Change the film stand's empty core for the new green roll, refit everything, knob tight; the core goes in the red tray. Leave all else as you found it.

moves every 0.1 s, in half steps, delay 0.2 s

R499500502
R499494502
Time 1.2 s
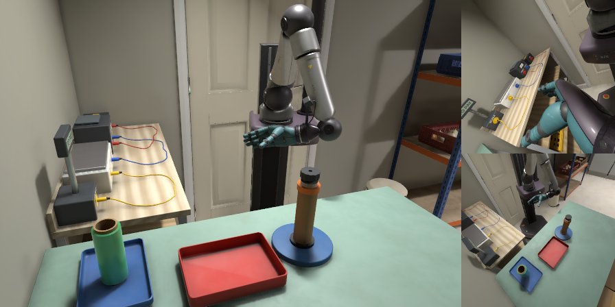C523 R518593486411526463464511593096t515488623i521606624m504606625r487607622l472604602e550504514

R499480502e500482500
R499460502e499462502
R498442504e500444504
R496432503e498436508
R496434503e499438506
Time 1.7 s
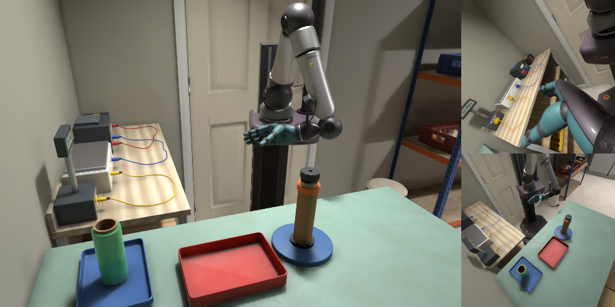C523 R518588486411526463464511593096t515488623i521606624m504606625r487607622l472604602e550499515

R497440501e499442502
R499452502e502450492
R499470502e501464487
hold
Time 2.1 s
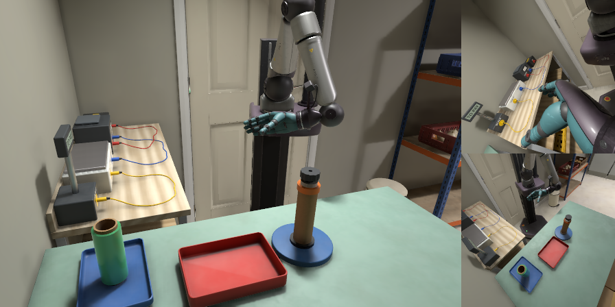C523 R518578486411526463464511593096t515488623i521606624m504606625r487607622l472604602e550489515

hold
hold
hold
hold
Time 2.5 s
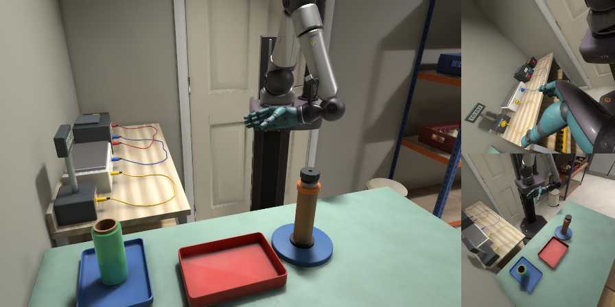C523 R518577486411526463464511593096t515488623i521606624m504606625r487607622l472604602e550487514

B507496500
B520489500
B534481500
B544475500
B548473500
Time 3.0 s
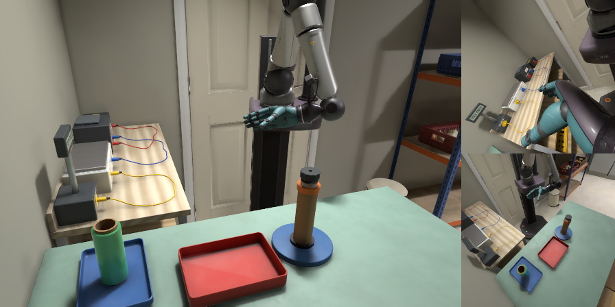C523 R516576483411525462464511593096t515488623i521606624m504606625r487607622l472604602e546487507

B545474500
R501498503 B536479500
B523487500
hold
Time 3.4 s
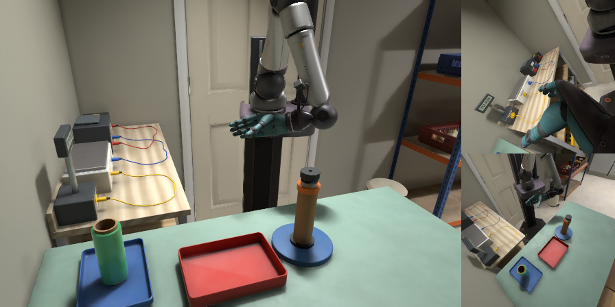C523 R503577462411526463464511593096t515488623i521606624m504606625r487607622l472604602e535487489

hold
hold
hold
hold
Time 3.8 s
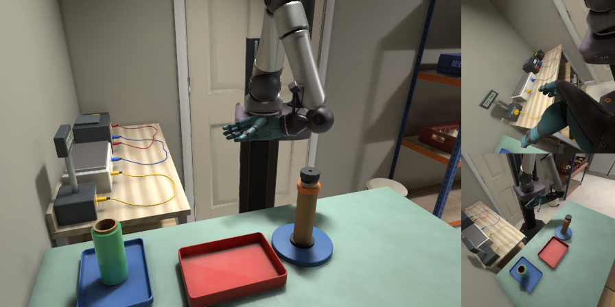C523 R502576460411525463464511593096t515488623i521606624m504606625r487607622l472604602e534487487

hold
hold
hold
hold
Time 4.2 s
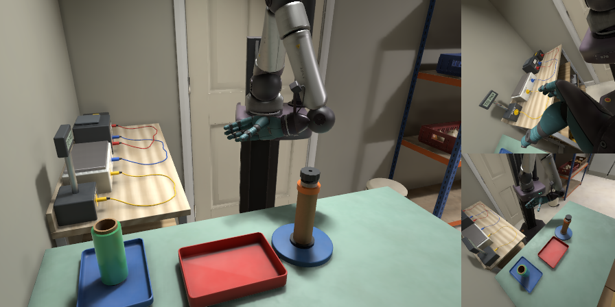C523 R502576459411526463464511593096t515488623i521606624m504606625r487607622l472604602e534487487

Rr500497501
Ri501500500m501500500r500476499l501488505
Ri502500500m502500500r501442481l504457504
Rr502439455l507437481
Ri502500500r503460449l506449456
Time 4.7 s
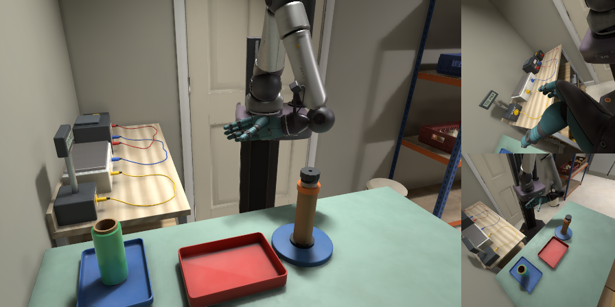C523 R502576459411526463464511593096t515488623i522605624m504606625r487592622l472598606e534487487

Rl503476456
Rl500498474
Rr500499496l500500494
Rr500501496l501501497
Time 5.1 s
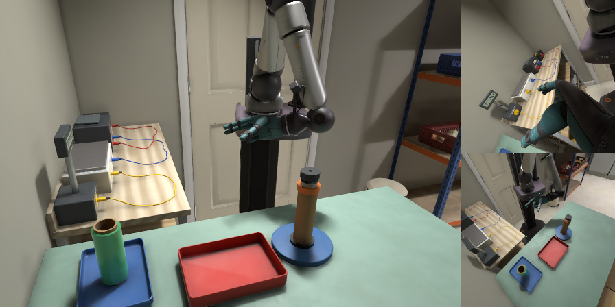C523 R502576459411526463464511593096t515488623i524605624m506606625r490539571l479538565e534487487

R497500501498500499500
R497498501494502499500l501500498
R500496500488502501500l500500499
R500494500481504502500
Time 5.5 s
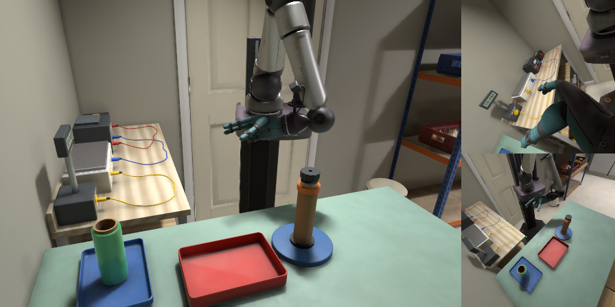C523 R502577459411526462464511593096t515488623i524605624m506606625r490540566l479539560e534487487

R500494500474504503500
R500492500468506503500
R500492500462508502500
R501490498454510503500
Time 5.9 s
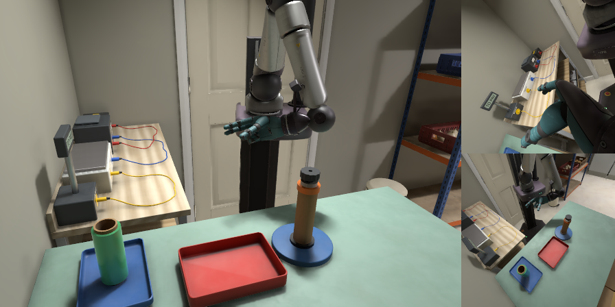C523 R502576459410521462466520592096t515488623i524605624m506606625r490540566l479539560e534486488

R503490499450512503500
R503488499443514504500
R504488500437516503500
R504488500430520503500
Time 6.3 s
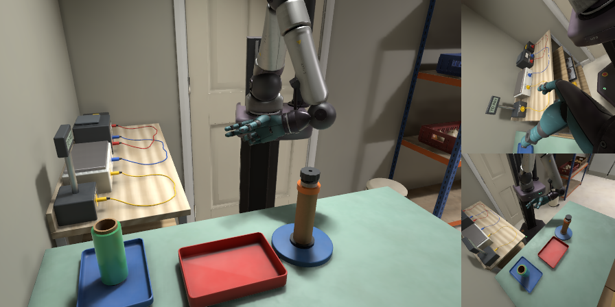C523 R502574458408510463470542586096t515488623i524605624m506606625r490540566l479539560e535485490

R505490498427522501500
R507490499420524500500e499486522
R508492497416526500500
R510492498412528499500
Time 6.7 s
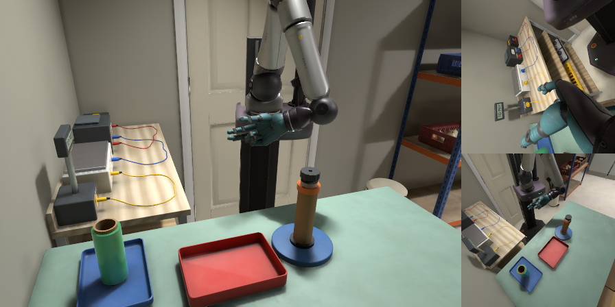C523 R503571458404494474479574563096t515488623i524605624m506606625r490540566l479539560e536483493

R512494497409532497500
R514496498407534496500
R517498497403538495500
R517500492402540492500
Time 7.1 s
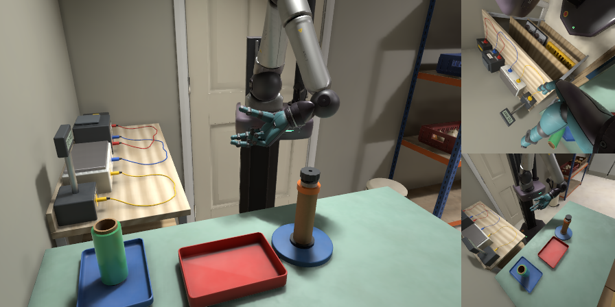C523 R505570458401487493486595529096t515488623i524605624m506606625r490540566l479539560e537480498

R520502490399542488500
R522504486399544486500
R525504483399546484500
R530504479398550481500
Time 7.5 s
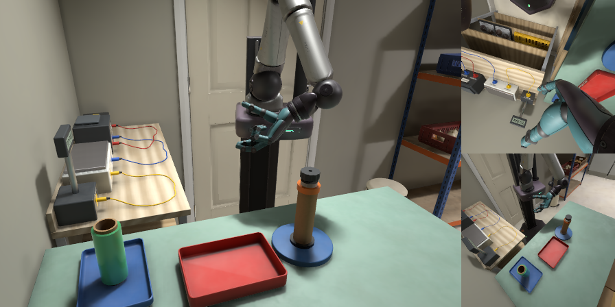C523 R508571458402495520491597478096t515488623i524605624m506606625r490540566l479539560e537477503

R532502473399552479500
R534500470401552476500
R536498466402554474500
R536494461403554470500
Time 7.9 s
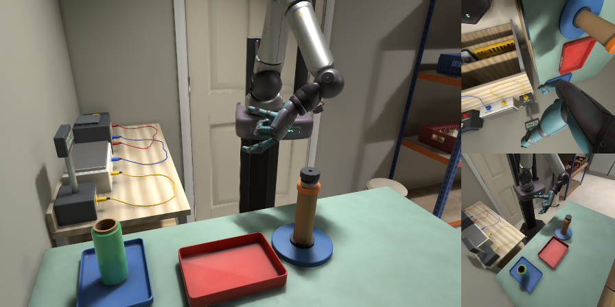C523 R513572455411522541487573433096t515488623i524605624m506606625r490540566l479539560e538475509

R537490458405554467500
R538486456409554464500
R536482455413554464500
R536478455417554461500
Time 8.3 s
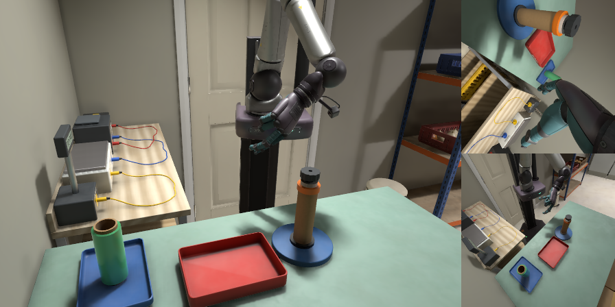C523 R520573448431558543472533410096t515488623i524605624m506606625r490540566l479539560e537473514

R537474453419552460500
R535470454425552458500
R532466455429550458500
R530464459434548458500
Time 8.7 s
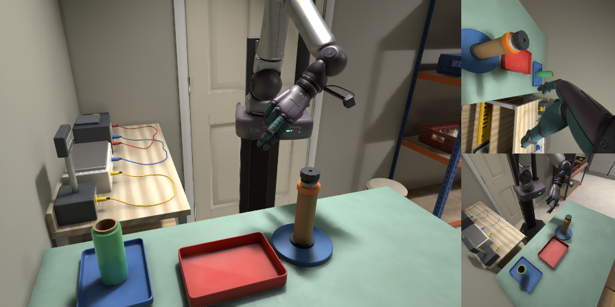C523 R528571440457587526449500414096t515488623i524605624m506606625r490540566l479539560e536472520

R529460461438544458500
R526460464442542458500
R522460466446540459500
R520462472452538462500
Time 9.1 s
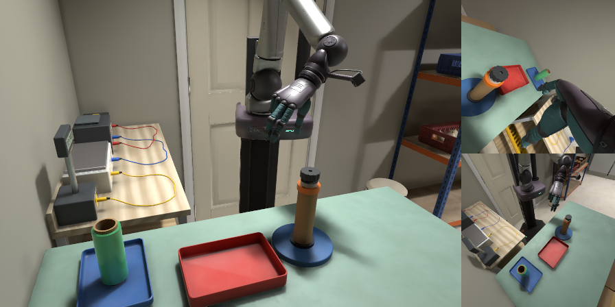C523 R534566432482598500427487433096t515488623i524605624m506606625r490540566l479539560e535471524

R518462475455534464500
R515464478461530466500
R513466482466526469500
R509470485471524473500
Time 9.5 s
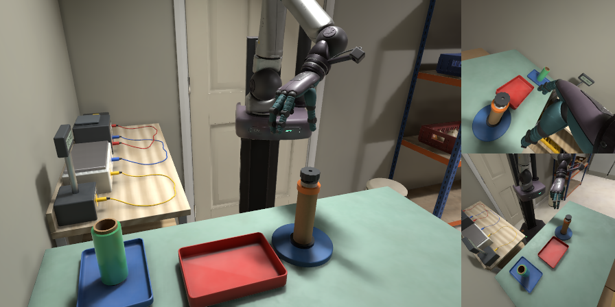C523 R538560426500597475412488453096t515488623i524605624m506606625r490540566l479539560e534470528

R509474486474520475500
R507478490479516479500
R503482493483512483500
R502486496488510488500
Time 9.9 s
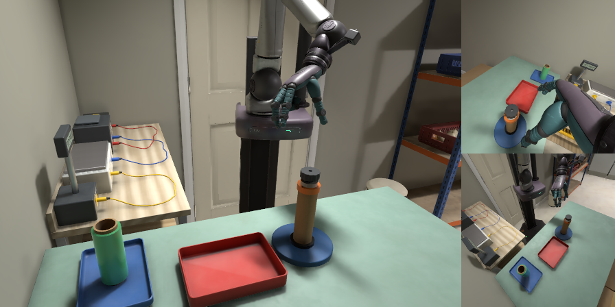C523 R540555423510590459406496466096t515488623i524605624m506606625r490540566l479539560e534470530

R501490498
hold
hold
hold
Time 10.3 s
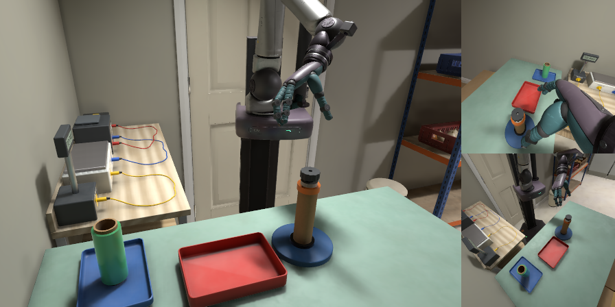C523 R541553421514587452404500472096t515488623i524605624m506606625r490540566l479539560e533470531

hold
hold
hold
R496498505
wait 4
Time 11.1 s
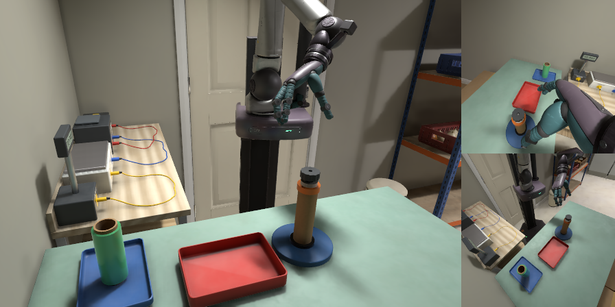C523 R541553422514587452404500472096t515488623i524605624m506606625r490540566l479539560e533470531

R498502495505510498500t500506501i500491501m500493500
R500506487510520498500t500512501i500485501m500488500
R501512478515532496500t500513501i500486501m500488500
R504516473520538494500t500513500i500489500m500488500
R503518470522542495500t500511500i500496500m500489500
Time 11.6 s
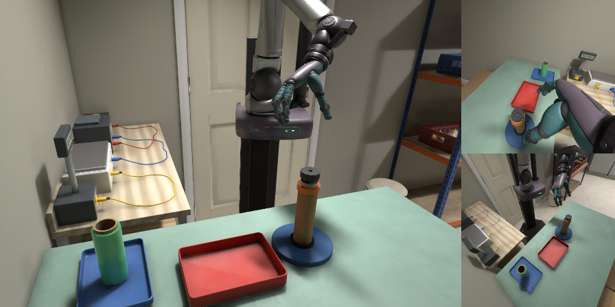C523 R541553421512588454403501478084t515496624i524594626m506598625r490540566l479539560e535471526

R503518470523544493500t500506500i500497500m500495500
R501518470523546493500t500504500i500497500m500495500
R501520470523546493500t500507500i500496500l500500499
R501520470523546493500t500501500i500498500l500501500
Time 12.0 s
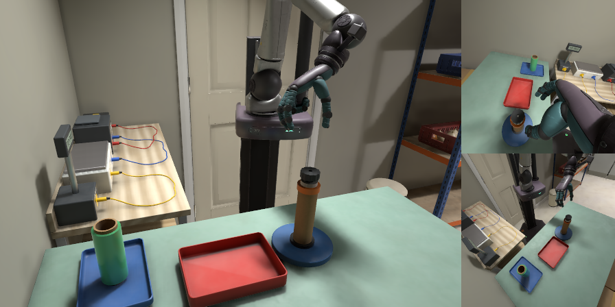C523 R541556416505593463400506501064t515508624i524587626m506587625r490540566l479539560e540474512

R502522472522546495500t500508500i500497500m500496500r500500499l500500499
R501522474522546495500t500498500i500501500m501500500r500500501l500500501
R501524474522544495500r500500501
R498524475523544493500i500501500r500500501
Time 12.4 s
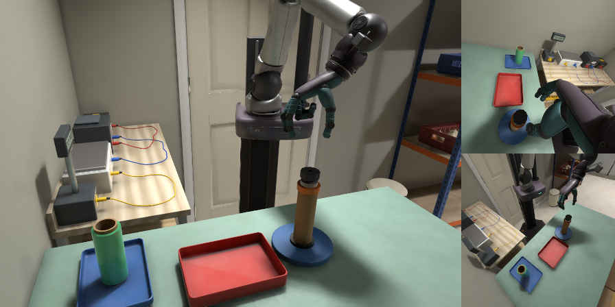C523 R542560411499597476405507530054t515514624i524583626m506583625r490540566l479539559e545481498

R498526475523544493500m500501500
R497528479523546493500
R498530481523544493500
R497528488520540494500
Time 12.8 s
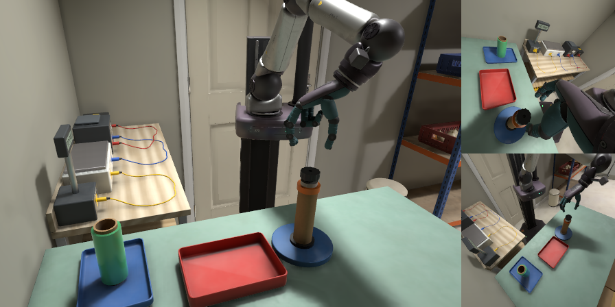C523 R542564407498599487414505551059t515510624i524584626m507584625r490540567l478539560e547491484

R499522493516532494500
R498514499510520498500
hold
hold
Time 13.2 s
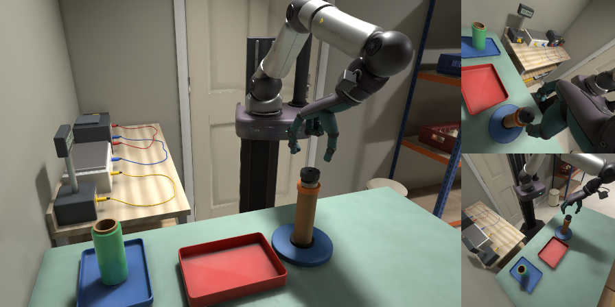C523 R542568405500600499427501568059t515510624i524584626m506584625r490540567l478539560e547500474

hold
hold
R501516503
R503534504
R503550504
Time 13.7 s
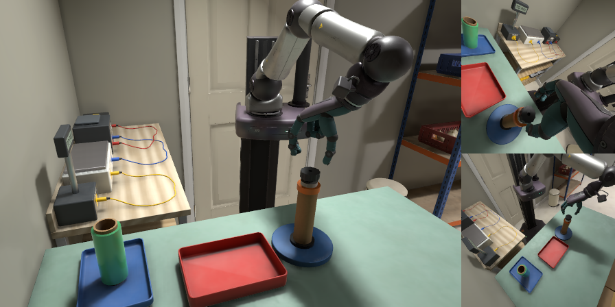C523 R542569406500600500429500570059t515510624i524584626m506584625r490540567l478539560e547501473

R502554505t500504500i500496500m500495500
R500546504
R498534504t500510500i500490500m500490500
R498520504t500511500i500488500m500488500
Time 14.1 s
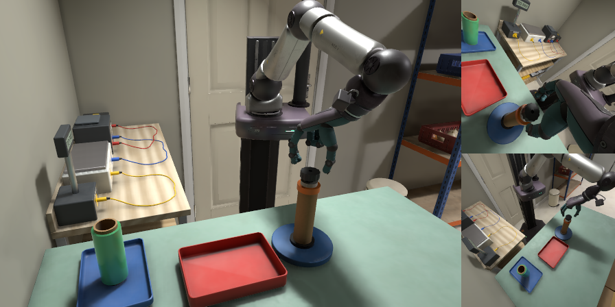C523 R543576406500600500429500570056t515511624i524582626m506582625r490540567l478539560e548503472

Rt500511500i500488500m500488500
Rt500510500i500494500m500495500
Rt500505499i499496499m500497499r500500499l500500499
R497502501t501520495i499490497m499490496r500500497l500500498
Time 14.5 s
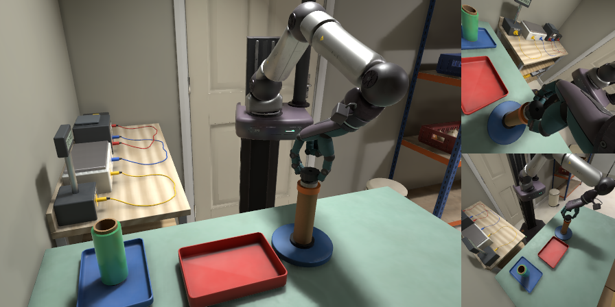C523 R543580406499600500429500570036t515520625i524571626m507571626r490540567l478539560e548503472

Rt503534488i498482494m499483493l501500497
Rt504538486i498480494m499481493r500500497
Rt504539485i497479494m499480492r500500497l501501497
R498502504500498500500r500500497
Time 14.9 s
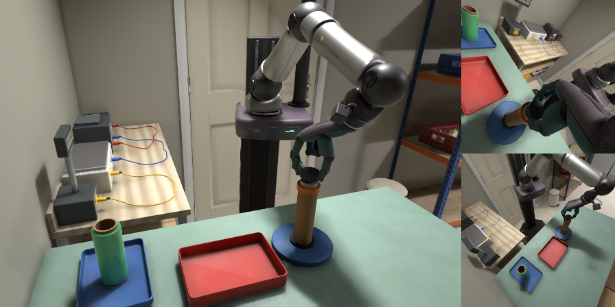C523 R543580406500600500429500570033t516522624i524570625m506570625r490540563l479539557e548504472

R498504504500496500500t503538485r500500497l501500498
R498506504500488500500r500500497l500500498
R498506504501478498500e497492507
R498506504501468498500t503537486m501481493r500501497l500500498
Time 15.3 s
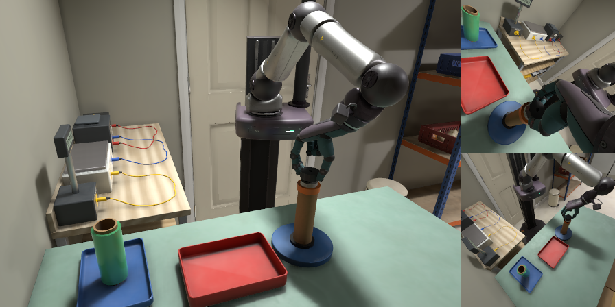C523 R543580406499600500427500569033t516522624i523570625m505570625r490540560l479540555e549503472

R498506504501460498500
R499504502500454500500t500536486m501482493l500501498
R497506501500450500500t497536487i499480494m500483494r499501499
R496504498500444500500
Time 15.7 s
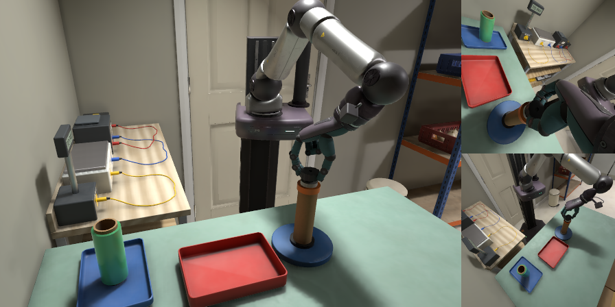C523 R543580406500600500416500554033t521522624i523571626m506568625r491541557l479540552e548500475

R496504498500438500500t494535487m500485494r499501499l500501499
R496504498500426500500r500501499
R498504499500414500500t494534488m500486495
R498502499500396500500t497534488i498482495r500502499e473442562
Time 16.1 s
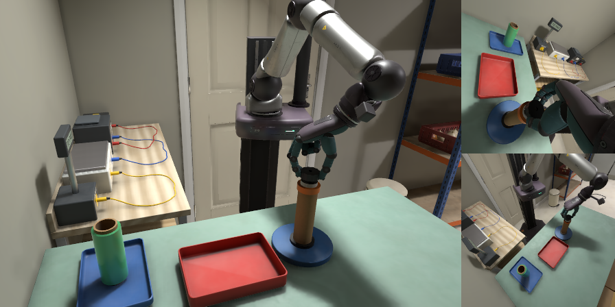C523 R543580406500600500403500526033t517521624i524570625m506569625r490542556l478542551e548495480

R499502502500380500500m500484494
R499500506500366500500t504534489m500483494
R499500506500358500500
R499500506500354500500
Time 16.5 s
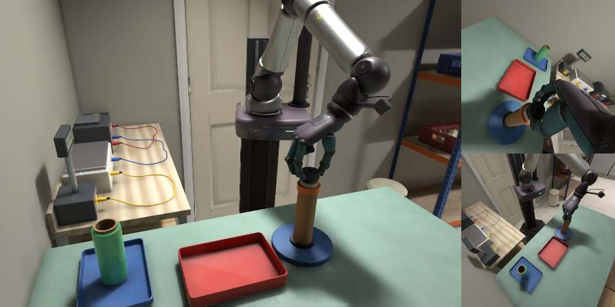C523 R543580405500600500406500466033t511521624i525568625m507570625r490543556l478542551e543485491

R499500506500354500500
R498500508498362499500t503518496i498492498m499491497e413474550
R497500507498376499500t499500500i500499500m500499500e402488529
R497500507498392499500t499499500i500501500m500501500e388502512
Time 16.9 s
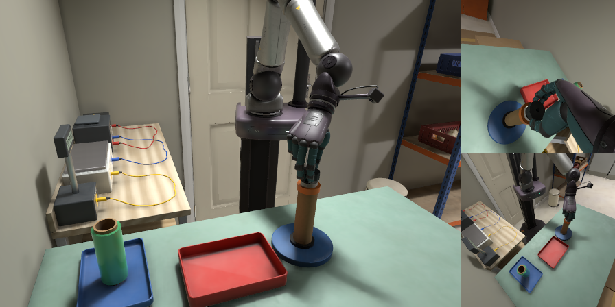C523 R543580405500600501457501410033t512521624i525568625m507570625r490543556l478542551e532478502

R497500505497400501500i500499500e368518498
R498500504498404499500t503504500i499498500m499499500r500497507l501498506
R498498504498406499500t504508499i498495499m499496499r500497510l501497508
R498496504499400497500t504515498i498491498m499493498r500498506l501498505
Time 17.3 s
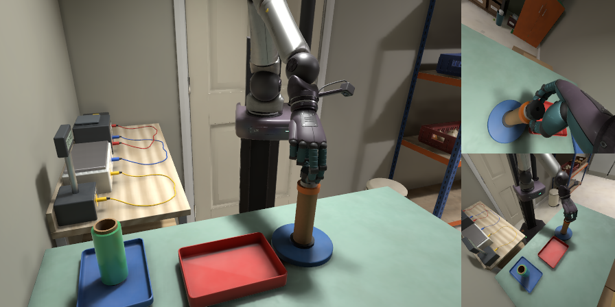C523 R543581406499600501513502401037t511520624i525572626m507572625r490543557l478541552e514480502

R499494502499386497500t503520496i498487497m500490497r500501499l500501499
R499492502497370496500t502519496r500500497l501501497
R497492501498360495500t502518496r500500497
R496492503498356495500t501516497i499490498m500493498r500500497l500501498
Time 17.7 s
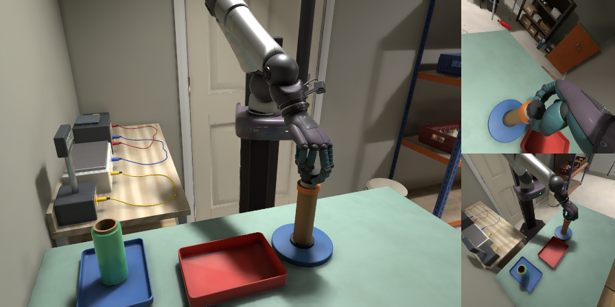C523 R543581406498600501566502425034t513522624i524571626m506571625r490541561l479540555e484496496

R496492503500356496500t501514497i499491498m500494498l500500498
R498492504499354497500t500512497i499492498r500501497l500500498e520628390
R498494504501354498500t500510498i499493499m500495499l500501498e562600386
R498494504501364498500t499509499m500496499r500501498
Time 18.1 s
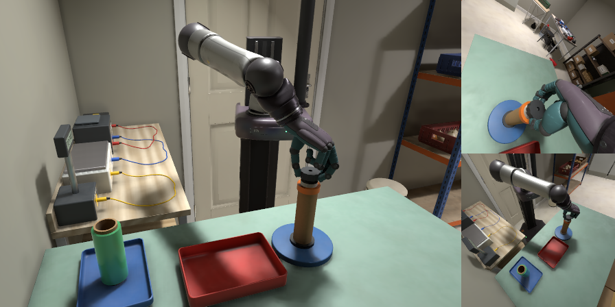C523 R543581406499600500600501493034t513522624i524572626m506571625r490541558l479540553e474522482

R498494504501390498500
R498494504500422500500t499505499i499495499m500497499
Rt500501500i500499500m500499500r500500501l500499500
Rt501498500i500502500m500502500l500499501
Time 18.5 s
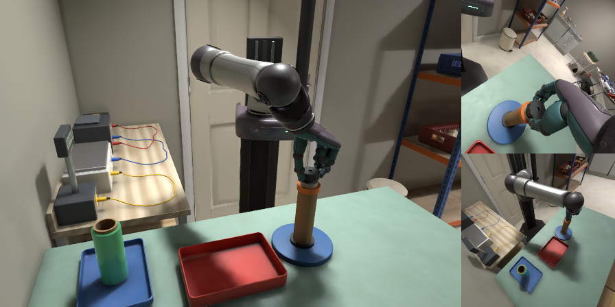C523 R543580406501600500583500555035t512522625i524572626m506572626r490542557l478542552e486531468

R499496502502496501500t501496500i500504500m500504500
R499498502502508501500t501493499i500509499m500508499r500499501l500500501
R499500502500524500500t501491499i500509499m500510499r500500503l501498503
R499500502500550500500t501494500m500506500r500499504e457492531
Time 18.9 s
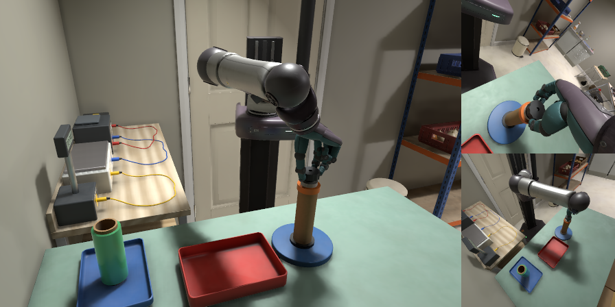C523 R543580406500600500579500561044t513518625i524576626m506576626r490542558l478541552e488531467

R499498502500584500500t501497500i499502500l501499505
R498498504500612500500
R500498504500630500500t501500500r500500502e424432601
R500498504498638499500l500500502
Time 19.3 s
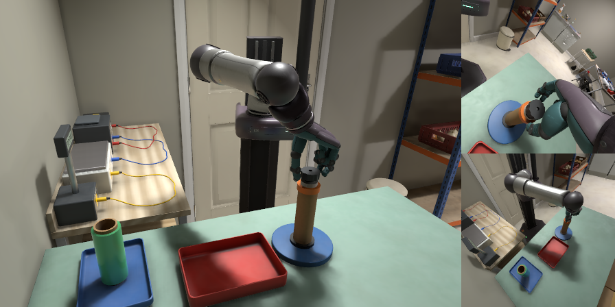C523 R543580406499600500596501528055t514512624i524582625m506582626r490541562l479539557e479528474

R501498503498642499500r500500502
R501498503498642499500r500500502
R501500503498642499500
R500500504496636498500r500500502
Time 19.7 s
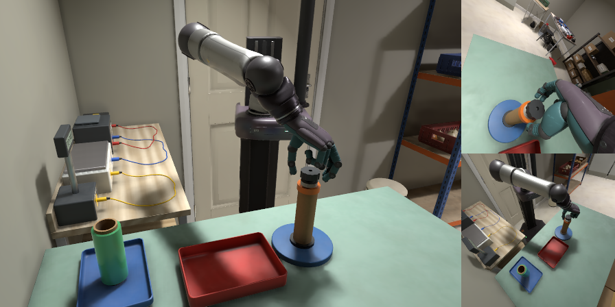C523 R543580406498600501589502454056t515512624i523582625m506582626r490541564l478539559e475510490

R500500504496622498500
R498496504496610498500
R497494501496600498500
R497490501496596500500e673438526
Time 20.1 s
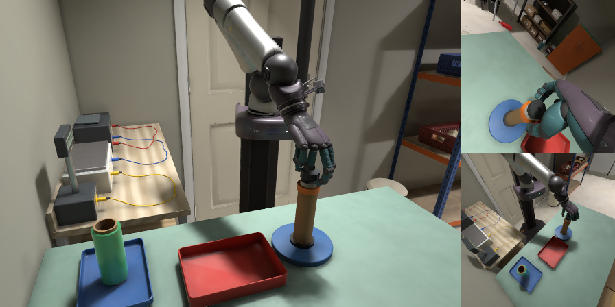C523 R543581406499600502539502408055t515512624i523582625m506582626r490541566l479539559e499486500

R497490501496592500500e653462518
R497490501497596501500e628480509
R497492501497606501500e613496493
R498492499496620503500e598510475
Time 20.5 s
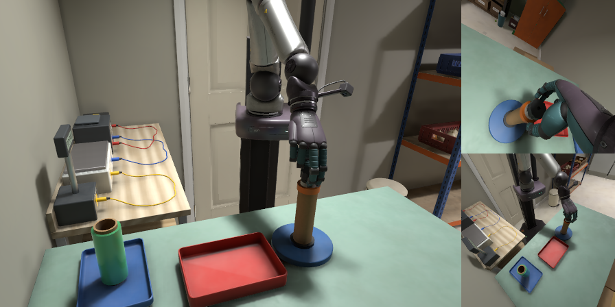C523 R543581406501600502488502401055t515512624i523582625m506582626r490541566l479539559e524478503

R498494499498632504500
R498496499498638504500
R497496501500640504500
R498498504501642503500
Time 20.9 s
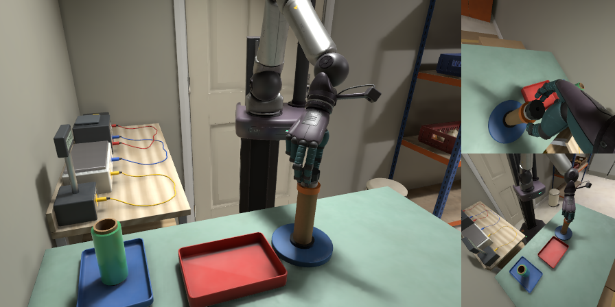C523 R543580406501600500428501430055t515512624i523582625m506582626r490541566l479539559e538480498

R500498504501642503500
R502500505502642501500t500501500m500499499
R502500505502640501500t501509500i500496500m500495499r500500499e529588405
R502500505503634499500t500501500i500499500m500499500r500499500
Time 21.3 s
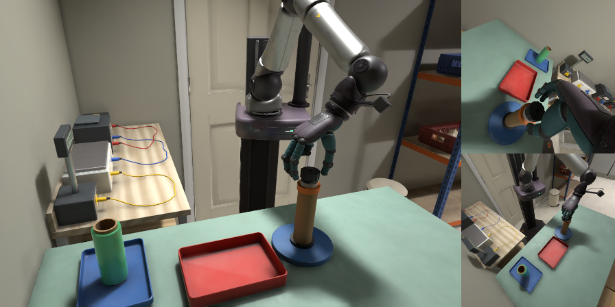C523 R542580405500600499400500501055t515512624i523582625m506582626r490541566l479539559e547490485

R500500504503612499500t501512499i500494499m500494499r500500499l500500499
R498500504503584499500t500504500i500495500m500495500r500500501l500500501
R500500504503552499500
Rt500497500i500496500m500496500
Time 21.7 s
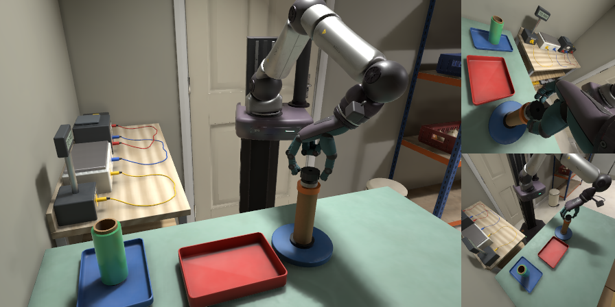C523 R543580406500600499423500564040t515520624i523576625m506575625r490541566l478539559e549501474

Ri500495500m500496500
Rt500507499r500500499l501500499
R496500503500502500500t502524495i499490498m500491497r500500497l501500497
Rt503537488i498484495m500485494
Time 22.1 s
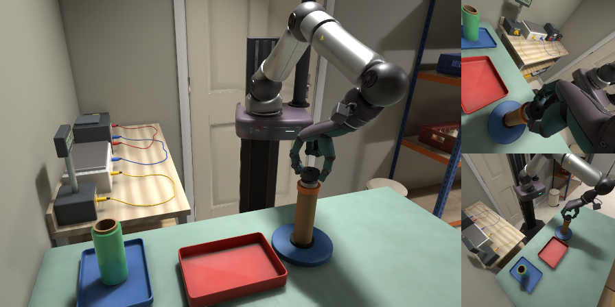C523 R543580406500600500428500570038t515519624i524572625m506572625r490541566l479539560e548504472

Ri498484495m500484494r500500497l501500497
R496498503t503531490r500500497l501500497
R496498503500488500500t502527492i499486497m500486496
R496498503500472500500t502524493i499488498m500489497r499500497l500500498
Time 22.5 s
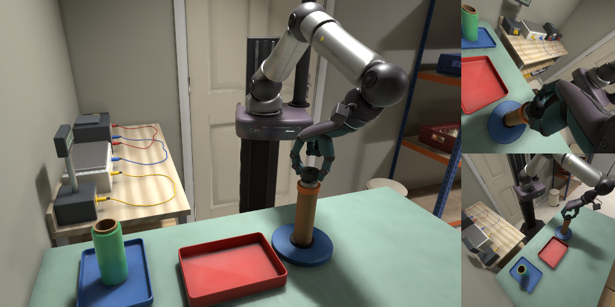C523 R543580406500600500429500570033t515523624i523571625m506571624r491540562l479539556e549504472

R496498503500440500500t502521495i499491499m500491498r499500497l500500498
R496498503500406500500t501517496i499493498m500493498l500500498
R496498503500380500500t501513498i499494499m500494499r500501497l500501498e491426571
R498498504500366500500t501510498i499496499m500496499
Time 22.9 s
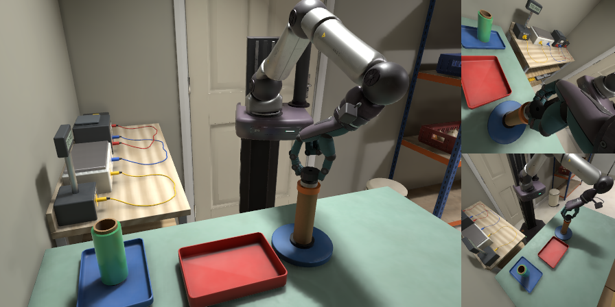C523 R543580406500600500413500550034t515522624i524571625m506571625r490540559l479539553e549499476

R499498502499360502500t501509498l500501499
R499498502499358502500r500501499l500501499
R499498502499358502500t501511498
R499498502500358500500t501516497i500494499m500495499r500501499l500501499
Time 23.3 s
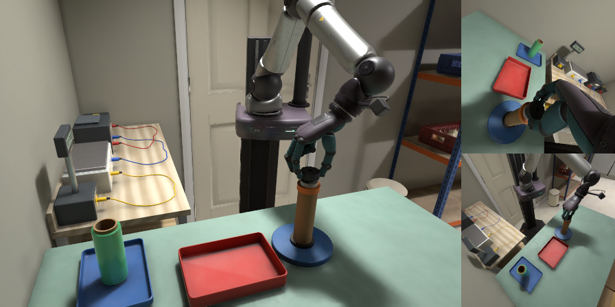C523 R543580406500600500403500478035t515521624i523571625m506571625r490541557l478540552e545486489

R501498503500358500500t501519496i499493499m500493498r500501499
R500498504498360499500t501519496e420466558
R498498504498370499500i499492498
R498500504498386499500t500517496r499501500
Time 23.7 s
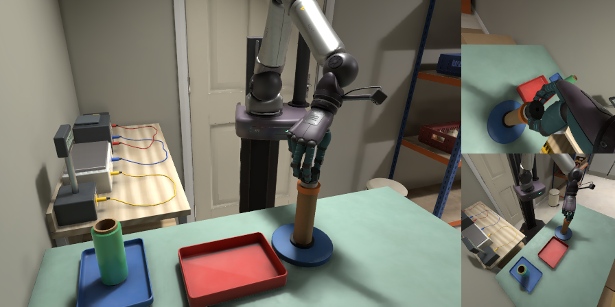C523 R543580406500600501446501416034t516522624i524571625m505571625r490542556l478541551e535478501

R499500502498398499500t499515497
R499500502498404499500t499514497
R497500501499406497500e335544485
R497500501499408497500i499492499
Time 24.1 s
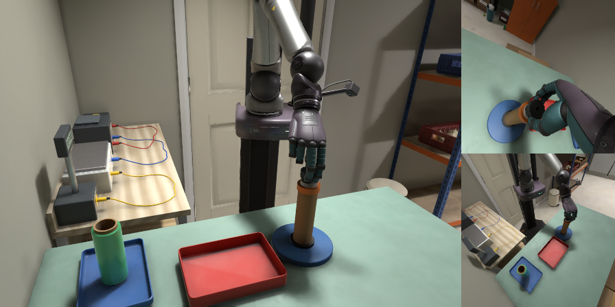C523 R543580406499600501504501400034t515523624i524572625m505572625r490543556l478541551e519478503

R497500501500400496500
R497498501500386496500
R497496501500372496500e313674437
R497496501501364494500
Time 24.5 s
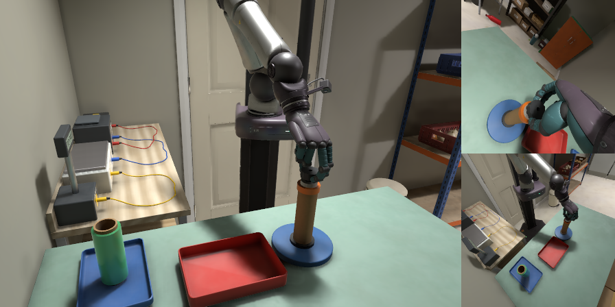C523 R543580406498600500556502417034t514522624i524571625m505572625r489543556l478541551e491490499

R496496500503360495500t502514497i499494498m501493498
R497498501502358496500i499494499m501494499
R497498501504358497500t501513498
R498498504504358497500
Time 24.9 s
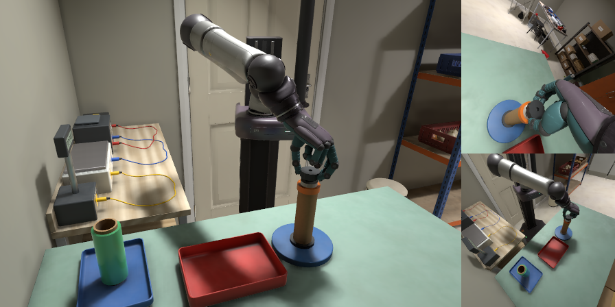C523 R543580406498600499599502487035t516522624i524572625m506572625r489543556l478541551e474517486

R498498504504368497500t499512497e582576395
R498500504504392497500t499511498i499494499m500495499
R498500504505426498500t499506499i499497499m500497499
R498498504504460500500t500501500i500499500m500499500
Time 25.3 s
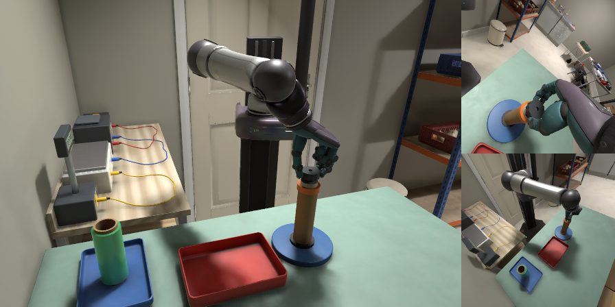C523 R543580406500600498588501548035t516522624i524572626m506572625r489543556l478541551e484529470

Rt500498500i500502500m500502500
R498498504502498501500t500496500i500504500m500504500
R498500504500510500500t500491500i500509500m500509500r500499502l500499501
R500500504500528500500t499491500m500510500r500498503l500499503
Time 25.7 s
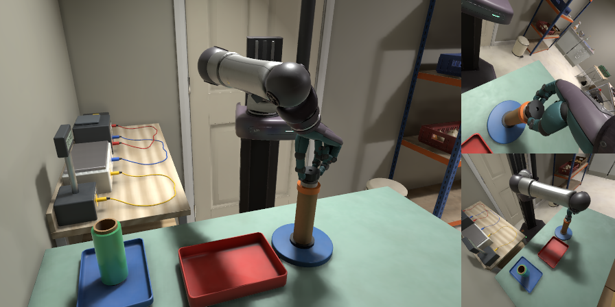C523 R543580406500600500578500562039t516520625i524574626m506574626r489543556l478541551e488531466

R498498504500554500500m500506500r501497505
R498498504500588500500m500501500r500499506l501499506e432472561
R499498502500614500500l501500504
R499498502499632497500r500500504
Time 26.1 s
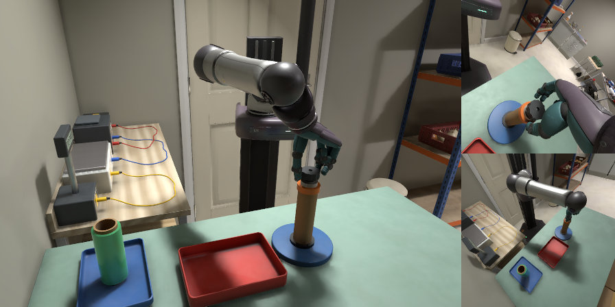C523 R543580406499600500591501541056t516512625i524582626m506583626r490540561l478540554e483528471

R501496503499638497500r500500502l500500502
R500498504499640497500t500501500r500500502
R500498504499642497500r500500501
R501502503498642499500
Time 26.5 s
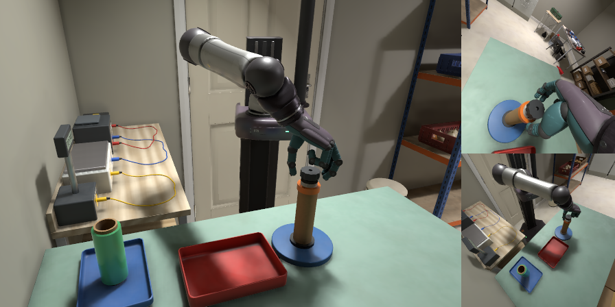C523 R543580406499600501596501471056t515511625i524582626m506582626r490541565l478540558e474515487

R501500503498634499500l501500501
R501498503496620498500
R499496502496606498500l501499501e681386543
R497492501496596500500
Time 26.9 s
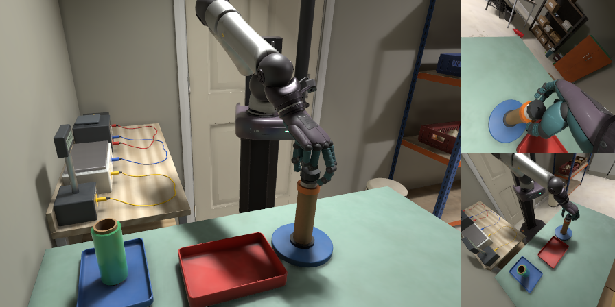C523 R543581406499600502551502414055t515512625i524582626m506582626r490540566l479540559e493489499

R497492501496592500500
R497490501497590501500
R499490502497592501500e626480508
R497490501497604501500e608496495
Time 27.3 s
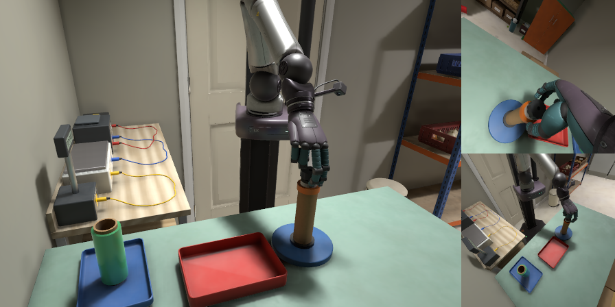C523 R543581406500600501501501400055t515512625i524582626m506582626r490540566l479539560e520478503

R498492499497618501500e594510478
R498494499496630503500e586524458
R498496499498638504500
R499498502500640504500
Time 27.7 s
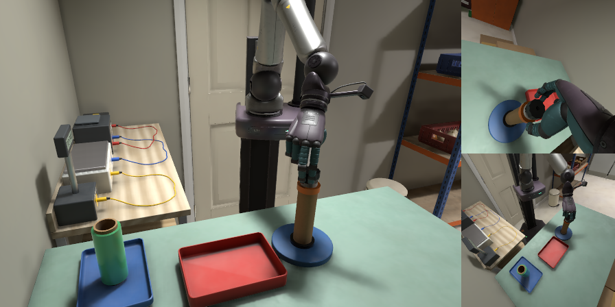C523 R543580406502600501444501417055t515512625i524582626m506582626r490540566l479539560e535478501

R499498502501642503500
R500498504501642503500
R502500505502642501500t500503500i500497500m500497500
R502500505502640501500t500507499i499497499m500496499l500500499
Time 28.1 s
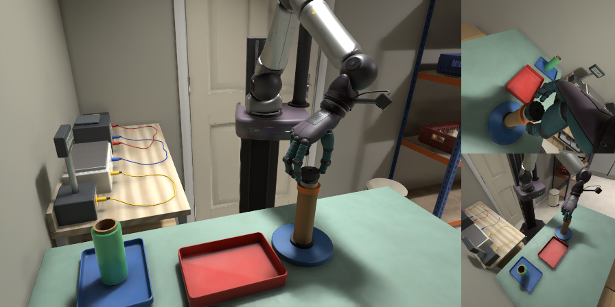C523 R542580405501600499402500479055t515512625i524582626m506582626r490540566l479539560e546486490

R502502505503636499500t500502500i500497500m500498500l500501500
R502500505503614499500t500509499i499495500m500495499r500500499l500500499e501578423
R500500504503588499500t500504500i500495500m500495500r500500501l500500501
R500500504503554499500i500495500
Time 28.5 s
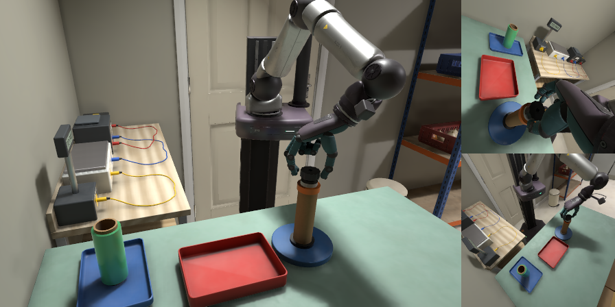C523 R543580406500600499414500551047t515517624i524578626m506578625r490540566l479539559e550499476

R498500504503530499500t500498500i500495500m500496500r500500501
Rt500502500i500499500m500499500
Rt501514498i499494499m500494499r500500498l500500498
Rt502530492i499487497m500487496r500500497l501500497
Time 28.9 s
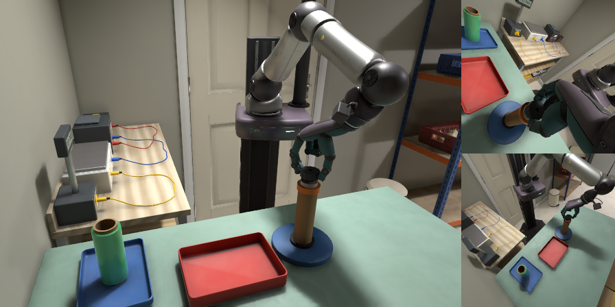C523 R543580406500600500429500570039t515519624i523573626m506573625r490540567l479539560e549504472

Rt503533490i499484496m500485495
Rt502529491i499487496m500487495r500500497l501501497
Rt502529491i498485496m500486495r500500497
R496498503500490500500t501524493i498488497m500489496l500500498
R498498504500474500500t501521495i499491498m500491497r500500497l500500498
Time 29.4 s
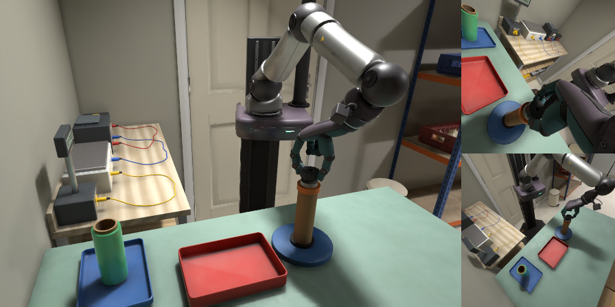C523 R543580406500600500429500570034t515522624i524571625m506571625r490540563l479540556e549504472

R498498504500444500500t501518496i499492499m500492498l500500498
R498498504500410500500t501515497i499493499m500493499r500501497l500501498
R496498503500382500500t501513497i499494499m500494499r500501497l500501498
R496498503500366500500t500512498i500495499m500495499l500501498
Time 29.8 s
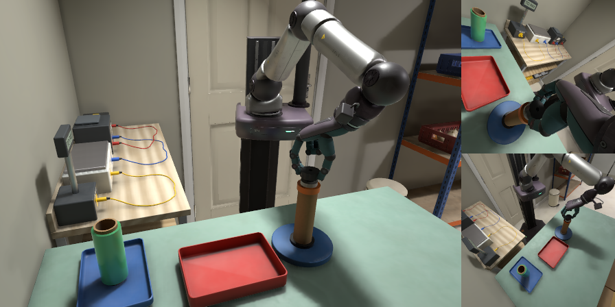C523 R543580406500600500418500557034t515522624i524571625m506571625r490540560l479540554e550500476

R497498501500360500500t500511498r500501498l500501498e467418589
R499498502499358502500t500511498i500496499
R499498502497358501500m500496499r499501499l500501499
R499498502498358499500r499501499
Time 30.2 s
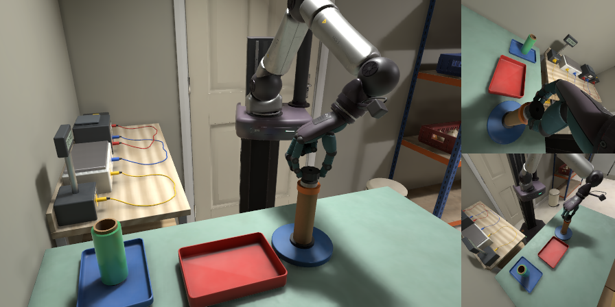C523 R543580406500600501401500489035t515520624i524571625m506571625r490541557l478541551e546487489

R500498504498358499500t500512498
R498498504498360499500t501514497i499495499m500495498r500501499
R500498504498368499500t501515497
R498500504498384499500i499494499m500493498r500501500e401492522
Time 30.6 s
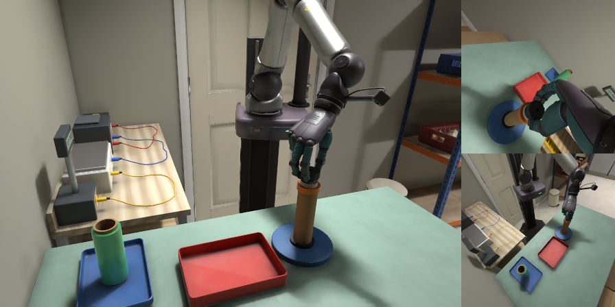C523 R543580406500600501445501417035t515521624i524571625m506571625r490542556l478542551e536478501

R499500502498398499500t500516497i499492499m500492498
R497500501498408499500t500517496i499490498m500491497
R497500501499410497500
R497500501499410497500t501516496i499491498
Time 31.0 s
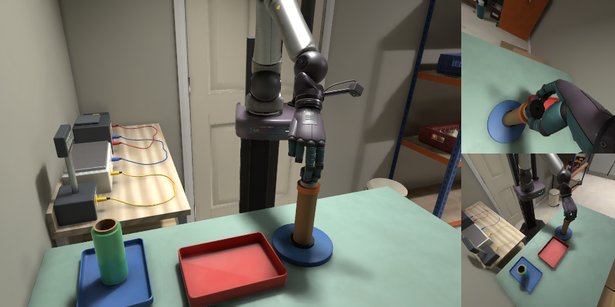C523 R543580406499600501496501400035t516522624i524572625m506572625r490543556l478542551e520478504

R497498501500406496500
R497498501500392496500e301624458
R497496501502378496500
R497496501502366496500t502519496
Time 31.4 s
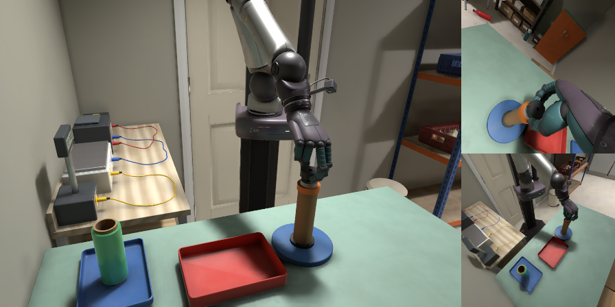C523 R543580406498600500545501411034t515522624i524571625m506572624r490543556l478542551e494488499

R497496501500362496500m500491498
R496496503502358496500t502520495i499491498e454660399
R496498503502358496500t501520495
R496498503504358497500t500518496i499492499
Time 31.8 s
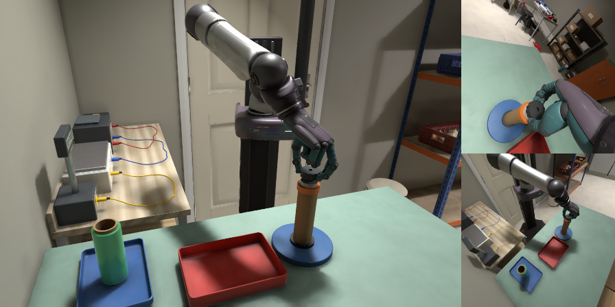C523 R543580406498600499593502463034t516522624i524571625m506571625r490543556l478542551e475514487

R498498504504364497500
R498498504505386498500t500516497i499492499m499492498
R498498504505414498500t500510498i499495499m500495499
R498498504504450500500t500503500i500499500m500498500
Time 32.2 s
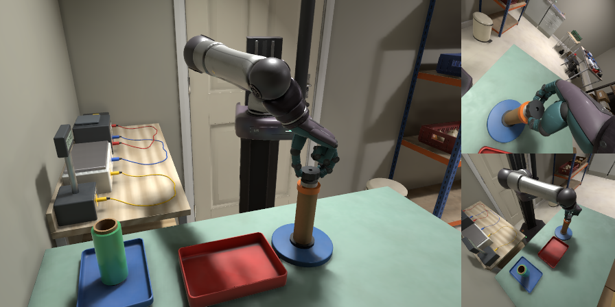C523 R543580406499600498593501537034t516522624i524571626m506572625r490543556l478542551e483528471

Rt500499500i500501500m501501500
R498498504502494501500t500497500i500504500m500503500
R498500504500506500500t500495500i500506500m500506500
R498500504500522500500t499490500i500510500m500511500r500500503l500499501
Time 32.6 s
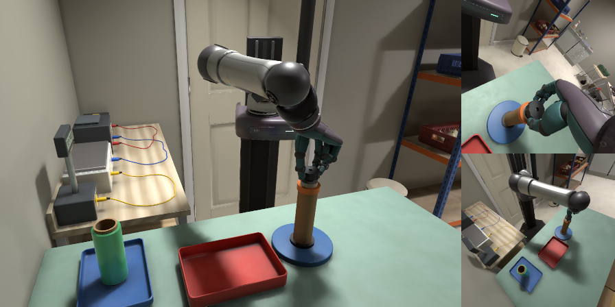C523 R543579406500600500578500562038t516520625i524573626m506573626r490543556l478542551e489530467

R499498502500544500500t499493500i500507500m500508500r500499504l501498505e464494525
R499498502500578500500m500504500r500498507l500498504
R499498502500608500500r500499504l501498506
R498498504501628498500r500500503
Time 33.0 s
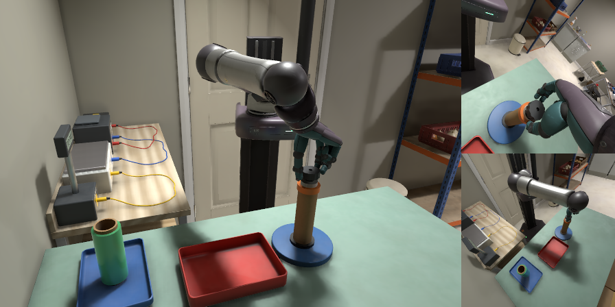C523 R543580406500600500586501551055t515512625i524582626m506582626r490542559l478540554e484528470

R498496504499638497500r500500502l501499504e441414607
R498498504499640497500r500500502
R501498503499642497500
R501500503498640499500r500499501
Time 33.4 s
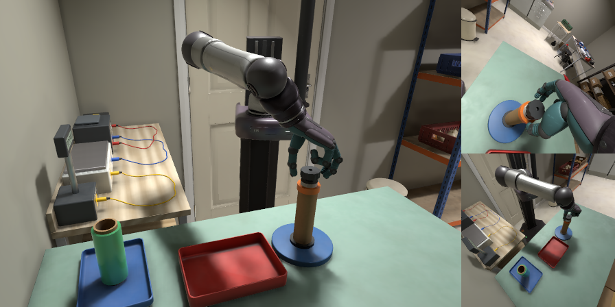C523 R543579406499600500599501485056t515511625i524582626m506582626r490542564l479539559e474516486

R501500503498638499500r500499501
R500500504496624498500
R499496502496610498500r500499501
R497494501496600500500
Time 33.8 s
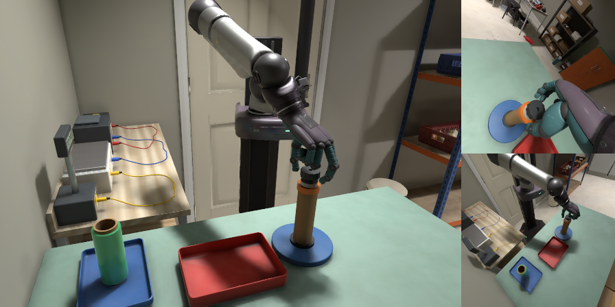C523 R543580406499600502562502421056t515511625i524582626m506582626r490541565l479539559e490491498

R497492501496594500500
R497490501496590500500
R497488501497590501500e630478514
R497490501497600501500e610494501
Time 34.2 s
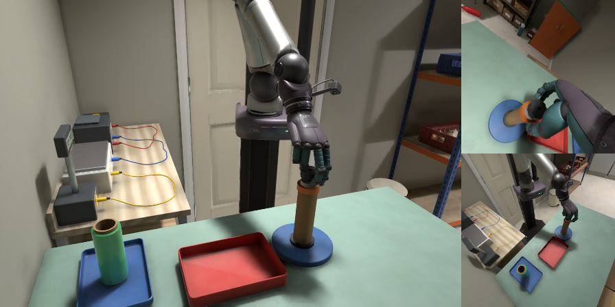C523 R543581406500600502511502401056t515511625i524582626m506582626r490540566l479539560e519478503

R498492499499614502500
R498494499496626503500
R498496499498636504500
R499498502498640504500
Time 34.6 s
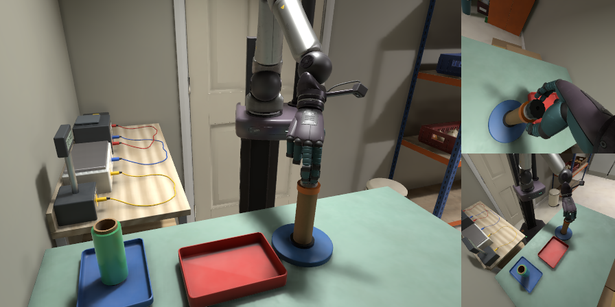C523 R543580406501600501457502410056t515511625i524582626m506582626r490540566l479539560e535478502

R499498502501642503500
R500498504501642503500
R500500504502642501500t500502500i500498500m500497500
R502500505502640501500t500505500e533586405
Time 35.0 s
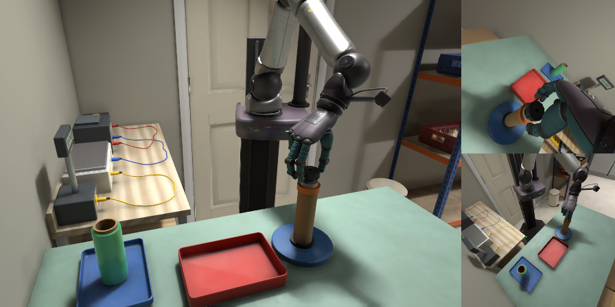C523 R542579405501600499407501464056t515511625i524582626m506582626r490540566l479539560e546485491

R502500505503640499500t500501500i500499500m500498500
R502500505503622499500t500507499i500496499m500496499
R500500504503596499500t500501500i500499500m500498500
R500500504503564499500t500504500i500495500m500495500
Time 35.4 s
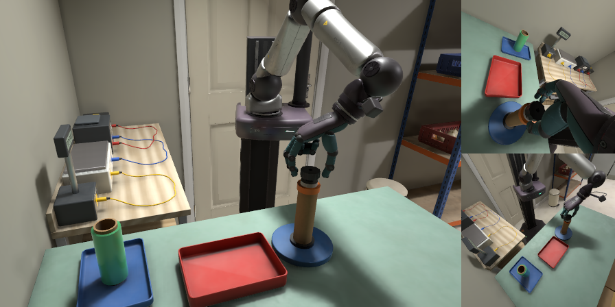C523 R543579405500600498408501539051t515514625i524581626m506580626r490540566l479539560e550498477

R498500504503536499500t500503500i500495500m500495500
R498500504t500504500m500495500
Rt500504500i500495500m500496500
Rt500504500i500496500m500497500
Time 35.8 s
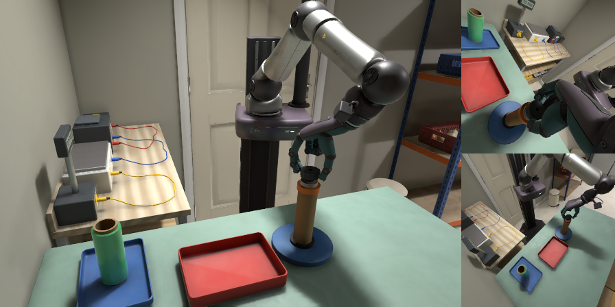C523 R543579406500600499428500569041t515519624i524575625m506574625r490540566l479539560e550504472

Rt500509498i499496499m500495498r500500499l500501499
Rt501521495i499491498m500490497r500500497l500501498
Rt502528492i498488497m499487495l501500497
R498498504500494500500t502524493i499489497m499489496r500500497l501501497
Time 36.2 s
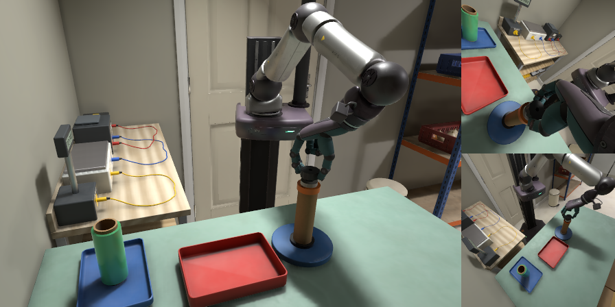C523 R543580406500600500429500570035t515521624i524572625m506571625r490540565l479539559e550504472

R496498503500480500500t502524494i499488498m500488497r500500497
R498498504500456500500t502522495i499489498r500500497l501500498
R496498503500420500500t502521495m500489497r500500497l500500498
R496498503500390500500t501518496i499491498m500491497r500500497l500500498e496430566
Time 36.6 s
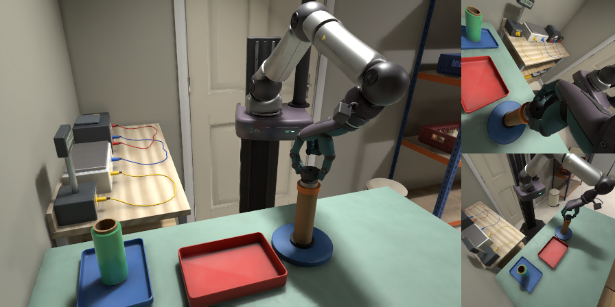C523 R543579406500600500423500564034t515522624i524571625m506571625r490540561l479540555e550502474

R497498501500370500500t501515497i499493499m500493498l500500498
R499498502500362500500t501512498i499495499m500495498r500501498l500501498
R499498502500358500500t500510498i500496499m500496499r500501498l500501498
R499498502500358500500t500509498i500497499
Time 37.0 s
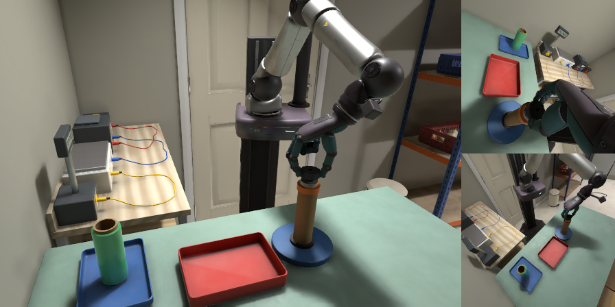C523 R543579406500600500400500505035t515521624i523571625m506570625r490540558l479540553e549491485

R499498502498358499500r500501499l500501499
R501498503498358499500t501512498
R500498504498362499500t501515497i499494499m500494498r499502499
R500498504498368499500t501518496i499493499m500493498e415474544
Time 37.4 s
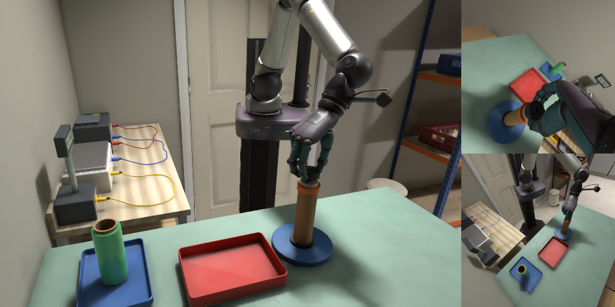C523 R543580406500600501426501433035t515520624i524571625m506570625r490541557l478541551e541480498

R500498504498382499500m500492498
R498498504498396499500
R499500502498406499500t500515497
R499500502498410499500
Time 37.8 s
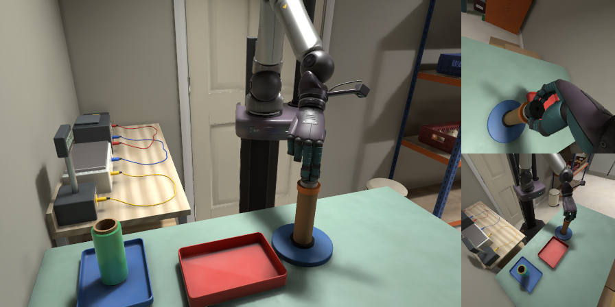C523 R543579406499600501484501401034t516522624i524572625m506571625r490542556l478542551e527477504

R499500502499410497500t499513497e333548479
R499500502500408496500m500492498
R499498502502398496500t500512498
R497498501502382496500t501513498
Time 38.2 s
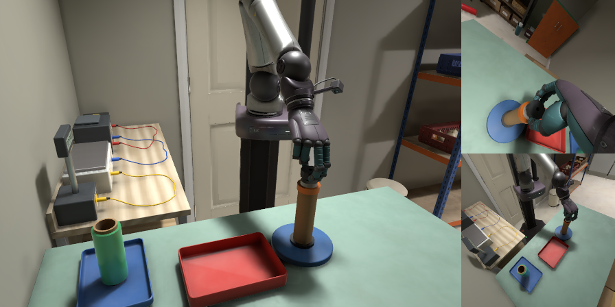C523 R543580406498600500534501406035t515522624i524572625m506571625r490542556l478542551e505482502

R497496501502370496500i500493499
R496496503501362494500
R496496503503360495500t502513497i500495499m500494498
R496498503503358495500t501512498m500495498
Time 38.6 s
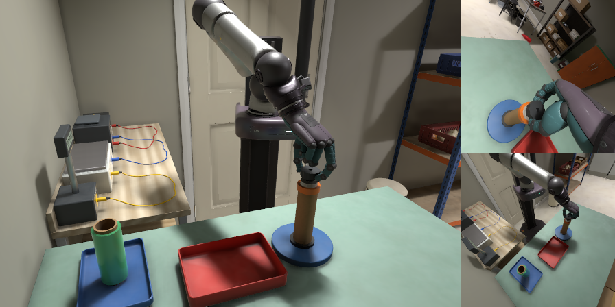C523 R543579406498600500585502447035t515521624i524571625m506571625r490542556l478542551e478504493

R496498503502356496500t501510498i499496499
R498498504501358498500t500509498e569596386
R498498504501376498500i499495499
R498498504503402499500
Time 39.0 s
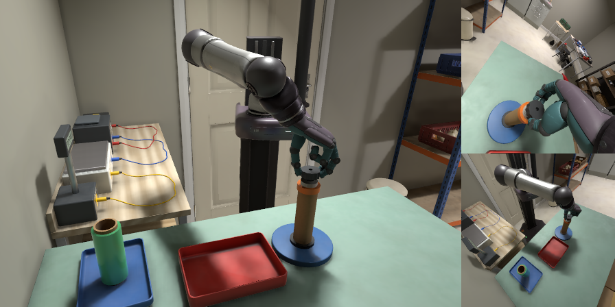C523 R543579406500600499598500522035t516522624i524572625m506572625r490542556l478542551e479524476

R498498504502438501500t500504500i500498500m500498500
Rt500499500i500501500m500501500
R498498504500490500500t500498500i500503500m500503500
R498500504500500500500t500496500i500505500m500505500
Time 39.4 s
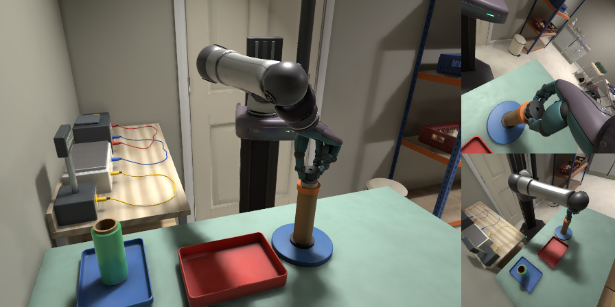C523 R543579406500600500579500561037t516521625i524573626m506572626r490542556l478542551e488530467

R498500504500516500500t500491500i500509500m500510500r500498502l500499501
R501500503500532500500i500507500m500508500r500499504l500500503
R499498502500564500500t500495500i500504500l500499503
R499498502500596500500m500501500r500499506l501498506
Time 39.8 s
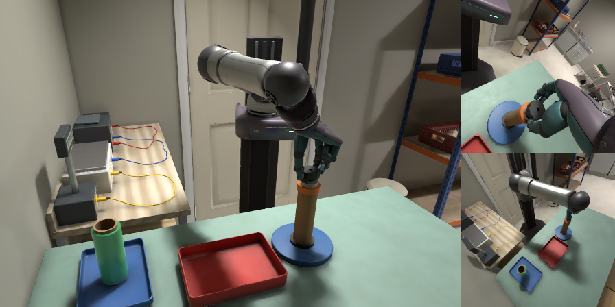C523 R543579406500600500582500557053t515513624i524581626m506581626r490541558l478541552e487529468

R498496504500622500500e422442592
R498496504500634500500r500499505
R500496504499640497500r500500502l500500502
R501498503499642497500r500500502
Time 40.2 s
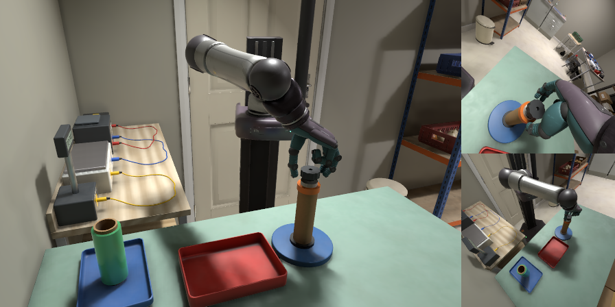C523 R542579406499600500600501503055t515512624i524582626m506582626r490540564l479539558e476521480

R501500503496642498500
R501502503498642499500l501500501
R501500503496630498500
R499498502496616498500
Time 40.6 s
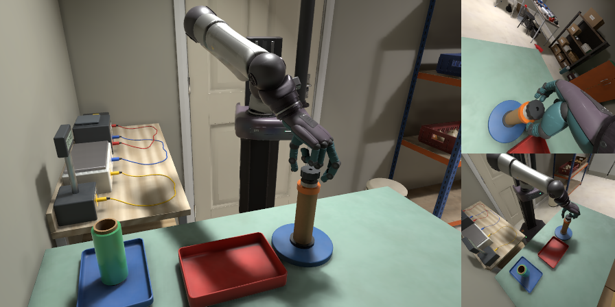C523 R543580406499600502574502432055t515512624i524582626m506582626r490540566l478539559e482499495

R497494501496602500500
R497492501496594500500e672428529
R497490501496590500500e655452524
R499490502497590501500
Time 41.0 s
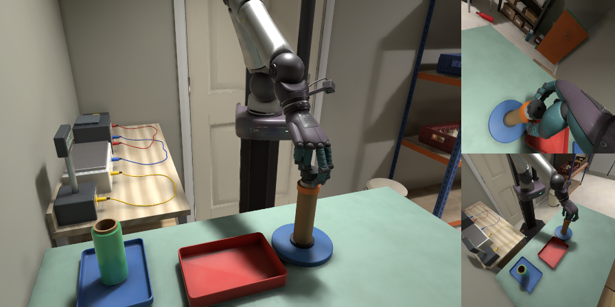C523 R543581406500600502522502402055t515512624i524582626m506582626r490540566l479539560e510481502

R499490502497596501500
R500492500497608501500
R498492499497622501500
R498494499498632504500e579528453
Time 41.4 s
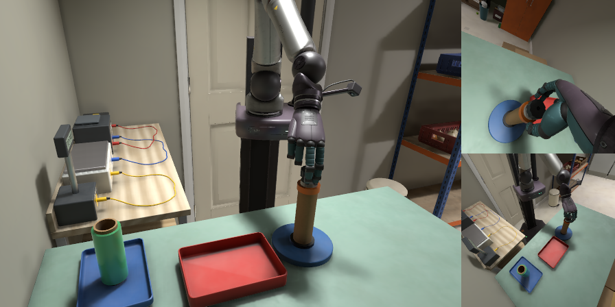C523 R543580406501600501471501404055t515512624i524582626m506582626r490540566l479539560e530477504

R497496501498638504500
R499498502500640504500
R500498504501642503500
R502500505502642501500
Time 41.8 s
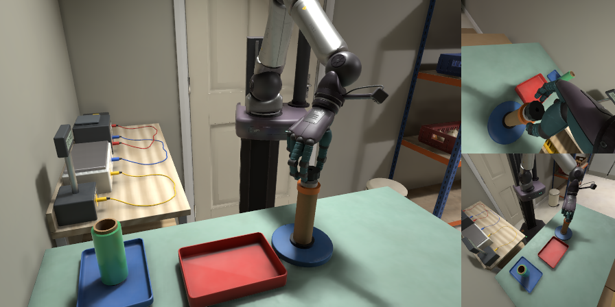C523 R542579405501600500414500448055t515512624i524582626m506582626r490540566l479539560e542482496

R502500505502642501500t500502500i500499500m500499500
R500500504502642501500t500511499i499495500m500495499r500500498l500500499
R500500504503630499500t500503500i500498500m500498500r500501500l500500499e511586410
R500500504503606499500t500513498i500493499m500493498r500500498l500500498
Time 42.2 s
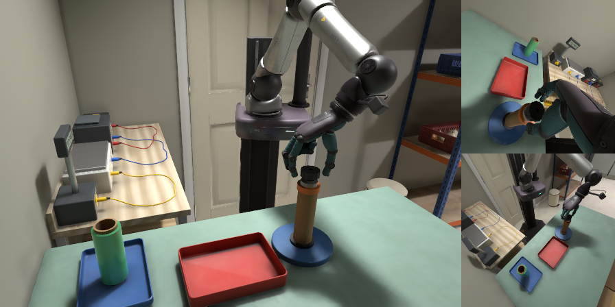C523 R543579405500600499403500524051t516514624i524581626m506581625r490540566l479539560e550494482

R500500504503576499500t499503500i500495500m500495500r500500501l500500501
R500500504503546499500i500495500
R498500504503524499500t500496501i500496500m500497501
Ri500496500m500496500
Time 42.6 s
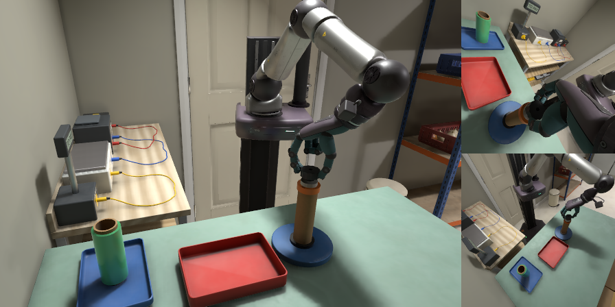C523 R543579406499600499426500567039t514520624i523574625m506574625r490540566l478539559e550503473

Rt501512498i500494499m500495499r500500499l501500499
Rt503528492i499488497m500489496r500500497l501500497
Rt504536488i498484496m499485495
Rt503530490i498486496m499487495r500500497l501500497
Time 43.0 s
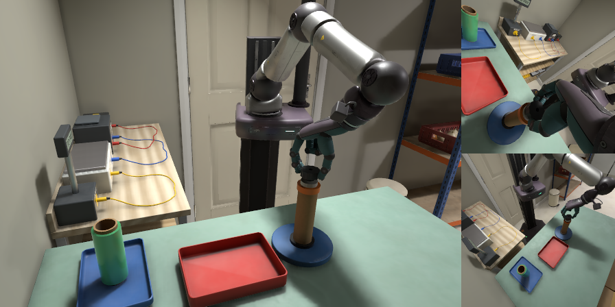C523 R543579406500600500429500570035t515522624i524571625m506572625r490540565l479539559e549504472

Rt502526493m500487496r500500497l501500497
R497498505500486500500t502522494i498488497m500489496
R497498505500468500500t501519496i499490498m500491498r500500497l500500498
R497498505498434499500t501516497i499492499m500493499r500500497l500500498
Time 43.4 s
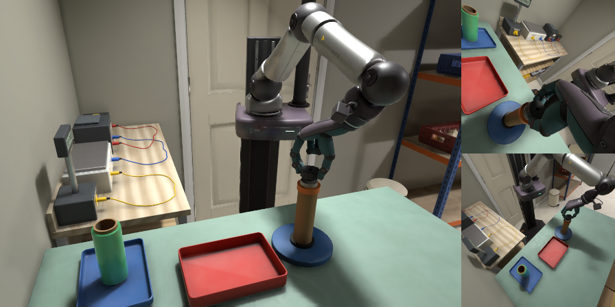C523 R543579406500600500428500569034t515522624i524571625m506571625r490540561l479539555e549504472

R498498504500400500500t500513497i499493499m501495499l500500498
R498498504500376500500t500511498i499495499m501496499r500501497l500501498e489422576
R498498504500362500500t499509498i499496499m500497499
R498498504500358500500i499495499l500501499
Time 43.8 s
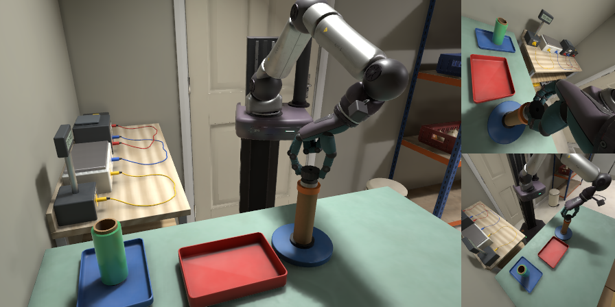C523 R543579406500600500403500523035t516521624i524571625m506571625r490540558l479540552e550495480

R498498504499356502500t499510498m500496499r500501499l500501499
R498498504499356502500t499513498i499494499m500495499
R498498504499356502500t499515497i499493499m500494498r499502499l500501499
R498498504500360500500
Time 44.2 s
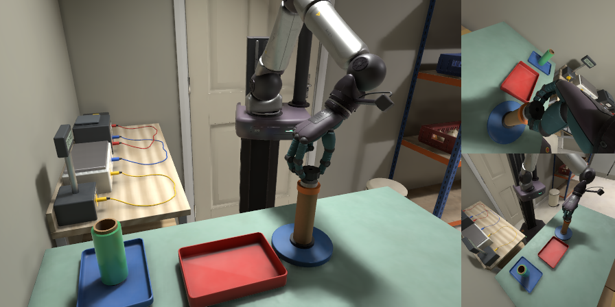C523 R543579406500600500410500456035t516521624i524571625m506571625r490541557l478541551e544483494

R497498505498364499500
R497500505498376499500t499514497
R497500505498388499500e400494520
R498500504498400499500t499511498
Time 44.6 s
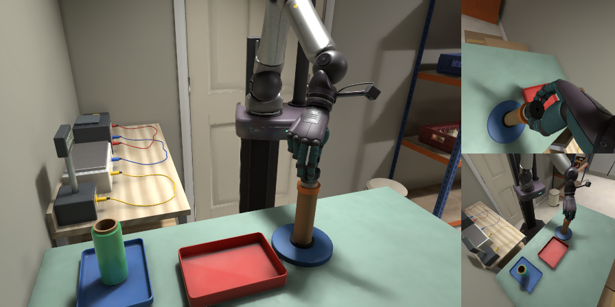C523 R543579406500600501464501407034t515522624i524571626m506572625r490542556l478542551e533477503

R496500503498408499500
R496500503498410499500
R496500503499410497500m501494499
R496500503501402498500e308592468
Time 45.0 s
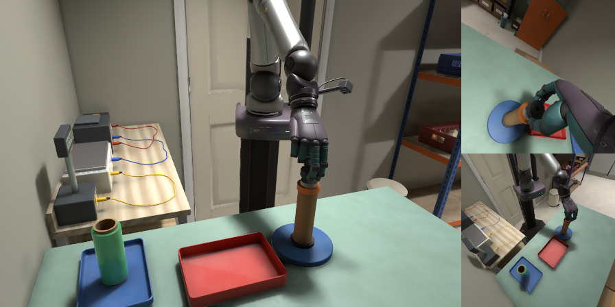C523 R543579406499600501516501401035t515522624i524571626m506572625r490542556l478542551e514479503

R496498503502388496500
R496496503500374496500
R495496502500364496500
R495496502500358496500
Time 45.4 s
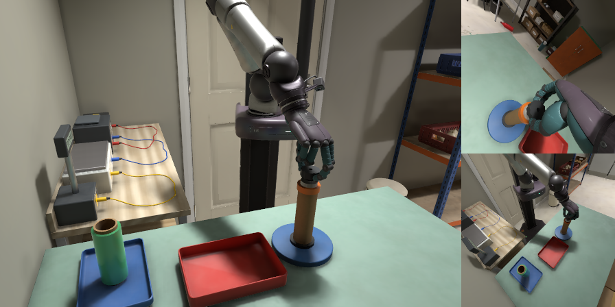C523 R543579406498600501568502426035t513522624i524571625m506572625r490542556l478542551e485495497

R495498502500356496500t501511498i499495499m500495499
R496498503502356496500t501510498
R496498503501358498500
R498498504501368498500t500509499
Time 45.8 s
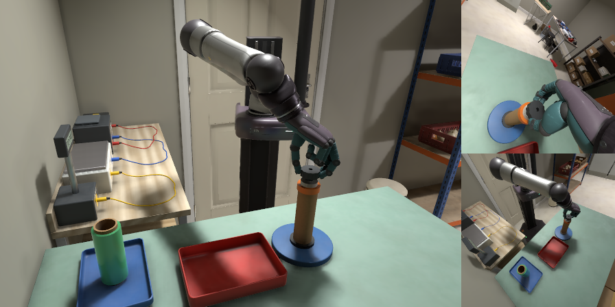C523 R543579406499600500600501495035t515522624i524571626m506572625r490542556l478542551e475519482

R498498504503392499500
R498498504503422499500t500505499i500496499m500497499e564538439
Rt500501500i500499500m500499500
Rt500499500i500502500m500502500
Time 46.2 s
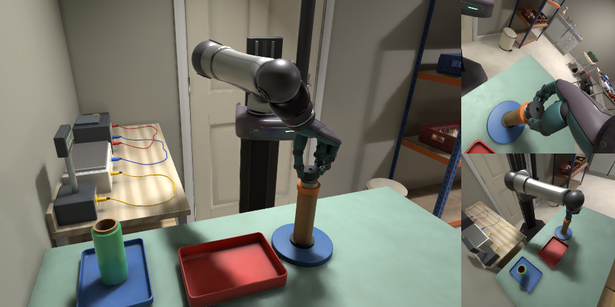C523 R543579406500600500581500558036t515521625i524571625m506572625r490542556l478542551e487528469

R498500504500496500500t500497500i500504500m500504500
R499500502500508500500t500493500i500509500m500508500r500499501l500499501
R499500502500526500500t500491500i500509500m500510500r501497503
R499498502500550500500t500493500m500506500r500498506l501498505
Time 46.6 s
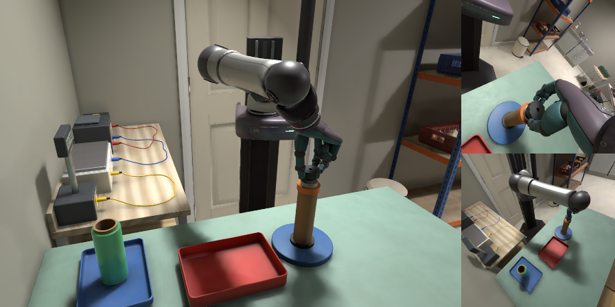C523 R543579406500600500579500561043t515518625i524576626m506576625r490542556l478541551e488530467

R499498502500584500500t500497500r500499505l501499504
R498498504500612500500e426448583
R498498504500630500500r500500502l501499503
R498498504500638500500r500500502
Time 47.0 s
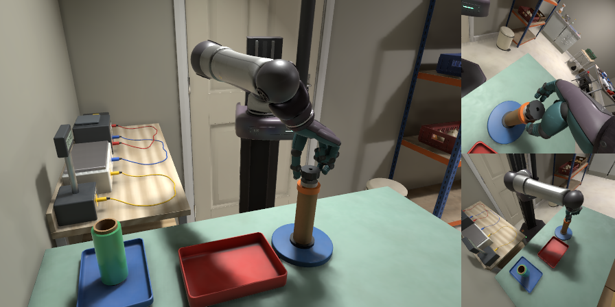C523 R543579406499600500596501528056t515511625i524582626m506582625r490540562l478540555e480525474

R501496503499642497500r500500502l501499503e485384608
R501498503499642497500r500500502l500500502
R501500503498642499500r500500502
R501502503498636499500
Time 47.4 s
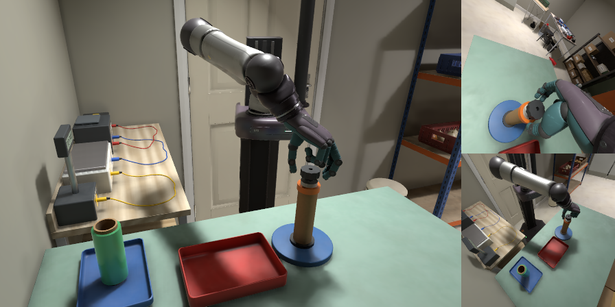C523 R543579406499600501589501454056t515512625i524582626m506582625r490540564l479538558e476508491

R499500502496622500500
R499496502496608500500
R497492501496598500500
R497490501496592500500
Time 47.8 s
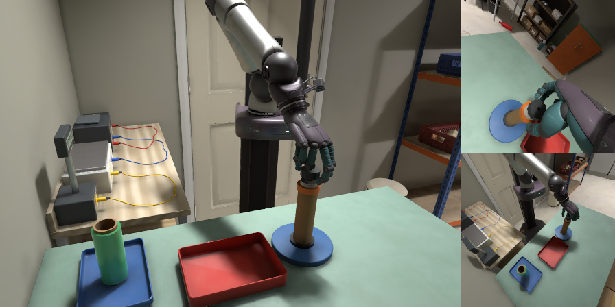C523 R543580406499600502533502406056t515512625i524582626m506582625r490540566l479539559e500485501

R497488501496590500500
R499490502496590500500e625482512
R499490502497602501500
R498494499497616501500
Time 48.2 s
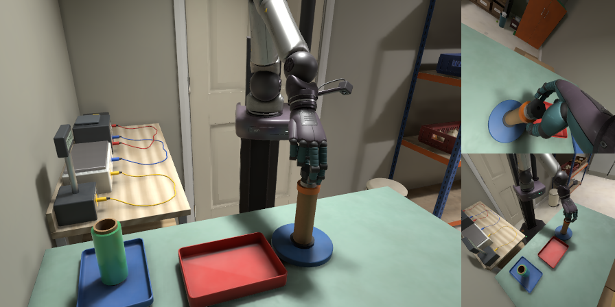C523 R543580406500600501490501400056t515512625i524582626m506582625r490540566l479539559e525477504

R498494499499630502500
R498496499498636504500
R499496502500640504500
R498496504500642504500
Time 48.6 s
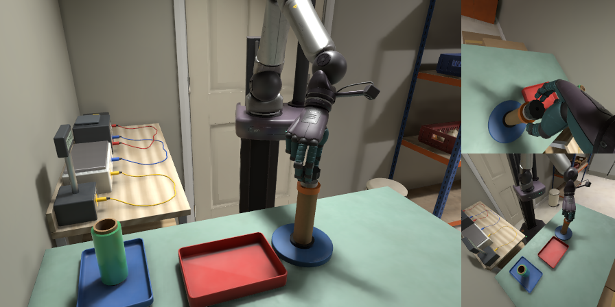C523 R543579406502600500431502428056t515512625i524582626m506582625r490540566l479539559e539479500

R500498504501642503500
R500500504502642501500t500503500i500497500m500497500e542578405
R502500505502640501500t501507499m500496499
R502500505502638501500t500503500m500497500
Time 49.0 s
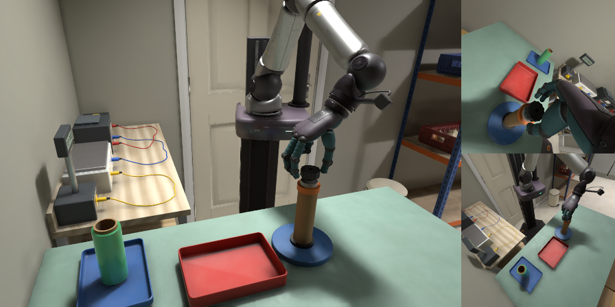C523 R542579406500600499400500497055t515512625i524582626m506582625r490540566l479539559e549489487

R500500504503618499500t501509499i500495499m500495499
R500500504503590499500t500503500i500495500m500496500
R500500504503556499500t500504500i500495500m500495500
R500500504503530499500t500498500i500496500m500496500
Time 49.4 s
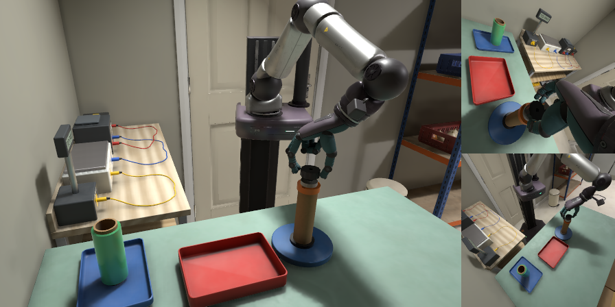C523 R543579406500600499420500560042t515519624i524576625m506576625r490540566l479539559e551501475

Ri500495500m500496500
Rt500504500i500498500m500499500
Rt501517497i499494499m500495499r500501498l500501499
Rt502529492i499488497m500489496r500500497l501500497
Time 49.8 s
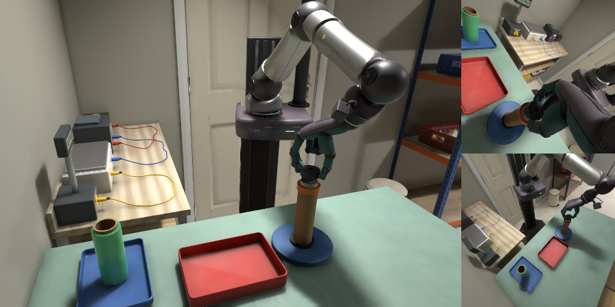C523 R543579406500600500428500570039t515518624i524572625m506572625r490540566l479539559e550503472

Rt502524494i499489497m500490497
R496498503t501523494i499487497m500489497r500500497l501501497
R496498503500492500500r500500497l501501498
R496498503500476500500t501521495i498489498m500491498l500500498
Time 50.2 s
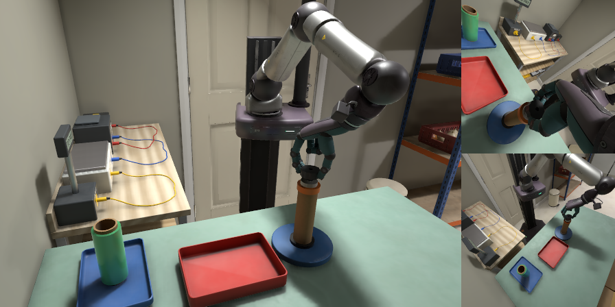C523 R543579406500600500428500570034t516522624i524571625m506571625r490540563l479539556e550503472

R496498503500448500500t501519496i498491498m500492498r500500497l500500498
R496498503500414500500t501517497i499492499m500493498l500500498e500446551
R496498503500386500500t501515497i499493499m500494498r500501497l500501498
R498498504500368500500t501514497m500495498l500501498
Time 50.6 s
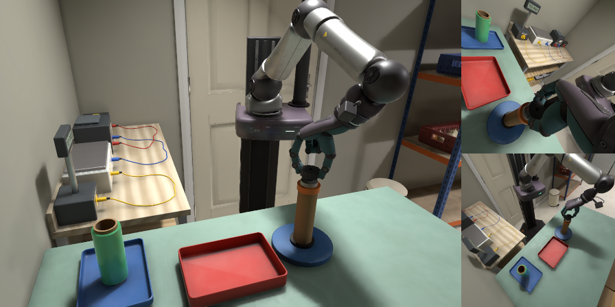C523 R543579406500600500415500552035t515521624i523570625m506571625r490540559l479540553e551499476

R499498502500360500500t501512498i499495499m500496499r500501498
R499498502500358500500t500511498r500501499l500501499
R499498502498358499500t500510498i500496499m500497499
R498498504498358499500r499501499l500501499
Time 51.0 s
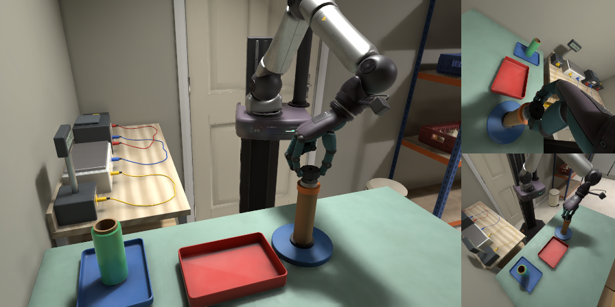C523 R543579406500600501402500481035t515520625i523571626m506571625r490541557l478541552e548487490

R500498504498360499500r499501499e429452573
R500498504497362501500t500513498i499495499m500496499
R500498504498370499500t500515497i499493498m500494498r500501499
R500498504498384499500t500516497i499492498m500493498
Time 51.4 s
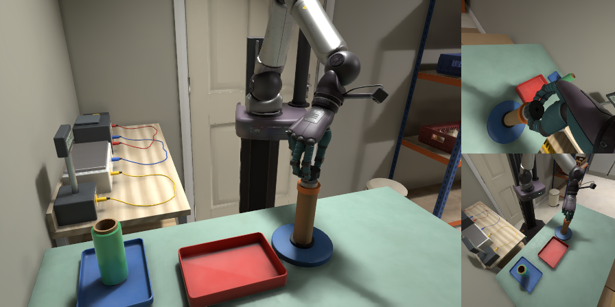C523 R543579406500600501451501413035t516521624i524571625m506572625r490542556l478542551e537478502

R498498504498398499500t500514497i499491498r500501500
R499500502498408499500t500514497i499490498m500491498
R499500502498410499500e352532486
R499500502499410497500
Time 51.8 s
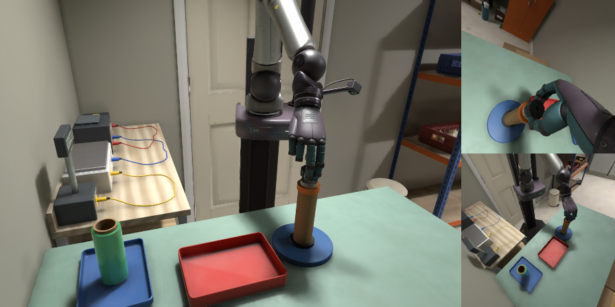C523 R543579406499600501500501400035t515523624i524572625m506572625r490543556l478542551e523477505

R497498501500408496500
R497498501502396496500
R497496501502380496500
R497496501502368496500
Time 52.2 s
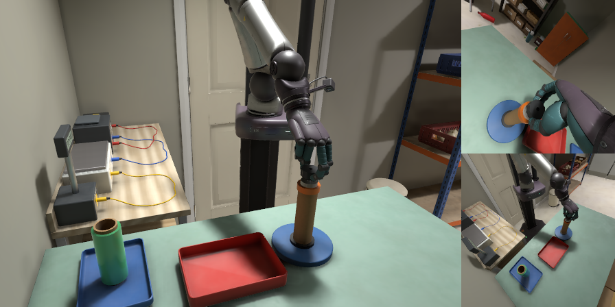C523 R543579406498600500549501413034t514522624i524571625m506572625r490543556l478542551e496486501

R496494503501360494500
R495496502503358495500t503514497i499493499m500493498
R496496503502358496500
R496498503501358498500t502513497i499493499
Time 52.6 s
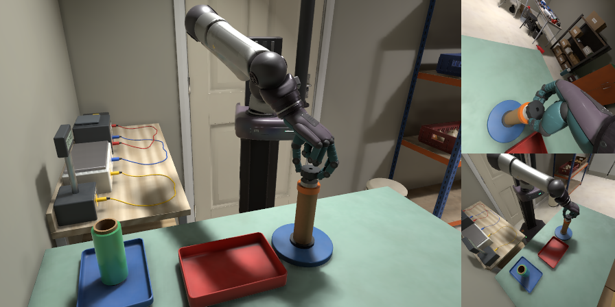C523 R543579406499600500595501468035t514521624i524571625m506572625r490543556l478542551e476511488

R498498504501360498500m500494498
R498498504503382499500t501512497
R498498504503408499500t501512498e571546429
R498498504503444499500
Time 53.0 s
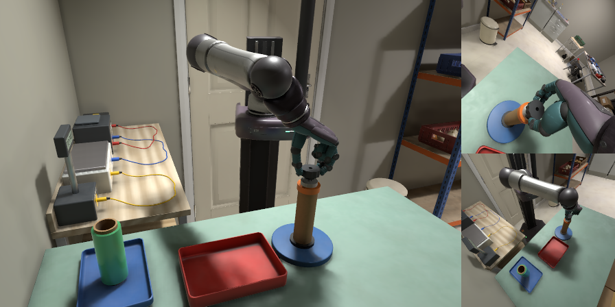C523 R543578406500600499591500542035t515522624i524571626m506572625r490543556l478542551e483526472

Rt501514497i499492498m500493498
R498498504
hold
hold
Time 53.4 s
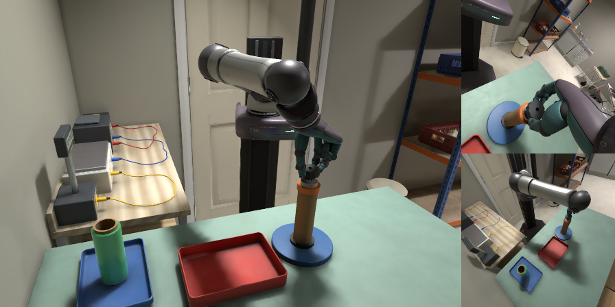C523 R543578406501600500578499563035t515521624i524571625m506572625r490543556l478542551e489529467

Rt503517497m499492498
R498496504t503526493i499488497m499488496l500500501
R498492504t504528492i498486497m499487496
R499488502i498485496m500486495
R499486502l501500500
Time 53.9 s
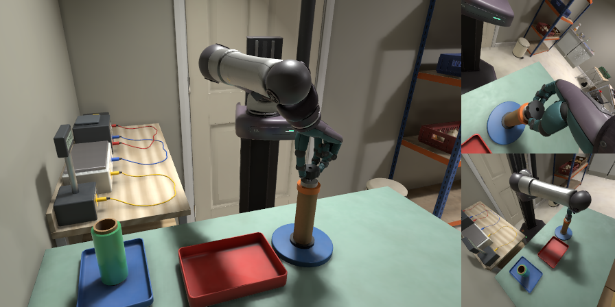C523 R543578406500600500578499563034t515522624i524571625m506571625r490543556l478542551e489529467

R499484502t503526493i499486497m500487496
R499484502t502524493i499487497m500488496
R498484504t502523494i499488497m500489497
R498484504t502521494i498489497m500490497
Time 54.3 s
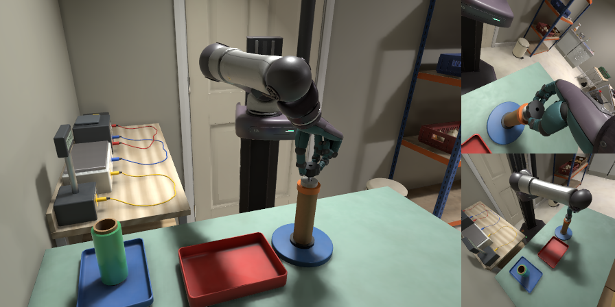C523 R543576406500600500578499563034t515522624i524570626m506571625r490543556l478542551e490528467

R498484504t502520495i498490497m500491497
R499484502t502519496i498491498
R501488503
Rt501520495i499490498
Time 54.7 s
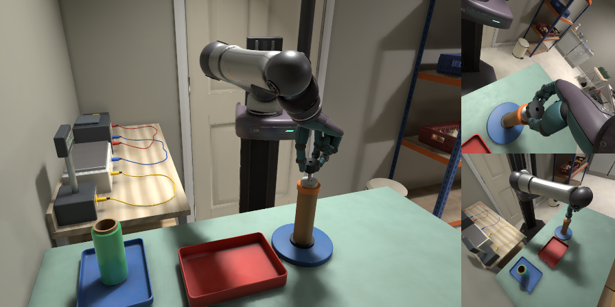C523 R542574406500600500578499563034t515522624i524570625m506571625r490543556l478542551e490527467

hold
hold
hold
hold
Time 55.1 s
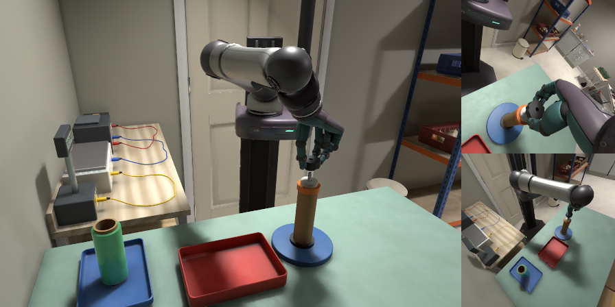C523 R543573406500600500578499563034t515522624i524570625m506571625r490543556l478542551e490527467

hold
R501500503
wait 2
R503486504499506502500
R506474505499514502500
R519464511500528500500
R534466516500538500500
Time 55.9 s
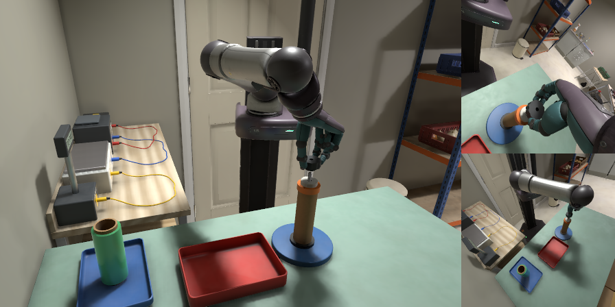C523 R543572406500600500579500562034t515522624i524570625m506571625r490543556l478542551e490526467

R550480521500548500500
R557500524500550500500
R559518525498552499500e468478536
R554532525499552497500
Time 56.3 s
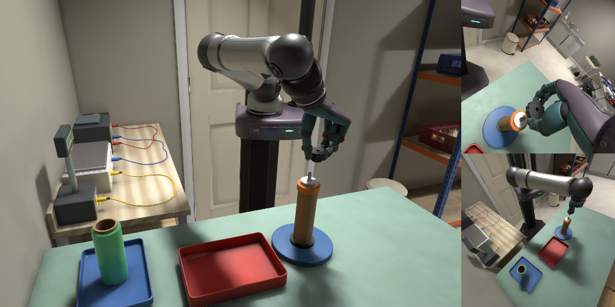C523 R548568408499600500590500544034t515522624i524570625m506571625r490543556l478542551e487520472

R551540524499554497500
R547546522499554497500
R543550520500554500500
R540554519500552500500
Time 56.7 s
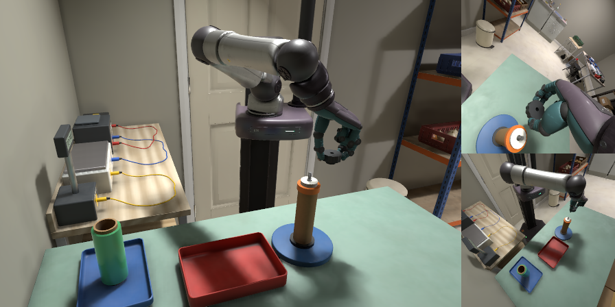C523 R558574412500600500599500513034t515522624i524570625m506571625r490543556l478542551e482517478

R536558517498552499500
R533560515498552499500
R529562514498552499500
R527562513498552499500
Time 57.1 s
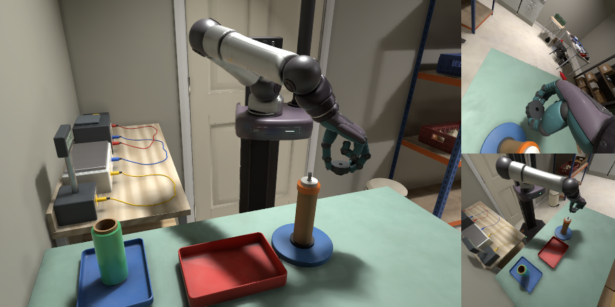C523 R564582414500600500599501488034t515522624i524570625m506571625r490543556l478542551e482512482

R524564511498552499500
R521566512498552499500
R517566510500552500500
R515568509500552500500
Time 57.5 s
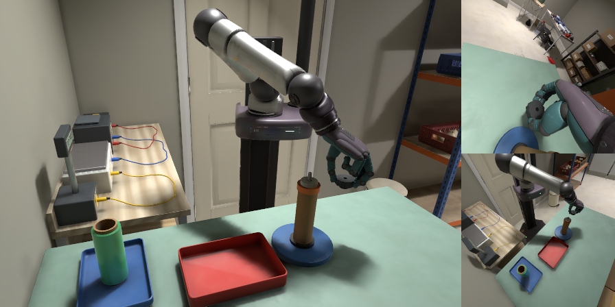C523 R568593416500600500591500460034t515522624i524570625m506571625r490543556l478542551e488505483

R514568509500552500500
R512568508498552499500
R508566506498554499500
R506566505498554499500
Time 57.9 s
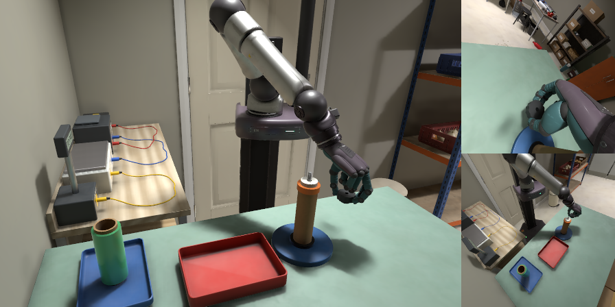C523 R571604417500600501576501435034t515522624i524570625m506571625r490543556l478542551e503496482

R503566504498552499500
R500562500497550501500
R498556499497538501500
R496544498497526501500
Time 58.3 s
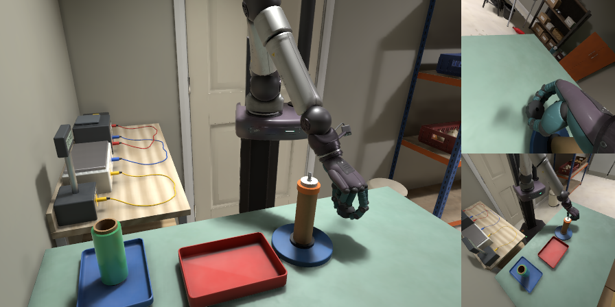C523 R572615418501600501555501416034t515522624i524570625m506571625r490543556l478542551e528492481

R496530500
R495516502499506502500
hold
hold
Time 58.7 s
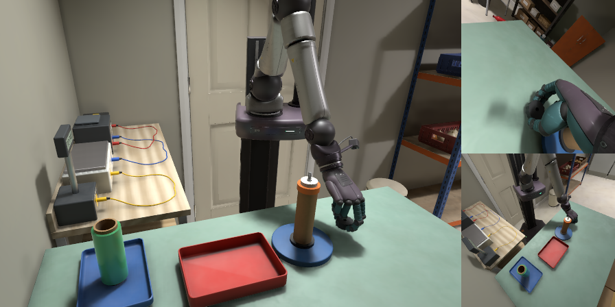C523 R572622417501600500542500409034t515522624i524570625m506571625r490543556l478542551e539493479

hold
hold
R499506502
R499514502
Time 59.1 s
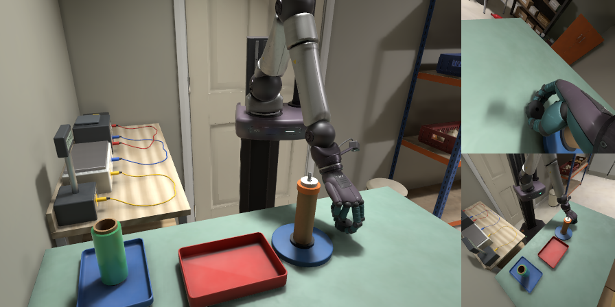C523 R572623417500600500541500409034t515522624i524570625m506571625r490543556l478542551e540493479

R499520502
R499520502
R498514504500498500500
Rt501515496i498492498m500493498
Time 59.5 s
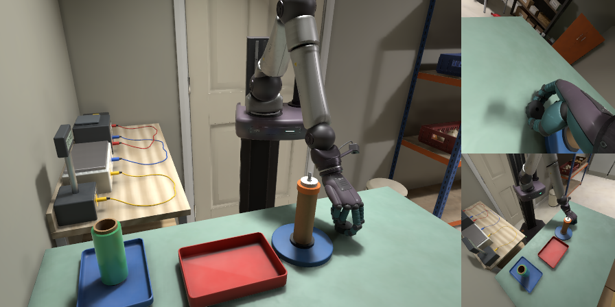C523 R572626417500600500541500409034t515522624i524570625m506571625r490543556l478542551e541495478

Rt500505499i499497499m500498499
Rt500499500i500501500m500501500
R499498502500502500500t500497500i501503500m500503500
Rt500496500i501505500m500505500
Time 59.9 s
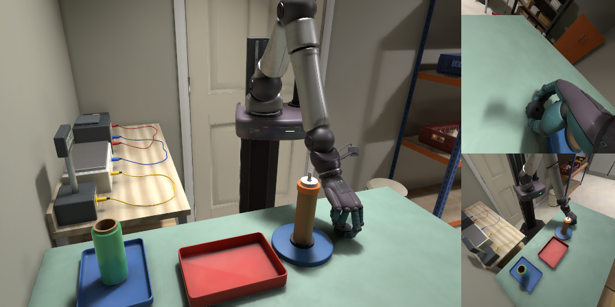C523 R572627418500600500542500409036t515520624i524571625m506572625r490543556l478542551e541496477

Rt500488500i500514500m500514500r500498503l501498502
Rt500490500i499512500m500511500r500499503l500499503
Rt500493500i499508500m500507500r500498507l501498506
Rr500500504l500500504
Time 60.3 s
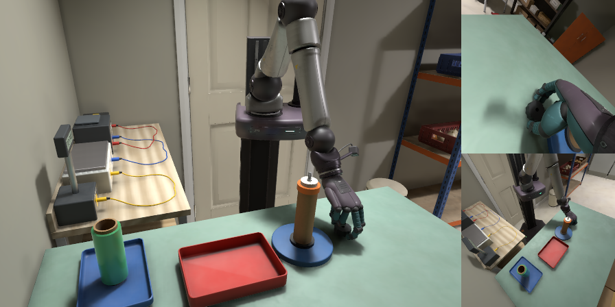C523 R572627418500600500541500409057t515511625i524583626m506583625r490542558l479540553e542496477

R497488501r500500504l500499502
R497466501t500501500i500499500r500500502l500500502
R496444503499506497500t500496500i500504500m500505500r500500502
R496428503497518492500
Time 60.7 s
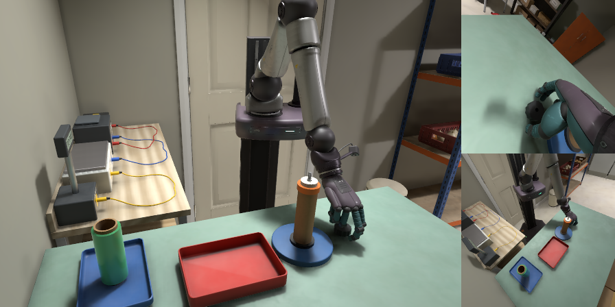C523 R572624417500600500541500409061t515509624i524585625m506585625r490541564l478540557e541495478

R494420504495532487500i500504500r500500501l500500501
R491416505494540484500r500499501
R489412504494546484500
R485410504494548484500r500499501l501500501
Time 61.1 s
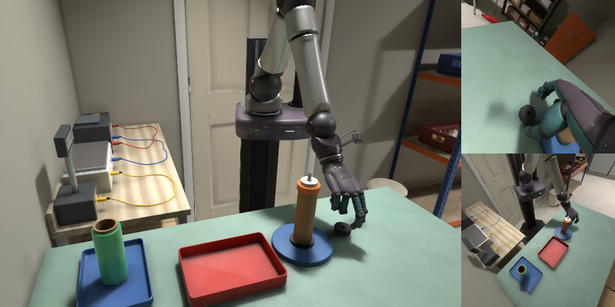C523 R572614418505600498529497404069t515505624i524589625m506589625r490541565l478540559e543487487

R482410505492548483500
R478412505493548481500
R473414505493548481500
R470416503493550481500
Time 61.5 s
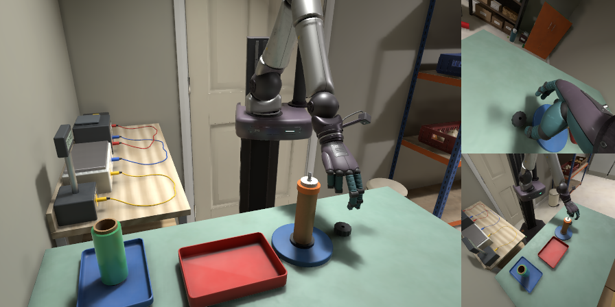C523 R570600418513599492502492400069t515505624i524589625m506589625r490540566l479540559e550480501

R467418504492550483500
R464418505492550483500
R460418506492548483500
R455420506493548481500
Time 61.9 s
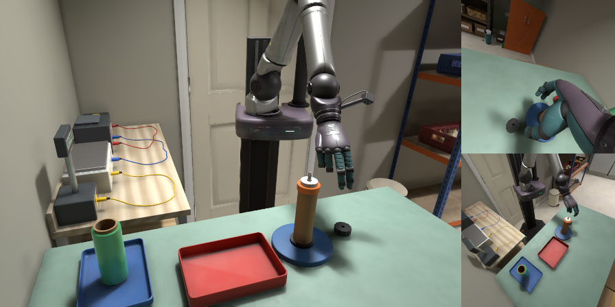C523 R565587418519597484474489404069t515505624i524589625m506589625r490540566l479540559e559478516

R449424505493548481500
R445426505493548481500
R438430504492550483500
R435436503492550483500
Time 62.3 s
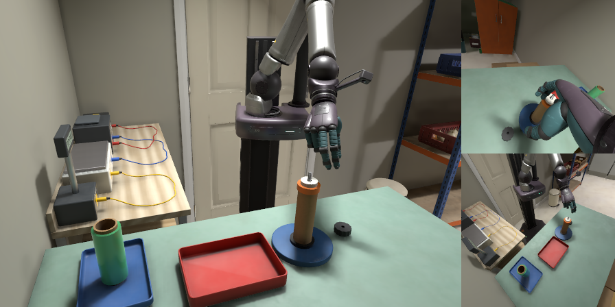C523 R557573418524593474446491416069t515505624i524589625m506589625r490540566l479540559e568479528

R427448501492550483500
R421464499492548483500
R424492493494548484500
R434524489494548484500
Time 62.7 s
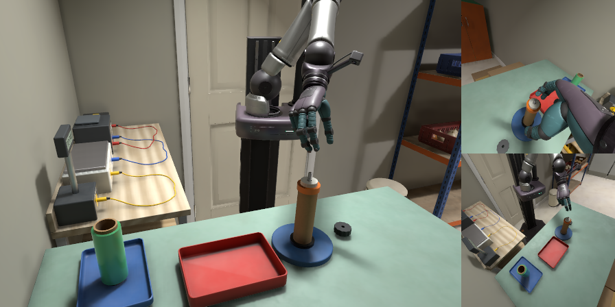C523 R548566418524590465427493432069t515505624i524589625m506589625r490540566l479540559e577484533

R453544487494544484500
R475548488495536487500
R488538492495526491500
hold
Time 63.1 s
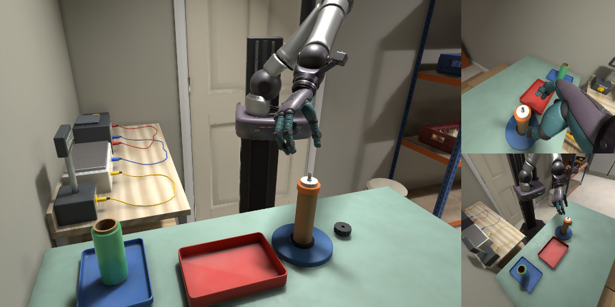C523 R539570416523587456412499452069t515505624i524589625m506589625r490540566l479540559e585490526

hold
hold
hold
hold
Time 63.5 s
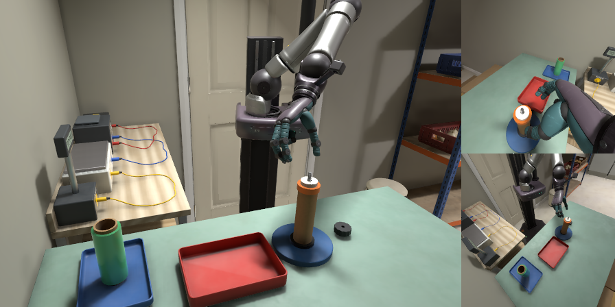C523 R539573415521586454409500458069t515505624i524589625m506589625r490540566l479540559e589494524

hold
R501514494
R505530485
R510548474
R514558469
R514558469
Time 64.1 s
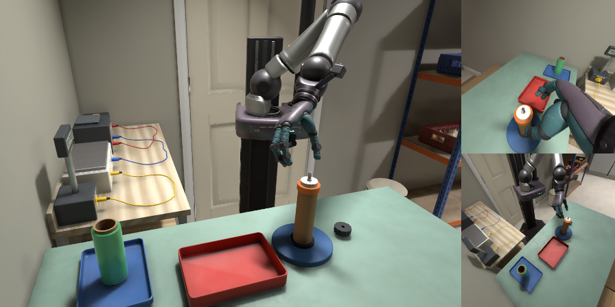C523 R540578412521586454409499458069t515505624i524589625m506589625r490540566l479540559e590495521

R512552475501500498500t500504500i500496500m500496500
R507540481t500510500m500495500r500500499l500500499
R503528488t500504500i500496500r500500501l500499500
R501516494t500511500i500488500m500488500r500500501
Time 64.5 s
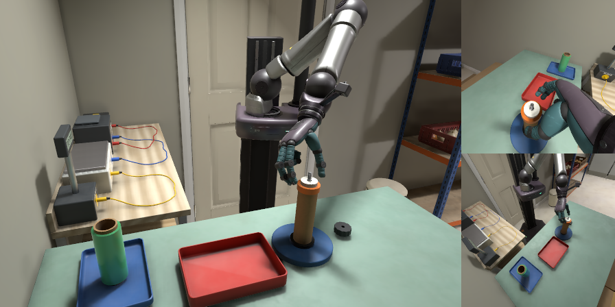C523 R542586408522586454409500458063t515508624i524586625m506586625r490540566l479540559e591499514

Rt500510500i500494500m500494500r500500499
R500502500t500503500i500497500r500500499
Rt500501500i500498500m500499500
Rt501515497i499488498m500491498r500500499l500501499
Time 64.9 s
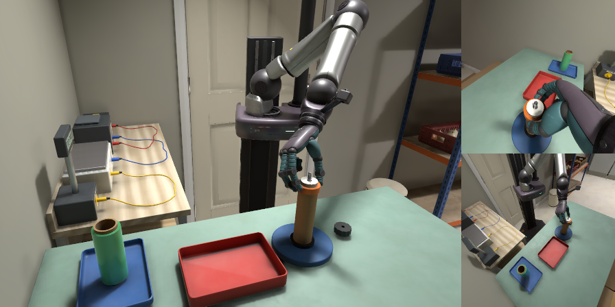C523 R543588407522586454409500458048t515516625i524579626m506579625r490540565l479539559e591500512

Rt502531492i498482497m500484496r500500497l501500497
Rt503538488i498480496m500482495
Rt503533490i498482497m500485496r500500497l501501497
Rt503531491m500484496r500500497l501501497
Rt503527493i499484497m500486497
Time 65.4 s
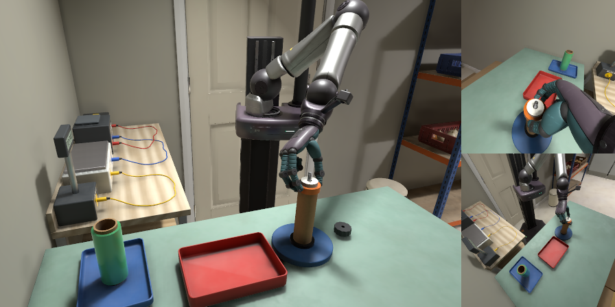C523 R543588407522586454409500458043t515518624i524577625m506576625r490540563l479539557e591500512

R497498501t502521495i499486497m500489497r500500497l500500498
Rt501516497i499489498m500491498r500501497l500500498
R497498501t501511498i499492499m500494499l500500498
Rt501509499i499494499m500496499r500501498l500501498
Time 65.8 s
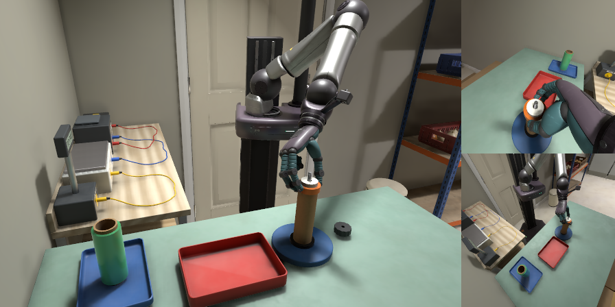C523 R543588407522586454409500458044t515517624i524576625m506576625r490540559l479540553e591500512

Rt501508499i499495499
Rt502512498i499494499m500495499r499501499
Rt502517498i499491499m500493499l500501499
R499492502t502521496i499489498m500491498r500501499
R497484501t502521496r500501499
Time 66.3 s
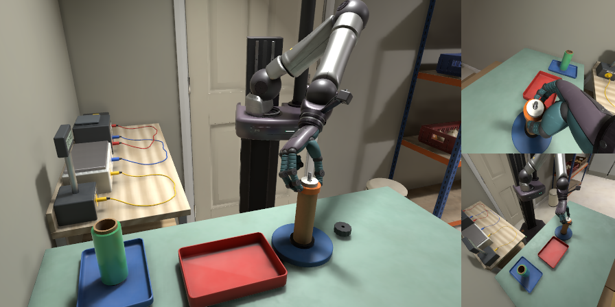C523 R542588407522586454409500458045t515517624i524577625m506576625r490541557l478541551e591500512

R497472501t502520496r500501499
R496466503t502518497
R498462504i499490499m500492498
R498462504t502517497r500501500
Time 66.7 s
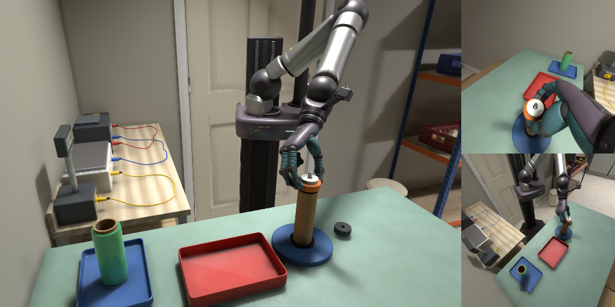C523 R542585407522586454409500458044t515517624i524576625m506576625r490542556l478542551e591499513

R499462502i499491499
R497462501t502516497m500493498
R497462501t502515497
R496460503t502515498
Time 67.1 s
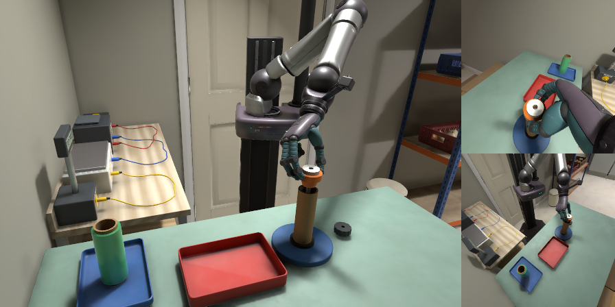C523 R543579407522586454409500457044t515517624i524576626m506576625r490543556l478542551e591498516

R499456502i499492499
R502450501500498500500
R517458497500496500500t501517497i499491498
R543478487500494500500
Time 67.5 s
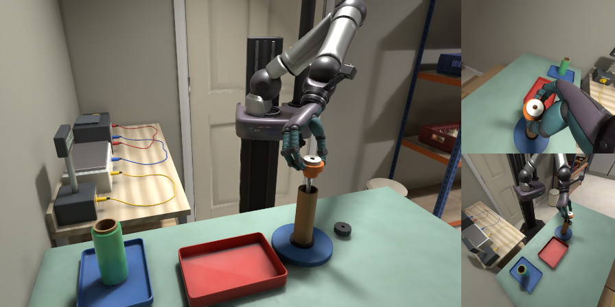C523 R543572407522586454410500457044t515517625i524576626m506576625r490543556l478542551e591497519

R571514480500490500500t501515498i499492499
R592548472500488500500t501516497
R602578470500486500500t502517497i499491499
R602594470500484500500
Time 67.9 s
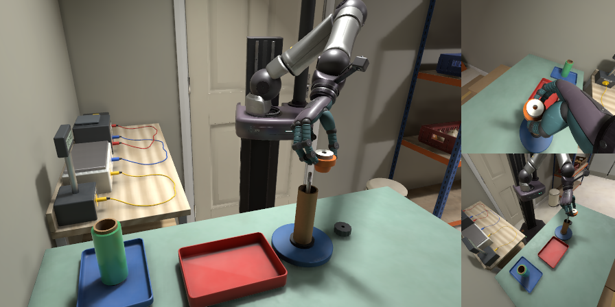C523 R552572404524586455412500453044t515517625i524576626m506576625r490543556l478542551e594500520

R597604472498484499500
R591612474498484499500t501516498
R584616475498484499500
R578622479500484500500
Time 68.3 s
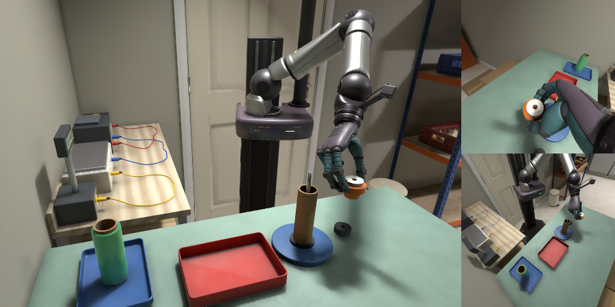C523 R568588399527586457416500446044t516517625i524576626m506576625r490543556l478542551e600509515

R566626482500484500500
R553628485501484498500t501514498i499492499m500494499
R536616490501488498500
R518592495501492498500t500513498m500495499
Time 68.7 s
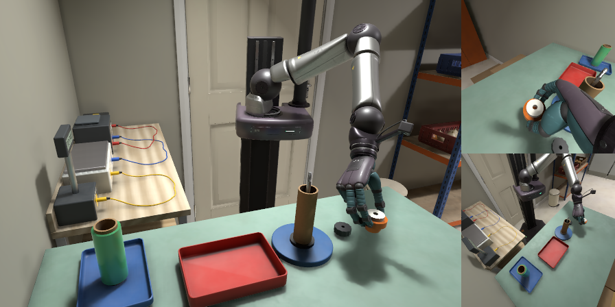C523 R580608395530586460421499439044t516517625i524576626m506576625r490543556l478542551e603519508

R509560500i499493499
R501532503
R499512502498498499500t501512498
hold
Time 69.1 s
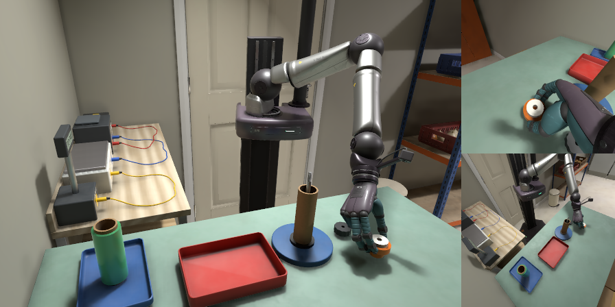C523 R583621395532586461423500436045t515517625i524577626m506576625r490543556l478542551e603523502

hold
R498498504500500500500t501514498i499492499m500494499
Rt501516497
Rm500493498
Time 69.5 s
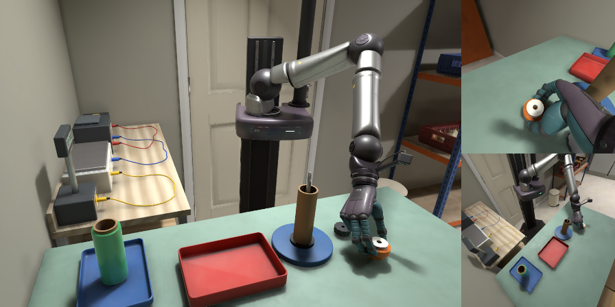C523 R583621394533586461424500436045t515516625i524576626m506576625r490543556l478542551e602523501

R497498501
R497504501502500501500t501514497
R497512501
R499516502
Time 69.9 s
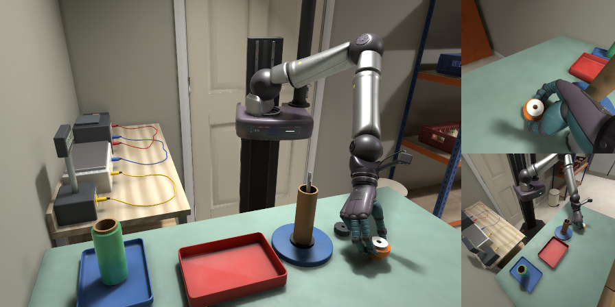C523 R583621395533586461423500436044t515517624i524577626m506576625r490543556l478542551e602523501

R499518502t501517497i499491498
R499512502500498500500t501518497m500493498
Rt501514498i499493499m500494499
Rt500505500i500498500m500498500
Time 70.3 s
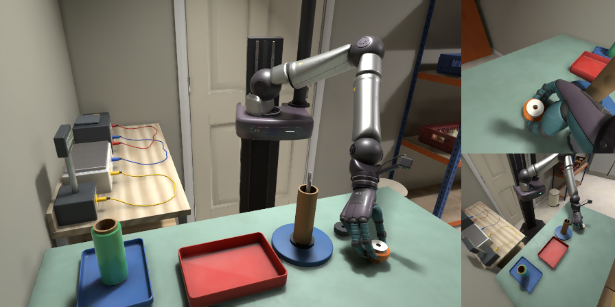C523 R583624395532587462424500436044t515517624i524576625m506576625r490543556l478542551e603525501

R497498501500500500500t500499500i500501500m500501500
R497498501500502500500t500497500i500503500m500503500
Rt500495500i500505500m500505500
Rt500487500i500513500m500514500r500498503l500499504
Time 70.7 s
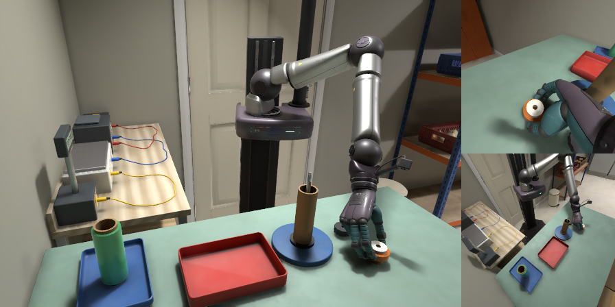C523 R583625394532587462424500435049t515514624i524578625m506578625r490543556l478542551e602525500

Rt500490500i500511500m500511500r500499503l500499503
Rt500494500i500507500r500498507l501498506
Rr500500504l500500503
R494488508r500500504l500500503
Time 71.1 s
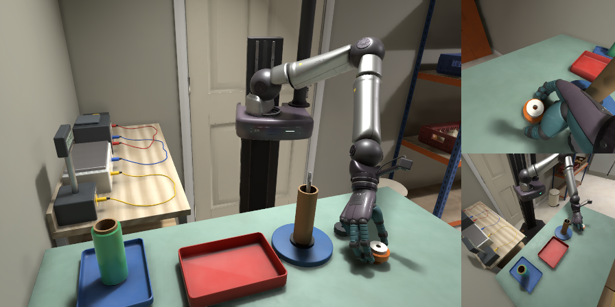C523 R583625394532587462423500436070t515504624i524590626m506589625r490541561l478540556e603526501

R485468517r500500502l500500502
R479438526t500504500i500499500m500498500r500499503l501499503
R475412530500504500500t501516500i499494500m500493500r500499501l501499501
R471390533498506499500t500506500i500498500m500497500r500499502l501499501
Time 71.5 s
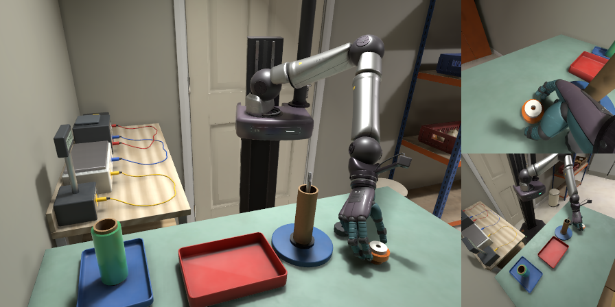C523 R582621396532587462423500436070t515505624i524590626m506589625r490541564l478540558e602522502

R468374536498510499500t501517499i499491500m500491499r500500499l500500499
R463362538496512498500t499494500i501500500m500501500r500500501l500500501
R455358539496514498500
R447360542496514498500i500503500
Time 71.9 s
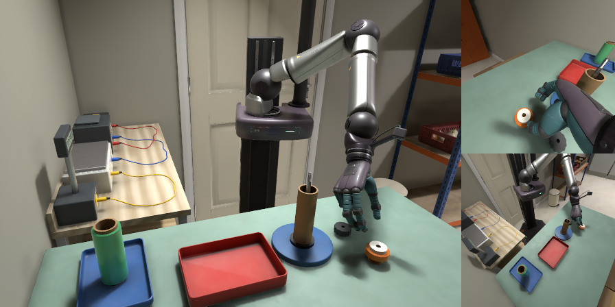C523 R577602401531586460421500439049t516518624i523583626m506582625r490540565l479539559e600511513

R439364545496514498500t500495500
R428370546497514496500
R415380549497514496500
R398398552497514496500
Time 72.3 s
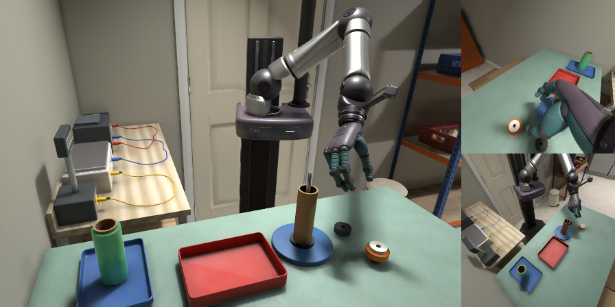C523 R568580407528585456416499445062t515508625i523586626m506585625r490540566l479539560e598503526

R383422556496514498500
R373460554496514498500
R373504545498514499500
R394536532498512499500
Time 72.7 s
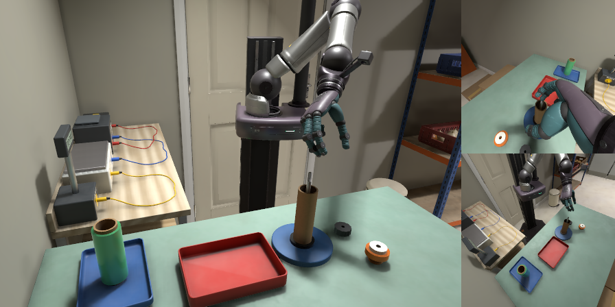C523 R549566416526584452412500453063t515508625i523586626m506585625r490540566l479539560e590493533

R429552515498510499500
R462546506
R484530501
hold
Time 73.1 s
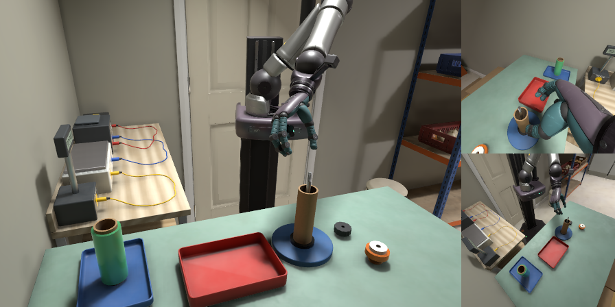C523 R538573419524583450410500457063t515508625i523586626m506585625r490540566l479539560e583488528

hold
hold
hold
R501512494
R505528485
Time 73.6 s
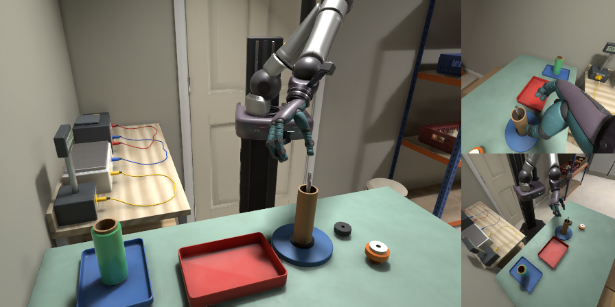C523 R537574419524583450410500457063t515508625i523586626m506585625r490540566l479539560e583488527

R511546472
R514558465
R516566461
R518568462
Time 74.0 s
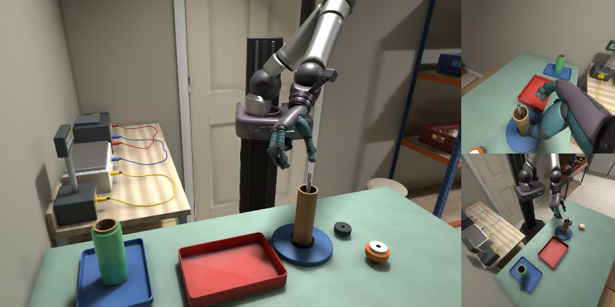C523 R539580415524583450410500457063t515508625i523586626m506585625r490540566l479539560e584490521

R516560466
R513550473t500504500i500496500m500496500
R509536480
R504526486t500510500i500491500m500490500
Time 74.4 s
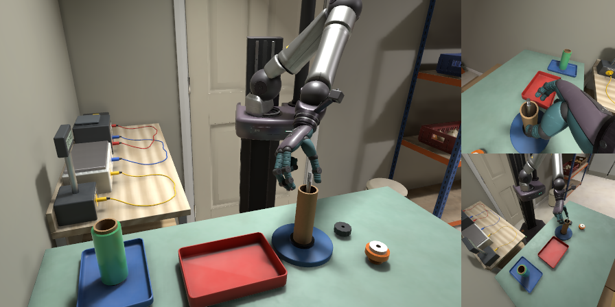C523 R542590409524583450410500457062t515508625i523585626m506585625r490540566l479539560e585495511

R502514492t500511500i500489500m500489500
R500508496t500504500i500498500m500498500
Rt501516497i500492499m500492498r500500498l500500498
Rt500504499i500496499m500497499r499500500l501500500
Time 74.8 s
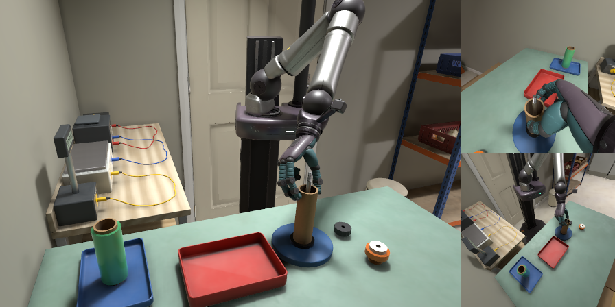C523 R542594407524583450410500457041t515518625i523575626m506574625r490540566l479539560e586497508

Rt501517496i499488498m500490498r500500498l500500498
Rt503528491i498482496m500485495r500500497l501500497
Rt503531490m500485495l501500497
Rt503529492m500486496r500500497l501501497
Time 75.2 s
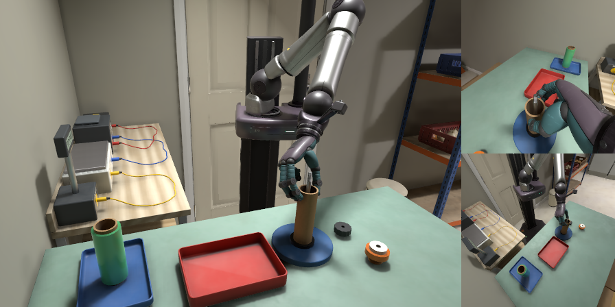C523 R543594407524583450410500457037t515521624i523573625m506572625r490540564l479539558e586497507

R499492502t502523494i499486497m499488497r500500497l501501498
R498482504t502519496i499488498m499490498l500500498
R499472502t501514497i499492499m500493499r500500497l500500498
R499464502t501510498i499494499m500496499l500500498
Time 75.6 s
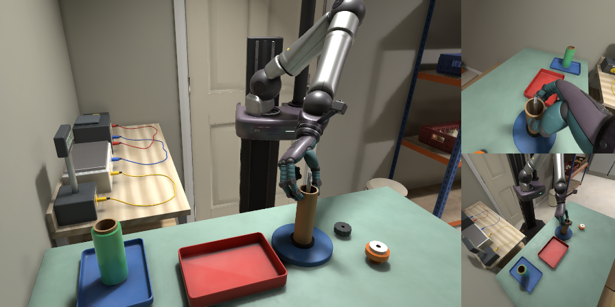C523 R542593407524583450410500457036t515521624i524572625m506572625r490540560l479540554e586497508

R497444501t501507499i500495499m500497499r500501497l500501498
R497414501t501505499i500496499m500498499
R496384503t501505499i500497499r499502499l500501499
R498362504t501506499l500501500
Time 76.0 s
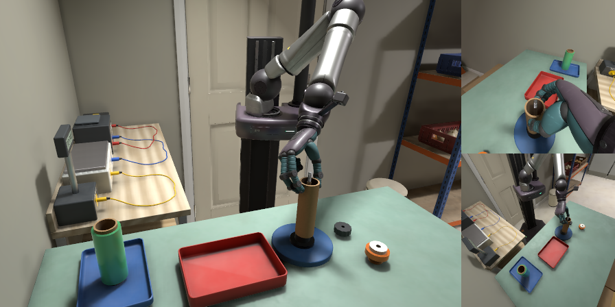C523 R542586407524583450410500457038t515519624i524573625m506572625r490541557l479540552e587496513

R498350504t501511498i499495499m500496499
R498346504t502516497i499492499m500494499e507492556
R497352501t502518496i499491498m500493498r500501499l500500499e503492546
R495366502500502500500m500492498e501494531
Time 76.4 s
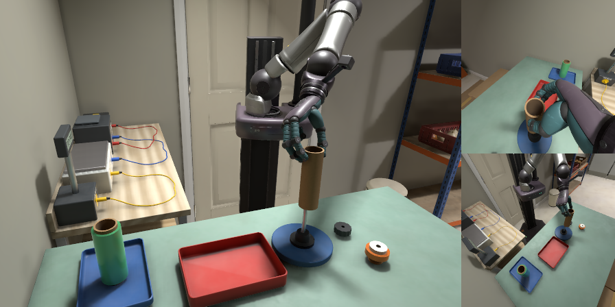C523 R543563407524583450410500457038t515520624i524573625m506572625r490542557l478541552e588493523

R478400494500504500500t501517497
R451450486500508500500t501515497m500493498
R423502475500512500500i499492499
R405550467500514500500t501514497
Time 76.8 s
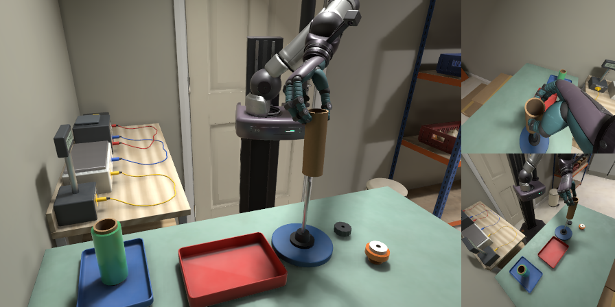C523 R540546406523583450409500459037t515520624i524572625m506572625r490543556l478541551e588492526

R398578463498518499500t501513498m500494498
R395598464498518499500t501512498i499493499
R398608468498520499500t501511498m500495499
R402614470500518500500i499494499
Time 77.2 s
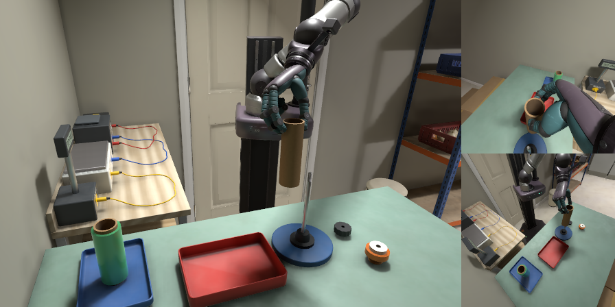C523 R523558399518583448405500468037t515520624i524572626m507572625r490543556l478541551e584493513

R412618472500518500500t501510499m499496499
R422622477500518500500
R441612484500516500500t501509499i499495499
R464590492500512500500m500497499
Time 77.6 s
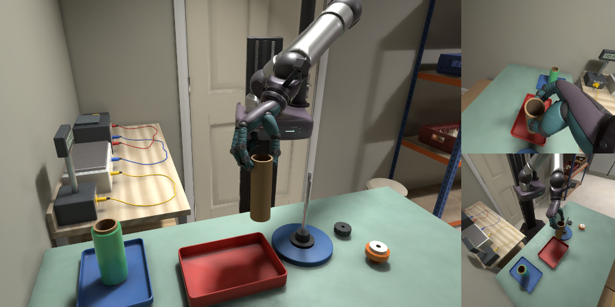C523 R511574395513583446403500476038t515519624i524572626m506572625r490543556l478541551e579498496

R481560498
R493532501t501508499
hold
hold
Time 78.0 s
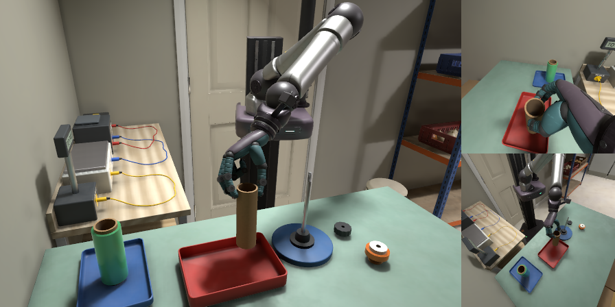C523 R506587393510583446402500482038t515519625i523573626m506572625r490543556l478541551e578504488

hold
Rt501510498
R498502504
R498520504502500501500
R498540504t501510498m500496499
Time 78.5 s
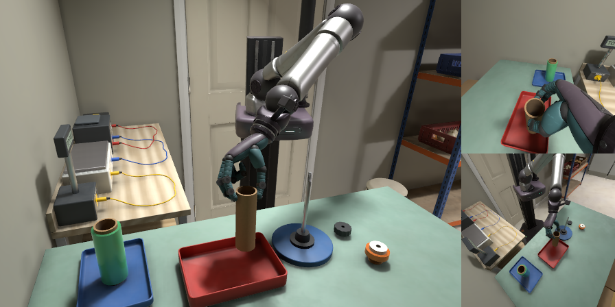C523 R506587393510583446402500482038t515520624i523573625m506572625r490543556l478541551e578504488

R496552503504500502500t501512498i500494499m500495499
R496554503504500502500t501513498i500493499
R496544503
R498534504502500501500t501512498i499493499
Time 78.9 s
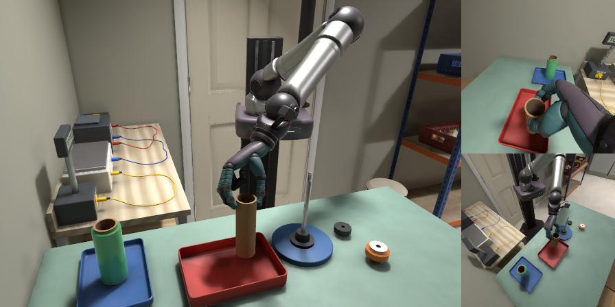C523 R506594393510584447402500482037t515520624i524573626m506572625r490543556l478541551e578507485

Rt501511499
R496508503500498500500t501507499i499495499m500496499
Rt500503500i500498500m500499500
R499500502500500500500t500499500i500501500m500501500
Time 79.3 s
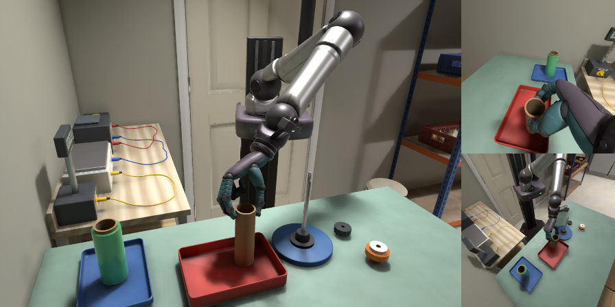C523 R506599393509585448402499481038t515519625i524573626m506572625r490543556l478541551e577508483

Rt500497500i500504500m500504500
Rt500496500i500506500m500506500
Rt500488500i500513500m500513500r500499502l500500503
R496498503t500491500i500510500r500498506l500499503
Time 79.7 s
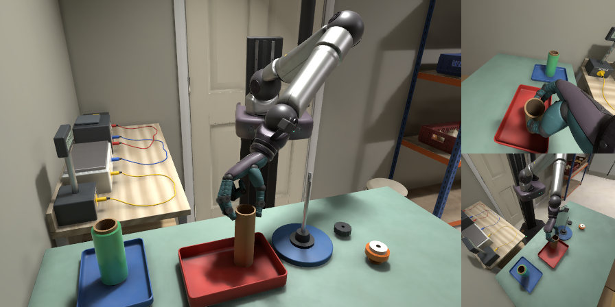C523 R506599393509585448402499481044t515517625i524576626m506575625r490543556l478541551e578509483

Rm500507500r500499505l501498506
hold
R496488509r500500502l500500503
R495470520r500500502l500500502
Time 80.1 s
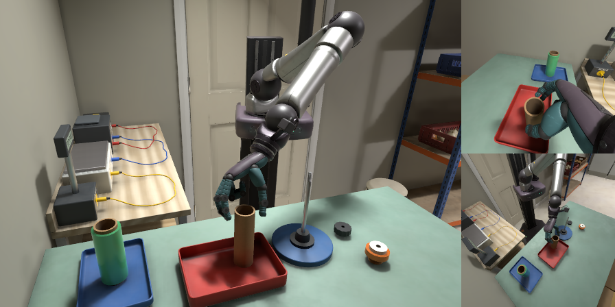C523 R506599393509585448402499481063t515508625i524586626m506586625r490542562l478539557e577509483

R492450532500502500500r500500502
R491436538r500500502
R475432535497504501500t500495500i500505500m500506500l501500501
R444432525496510500500l501500501
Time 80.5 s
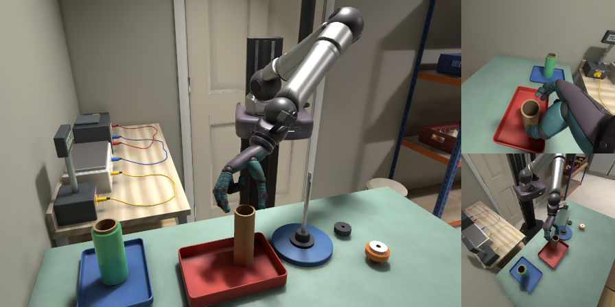C523 R505593397509585448402499482063t515508625i524586626m506586625r490541564l478539558e578505487

R409440515494516499500r500499501
R379450503492520498500
R363464496489520499500r500499501
R356476492489520499500
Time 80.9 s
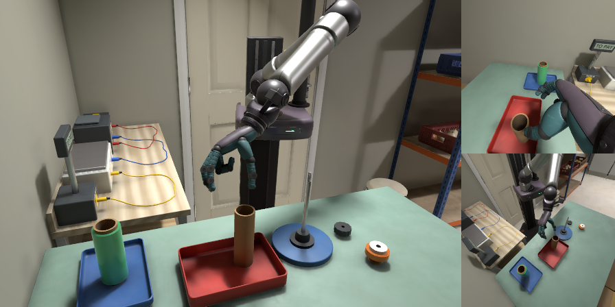C523 R494583400505583445401499489073t515503625i524591626m506591625r490541565l479539559e574500488

R352484491489520499500
R351492488489522499500
R353500484489522499500
R354508482489522499500
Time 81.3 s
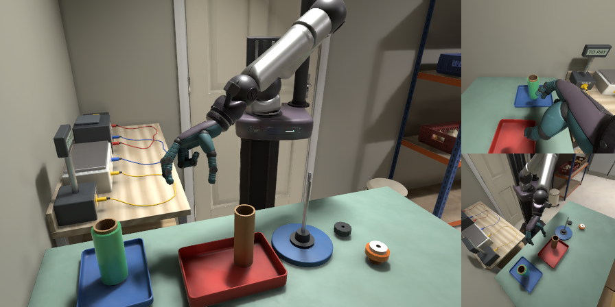C523 R471580397499580440400499500074t515503625i524591626m506591625r490540566l479539559e560499480

R357518480489522499500
R363528478489522499500
R385536477491518500500
R420540478493514501500
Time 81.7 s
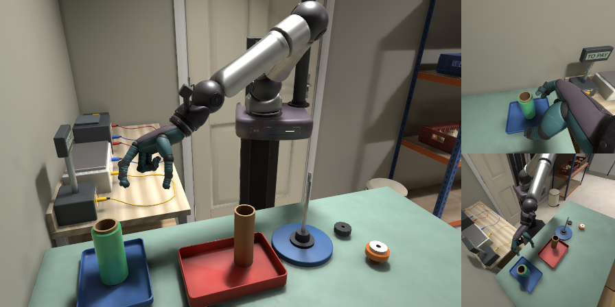C523 R448582394492577436401500512074t515503625i524591626m506591625r490540566l479539559e546506470

R454532485495510502500
R479520493
hold
hold
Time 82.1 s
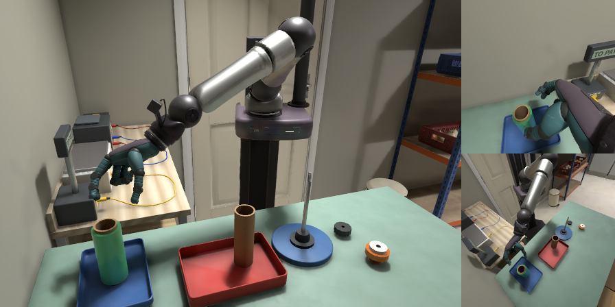C523 R437588390488575435402500519074t515503625i524591626m506592625r490540566l479539559e540514463

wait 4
R501498503
hold
hold
R502512492
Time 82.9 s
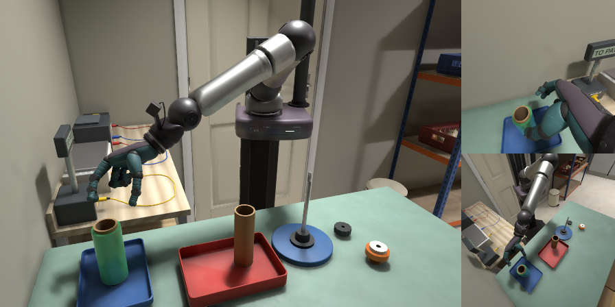C523 R437588390487574435402500519074t515503625i524591626m506592625r490540566l479539559e540514463

R500526480
R500546467
R497554459e498572466
R496554461e497572468
R496546465t500504500i500497500m500495500e497564474
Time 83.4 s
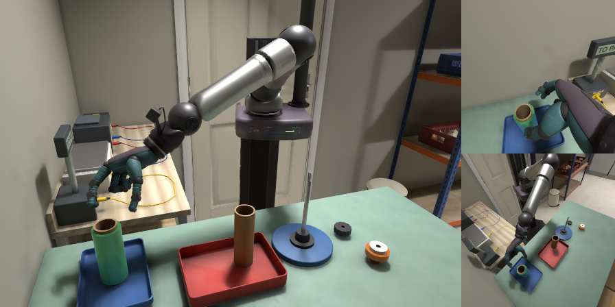C523 R437592387487575435402500519074t515503625i524591626m506592625r490540566l479539559e540521459

R497534474e494552480
R495524482t500509500i500491500m500490500e495538487
R496514489t500511500i500490500m500488500e497526492
Rt500510500i500490500e498516495
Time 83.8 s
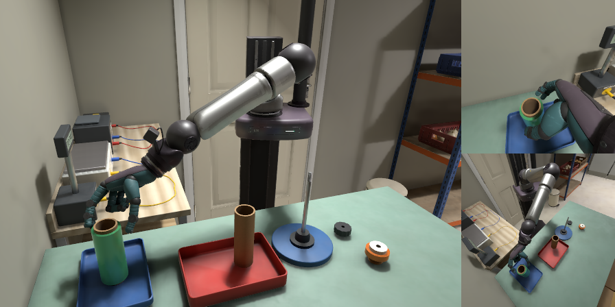C523 R437600381487575435402500519065t515507625i524587626m506586626r490540566l479539559e540530456

Rt500503500i500496500
Rt500499500i500500499m500499500
Rt501514498i499494499m500493498r500500499l500500499
Rt502530494i499486498m500486496r500500497l500500497
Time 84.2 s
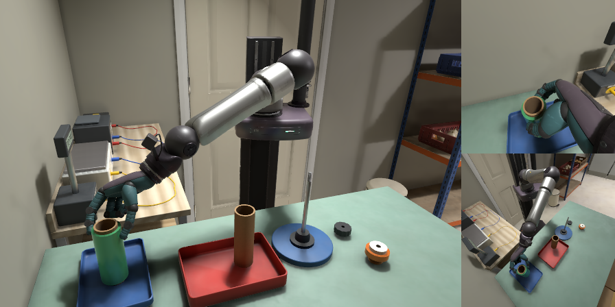C523 R436601380487574435402500519052t515512625i524580626m506578626r490540566l479539559e539531455

Rt503540489i498481497m500481494
Rt502537490r500500497
R499488502t502534491r500500497l501501498
R499466502t501530493i499484497m499484496l501501498
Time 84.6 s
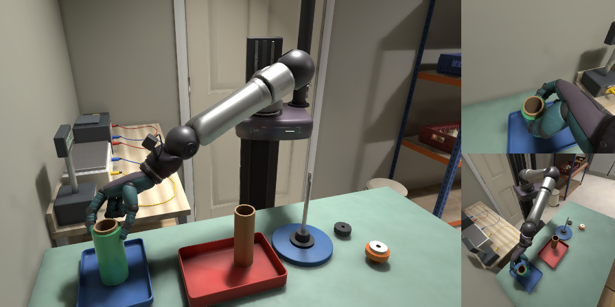C523 R436601380487574435402500519048t516515624i524578625m506577625r490540563l479539557e539531455

R511442505500498500500t501525495i499487498m500486497r500500497l501501498
R528420511500492500500t501520497i499490499m500489498r500501497l500500498
R556410517500486500500t501516498i499492499m500491498l500500498
R581408525498482499500t501512498i499494499m500492498r500501497l500500498
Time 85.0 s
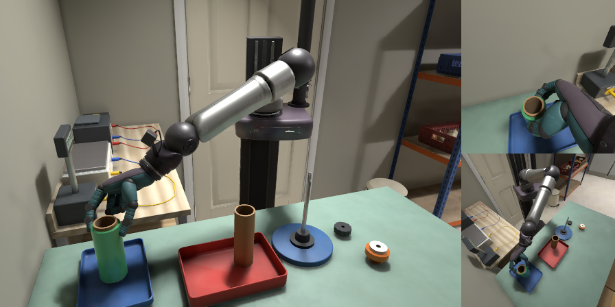C523 R438594380488575435402499518048t515514625i524578625m506577626r490540559l479540554e541527457

R604410529500480500500t501511499i499495500m500494499l500501498
R615416532500478500500t501512499m500493499r500501498
R622420533500478500500t502518498i499492499m500491498
R623424535501478498500t502521496i499490498m500489497r500502499l500501499
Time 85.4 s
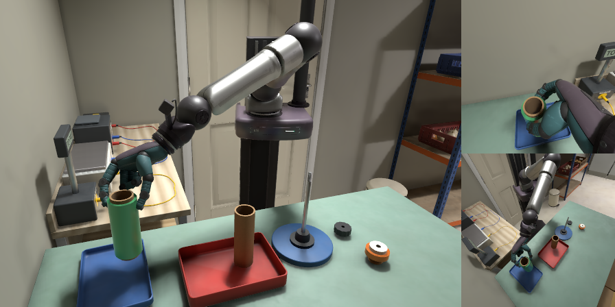C523 R452580384494574433400500508050t515513625i524578626m506577626r490541557l478541552e548509467

R624428536501478498500
R624430536500478500500
R627432535500478500500t502520497i499491499
R627432535500478500500
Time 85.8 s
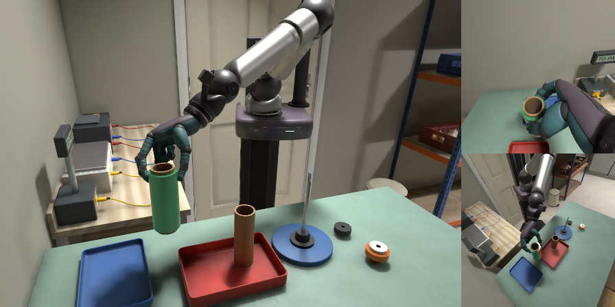C523 R470570388502575433400500497049t515513624i524578625m506577625r490543556l478542551e558496482

R627434535501478498500
R627436535501478498500e563472598
R627438535500478500500
R629440536500478500500
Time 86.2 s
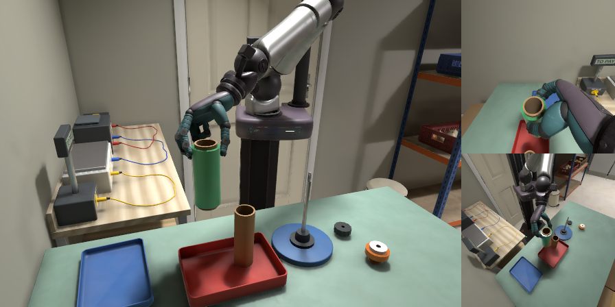C523 R493558394511575434401500484049t515513624i524578625m506577625r490543556l478542551e568489498

R632442535500478500500
R631444537501478498500
R632448535499478497500
R633452538499478497500
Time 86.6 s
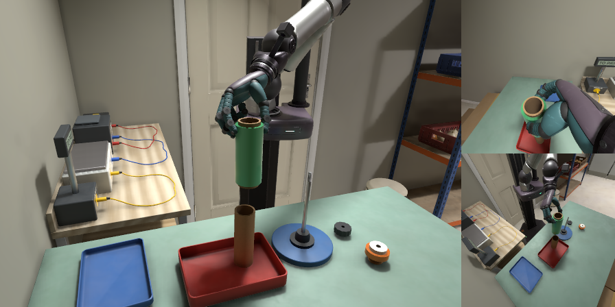C523 R515549400518575436404500472049t515513624i524578625m506577625r490543556l478542551e577487514

R627462535500480500500
R615478532500480500500
R587498525500484500500
R552518516
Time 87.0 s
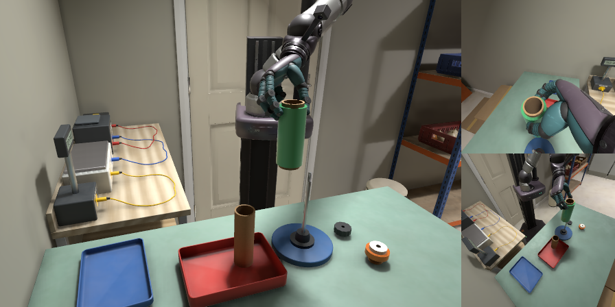C523 R536542405525575439408500461049t515513624i524578625m506577625r490543556l478542551e584489528

R523524508
R507520503
hold
hold
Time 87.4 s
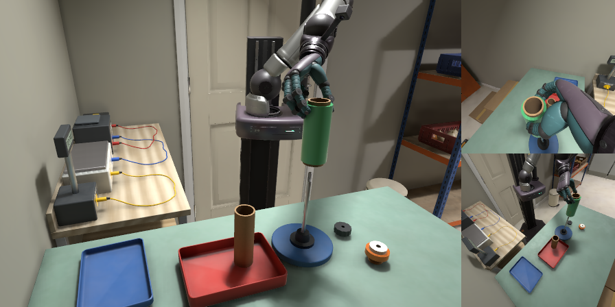C523 R543545407528575440409500457049t515513624i524578625m506577625r490543556l478542551e585489532

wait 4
R496498503
hold
R495498502
hold
hold
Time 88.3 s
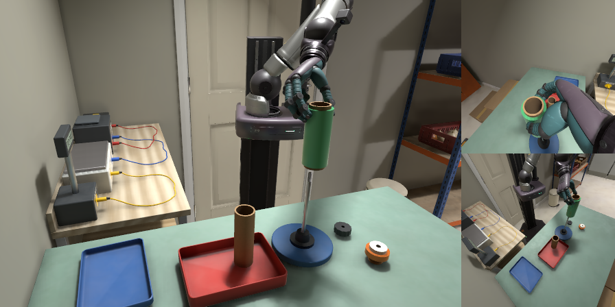C523 R543546407528575440410500457049t515513624i524578625m506577625r490543556l478542551e584489532

hold
hold
R498520504
R496544503
R496582503
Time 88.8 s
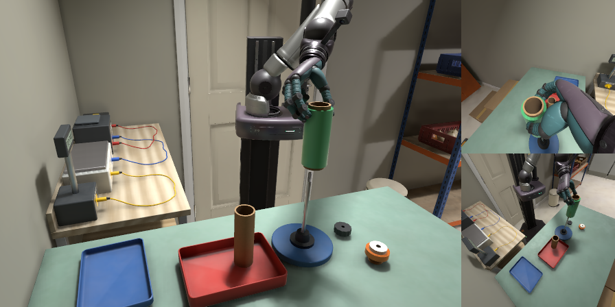C523 R543547407528575440410500457049t515513624i524578625m506577625r490543556l478542551e584489531

R495608502
R494628504501500503500
R494636504
R496636505
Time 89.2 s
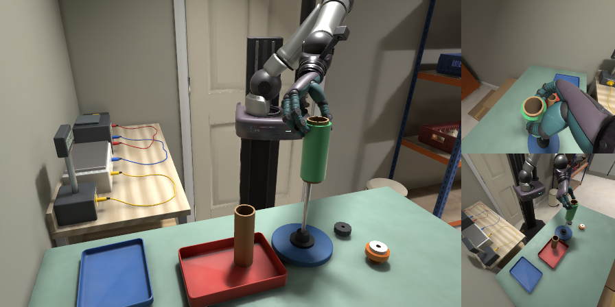C523 R543559407528575440410500457049t515513624i524578625m506577625r490543556l478542551e583489526

R496632505
R497612505t500520497i500491499m500490498
R498588504
R500562504
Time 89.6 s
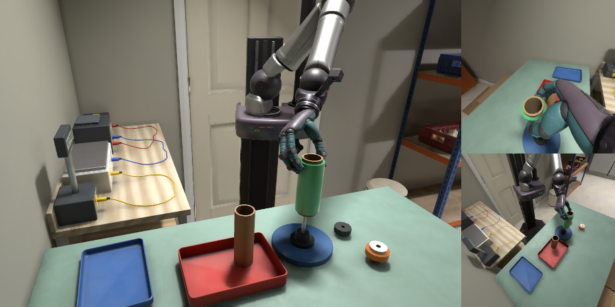C523 R542581407527575440410499457049t515513624i524578625m506577625r490543556l478542551e578489513

R498542504t501519497i499492499
R498530504
R496524503t502518498
R496522503
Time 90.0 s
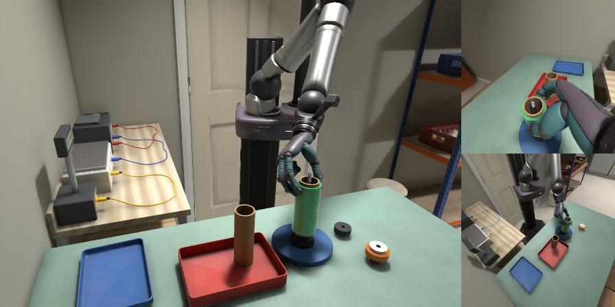C523 R542591407527575440410499457049t514514624i524578625m506577626r490543556l478542551e576490506

R499520502
R497514501500498500500
Rt501514498i499494499m500493498
Rt500505500i500498500m500498500
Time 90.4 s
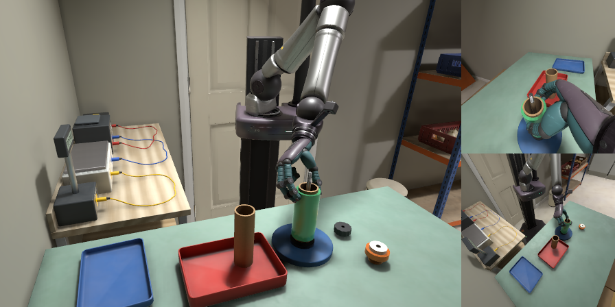C523 R542595407527575440410499457049t515513625i524578625m506577626r490543556l478542551e576491503

R498500504500500500500t500499500i500501500m500501500
Rt500497500i500503500m500503500
Rt500495500i500505500m500505500
Rt500487499i500514499m500516499r500498504l500498503
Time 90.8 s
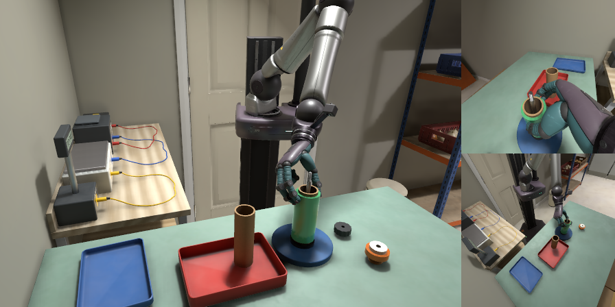C523 R542596407528575440410499457052t515512625i524579626m506578626r490543556l478542551e575491502

Rt500491500i500511500m500513500l500499503
Rt500495500m500508500r500498507l501498506
Ri499501500m500501500l501499503
R494490508t500501500
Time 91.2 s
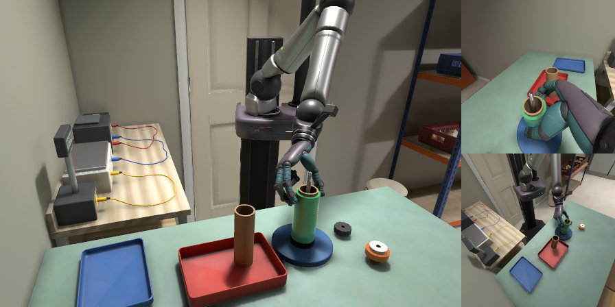C523 R542596407528575440410499457075t515501624i524591625m506592626r490541559l478541553e575491502

R488474521r500500502l500500502
R483454536r500500502
R476438551
R481430551t500503500i500498500m500498500r500500502l500499502
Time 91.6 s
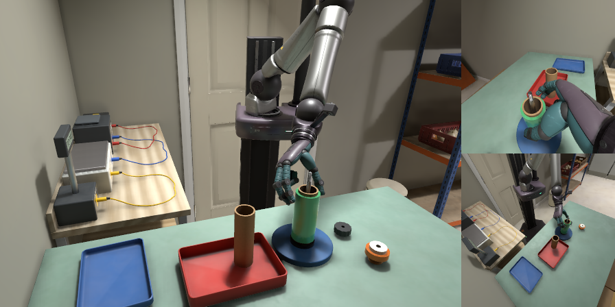C523 R541594408528575440410499457074t515502624i524591625m506592626r490541564l479540557e574489505

R489430541502498501500t500510500i500494500m500495499r500500499l501500500
R513428524504496502500t500504500i500497500m500498499r500500501l501500501
R545418508507492503500t500499500i500501500m500499500
R580416495507488503500i500502500m500501501
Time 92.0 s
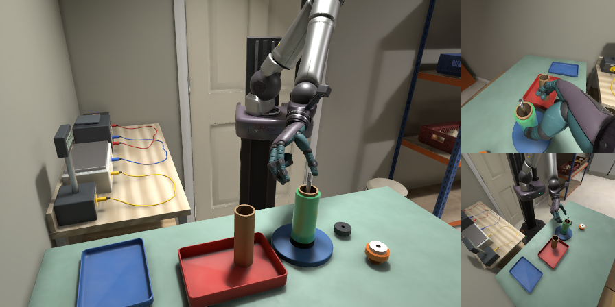C523 R539584416528576441410499456066t515507624i523588625m506588625r490541565l479539558e573483518

R607426484506486505500
R618460474506486505500
R617506466508486506500
R605552461509486504500
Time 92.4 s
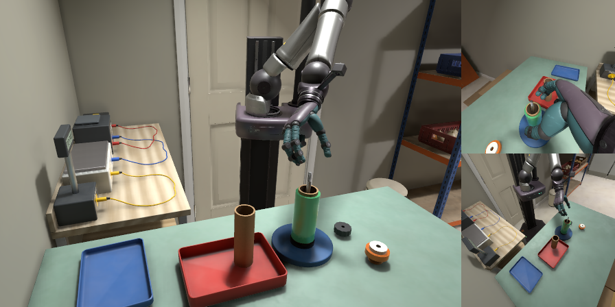C523 R554571414529579446413498450069t515505624i523589625m506589626r490541566l479539559e589493531

R587588461509486504500
R569608461509486504500
R556620464509486504500
R544624468509486504500
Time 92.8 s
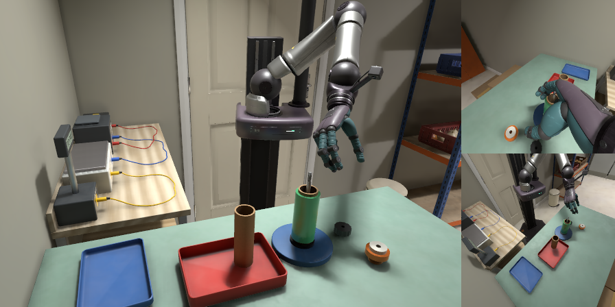C523 R568580409531582452417499444069t515504624i523589625m506589626r490540566l479539559e598503526

R536626470507486503500
R527612475507488503500
R517588482505490503500
R510556489
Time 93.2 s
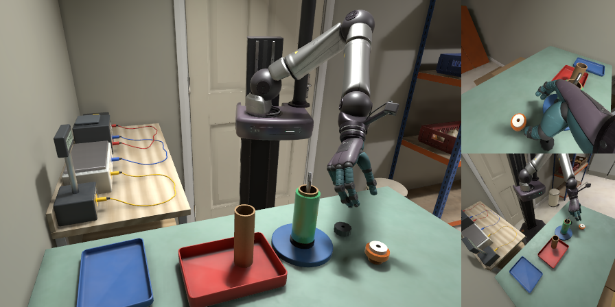C523 R576600403532585458421499438069t515504624i523589625m506589626r490541566l479539559e599509513

hold
hold
hold
hold
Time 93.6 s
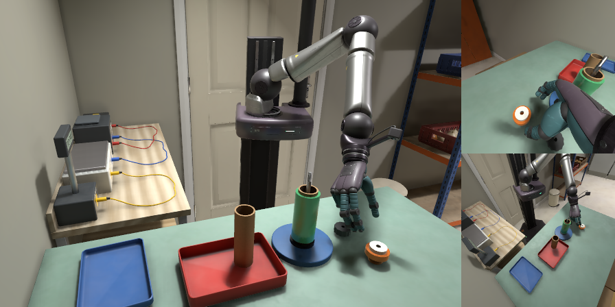C523 R578609401532586461424500436069t515504624i523589625m506589626r490541566l479539559e598511508

R504514495
R510530487
R518550480
R521560474
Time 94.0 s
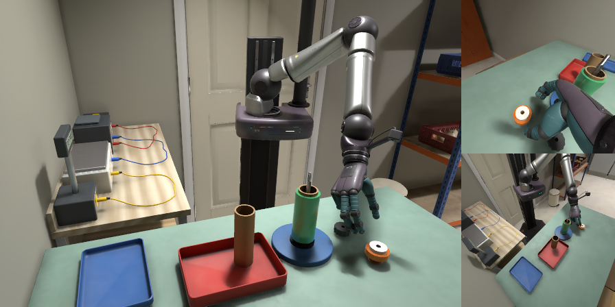C523 R578611400532586461424500435069t515504624i523589625m506589626r490541566l479539559e599513507

R521560474
R517552477t500504500i500496500m500496500
R514540484t500510500i500495500m500495499r500500499
R509528491t500504500i500495500r499500500
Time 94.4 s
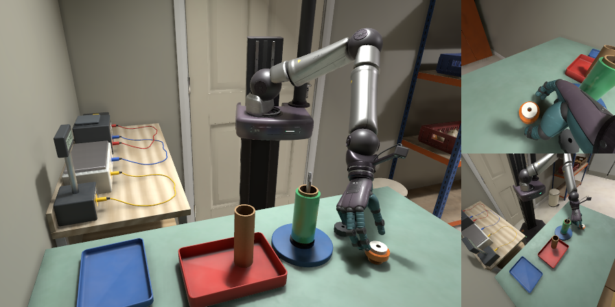C523 R582621396532586461424500436066t515506624i523587625m506587626r490541566l479539559e602522503

R504516495t500511500i500488500m500488500
R502508496t500507500i500495500m500496500
Rt501521497i499490499m500490498r500500498l500500498
Rt500501500i500498500m500498500r501500500l500499500
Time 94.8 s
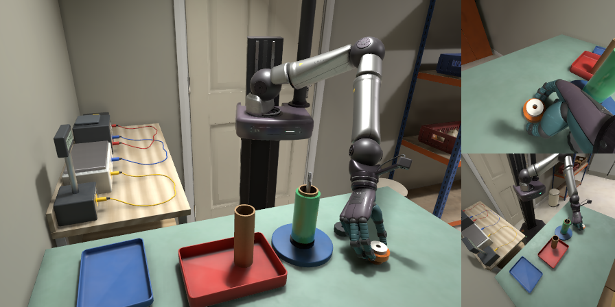C523 R583624394532586461424500436048t515516625i524579625m506578625r490540566l479539559e603526501

Rt501513498i499489499m500491499r500500499l500500499
Rt502527493i499482497m499484496r500500497l500500498
Rt503535489i498480496m499482495l501500497
Rt503532491i499484497m499486496l501501497
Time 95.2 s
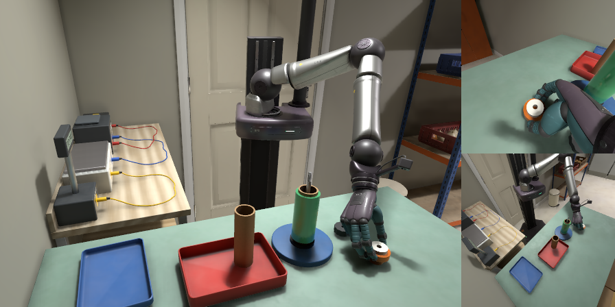C523 R583624394532586461424500436044t515517624i523576625m506576625r490540564l479539558e603526501

R498486504t502528493r500500497l501501498
R498466504t501523495i499486498m500488497l500501498
R494434504500504500500t501518496i499488498m501490498r500500497l500500498
R489400506500508500500t501514498i499491499m501493499r500501497l500500498
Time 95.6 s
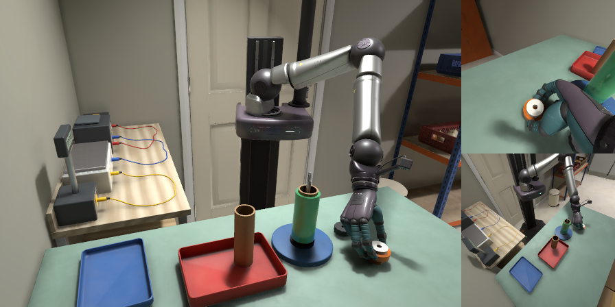C523 R583623394532586461424500436043t515518624i524576625m506575625r490540560l479540555e603526502

R479376508500512500500t501510498i499493499m500495499l500501498
R465368513500512500500t501508499i499494499m500496499r500501498l500501498
R452368517500514500500r500501498
R441372519500514500500t501512498i499493499m500495499l500501499
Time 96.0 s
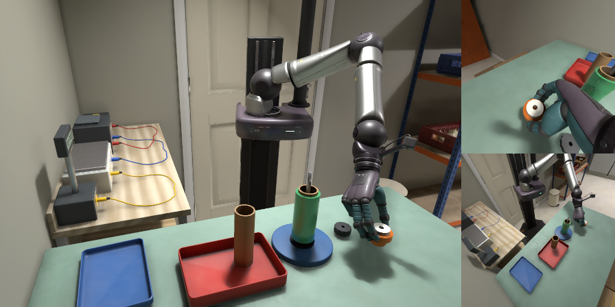C523 R580604396530586460420500440045t515516624i524576625m506575625r490541557l478541552e605521510

R430376522500514500500t501517498i499492499m500493499r500501499
R423382524498514499500t501519497i499491499m500492498r499501499
R414390528500514500500i499490499
R407396529500514500500t501517497
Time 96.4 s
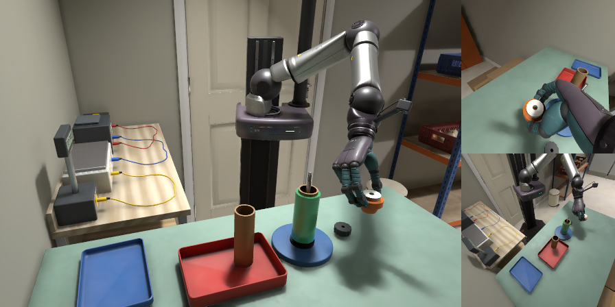C523 R571586398527586458416500446044t515516624i524576626m506575626r490542556l478542551e602512517

R399406532500514500500t501516497i499491498m500493498r500501500e470452521
R392416533500514500500t501514498e468454516
R394438532500514500500t501513498i499492498m500494498e470460508
R407468529500512500500e473468501
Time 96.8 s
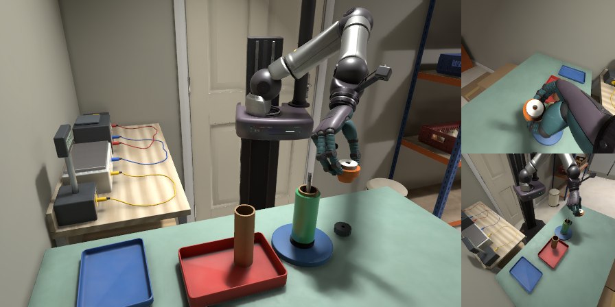C523 R556571403524586456412500452044t515516624i524576625m507575625r490543556l478542551e597503520

R430498522500508500500t502516498i499492499e481480493
R456522515500506500500t502518497i499491499m500493498
R479526508t502519497
R491520505
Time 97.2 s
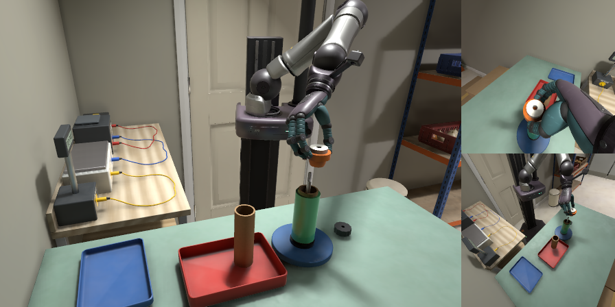C523 R543568406522586454410500457044t515516624i524576625m507575625r490543556l478542551e593499520

Rt501517497
hold
hold
Rt501516498
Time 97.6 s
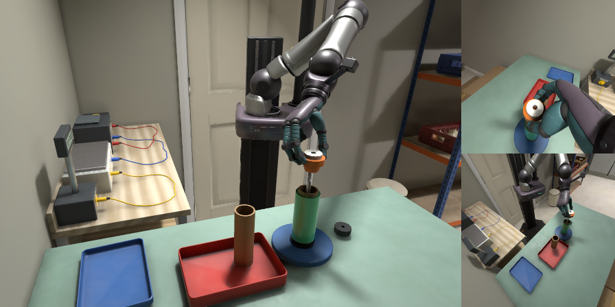C523 R542571406521586454409500458044t515516624i524576625m507575625r490543556l478542551e593500519

hold
R496500503503500499500
R496502505505500498500t502515498i499492499m500494499
R496504505
R496508503t501514498
R498512504502500501500
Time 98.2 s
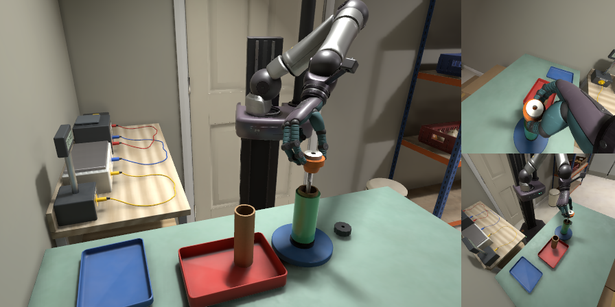C523 R542571407522587456409501458044t515516625i524576626m507575625r490543556l478542551e593499518

R499514502t501513498i499493499m500495499
R499514502
R497514501
R496514503
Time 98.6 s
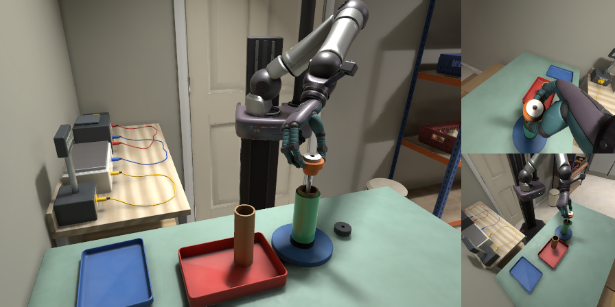C523 R542573407521588457409501458045t515516625i524576626m507575625r490543556l478542551e593500517

R496514503
R496514503
R496514503
R498514504
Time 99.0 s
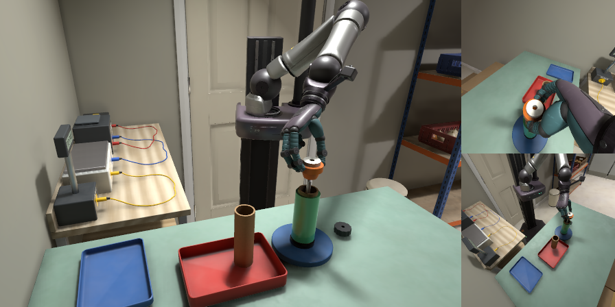C523 R542576407521588457409501458045t515516625i524576626m507575625r490543556l478542551e593500516

R498514504
R498514504
R497514501
R497514501
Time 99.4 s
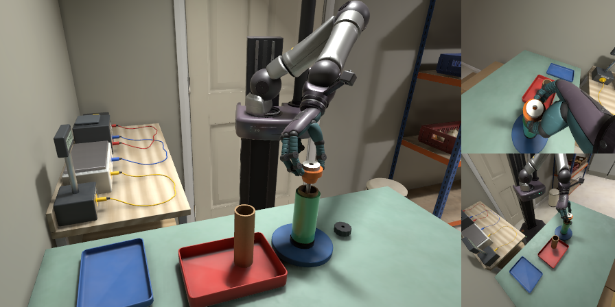C523 R542578407521588457409501458045t515516625i524576626m507575625r490543556l478542551e593501516

R497514501
R498514504
R498514504
R499514502
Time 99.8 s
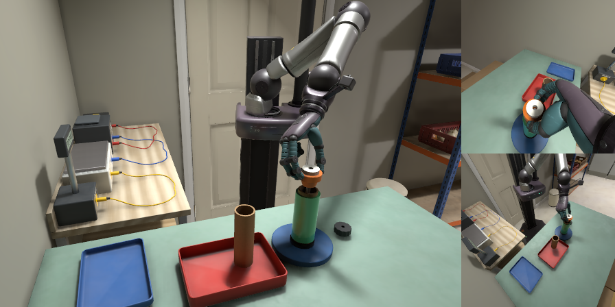C523 R542581407521588457409501458045t515516625i524576626m507575625r490543556l478542551e593501514

R497514501
R497514501
R498514504
R498514504
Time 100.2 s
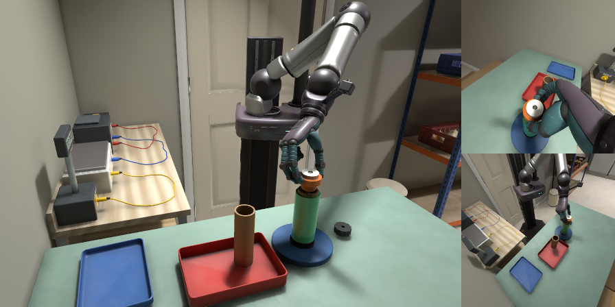C523 R542584407521588457409501458045t515516625i524576626m507575625r490543556l478542551e593501513

R499514502t501514498m500494499
R497514501
R497514501
R496514503
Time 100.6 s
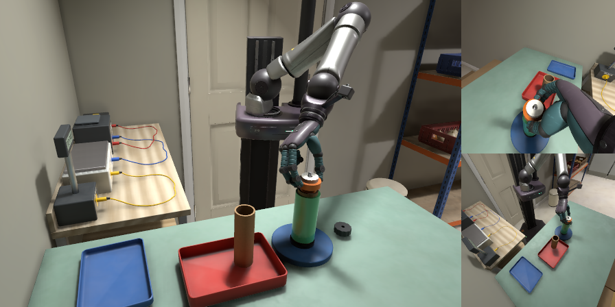C523 R542586407521588457409501458045t515516625i524576626m507575625r490543556l478542551e593502512

R498514504
hold
Rt501513498
R499504502
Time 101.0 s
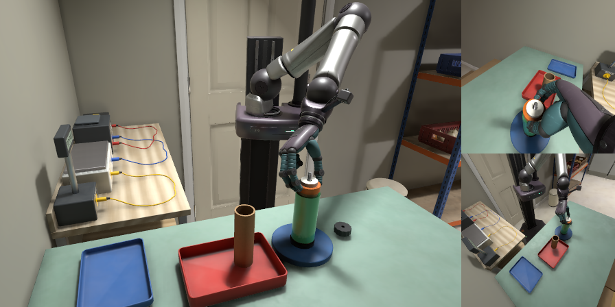C523 R542588407521588457409501458045t515516625i524576626m507575626r490543556l478542551e593502511

Rt500512498
R497498501500500500500t500513498
R498498504t501514498
Rt501515498
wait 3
R499500502501498498500t501511499i500494499m499496499
Rt500504500i500498500m500498500
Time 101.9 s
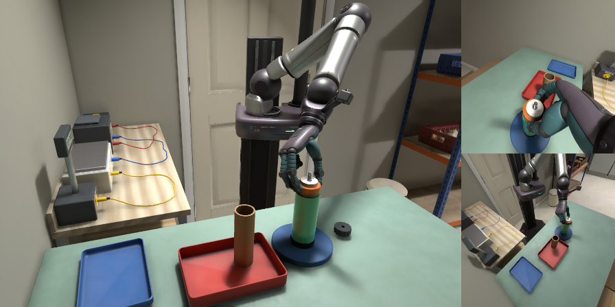C523 R542588407521588456409501458045t515516624i524576626m507575626r490543556l478542551e593502512

Rt500499500i500501500m500501500
R498496504t500497500i500503500m500503500
R494480513500502500500t500495500i500505500m500505500
R487458523t500487499i499514499m500515499r500498503l501498502
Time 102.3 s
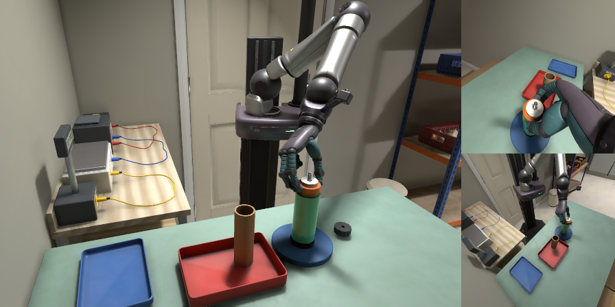C523 R542588407522588457410501457048t515514625i524577626m507577626r490543556l478542551e592501511

R483440532t500491500i500511500m500512500r500497504l500499503
R484430534500496500500t500499500i500502500m500503500r500498507l501498505
R493432530502486505500t500505500l500499503
R507436523503472508500t500505500r500499503l501498503
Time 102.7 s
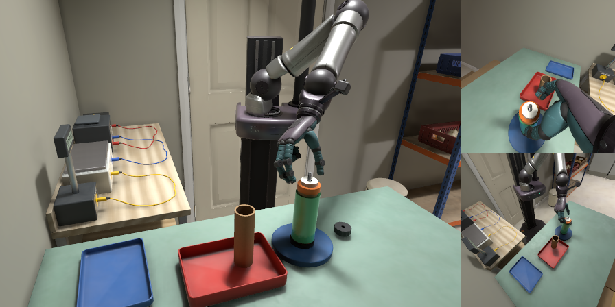C523 R540579411522588457410501457067t515506625i524587626m507587626r490540561l478540555e591498517

R527448517505462513500r500500502l501499503
R545462517504456515500r500500502
R559480515506452516500r500500502
R567496512506452516500r500500502l500500501
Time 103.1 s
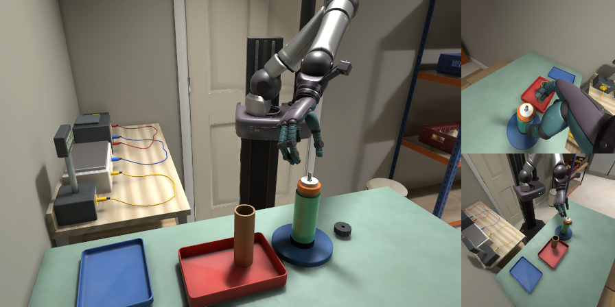C523 R544572414523590463418497442060t515509624i524584626m507585626r490540564l479539558e584490525

R566512509506452516500l500500501
R565524508506452516500
R561536506506450516500
R557542507506450516500
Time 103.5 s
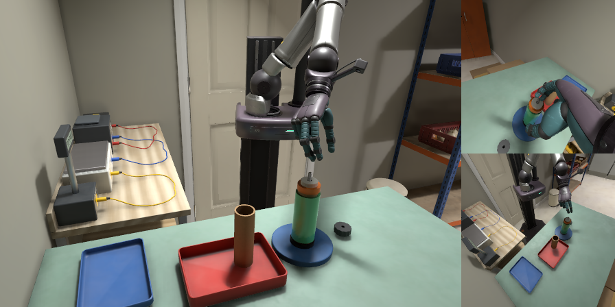C523 R554573416523593472437493423060t515509624i524584626m507585626r490540566l479539559e577484528

R551550504506450516500
R545554503506452516500
R540558503506452516500
R534560503504452515500
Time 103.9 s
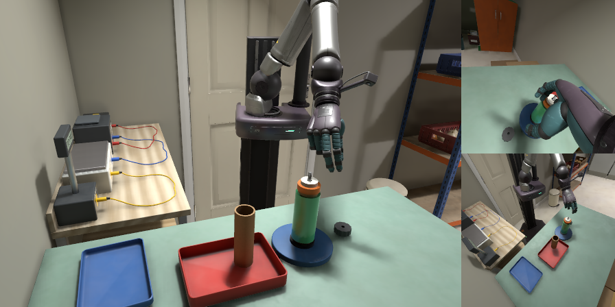C523 R564582417520596483464491407060t515509624i524584626m507585626r490540566l479539559e567480522

R530562503504452515500
R527566504504452515500
R525566503506450516500
R521568503506450516500
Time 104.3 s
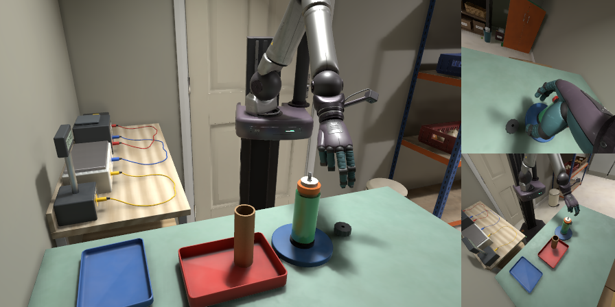C523 R568591417515598489487491401060t515509624i524584626m507585626r490540566l479539559e556479510

R517568501507450514500
R514570502505452513500
R511570501505452513500
R508570502505454513500
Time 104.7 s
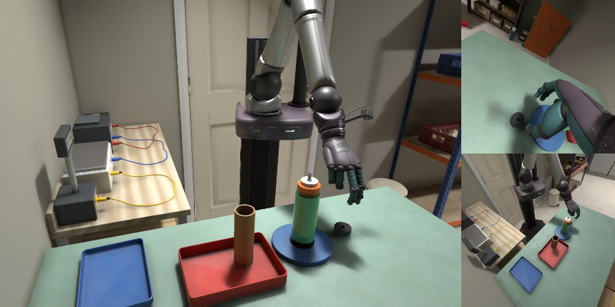C523 R571603417508600496515495401060t515509624i524584626m507585626r490540566l479539559e545482497

R504558502506460511500
R502546501505468509500
R501528503
R499514502501490503500
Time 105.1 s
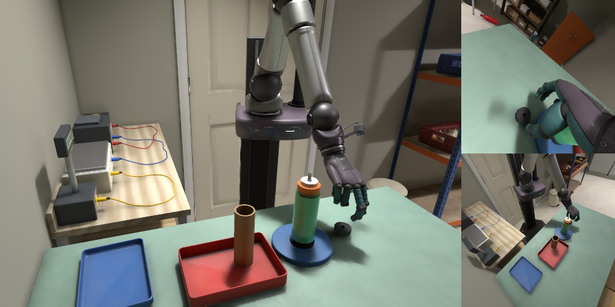C523 R572613417501600500537500407060t515509624i524584626m507585626r490540566l479539559e537488486

hold
R498500504
hold
hold
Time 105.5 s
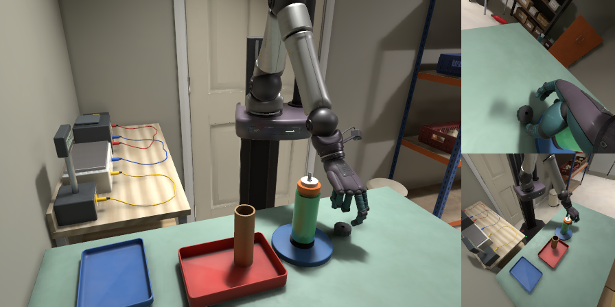C523 R572615417500600501542501409060t515509624i524584626m507585626r490540566l479539559e536489484

R498518504
R500538504
R499556506
R500560504t500505500i500496500m500495500
R498550504t500509500m500495499r500500499
R498536504t500504500i500496500m500495500r500501500
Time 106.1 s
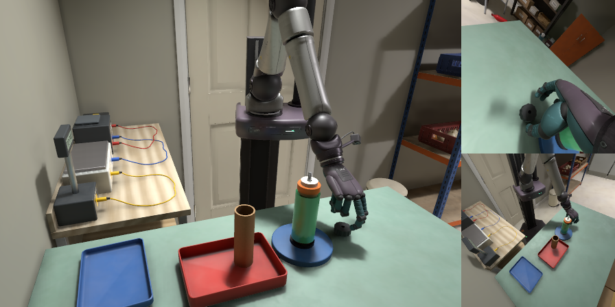C523 R572621418500600501541501409060t515509624i524584626m507585626r490540566l479539559e537493479

R497520501t500511500i500488500m500488500r500501500
R497510501t500506499i500496499m500496499r500500499
R497504501t501521496i499489498m499490497r500500497l500501498
Rt500501500i500498500m500498500r500499500l500501500
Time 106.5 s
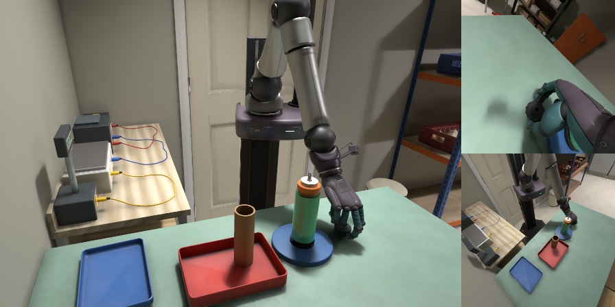C523 R572627418500600501542501409041t515518625i524575626m507575626r490541566l479539559e537496476

Rt501513497i499490499m500489498r500500499l500500499
Rt502526491i498483496m500483495r500500498l500500498
Rt503536487i498481495m499481493l501500497
Rt503534488i498484496m499483494r500500497
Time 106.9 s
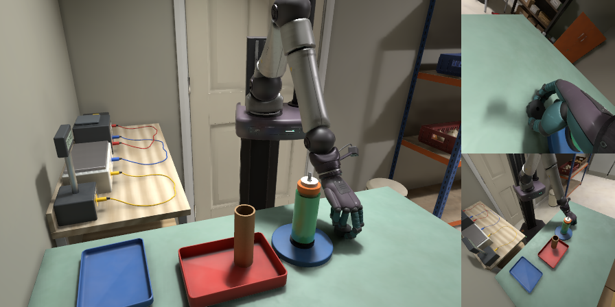C523 R572627418500600501541501409034t515522624i524571625m506572625r490540564l478539558e537496476

R499490502t503532489i498484496r500500497l501501498
R497474501500498500500t503530490i498485496m500484495l500501498
R497456501500490500500t502526493i499487497m500486496r500500497l500500498
R496440503500474500500t501522494i499488498m500488497l500500498
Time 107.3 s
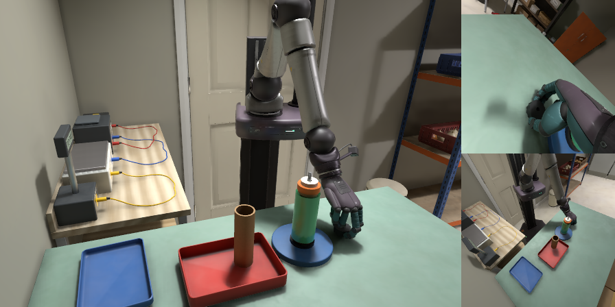C523 R572626418500600501542501409033t515523624i523571625m506572625r490540560l479540555e537496477

R495432502500462500500t501519495i499490498m500489497r500501497l500501498
R491428500500454500500t501516496i499492498m500491497l500501498
R488426497498450499500t501513497i499493498m500492497
R486424496498448499500t501512498i499494499m500493498r500501499l500501499
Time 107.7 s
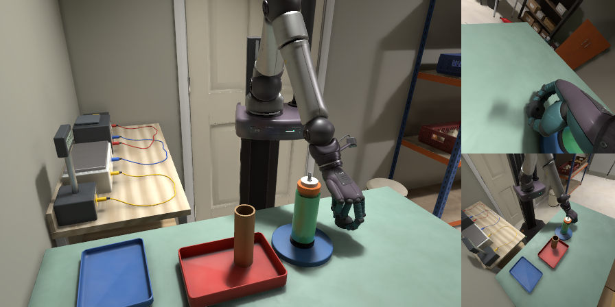C523 R572618418499600501553501415034t515522624i524571626m506572625r490541558l479541553e524492480

R483424494498448499500t501514497m500492498l500501499
R481424493500448500500t501519495i499492498m500491497r499501499
R479426493501448498500t501520495i499491498m499490497r499501499
R477426492501448498500
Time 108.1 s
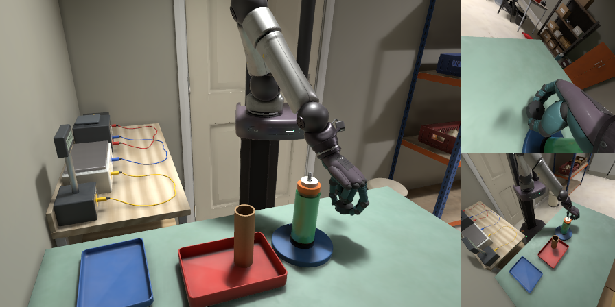C523 R570607417499600500575501434035t515521624i524571625m507571625r490542557l478542551e503496483

R476426491501448498500t502520495
R473428492501448498500m500489497
R473430492501448498500
R471432491500450500500
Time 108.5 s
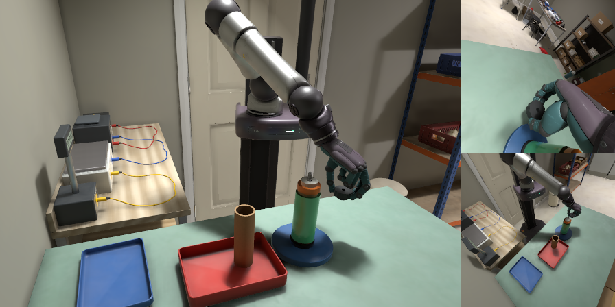C523 R567595416499600500591501458034t515522624i524570625m506571625r490543556l478542551e489503484

R469432490500450500500
R467434489500448500500
R466436488500448500500
R464436488500448500500
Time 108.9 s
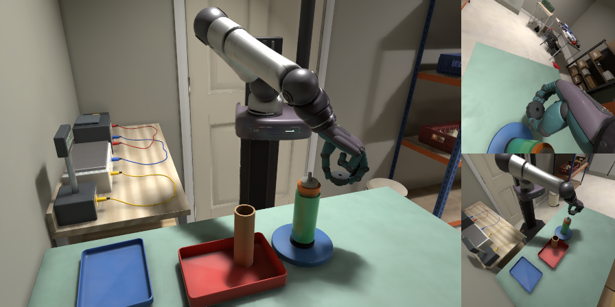C523 R562584414499600500599501484034t515522624i524570625m506571625r490543556l478542551e484509483

R462438487500448500500
R459440488502448501500
R458442487502448501500
R454446485502450501500t501519496m500490497
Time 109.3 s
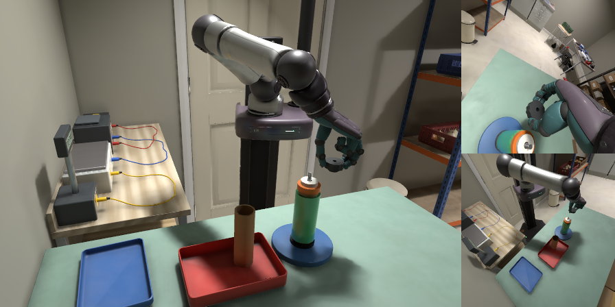C523 R556574411499600499599501513034t515522624i524570625m506571625r490543556l478542551e484513479

R450456483500450500500
R445470481500450500500
R449494483500450500500
R460522486502450501500t501518496m499491497
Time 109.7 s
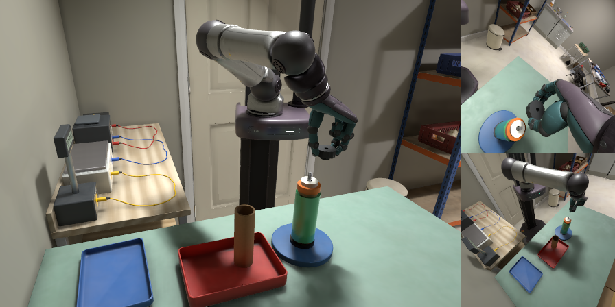C523 R549566409500600499592501540034t515522624i524570625m507571625r490543556l478542551e489516473

R475542493502458501500t501517496i499492498
R488546497502472501500t501516496
R495536502499486502500
R499520502499494502500
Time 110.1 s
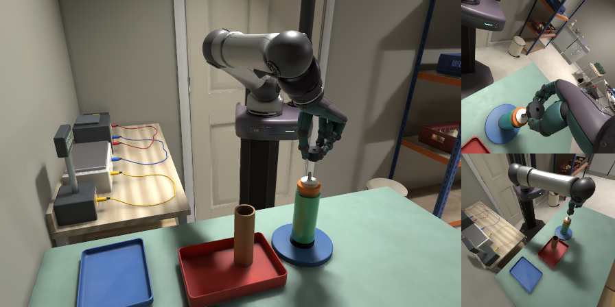C523 R543570406500600500577500564034t515522624i524570625m506571625r490543556l478542551e493522468

Rt501518496m500491497
R499502502t501520495i498491498
hold
hold
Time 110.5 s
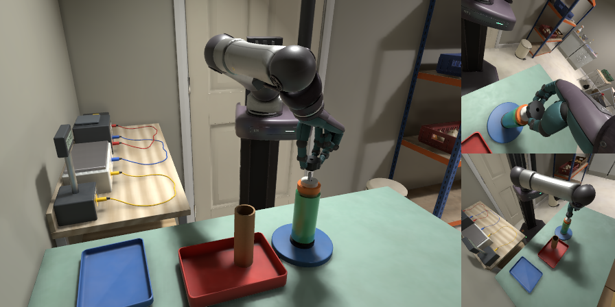C523 R543573406499600500575501566034t515521624i524570625m506571625r490543556l478542551e493523467

hold
Rt501520495m500490497
R500502504
R500506504
R500510504
R499512502
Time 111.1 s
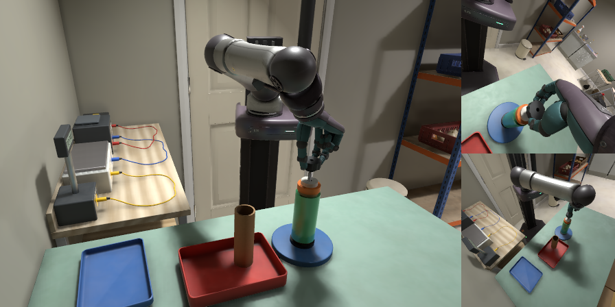C523 R543574406499600500575501566034t515522624i523570625m506571625r490543556l478542551e493523467

R499512502
R499512502
R501512503
R499514502
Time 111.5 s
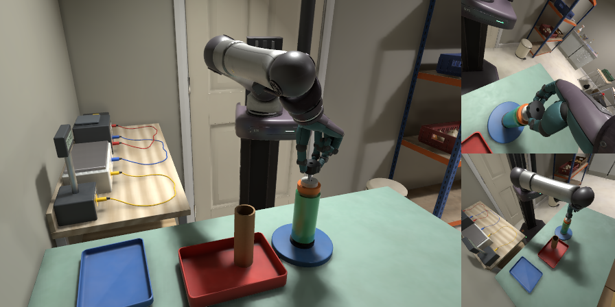C523 R543576406499600500575501566034t515522624i523570625m506571625r490543556l478542551e492524467

R499514502
R499514502
R498512504
R498508504
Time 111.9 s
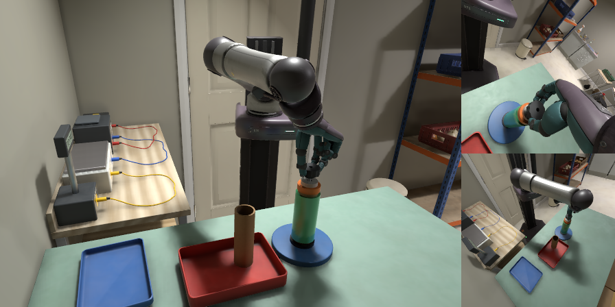C523 R543578406499600500575501566034t515522624i523570625m506571625r490543556l478542551e492525467

hold
R499502502
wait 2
R499502502500518500500t501516497i499492498m500492498
R499504502500540500500t501514497i500493498m500493498
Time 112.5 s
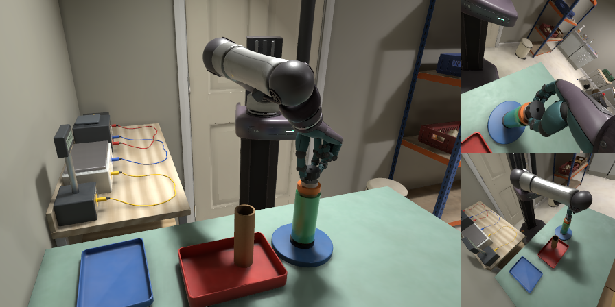C523 R543579406499600500575501566034t515522624i523570625m506571625r490543556l478542551e492525467

R499504502500576500500t501513498e441474550
R497502501500606500500t501512498i499494499m500494498
R497502501500630500500
R497502501498640499500t501514497
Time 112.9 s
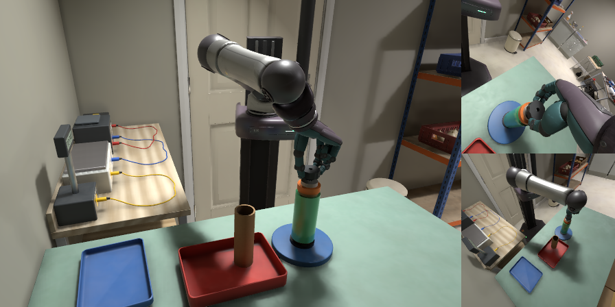C523 R543579406499600500592501539034t515521624i524570625m506571625r490543556l478542551e485521473

R497502501498644499500
R498504504498646499500
R498504504498646499500
R498506504498644499500
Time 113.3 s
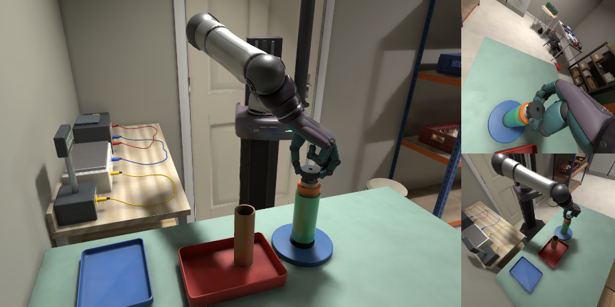C523 R543579406498600501593502464035t515521624i524571625m506572625r490543556l478542551e480505489

R496504503498630499500
R496504503498614499500t502515497i499493498m500492498
R496502505498602499500t503516497i499492498e666426536
R496502505498594499500m500491498
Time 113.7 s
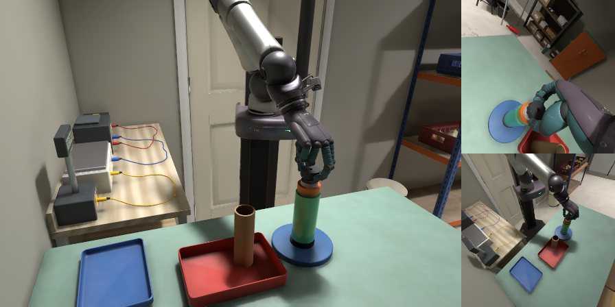C523 R543579406499600502546502411034t514522624i523570625m506572625r490543556l478542551e502484500

R496502505498588499500t503517496i499491498
R496502505498584499500t503518496
R496502505498588499500
R496502505499600502500
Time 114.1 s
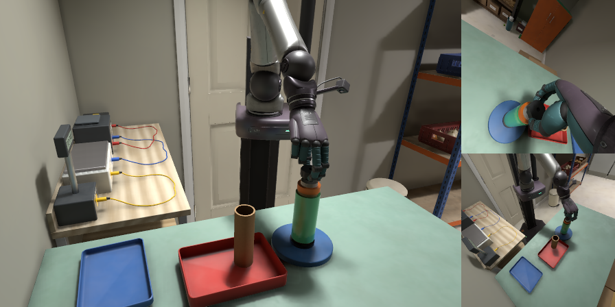C523 R543579406500600502499502400034t515522624i524570625m507572625r490543556l478542551e525477504

R496502505499614502500t502517497e602514484
R496502503499626502500
R496502503499636502500
R496502505499642502500
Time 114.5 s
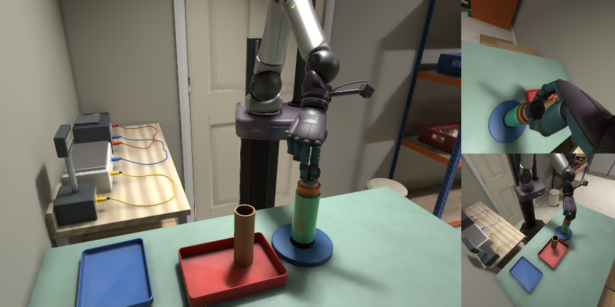C523 R543579406502600501445502417034t515522624i524571625m507572625r490543556l478542551e542478503

R497502505501646503500t501515496i499492498m499492498
R497502505501646503500t501515497i499493499m499493499
R499502506501646503500t501514497i499494499m499494499
R499502506502646501500
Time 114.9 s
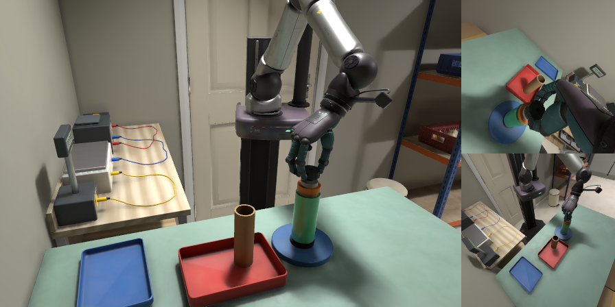C523 R543579406502600500402502479034t515521624i524570625m506571625r490543556l478542551e553487492

R499504506502640501500
R499504506502618501500t501513498
R500502504502590501500t501510498i499496499m500496499
R500502504502554501500t500503500i500498500m500498500
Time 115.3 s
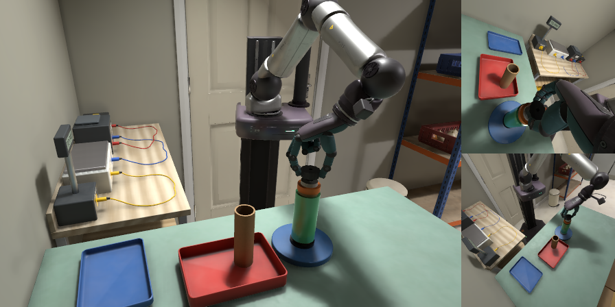C523 R543579406501600499415501552035t515521624i524570625m506571625r490543556l478542551e558500478

Rt500499500i500501500m500501500
R500502504501506498500t500497500i500503500m500503500
R500502504501496498500t500495500i500505500m500505500
R498500504501480498500t500491500i500512500m500511500r500500503l501498502
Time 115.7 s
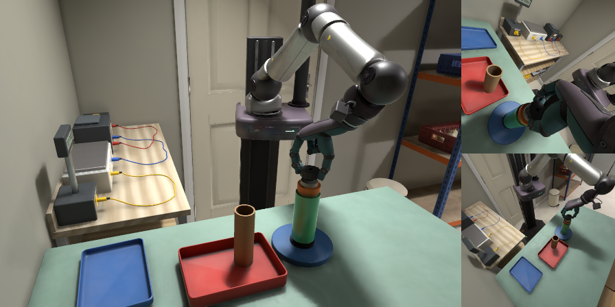C523 R543580406500600499429500570038t515519624i524572625m506573625r490543556l478542551e557505474

R498498504500460500500t500493500i500509500m500508500r500499504l501497504
R497498501500426500500t500496500r500498507l500499504e504454544
R499498502500394500500r500499504l500499503
R499496502500372500500r500500504
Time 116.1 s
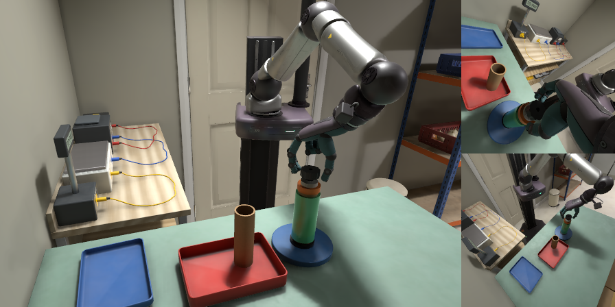C523 R543580406501600500417501556056t515511624i524582625m506582625r490541560l478540554e558501477

R498496504499362502500t500501500r500500502l500500502
R498496504497358501500r500500502l501500502
R498496504498358499500r500500502
R501496503500356500500l501500502
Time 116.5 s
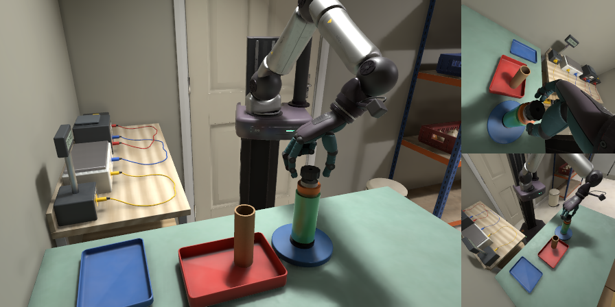C523 R542580406501600500401501488055t515512624i524582625m506582625r490541564l478540557e555488490

R501496503500358500500
R500498504497366501500r500499501l500500502
R500498504498374499500
R498498504498386499500
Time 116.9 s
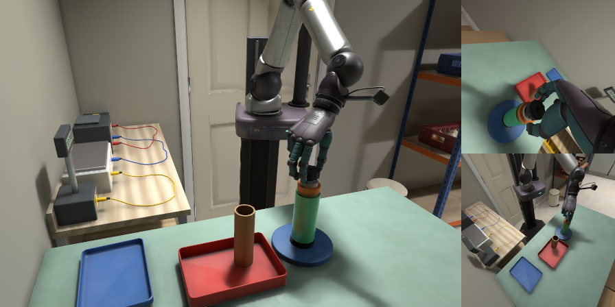C523 R543580406501600502437502422055t515512624i524582625m506582625r490541566l479539559e545479502

R496496503498398499500
R496494500496408498500
R496494500496414498500
R496494500496416498500e371520488
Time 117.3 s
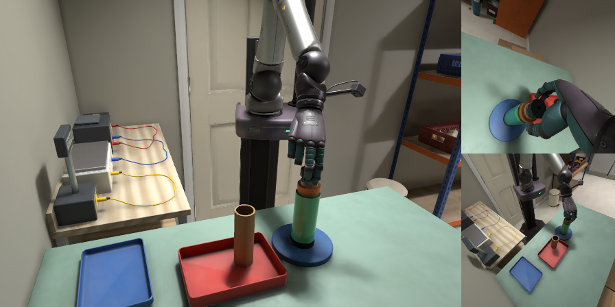C523 R543580406500600502492502400055t515512624i524582625m506582625r490540566l478539560e530477504

R496494500498414499500
R496494500499410497500
R496494498499396497500
R496492500500382496500
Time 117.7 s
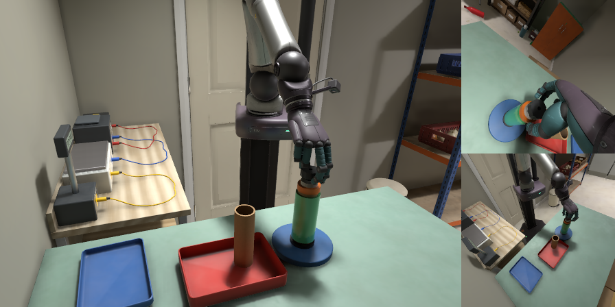C523 R543580406498600502538502408055t515512624i524582625m506582625r490540566l478539560e509481502

R496492500500368496500
R494492499500362496500
R496494500500358496500
R496496500502358496500t500503500i500497500m500497500
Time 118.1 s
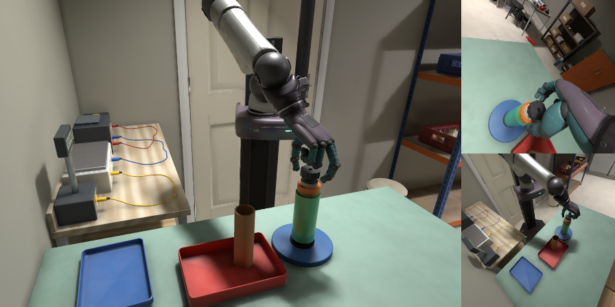C523 R543579406498600501588502452055t515512624i524582625m506582625r490540566l478539560e485498493

R496498503501358498500t501507500r500500499l501500499
R498500504503360499500t500503500r501500500l501500500
R498500504503380499500t500508499i500496500m500496499r500500499l500500499
R500500504503408499500t500503500i500495500m500495500r500500501l500500501
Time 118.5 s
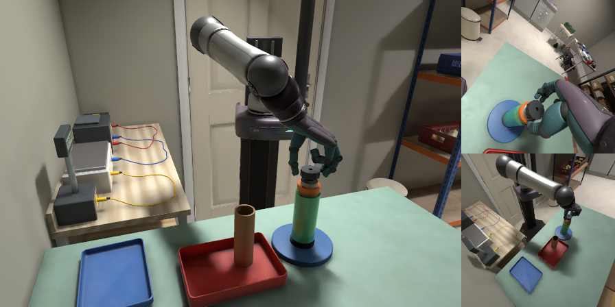C523 R543579406499600499596501527048t515516624i524579625m506579625r490540566l479539559e485516476

R498500504502442501500t500504500i500495500m500495500
R498498504502468501500t500503500i500495500m500496500
Ri500495500m500495500
Rt500507499m500496499r500500499l500500499
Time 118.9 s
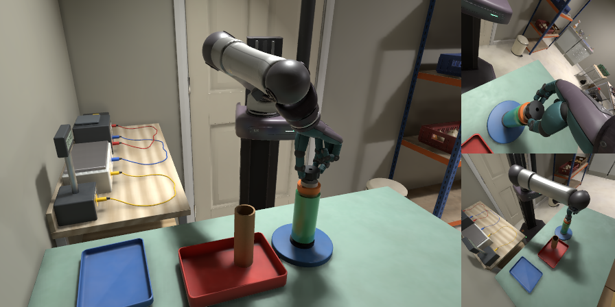C523 R543579406500600499577501564039t515520624i524574625m506574625r490540567l479539560e492522468

Rt501522495i499491498m500490497r500500497l500500497
Rt503534488i498485496m500484494l501500497
Rt502529490i498487496m500486495r500500497
Rt502527492i498487497m500485496r500500497l501501497
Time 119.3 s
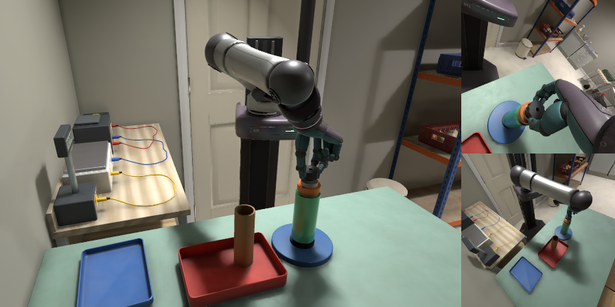C523 R543579406500600500575501566034t515523624i524571625m506572625r490540564l479539558e493522467

Rt501523493i499488497m500487496r500500497
Rt501520495i499490498m500489497r500500497
R503498504t501516497i499493499m500491498r500500497l500500498
Rt500512497i499494499m500493498l500500498
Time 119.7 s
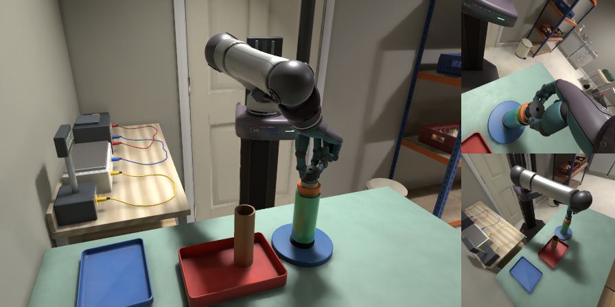C523 R543579406500600500575501566034t515523624i524571625m506572625r490540561l479540555e493522467

Rt500510498i499496499m500494498r500501497l500500498
Rt500509499i499497500m500495499l500501498
hold
Rt500512498r500501499
Rt500511498i499496499l500501499
R501500503500508500500t500508498i500498499m500496499r499501499
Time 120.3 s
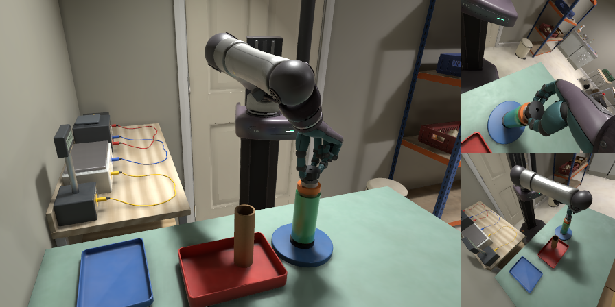C523 R543579406499600500576501566035t515521625i524571626m506572626r490541557l478541552e493522467

R501498503500524500500t500507499m500497499r499501500
R501498503500552500500t500506499l500499501
R501498503500588500500t500510498i499497499m500496498
R499498502500616500500t501514497i499496499m500494498
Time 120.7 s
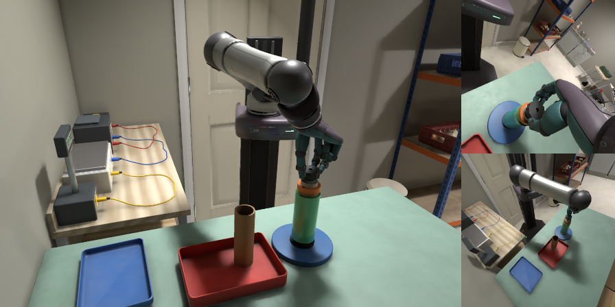C523 R543579406499600500582501557036t515521625i524571625m506572626r490542557l478542551e491521469

R499498502498634499500t501515497i499495499r500501499l501500500
R499498502498640499500t501517496i499494499m500493498
R501498503499644497500m500492498l500501499
R501498503499644497500
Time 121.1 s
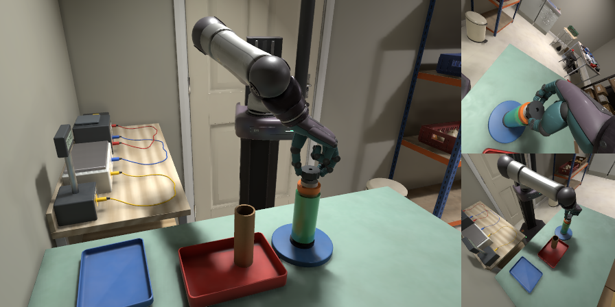C523 R543579406498600500600502494035t515522624i524571625m506572625r490543557l478541552e483508484

R501500503498644499500t502516497
R499500502498636499500
R499500502497618501500t503515497
R498498504498600499500
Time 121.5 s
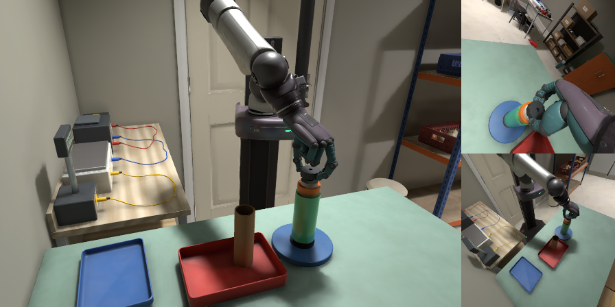C523 R543579406499600502567502425034t514522624i524571625m506572625r490543556l478542551e495488498

R498498504497588501500t503513497i499495499m500493498e643448529
R498498504497582501500
R498498504499580502500
R499498502499578502500t503514497i499493499m500491498
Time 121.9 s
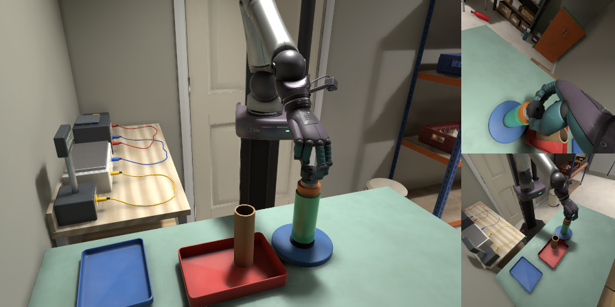C523 R543579406500600501514501401034t515523624i524572625m506573625r490543556l478542551e518478504

R499498502500582500500t503515497i499491499
R499498502499592502500m500490497
R499498502501606503500t502515497
R499498502500620504500t501514497i498492498m500491497
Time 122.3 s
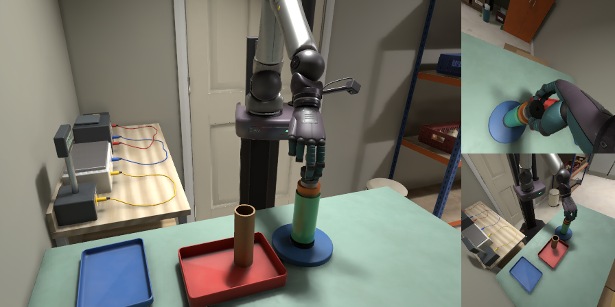C523 R543579406502600501475502403034t516523624i525572626m506573625r490543556l478542551e537476505

R499498502500632504500t501512497i498493498m500492498
R499498502500640504500t501511498i498494499m500493499
R498498504501642503500e577566425
R500498504501644503500t500514497i499494499m500493498
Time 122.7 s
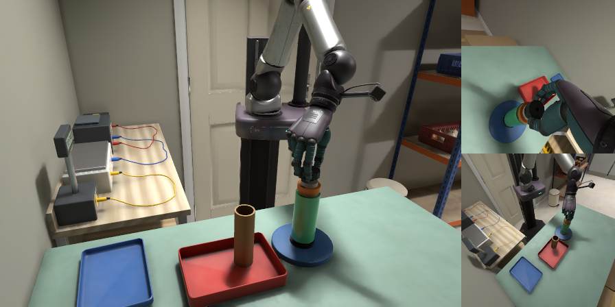C523 R543579406502600500419502441035t516522624i524571625m506572625r490543556l478542551e553482500

R500500504502642501500t500513497
R500500504502642501500t500512498i499495499m500494498
R500500504502640501500
R500500504502622501500t500511498
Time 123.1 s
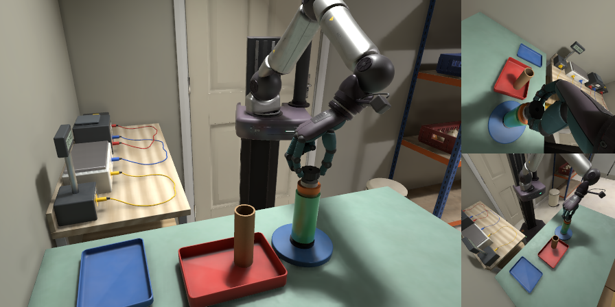C523 R543579406501600499403501525035t516522624i524571625m506572625r490543556l478542551e562494487

R500500504502594501500t500510498i499496499m500495499
R500498504503558499500t500504500i500498500m500498500
R499498506501528498500t500499500i500501500m500501500
R499500506501508498500t500497500i500503500m500503500
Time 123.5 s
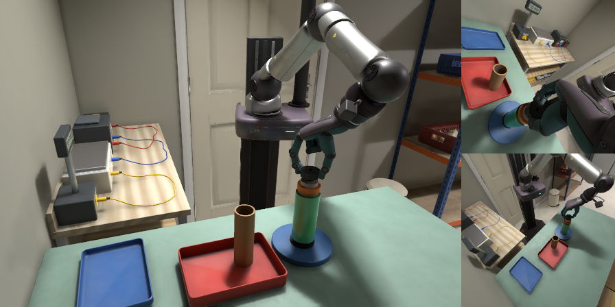C523 R543579406500600499426500567035t516522624i524572625m506572626r490543556l478542551e561505475

Rt500495500i500505500m500505500
R498498504500492500500t500490500i499510500m500509500r500499502l501498502
R497498501500488500500t499492500r500497504l500499503
R497498501500482500500t499495500i500505500r500498506l501498506
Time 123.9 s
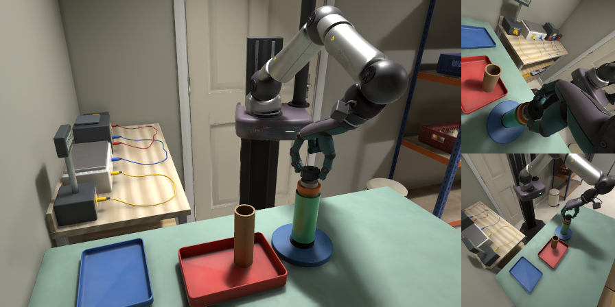C523 R543579406500600500428500570046t516516625i524577626m506578626r490543557l478542551e561506475

R497498501500482500500r500499503l501499504
R497498501500480500500t500501500r500500502l501500502
R496498503500478500500t500501500r500500502l500500502
R496498503498450499500
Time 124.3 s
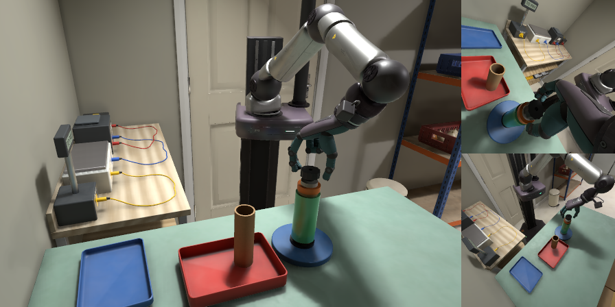C523 R543579406500600500421500561056t515511625i524582626m506582626r490540562l479540556e562504476

R499498502498414499500r500500502e502442558
R499498502498382499500r500500502l500500501
R498498504500366500500r500500502l501500501
R498498504499360502500r500500502
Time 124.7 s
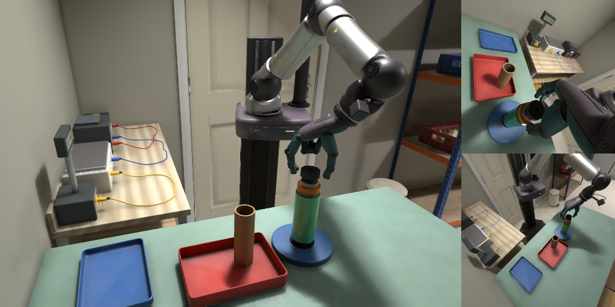C523 R543579406501600500404501529055t515512625i524582626m506582626r490540564l478540558e562497484

R500498504499358502500
R501498503499356502500l500499501
R501498503500356500500
R500498504498362499500
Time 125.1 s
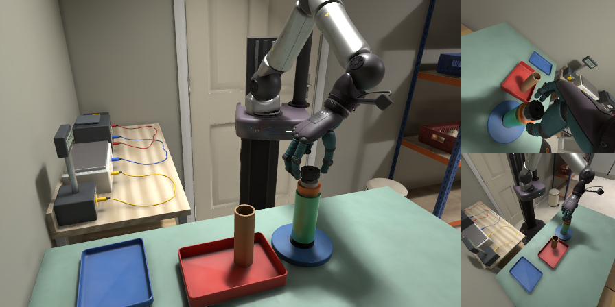C523 R543579406501600501416501446055t515512625i524582626m506582626r490540566l479539559e556484498

R498498504498370499500
R498498504498382499500
R497496501497394501500
R496496500496406500500
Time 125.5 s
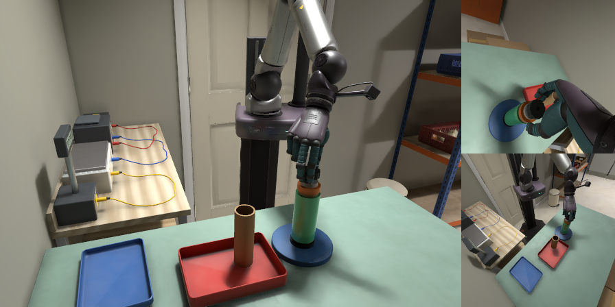C523 R543580406501600502464503407055t515512625i524582626m506582626r490540566l478539560e541477505

R496494500496412498500e384502494
R495496502496414498500
R496496500499414497500e370524481
R496494500499412497500
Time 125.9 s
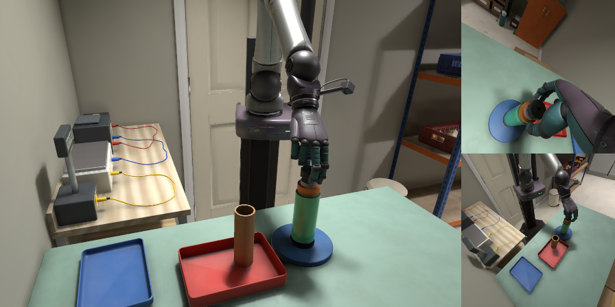C523 R543580407499600502514502401055t515512625i524582626m506582626r490540566l478539560e524477504

R496494498499398497500
R497494501499382497500
R496492500500368496500e360600435
R496492500500362496500
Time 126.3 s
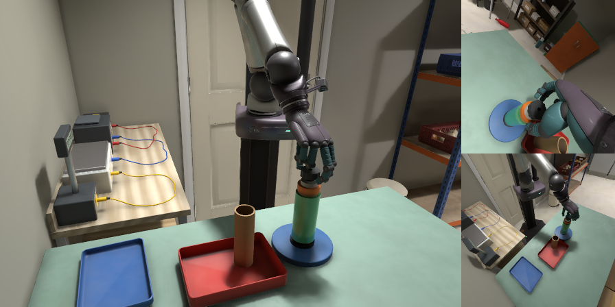C523 R544580406497600501569503428055t515512625i524582626m506582626r490540566l478539560e502485499

R496494500500358496500
R497496501500358496500t500503500i500497500m500497500
R495498502502358496500t500506499m500497499l500501499
R496500503503360499500t500502500m500497500l501500500
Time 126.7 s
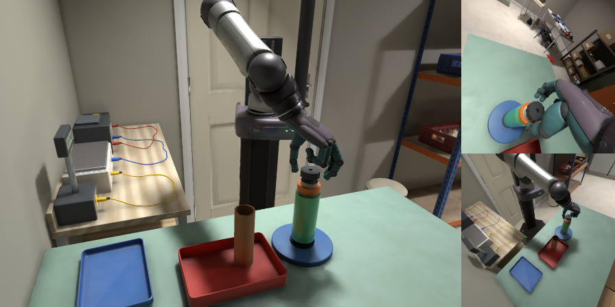C523 R543579406498600500599502487054t515512625i524582626m506582626r490540566l478539560e488502486

R496502503503378499500t500508499i499496499m500496499r500500499l501500499
R498500504502404501500t500502500i500496500m500497500r500499500l501500500
R498500504502438501500t500504500i500495500m500495500r500500501
R498498504502466501500t500498500i500496500m500496500r500500501
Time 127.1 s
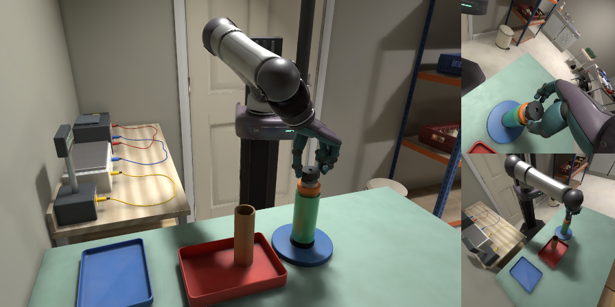C523 R543579406500600499584501554043t515519624i524577625m506577625r490540566l479539559e493515471

R498500504i500495500m500496500
Rt500501500i500499500m500499500
Rt501514498i499494499m500495499r500500498l500500499
Rt502528493i499488497m500489496r500500497l500500497
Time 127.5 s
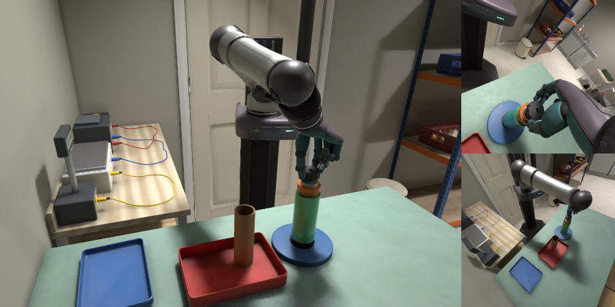C523 R543579406500600500575501566040t515517624i524572625m506573625r490540566l479539559e497518468

Rt503535489i498483496m499485495
Rt503531490i498485496r500500497
R501498503500506500500t503529492r500500497l501501498
R501498503500522500500t503525493i498487497m500489497l501501498
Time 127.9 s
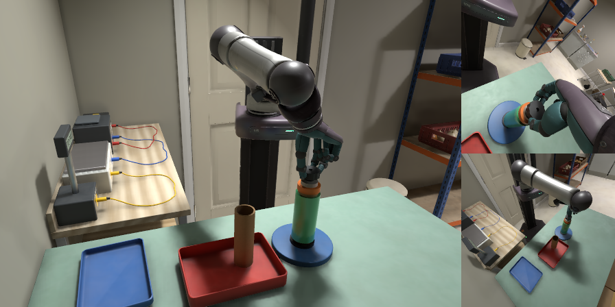C523 R543579406499600500575501566033t515522624i524570625m506571624r490540563l479539557e497518468

R501498503500550500500t502522495i499490498m501491498r500500497l501501498
R501498503500586500500t501518496i499492498m501493498r500500497l500500498
R501498503500614500500t501514497i499493499m500494499l500500498
R501498503498632499500t501511498i499495499m500496499r500501497l500500498
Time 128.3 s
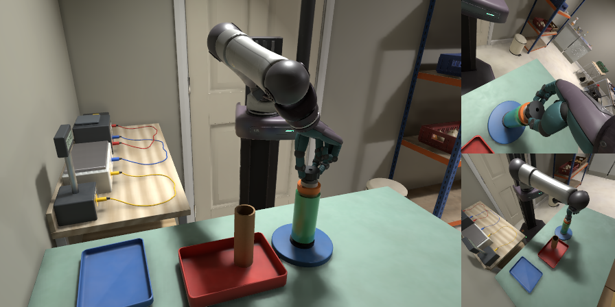C523 R543579406499600500588501548034t515522624i524571625m506571625r490540560l479540554e493514472

R499498502498640499500t501510498l500501498
R499500502498644499500
R499500502498644499500r500501499
R499500502498644499500t501512498l500501499
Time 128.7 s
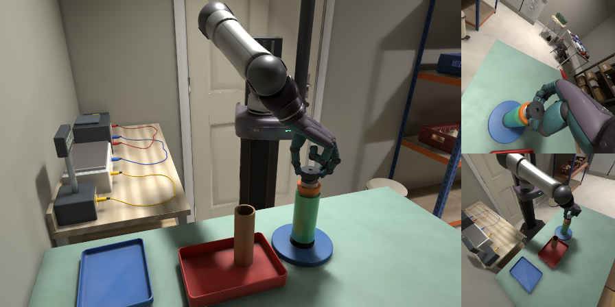C523 R543579406498600501597502477035t515521624i524571625m506571625r490541557l479541552e489499488

R498500504498638499500t502514497i499494499m500494498r499501499
R498500504498622499500t502515497i499493499r499501499
R498500504498608499500t503516497m500493498r499501499
R498498504497596501500i499492498m500492498r500501499e640458532
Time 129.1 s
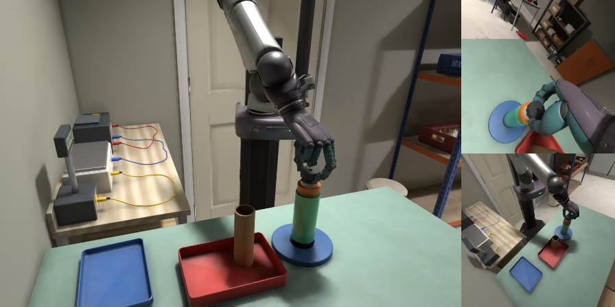C523 R543579406499600502554502416035t514522624i524571625m506572625r490542556l478542551e506482500

R498498504497590501500i499491498
R498498504499586502500r500501500e618484517
R498498504500584500500
R498500504499590502500
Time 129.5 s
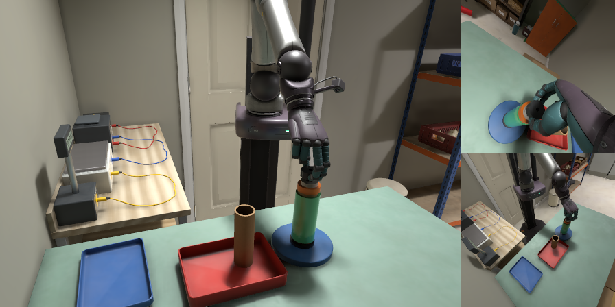C523 R543579406501600501506501400034t515522624i524571625m506572625r490543556l478542551e527477505

R498498504499600502500
R498498504500612504500t501513497i498491498m500492498
R499498502500624504500
R498498504500634504500t501512497i498491498
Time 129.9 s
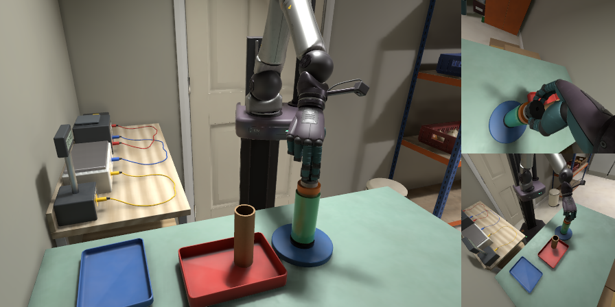C523 R543579406502600501455502411034t516523624i524572625m506572625r490543556l478542551e544477505

R498498504501640503500t501513497
R498498504501644503500t501514497
R500498504501644503500t500516497
R500498504502644501500
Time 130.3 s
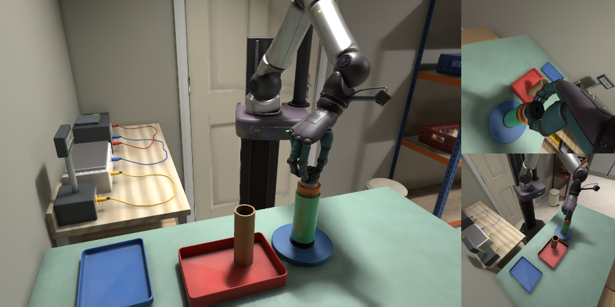C523 R543579406502600500406502465035t516521624i524571625m506571625r490543556l478542551e559486497

R500500504502642501500
R500500504502634501500
R500500504502610501500t501515497i499492499m500494498
R500498504503580499500t501509498i499495499m500496499
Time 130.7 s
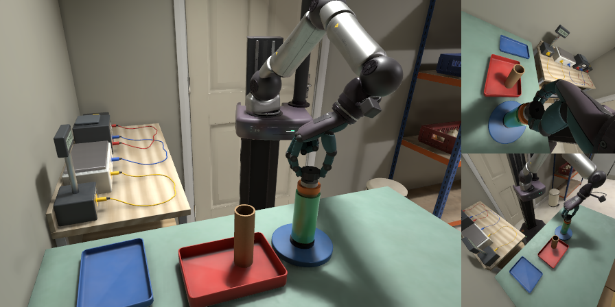C523 R543579406501600499409501542035t515522624i524571625m506571625r490543556l478542551e564500482

Rt500502500i500499500m500499500
Rt500498500i500501500m500501500
R500498504500504500500t500496500i500503500m500503500
R500500504500494500500t500494500i500506500m500507500r500500501l500500501
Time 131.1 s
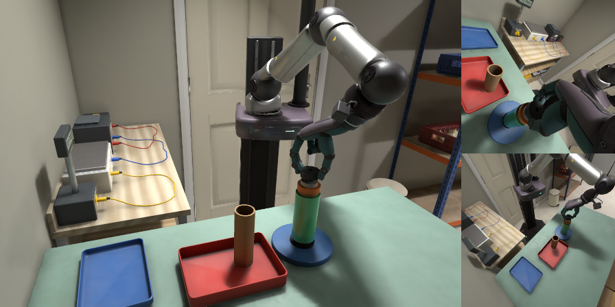C523 R543579406500600500429500570037t516520625i524572626m506572625r490543556l478542551e563507475

R498500504500476500500t499491500i499510500m500509500r500497503l500498504
R496500503500452500500t499494500i500507500r500498506l500499503
R496498503500418500500r500500504l501498505
R496498503500390500500r500500503e504426577
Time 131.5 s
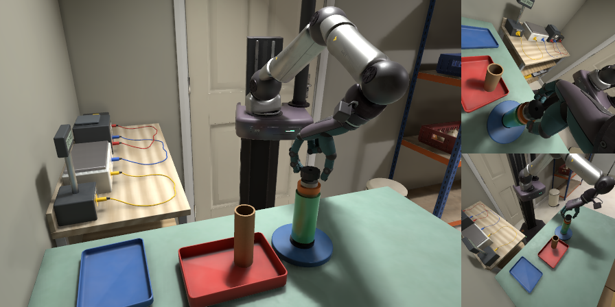C523 R543579406500600500422500563054t515512625i524581626m506581625r490541559l478540554e564505477

R499496502500370500500r500500502l500500503
R499496502500360500500r500500502l500500502
R499498502500356500500r500500502l500500502
R498498504499356502500r500500502
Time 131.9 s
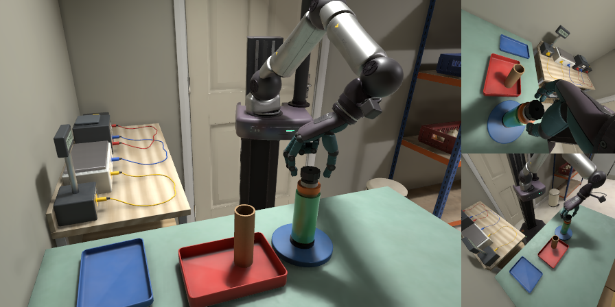C523 R543579406501600500400501504055t515512624i524582626m506582625r490541563l478540557e563493489

R500498504497356501500r500500502
R500498504498360499500r500500502l501500501
R500498504498366499500r500499501
R500498504498376499500r500499501
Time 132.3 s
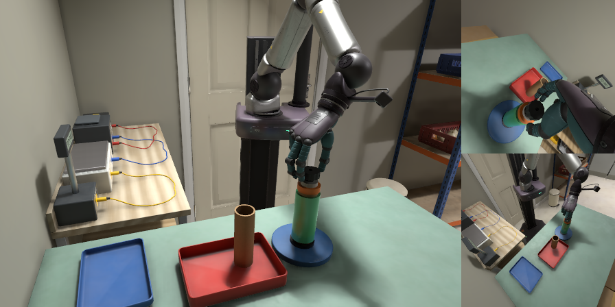C523 R543580406501600501426501432055t515511624i524582626m506582625r490541565l478540559e553481502

R499496502497388501500
R497496501496400498500
R496494500496410498500
R494494499496414498500e380506492
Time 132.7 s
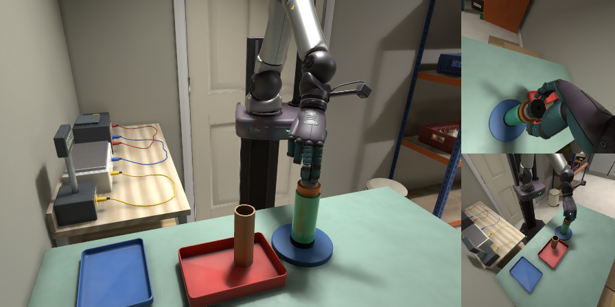C523 R544580406500600502482502402055t515511624i524582626m506582625r490540566l479539559e537477505

R496494500498414499500e381516486
R496494500498412499500
R497494501499408497500
R497494501499394497500e352560462
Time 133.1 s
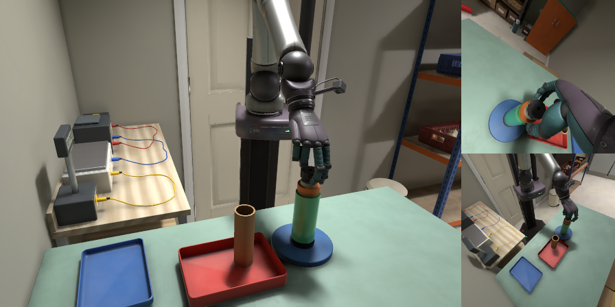C523 R543580406498600502529502404055t515511624i524582626m506582625r490540566l479539559e519478503

R497494501500378496500
R496494498498364495500
R496494498498360495500
R494494499500358496500
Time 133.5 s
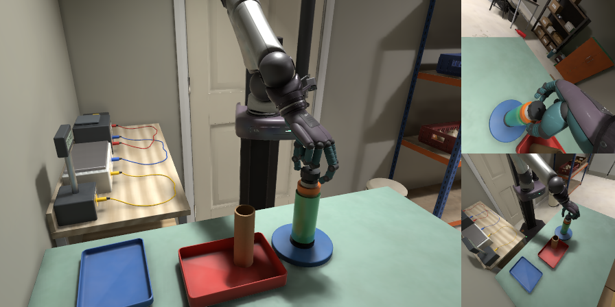C523 R544580406498600502579503439055t515511624i524582626m506582625r490540566l479539559e497489496

R495496502501358498500t500501500
R496500503501358498500t501509499i499496499m500496499r500500499l500500499
R496502503503364499500t500501500i500499500m500499500r500501500l500499500
R498502504503386499500t501512499i499494500m500494500r500500499l500500499
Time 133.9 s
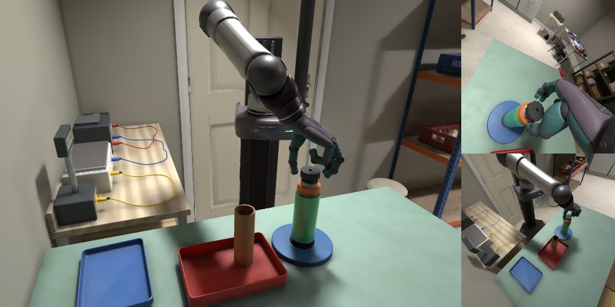C523 R543579406499600499599501513053t515513624i524581625m506581625r490540566l479539559e489506480

R498500504502414501500t500504500i500495500r500500501l500500501
R498500504502448501500i500495500
R500498504502472501500t499497500i500495500m500495500
Ri500496500
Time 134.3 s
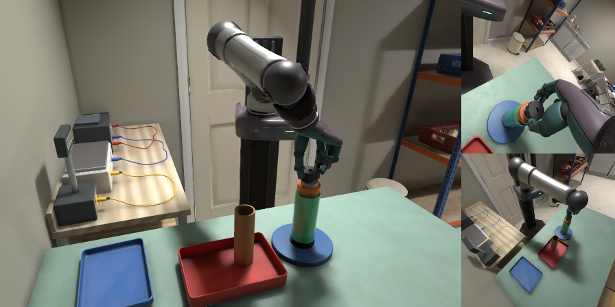C523 R543579406500600499579501562041t516519624i523575625m506576625r490540566l479539559e496516469

Ri500496500m500496500
Rt500514498i500495499m500496499r500500498l500500499
Rt502528493i499489497m499490496r500500497l500500497
Rt503537488i498484495m499485494l501500497
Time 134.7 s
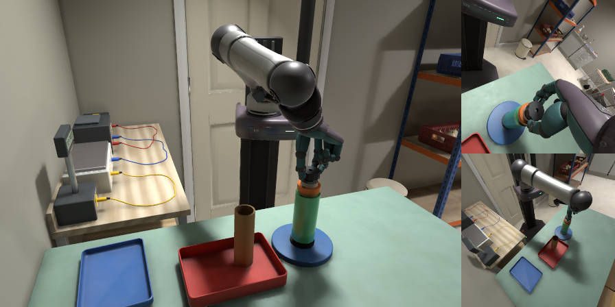C523 R543579406500600500575500566038t515518624i524571625m506571625r490540566l479539560e497517468

Rt503532490i498485496m499487495r500500497
R500498504500510500500t504530491m500487496r500500497l501501498
R501498503500528500500t504528492m500488496l501500498
R501498503500560500500t503524494i499488497m500490497r500500497l500500498
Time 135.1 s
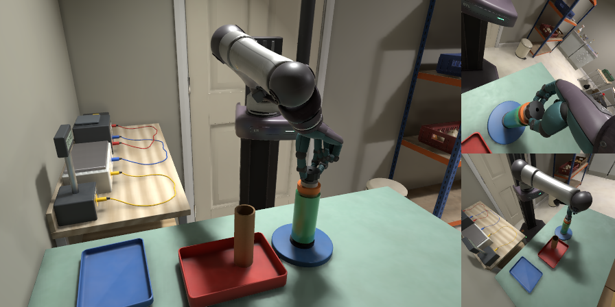C523 R543579406499600500576500565034t514521624i523570625m506570624r490540562l479540556e497517468

R499498502500596500500t503520495i499491498m500493498r500500497l500500498
R498498504498622499500t502517497i499493499m500494499l500500498
R498498504498636499500t502514497i499494499m500496499r500501497l500501498
R498498504498642499500t502513498l500501498
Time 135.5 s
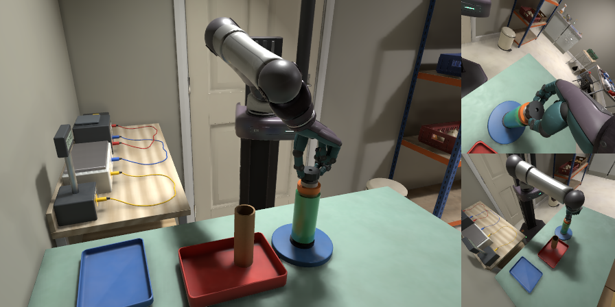C523 R543579406499600500596501528034t515521624i523571625m506570625r490540559l479540554e491510477

R499500502500644500500t502511498
R499500502500644500500r499501499l500501499
R498502504498644499500t502513498l500501499
R498500504498634499500t503514497i499493498m500494498r500501499
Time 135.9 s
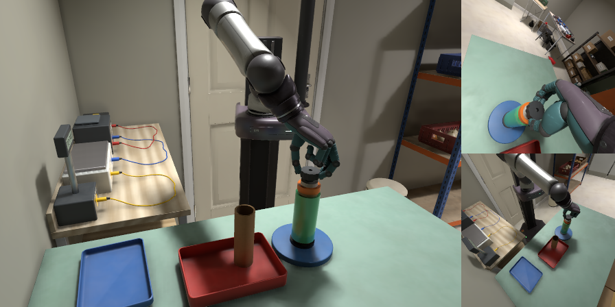C523 R543579406499600501588502453035t514521624i523571625m506571625r490541557l478541552e493493493

R498500504498618499500t503516497i499492498r500501499
R498500504497604501500m500493498r500502499
R498500504497594501500t504518496i499490498m500492498e640462530
R500498504497588501500t503519496m500491498e629476522
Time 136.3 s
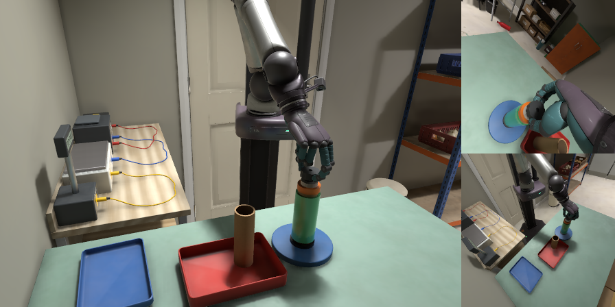C523 R543580406500600502538502408035t514521624i523571625m506571624r490542556l478542551e514480502

R500500504498586499500
R500500504500586500500i499489498e615496509
R500500504499594502500t503518496
R498500504501602503500t503517497
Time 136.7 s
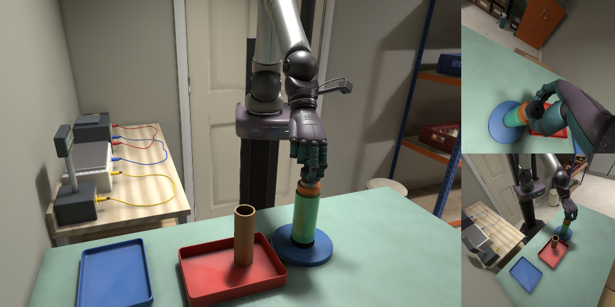C523 R543579406502600501485501401034t514522624i524572625m506572625r490543556l478542551e533476505

R498500504500616504500t503515497i499489498m500491498
R499500502500628504500i498490498m500492498
R499500502500636504500t502513497i499492498
R501500503501642503500t502512497m500494498
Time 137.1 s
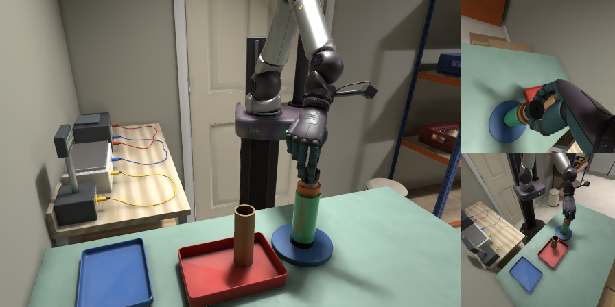C523 R543579406502600501436502423034t515522624i524571625m506571625r490543556l478542551e551480503

R500500504501644503500e569578418
R500500504501644503500
R500500504502644501500t502517496i498492498m499494498
R500500504502644501500t502519496i498491498m499493498
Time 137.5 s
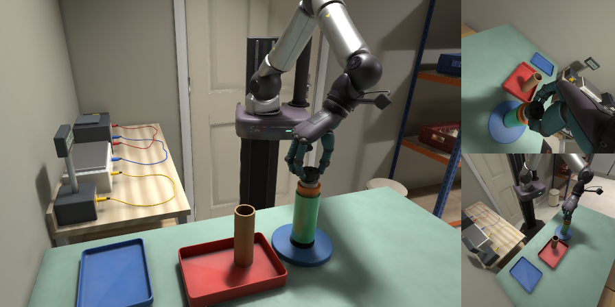C523 R543580406502600499401501490035t515521624i524571625m507571624r490543556l478542551e563490492

R502500505503630499500t503520495i498490498m500492498
R502498505504604500500i499490498m500492498
R502498505504570500500t501510498i500495499m500496499
Rt499500500i500499500m499500500
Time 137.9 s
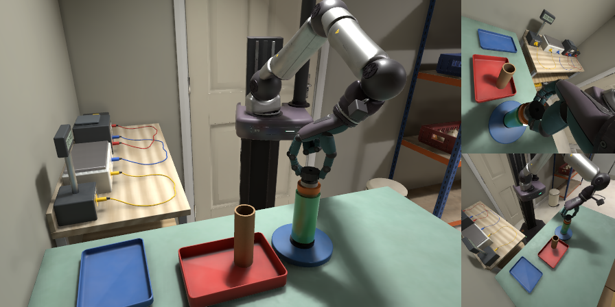C523 R543580406501600499422501563034t516521624i523571625m506570625r490543556l478542551e564504478

R500500504502514501500t499497500i500502500m500502500
R501498503500500500500t500496500i499504500m500504500
R499500502500488500500t500492500i500509500m500510500r500499502l500499501
R499498502500472500500i500509500r500500504l501497503
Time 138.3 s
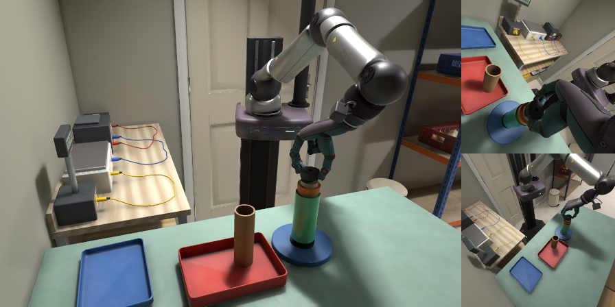C523 R543580406500600500429500570039t515518624i523573625m506572625r490543556l478542551e563507475

R497498501500442500500t500495500r500499504l500499504
R496498503500408500500r500498507l500499503
R498498504500382500500r500498505l500501504
R498498504500366500500r500500503l501499504
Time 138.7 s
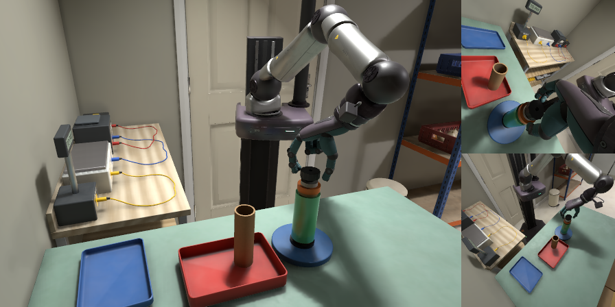C523 R543580406501600500410501543055t515512624i523582625m506581625r490541562l478540555e565502480

R499498502500360500500r500500502l501499504
R499498502500356500500
R501498503500356500500
R500498504498356499500r500499501
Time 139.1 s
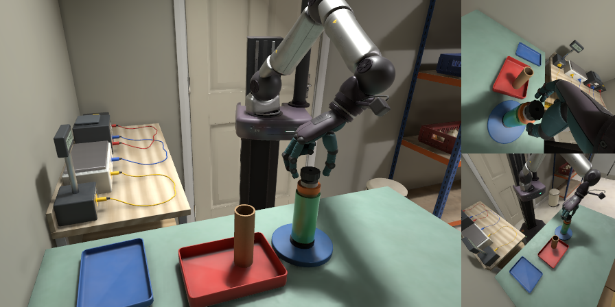C523 R543580406501600501402501479055t515511624i523582625m506581625r490541565l479539559e562489494

R500498504497360501500
R500498504497370501500
R500498504497378501500
R499496502498392499500
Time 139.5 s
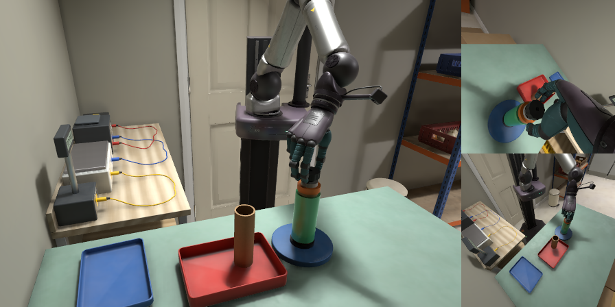C523 R543580406501600502444502417055t515511624i523582625m506581625r490540566l479539559e550479504

R497494501498404499500
R496494500496412498500e381496495
R496494500496414498500e382506489
R496496500498414499500
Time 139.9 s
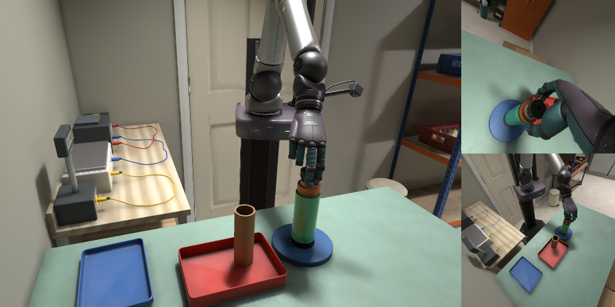C523 R543580406499600502497502400055t515511624i523582625m506581625r490540566l479539559e532477505

R496494500498412499500
R497494501499404497500
R497492501500388496500e348568458
R498492499498372495500
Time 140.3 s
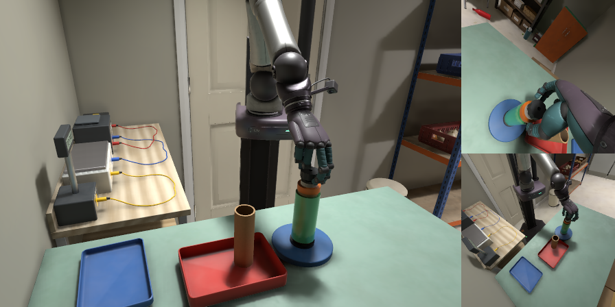C523 R543580407498600502550503414055t515511624i523582625m506581625r490540566l479539559e513480501

R496492498498362495500
R496494500498358495500
R496496500500358496500
R495498502501358498500t500504500i500499500m501499500
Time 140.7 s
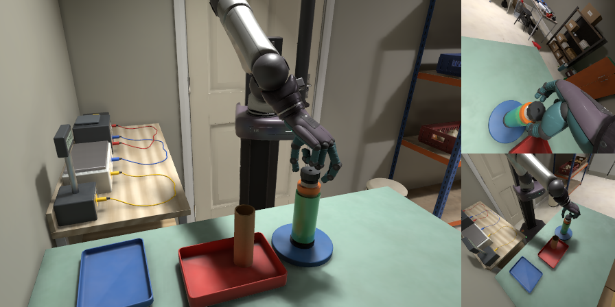C523 R543580406498600500592502461055t515511624i523582625m506581625r490540566l479539559e492494491

R496498503501358498500t501512500i500494500m500495500r500500498l500501499
R496498503503368499500t500505500i500498500m500499500r500501500l500501500
R498500504503394499500t501514498i500492499m500493499r500500498l500500498
R498500504503424499500t499498500i500495500m500496500r500500501l500500501
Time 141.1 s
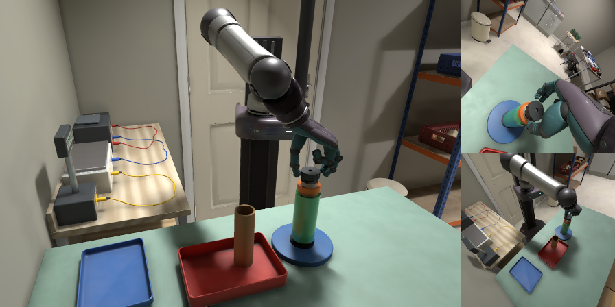C523 R543579406499600499593501536044t516519624i523578625m506578625r490540565l479539559e492511475

R498500504502456501500m500496501
R500498504502478501500i500497501m500497501
Ri500497500m500496500
Rt501511499i500496500m500496499r500500499l501500499
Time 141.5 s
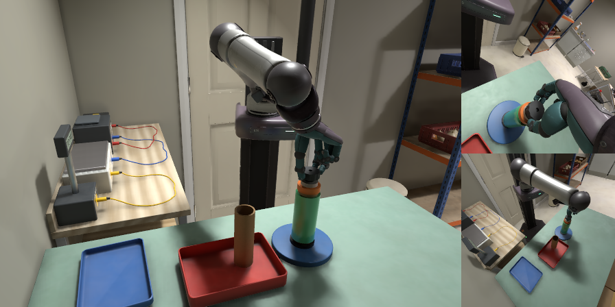C523 R543580406500600499576501565041t515517624i523573625m506574625r490540566l478539560e497516469

Rt500504500i500498500m500498500r500500501l501500500
Rt500501500i500499500
Rt501513497i499493498m500493498r500500499l500500499
R499498502500502500500t502525494i499487497m500487496r500500497l500500497
R499500502500516500500t502528492i499486496m500487495
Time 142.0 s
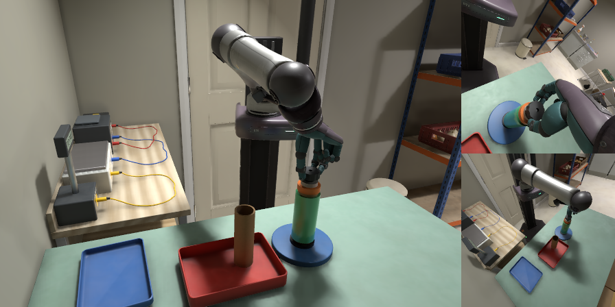C523 R543580406499600500576501566037t515519624i523571625m506571625r490540566l479539559e498517468

R499498502500536500500t502526493m500487496r500500497l501500497
R499498502500570500500t501524494i498488497m499488496r500500497
R499498502500604500500t502521495i498490498m499489497l500500498
R499498502498628499500t501518496i498491498m499491497r500500497l500500498
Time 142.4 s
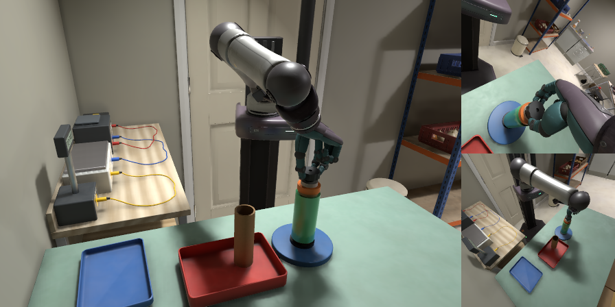C523 R543580406499600500585501553034t515521624i524569625m507570625r490540562l479540556e495514471

R499498502498638499500t501516497i499492499m500492498l500500498
R499498502498642499500t501513498i499493499m500493498r500501497l500501498
R499500502498644499500t501512498i499494499m500494498l500501498
R497500501498644499500t502511498i499495499m500495499r500501498l500501498
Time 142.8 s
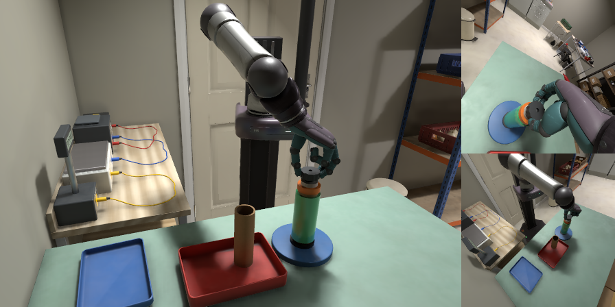C523 R543580406499600501597501475035t514520624i524569625m506570625r490540559l479540553e490500486

R496502503500642500500t502510499i499496499
R496500503498628499500t502509499m500495499r499501499l500501499
R496500503498614499500t502508499r499501499
R496500505497600501500e642450536
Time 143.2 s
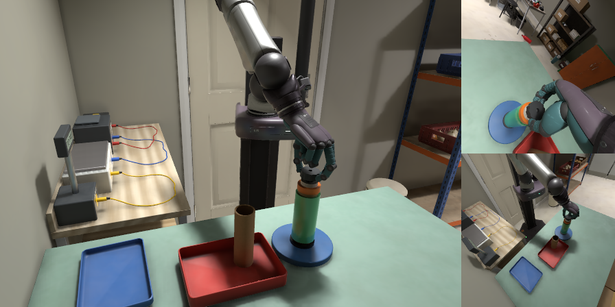C523 R543580406499600502560502420035t514520624i523570625m506571625r490541557l479541551e505484499

R497500505499592502500t502509498r500501499e636466526
R497500505499586502500t502510498i500494499m500494498
R497500505500584500500t501510498m500493498r500501499e621492515
R498500504499588502500t501512498i499492498m500491497
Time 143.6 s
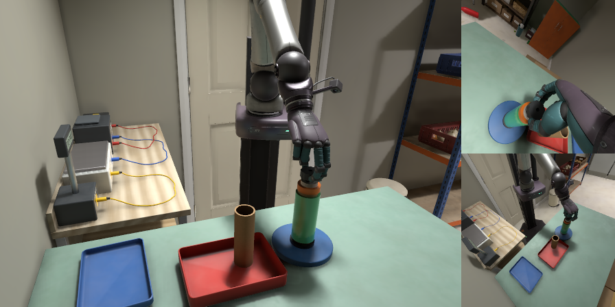C523 R543580406501600501505501400035t515521624i524571625m506571625r490542556l478542551e526477504

R498500504501596503500e616510501
R498498504501604503500
R498498504501614503500t502513498
R498498504500626504500i499491498
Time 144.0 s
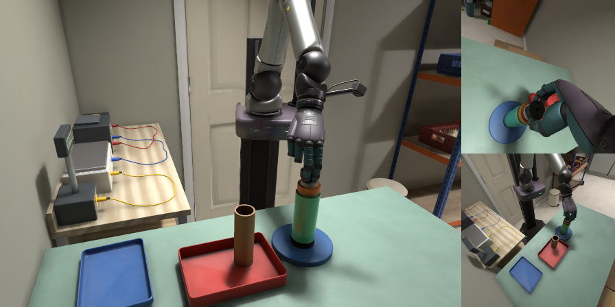C523 R543580406502600501461502408035t515521624i524571625m507571625r490543556l478542551e544477505

R500498504500636504500
R500500504502642505500
R500500504501644503500
R500500504501644503500t500513497i498493498m499492498
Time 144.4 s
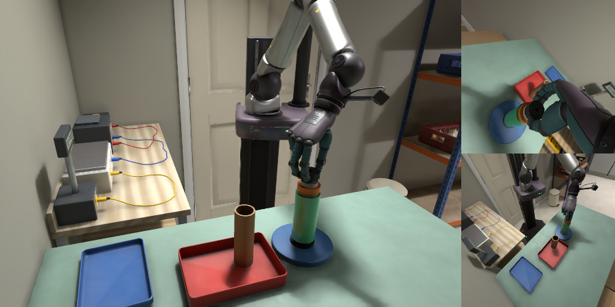C523 R543580406502600500410501456035t516521624i524570625m507571625r490543556l478542551e559485498

R502500505502644501500
R502500505502642501500t500512498i499494499m499493498
R502500505503624499500t501513498i499493499
R502500505503596499500
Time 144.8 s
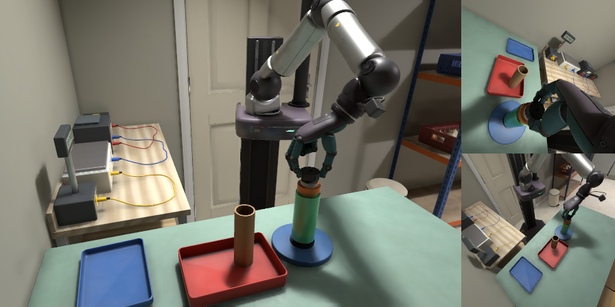C523 R543580406501600499406501533035t516521624i524570625m506571625r490543556l478542551e566499484

R500498504501560498500t500506499i499497499m500497499
Rt500499500i500500499m500501500
R500500504500510500500t499497500i500502500m500502500
R500500504500500500500t499495500i500504500m500504500
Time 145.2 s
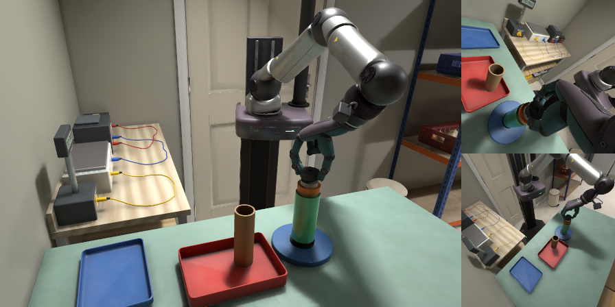C523 R543580406500600499428501570036t516520624i524571625m506572625r490543556l478542551e564507475

R498500504500484500500t499491500i500510500m500510500r500498502l500499502
R496498503500466500500t499493500i500510500m500509500r500498506l500499503
R496498503500434500500i500506500m500506500r500500505l501497504
R496496503500402500500t500499500r500499503l501499505
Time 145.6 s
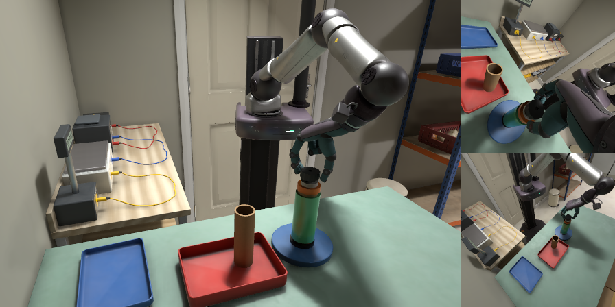C523 R543580406500600499425501566053t515513624i524580625m506580625r490541558l478541553e565506476

R498496504500378500500r500500502l500500503
R498496504500364500500r500500502l500500503e485412594
R499498502500358500500r500500502
R499498502499356502500r500500502
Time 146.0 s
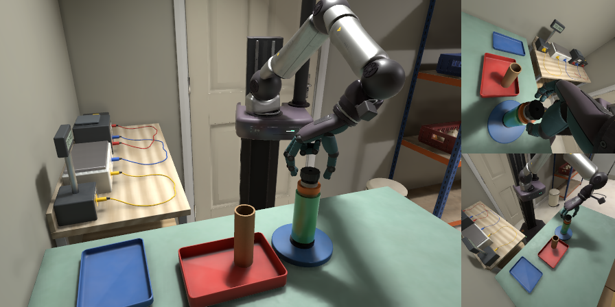C523 R543580406501600500401501514055t515511624i524582625m506582625r490541562l478540557e566495488

R501498503499356502500r500500502l501500502
R500498504497356501500r500500502
R502498505498364499500
R500498504498374499500
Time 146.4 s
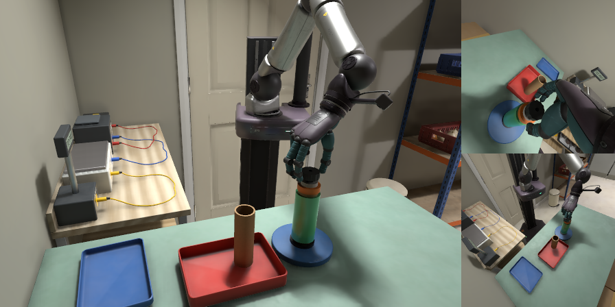C523 R543580406501600501420501440055t515512624i524582625m506582625r490541565l479539559e557483501

R500498504498384499500r500500501
R497496501498396499500
R497494501496406498500
R496494500496412498500e384498494
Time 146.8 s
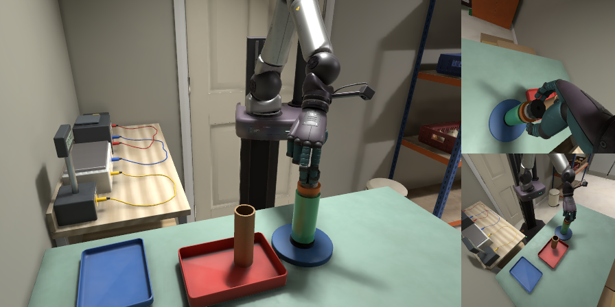C523 R543581407500600503474503403055t515512624i524582625m506582625r490541566l479539560e541477505

R496494500496414498500
R496496500498414499500e378516483
R496494500498412499500
R497494501499402497500
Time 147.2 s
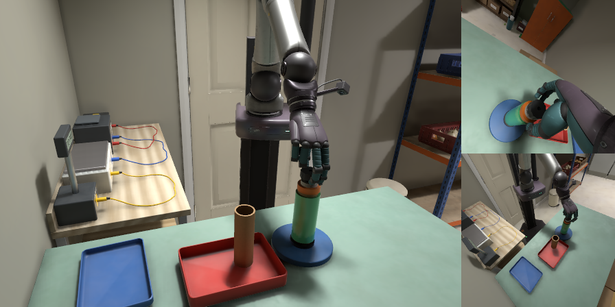C523 R543581406499600502522502402055t515512624i524582625m506582625r490541566l479539560e522478503

R498494499497386496500
R498492499498372495500
R496492500498362495500
R496494500500358496500
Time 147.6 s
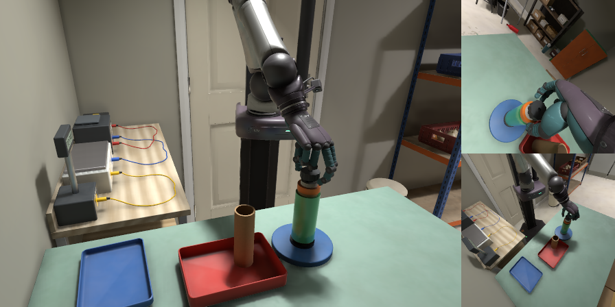C523 R544580406498600501578502438055t515512624i524582625m506582625r490541566l479539560e501486497

R495496502499358497500
R495498502501358498500t500504500i500498500m500498500
R496500503501358498500t501513499i499493500m500494499r500500498l500500498
R496500503503372499500t500506500i500497500m500497500r500499500l500500499
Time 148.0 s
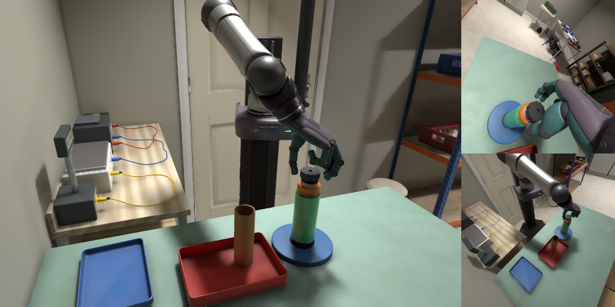C523 R543580406499600499600501501055t515512624i524582625m506582625r490541566l479539560e490503483

R496500503503396499500t501515498i499492500m500492499r500500498l500500498
R498498504502428501500t499497500i500495500m500496500r500500501l500500501
R500498504502458501500m500496500
Ri501496500m500496500
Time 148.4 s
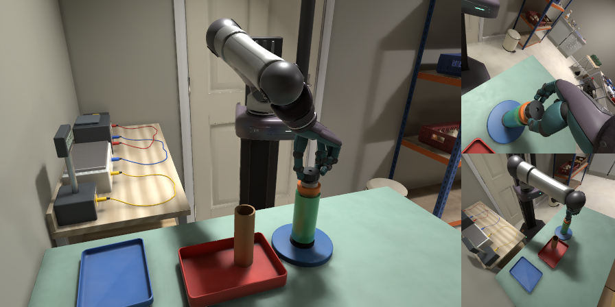C523 R543580406500600499581501559038t516521624i523574625m506574625r490540565l479539558e496515470

Rt500510499i500497500m500497500
Rt502526494i499490498m500491497r500500497l500500498
Rt500501500i500499500m500499500r499500500l501500500
Rt501511498i499493498m500493498r500500499l500500499
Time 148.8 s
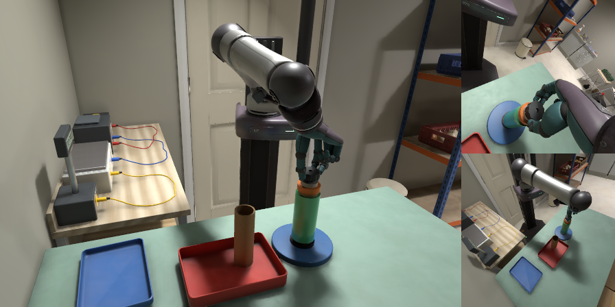C523 R543580406500600500576501565035t515521624i524571625m506571624r490540565l479539559e498517468

Rt502523494i499487497m500488496r500501498l500500498
R499500502500502500500t502529492i498485496m500486496r500500497l501500497
R499498502500518500500t502527493i499487497m500488496r500500497
R499498502500540500500t501525493r500500497l501501498
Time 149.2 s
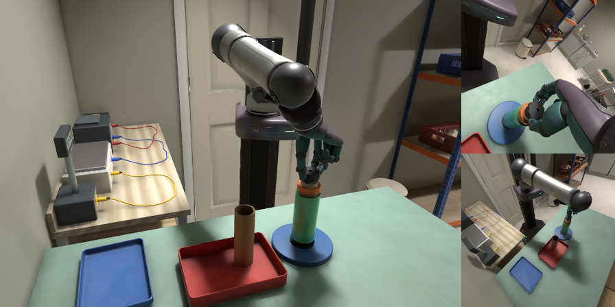C523 R543580406500600500576501565034t515521624i524569625m506570624r490541563l479539557e498517468

R499498502500576500500t501522495i499489498m500490497l500500498
R499500502500610500500t501518496i498491498m499492498r500500497l500500498
R499500502500632500500t501515497i498493499m499493499r500501497l500500498
R499500502500644500500t501512498i499494499m499495499l500501498
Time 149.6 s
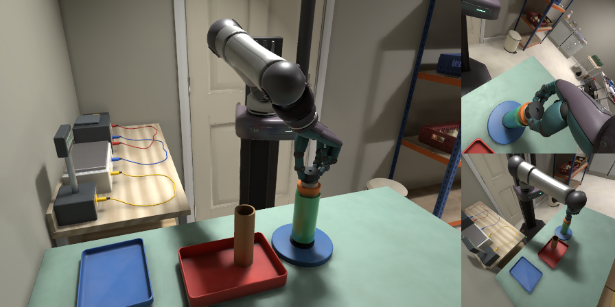C523 R543580406499600500596501529034t515521624i524569625m506570625r490541560l479539554e493511475

R499500502498646499500t501510498i499496499m500496499r500501498l500501498
R497500501498648499500t502508499r500501498
R496500503498648499500t502507499i499497499m500497499l500501499
R496502503498644499500t502508499m500496499
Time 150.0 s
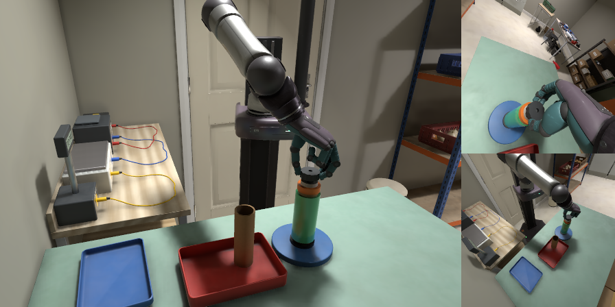C523 R543580406499600501592501461035t514520624i524569625m506571625r490542557l478541552e492495491

R496502505497628501500t502510499i500495499m500495499r499501499
R497500505497610501500t502513498i499493499m500493498
R497500505497596501500t502514498i499492499m500492498e641458533
R498500504500590500500e632474524
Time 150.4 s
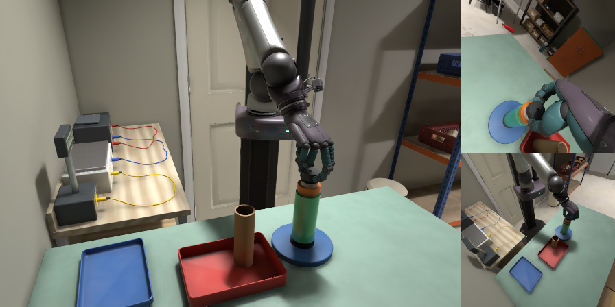C523 R543580406500600501536501407034t515521624i524570625m506572625r490543556l478541551e513480501

R498500504500586500500t502512498i499492498l500500499e622486517
R498500504500584500500t502510498i499493498m500493498e614494511
R498500504499582502500t502508499i499494499m500494499
R498498504498576504500t502507499i499495499m500495499
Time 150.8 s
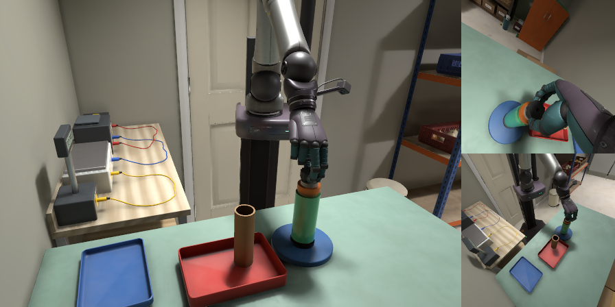C523 R543580406501600501495501400034t515521624i524570625m506572625r490543556l478541551e532477505

R498498504500566504500i499494499m500494499
R498498504500544504500
Rt502506499
hold
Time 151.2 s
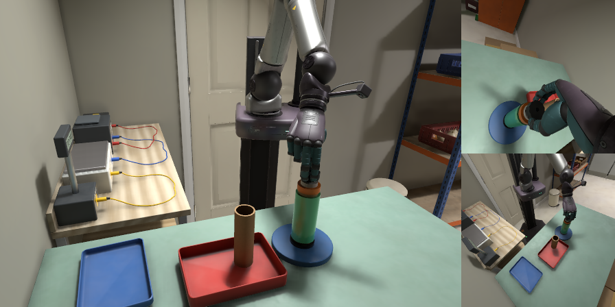C523 R543580406501600500459501409035t515521624i524570626m507572626r490543556l478541551e545478505

Rt503506499i499495499l501500501
hold
Rr500500501
R499500506502504501500t503517496i498490497m499489496r500499502l501500501
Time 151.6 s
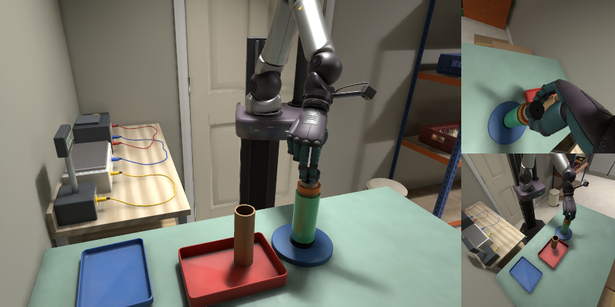C523 R543580406501600500455500411035t515521624i524570626m507572626r490543556l478541551e547478505

R499500506502512501500t504530490i498483495m499483493
R497500505502524501500t505537486i497479493m499479491
R498500504502534501500r500501499
R498502504502542501500l500500499
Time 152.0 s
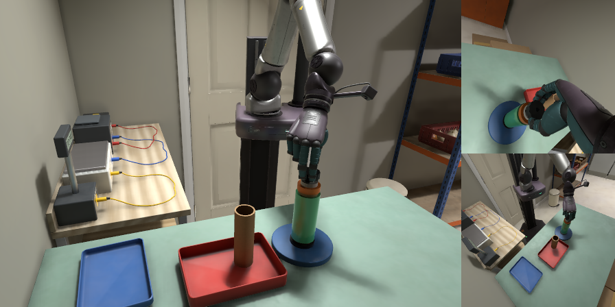C523 R543580406501600500451501413033t516523624i525570625m506572625r490542558l479541552e548478505

R498506504501548503500r500501498
R497506505501550503500m499479492
R499506506501550503500e533522476
R499506506502550501500
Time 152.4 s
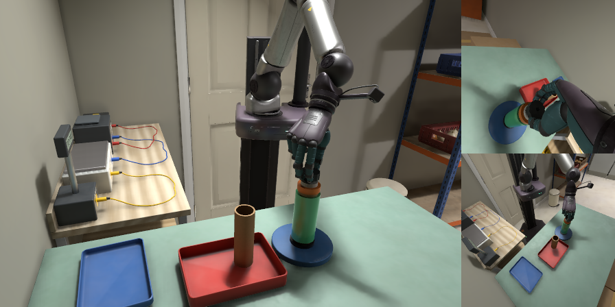C523 R543580406501600500431501427033t515523624i524570625m507571625r490543556l478541551e554481503

R499506506502550501500t505534487i497480494m499480492
R499506506504550502500
R499506506504550502500
R499506506504550502500
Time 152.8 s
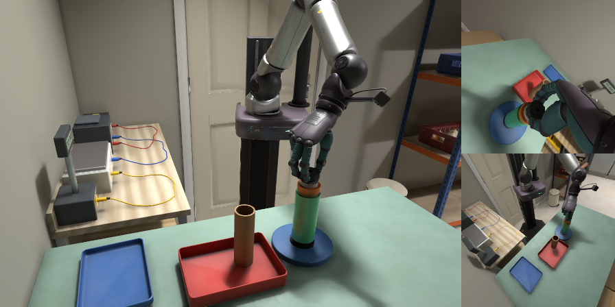C523 R543580406501600499415501448033t514523624i524569625m507572625r490543556l478541551e558484500

R498506508502550501500t508534488i497482495l500501500
R498508508502550501500
R498508508502550501500
R501508507504550502500t511533488i496483495m499481493
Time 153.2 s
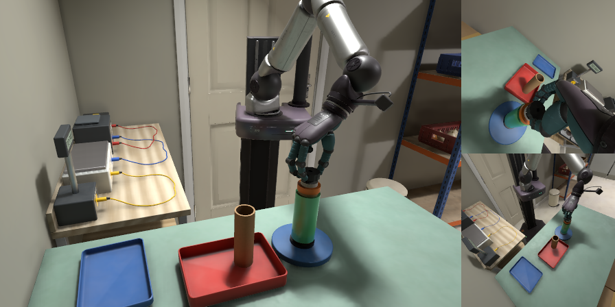C523 R543580405501600499404501472032t512522624i525568625m507571625r490543556l478542551e561488495

R501508507504552500500
R500508509504552500500t512532489i496484495
R500508509503552499500t513532489
R500508509503546499500
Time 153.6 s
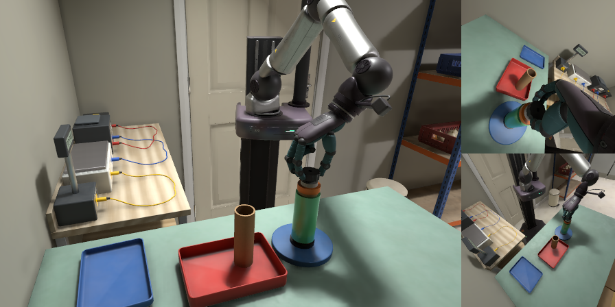C523 R543580405501600499400501502032t511522624i525568625m507571625r490543556l478542551e564492490

R501508507504536500500t514531489m498482493
R501508507504526500500
R500508509504522500500
R500508509502520501500t516532489
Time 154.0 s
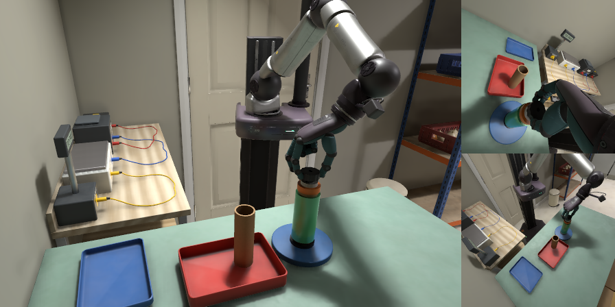C523 R543580405501600499402501519032t511522624i526568625m505571625r490543556l478542551e565496486

R502506510502520501500
R502506510503520499500t516533488
R501506507504520500500
R503506508504520500500
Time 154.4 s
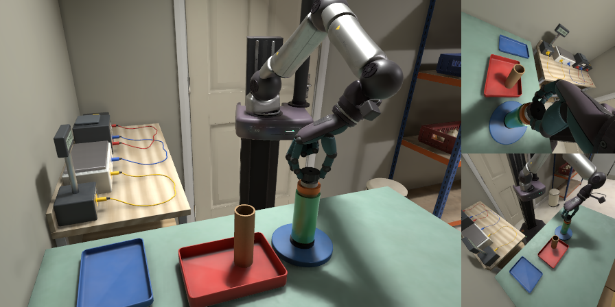C523 R543580405500600498404501528032t511522624i526568625m505571624r490543556l478542551e566498485

R503506508503520499500t517534488i495483495
R503506508503520499500
R503506508503520499500
R503506508503518499500t518534488
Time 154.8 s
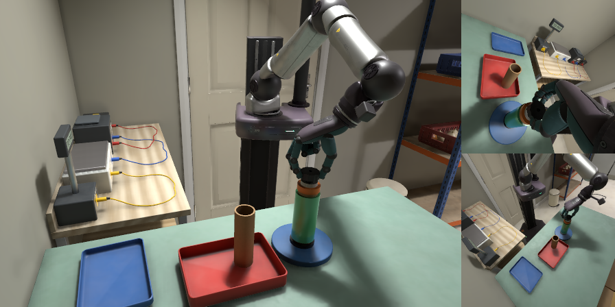C523 R543580405500600498407501536032t511522624i526568625m505571624r490543556l478542551e566500483

R503508508503516499500
R503506508503514499500
R503506508503514499500t519533488
R499498502500498500500
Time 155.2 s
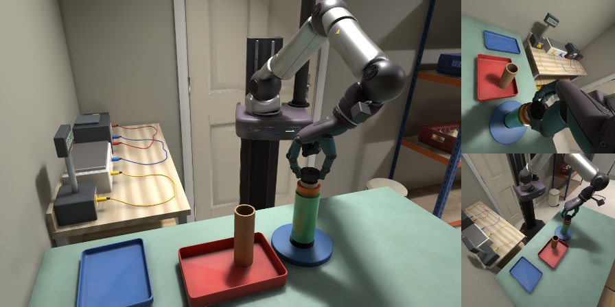C523 R542580405500600498409501542032t512522624i525568625m505571624r490543556l478542551e566501481

hold
hold
hold
hold
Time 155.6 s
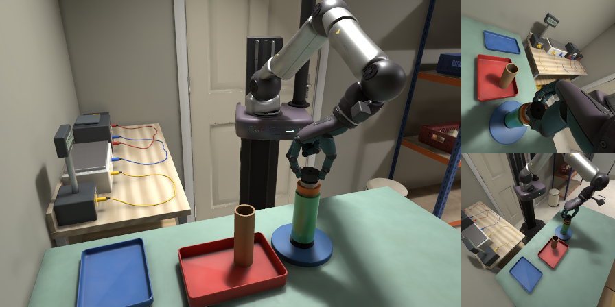C523 R543580405500600498408501540033t513522624i525568625m505571624r490543556l478542551e566501482

R499500502500502500500t511519495i497490497m500490497
R499498502t501502500i500499500m500499500
Rt500498500i500502500m500502500
R498498504t500496500i500504500m500504500
R498498504t501491500i500510500m500509500r500499502l500499501
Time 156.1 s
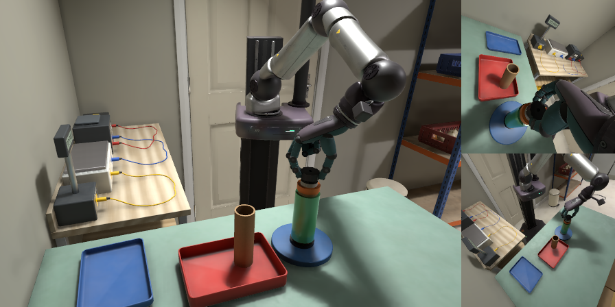C523 R543580405500600498408501540036t512520624i525570625m505573625r490543556l478542551e566501482

Rt502486500i500516500m501516500r500497503l501498503
R496496503t502490500i499513500m501510500r500498506l501498506
Rt501496500i499506500m501503500r500500505l501499503
Ri499500500m501498500r500500503l500500502
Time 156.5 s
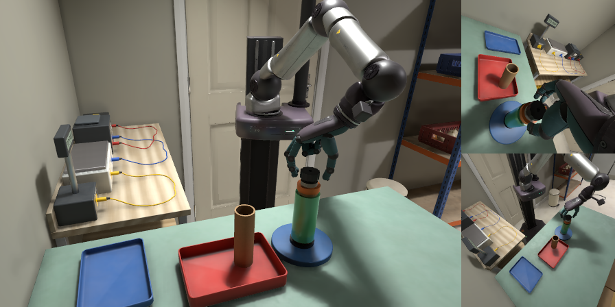C523 R543580405500600498409501541063t514508624i525586625m505586625r490541561l478540555e566501482

Rr500500502l500500502
Rt501501500r500500502
Rr500500502
Rr500500502l500500502
hold
R496500503
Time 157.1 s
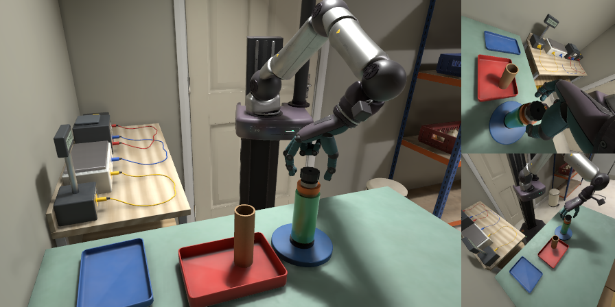C523 R543580405500600498409501541060t515509624i524585626m506584625r490541565l478540559e566501482

Rr500499501l501499501
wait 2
R497480501t500498500i499502500m500502500
R497460501498498499500t500494500i499505500m500506500
R496446503496494500500t500490500i500509500m500510500
R497442507491490500500
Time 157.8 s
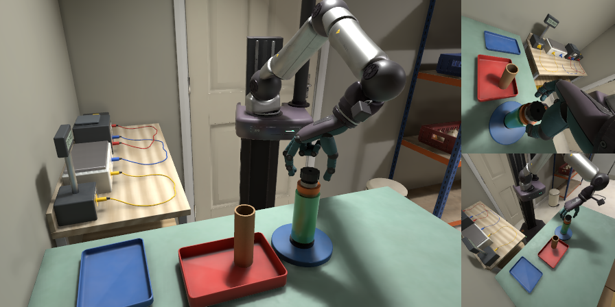C523 R542579405500600498409501541062t515508624i524586626m506585625r490540566l479539560e565500482

R498444519484482501500
R497444530477474502500
R496448542471468504500
R494454550470466503500
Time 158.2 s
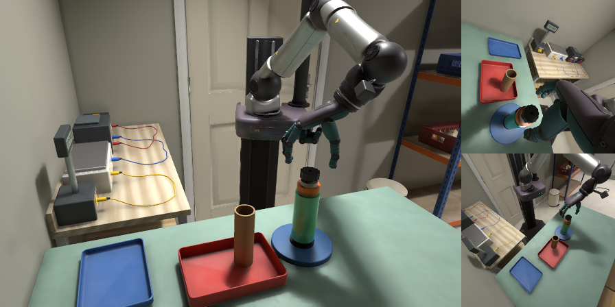C523 R542570406500600493406503535079t515499624i524594626m506594625r490540566l479539560e564493490

R493460557470464503500
R494466561470464503500
R492470565467464504500
R494474565467464504500
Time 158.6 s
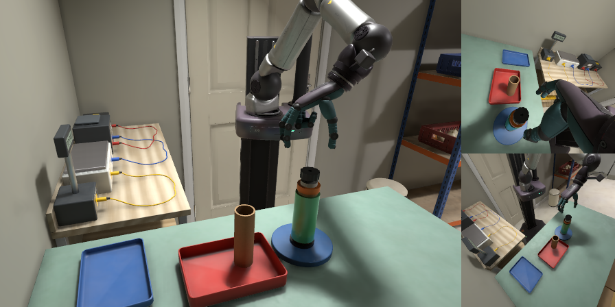C523 R542563413501597477401505516080t515499624i524594626m506594625r490540566l479539560e560480509

R493478567467464504500
R494480565470466503500
R493486557474470503500
R495490544481478502500
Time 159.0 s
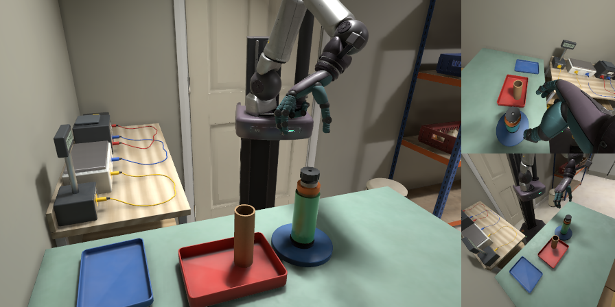C523 R541558422505591460400503495080t515499624i524594626m506594625r490540566l479539560e548472527

R496494527488486501500
hold
hold
R499500502
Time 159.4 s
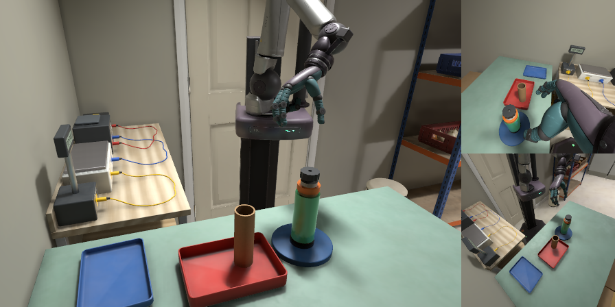C523 R540557429509587451401501483080t515499624i524594626m506594625r490540566l479539560e538470534

hold
hold
hold
hold
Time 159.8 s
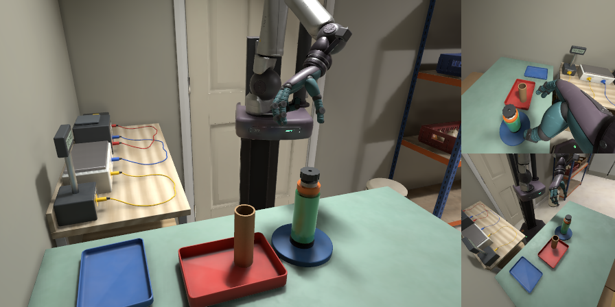C523 R540557429509587451402501482080t515499624i524594626m506594625r490540566l479539560e538470534

hold
hold
hold
hold
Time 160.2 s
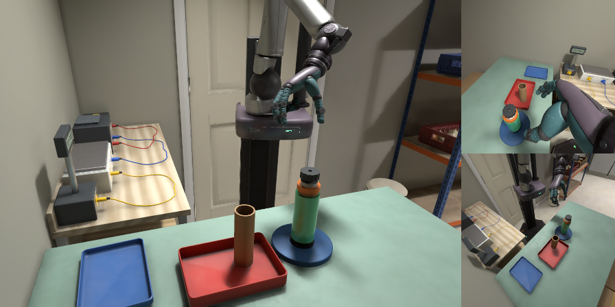C523 R540557429509587451402501482080t515499624i524594626m506594625r490540566l479539560e538470534

done
